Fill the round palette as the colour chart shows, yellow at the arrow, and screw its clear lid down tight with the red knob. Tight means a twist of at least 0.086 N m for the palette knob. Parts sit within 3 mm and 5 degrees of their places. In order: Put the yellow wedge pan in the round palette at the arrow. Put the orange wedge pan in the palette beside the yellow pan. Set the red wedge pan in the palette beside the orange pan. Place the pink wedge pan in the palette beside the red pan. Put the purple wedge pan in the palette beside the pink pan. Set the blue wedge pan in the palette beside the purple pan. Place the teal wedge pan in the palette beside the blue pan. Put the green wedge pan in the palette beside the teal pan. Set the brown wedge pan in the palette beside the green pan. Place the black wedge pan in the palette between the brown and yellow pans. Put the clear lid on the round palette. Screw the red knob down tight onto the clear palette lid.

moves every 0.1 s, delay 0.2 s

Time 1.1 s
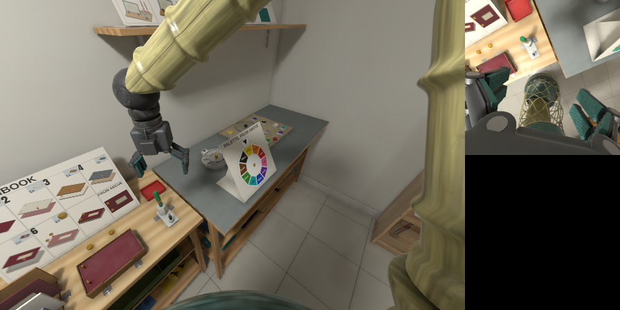C538 R448589339501600500599499512112e546469306

hold
B500500497
B500500490
B500500480
B500500469
B500500459
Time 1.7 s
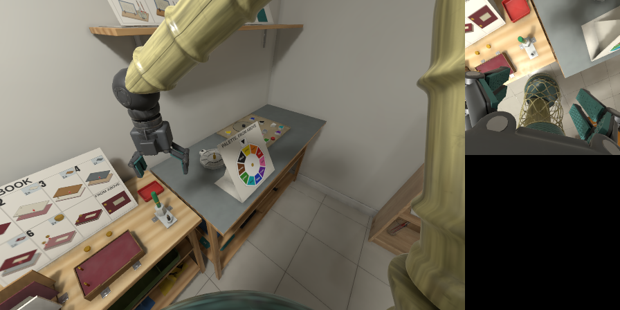C538 R448589339501600500599499512112e546469306

R501500500 B500500451
R501500500 B500500443
B500500436
R501499500 B500500431
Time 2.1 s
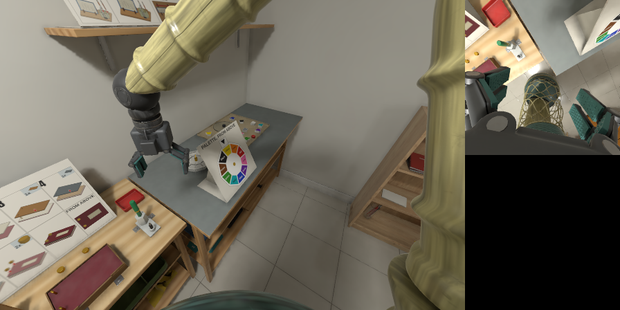C538 R448589339501600500599499512112e546469306

B500500426
B500500423
B500500422
B500500421
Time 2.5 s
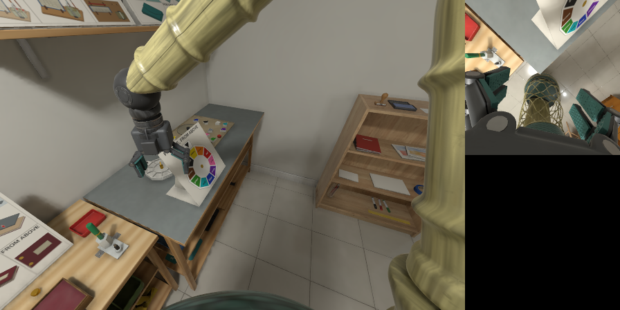C538 R448589339501600500599499512112e546469306

B500500422
B500500424
B500500428
B500500433
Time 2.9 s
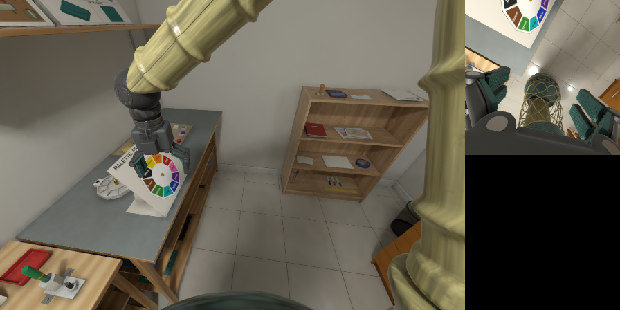C538 R448589339501600500599499512112e546469306

B500500439
B500500446
B500500455
B500500464
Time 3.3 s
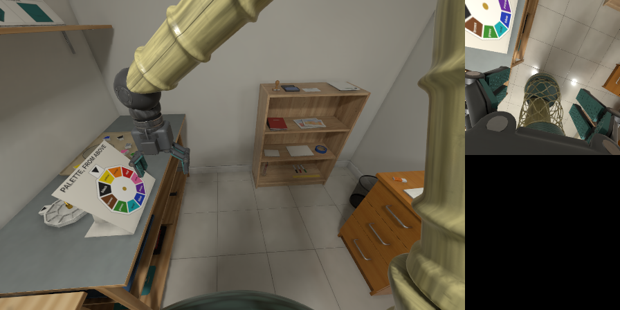C538 R448589339500600500599499512112e546470306

B500500473
R499500499 B500500483
R498500499
B503500499
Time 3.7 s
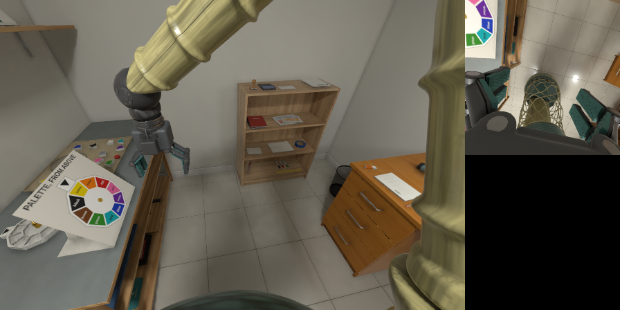C538 R448589339500600500599499512112e546469306

B509500500
B515500500
B521500501
B527500501
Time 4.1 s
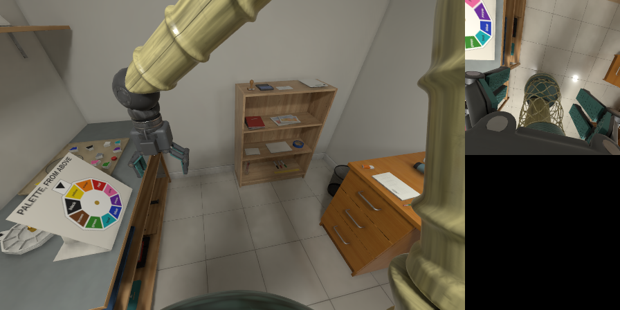C538 R448589339501600501599499512112e546469306

B532500500
B538500500
B543500500
B548500500
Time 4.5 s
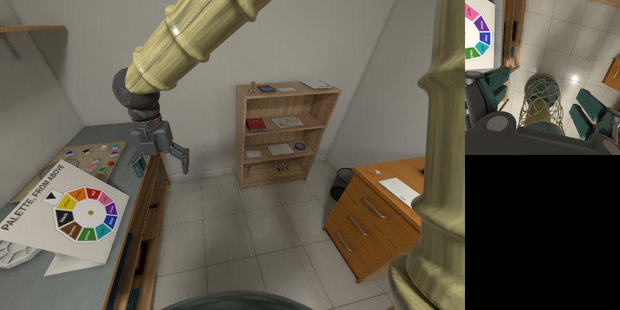C538 R448589339501600501599499512112e546469306

B553500500
B557500500
B561500500
B564500499
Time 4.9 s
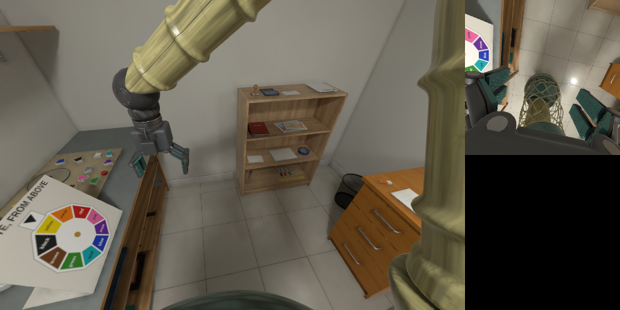C538 R448589339501600501599499512112e546469306

B567500499
B569500500
B571500500
B572500500
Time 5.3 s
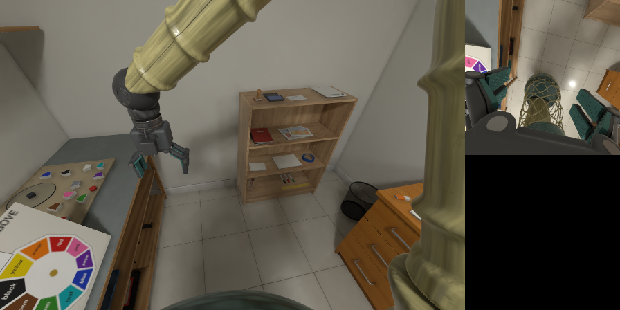C538 R448589339501600501599499512112e546469306

B573500500
B573500500
B572500500
B571500500
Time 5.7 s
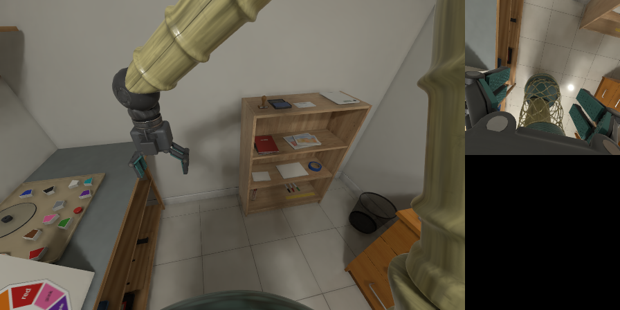C538 R448589339501600500599499512112e546469306

B570500500
B568500499
B566500499
R500500499 B563500500
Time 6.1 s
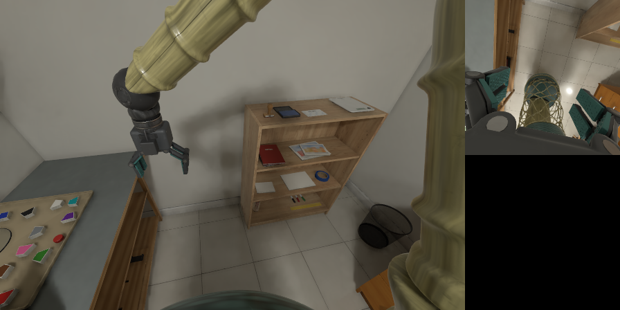C538 R448589339501600500599499512112e546469306

B559500500
B555500500
B551500500
B547500500
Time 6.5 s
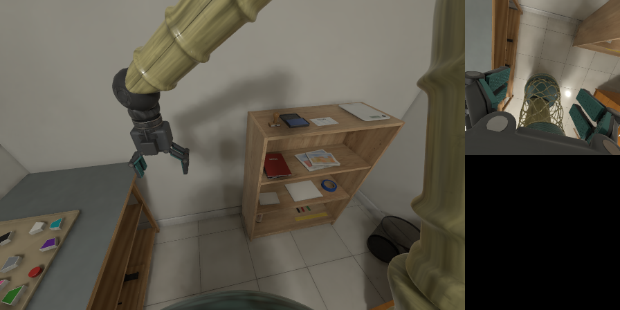C538 R448589339501600500599499512112e546469306

B542500500
B536500500
B530500500
B524500500
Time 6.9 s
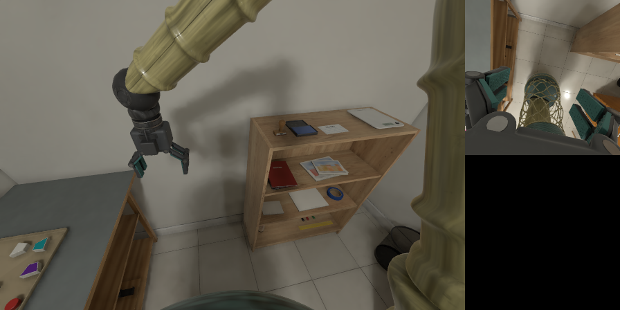C538 R448589339501600500599499512112e546469305

B519500500
B513500500
B506500500
B501500502
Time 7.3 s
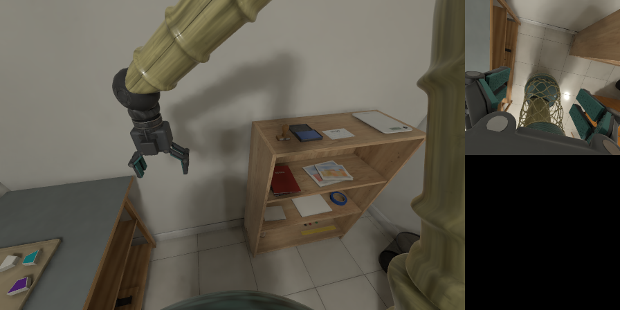C538 R448589339501600500599499512112e546469305

B500500506
B500500513
B500500520
B500500527
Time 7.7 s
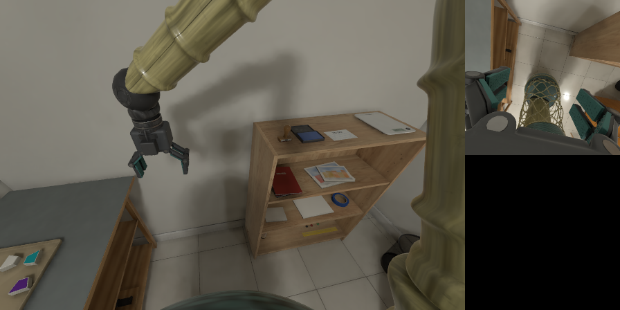C538 R448589339501600501599499512112e545469306

R499499499 B500500533
B499500539
R499500500 B499500544
B500500550
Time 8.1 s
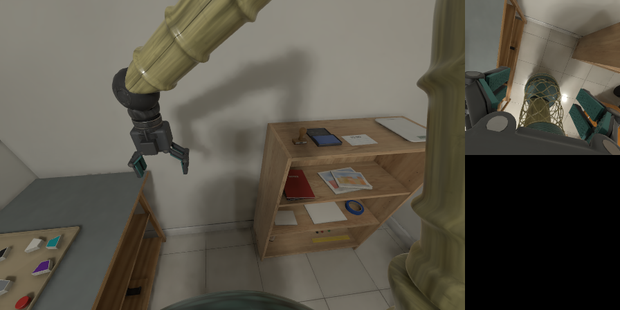C538 R448589339501600500599499512112e545469306

B500500556
R499501500 B500500560
B500500564
B500500568
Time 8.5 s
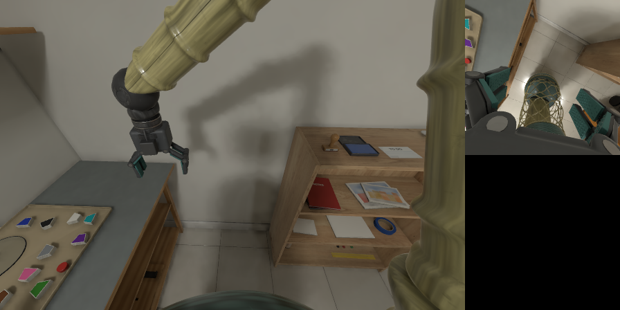C538 R448589339501600500599499512112e545469306

B500500573
B500500576
B500500578
R499499499 B500500580
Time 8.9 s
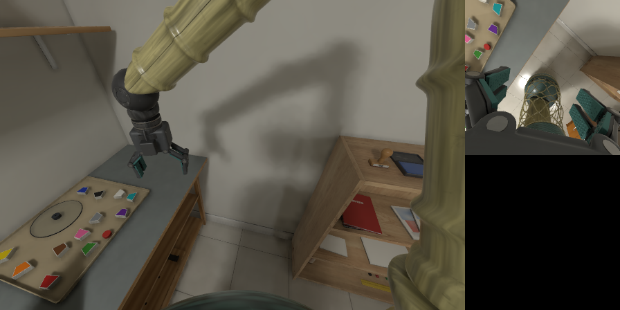C538 R448589339501600500599499512112e545469306

B500500582
B500500583
B500500584
B500500584
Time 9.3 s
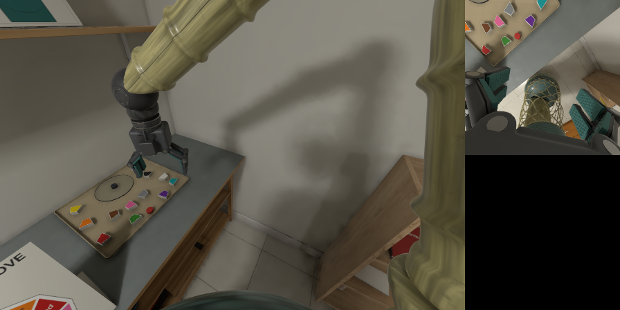C538 R447589339501600500599499512112e545469306

B500500583
B500500582
B500500581
B500500579
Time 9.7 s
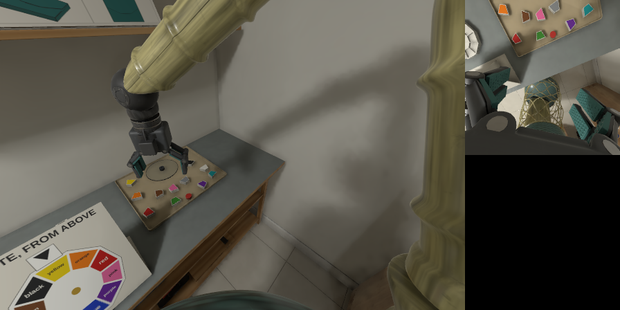C538 R447589339501600500599499512112e545469306

B500500576
R500500500 B500500573
B500500570
B500500566
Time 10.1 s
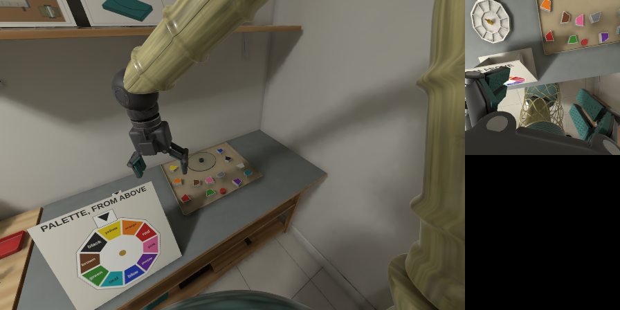C538 R447589339501600500599499512112e545469306

B500500561
B500500557
B500500552
R501500500 B500500546
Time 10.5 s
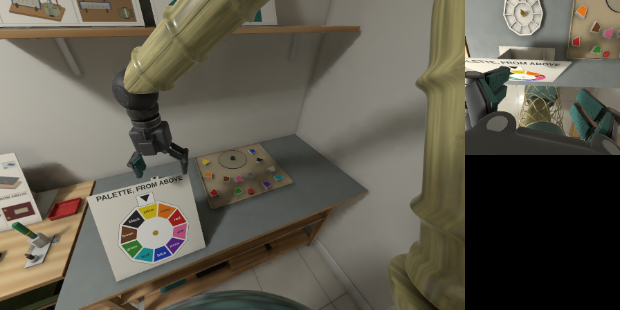C538 R447589339501600500599499512112e545469306

B500500540
B500500534
B500500528
B500500522
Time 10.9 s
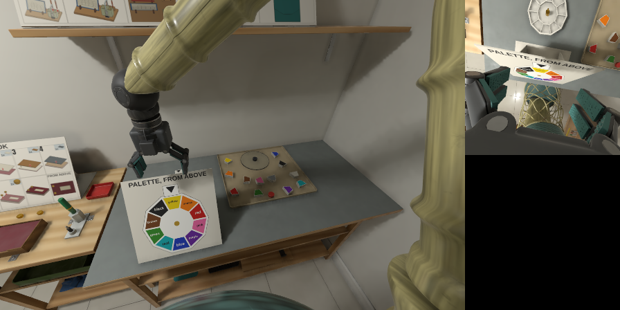C538 R448589339501600500599499512112e545469306

B500500515
R501500500 B500500509
hold
hold
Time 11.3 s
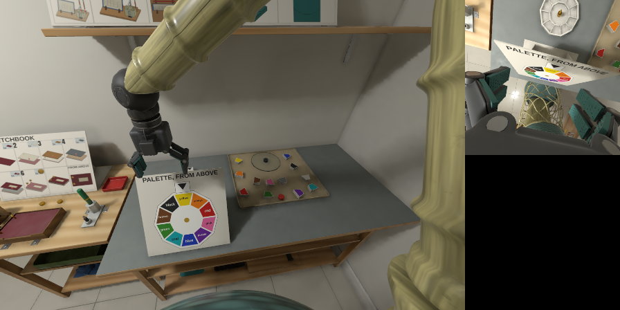C538 R448589339501600501599499512112e545469306

hold
R504501507500505500460
R510503516500511500460
R517504527500517500460
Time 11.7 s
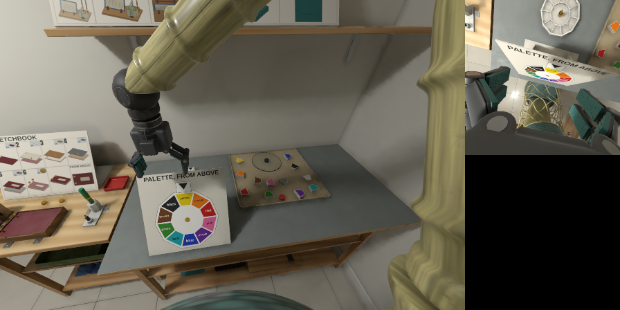C538 R449589340501600500600499509108e545469306

R522505536500523500460
R528507545500530500477e502502503
R532509552500534500500e501503505
R534510555500536500500e497504506
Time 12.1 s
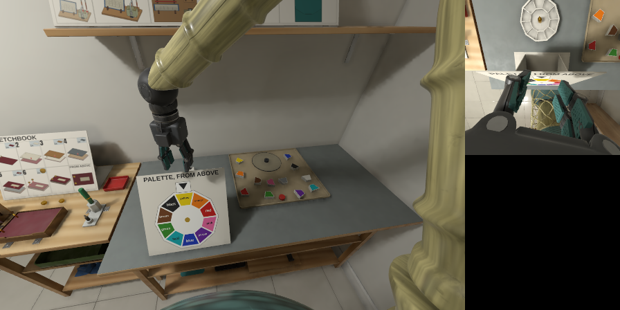C538 R458592355501600500597499474045e547470306

R534512555500537500500e493505509
R533516554501536499500e489508512
R533520554501535499500
R533525553501535500500
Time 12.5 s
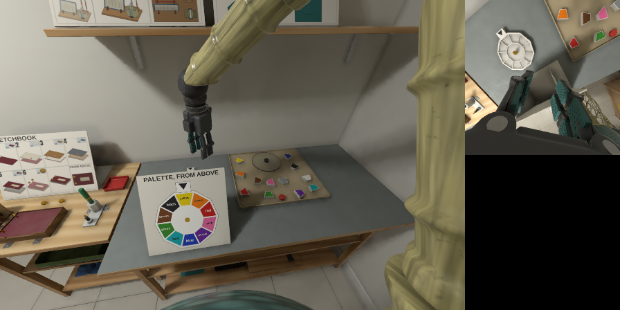C538 R472597379500600499569499428045e544473311

R532529551501534500500
R530532549501533499500e486522526
R529535547501531499500
R528539546501530500500
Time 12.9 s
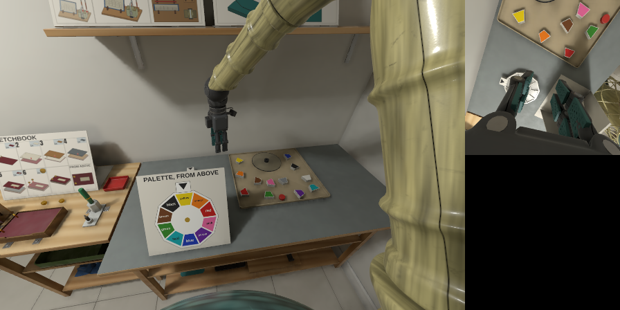C538 R486609402500600499524499403045e539481321

R527541545501530500500
R526542544501529499500
R526542543501529499500e490538532
R525541542501528500500
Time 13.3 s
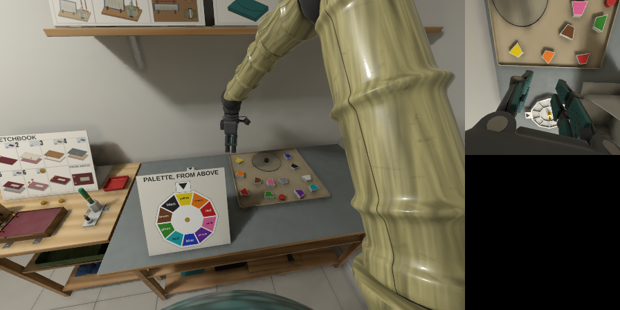C538 R498626422500600499479499402045e533494335

R524539539501526500500
R519535530501520500500
R513529521501514500500
R507520511501508499500
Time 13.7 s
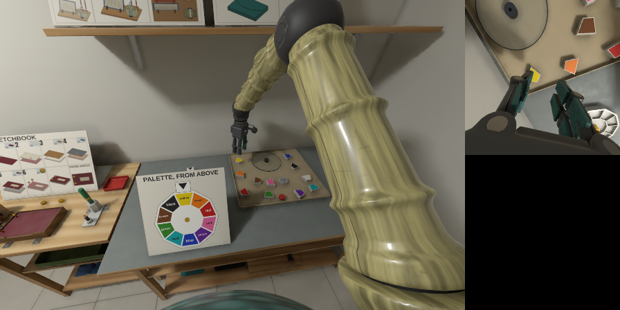C538 R508643438499600499444499417045e532511347

R502514504501504499500
R500508501
R500504500
R500501500
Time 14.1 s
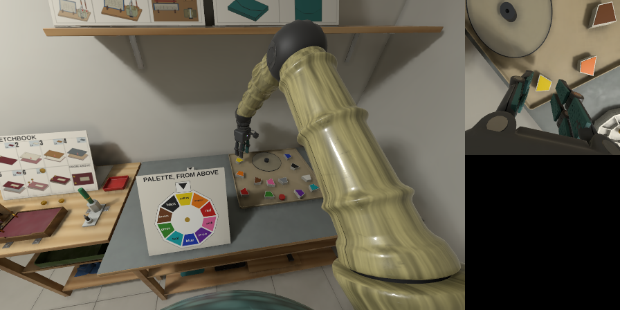C538 R511649442500600500437500422045e530517351

hold
hold
R499500500
hold
hold
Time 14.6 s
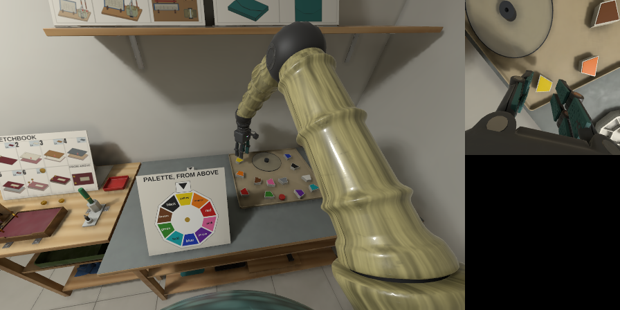C538 R511650442500600500437500422045e530517351

hold
R498509497500499500500
R497519495500498500500
R497525495500497500500e502512507
R497525496
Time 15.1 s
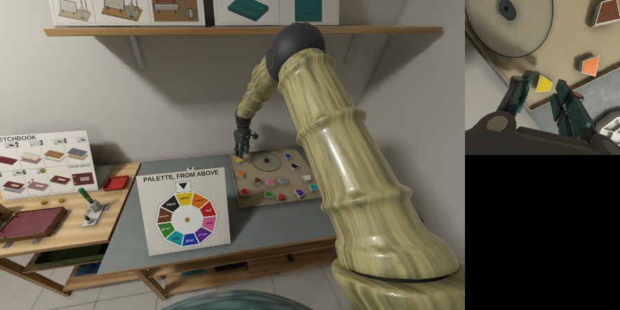C538 R510653441500600500438500421045e529519352

R499519497500499500500
R499511499
R500505500
hold
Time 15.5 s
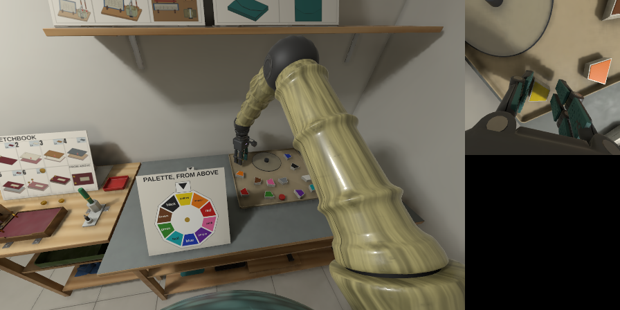C538 R509662440500600500440500420045e530524354

hold
R500499499500500500484
hold
hold
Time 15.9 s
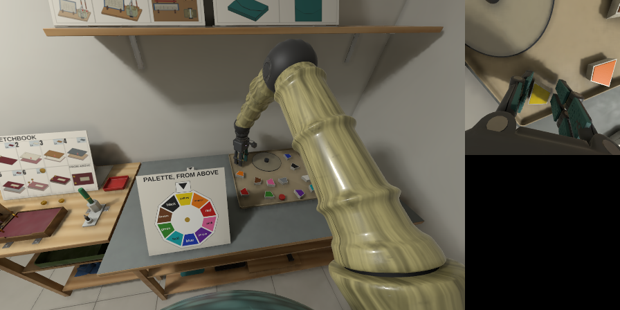C538 R509663440500600500440500420045e530524354

hold
hold
R499500500500500500493
R499500500500500500504
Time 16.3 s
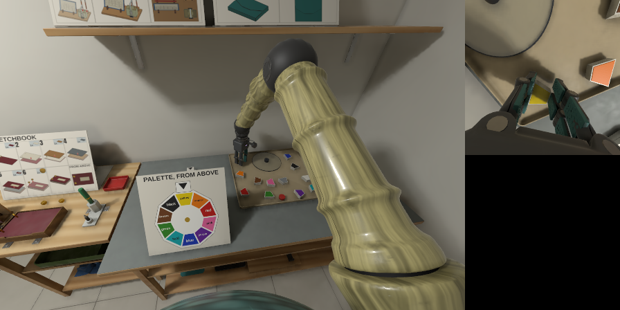C538 R509663440500600500440500420034e530524354

hold
R500500500
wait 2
R500489500
R497478499500499500500
R487467495500495500500
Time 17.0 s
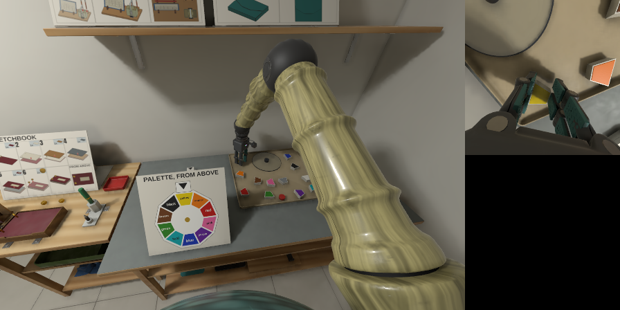C538 R509663440500600500440500420033e530523354

R475464490500491500500
R459471485500485500500e488480486
R448481481500481500500e484487488
R442490478500479500500e478493490
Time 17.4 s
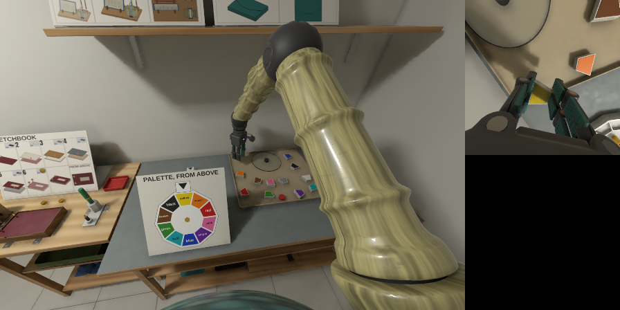C538 R501649437500600501449501414033e526514348

R439494477499478500500e477497491
R437495477499477500500
R438496477500477501500
R439496477500478501500
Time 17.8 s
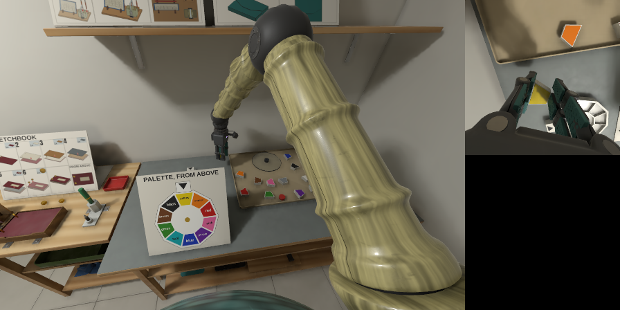C538 R476645427501600500479500402033e515512343

R442497478500479501500e479504494
R452501482500482501500e483507498
R465505487500487501500e486508499
R479507493500492500500e491508501
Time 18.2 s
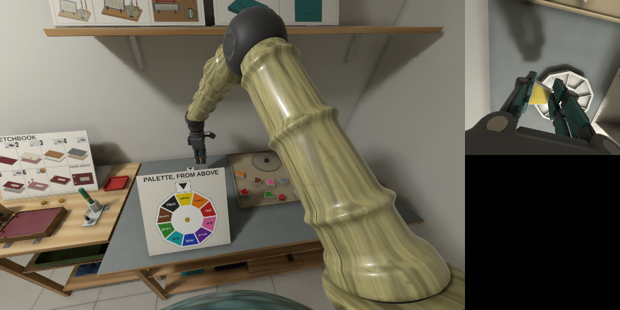C538 R450644417500600500512500401033e505513340

R490509496500496500500
R497507499
R500504500
hold
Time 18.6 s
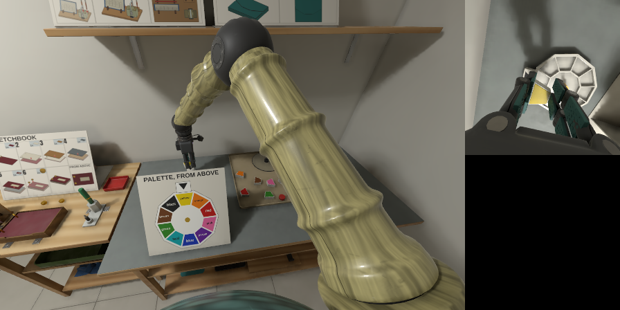C538 R442647414500600500523500403033e502517341

hold
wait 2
R501500500
hold
hold
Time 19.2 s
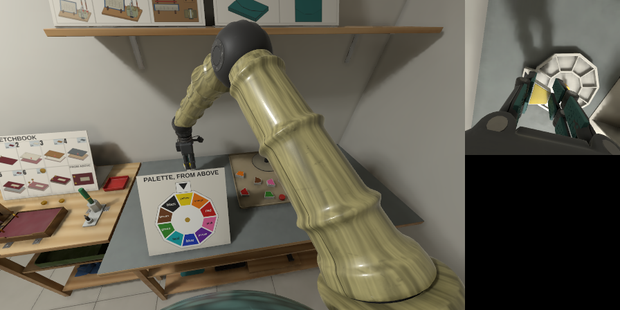C538 R442648414500600500523500403033e502517341

hold
hold
hold
R499499499
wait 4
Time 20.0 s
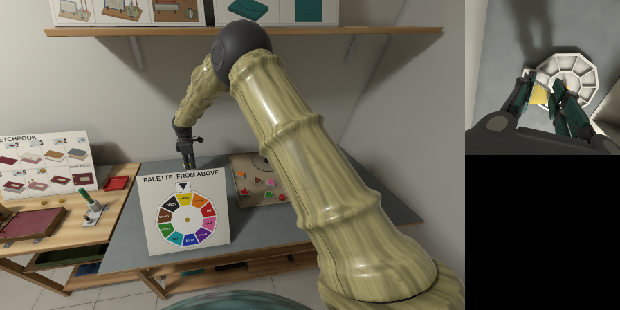C538 R442648414500600500523500403033e502517341

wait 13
R502507500e506505506
R504516501e511511512
R504521501e507513511
R503521500500501500500e501512507
R501517499
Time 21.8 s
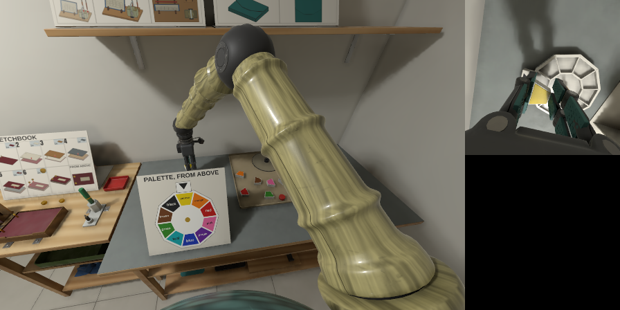C538 R443652415500600500523500403033e505520344

R500512499
R500508500
R500506500
R501504500
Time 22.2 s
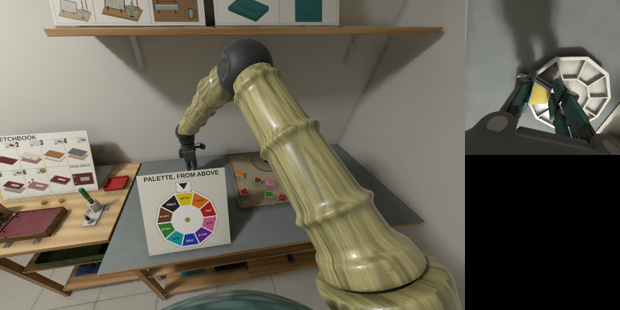C538 R444659415500600500522500402033e504524346

R500502499
hold
hold
R501500500
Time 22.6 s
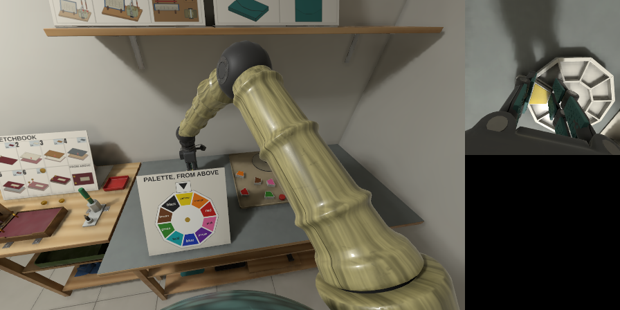C538 R444660414500600500522500402033e504524346

R500500500
R500500500500500500511
hold
hold
hold
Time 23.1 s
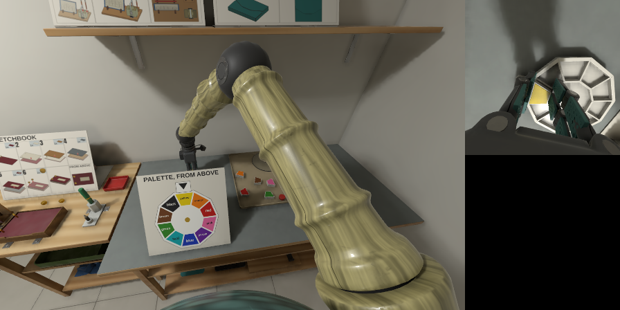C538 R444661415500600500522500403045e504524346

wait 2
R500491500
R502481500500501500500
R512473500500504500500
R525471500500507500500
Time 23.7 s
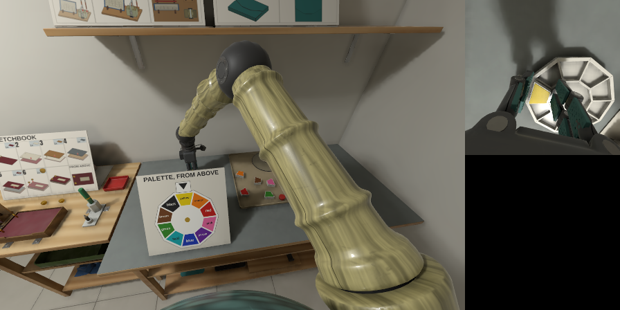C538 R444658414500600500522500402045e504522345

R540479500500511500500e525474495
R551489500499515500500
R557498501499517500500
R559502501500517500500
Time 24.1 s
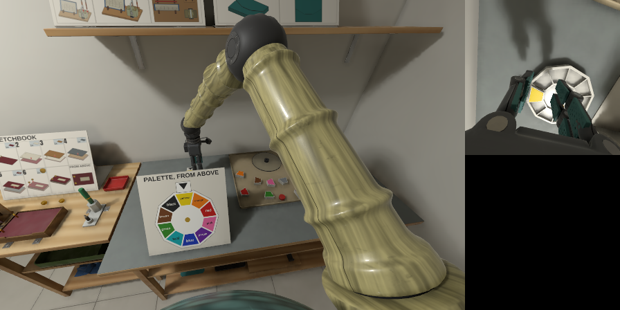C538 R457648415500600501509501400045e514511343

R560503501500518499500e527488499
R559503500499518499500
R556504500499516500500
R551505500500515500500
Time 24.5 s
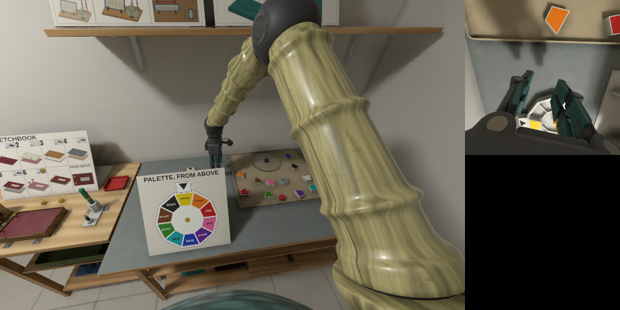C538 R483649415500600500482500402045e526505342

R540507500500512499500
R528509501500508499500e510502503
R515510500500504499500e506504504
R506508500
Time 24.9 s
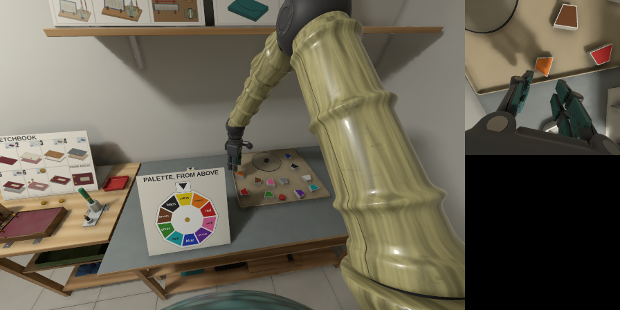C538 R503651415500600500462500407045e533504343

R501505500
R499503500
R499502500
R499501500
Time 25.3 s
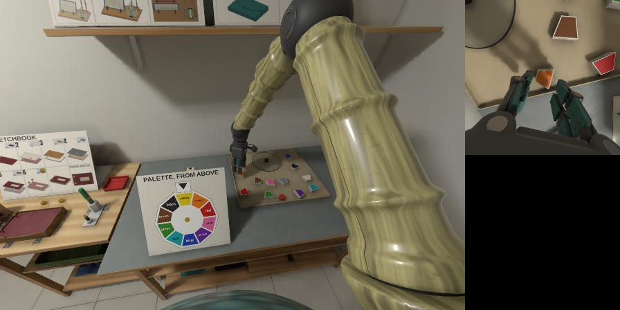C538 R506654416500600500460500408045e534505344

hold
hold
hold
R499505499500497500500
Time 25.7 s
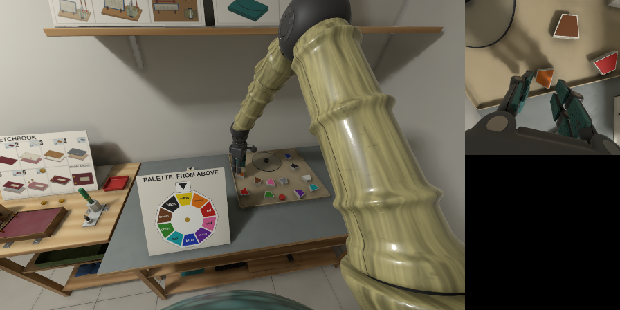C538 R505655416500600500460500408045e533506344

R498511499500494500500
R498515499500495500500
R498515500500497500500
R499512500
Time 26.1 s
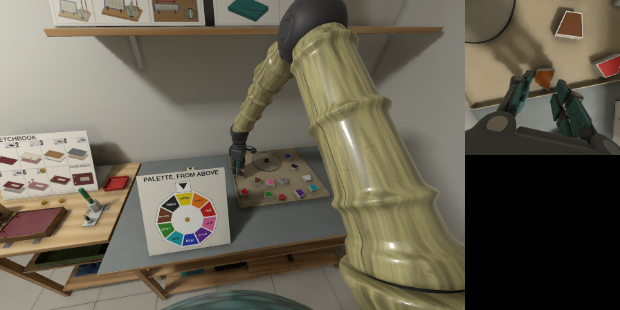C538 R505659415500600500466500406045e533508345

R500508500
hold
hold
R500501499500500500485
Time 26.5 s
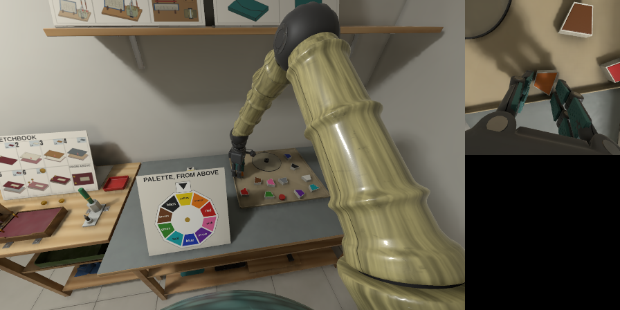C538 R505663415500600500467500406045e533511347

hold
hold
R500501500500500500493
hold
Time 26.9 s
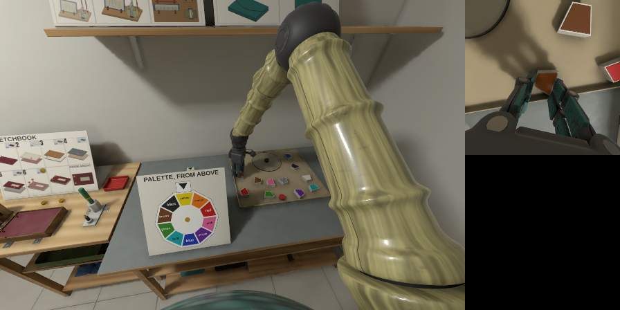C538 R505663415500600500467500406034e533511347

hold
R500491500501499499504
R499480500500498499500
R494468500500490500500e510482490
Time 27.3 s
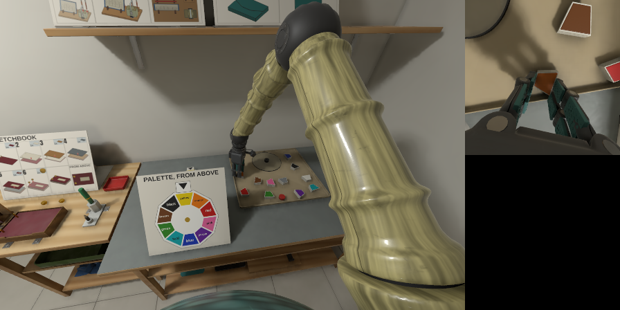C538 R505661415500600500467500406033e533509346

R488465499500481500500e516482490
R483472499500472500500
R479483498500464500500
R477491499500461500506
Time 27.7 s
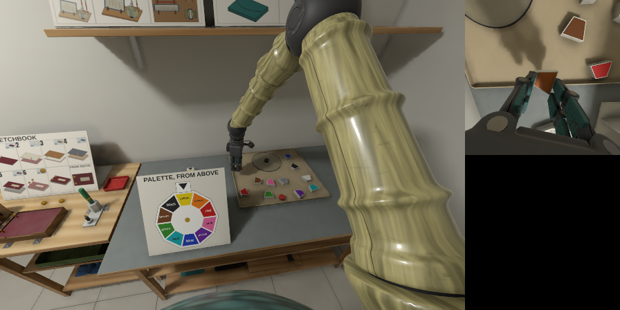C538 R500648415500600500494500400033e537503343

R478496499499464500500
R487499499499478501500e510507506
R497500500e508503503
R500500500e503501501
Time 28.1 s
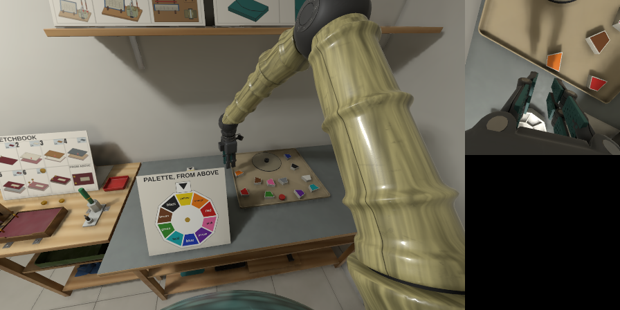C538 R492646414500600500542500409029e542505344

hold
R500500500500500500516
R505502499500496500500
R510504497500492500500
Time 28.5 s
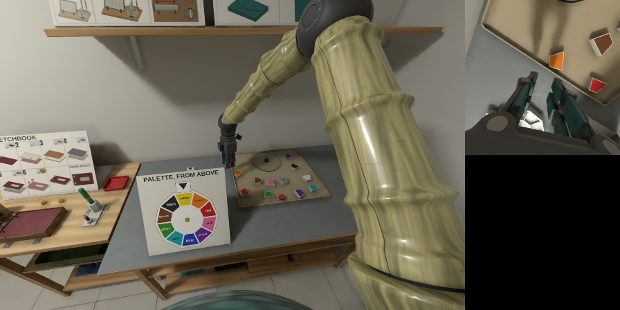C538 R492646414500600500542500409029e542505344

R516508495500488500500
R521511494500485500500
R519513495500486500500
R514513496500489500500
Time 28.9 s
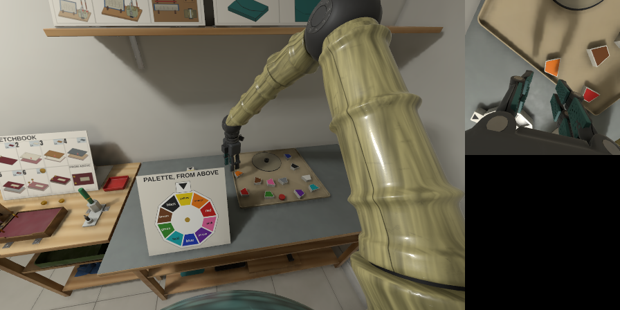C538 R498649413500600500557500418045e549506346

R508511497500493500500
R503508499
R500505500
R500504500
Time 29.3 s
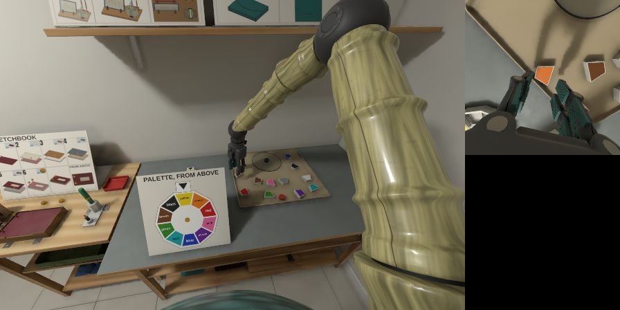C538 R503654412500600500566500425045e552508347

R500502500
hold
hold
R500506501e500505503
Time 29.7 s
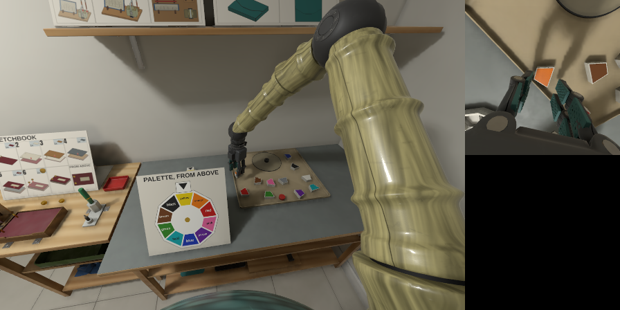C538 R503655412500600500566500425045e552509348

R500513502e499509506
R500516502e497511507
R500514501e496509506
R500511500e497507505
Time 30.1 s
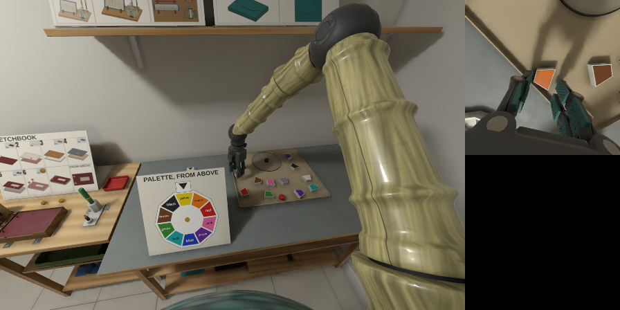C538 R503659412500600499566500425045e551512350

R500507500e498504503
Re499502501
R500501499500500499484
hold
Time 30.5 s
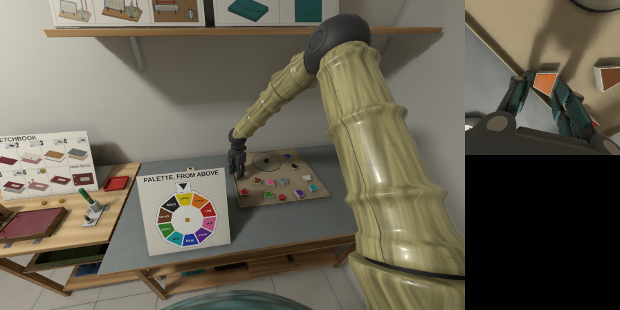C538 R503663413500600500566500425045e550514351

hold
R500502499500500500500
hold
R500502499500500500493
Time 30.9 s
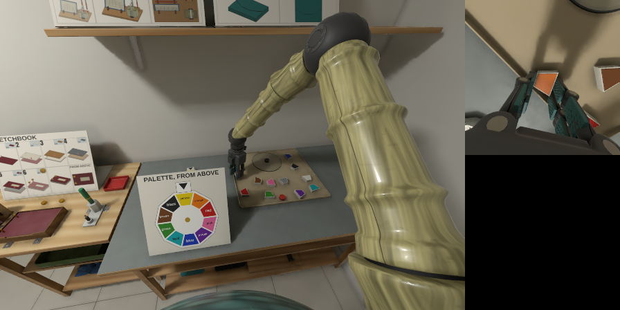C538 R502663413500600500566500425034e550514351

R500502499499500500504
hold
hold
hold
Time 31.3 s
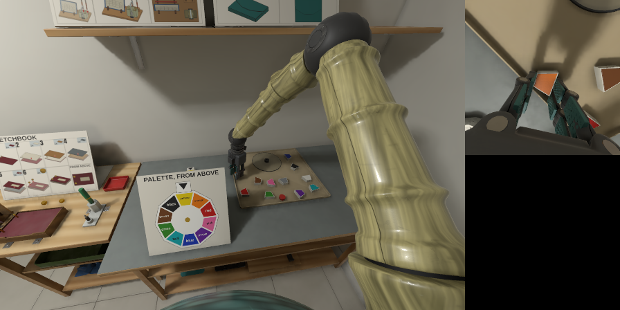C538 R502663413500600500566500425033e550514351

hold
R500493499
R499482499500498500500e506491494
R493470500500492500500e509486491
R487465499500484500500e510486491
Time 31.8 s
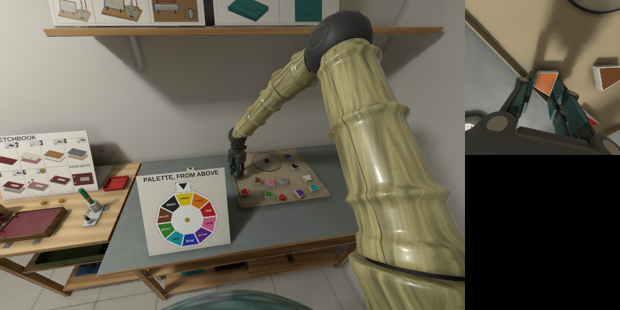C538 R502659412500600500567500426033e551511349

R477470500500474500500e508493496
R471481499500467499500e505503502
R468490500500463500500
R467495500500462500500
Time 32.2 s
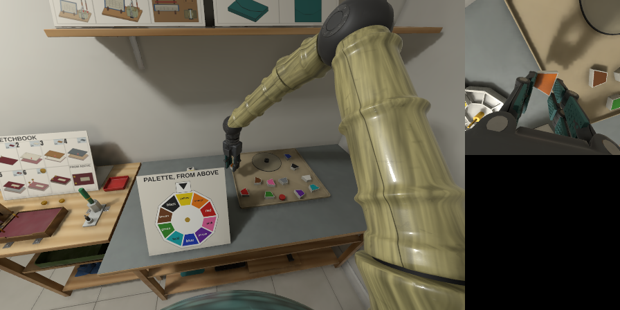C538 R493647412501600500589500455033e554509348

R467497499500463500500
R467498499500463501500e499518511
R468497499500462501500e500519511
R469497500500462500500e496518510
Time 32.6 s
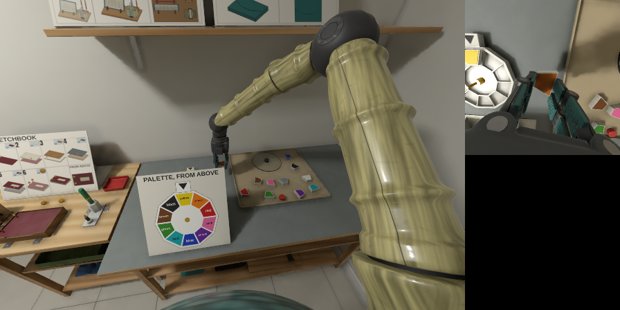C538 R479645412500600500599500511033e554515352

R468497499500463500500e493518510
R467498499500463501500e491518510
R468499499500463501500e490518509
R471499499500466500500e490518508
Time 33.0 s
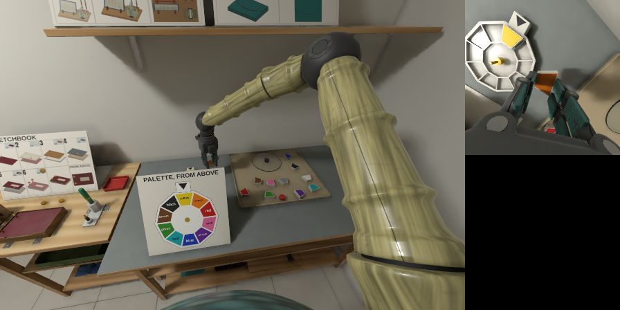C538 R465644412500600500577500563033e551523356

R476503499500472500500
R481506500500479501500
R490508499500488501500
R496507500501495500500
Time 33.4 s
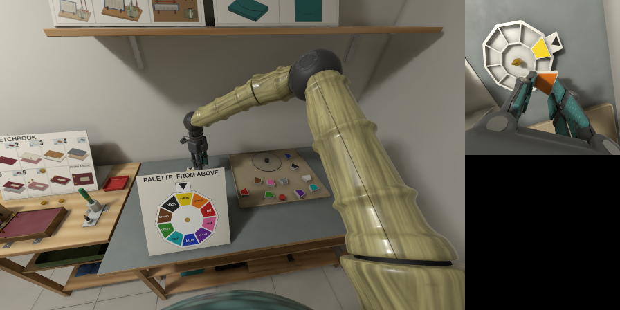C538 R454645411501600499543500590033e546531359

R499506500
R500504499500500500500
R500502499
hold
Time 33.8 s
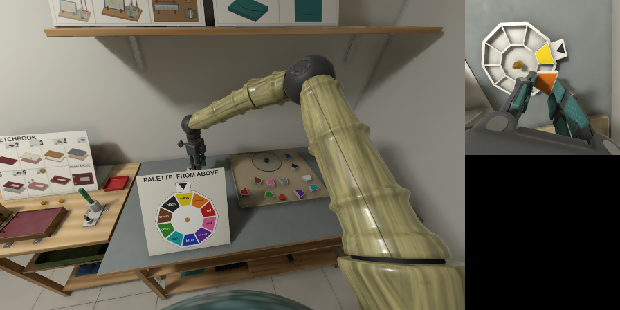C538 R453648411501600500539500592033e545532360

hold
hold
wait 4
R499507501
R497515501
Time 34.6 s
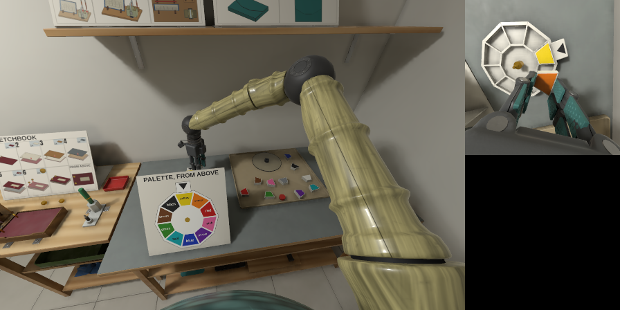C538 R453648411500600500539500592033e545532360

R497520501
R498520501e497514505
R499516500
R500511500
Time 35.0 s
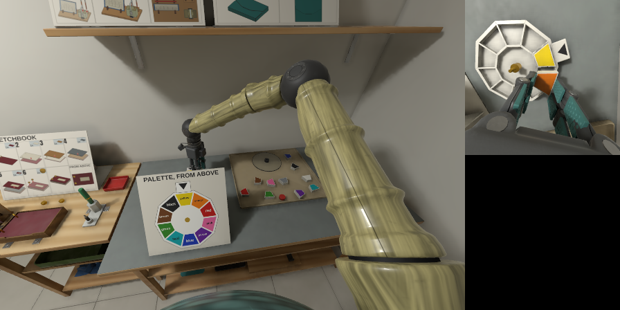C538 R452654412501600500539500592033e543537362

R500507499
R500506499
R500505500
R500502500
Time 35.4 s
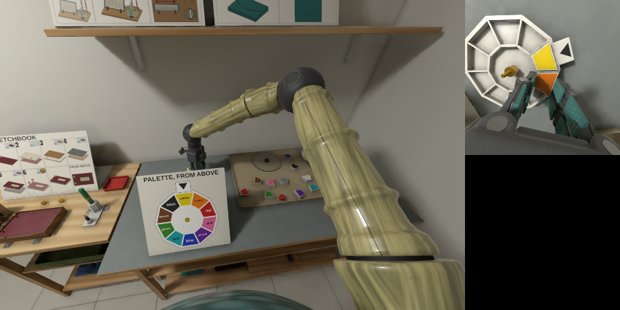C538 R452659412500600500539500592034e542539363

R500501500
hold
hold
R500501500500500500511
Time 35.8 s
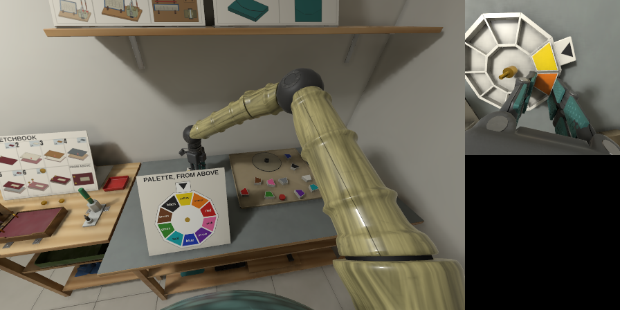C538 R452660412500600500539500592033e542539362

hold
hold
hold
hold
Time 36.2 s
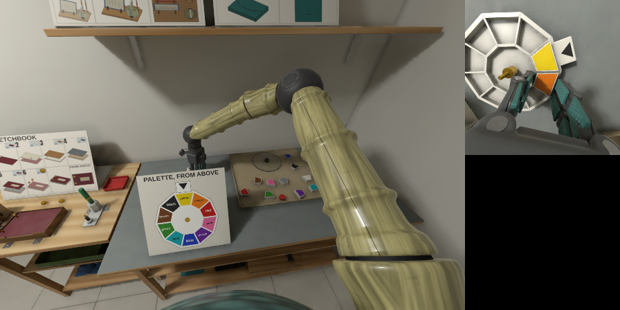C538 R452660412500600500539500592045e542540362

hold
R500490500
R502479498
R513472492500505500500
R526471486500511500500e527471490
R539480479500515500500
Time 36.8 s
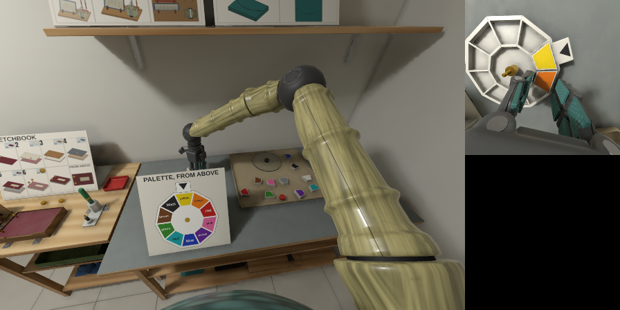C538 R453655411500600500540500592045e545533360

R549491473500519500500
R554499470499521500500e538470483
R555502469499522500500e538474483
R556504469499523500500e535475481
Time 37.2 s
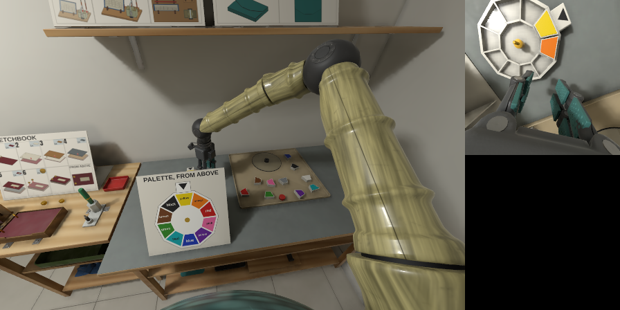C538 R471648401500600501562499579045e560519354

R556504470499522500500e531475480
R554504470499521499500e528477480
R550505472499520499500e523480481
R540507478499516499500e517486486
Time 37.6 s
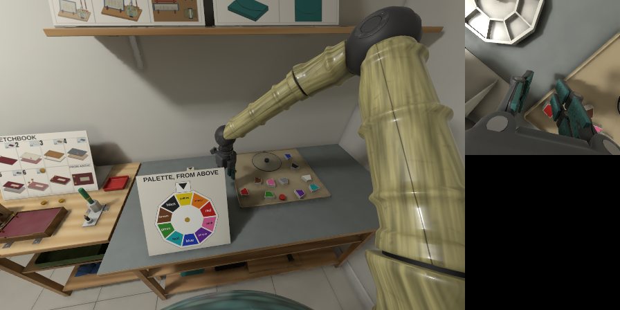C538 R496649388499600501584500554045e574508345

R529509484500512499500e509492492
R516510491500507499500e502498498
R507510496e498502501
R502507499e497502502
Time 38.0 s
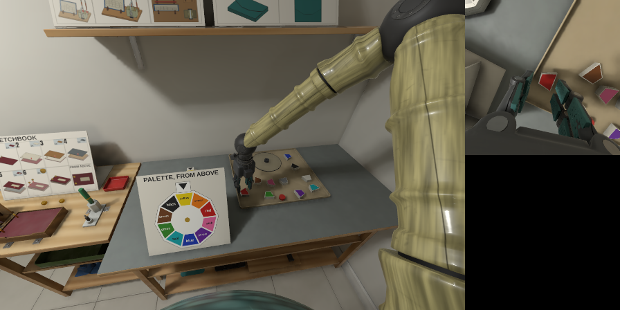C538 R511653380500600501594500534045e579504341

R500504500e498502502
Re499501502
hold
hold
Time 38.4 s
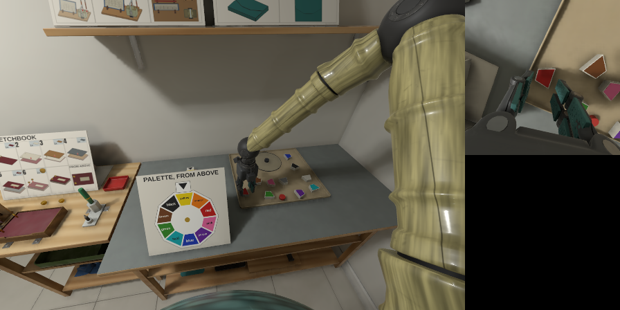C538 R513655379500600500594500534045e579505341

hold
R500506499
R500513499
R499516500
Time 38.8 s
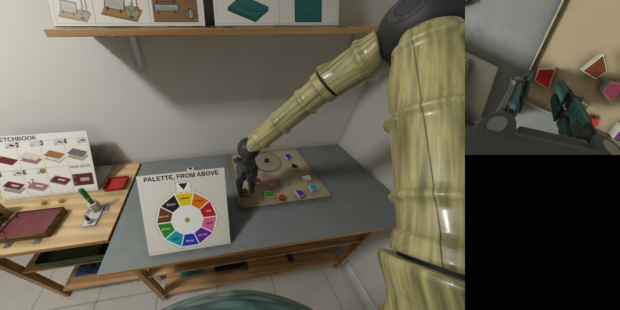C538 R513656379500600500594500534045e578505342

R499514501
R500510500
R500506499
R500503500
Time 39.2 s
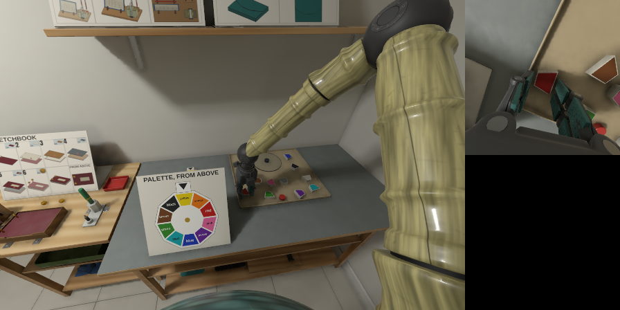C538 R512662379500600500594500534045e575508345

hold
hold
R500502500500501500484
hold
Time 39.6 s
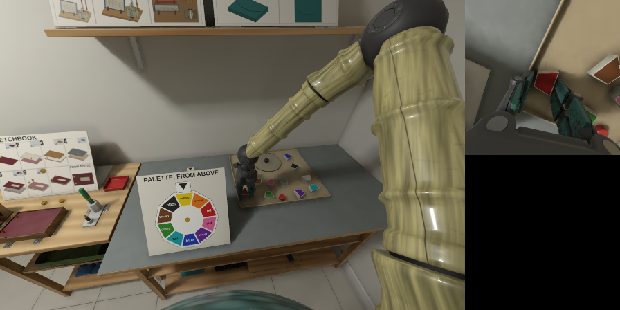C538 R512663379500600500594500534045e575508345

hold
R500502500499500499500
hold
R500502500500500499493
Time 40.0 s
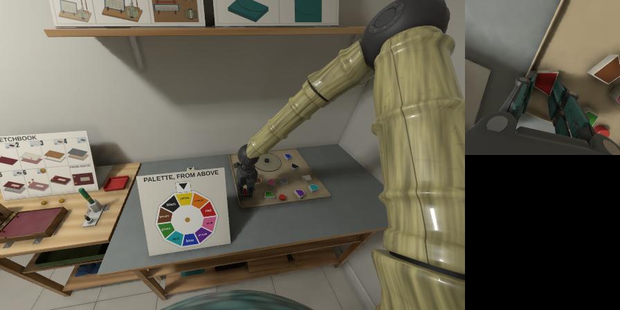C538 R512663379499600500594500533034e575508345

R500502500500500499504
hold
hold
hold
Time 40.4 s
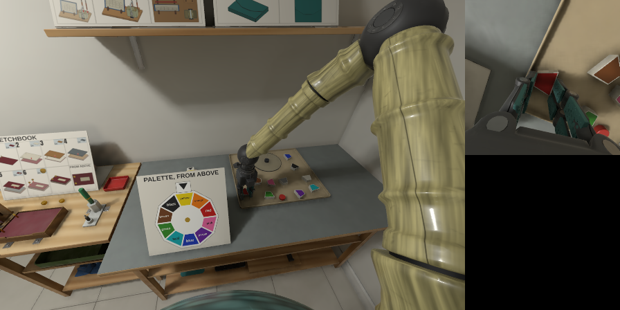C538 R512663379500600501594500533033e574508345

hold
R500493500
R499483501
R491471504500499500500e511491490
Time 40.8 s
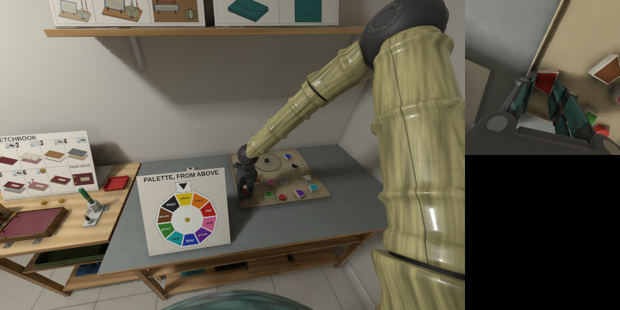C538 R512662379500600500594500533033e575507344

R482466508500498500500
R469470514500497500500
R458478519500495500500
R451487522500495500500e475511513
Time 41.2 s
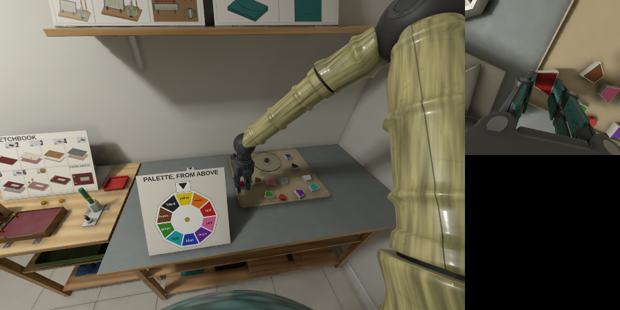C538 R504649383500600500593500536033e575503341

R448492523500495501500
R447495524500494501500
R446495525500494500500e464518516
R448497523501495500500e465519515
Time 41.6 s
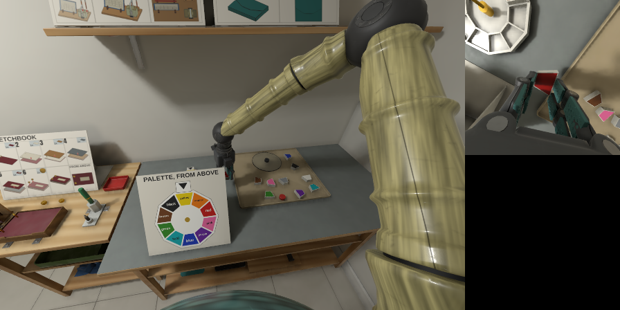C538 R482644393500600499590500544033e562509347

R453499522501495501500
R463502517501496501500
R473505512501497501500
R485508507
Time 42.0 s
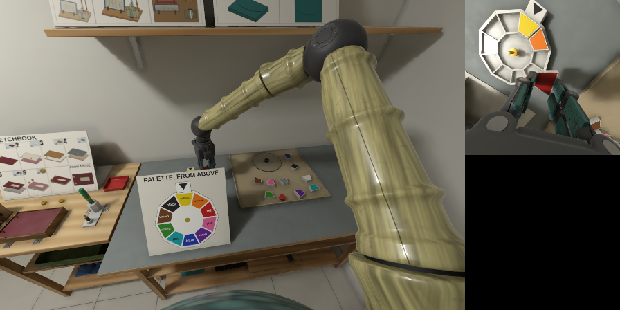C538 R462644402501600499587500550033e548518353

R495508503
R499506500
R500503500
hold
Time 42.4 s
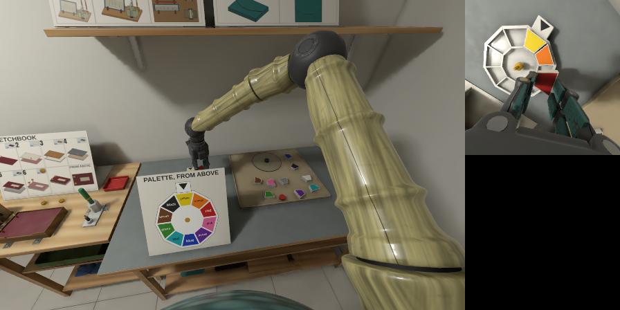C538 R458647404500600500586500551033e544521354

hold
hold
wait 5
R500508499500499500500
R500516499e498511505
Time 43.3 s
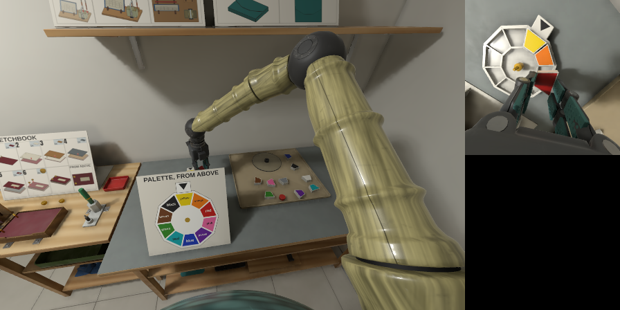C538 R458647404500600500586500551033e544521355

R501522500e497514506
R501521500e496511505
R500517499e495509504
R499512499e496507503
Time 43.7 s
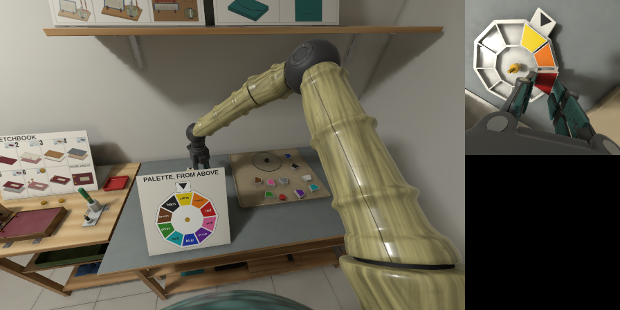C538 R458656404500600500585500552033e542526357

R499508500e498505502
R500506500e498504502
R500504500
hold
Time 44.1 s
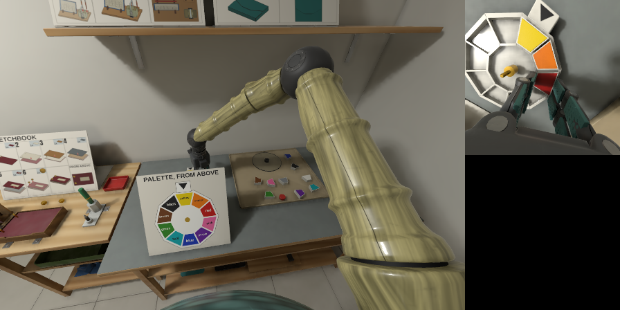C538 R458660404500600500585500552033e541528358

hold
R500501499500500499511
hold
hold
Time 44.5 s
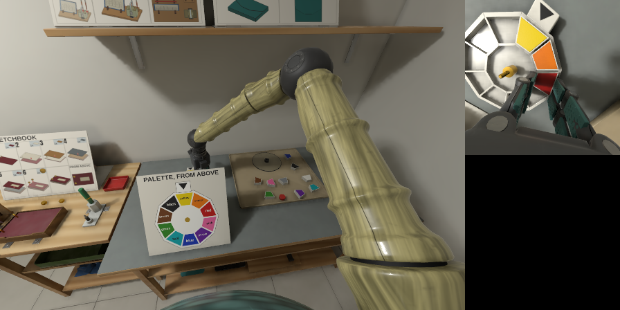C538 R458660404500600500585500552038e541528358

hold
hold
hold
R500489500
R503478500
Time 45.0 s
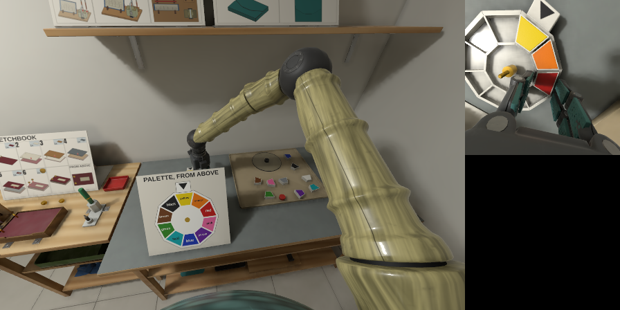C538 R458660403500600500585499552045e541528358

R517471498500502500500
R534472496500504500500e534477490
R549481496500506501500e544479490
R559492495499507500500e546483489
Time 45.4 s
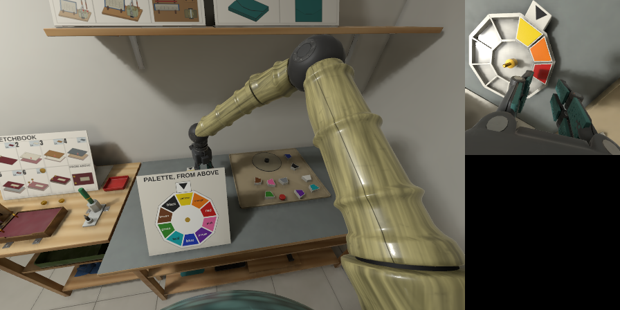C538 R466650403500600501587499549045e549520354

R563498494499508500500e546486488
R564501493500508500500e546487487
R566502493500508499500e545489487
R566503493499508499500e544492486
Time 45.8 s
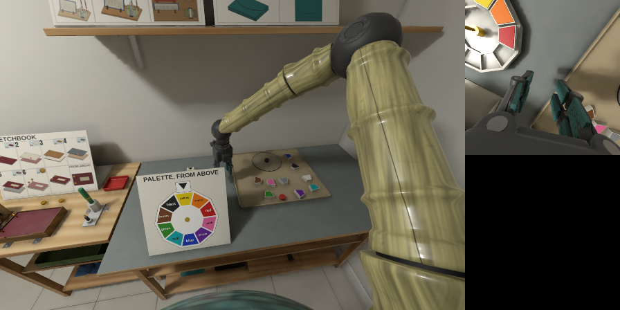C538 R493648400499600501592500539045e569512349

R566503494499508499500e544493484
R565503494500508499500e544495482
R564503493500508499500
R561504493499508500500
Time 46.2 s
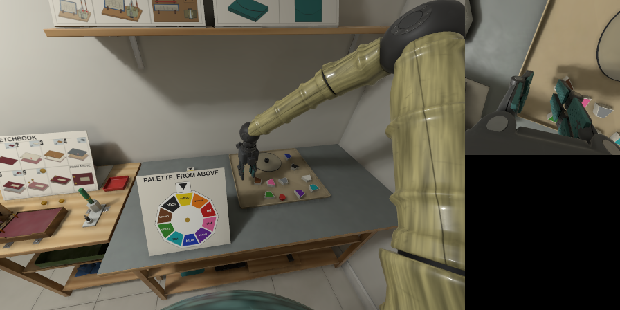C538 R522649398500600501596500527045e590510341

R551506495500506500500e533500485
R540509496500505499500e524503490
R523510498
R509509499
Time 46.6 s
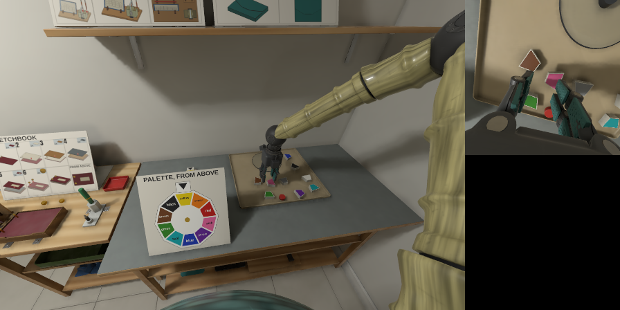C538 R545652395499600500598501518045e604510335

R502507500
R500504500
hold
hold
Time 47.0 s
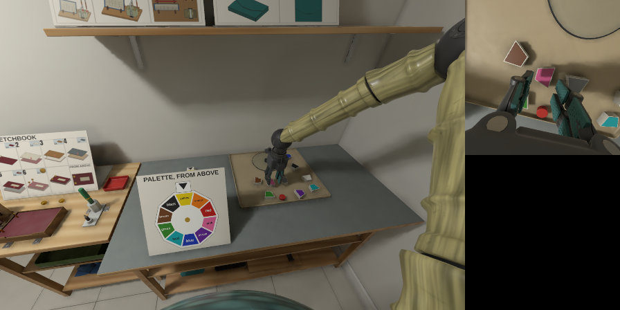C538 R547655395500600500599500517045e605511335

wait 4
R499500500
hold
hold
hold
R499505501500501500500
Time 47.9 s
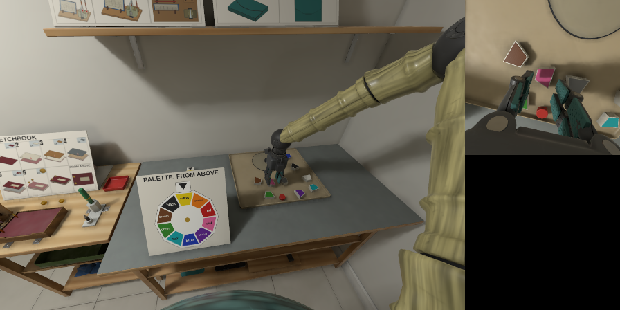C538 R547655395500600500599500517045e605511335

R498512501
R498515501
R499514500
R500510499
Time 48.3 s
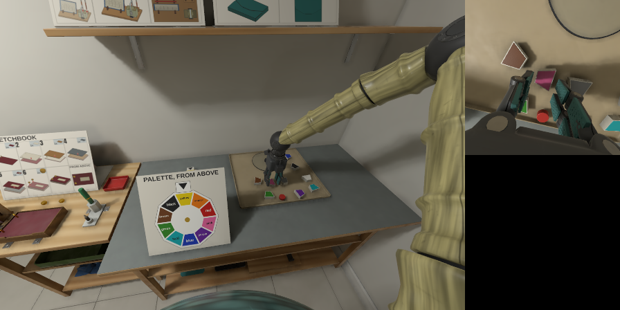C538 R547659396500600500599500516045e603513338

R500506499e500505503
R499503500e501504502
hold
R500500500
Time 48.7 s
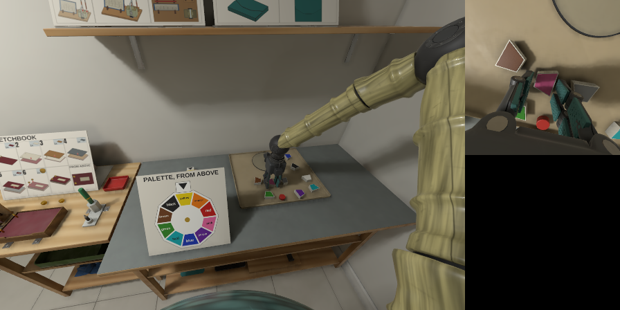C538 R547663396500600500599500516045e602515340

R500500499500500500485
hold
hold
R500500500500500500493
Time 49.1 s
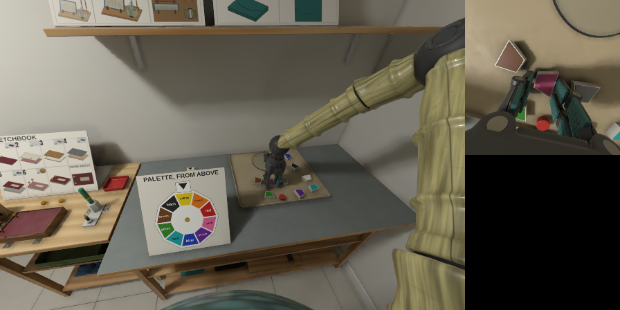C538 R547663396500600500599500516034e602515340

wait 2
R499500500500500500504
R499498500
R499489500
R497478500
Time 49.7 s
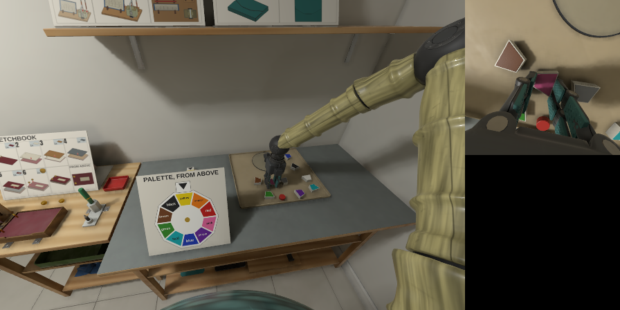C538 R547663396500600500599500516033e602515339

R486468499500501500500e498484490
R471464499500502500500e488482493
R455472499500503499500e473484501
R443482499500505500500
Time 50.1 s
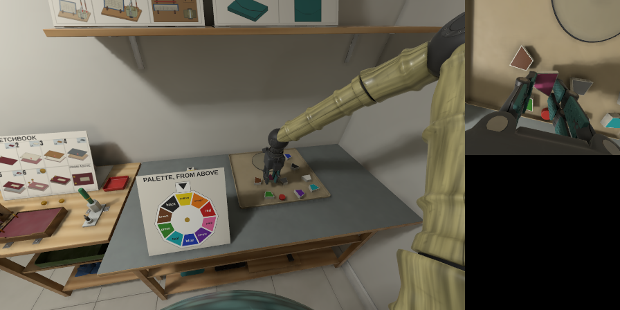C538 R540651396500600500599500515033e600508336

R437491499500505500500
R434494499500505500500e450496514
R433496499500505500500e451500514
R433496499500505501500e450501511
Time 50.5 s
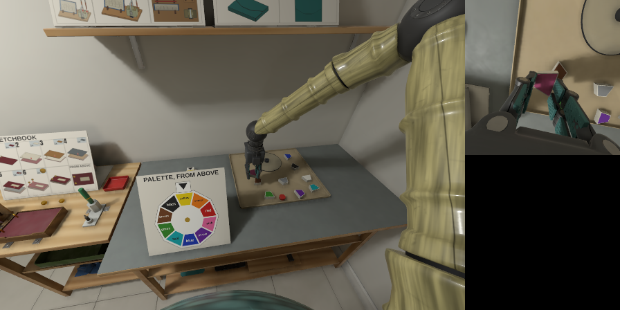C538 R514645395501600500600499507033e580504340

R433497499500505501500e449502509
R433496499500506501500e450503507
R435496499500506501500e450504506
R437498499500505501500e452507505
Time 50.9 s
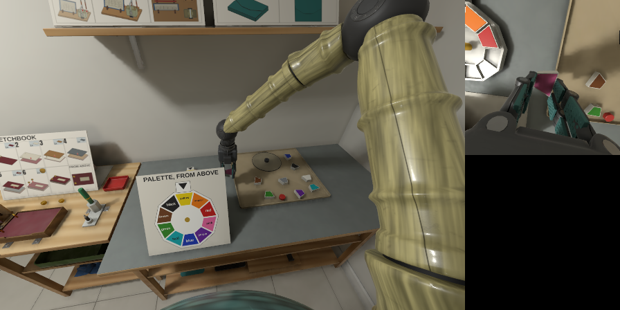C538 R485644394501600500600499499033e557505345

R446501499501504501500e459509504
R459505499501503501500
R476507499
R490508500
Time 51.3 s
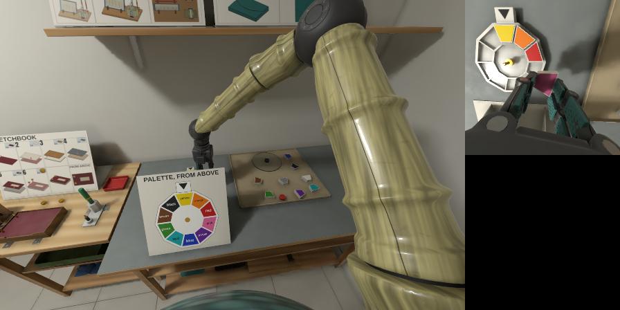C538 R461644394501600500600499492033e539508346

R497507501
R500505500500500500500
hold
hold
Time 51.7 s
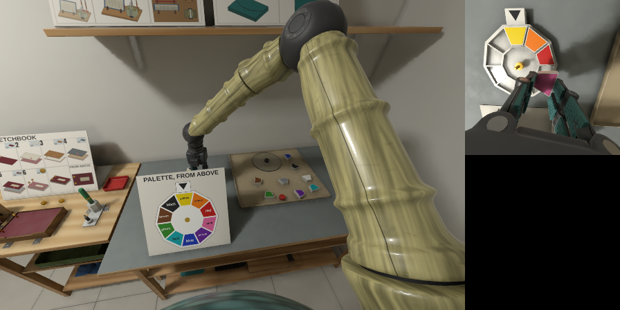C538 R458647394500600500600500492033e535510347

hold
hold
hold
R501500500
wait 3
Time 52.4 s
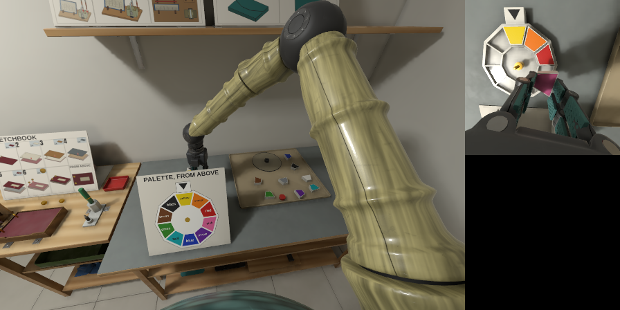C538 R459648394500600500600500492033e536510347

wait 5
R500508500500501500500
R500516500
R500521500
R500521500e494512507
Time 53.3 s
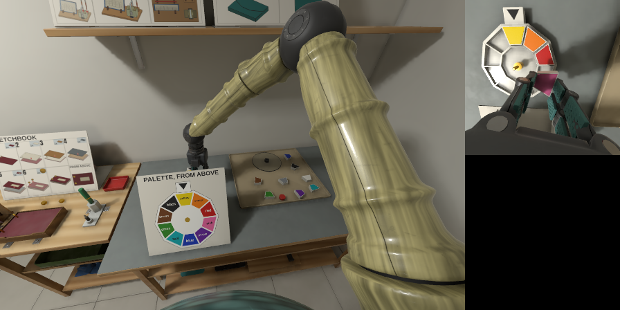C538 R459650394500600500600500491033e534512348

R500517500e496511506
R500512500e497508504
R500508500e497505502
R500505500e498503501
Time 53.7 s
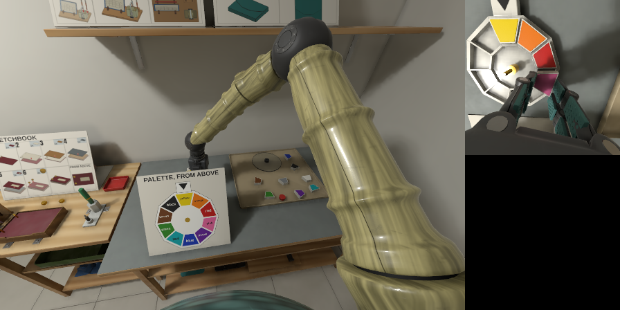C538 R459658394500600500600500491033e532517351

R500503500e499502501
R500502500e499501501
Re499500500
hold
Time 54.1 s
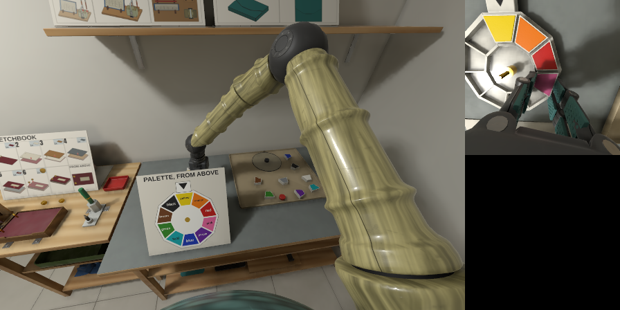C538 R459661394500600500600500491033e532517351

hold
hold
R500500500500501500511
hold
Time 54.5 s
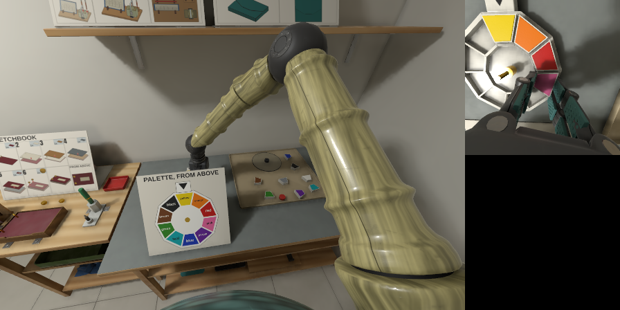C538 R459661394500600500600500491033e531517351

hold
hold
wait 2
R500489499
R502478499500501500500
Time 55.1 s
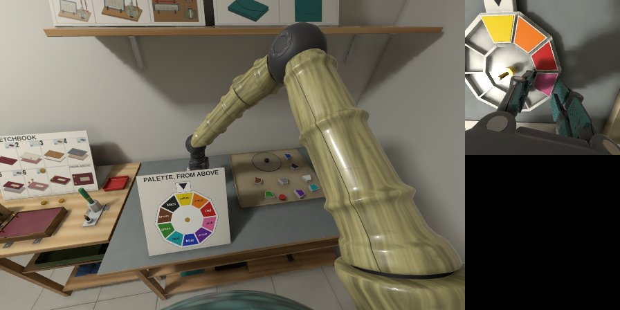C538 R459661394500600500600500490045e531517351

R514471499500509500500e515478489
R528471498500518500500e521472485
R544479497500528500500e522470483
R555490495500536500500e520472482
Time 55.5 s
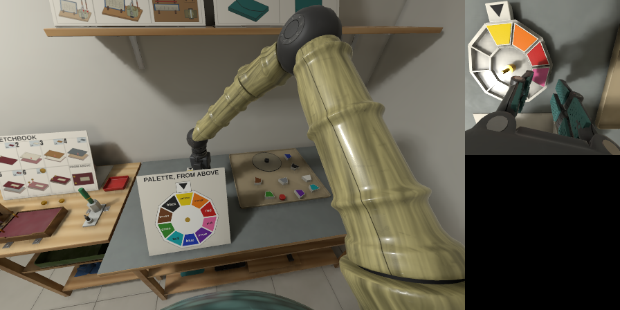C538 R465650393500600500597500477045e537508346

R559498495499539500500e517476482
R561501495499540500500e514479484
R562501495500540499500e513481485
R561501495500540499500
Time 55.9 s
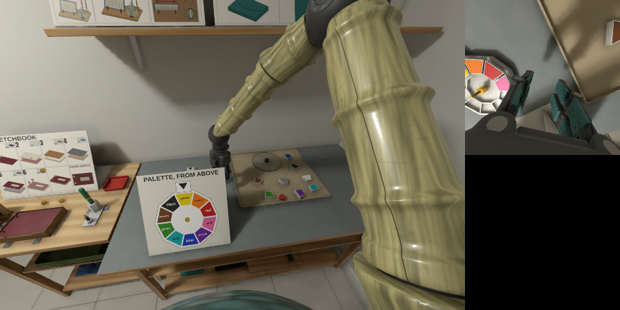C538 R490648391499600500569501427045e545497338

R561501495499540499500
R561501496499540499500
R561502495500540499500e513490490
R561502495500540499500e514492492
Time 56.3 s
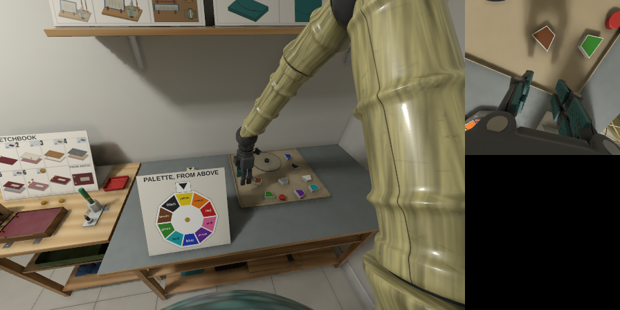C538 R517648390500600500514500401045e551490333

R562502495500539499500
R561501496500539499500
R561501495500540499500
R561502495500540499500e516498497
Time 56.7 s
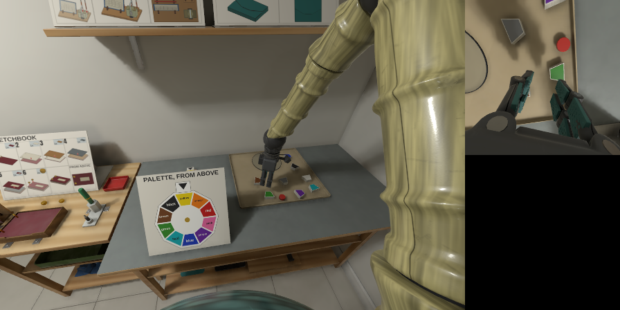C538 R545649388500600500454500411045e557487329

R557502495500537500500
R552503496500533500500
R541505497499527499500
R530507498499520499500
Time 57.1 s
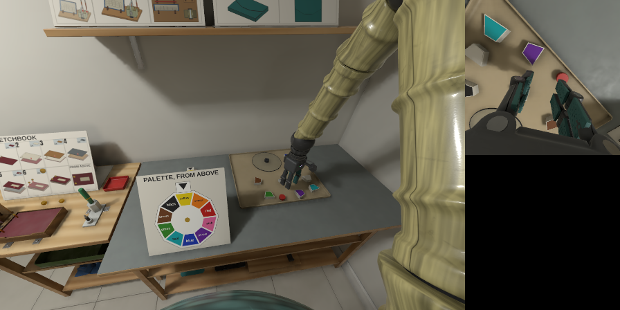C538 R569650386499600500414499450045e566487328

R517509499500511499500
R508510499500505499500
R502507500
R499503500
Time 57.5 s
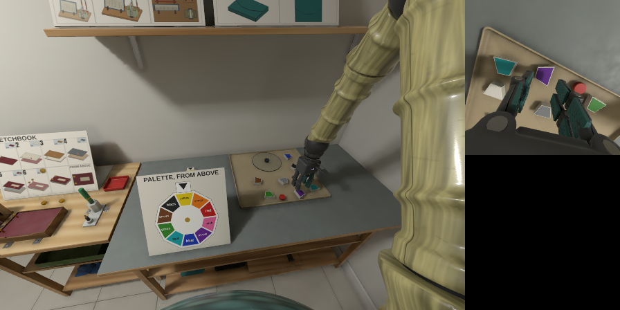C538 R579654385500600500405500469045e568490331

hold
hold
R499500500
hold
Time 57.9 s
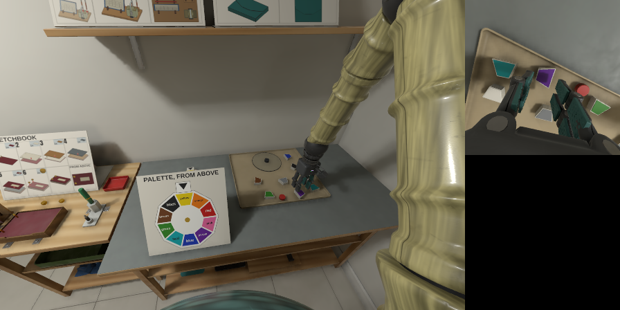C538 R579655385500600500405500469045e567491332

hold
hold
hold
R500507499
R500513499
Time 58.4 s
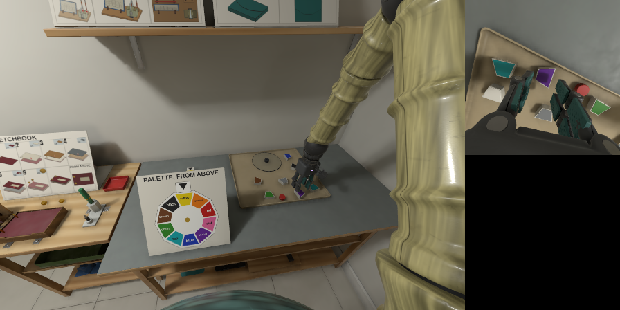C538 R579655385500600500405500469045e567491332

R499516499
R499515500
R500511499
R500507499
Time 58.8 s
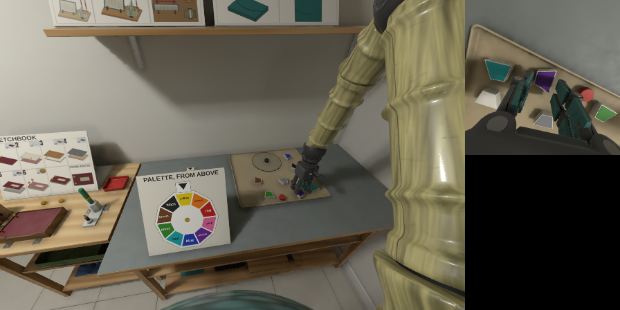C538 R578661385500600500405500469045e568495336

hold
hold
R500499500500500500485
hold
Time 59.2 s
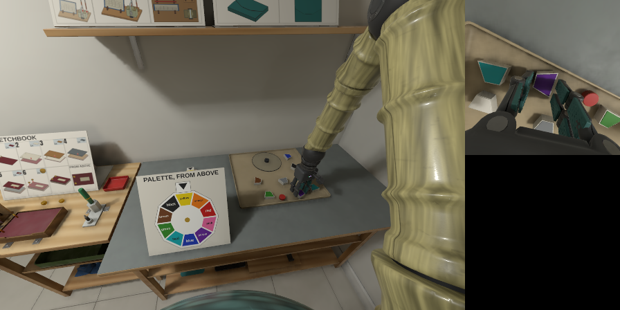C538 R579663385500600500405500469045e568496337

hold
hold
R499500500501500500493
hold
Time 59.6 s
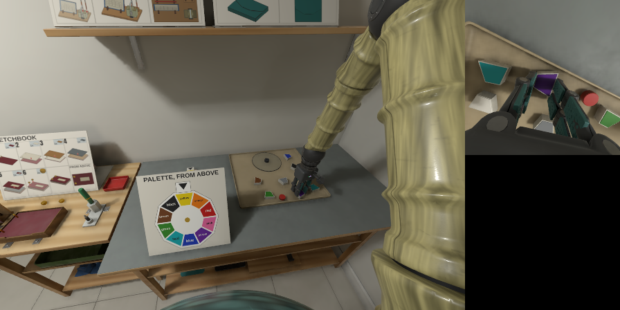C538 R579663385500600500405500469034e568496337

R500500500500500500504
Re503500500
hold
hold
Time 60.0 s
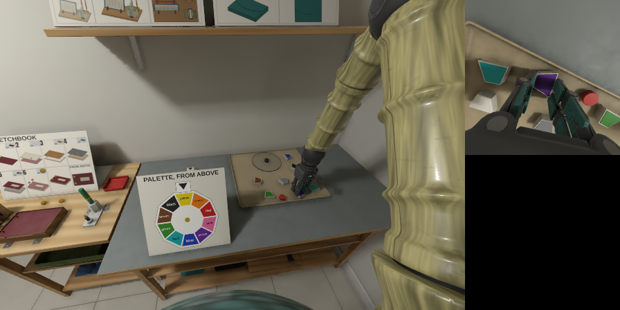C538 R579663385500600500405500469033e569496337

hold
R499490500
R497478500500498500500
R487468500500494500500
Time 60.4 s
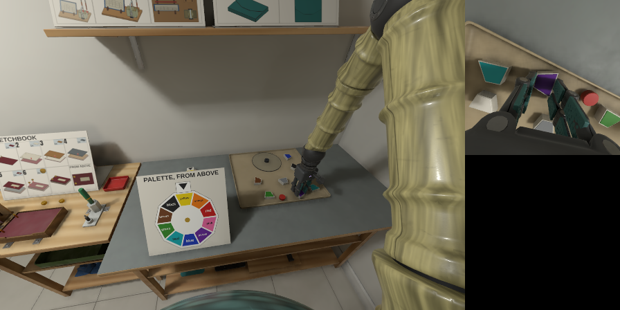C538 R578662385500600500405500469033e569495335

R474465499500488500500e486476478
R458472500500480499500e481481482
R445482501500474500500
R438491502499471500500
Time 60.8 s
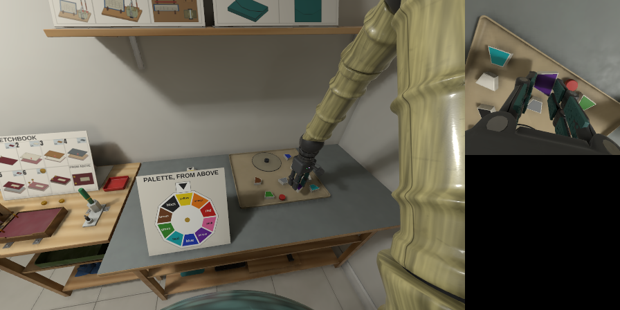C538 R568648385500600501412501452033e563486328

R435496501499469500500
R434498500500469501500e479501501
R434498500500469501500e484502502
R435497501500469501500
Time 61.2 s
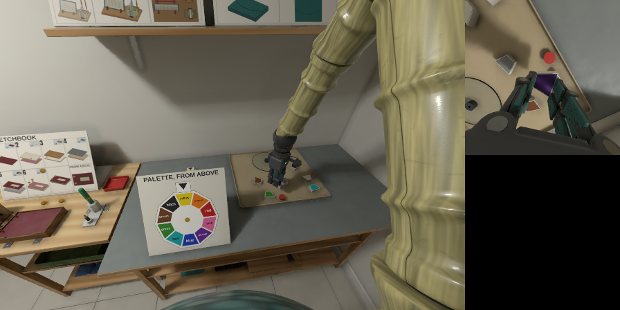C538 R540646385501600500443501418033e550484326

R435497502500469501500
R434498501500469501500
R434498501500469501500e483508507
R435497501500469501500e485510508
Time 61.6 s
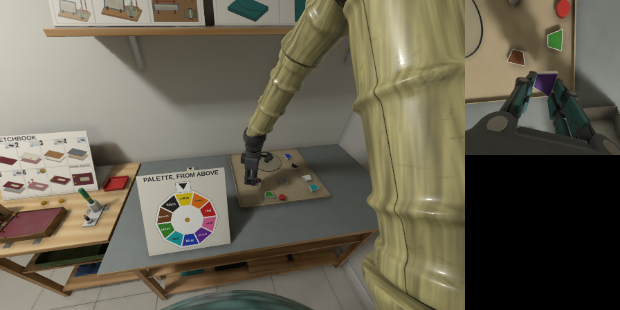C538 R512645385501600500487500401033e540486327

R435497501500469501500e484512509
R434497501500469501500e483514510
R435498501500469501500e482516511
R439499501500471501500e482517512
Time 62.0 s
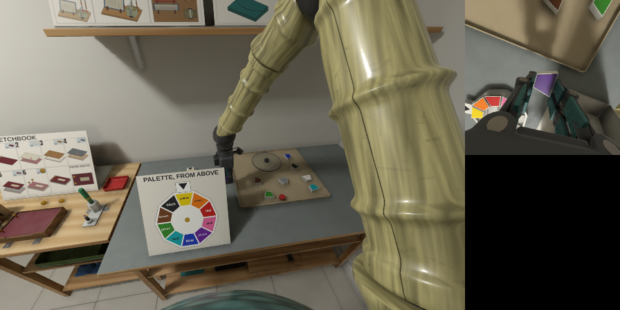C538 R483643385501600500535500406033e531491331

R444500500500473501500e483518512
R454502501500478501500e486517511
R466506500500484501500e488516510
R481508500500491501500
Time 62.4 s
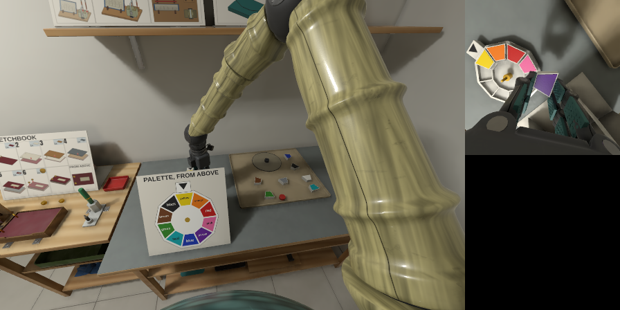C538 R458644386501600500569500428033e523498336

R492509500500496500500
R497506500
R499504500
hold
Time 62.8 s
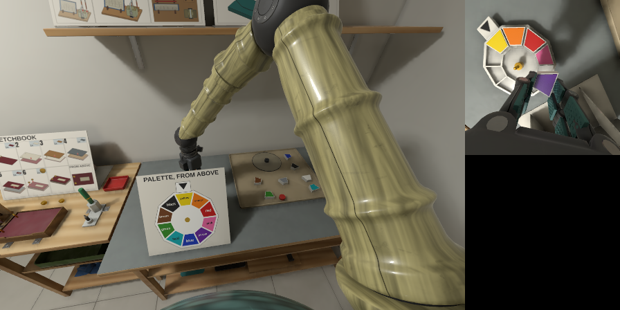C538 R453647386501600500575499434033e520502338

hold
hold
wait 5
R501508500
R501516500500499500500
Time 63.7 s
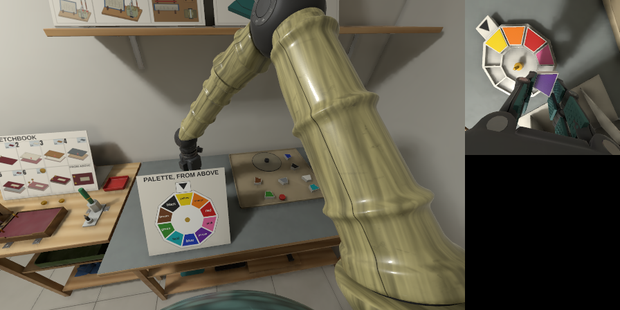C538 R453648386501600500575500434033e520502338

R501521500
R501521500
R501517499
R500512499e499507505
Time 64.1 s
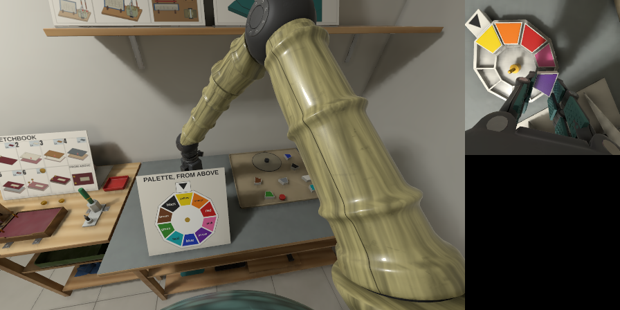C538 R453656386501600500576499435033e517507341

R500508500
R500506500
R500504500
R500502499
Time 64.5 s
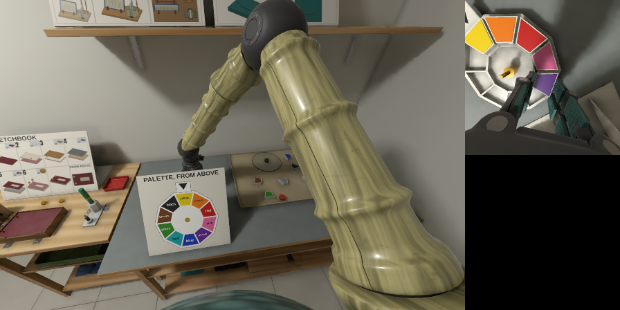C538 R453660386500600500576500435034e516510342

hold
R500500500
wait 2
R500499500500500500511
hold
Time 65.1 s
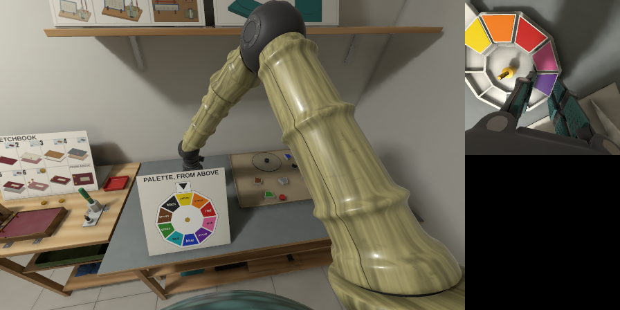C538 R453661386500600500576500435033e516510342

hold
hold
hold
hold
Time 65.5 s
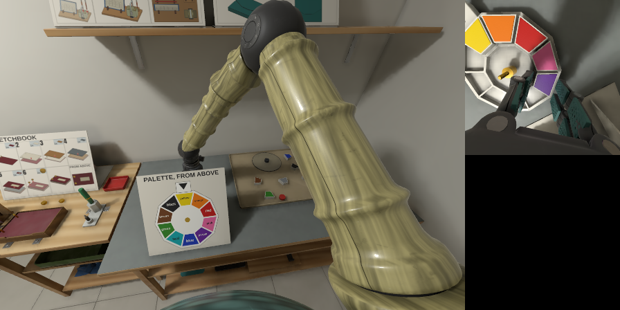C538 R453661386500600500576499435045e516510342

R500490500
R503479501
R515471507500497500500
R530471515500494500500
R543480524500491501500e548493506
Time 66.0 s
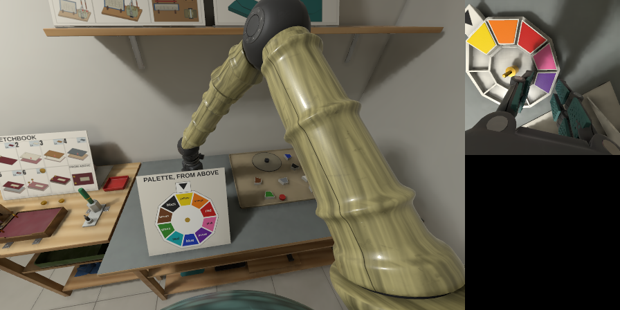C538 R455655386501600500576500435045e521505341

R552491528500490500500e553502512
R557498530500489500500
R558501531500488500500
R558503531500488499500e550512510
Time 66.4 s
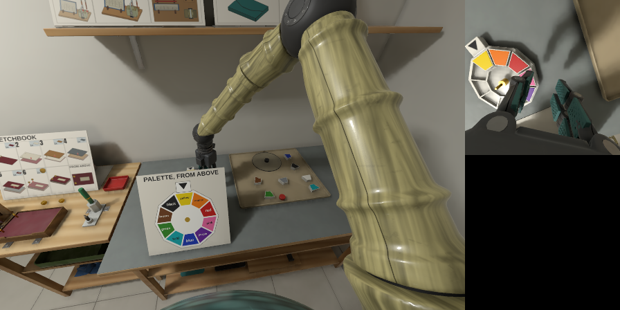C538 R474647397500600500584500446045e542504344

R558502532500489499500e550514509
R559502532500489500500e548514506
R559502531500488500500e546515504
R558501530500488499500e545517503
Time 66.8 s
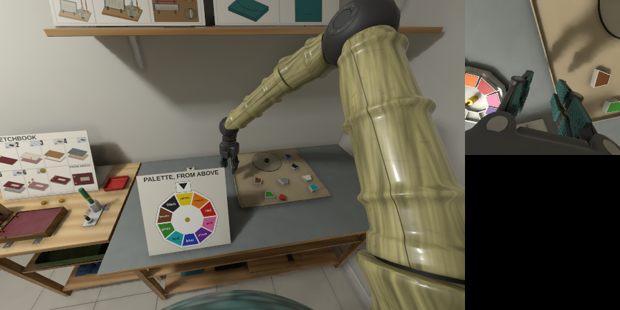C538 R500648411500600500593500462045e565510348

R557501531501488499500e543518502
R557503531501489500500e540519501
R558502531500489500500e538520500
R558501531500488499500e536522500
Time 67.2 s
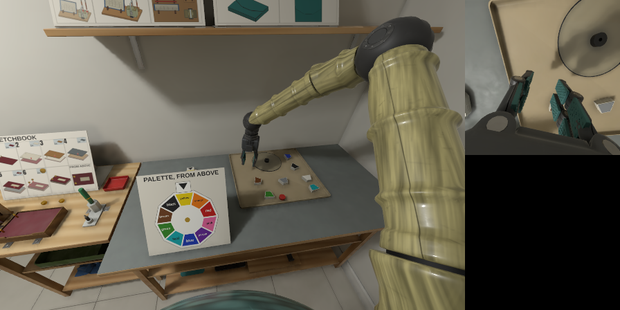C538 R525649425500600500598500480045e584519349

R557502530501488499500e532522500
R557502530501489500500e529522499
R558501531500489500500e525524500
R557501531500489499500e522526501
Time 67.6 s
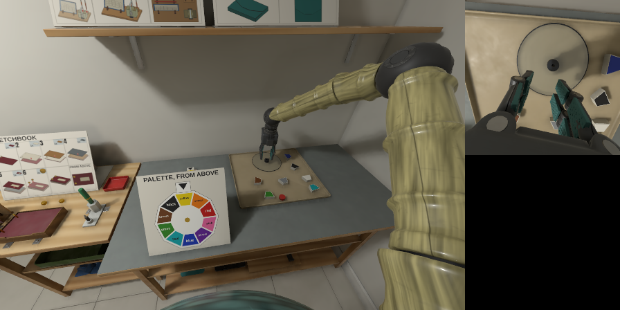C538 R551650439500600500600500498045e599529349

R554503529501489499500e518526503
R545506523501491499500e513523503
R533507518501493499500
R518508511501496499500
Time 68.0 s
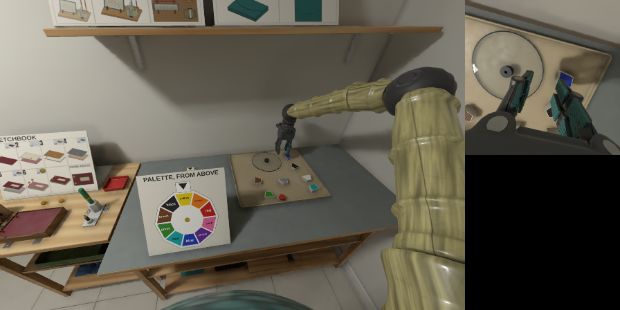C538 R575651452500600499599500514045e608540350

R507509505501498500500
R501507501
R500504500
hold
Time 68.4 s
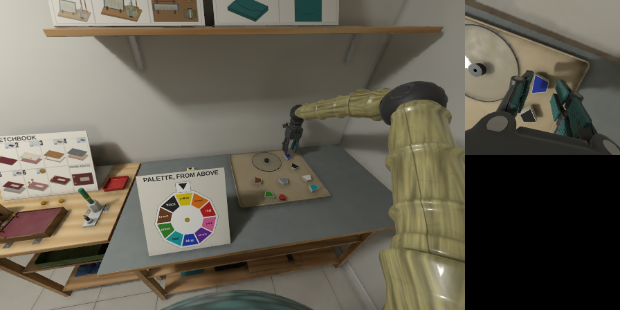C538 R583655456500600500598500520045e609545351

hold
hold
hold
hold
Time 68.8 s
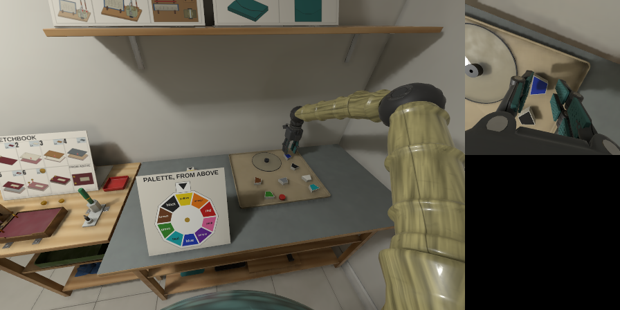C538 R583655457500600500598500520045e609545351

R498499499
hold
hold
hold
R498505501500497500500
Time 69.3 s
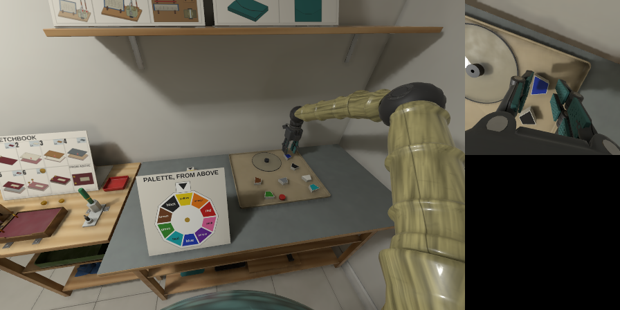C538 R582655456500600500598500520045e609545351

R496510501500494500500
R496514501500495500500
R498514501500497500500
R499511500
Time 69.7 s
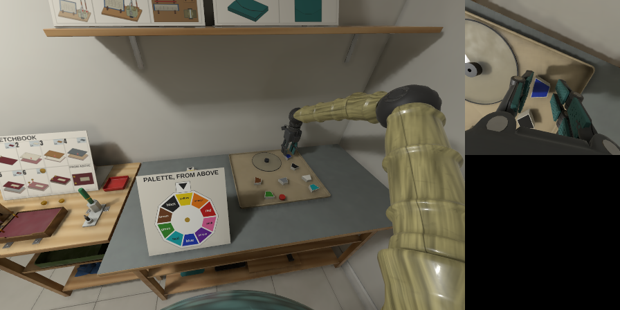C538 R581659457500600500597500526045e608547352

R499507500
hold
hold
R500499499500500500485
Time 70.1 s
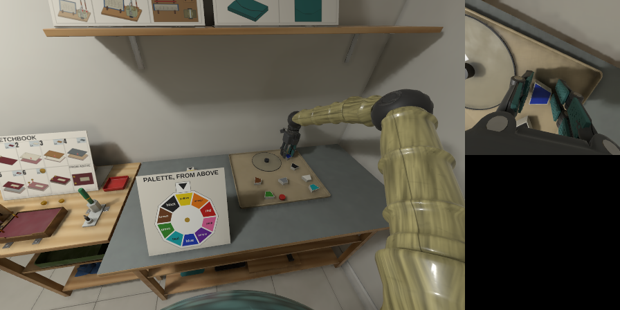C538 R581663457500600500596500527045e607550353

hold
hold
hold
R499499500500500499493
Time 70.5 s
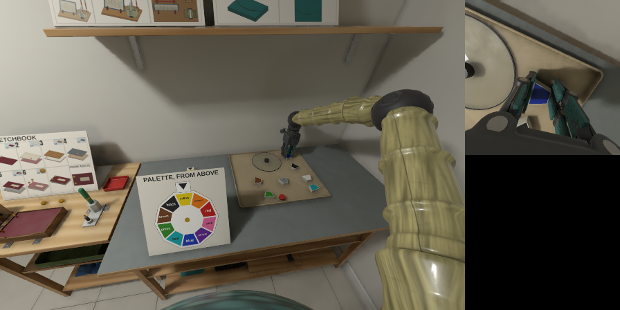C538 R581663457500600500596500527034e607550353

hold
R499499500500500500504
hold
hold
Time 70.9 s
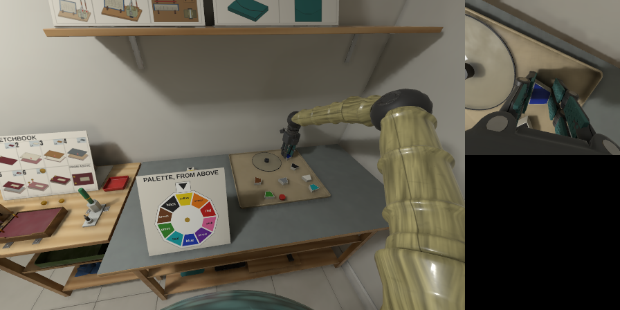C538 R581663457500600500596500527033e607549353

hold
hold
R499489499
R498478498500499500500e505489494
R488468493500496500500e505482492
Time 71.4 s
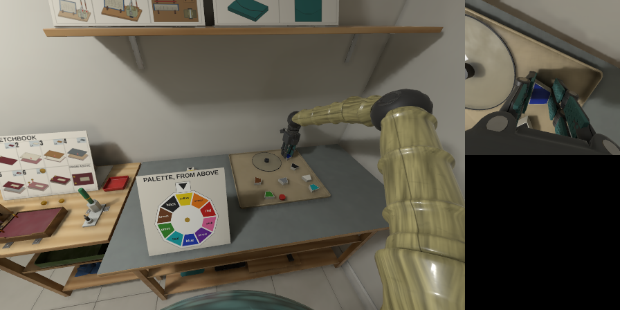C538 R581662457500600500596500527034e607549353

R476466487500493500500
R461471481500488500500
R450481475499485500500
R445491471499483500500e491481497
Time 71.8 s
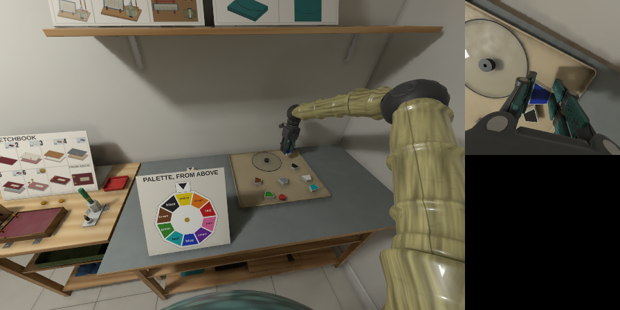C538 R574649453500600501594500534034e607538349

R443496470499482500500e491486498
R442498469500482500500e487487500
R442498469500482501500e484488502
R441497469499481501500e482489503
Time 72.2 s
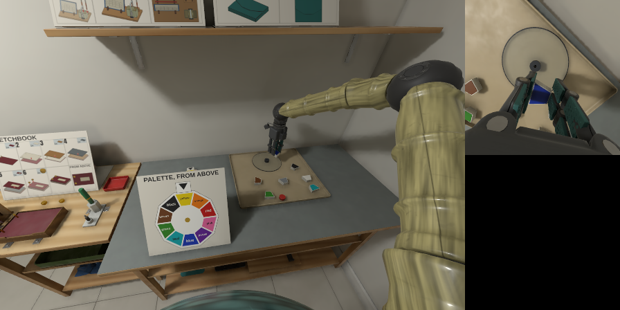C538 R550646440501600500582499558034e602531348

R442498469499482500500e479492505
R442499470500482500500e477492505
R442498470500482501500e475492505
R442497469499482501500e474494506
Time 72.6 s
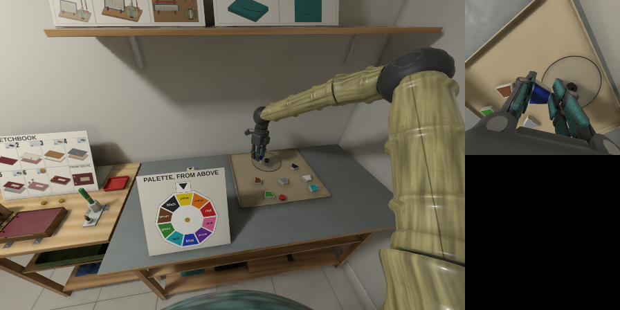C538 R525645426501600501563499578034e593526350

R442497469499482500500e472495506
R442498470500482500500e470496506
R442498470500482501500e469498506
R442498469499482501500e467498506
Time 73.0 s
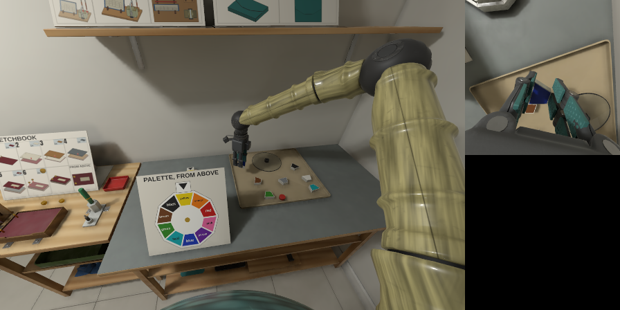C538 R500644413501600500539499592034e580523352

R442497469500482500500e465499506
R442498469500482500500
R443499469500482501500
R444499471500482501500e463504504
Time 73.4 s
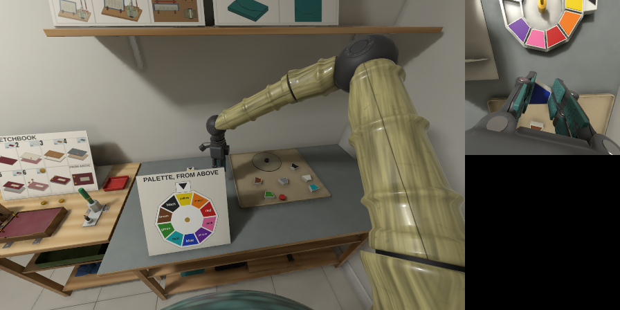C538 R474643399501600501512499599034e564522355

R447499472500483501500e464507504
R456502477499486500500e469508504
R468505482500490500500
R481508490500494501500
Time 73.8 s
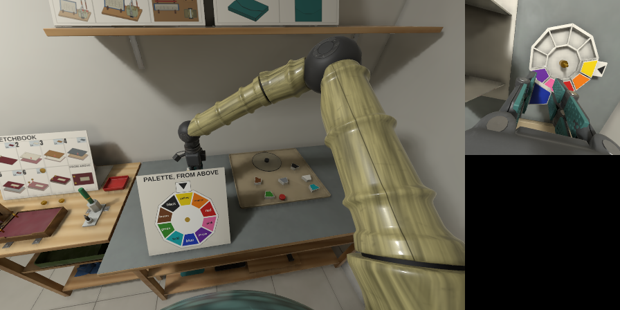C538 R451643386500600500485500599034e548524356

R492509496500497501500
R498507499
R500504499
hold
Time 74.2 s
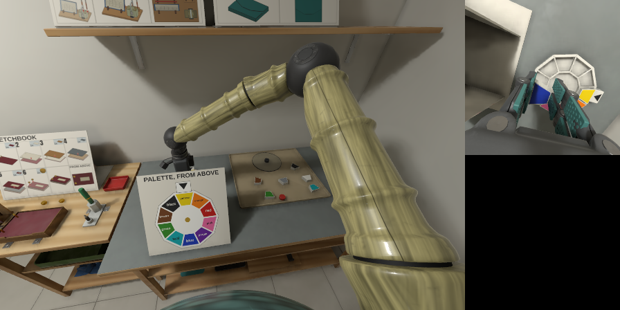C538 R444647382500600500477500597034e543526357

R500500500
hold
hold
hold
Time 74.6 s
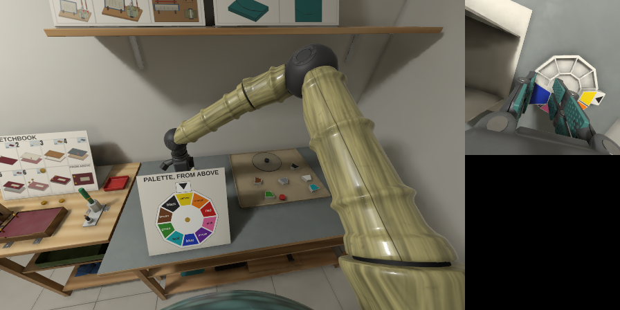C538 R444647382500600500477500597034e543527357

hold
hold
R501500500
hold
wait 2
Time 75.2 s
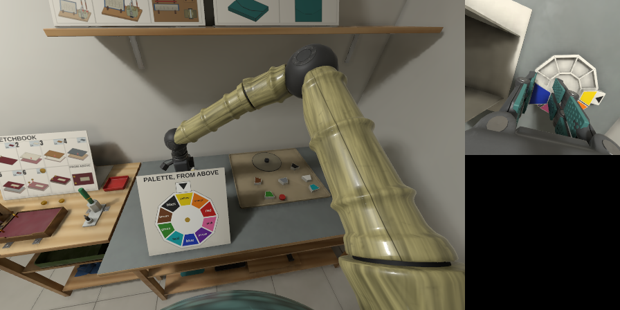C538 R444648382500600500477500597034e543527357

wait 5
R499508500
R499516500
R499521500e495513505
R500521500e496513505
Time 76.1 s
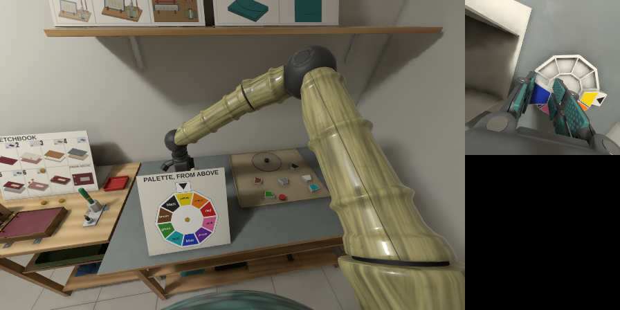C538 R444651382500600500477500597034e542528358

R500517500e496510504
R500512499
R500508499
R500505500
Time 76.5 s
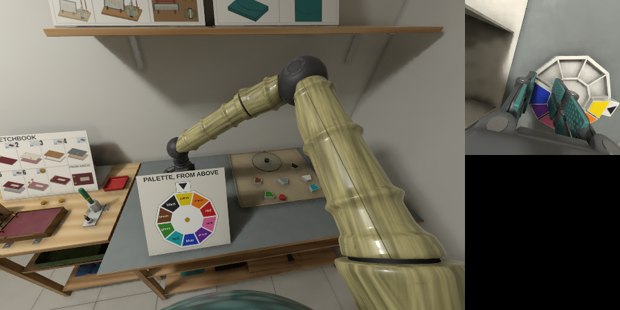C538 R443659382500600500477500597034e540533360

R500503500
R500502500
hold
hold
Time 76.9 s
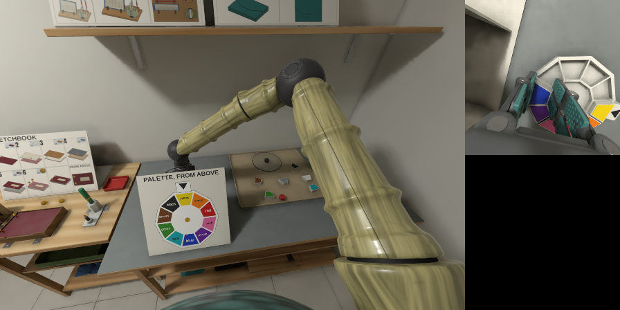C538 R443660382500600500477500597034e540534360

hold
R500500500500500500511
hold
hold
hold
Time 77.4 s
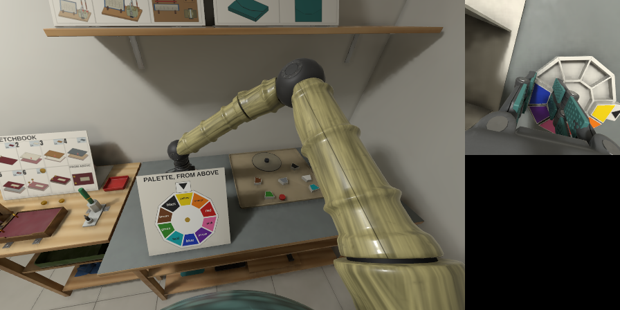C538 R443661383500600500477500597045e540534360

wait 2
R500490500
R503479500
R515472500e521484495
R530471501e534482494
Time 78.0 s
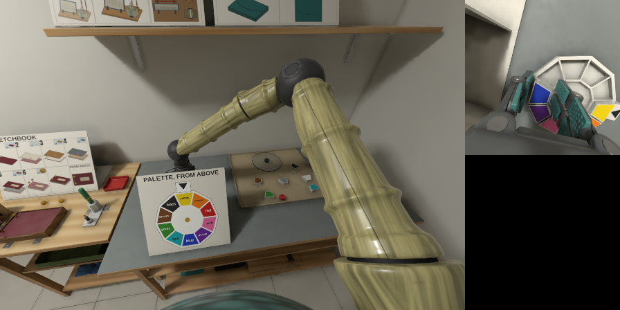C538 R444658382500600500477500597045e541531359

R545479502e544483493
R555489502500499500500e549487493
R560497503e552491492
R563500503e553494491
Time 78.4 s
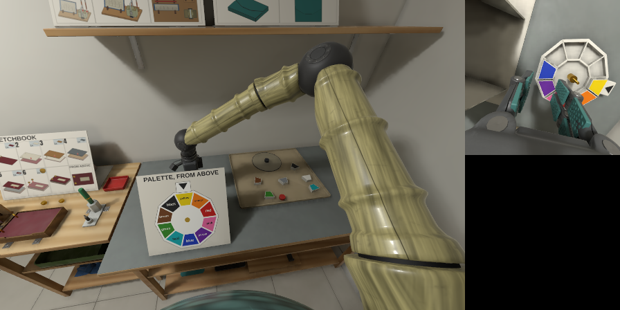C538 R459648383500600501477499597045e559524356

R564501503499499499500e554497489
R563501503e553498487
R563502502e553501485
R563501503e553500482
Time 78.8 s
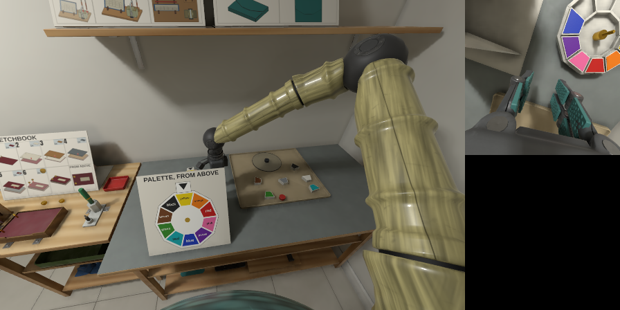C538 R486648385500600500476500597045e583522351

R563502502500499499500e552502480
R563502503e551503478
R563501503e550506476
R563501503500499500500
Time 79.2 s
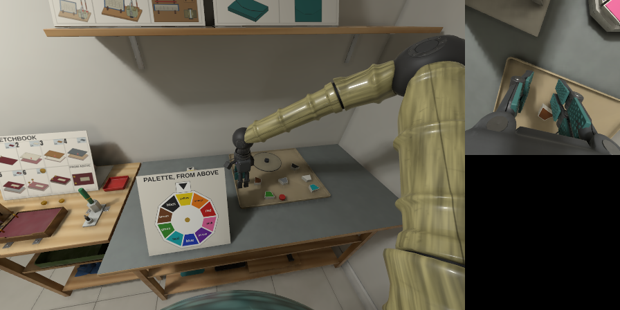C538 R514648386500600501475499597045e607523342

R563501503
R563502502499499499500e545510471
R563502502e545513469
R563502503e544514467
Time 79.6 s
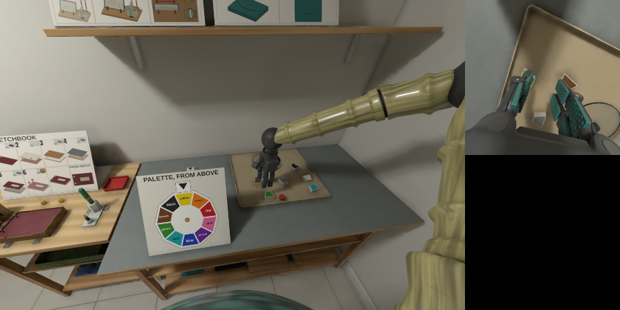C538 R542649387499600500474499596045e629527329

R563501503500499499500e540514466
R563501503e537514466
R561501503e534516467
R558502503e530516469
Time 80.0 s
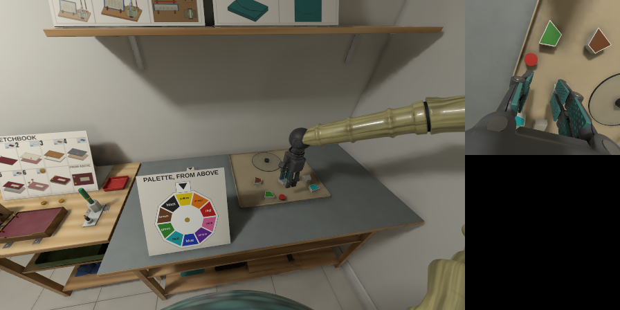C538 R570650389499600500472500596045e647534314

R548506503500499499500e522515476
R535508503e514512485
R520509502
R508507501
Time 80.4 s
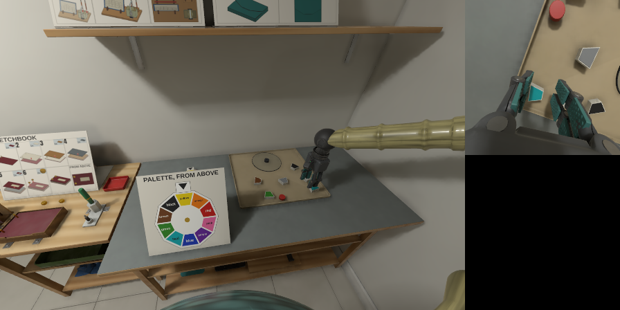C538 R592652390499600500471500596045e658541303

R502505500
R500503500
hold
hold
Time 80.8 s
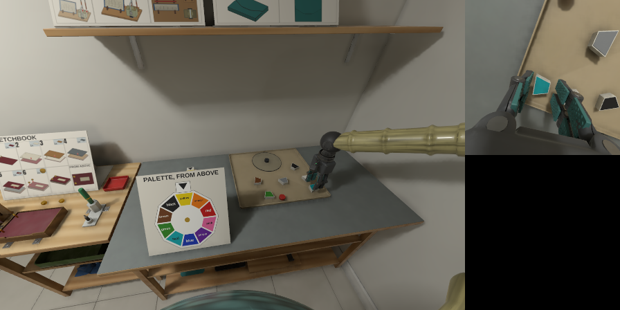C538 R597655390500600500472500596045e659542303

hold
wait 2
R498500500
hold
hold
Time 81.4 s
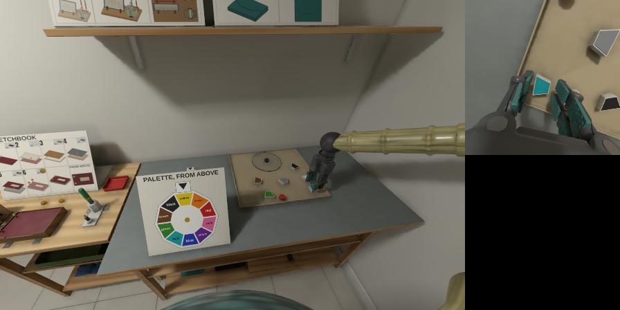C538 R596655390500600500472500596045e658542303

hold
R498504499500496500500
R496509499500493500500
R497513500500494500500
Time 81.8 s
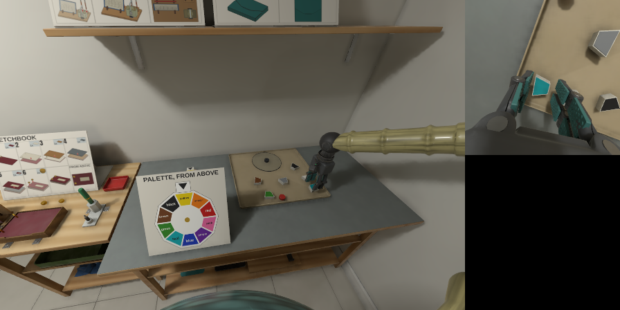C538 R596656390500600500469500595045e658542304

R498514500500496500500
R499512499
R499507500
R499503500
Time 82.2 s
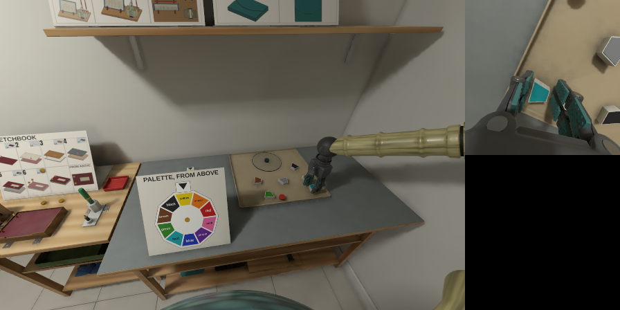C538 R595662390500600500463500593045e657543307

hold
hold
R500499499501500500485
hold
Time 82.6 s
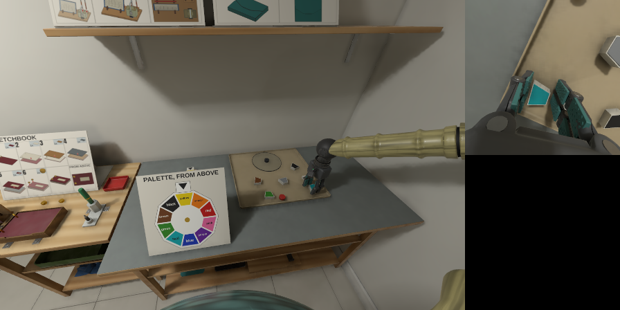C538 R595663390500600500463500593045e657543307

R499499500500500500500
R499500500500500500493
hold
hold
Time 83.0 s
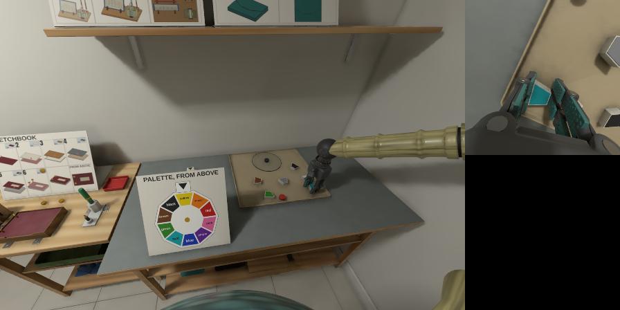C538 R595663390500600500463500593034e657543307

hold
R499490500e502501497
R497479500e503496493
R488469500500501500500e498489496
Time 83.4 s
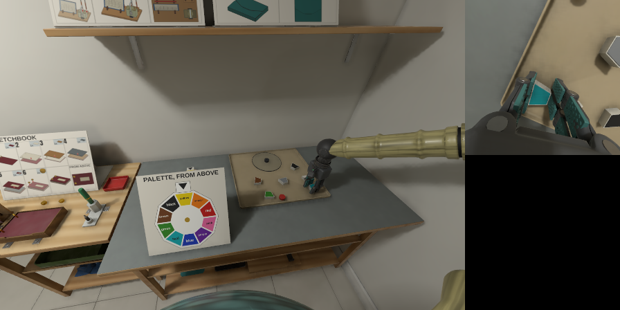C538 R595661390500600500463500593033e657543306

R476466499500503500500e492483502
R461472499499505499500e483479513
R449481499499507500500e474478524
R441490500500508500500e467479531
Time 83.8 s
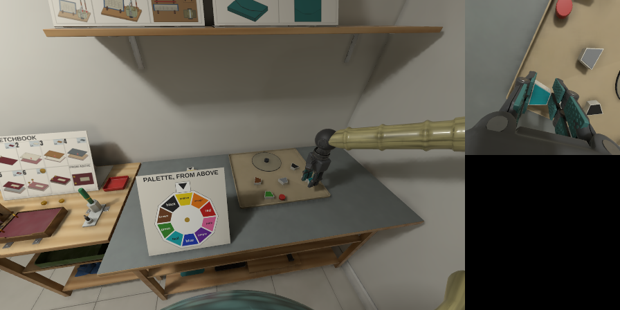C538 R585648390500600500467500594033e654537307

R438495499500509500500e463481534
R438497498500509501500e459482534
R437498499500509501500e458484533
R437498499500508501500e456486532
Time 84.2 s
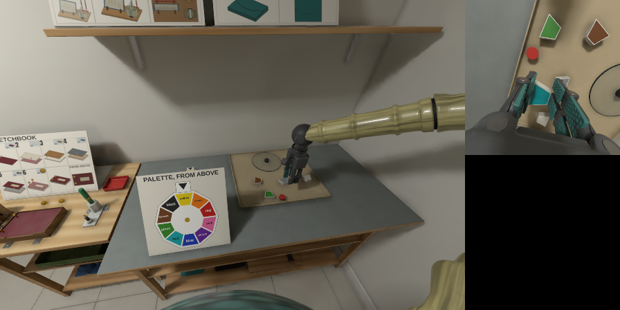C538 R559646389501600500480500598033e638527321

R437498499500508501500e454487530
R437497499501509501500e452488528
R437498499501509500500e450490527
R437497499500509500500e449492525
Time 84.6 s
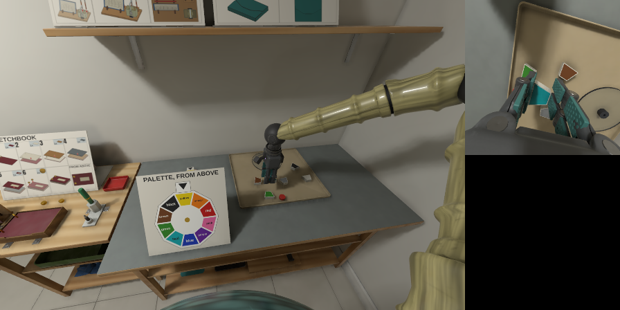C538 R532645388501600500493500600033e617521335

R436498499500509501500e448493523
R437498499500509501500e447494520
R438498499500508501500e447496518
R437498498500508501500e447497515
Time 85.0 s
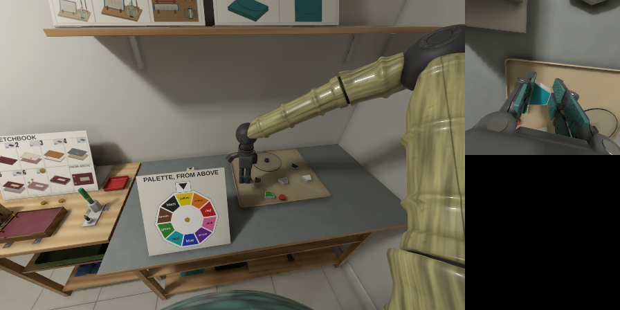C538 R504644387501600500507500600033e593518345

R437497499501509501500e446498513
R437498499501509500500e446501511
R437497499500508500500e446502509
R438498499500508501500e447503506
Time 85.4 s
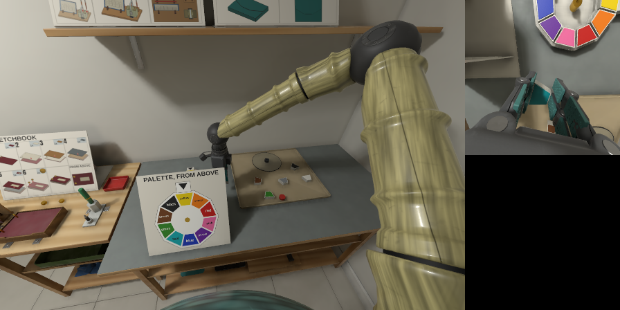C538 R477644387501600500519500598033e569517352

R438498499501509501500e447505504
R440499498501509501500e449507503
R444499498500508501500e452507501
R455503499500506500500e460509501
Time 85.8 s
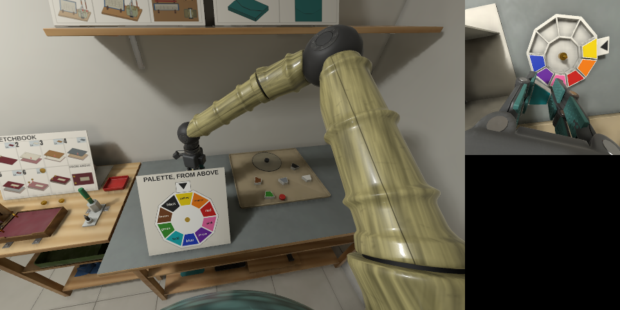C538 R450643386501600500532500595033e545519354

R467507500501504500500e470510501
R481508500501502501500e483508501
R493508500500501501500
R499506500
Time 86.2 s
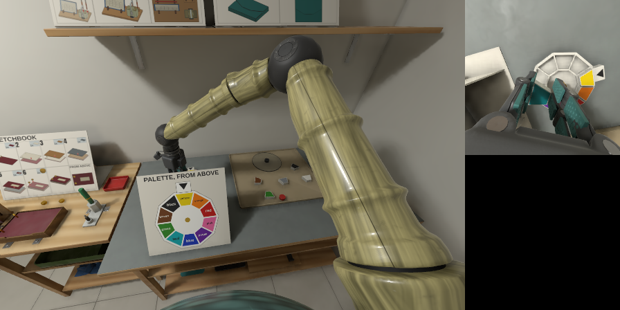C538 R434645385501600500539500592033e531523354

R500504500
hold
hold
hold
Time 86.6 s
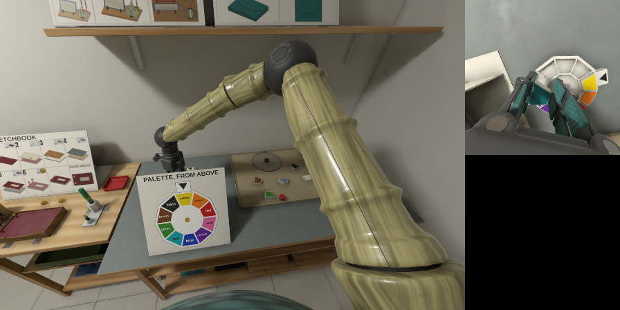C538 R434647385500600500539500592033e530525355

hold
hold
hold
R501500500
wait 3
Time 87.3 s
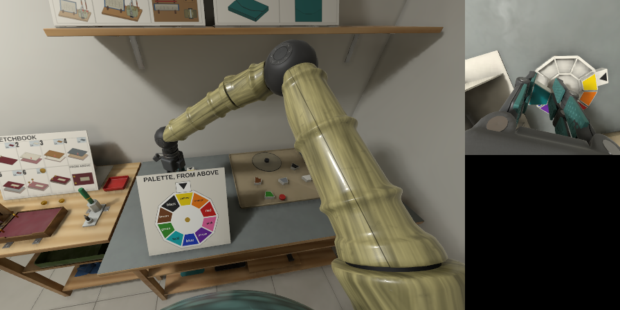C538 R434647385500600500539500592033e530524355

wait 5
R500508500
R500516500
R500521500
R500521500
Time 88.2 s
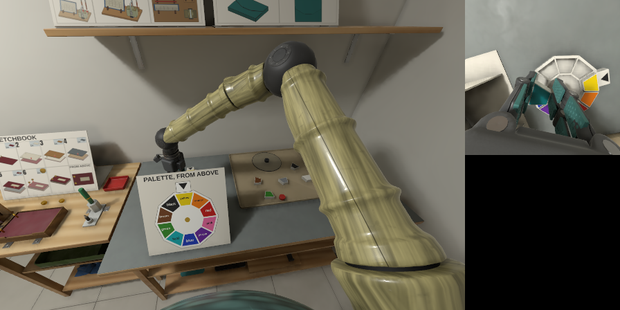C538 R434651385500600500539500592033e529526355

R500518500
R500512500
R500508499e499505502
R500506499e500505502
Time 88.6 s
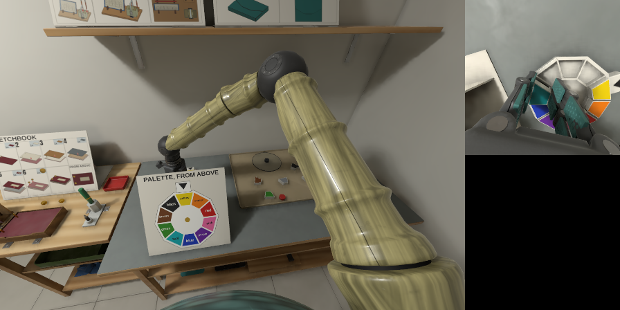C538 R434659386500600500539500592033e527530356

R500505500e499503501
Re499502501
hold
hold
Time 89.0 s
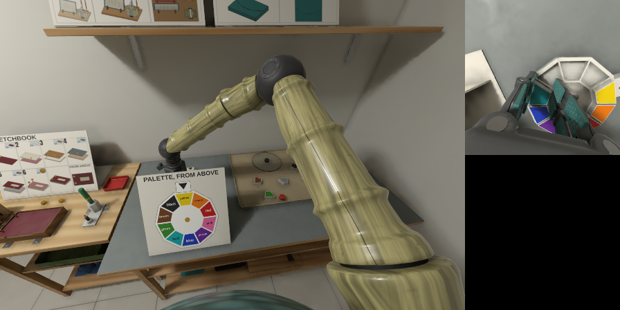C538 R434661385500600500539500592033e527532357

hold
R500500500500500500512
hold
hold
hold
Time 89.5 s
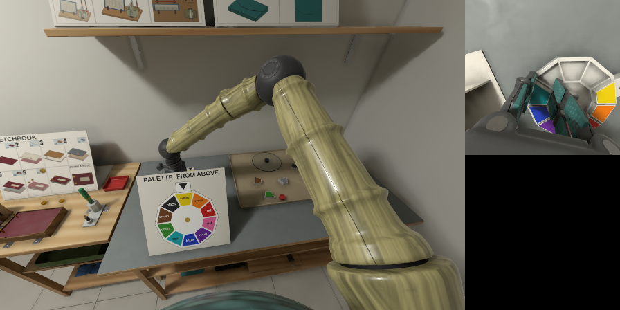C538 R434661386500600500539500592044e527532357

hold
hold
R501489499
R504479499
R517472498500498500500
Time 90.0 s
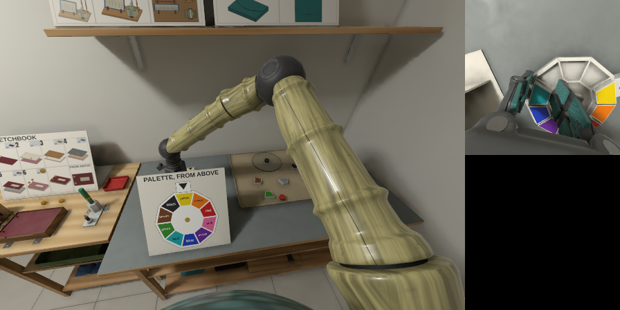C538 R434659385500600500539500592046e527531357

R532471497500495500500e536478495
R548479498500494500500e548481497
R559491497500493500500e553485497
R564498496500492500500e555489496
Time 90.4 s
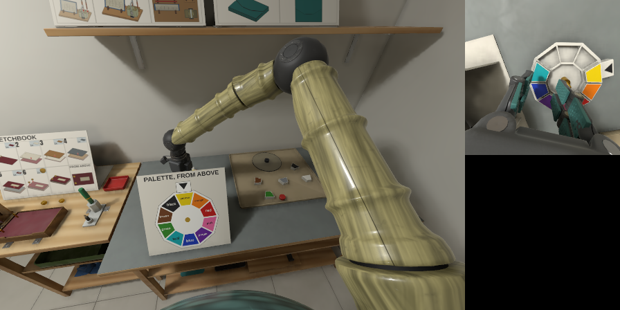C538 R447648385500600501533500594046e541521355

R565501495499491499500e556492494
R566502495499491499500e557494492
R566502495500491499500e557496490
R566502495500491499500e558497488
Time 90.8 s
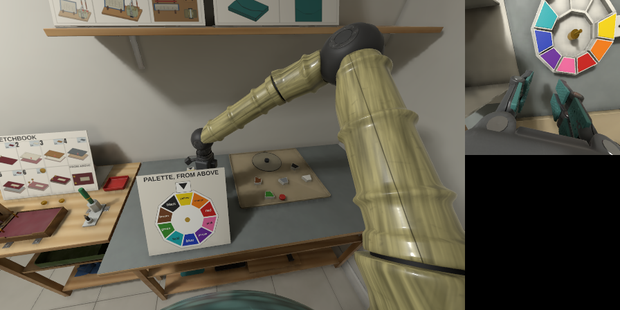C538 R475648383500600500521500598046e566517352

R566502495499491499500e558499485
R566503495499491499500e557501483
R566503496500492500500e558503479
R565503496500492500500e556504477
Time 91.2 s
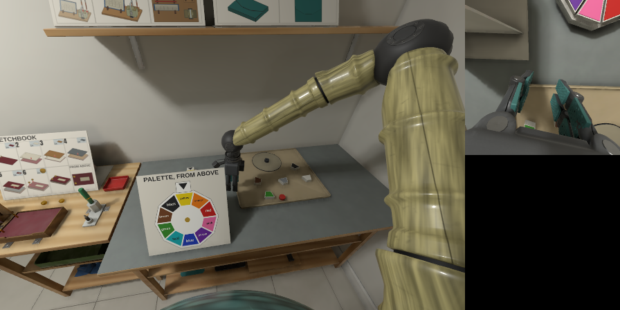C538 R504649381500600500507500600046e592517345

R562503495500492499500e553507476
R551505496500493499500e542508480
R539509498500495499500e531508485
R523510499500497499500
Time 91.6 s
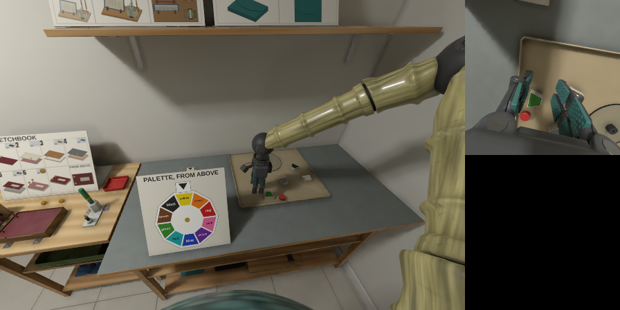C538 R530651379499600501495499600046e615520335

R511510499499498499500
R503507500
R500504501500500499500
hold
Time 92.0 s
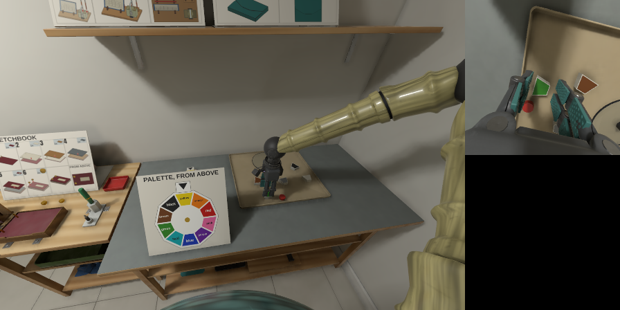C538 R537655379499600500492500600046e620522333

hold
hold
R500506500
R501513501
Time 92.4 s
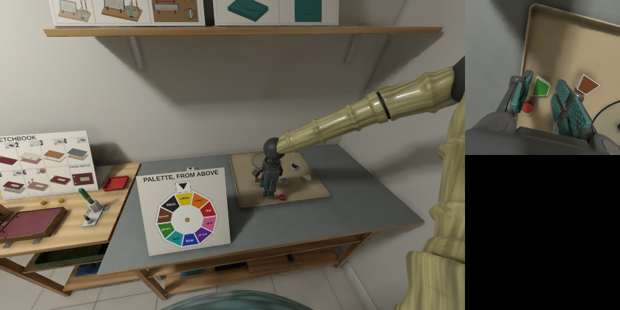C538 R537655379500600500492500600046e619522334

R501515501
R500515501
R500511500e498507505
R499506500e500505503
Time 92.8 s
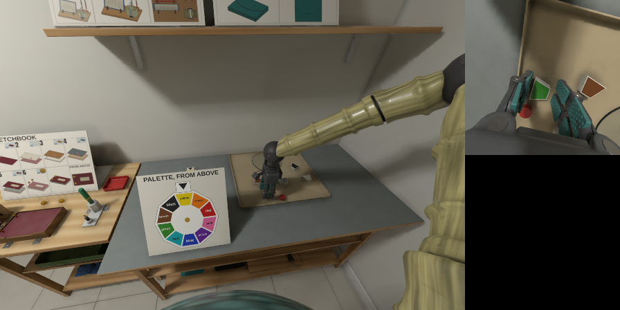C538 R537661379500600500492500600046e617524337

R499503499e499502502
Re501500500
hold
R500499500500500500484
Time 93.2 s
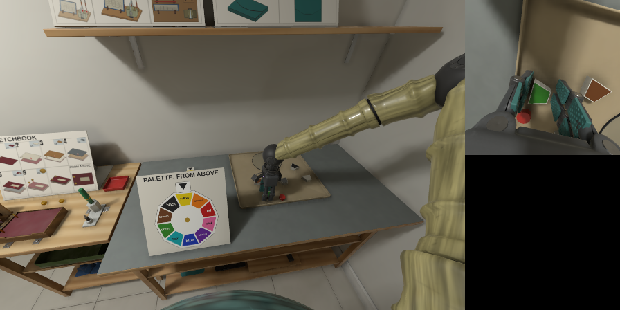C538 R537663379500600500492500600046e617526338

hold
hold
R499500500500500500493
hold
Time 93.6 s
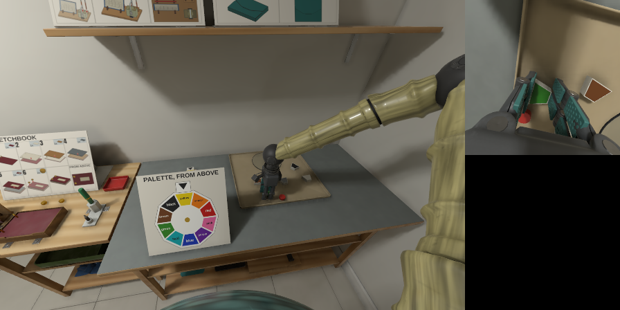C538 R537663379500600500492500600034e618526337

hold
R500490500500500500504
R497479500500501500500
R487469501500504500500e497485493
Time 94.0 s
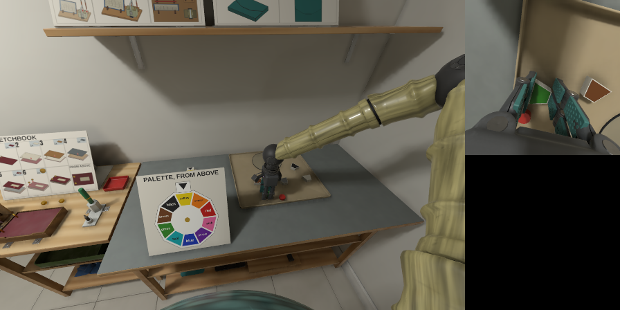C538 R537661379500600500492500600033e618525337

R475465503500507499500e487482498
R460472506500511499500e470482508
R447482507500515500500e456485516
R440490508500517500500e447489521
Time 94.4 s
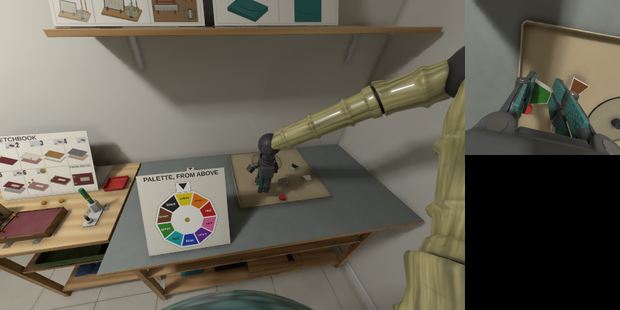C538 R527648381500600500503500600033e611518337

R437494509500518501500e443492521
R436497509500518501500e442494519
R436498508500518501500e441497517
R436497509501519500500e442498513
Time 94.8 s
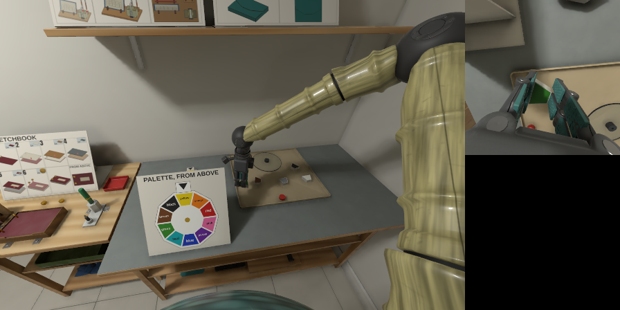C538 R500645384501600500530500596033e586514346

R437497509501519500500e442500511
R437497508501518501500e442502508
R436497509500518501500e443503506
R436497509500518501500e443506504
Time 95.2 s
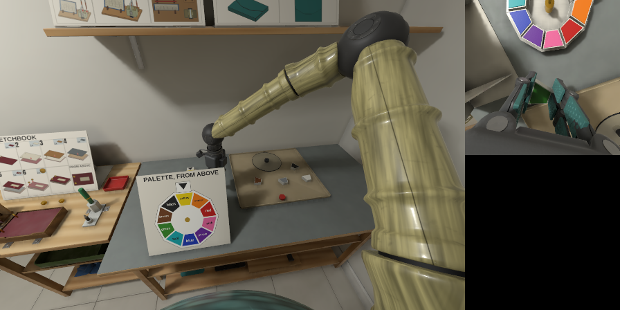C538 R472644388501600500555500583033e560514350

R437497509501518500500e444508502
R439498508501518500500
R443499508501517501500
R454502507501514501500
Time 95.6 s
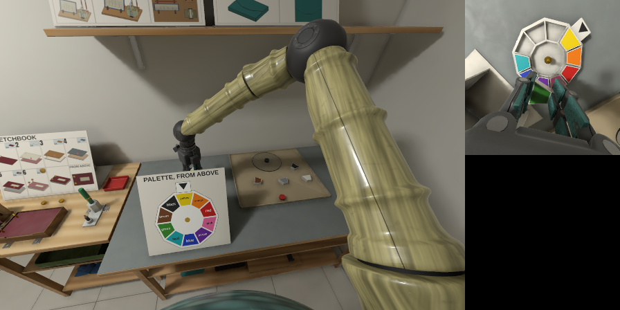C538 R444643391501600500576500565033e535517352

R466505505501510501500e471513500
R481508504501506501500e484511502
R493509502
R499506501500501500500
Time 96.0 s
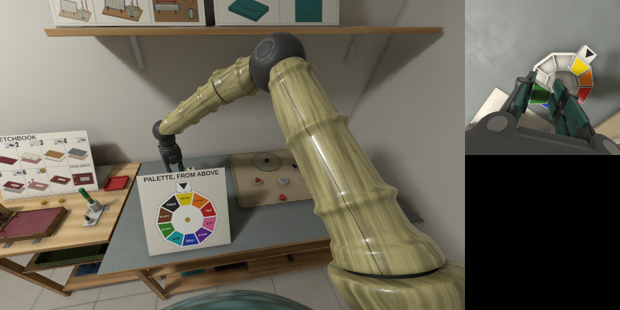C538 R429646393500600500586500552033e520522351

R500503500
hold
R501501500
R501500500
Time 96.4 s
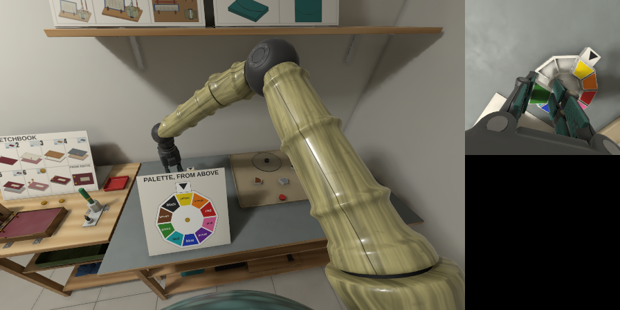C538 R428648393500600500586500551033e519524351

hold
hold
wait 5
R500508500
R501516499500499500500
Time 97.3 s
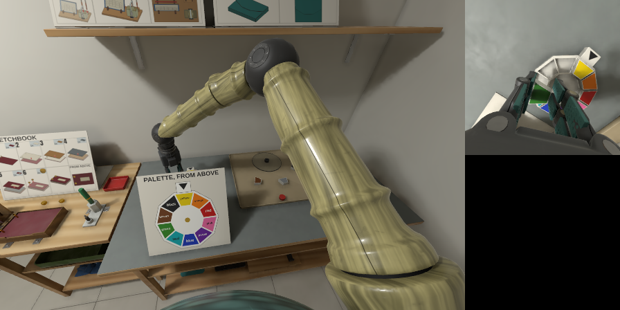C538 R428648393500600500586500551033e519524351

R500521499
R500521500
R500517500
R500513499
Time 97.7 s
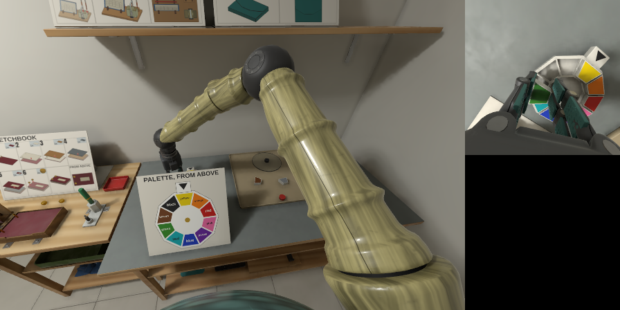C538 R428656393500600500585500552033e517528353

R500509499e500507503
R500506499
R500504500
hold
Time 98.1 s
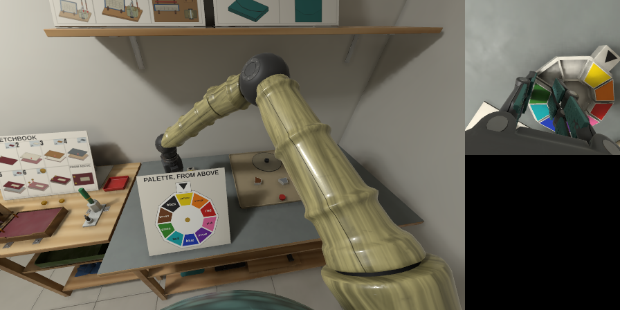C538 R428660393500600500586500552033e516531354

R500500500
hold
hold
R500500500500500500511
hold
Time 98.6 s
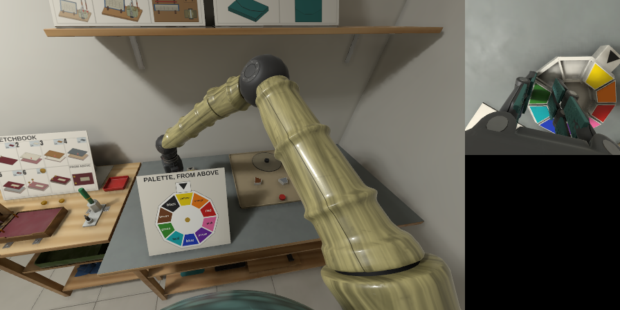C538 R428661393500600500586500552033e516531354

hold
hold
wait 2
R501489499
R504478500
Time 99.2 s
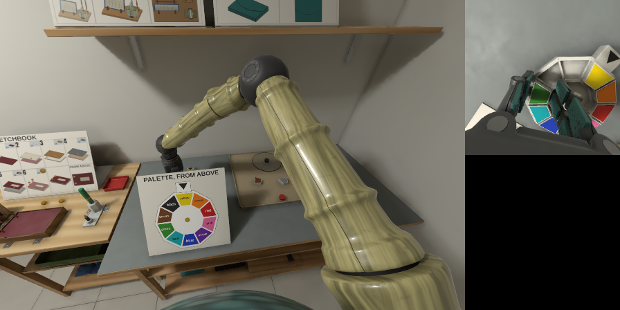C538 R428661393500600500586500552045e516531354

R517471502500503500500
R532472503500507500500e530475495
R548480506500510500500e539475496
R558491507500511500500e542479497
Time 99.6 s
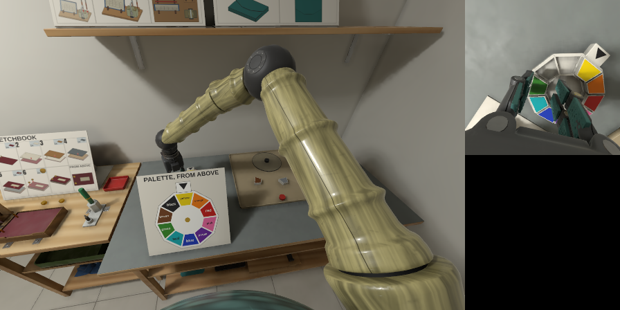C538 R434651394500600500587500549045e524522352

R563498507499512500500e543482497
R565501507499513500500e543485496
R565501507500513500500e542487495
R565502507500512499500e541489495
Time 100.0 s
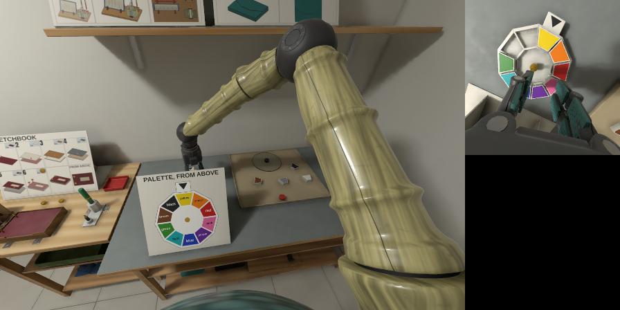C538 R459648397500600500594500533045e543513350

R565502507500512499500e540490494
R565502507499513499500e540491493
R565502507499513499500e539493491
R565502507500513500500e539494490
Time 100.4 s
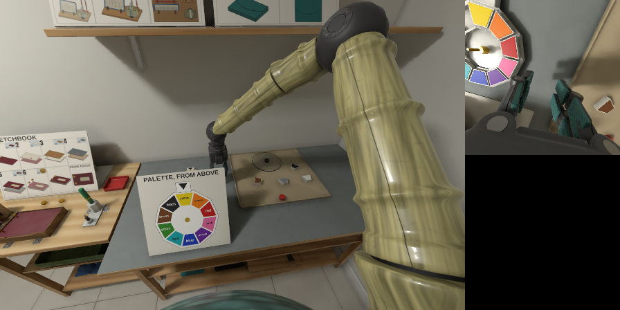C538 R488649400500600500599500515045e561509348

R563503507500512500500e538496490
R560503507500511499500e535497491
R550506505500510499500e527500494
R538508504500508499500e519502496
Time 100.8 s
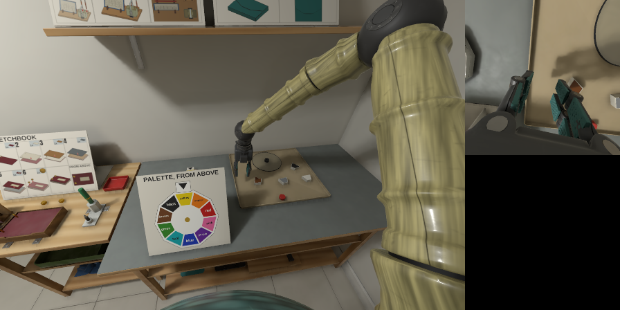C538 R516650403499600500600501495045e579507343

R522509502500504499500
R510509501500502499500
R502506501
R499504500
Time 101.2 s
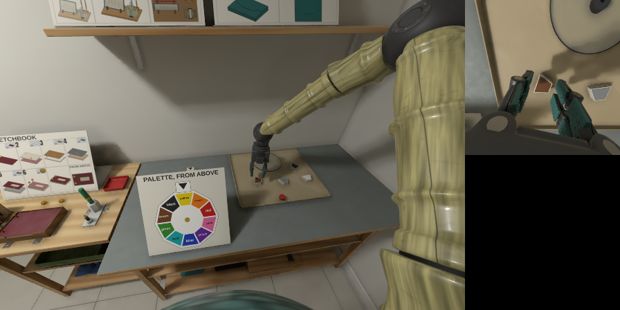C538 R530653405499600500599501486045e584509343

hold
hold
hold
R500506499500502500500
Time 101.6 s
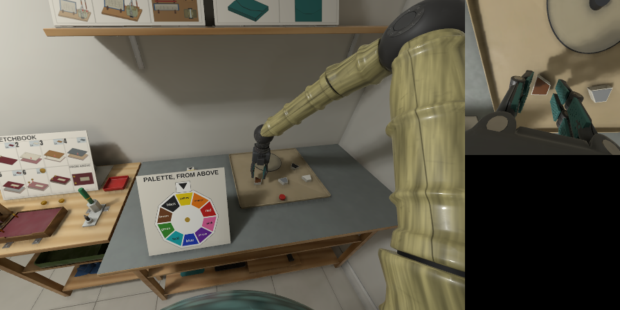C538 R530655405500600500599500485045e584509343

R501512499500503500500
R501515499500502500500
R500515499500501500500
R500511499
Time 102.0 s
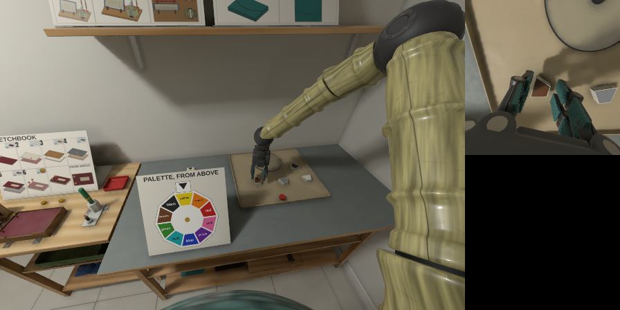C538 R531659405500600500598500482045e582511345

R500507500
hold
hold
R499499500500500500485
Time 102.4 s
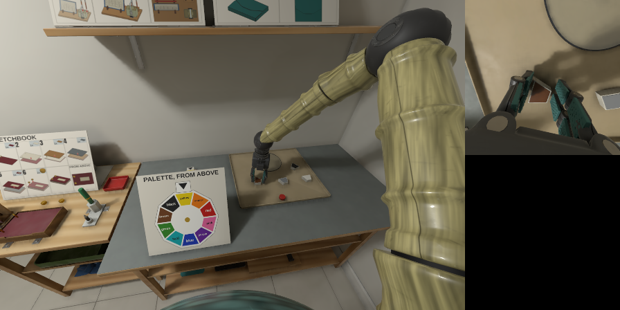C538 R531663405500600500598500482045e581513347

hold
hold
R500500500500500500493
hold
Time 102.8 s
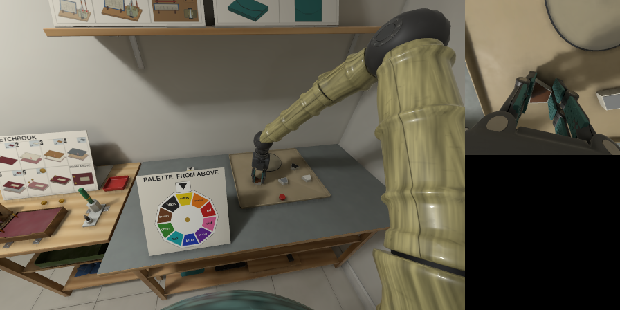C538 R531663405500600500598500482034e581513347

hold
R499489499500500500504e504495496
R497478499e506488491
R486468499e499484489
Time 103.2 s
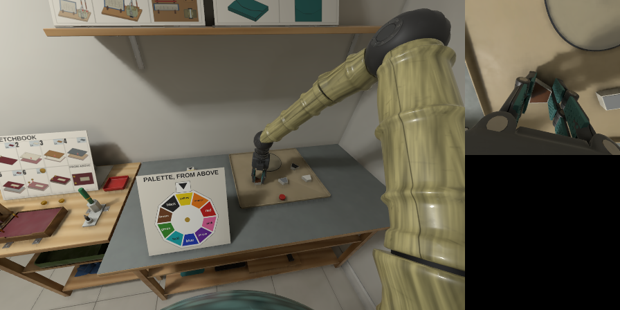C538 R531661404500600500598500482033e581512345

R471465500e490483491
R455472500500499499500e476487497
R443482500500498500500e465493503
R437491499500498500500e458499507
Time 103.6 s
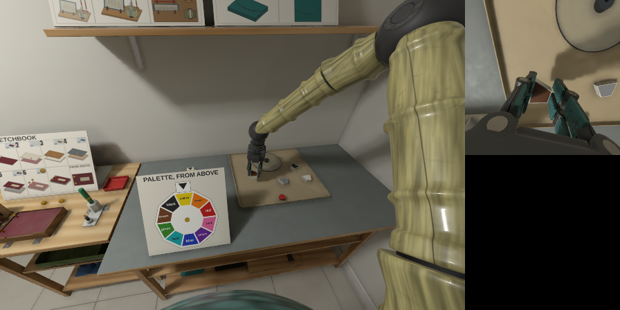C538 R519648404500600500598500482033e577505343

R435495499500498500500e456503509
R434497499500498501500e455506508
R433497499500498501500e455508507
R433497499e455509506
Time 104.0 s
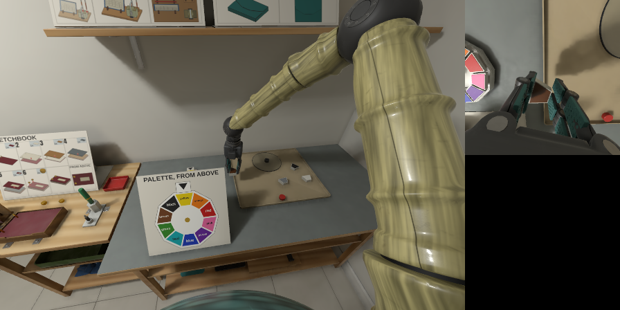C538 R491645404501600500599499485033e557506346

R433497499500498501500e455510505
R434497499e456513504
R434497499501498501500e456514502
R435498499501498500500e455516501
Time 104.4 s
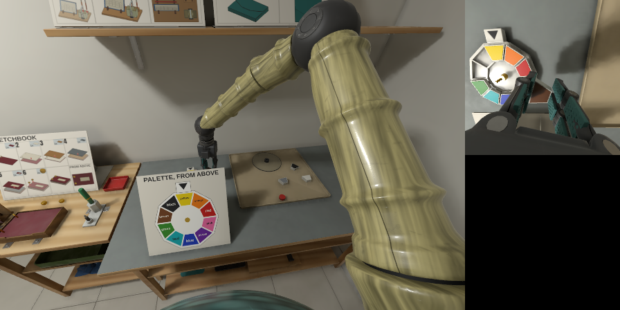C538 R462644403500600499599499488033e537511348

R437498499501498500500e456517500
R447501499
R460505500500499501500
R476508500
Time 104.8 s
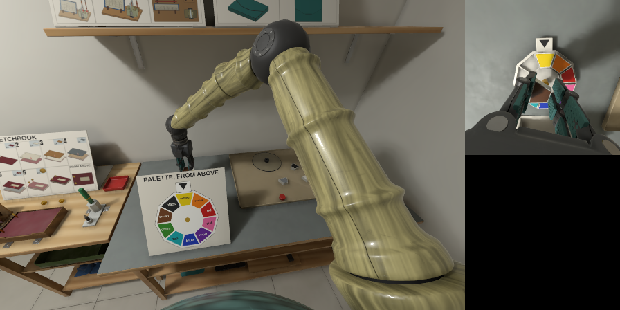C538 R435644403501600500600499491033e518518348

R489509500
R497506500
R500504499
hold
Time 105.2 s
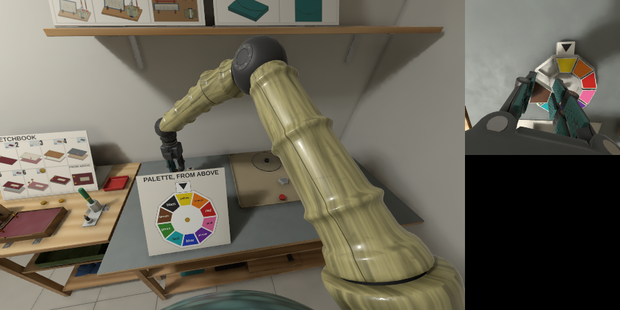C538 R428647403500600500600500491033e512523349

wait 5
R500500500
hold
hold
R500508500
R500516500
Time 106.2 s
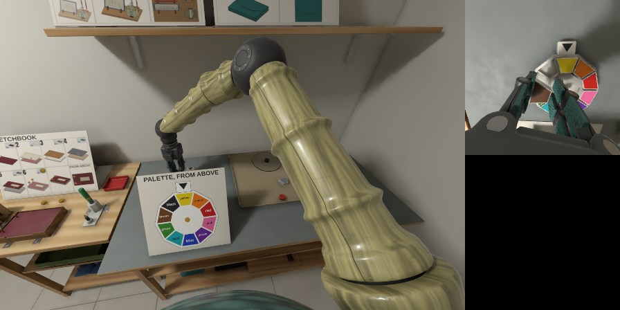C538 R428648403500600500600500491033e512523349

R500521500
R501521500e498512505
R500517499e499511505
R500512500
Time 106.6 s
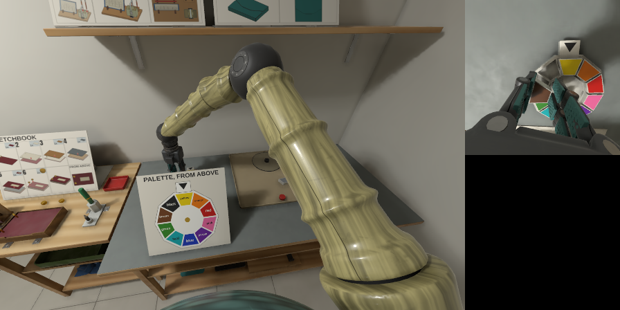C538 R428655403500600500600500491033e510528350

R500508500
R500506499
R500504500
R500502500
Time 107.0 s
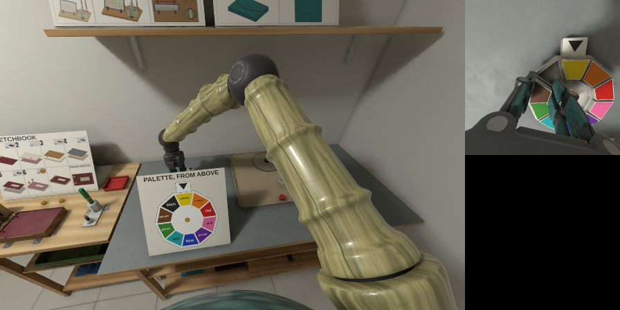C538 R428660403500600500600500491034e509530352

hold
hold
R500500500500499500511
hold
hold
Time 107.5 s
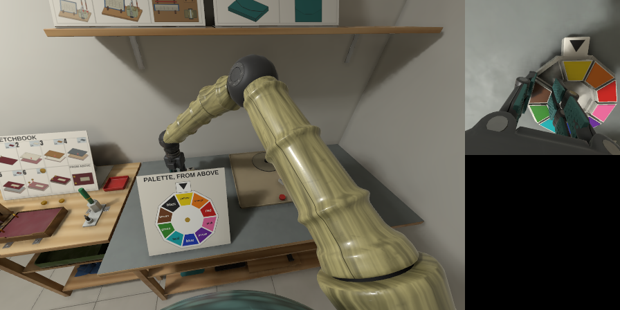C538 R428661403500600500600500491033e509531352

hold
hold
hold
R500490500
R503479500
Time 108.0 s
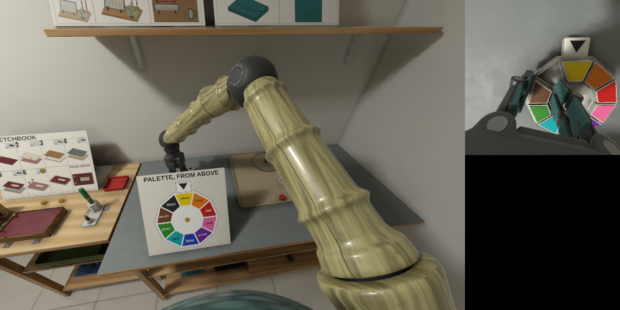C538 R428661403500600500600500492045e509531352

R516471502501498500500
R532470505502495500500e530473496
R547478510503493500500e540475499
R556489511503491500500e545480501
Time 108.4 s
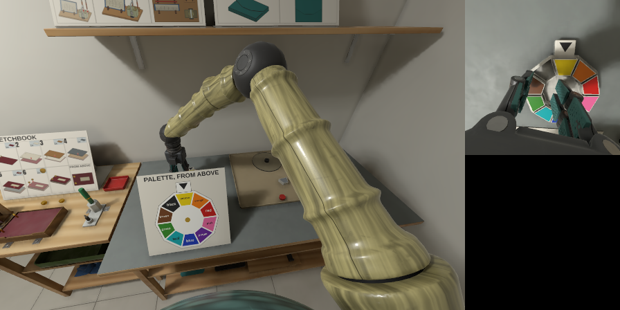C538 R435650404500600502600500496045e517522350

R561496512504490500500e547483501
R563500511504490500500e548486500
R564500511504490500500e548489499
R565501511503490500500e550491498
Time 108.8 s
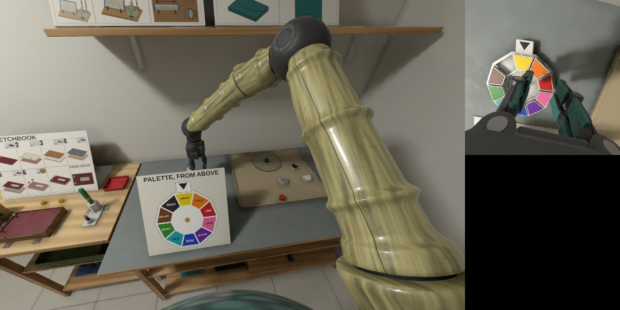C538 R461647409499600508599501510045e537514350

R565500512504490500500e551493498
R564500512504490500500e552495496
R564501511504490500500e553499495
R564501512504491500500e555501493
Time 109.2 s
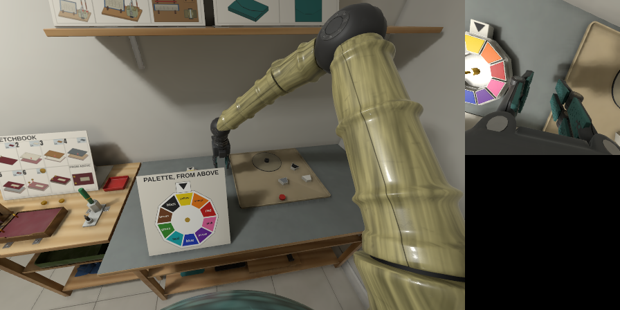C538 R489647414496599513597500526045e560511349

R563500512503490501500
R564501511503490501500
R564501511504490501500e559510487
R563500511504490501500e561514485
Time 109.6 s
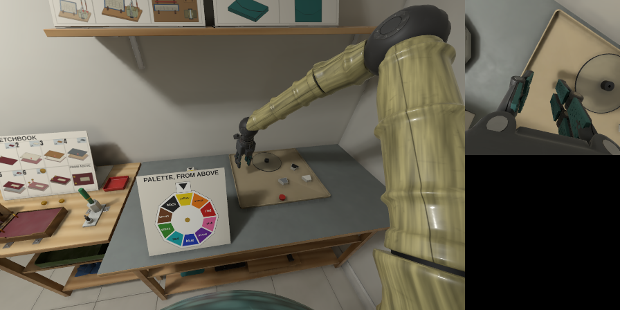C538 R517648420492598518592500540045e585512345

R563500511503490502500e561518482
R564501512503490502500e560521480
R564501511504490502500e560525478
R563500511504491502500e557527476
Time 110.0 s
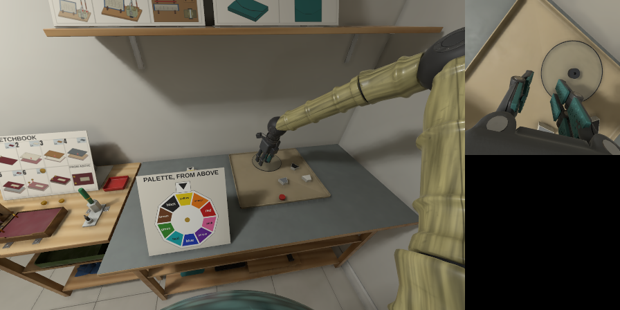C538 R545648425486597521584500554045e613520337

R562501511503491502500e552530476
R559502510503491502500e546531477
R549505509502492501500e535528482
R536507506502494501500
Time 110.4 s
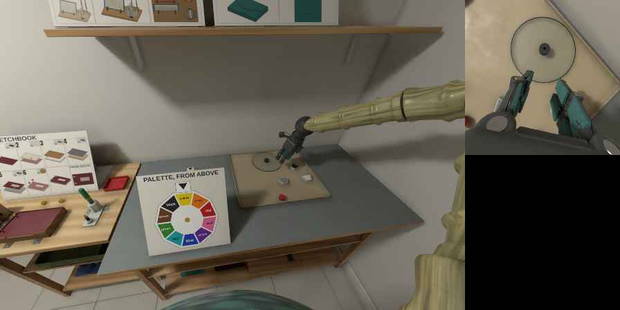C538 R573648430479595523575500566045e636533326

R520509504
R508509502501499500500
R501505501
R500503500
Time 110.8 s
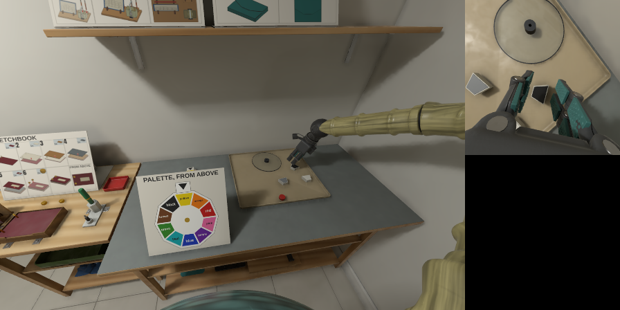C538 R583652432476594524571500570045e643541323

R499501499
hold
hold
hold
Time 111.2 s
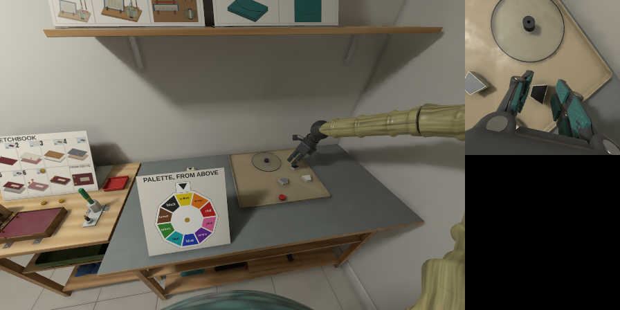C538 R584653432477594524571500570045e643541323

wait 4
R499506499
R500512498500499500500
R500515498
R500514499
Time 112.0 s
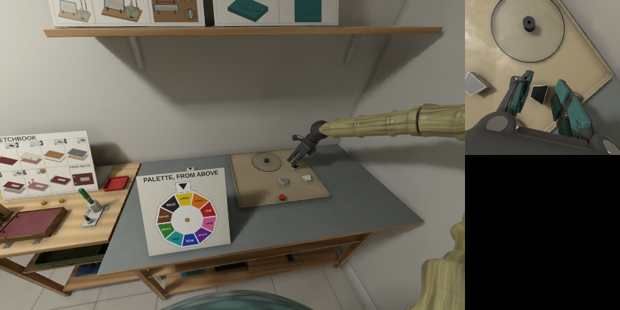C538 R583655432477594524571500570045e643542324

R499511499
R499507499
hold
R500500500
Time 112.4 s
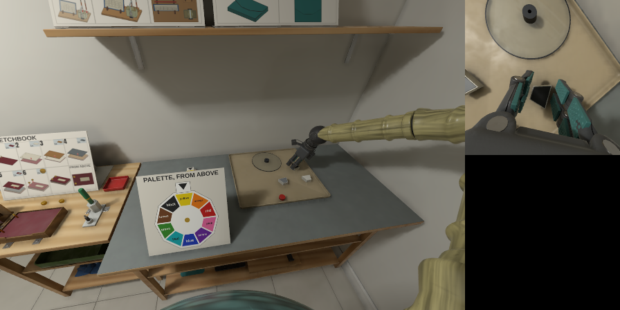C538 R584661432476594524571500571045e642544326

R500499500500500500485
hold
hold
R499500499500500500493
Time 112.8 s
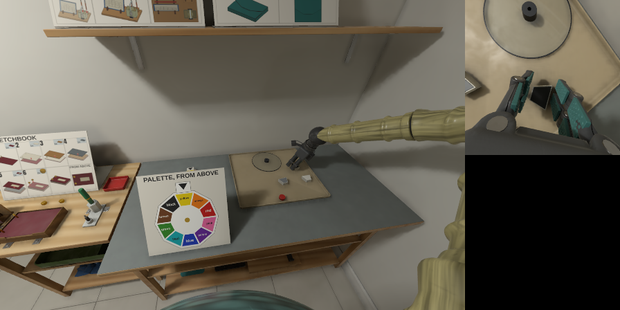C538 R584661432476594524571500571035e642544326

hold
hold
hold
R499489500
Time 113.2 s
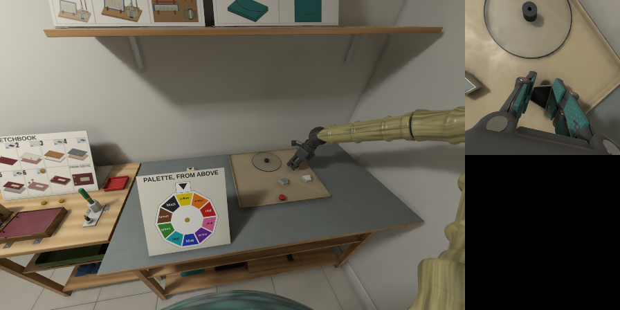C538 R584661432476594524571500571033e642544326

R497478500e503493493
R486468498500496500500e501490494
R473465496500492500500e497487497
R458472495500487499500e490488505
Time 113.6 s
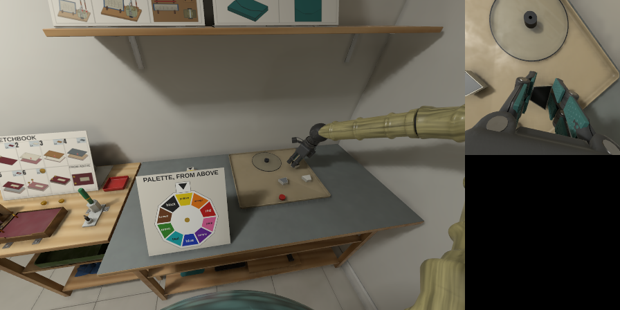C538 R581653431475594523569500572033e643541323

R446483492500484500500e484493513
R439491491500482500500e479497519
R435495490500480500500e476500522
R435498490500480501500e474502524
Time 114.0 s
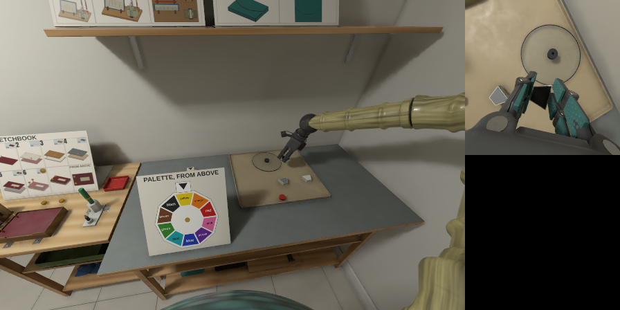C538 R560644428472594517551499586033e636537328

R435498490500480501500e473503524
R435498490500480501500e470504525
R435498490500481500500e467506526
R436498490500481500500e465506525
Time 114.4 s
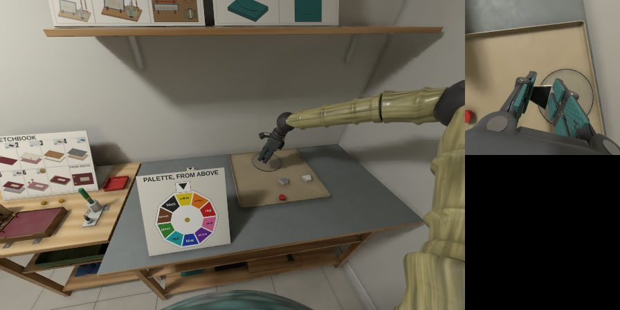C538 R531644423468594508522499597033e623537339

R435498490500480501500e463507525
R436498490500480501500e461507524
R436498490500481501500e458508524
R436498490500481500500e456508522
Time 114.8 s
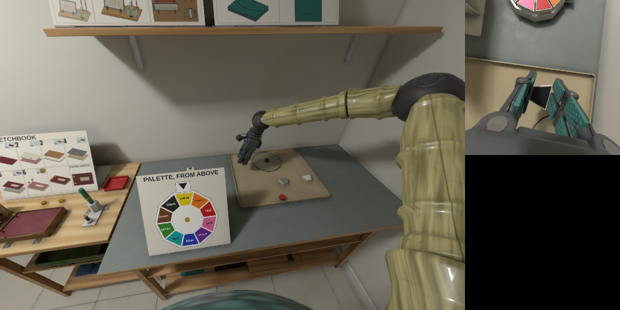C538 R503643419467594498492500600033e607540350

R436498491500480500500e453510521
R435498490500480501500e451512520
R436498490500481501500e450513518
R436498490500481500500e447514516
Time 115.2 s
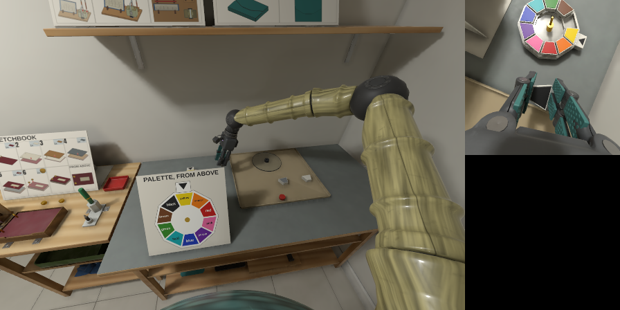C538 R475642414470594487463500593033e586544360

R436499490500481500500
R437499490501481501500
R442499491501482501500
R453503492500486500500e455517505
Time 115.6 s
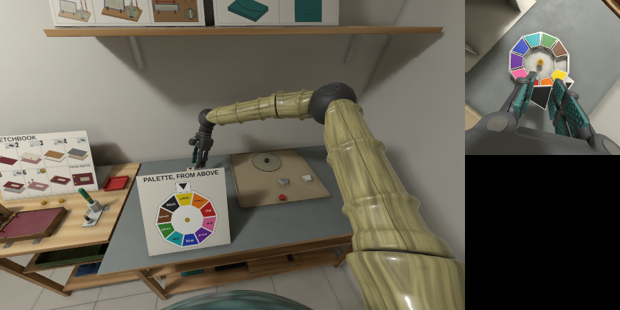C538 R447642410475594479437500578033e561550365

R464506494500490500500e466516503
R480509497500494501500e480512502
R491508499501497501500
R498506499
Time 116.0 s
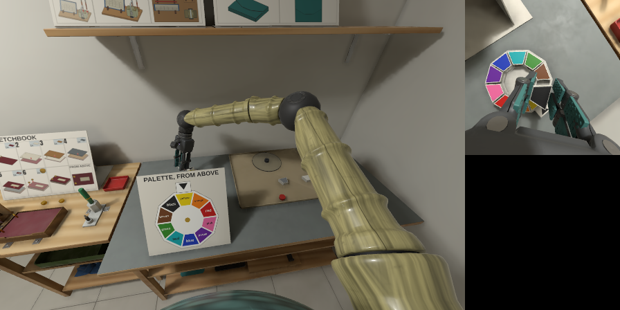C538 R431644407479594475425501566033e545556367

R500504500
hold
hold
hold
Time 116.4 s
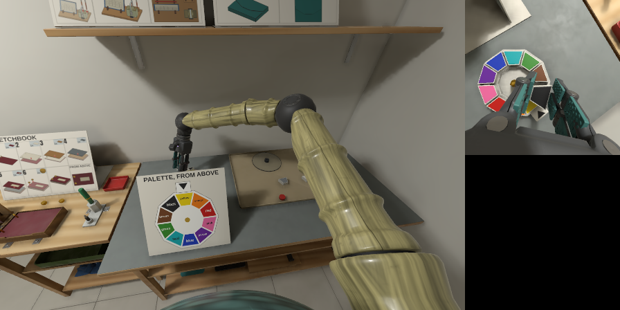C538 R430646407478594475424500565033e544557367

hold
hold
hold
R501500500
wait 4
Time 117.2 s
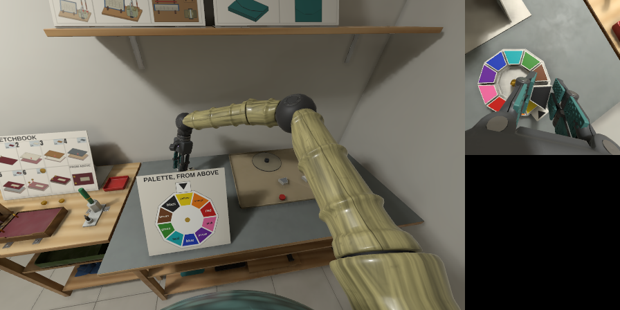C538 R430646407478594475424500566033e545557367

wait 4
R499510499
R498520498500499500500
R498523499
R499520500
R500515500
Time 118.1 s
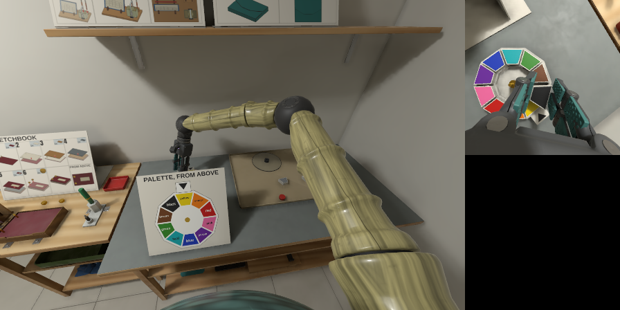C538 R430652407478594475424500565033e543561368

R500510500
R500505500
R501504500
hold
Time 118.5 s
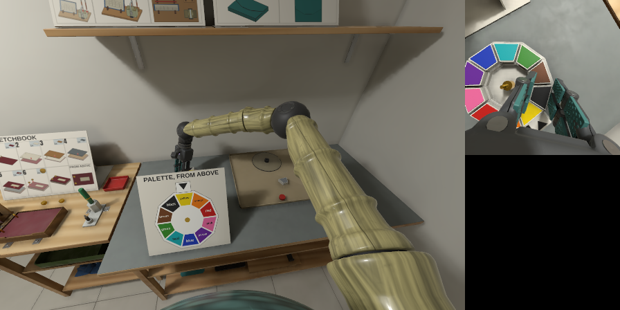C538 R430658407478594475424500565033e542563368

hold
hold
R500499500500500500512
hold
hold
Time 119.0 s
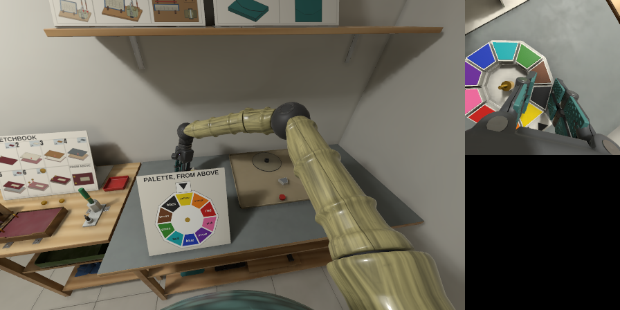C538 R430658407478594475424500565033e543564368

hold
hold
hold
R500491500
R503480500e506490499
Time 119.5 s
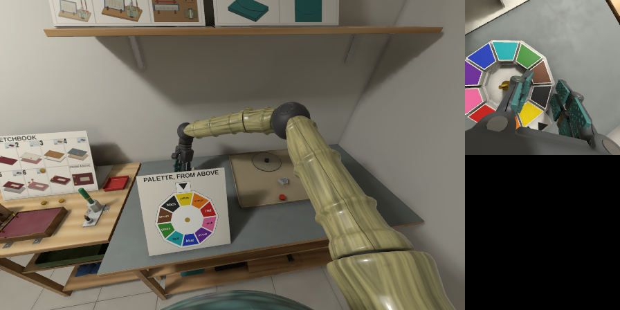C538 R430658407478594475424500565045e542563368

R514472504501500499500e515484498
R528472509502500498500e522481498
R542480513502500498500e531483498
R552491516503500497500e537486497
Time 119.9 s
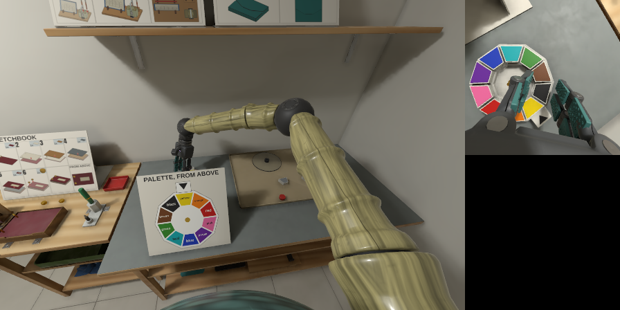C538 R434649409479595476424500565045e549557367

R557499518503500497500e539490496
R559501519503500497500e539492495
R560503519503500496500e538494494
R560503519504500496500e535494494
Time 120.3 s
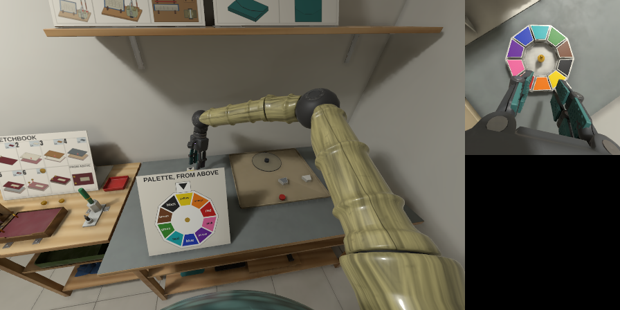C538 R457646416483597481424499565045e566552366

R560503519504500496500e535493492
R559503518504500496500e534496492
R559503518503500496500e533498491
R560503519503500496500e531498491
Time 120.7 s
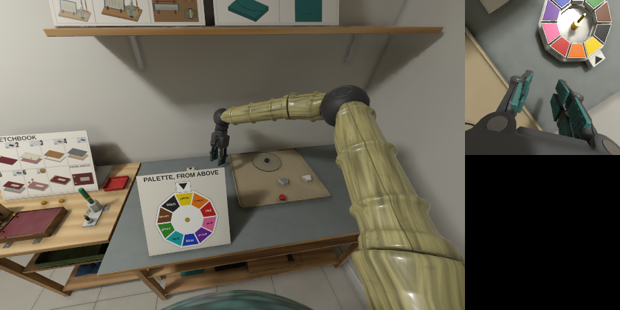C538 R483647424488598486424499565045e582550362

R560503519504500496500e531498490
R559503518504500496500e529499490
R559503518504500496500e528499489
R559503518504500496500e527500489
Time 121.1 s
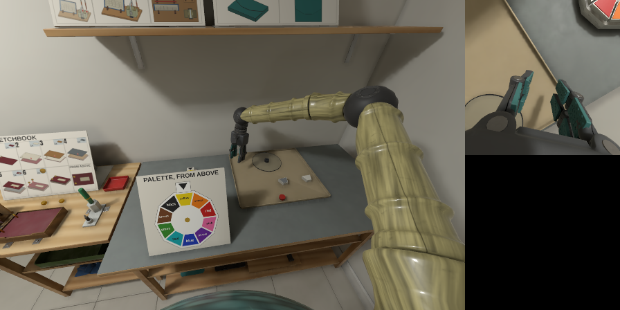C538 R510649433493599492424500565045e596549358

R557503518504500497500e525502490
R554505517503500497500e521503491
R544507514503500497500e516505494
R531508510503500497500
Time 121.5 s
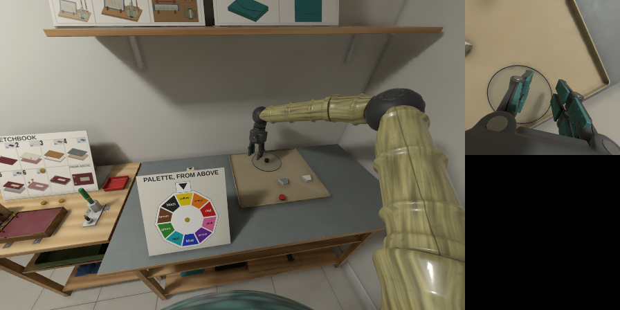C538 R535650441497600497424500565045e607550353

R518509505
R506509502
R501506500
R499504500
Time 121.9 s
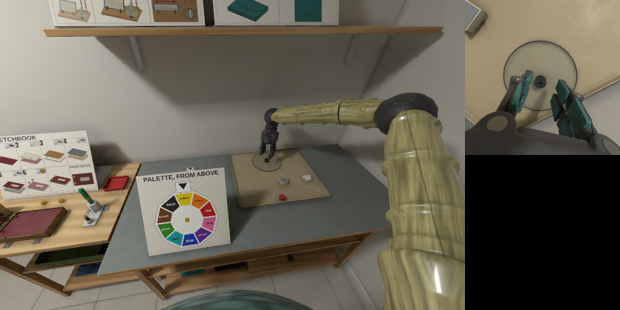C538 R547654445500600500424500565045e610552352

hold
hold
hold
hold
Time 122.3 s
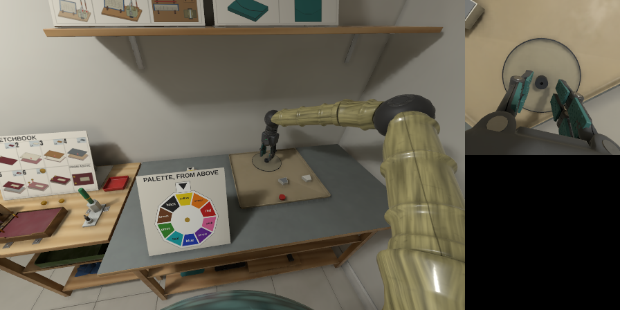C538 R547656445500600500424500565045e610553353

hold
R499499499
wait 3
R500506499
R500513499
R500517499
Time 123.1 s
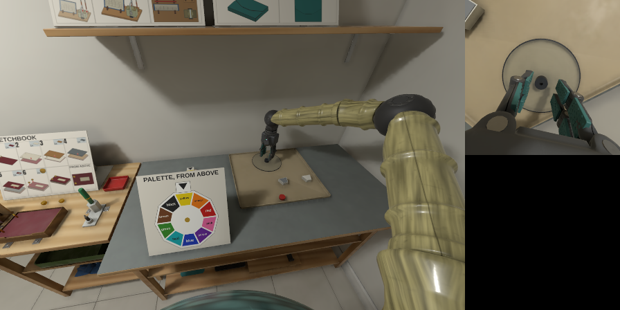C538 R547657445500600500424500565045e610553353

R500516500
R500511500
R500506499
R500503499
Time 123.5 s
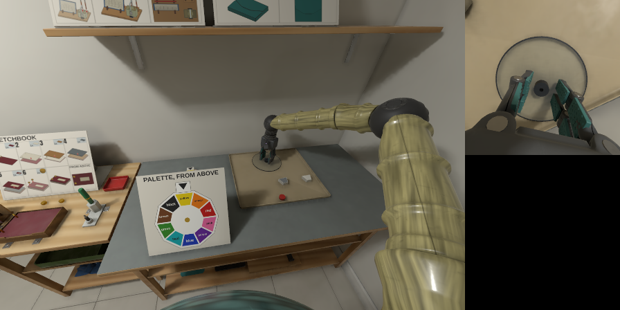C538 R547663445500600500424500565046e609556354

hold
hold
R500499500500500500475
hold
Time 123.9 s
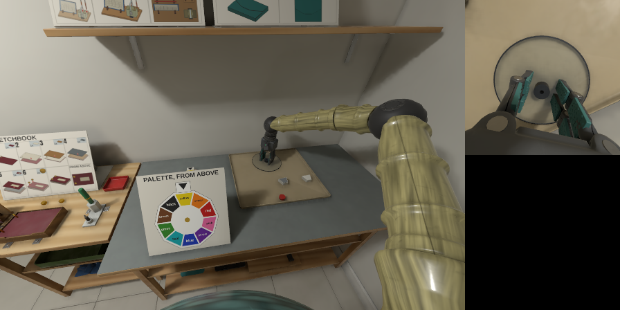C538 R547664445500600500424500565046e609556354

hold
hold
hold
hold
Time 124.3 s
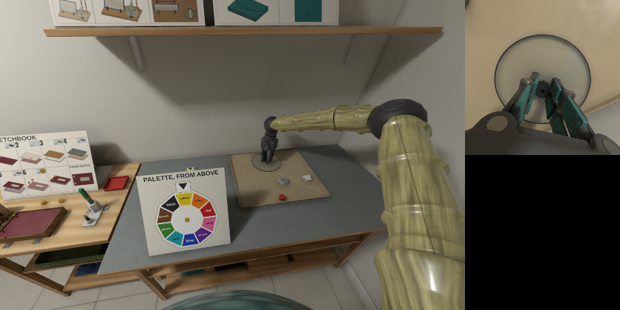C538 R548664445500600500424500565024e609556354

R499500500500500500495
hold
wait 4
R500490500e503498498
R499479499e505493496
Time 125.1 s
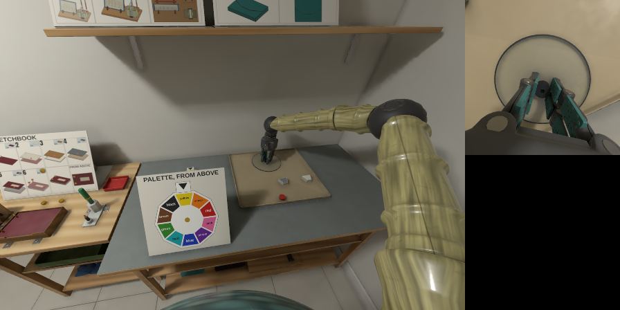C538 R547664445500600500424500565024e609556354

R494467497500499500500e503485495
R487460495500497500500e500480495
R473464489500494500500e495480497
R461473483500492500500e489483501
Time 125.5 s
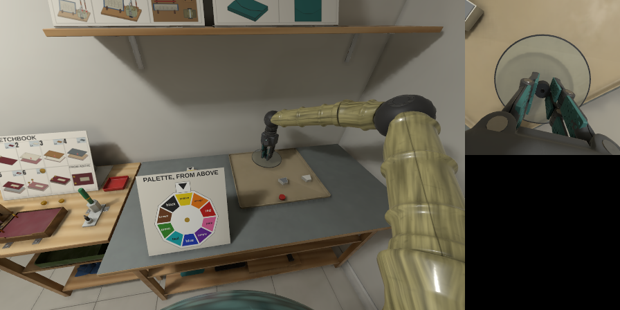C538 R545652444500600500423500564024e610550352

R451484479499490500500e483487504
R446491477499488500500e478490507
R443497475500487500500e475493509
R442498475500488500500e474494509
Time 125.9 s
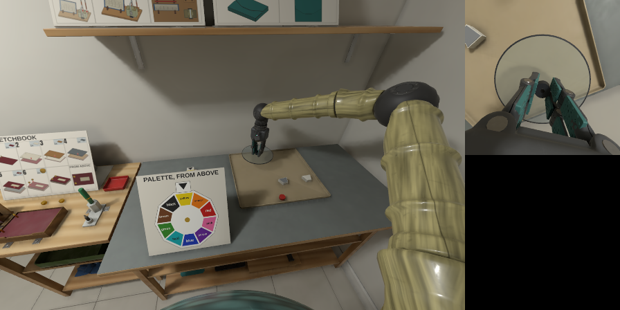C538 R525644435500600500414500551024e603544353

R442498475500488500500e472497510
R442498475500487501500
R443499475500487501500
R443499475500488500500e465497509
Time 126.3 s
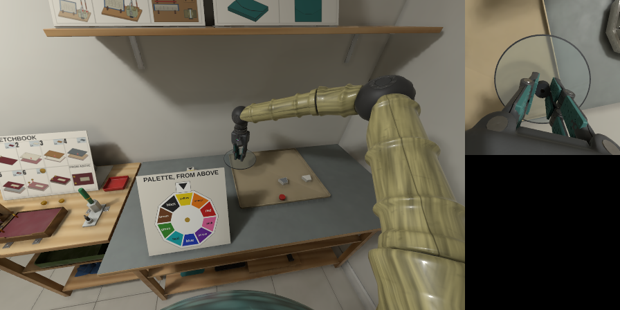C538 R500643424500600501406500534024e591542357

R443498475500488500500e464500509
R443498475499488500500e463500508
R443498475499488501500e461502508
R443498476500488501500e460501506
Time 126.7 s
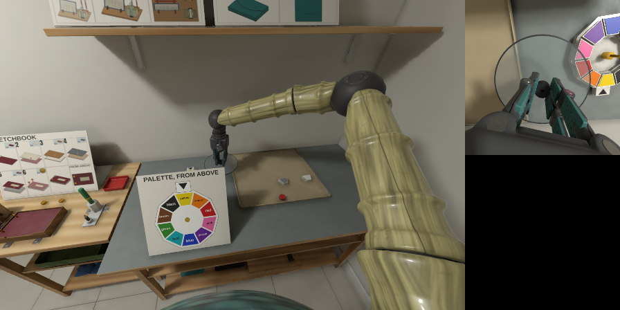C538 R475643413501600500401501516024e574541361

R445499477501488501500e460502505
R448500478500489500500e461504504
R459504481500491500500
R470507486500493501500
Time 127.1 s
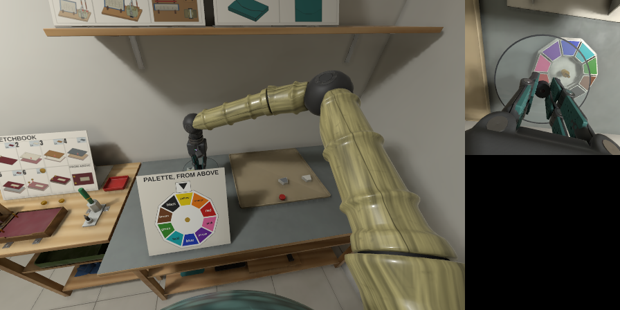C538 R451643402501600500400501498024e557542364

R483508493500496501500
R493508497
R499506499
R500503500
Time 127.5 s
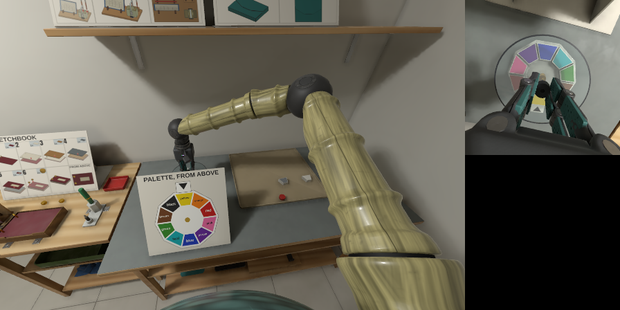C538 R442646398500600500400500491024e549544364

R500501500
hold
hold
hold
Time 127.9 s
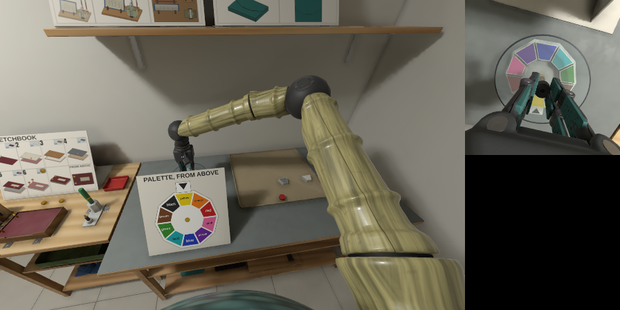C538 R442647398500600500400500491024e549544364

hold
hold
R501499500
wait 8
R501505500501500500500
R501510500502500500500
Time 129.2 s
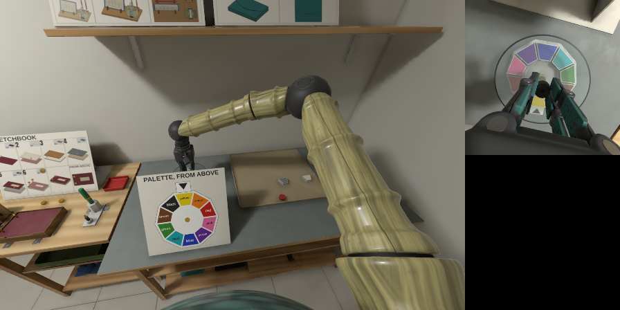C538 R443647398500600500400500491024e549544364

R500510500
R500508500e499506502
R500506500e500506502
R501505500e499503501
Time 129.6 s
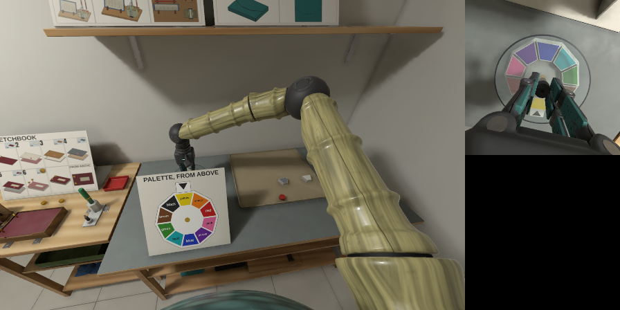C538 R443651398500600502400500491024e548546365

Re499501500
hold
hold
hold
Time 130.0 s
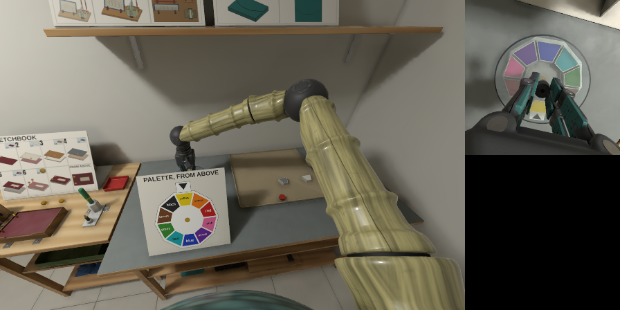C538 R443653398500600502400500491024e548546365

R500506500
R500512500
R499512500
R499507500
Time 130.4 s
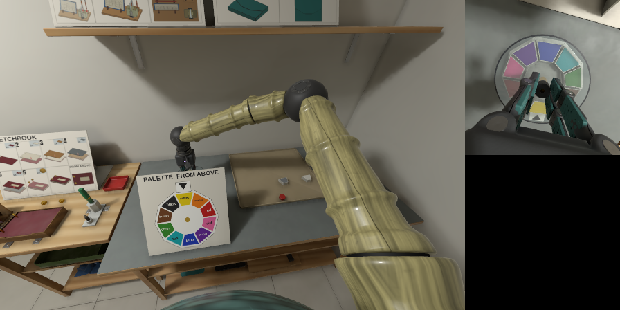C538 R443655399500600502400500491024e548547365

R500502499501500500500
hold
hold
hold
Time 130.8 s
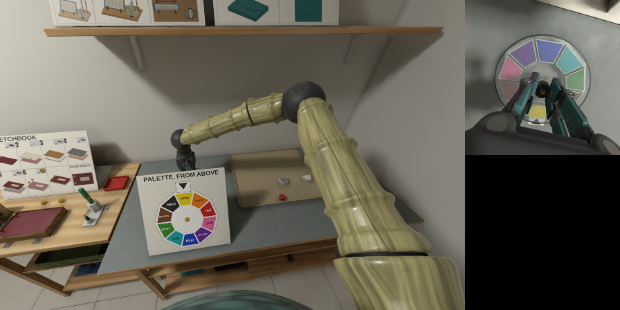C538 R443657399500600502400500491024e547548365

R500502500500500499521
hold
hold
hold
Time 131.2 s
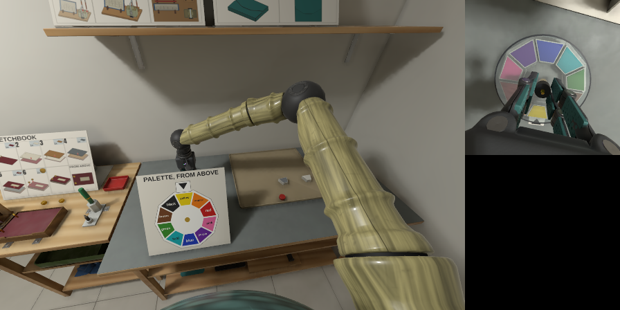C538 R443657399501600502400501491044e547548365

hold
hold
R500491499e505498500
R504482499
R521479496500499501500
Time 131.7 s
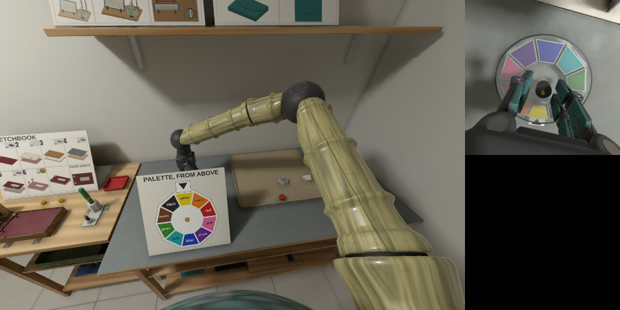C538 R443656398501600502400501491045e548548365

R538482492
R552488490499499500500e549486493
R558495488e555490491
R561501487499499500500e557492489
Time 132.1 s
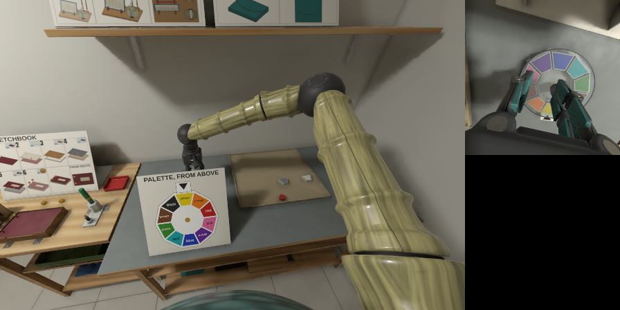C538 R458648396500600502401500490045e563541363

R562501487e557493486
R564502487499499499500e557496484
R563502487e557497481
R563503487499499499500e557500479
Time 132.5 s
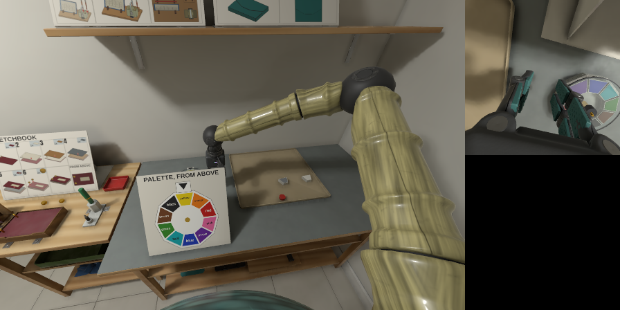C538 R485648390500600502401500488045e588538357

R563502487499499500500e557500475
R563502487499499500500e556501472
R563502486499499499500e554504470
R563502487499499499500e553506467
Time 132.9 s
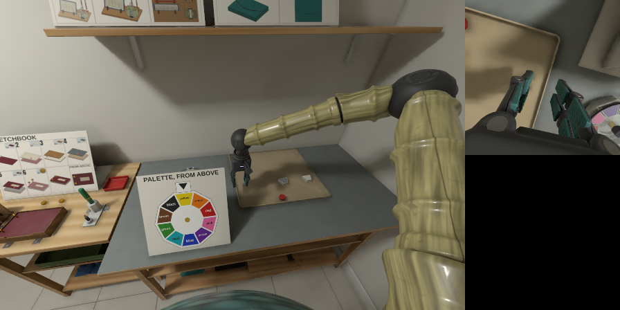C538 R512650385499600501401499487045e613538346

R563503487499499499500e554507463
R562503487499499499500e552510461
R558504488499499499500e548513461
R548506490
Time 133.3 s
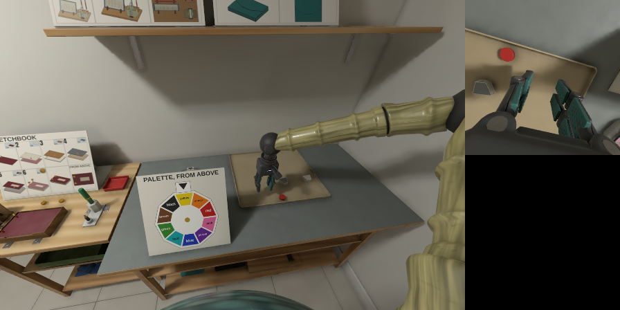C538 R540651380499600501401500486045e637542330

R536509492499499499500
R520509496
R509509498
R502507499
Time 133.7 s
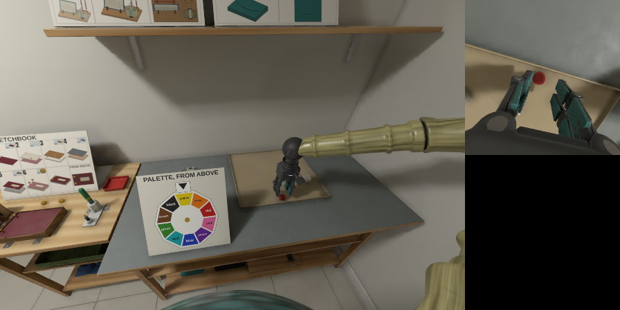C538 R556654377499600500401499484045e649546319

R500504500
R500502500
hold
hold
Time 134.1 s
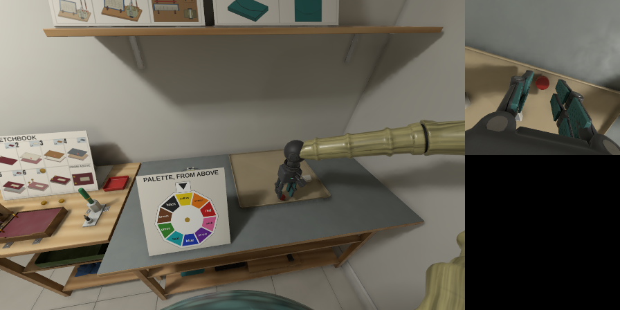C538 R557656376500600500401500484045e649547319

hold
hold
R499499500
hold
hold
R499500500
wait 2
R499508499500500500493
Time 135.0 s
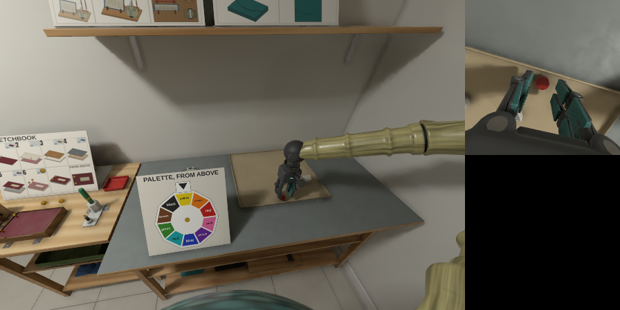C538 R556656376500600500401500484045e649547319

R499517499e499508505
R499517500
R499512500
R499505499
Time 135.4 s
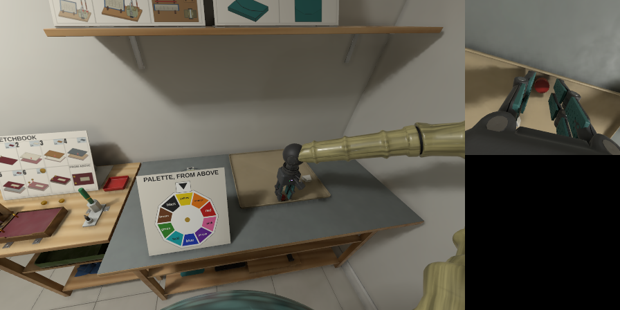C538 R556662376500600500401500484038e648549321

hold
R500504499501500500490
R500504499501500500490
R500504499500500500488
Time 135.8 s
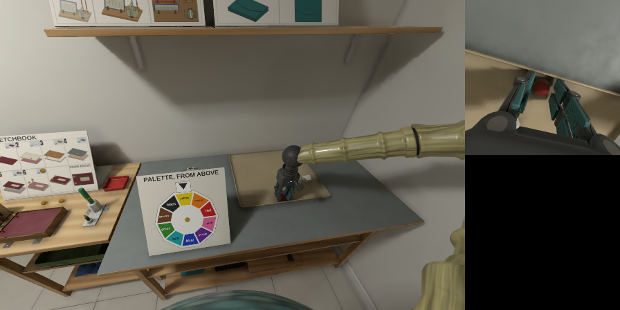C538 R556662376500600500401500484033e648549322

hold
hold
hold
R500504499501500500490
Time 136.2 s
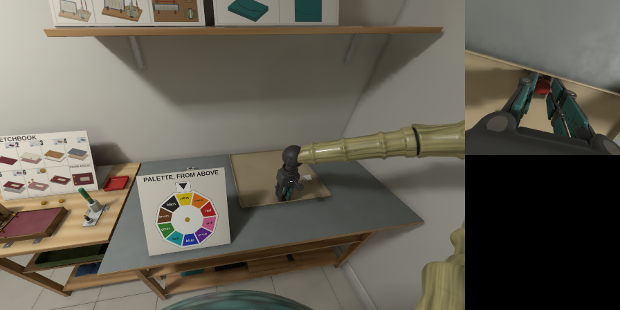C538 R556662377500600500401500484028e648549322

hold
hold
R500493500500500500500
R498482500
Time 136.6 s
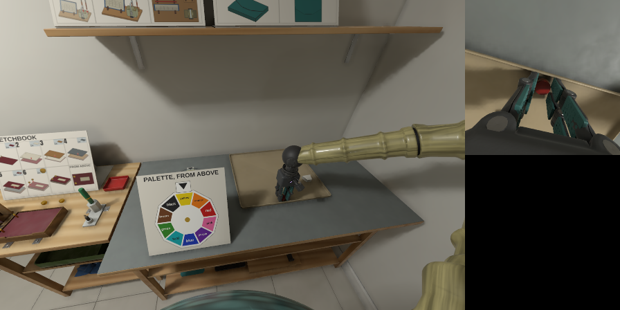C538 R556662377500600500401500484027e648549322

R488468502500498500500e498488498
R475462504500496500500e487482507
R459468508500494500500e472479521
R447479511500493500500e461482532
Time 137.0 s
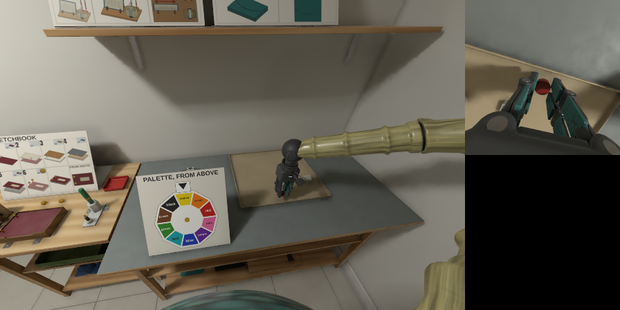C538 R551650377500600501402500481027e646544322

R439488513500491500500e452486538
R436493513500491500500e448490539
R434496513500491501500e445493537
R434497514500490501500e445495534
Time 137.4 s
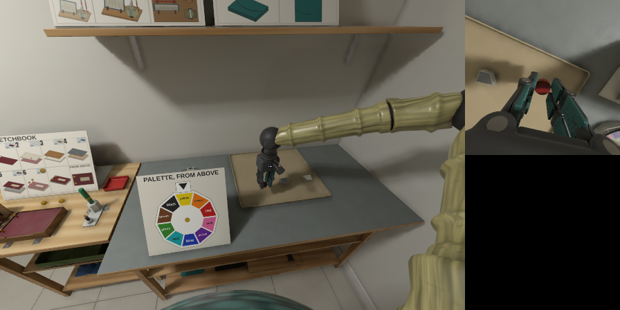C538 R526644382501600500405501469027e625537337

R434497513500490501500e445499531
R434496513501490501500e445501528
R435496513501490501500e444502525
R435496514501491501500e443504522
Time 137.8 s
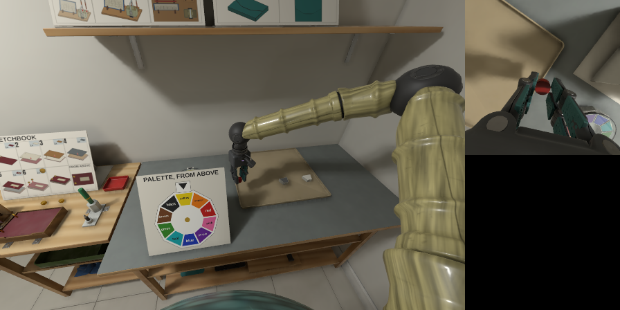C538 R497643388501600500411500455027e600535351

R434497514501491501500e443506519
R435497514501490501500e443509517
R436497513500490500500e443510514
R439498513501491500500e445511511
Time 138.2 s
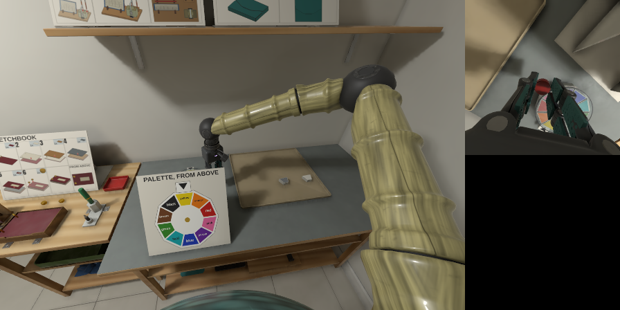C538 R468641393500600500418500443027e575538360

R448502511501492501500e453512508
R460505509501494501500e464512505
R477508506501497501500
R490508504
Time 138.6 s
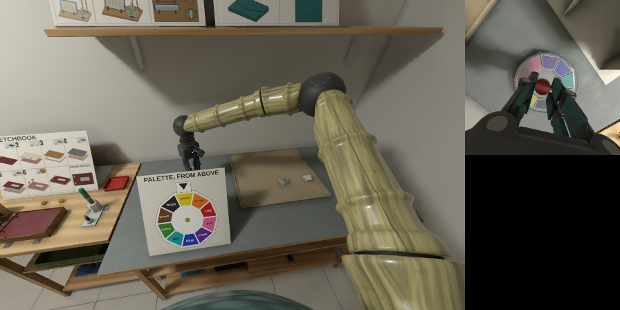C538 R445642398501600500425500433027e554543364

R498506502500499501500
R500504500500499500500
R501503500
hold
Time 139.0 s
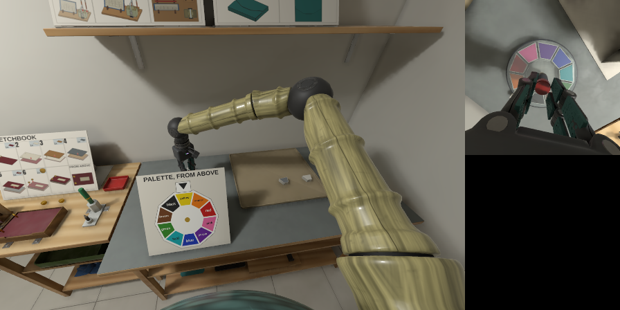C538 R442644398500600500426500432027e550545365

hold
R500499500
hold
hold
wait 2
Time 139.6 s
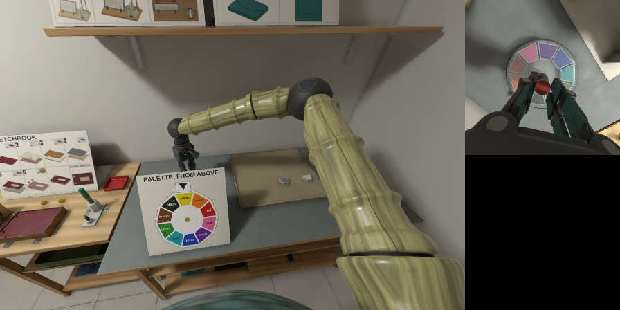C538 R443645398500600500426500432027e550545365

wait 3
R501506500
R501512500
R500512500
R500508500
R500505499
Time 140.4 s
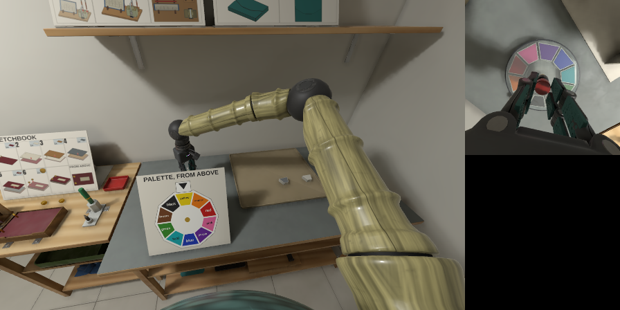C538 R443648398500600500426500432027e550547365

R500504499
hold
hold
R500503500
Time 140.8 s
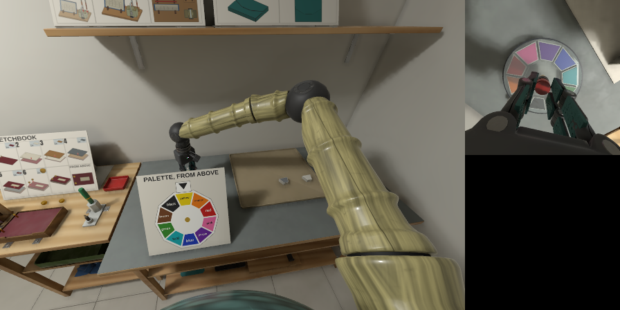C538 R443649399500600500426500432027e550547365

R501502500
R500501500
R499501500
hold
R498501499
R499501499
R499501498
R500501498
R501501498
hold
R501501499
R501501500
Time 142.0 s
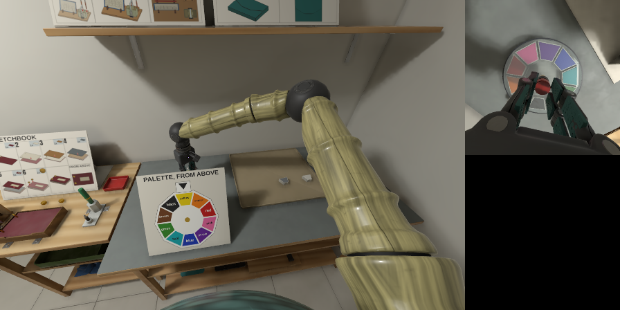C538 R443649398500600500426500432027e550547365

Re502504501
R500503500
R500504499
hold
R500505499
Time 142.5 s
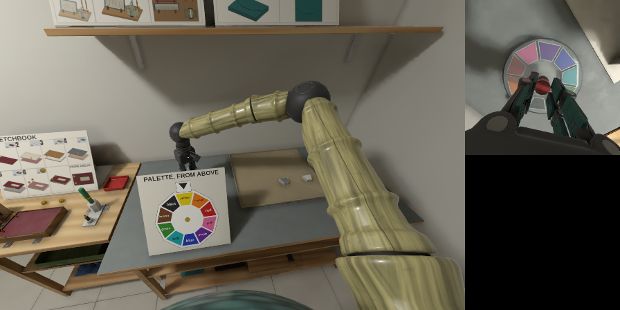C538 R443649399500600500426500432027e550548365

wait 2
R500498499
R500492499
R500487499
R500484499
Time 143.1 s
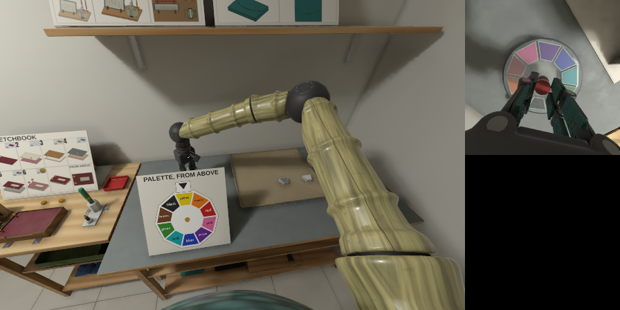C538 R443649398500600500426500432027e550547365

R499486500
R500495500
R500501500
hold
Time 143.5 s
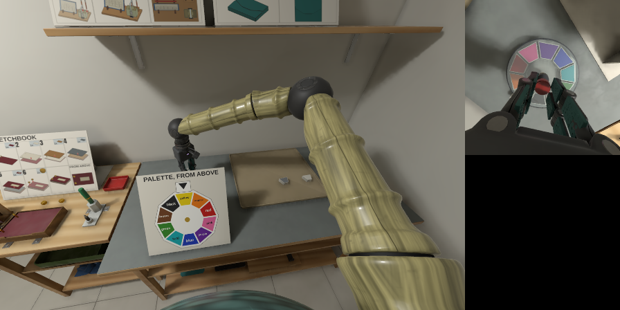C538 R443644399500600500426500432027e550545365

hold
hold
hold
hold
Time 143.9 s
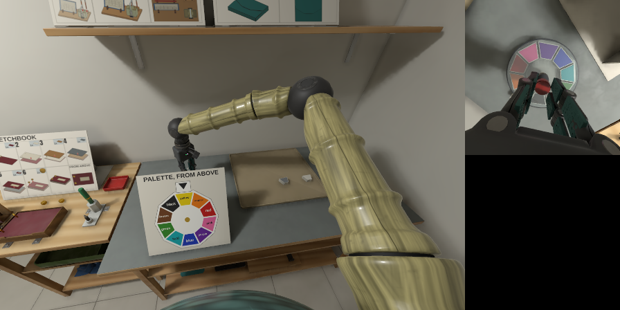C538 R443644398500600500426500432027e550545365

hold
R501506499
R501512499
R500512499e501507502
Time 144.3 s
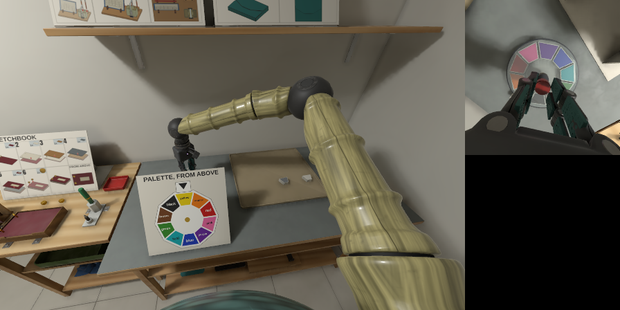C538 R443646398500600500426500432027e550545365

R500508500e501507502
R500505500
R500504499
hold
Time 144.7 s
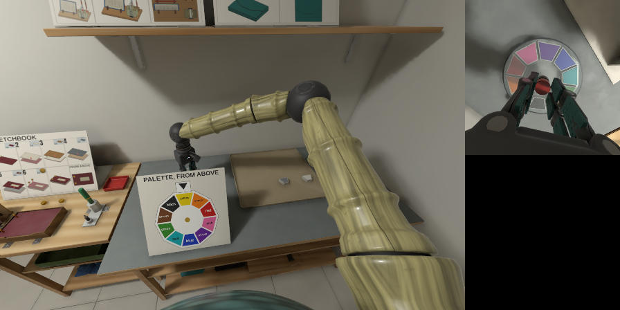C538 R443649398500600500426500432027e550548365

hold
R500503500
R501502501
R500501501
R499501501
R499501500
hold
R499501499
R499501498
R500501498
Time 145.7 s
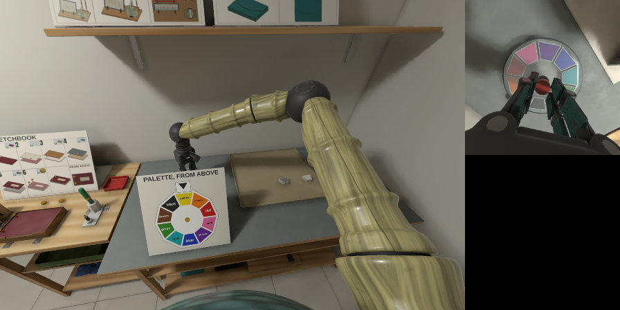C538 R443649398500600500426500432027e550547365

R501501498
R501501499
hold
R501501500
R501502501
R500503500
R500504500
hold
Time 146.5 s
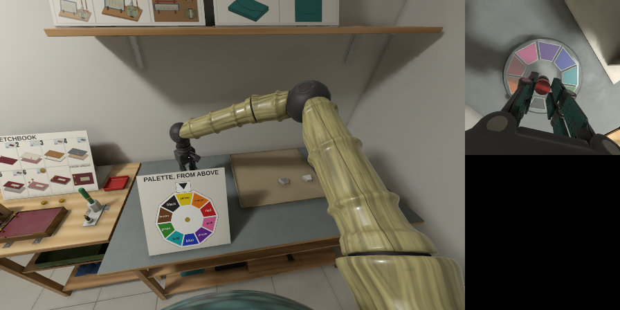C538 R443649398500600500426500432027e550547365

R500504499
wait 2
R500498500
R500492500
R500487500
R500484499e503495499
R499486499
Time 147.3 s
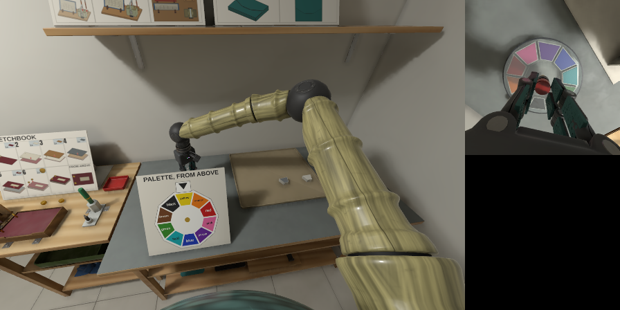C539 R443649398500600500426500432027e551546364

hold
R500501501
hold
hold
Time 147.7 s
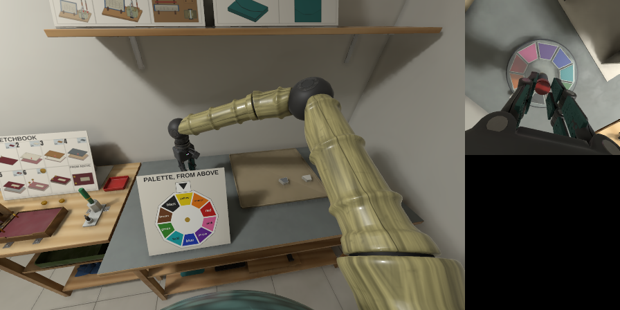C538 R443645398500600500426500432027e551545365

hold
hold
hold
hold
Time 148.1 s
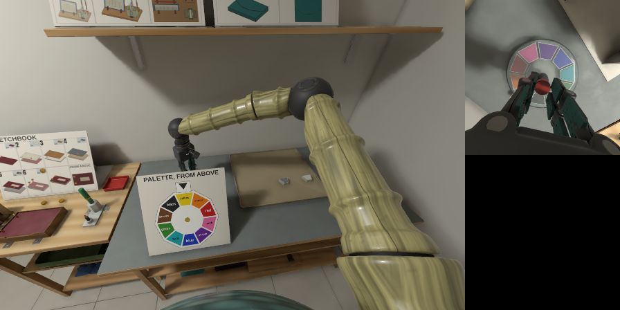C538 R443645398500600500426500432027e551545365

hold
hold
R501506499
R501512498
R501512498
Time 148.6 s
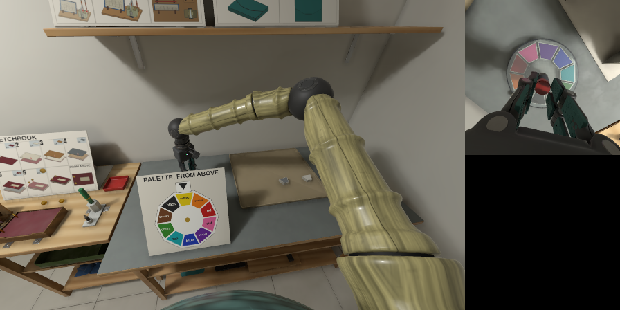C538 R443646398500600500426500432027e551546365

R500508499
R500506500
R499508500
hold
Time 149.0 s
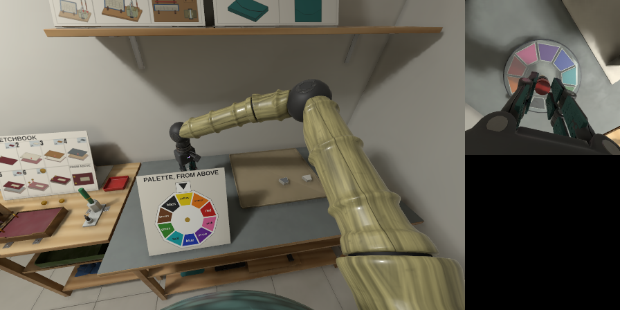C538 R443649398500600501426500432027e551547365

hold
R500505501
R500502501
hold
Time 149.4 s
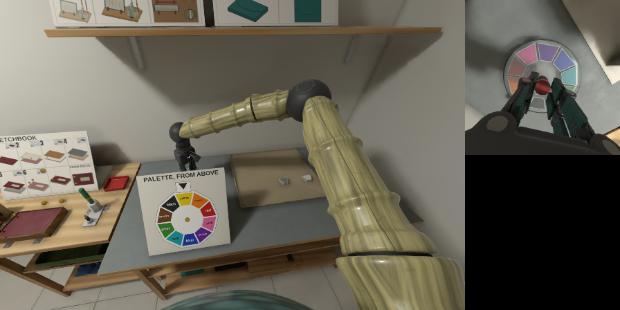C538 R443649398500600500426500432027e550547365

R499501501
R498501500
R499499498
hold
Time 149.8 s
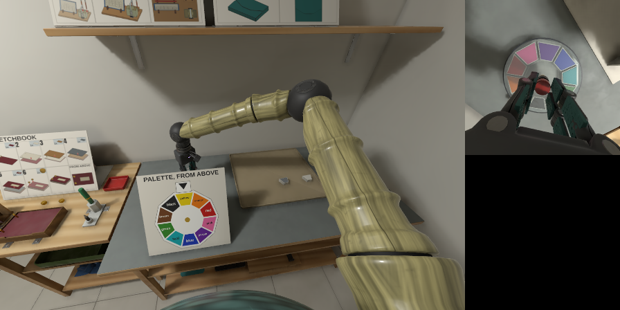C538 R443649398500600500426500432027e550547365

R500499498
hold
R501500498
hold
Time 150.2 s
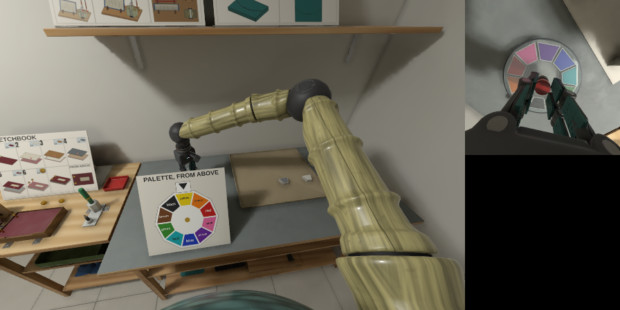C538 R443649398500600501426500432027e550546365

R502500499
R501500500
hold
R500503500e500504501
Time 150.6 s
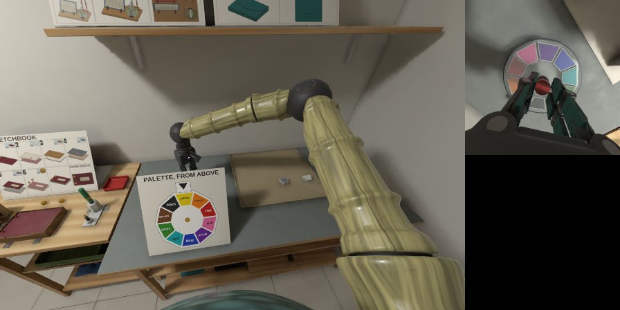C538 R444649398500600500426500432027e551546365

R499505499e500507502
R499504499e500504501
hold
R500504499
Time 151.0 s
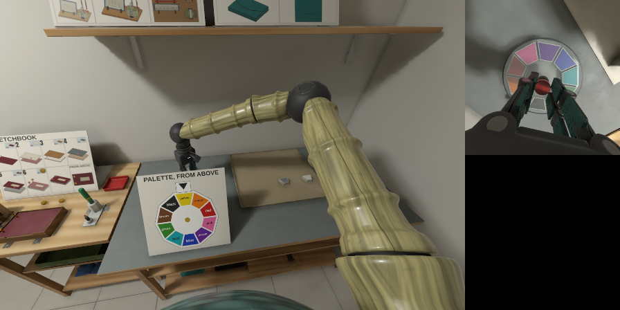C538 R443650398500600500426500432027e551548365

hold
R500504499500503500500
R500504499500515500500
R500504499500530500500
R500503499500542500500e494490497
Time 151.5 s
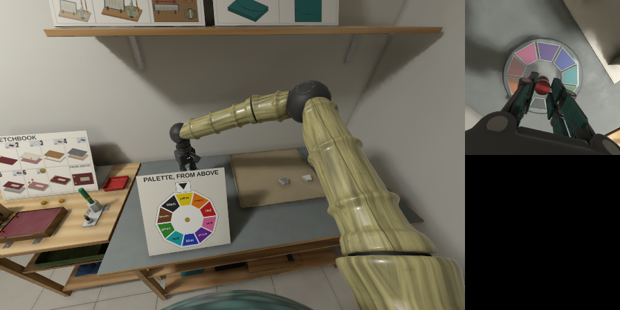C538 R443650398500600500420500440027e550547365

R499503499500548500500
R499503499500551500500e491488496
R499503499500552500500
R499503499500552500500
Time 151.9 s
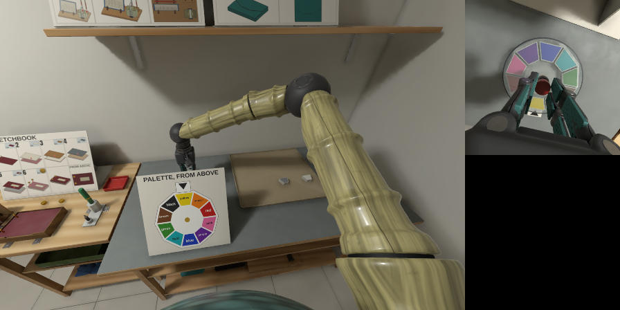C538 R443650398500600500400500504027e547541363

R499503499500552500500e487485494
R499503499500552500500
R499503499500552500500
R499502499500552500500e484483491
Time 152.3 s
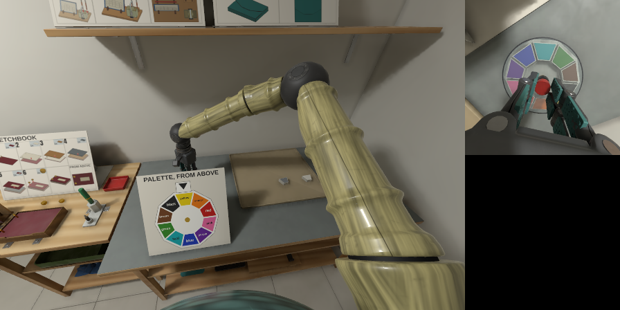C538 R444650398500600500432500573027e542534360

R499502499500552500500
R498502499500552500500
R498502499500552500500e479483489
R498502499500552500500
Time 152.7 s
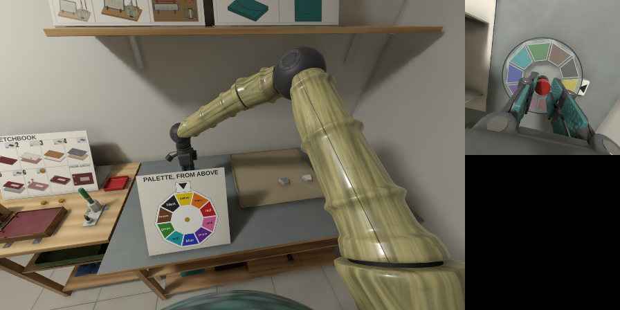C538 R444650398500600500504500600027e534525356

R498502499500552500500
R498501499500551500500e476484486
R498501499500552500500
R498501499499552500500
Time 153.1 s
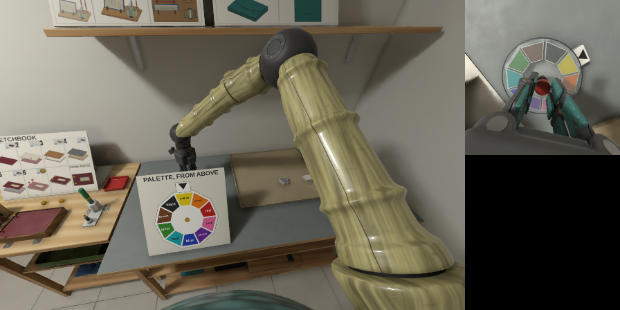C538 R444650398500600501573500568027e525518350

R497501499500552500500
R497501499500552500500e473489483
R497501499500551500500
R498500499500551501500
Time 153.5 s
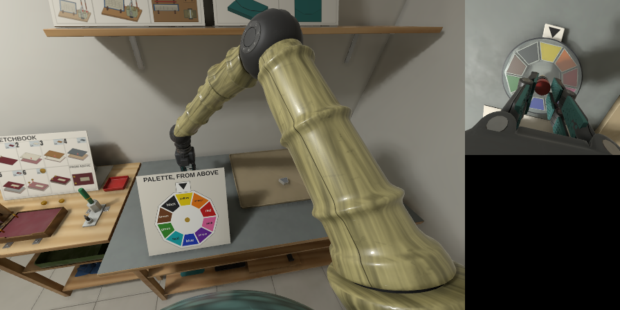C538 R444650398500600500600500496027e513512343

R497500499500551500500
R497500499500549500500
R497500499500546500500e480497487
R498500500500540500500e494499496
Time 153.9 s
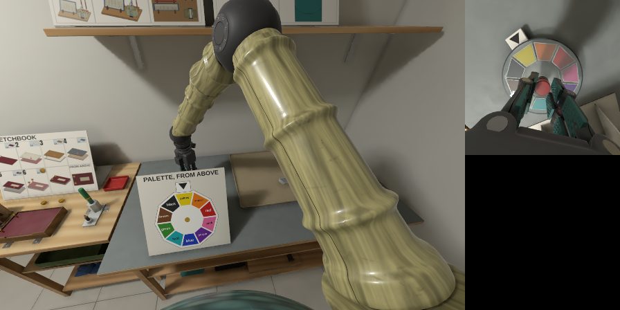C538 R444650398500600500569500428027e500508334

R498500500500533501500e505501504
R498500500500521501500e507501505
R498500500500508501500
hold
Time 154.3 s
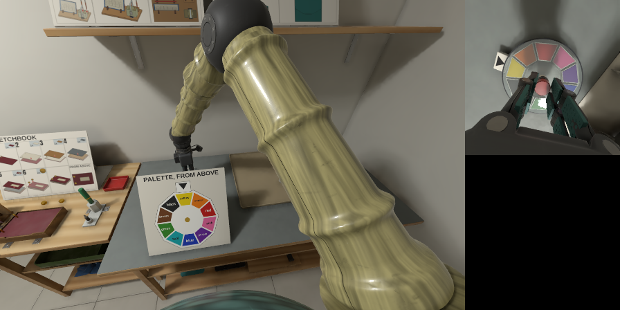C538 R444651398501600500528500404027e500508334

hold
R498500499500485500510e521505514
R498500500500469500509
R499500500500458501500e532509521
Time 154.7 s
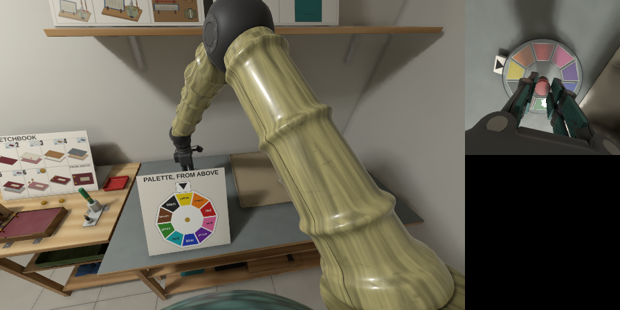C538 R444650398501600500535500406027e504509336

R500499500500451501500
R500500499500449501500
R500501500500449500500
R501501500500452500500
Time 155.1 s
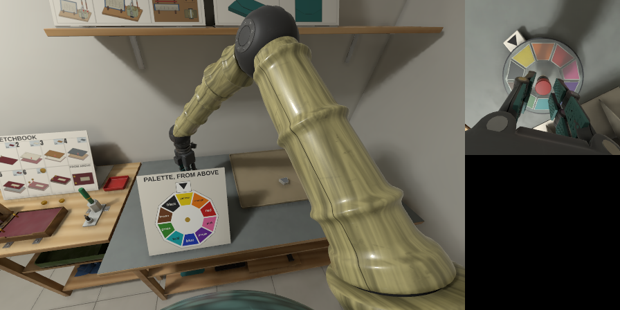C538 R443650398500600501587500451036e516513344

R500500500500454500500
R500500500500453500500
R500500500500451500500
R500501500500449500500e523518515
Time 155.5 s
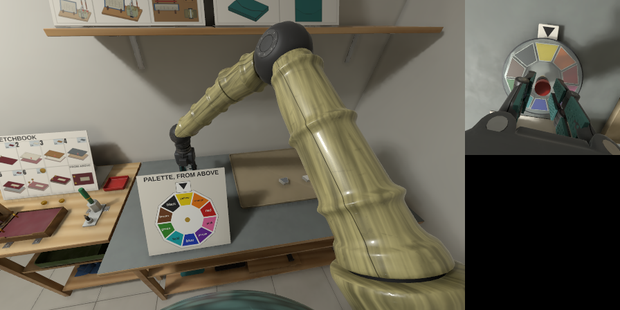C538 R443650398500600500598500522036e526519351

R500500500500449500500
R501501500500449500500e521520513
R500501499500449500500
R500500500500449500500e518520511
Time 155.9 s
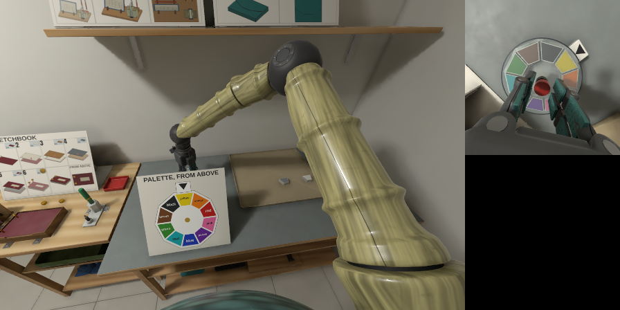C538 R443651398500600500554500584036e535527357

R500500500500449500500
R500500500500449500500e515519509
R500500499500449500500
R500501500500449500500e513518507
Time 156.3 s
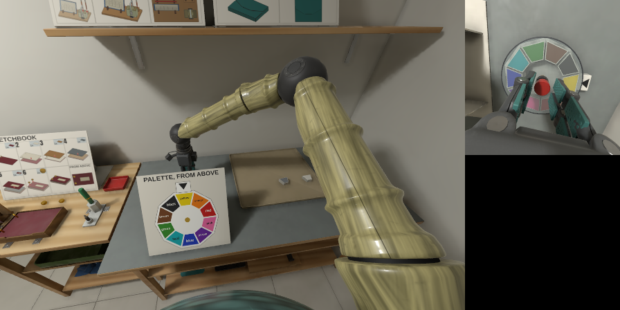C538 R443650398500600500480500598036e542535361

R500500500500448500500
R501501500500448500500e511517506
R500500500500449500500
R500501499500449500500e509516505
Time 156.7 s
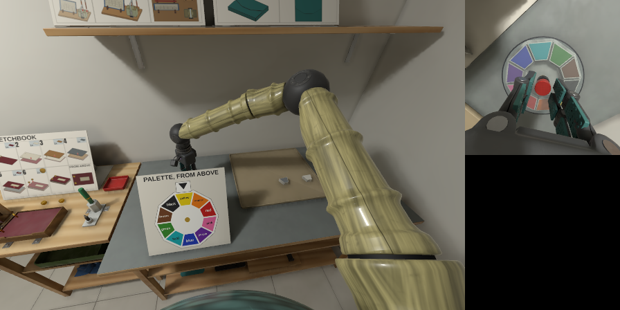C538 R444650398500600500416500555036e547542364

R500499500500449500500
R500501499500449500500e509515504
R499500499500449500500
R500500500499456500500e506512503
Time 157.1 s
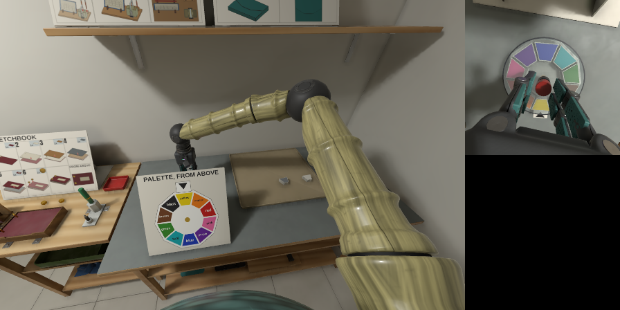C538 R444650398500600501402501480036e551548366

R500500500499466500500
R500503500500479501500
R500507500500491500489
R500506500500498500500
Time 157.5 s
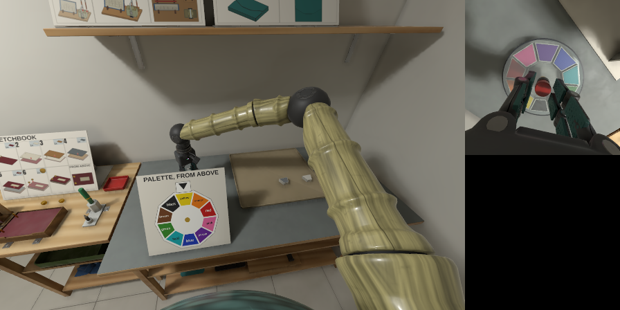C538 R443651398500600500425500434036e553552366

hold
hold
R500503500500501500500
R500502500500512500496e500500500
R500502500500527500500
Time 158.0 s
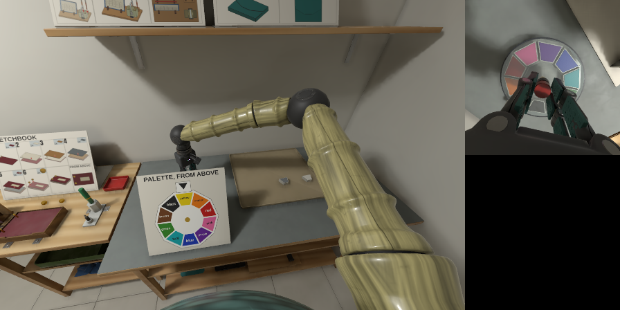C538 R443652398500600500427500432028e552553367

R500502500500539500500e497492498
R500502500500547500500
R500502501500551500500e493488497
R500502501500553499500e493489497
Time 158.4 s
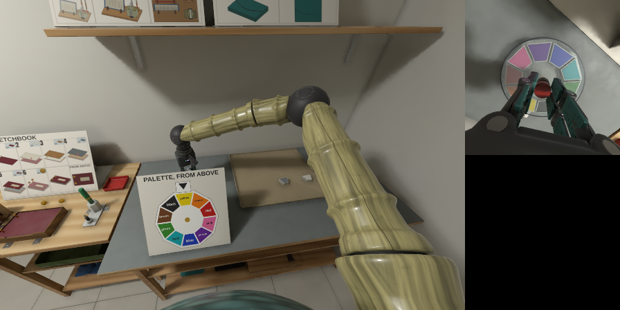C538 R443652398500600500405500470028e551549366

R500502501500553499500
R501502501500552500500e491484495
R501502501500552500500e491486495
R501501501500553499500e490484494
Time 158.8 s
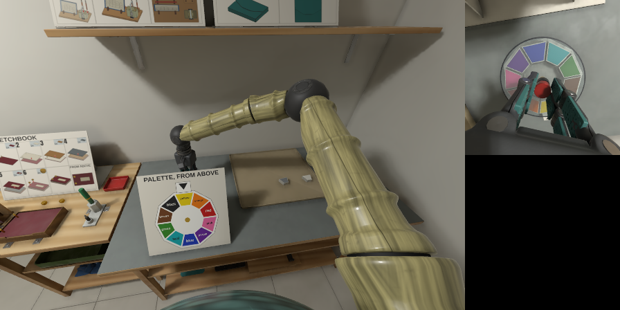C538 R443652398500600500411500545028e547544364

R501501501500553499500
R500501501500553499500e487483493
R500501500500553499500
R501501500500552499500e485482492
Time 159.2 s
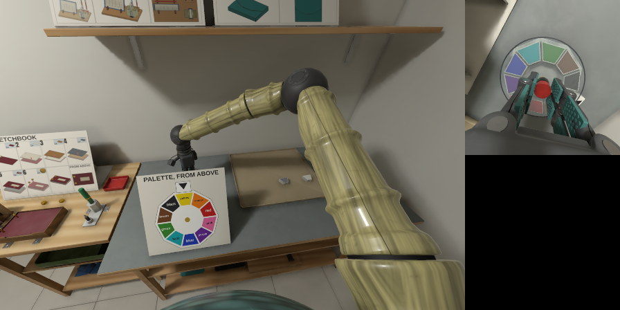C538 R443652398500600500469500595028e543537362

R501501500500552499500
R501500500500552499500e482482490
R500500500500552499500
R500500500500552499500e479482488
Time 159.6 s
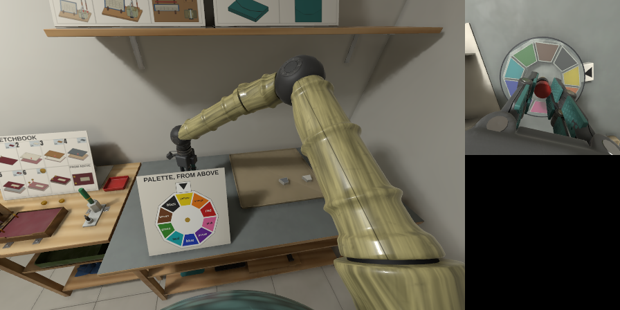C538 R443653398500600500545500589028e536529358

R500500500500552499500
R500500500500551500500
R500500500500551500500e476483485
R500499500500551499500
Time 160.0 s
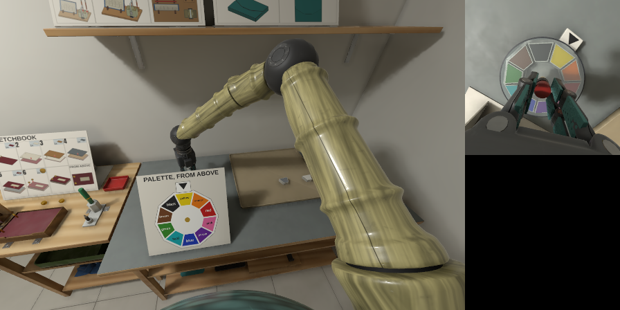C538 R443653398500600500595501531028e526521352

R499499500500551499500e473485484
R499499499500552499500
R499499499500551500500
R499499500500550500500e472489482
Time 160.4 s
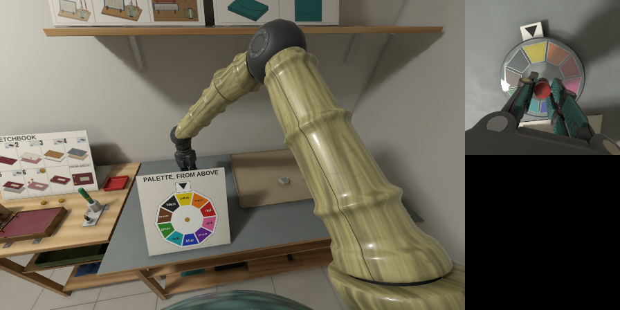C538 R444653398500600500589500455028e515514345

R498499500500544499500
R498499500500535499500e480495487
R498498500500521500500
R498498500500508500500
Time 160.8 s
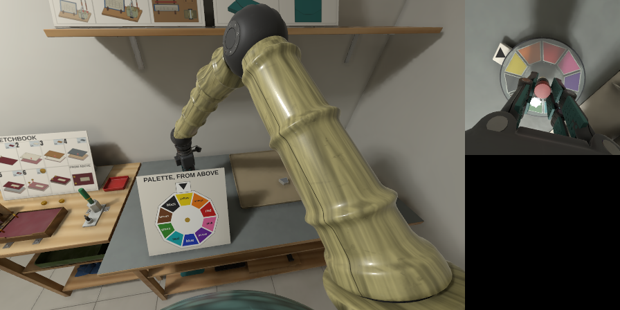C538 R444653398500600500538500408028e504511338

hold
hold
R499499500500484501510
R499499500500467501509
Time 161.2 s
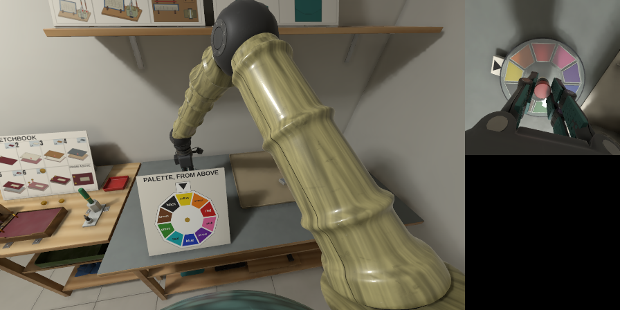C538 R444653398501600500525500403028e503510337

R500499500500457500500e526507516
R500500500500451500500
R500500500500449500500
R500500500500449500500e529514518
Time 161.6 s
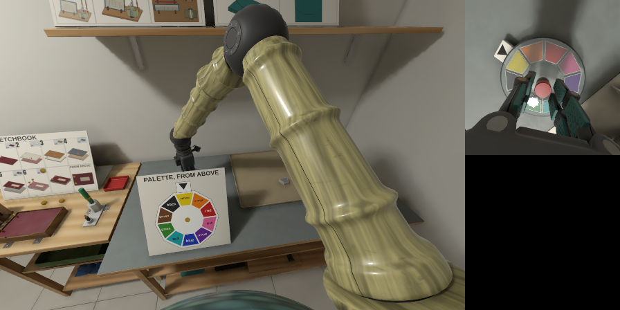C538 R443653398500600500569500428037e513513343

R500500500500449500500
R501501500500449500500e527517517
R501500500500449500500
R500500500500449500500e524518515
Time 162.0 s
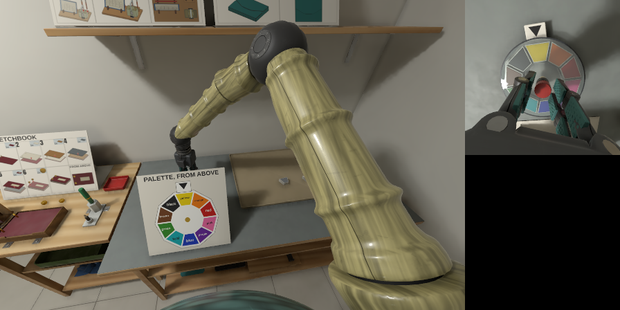C538 R443652398500600500600500498037e525519351

R500501500500449500500
R500501500500449500500e521520513
R500500499500448500500
R500500499500449500500
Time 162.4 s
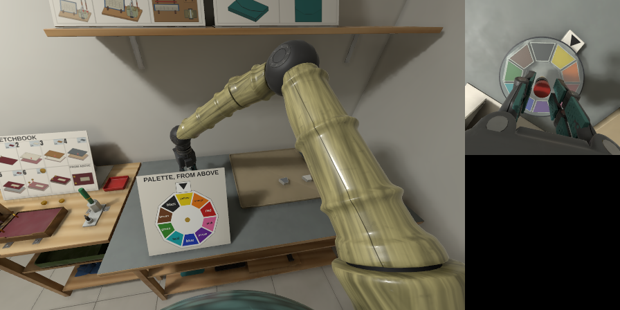C538 R444653398500600500573500569037e534528357

R500500500500449500500e517519510
R500501500500449500500
R501501500500449500500e515519508
R500500500500449500500
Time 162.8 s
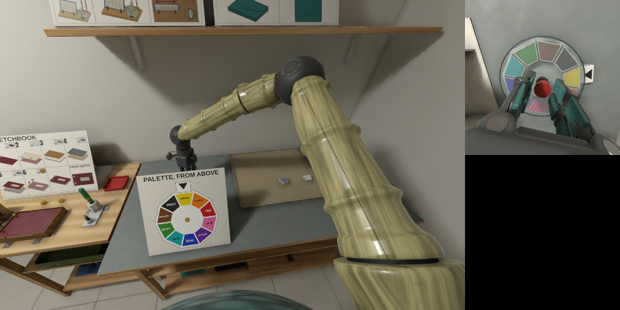C538 R443653398500600500503500600037e542536361

R500500499500448500500e512516506
R500500500500448500500
R500501500500449500500e511518506
R500500499500449500500
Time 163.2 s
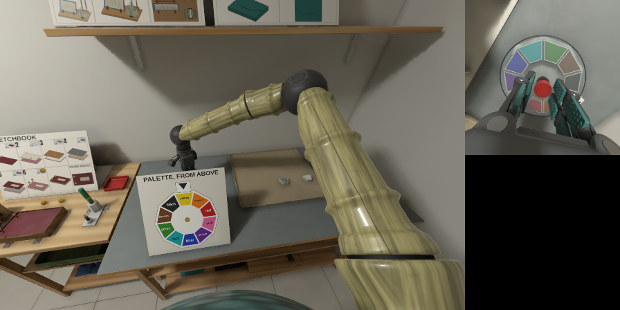C538 R444653398500600500431500573037e547543364

R500500500500449500500
R500500500500449500500e508515504
R499500499499449500500
R500501500499450500500e507514503
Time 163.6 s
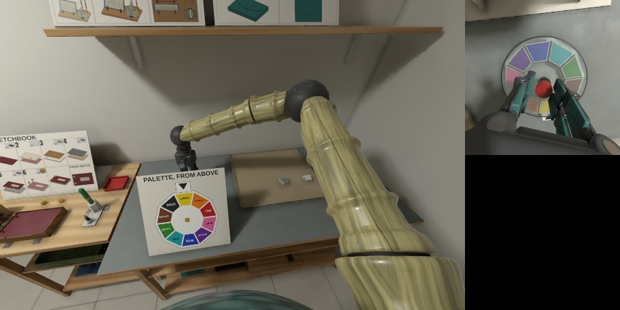C538 R443653398500600501400500503037e550549366

R500500500500458501500
R500500499500469500489
R500500500500483500500
hold
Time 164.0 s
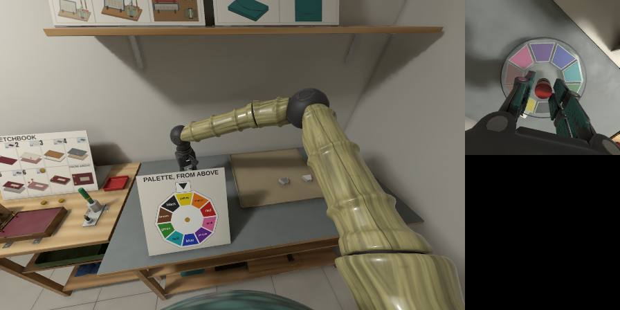C538 R444652398500600500420500440037e552553367

R501500501500500500496
hold
hold
R501500501500503500500
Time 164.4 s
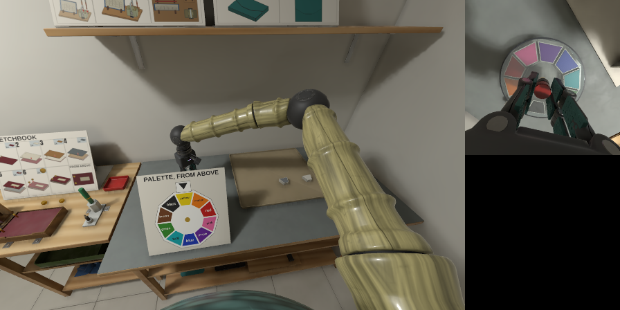C538 R443652398500600500427500432027e552554367

R500500501500516500500e500499500
R500500501500531500500
R501500501500542500500e496491498
R501500501501549499500e495489497
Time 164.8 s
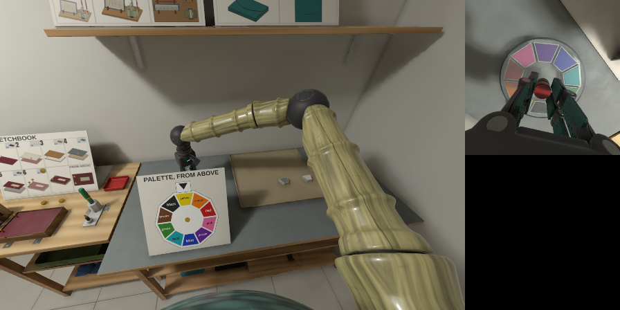C538 R443653397500600500413500451027e552553367

R501500501501552499500
R501500501500553500500e493485496
R501500501500553500500e493486496
R501500501500553499500e491484495
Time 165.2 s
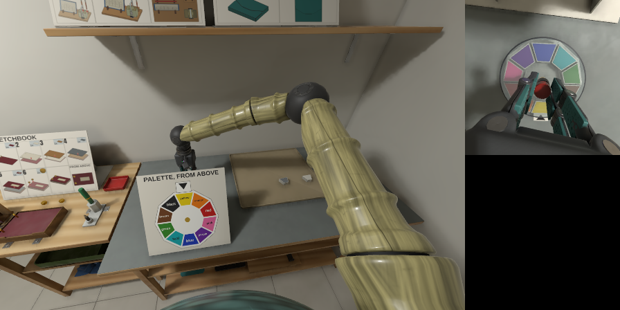C538 R443653398500600500403500523027e550547365

R501499501500553499500e490484495
R501499501500553499500
R501499501500553499500e488481493
R501499501500553499500e488483493
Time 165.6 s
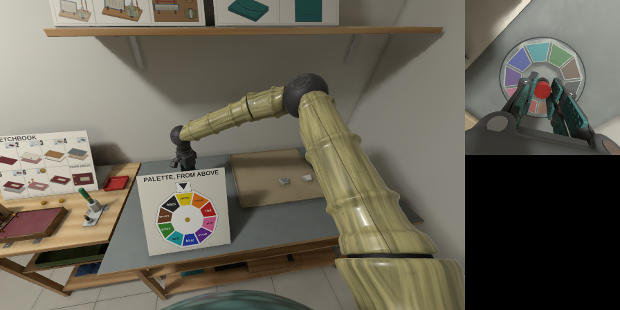C538 R443653398499600500447500585027e545541363

R501499500500553499500
R501499500500553499500e485481491
R501499500500553499500
R501498500500552499500e483481490
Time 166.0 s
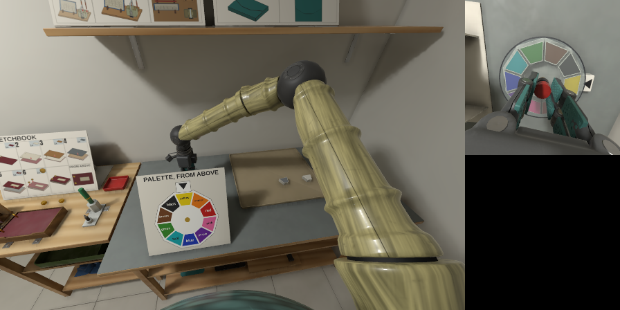C538 R443653398500600500523500597027e540533360

R501498500500552499500
R501498500500553500500e481480488
R500498500500553500500
R500498500500552499500e477481486
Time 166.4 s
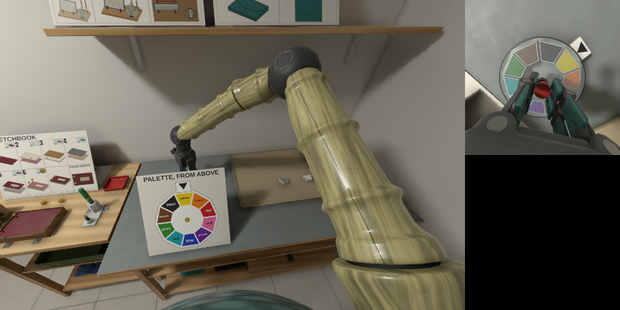C538 R443653398499600500585501553027e532525355

R500498500500552499500
R500497500500552499500e475482483
R500497500500551499500
R499497500501551499500e473484482
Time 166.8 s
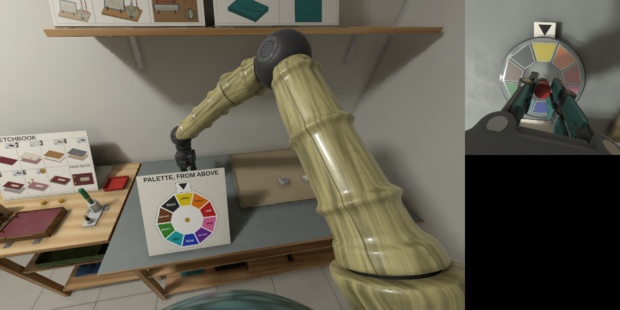C538 R444653398500600500597500476027e522518349

R499497500501551500500
R499497500500550500500
R499497500500542500500
R499497500500530500500
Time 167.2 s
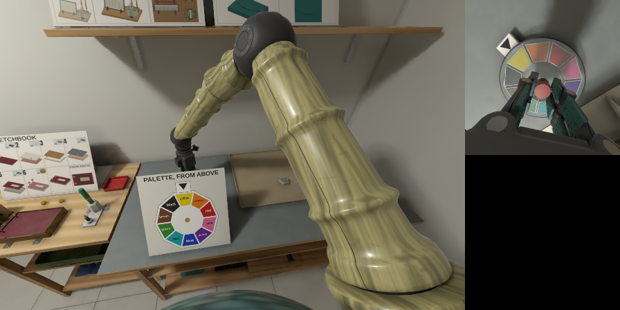C538 R444654398500600500553500415027e510513342

R499497500500516500500
hold
hold
R499497500501484500510e511502506
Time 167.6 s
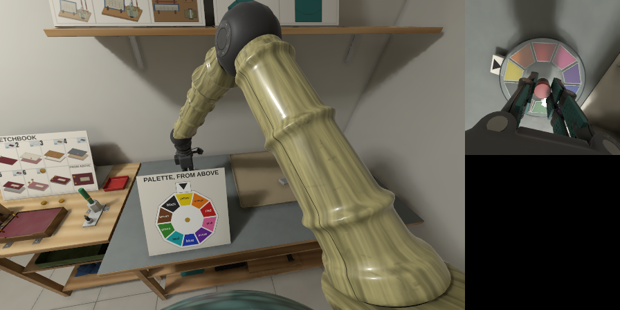C538 R444654398500600500526500403027e504511338

R499497500501468500509
R500498500500457500500
R501500500500451500500e528511519
R501501500500449500500
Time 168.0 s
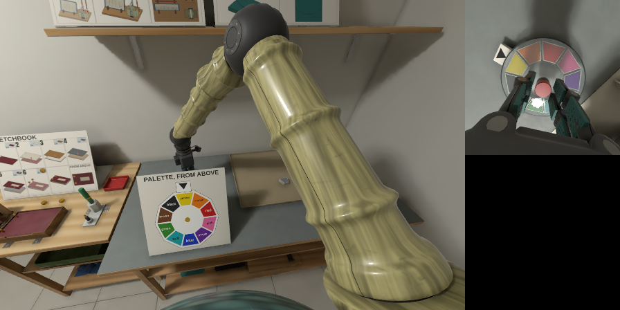C538 R443652398500600501562500422036e511512342

R501501500500449500500e529515518
R500500499500449500500
R500500500500449500500e526517516
R500501500500449500500
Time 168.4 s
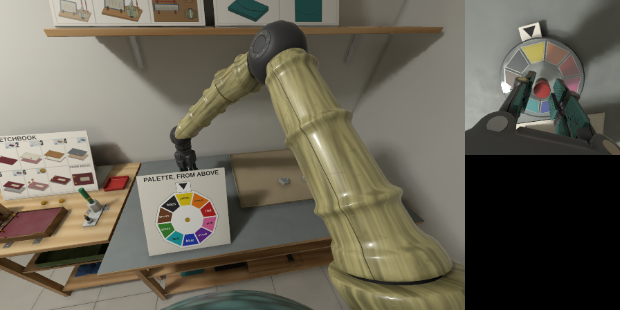C538 R443652398500600500599500488036e523518350

R501501500500449500500e523519515
R500500499500449500500
R500500499500449500500e520519512
R500500500500449500500
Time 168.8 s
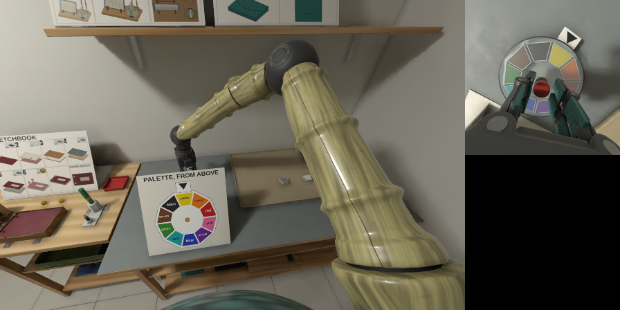C538 R443653398500600500579500562036e533526356

R500501500500449500500e518520511
R500500500500449500500
R500500500500449500500e515518508
R500500499500449500500
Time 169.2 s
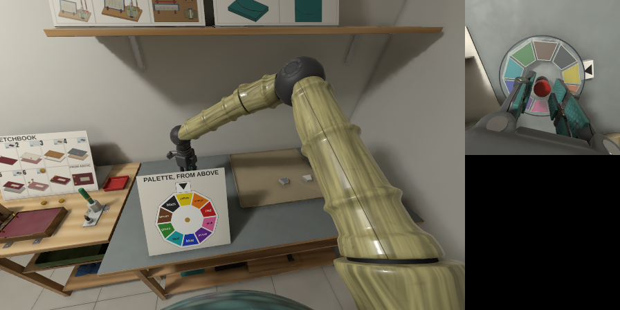C538 R443653398500600500513500599036e541535360

R500501500500448500500e513518507
R500500500500448500500
R500500500500449500500e511516505
R500500499500449500500
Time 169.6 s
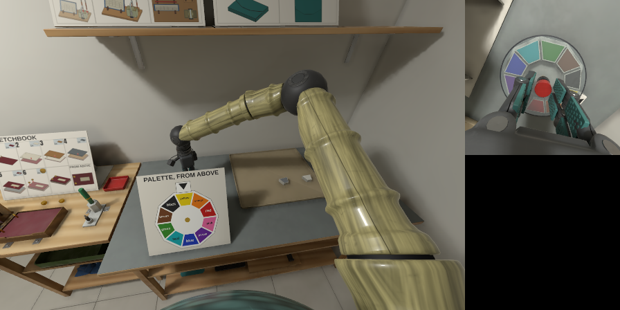C538 R444653398500600500439500579036e546542363

R500501499500449500500e510517505
R500500500500449501500
R500501500500449500500
R500500500500448500500e506512503
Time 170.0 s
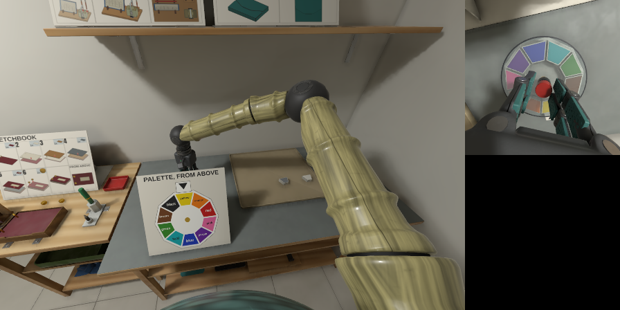C538 R443653398500600500401500513036e550549366

R499500499500450500500e506516504
R500500500500459500500
R501500500500469500489
R500500500500483500500
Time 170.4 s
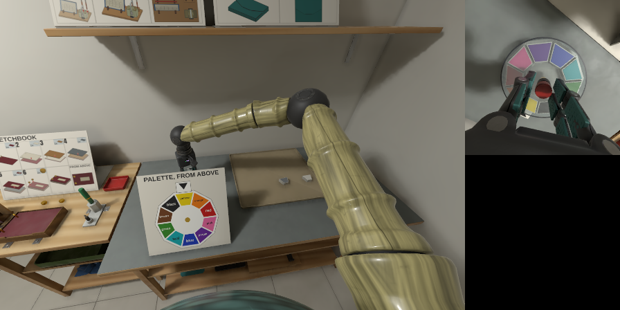C538 R443653398500600500417500445036e552554367

hold
hold
R500500500500503500500
R500500500500515500497e500500500
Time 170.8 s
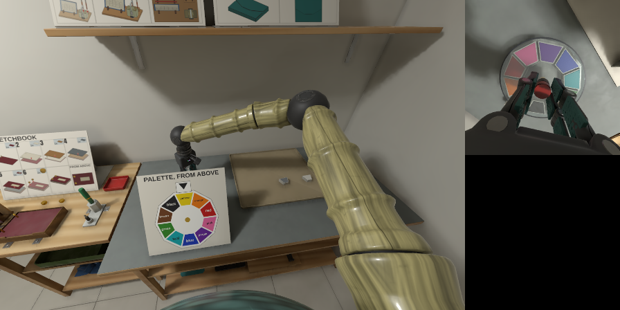C538 R443653398500600500426500432028e553554367

R500500500500530500497
R500500500500542500497e496491498
R501500500500549500500
R501499501500551500500e494488497
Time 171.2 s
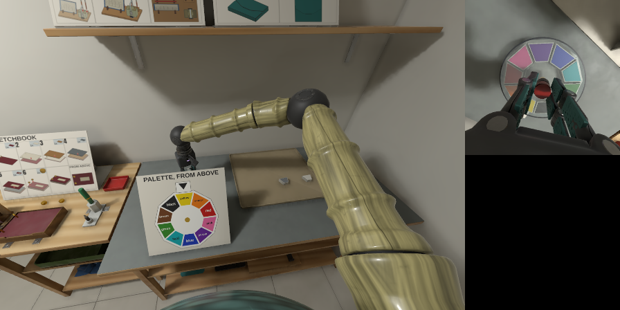C538 R443653398500600500406500467028e552552367

R501499501500551499500
R501499501500552499500e492486496
R501499501500552499500
R501499501500552499500e491484495
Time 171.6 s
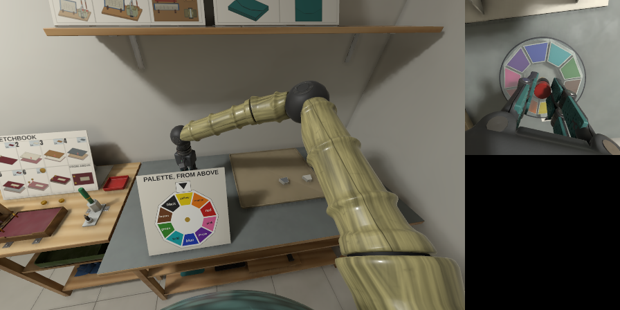C538 R443653398500600500410500543028e549546365

R501499500501552499500
R501499500501551499497e489483494
R501498500500551499500
R501498500500552499497e487482493
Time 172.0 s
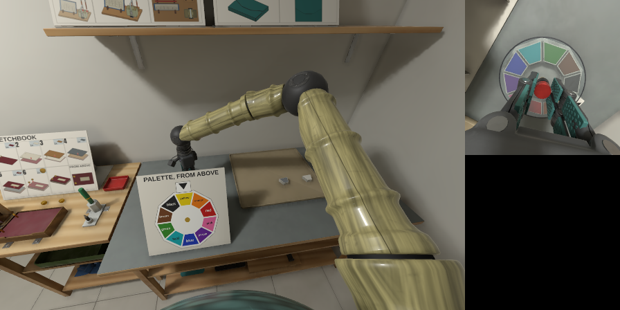C538 R443653398500600500466500594028e545540363

R501498500500552499500
R501498500500552500500
R501498500500552500500e484481490
R501498500500552499500
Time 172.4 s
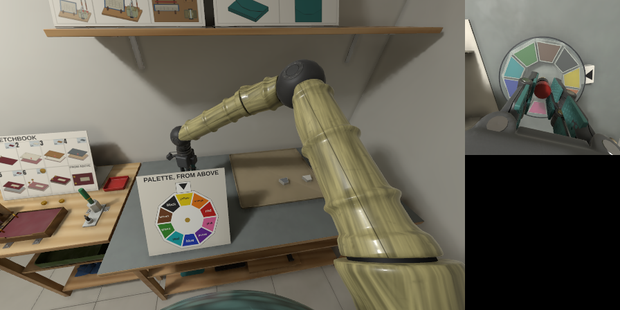C538 R443653398499600500542500591028e539532359

R500498500500551499500e480481488
R500497499500551499500
R500497499500551500500e478481487
R500497499500552500500
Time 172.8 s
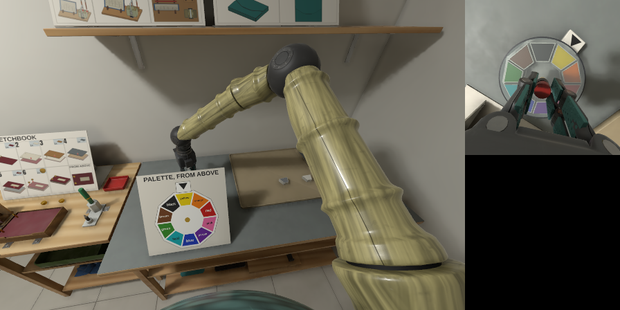C538 R443653398500600500594500535028e530524354

R500497499500551499500e475483484
R499497499500551499500
R499497499500551500500
R499496499500551500500e473485483
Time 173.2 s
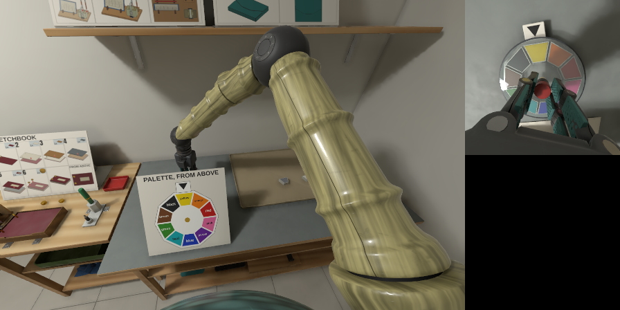C538 R444653398500600500591500458028e520517348

R499496499500550500500e474488483
R499496500500542500500e477490484
R499496500500531500500e483493488
R499496500500517500500
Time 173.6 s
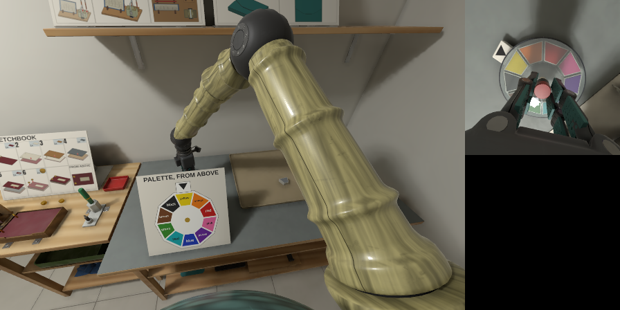C538 R444653397500600500540500409028e509512341

hold
hold
R501496500500484500509
R501496500500468500500
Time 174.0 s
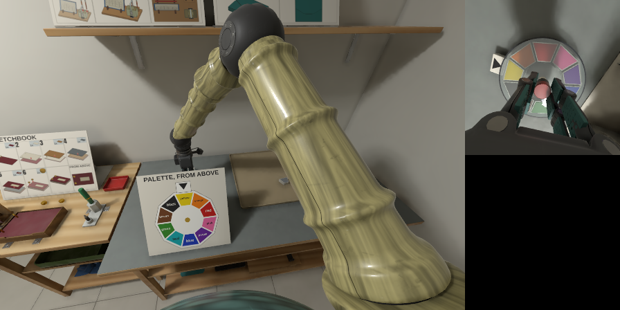C538 R443654397500600500526500403028e506511339

R501497500501458500500e524507515
R500501499500452500500
R500502500500449500500
R500501500500449500500e527516517
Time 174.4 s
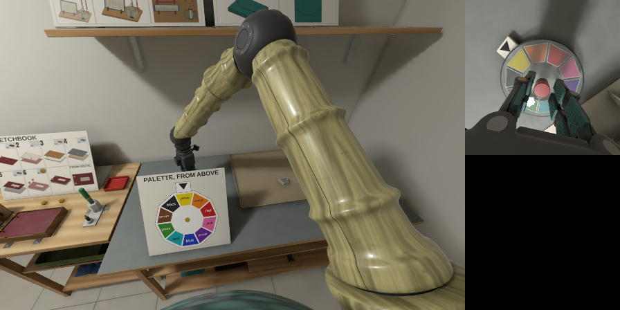C538 R443653398500600500576500435037e516515345

R500500499500449500500
R501500500500449500500e526518516
R501501500500449500500
R500501500500449500500e522519514
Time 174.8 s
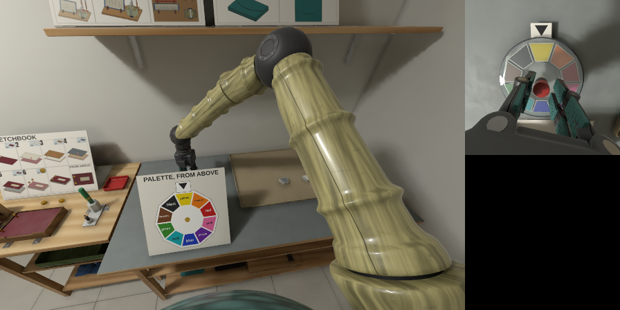C538 R443652398500600500600500507037e527521352

R500500499500449500500
R500500499500449500500e519519512
R500500500500449500500
R500501500500449500500e517519510
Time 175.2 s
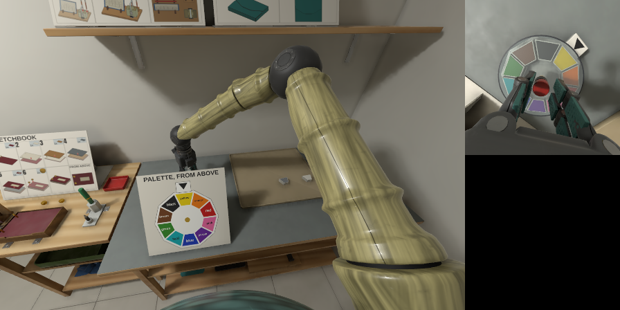C538 R443652398500600500565500576037e536529358

R500501500500449500500
R500500500500448500500e514519508
R500500500500448500500
R500500499500449500500e512516506
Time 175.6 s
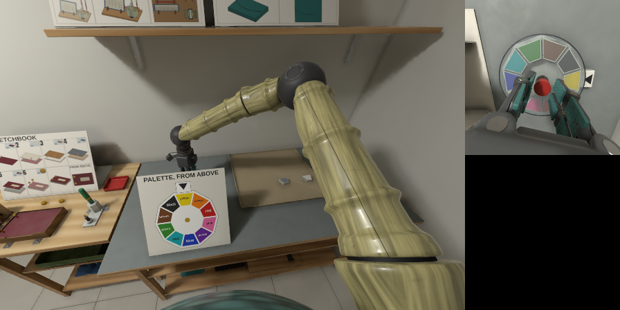C538 R443653398500600500493500600037e543538362

R500500499500449500500
R500500500500449500500e511518506
R500501500500449500500
R500501500500449501500
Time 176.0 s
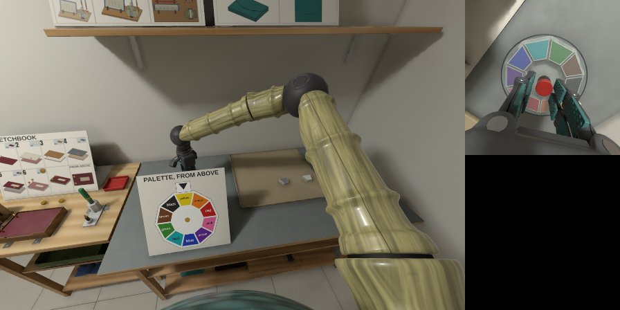C538 R443652398501600500425500566037e548545365

R500500500500449500500e508514504
R500499499500449500500
R500501499500448500500e507513503
R500500500500450500500
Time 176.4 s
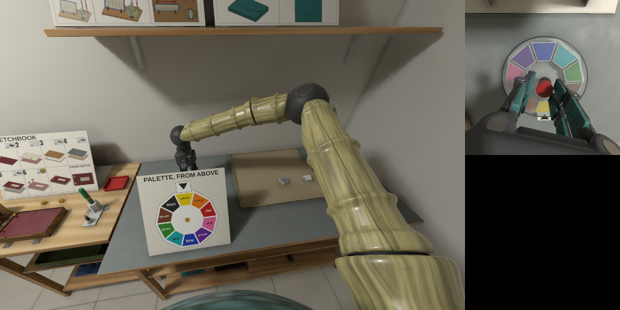C538 R444653398500600500400500494037e551551366

R500500500500458500500e505510502
R500499500500469500489
R500500500500483500500
hold
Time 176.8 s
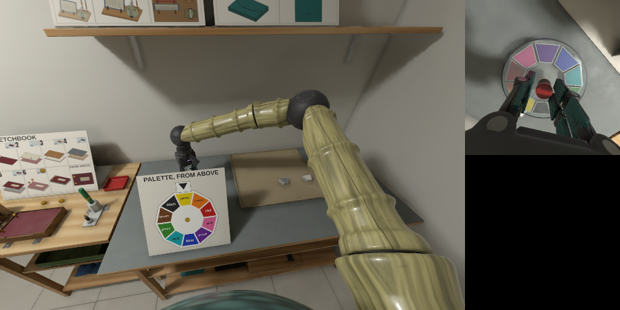C538 R444653398500600500423500436037e553555367

hold
R501500501500501500496
hold
R501500501500503500500
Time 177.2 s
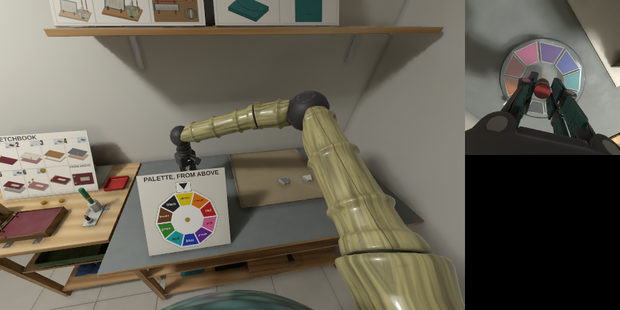C538 R443653398500600500427500432028e553555367

R501500501500515500500e500499500
R501500501500530500500
R501500501500541500500e497492498
R501500501500547499500
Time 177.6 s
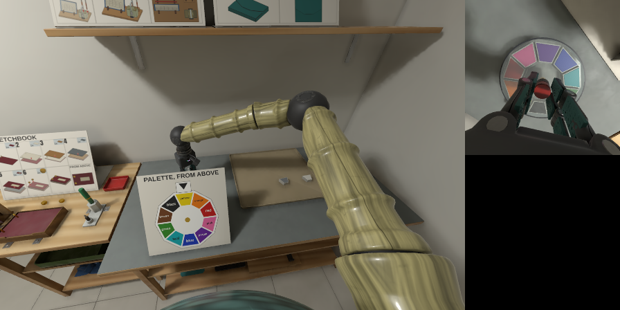C538 R443653397500600500414500450028e552554367

R502499501500550499500e495488497
R502499501500551500500
R502499501500551500500e494487497
R502499501500551499500
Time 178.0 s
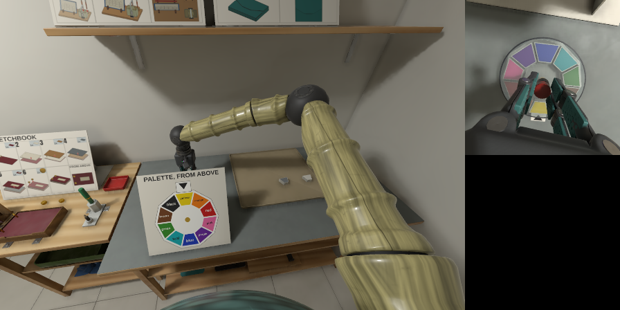C538 R443653397500600500402500519028e550549366

R502499501500551499500e492486496
R502499500500551499500
R502499500500551499500e491483494
R502499500500551499500
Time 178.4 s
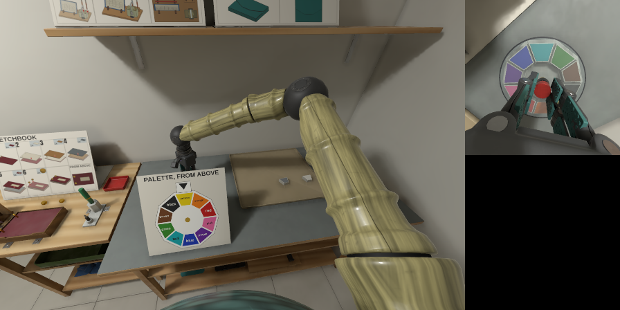C538 R443653398500600500441500581027e547543364

R502499500501551499500e489482493
R502499500501551499500
R502498500500551500500e487481492
R501498500500551500500
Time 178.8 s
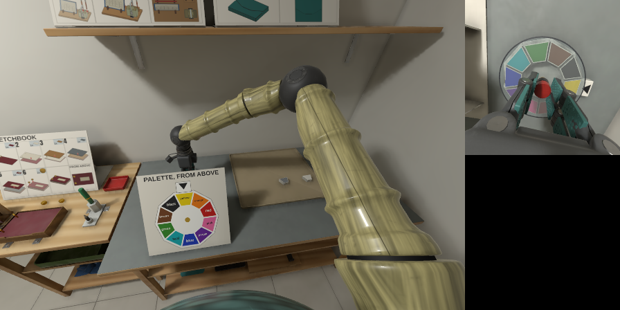C538 R443653398500600500513500599027e542536361

R501498500500551499500e484482491
R501498500500551499500
R501498500500551500500
R501498499500551500500e481481488
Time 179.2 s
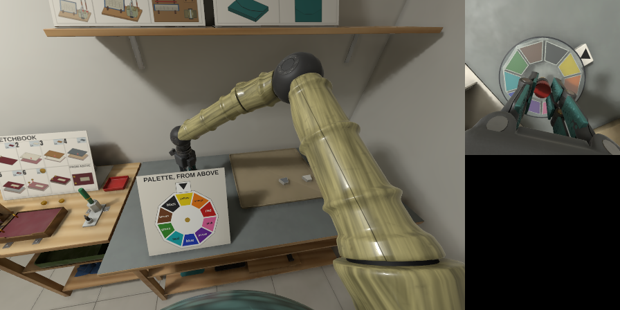C538 R443653398500600500577500563027e535529357

R500498499500550499500
R500497499500550499500e478483486
R500497499500551500500
R500497500500551500500
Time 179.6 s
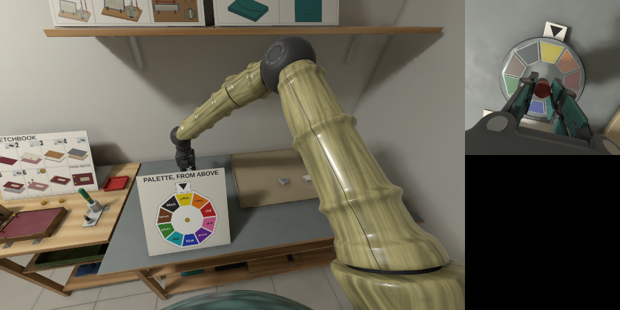C538 R443653398500600500600500494027e526521352

R500497500500550500500
R499497500500548500500e475486484
R499497500500540499500
R499497500500530500490
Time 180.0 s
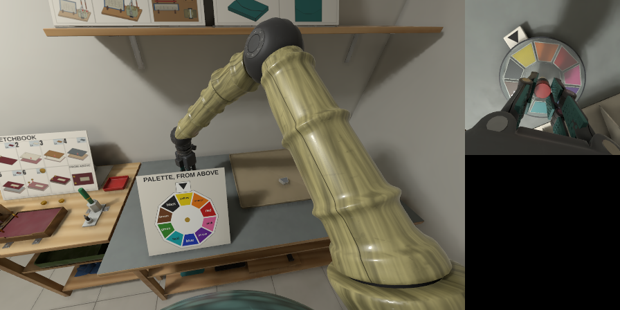C538 R444653398500600500568500427027e515515345

R499498500501519500500
R499499500501511500500e495498496
R499500500500509500500
R499500500500510500500
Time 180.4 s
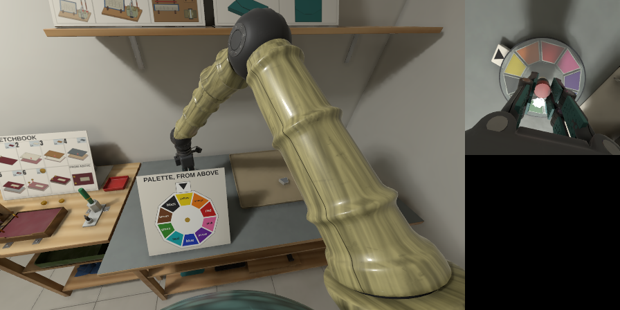C538 R444653398500600500541500409027e510513342

R499501500500510500500
R499501500500509500500
hold
R499501500500502500500
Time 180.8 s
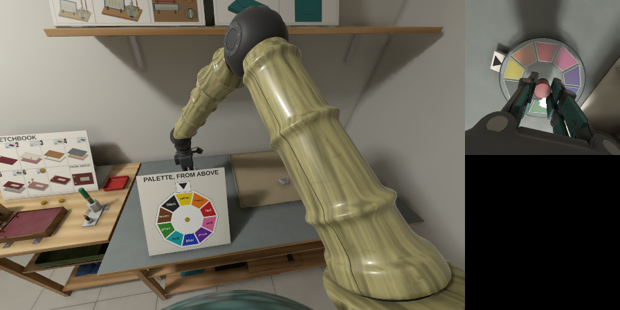C538 R444653398500600500528500404027e508512341

hold
hold
R499501500500507500500
R499501500500513500500
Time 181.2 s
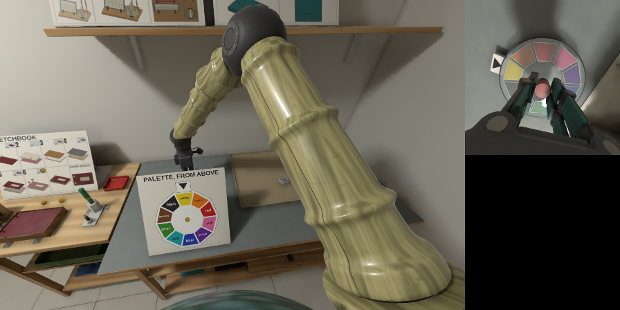C538 R444653398500600500526500404027e507512340

R499501500500510500500
hold
hold
R499500500500501500519
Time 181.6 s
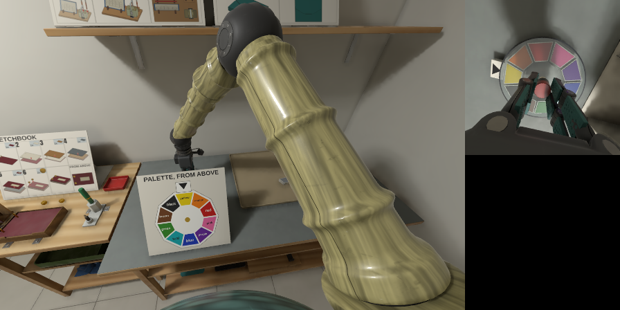C538 R444653398500600500515500401026e505511339

hold
hold
hold
R500499500
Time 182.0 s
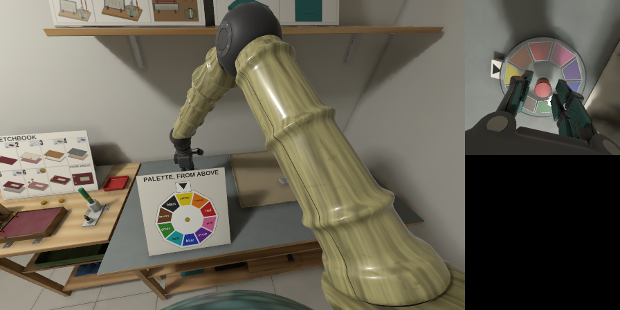C538 R443653398500600500514500401045e505511339

R500491500
R501480499
R505468496e514478490
R510460492e519472487
R518459485e523466482
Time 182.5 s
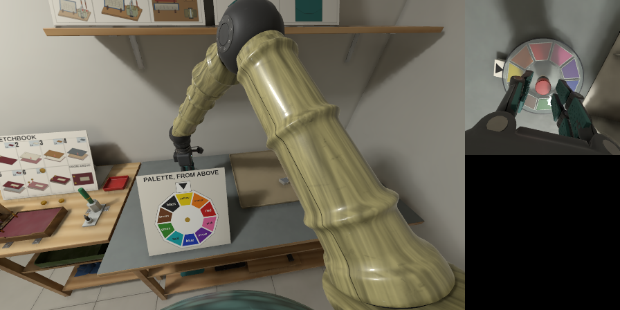C538 R444648397500600500514500401045e508506336

R524463479
R529466476
R531470475
R527476479
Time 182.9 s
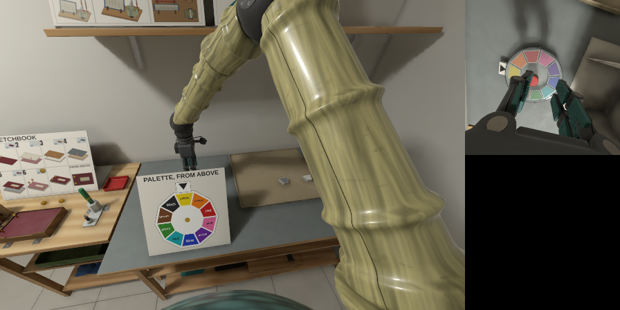C538 R452631390500600501514501401045e518491327

R520483485
R510492492
hold
R500500500
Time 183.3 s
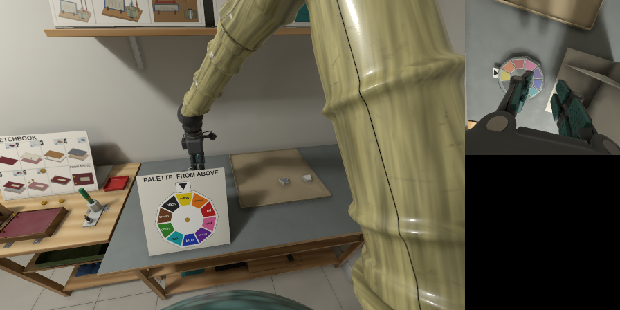C538 R463621382500600501514501401045e525482320

R500500500500500500500
hold
hold
hold
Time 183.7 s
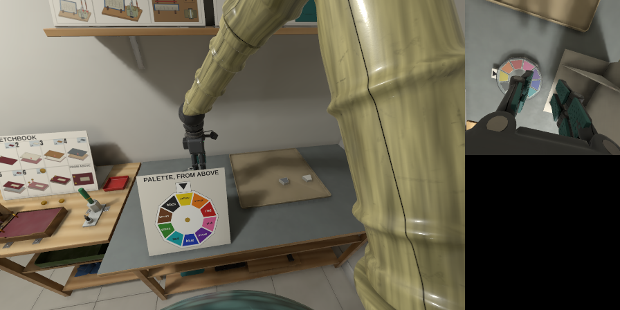C538 R463621382500600500514500401045e525482319

hold
hold
hold
hold
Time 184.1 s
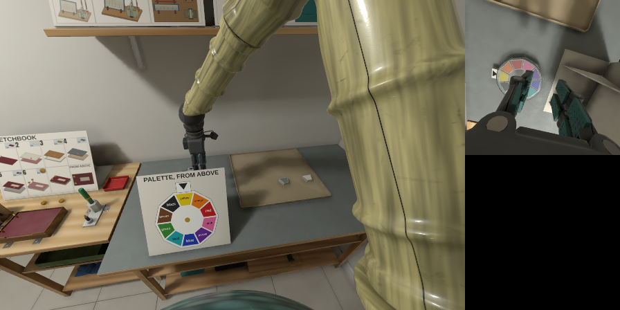C538 R463621382500600500514500401045e525482319

hold
hold
hold
hold
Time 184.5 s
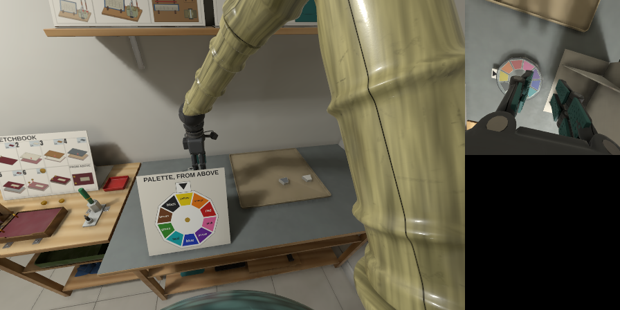C538 R463621382500600500514500401045e525482319

done
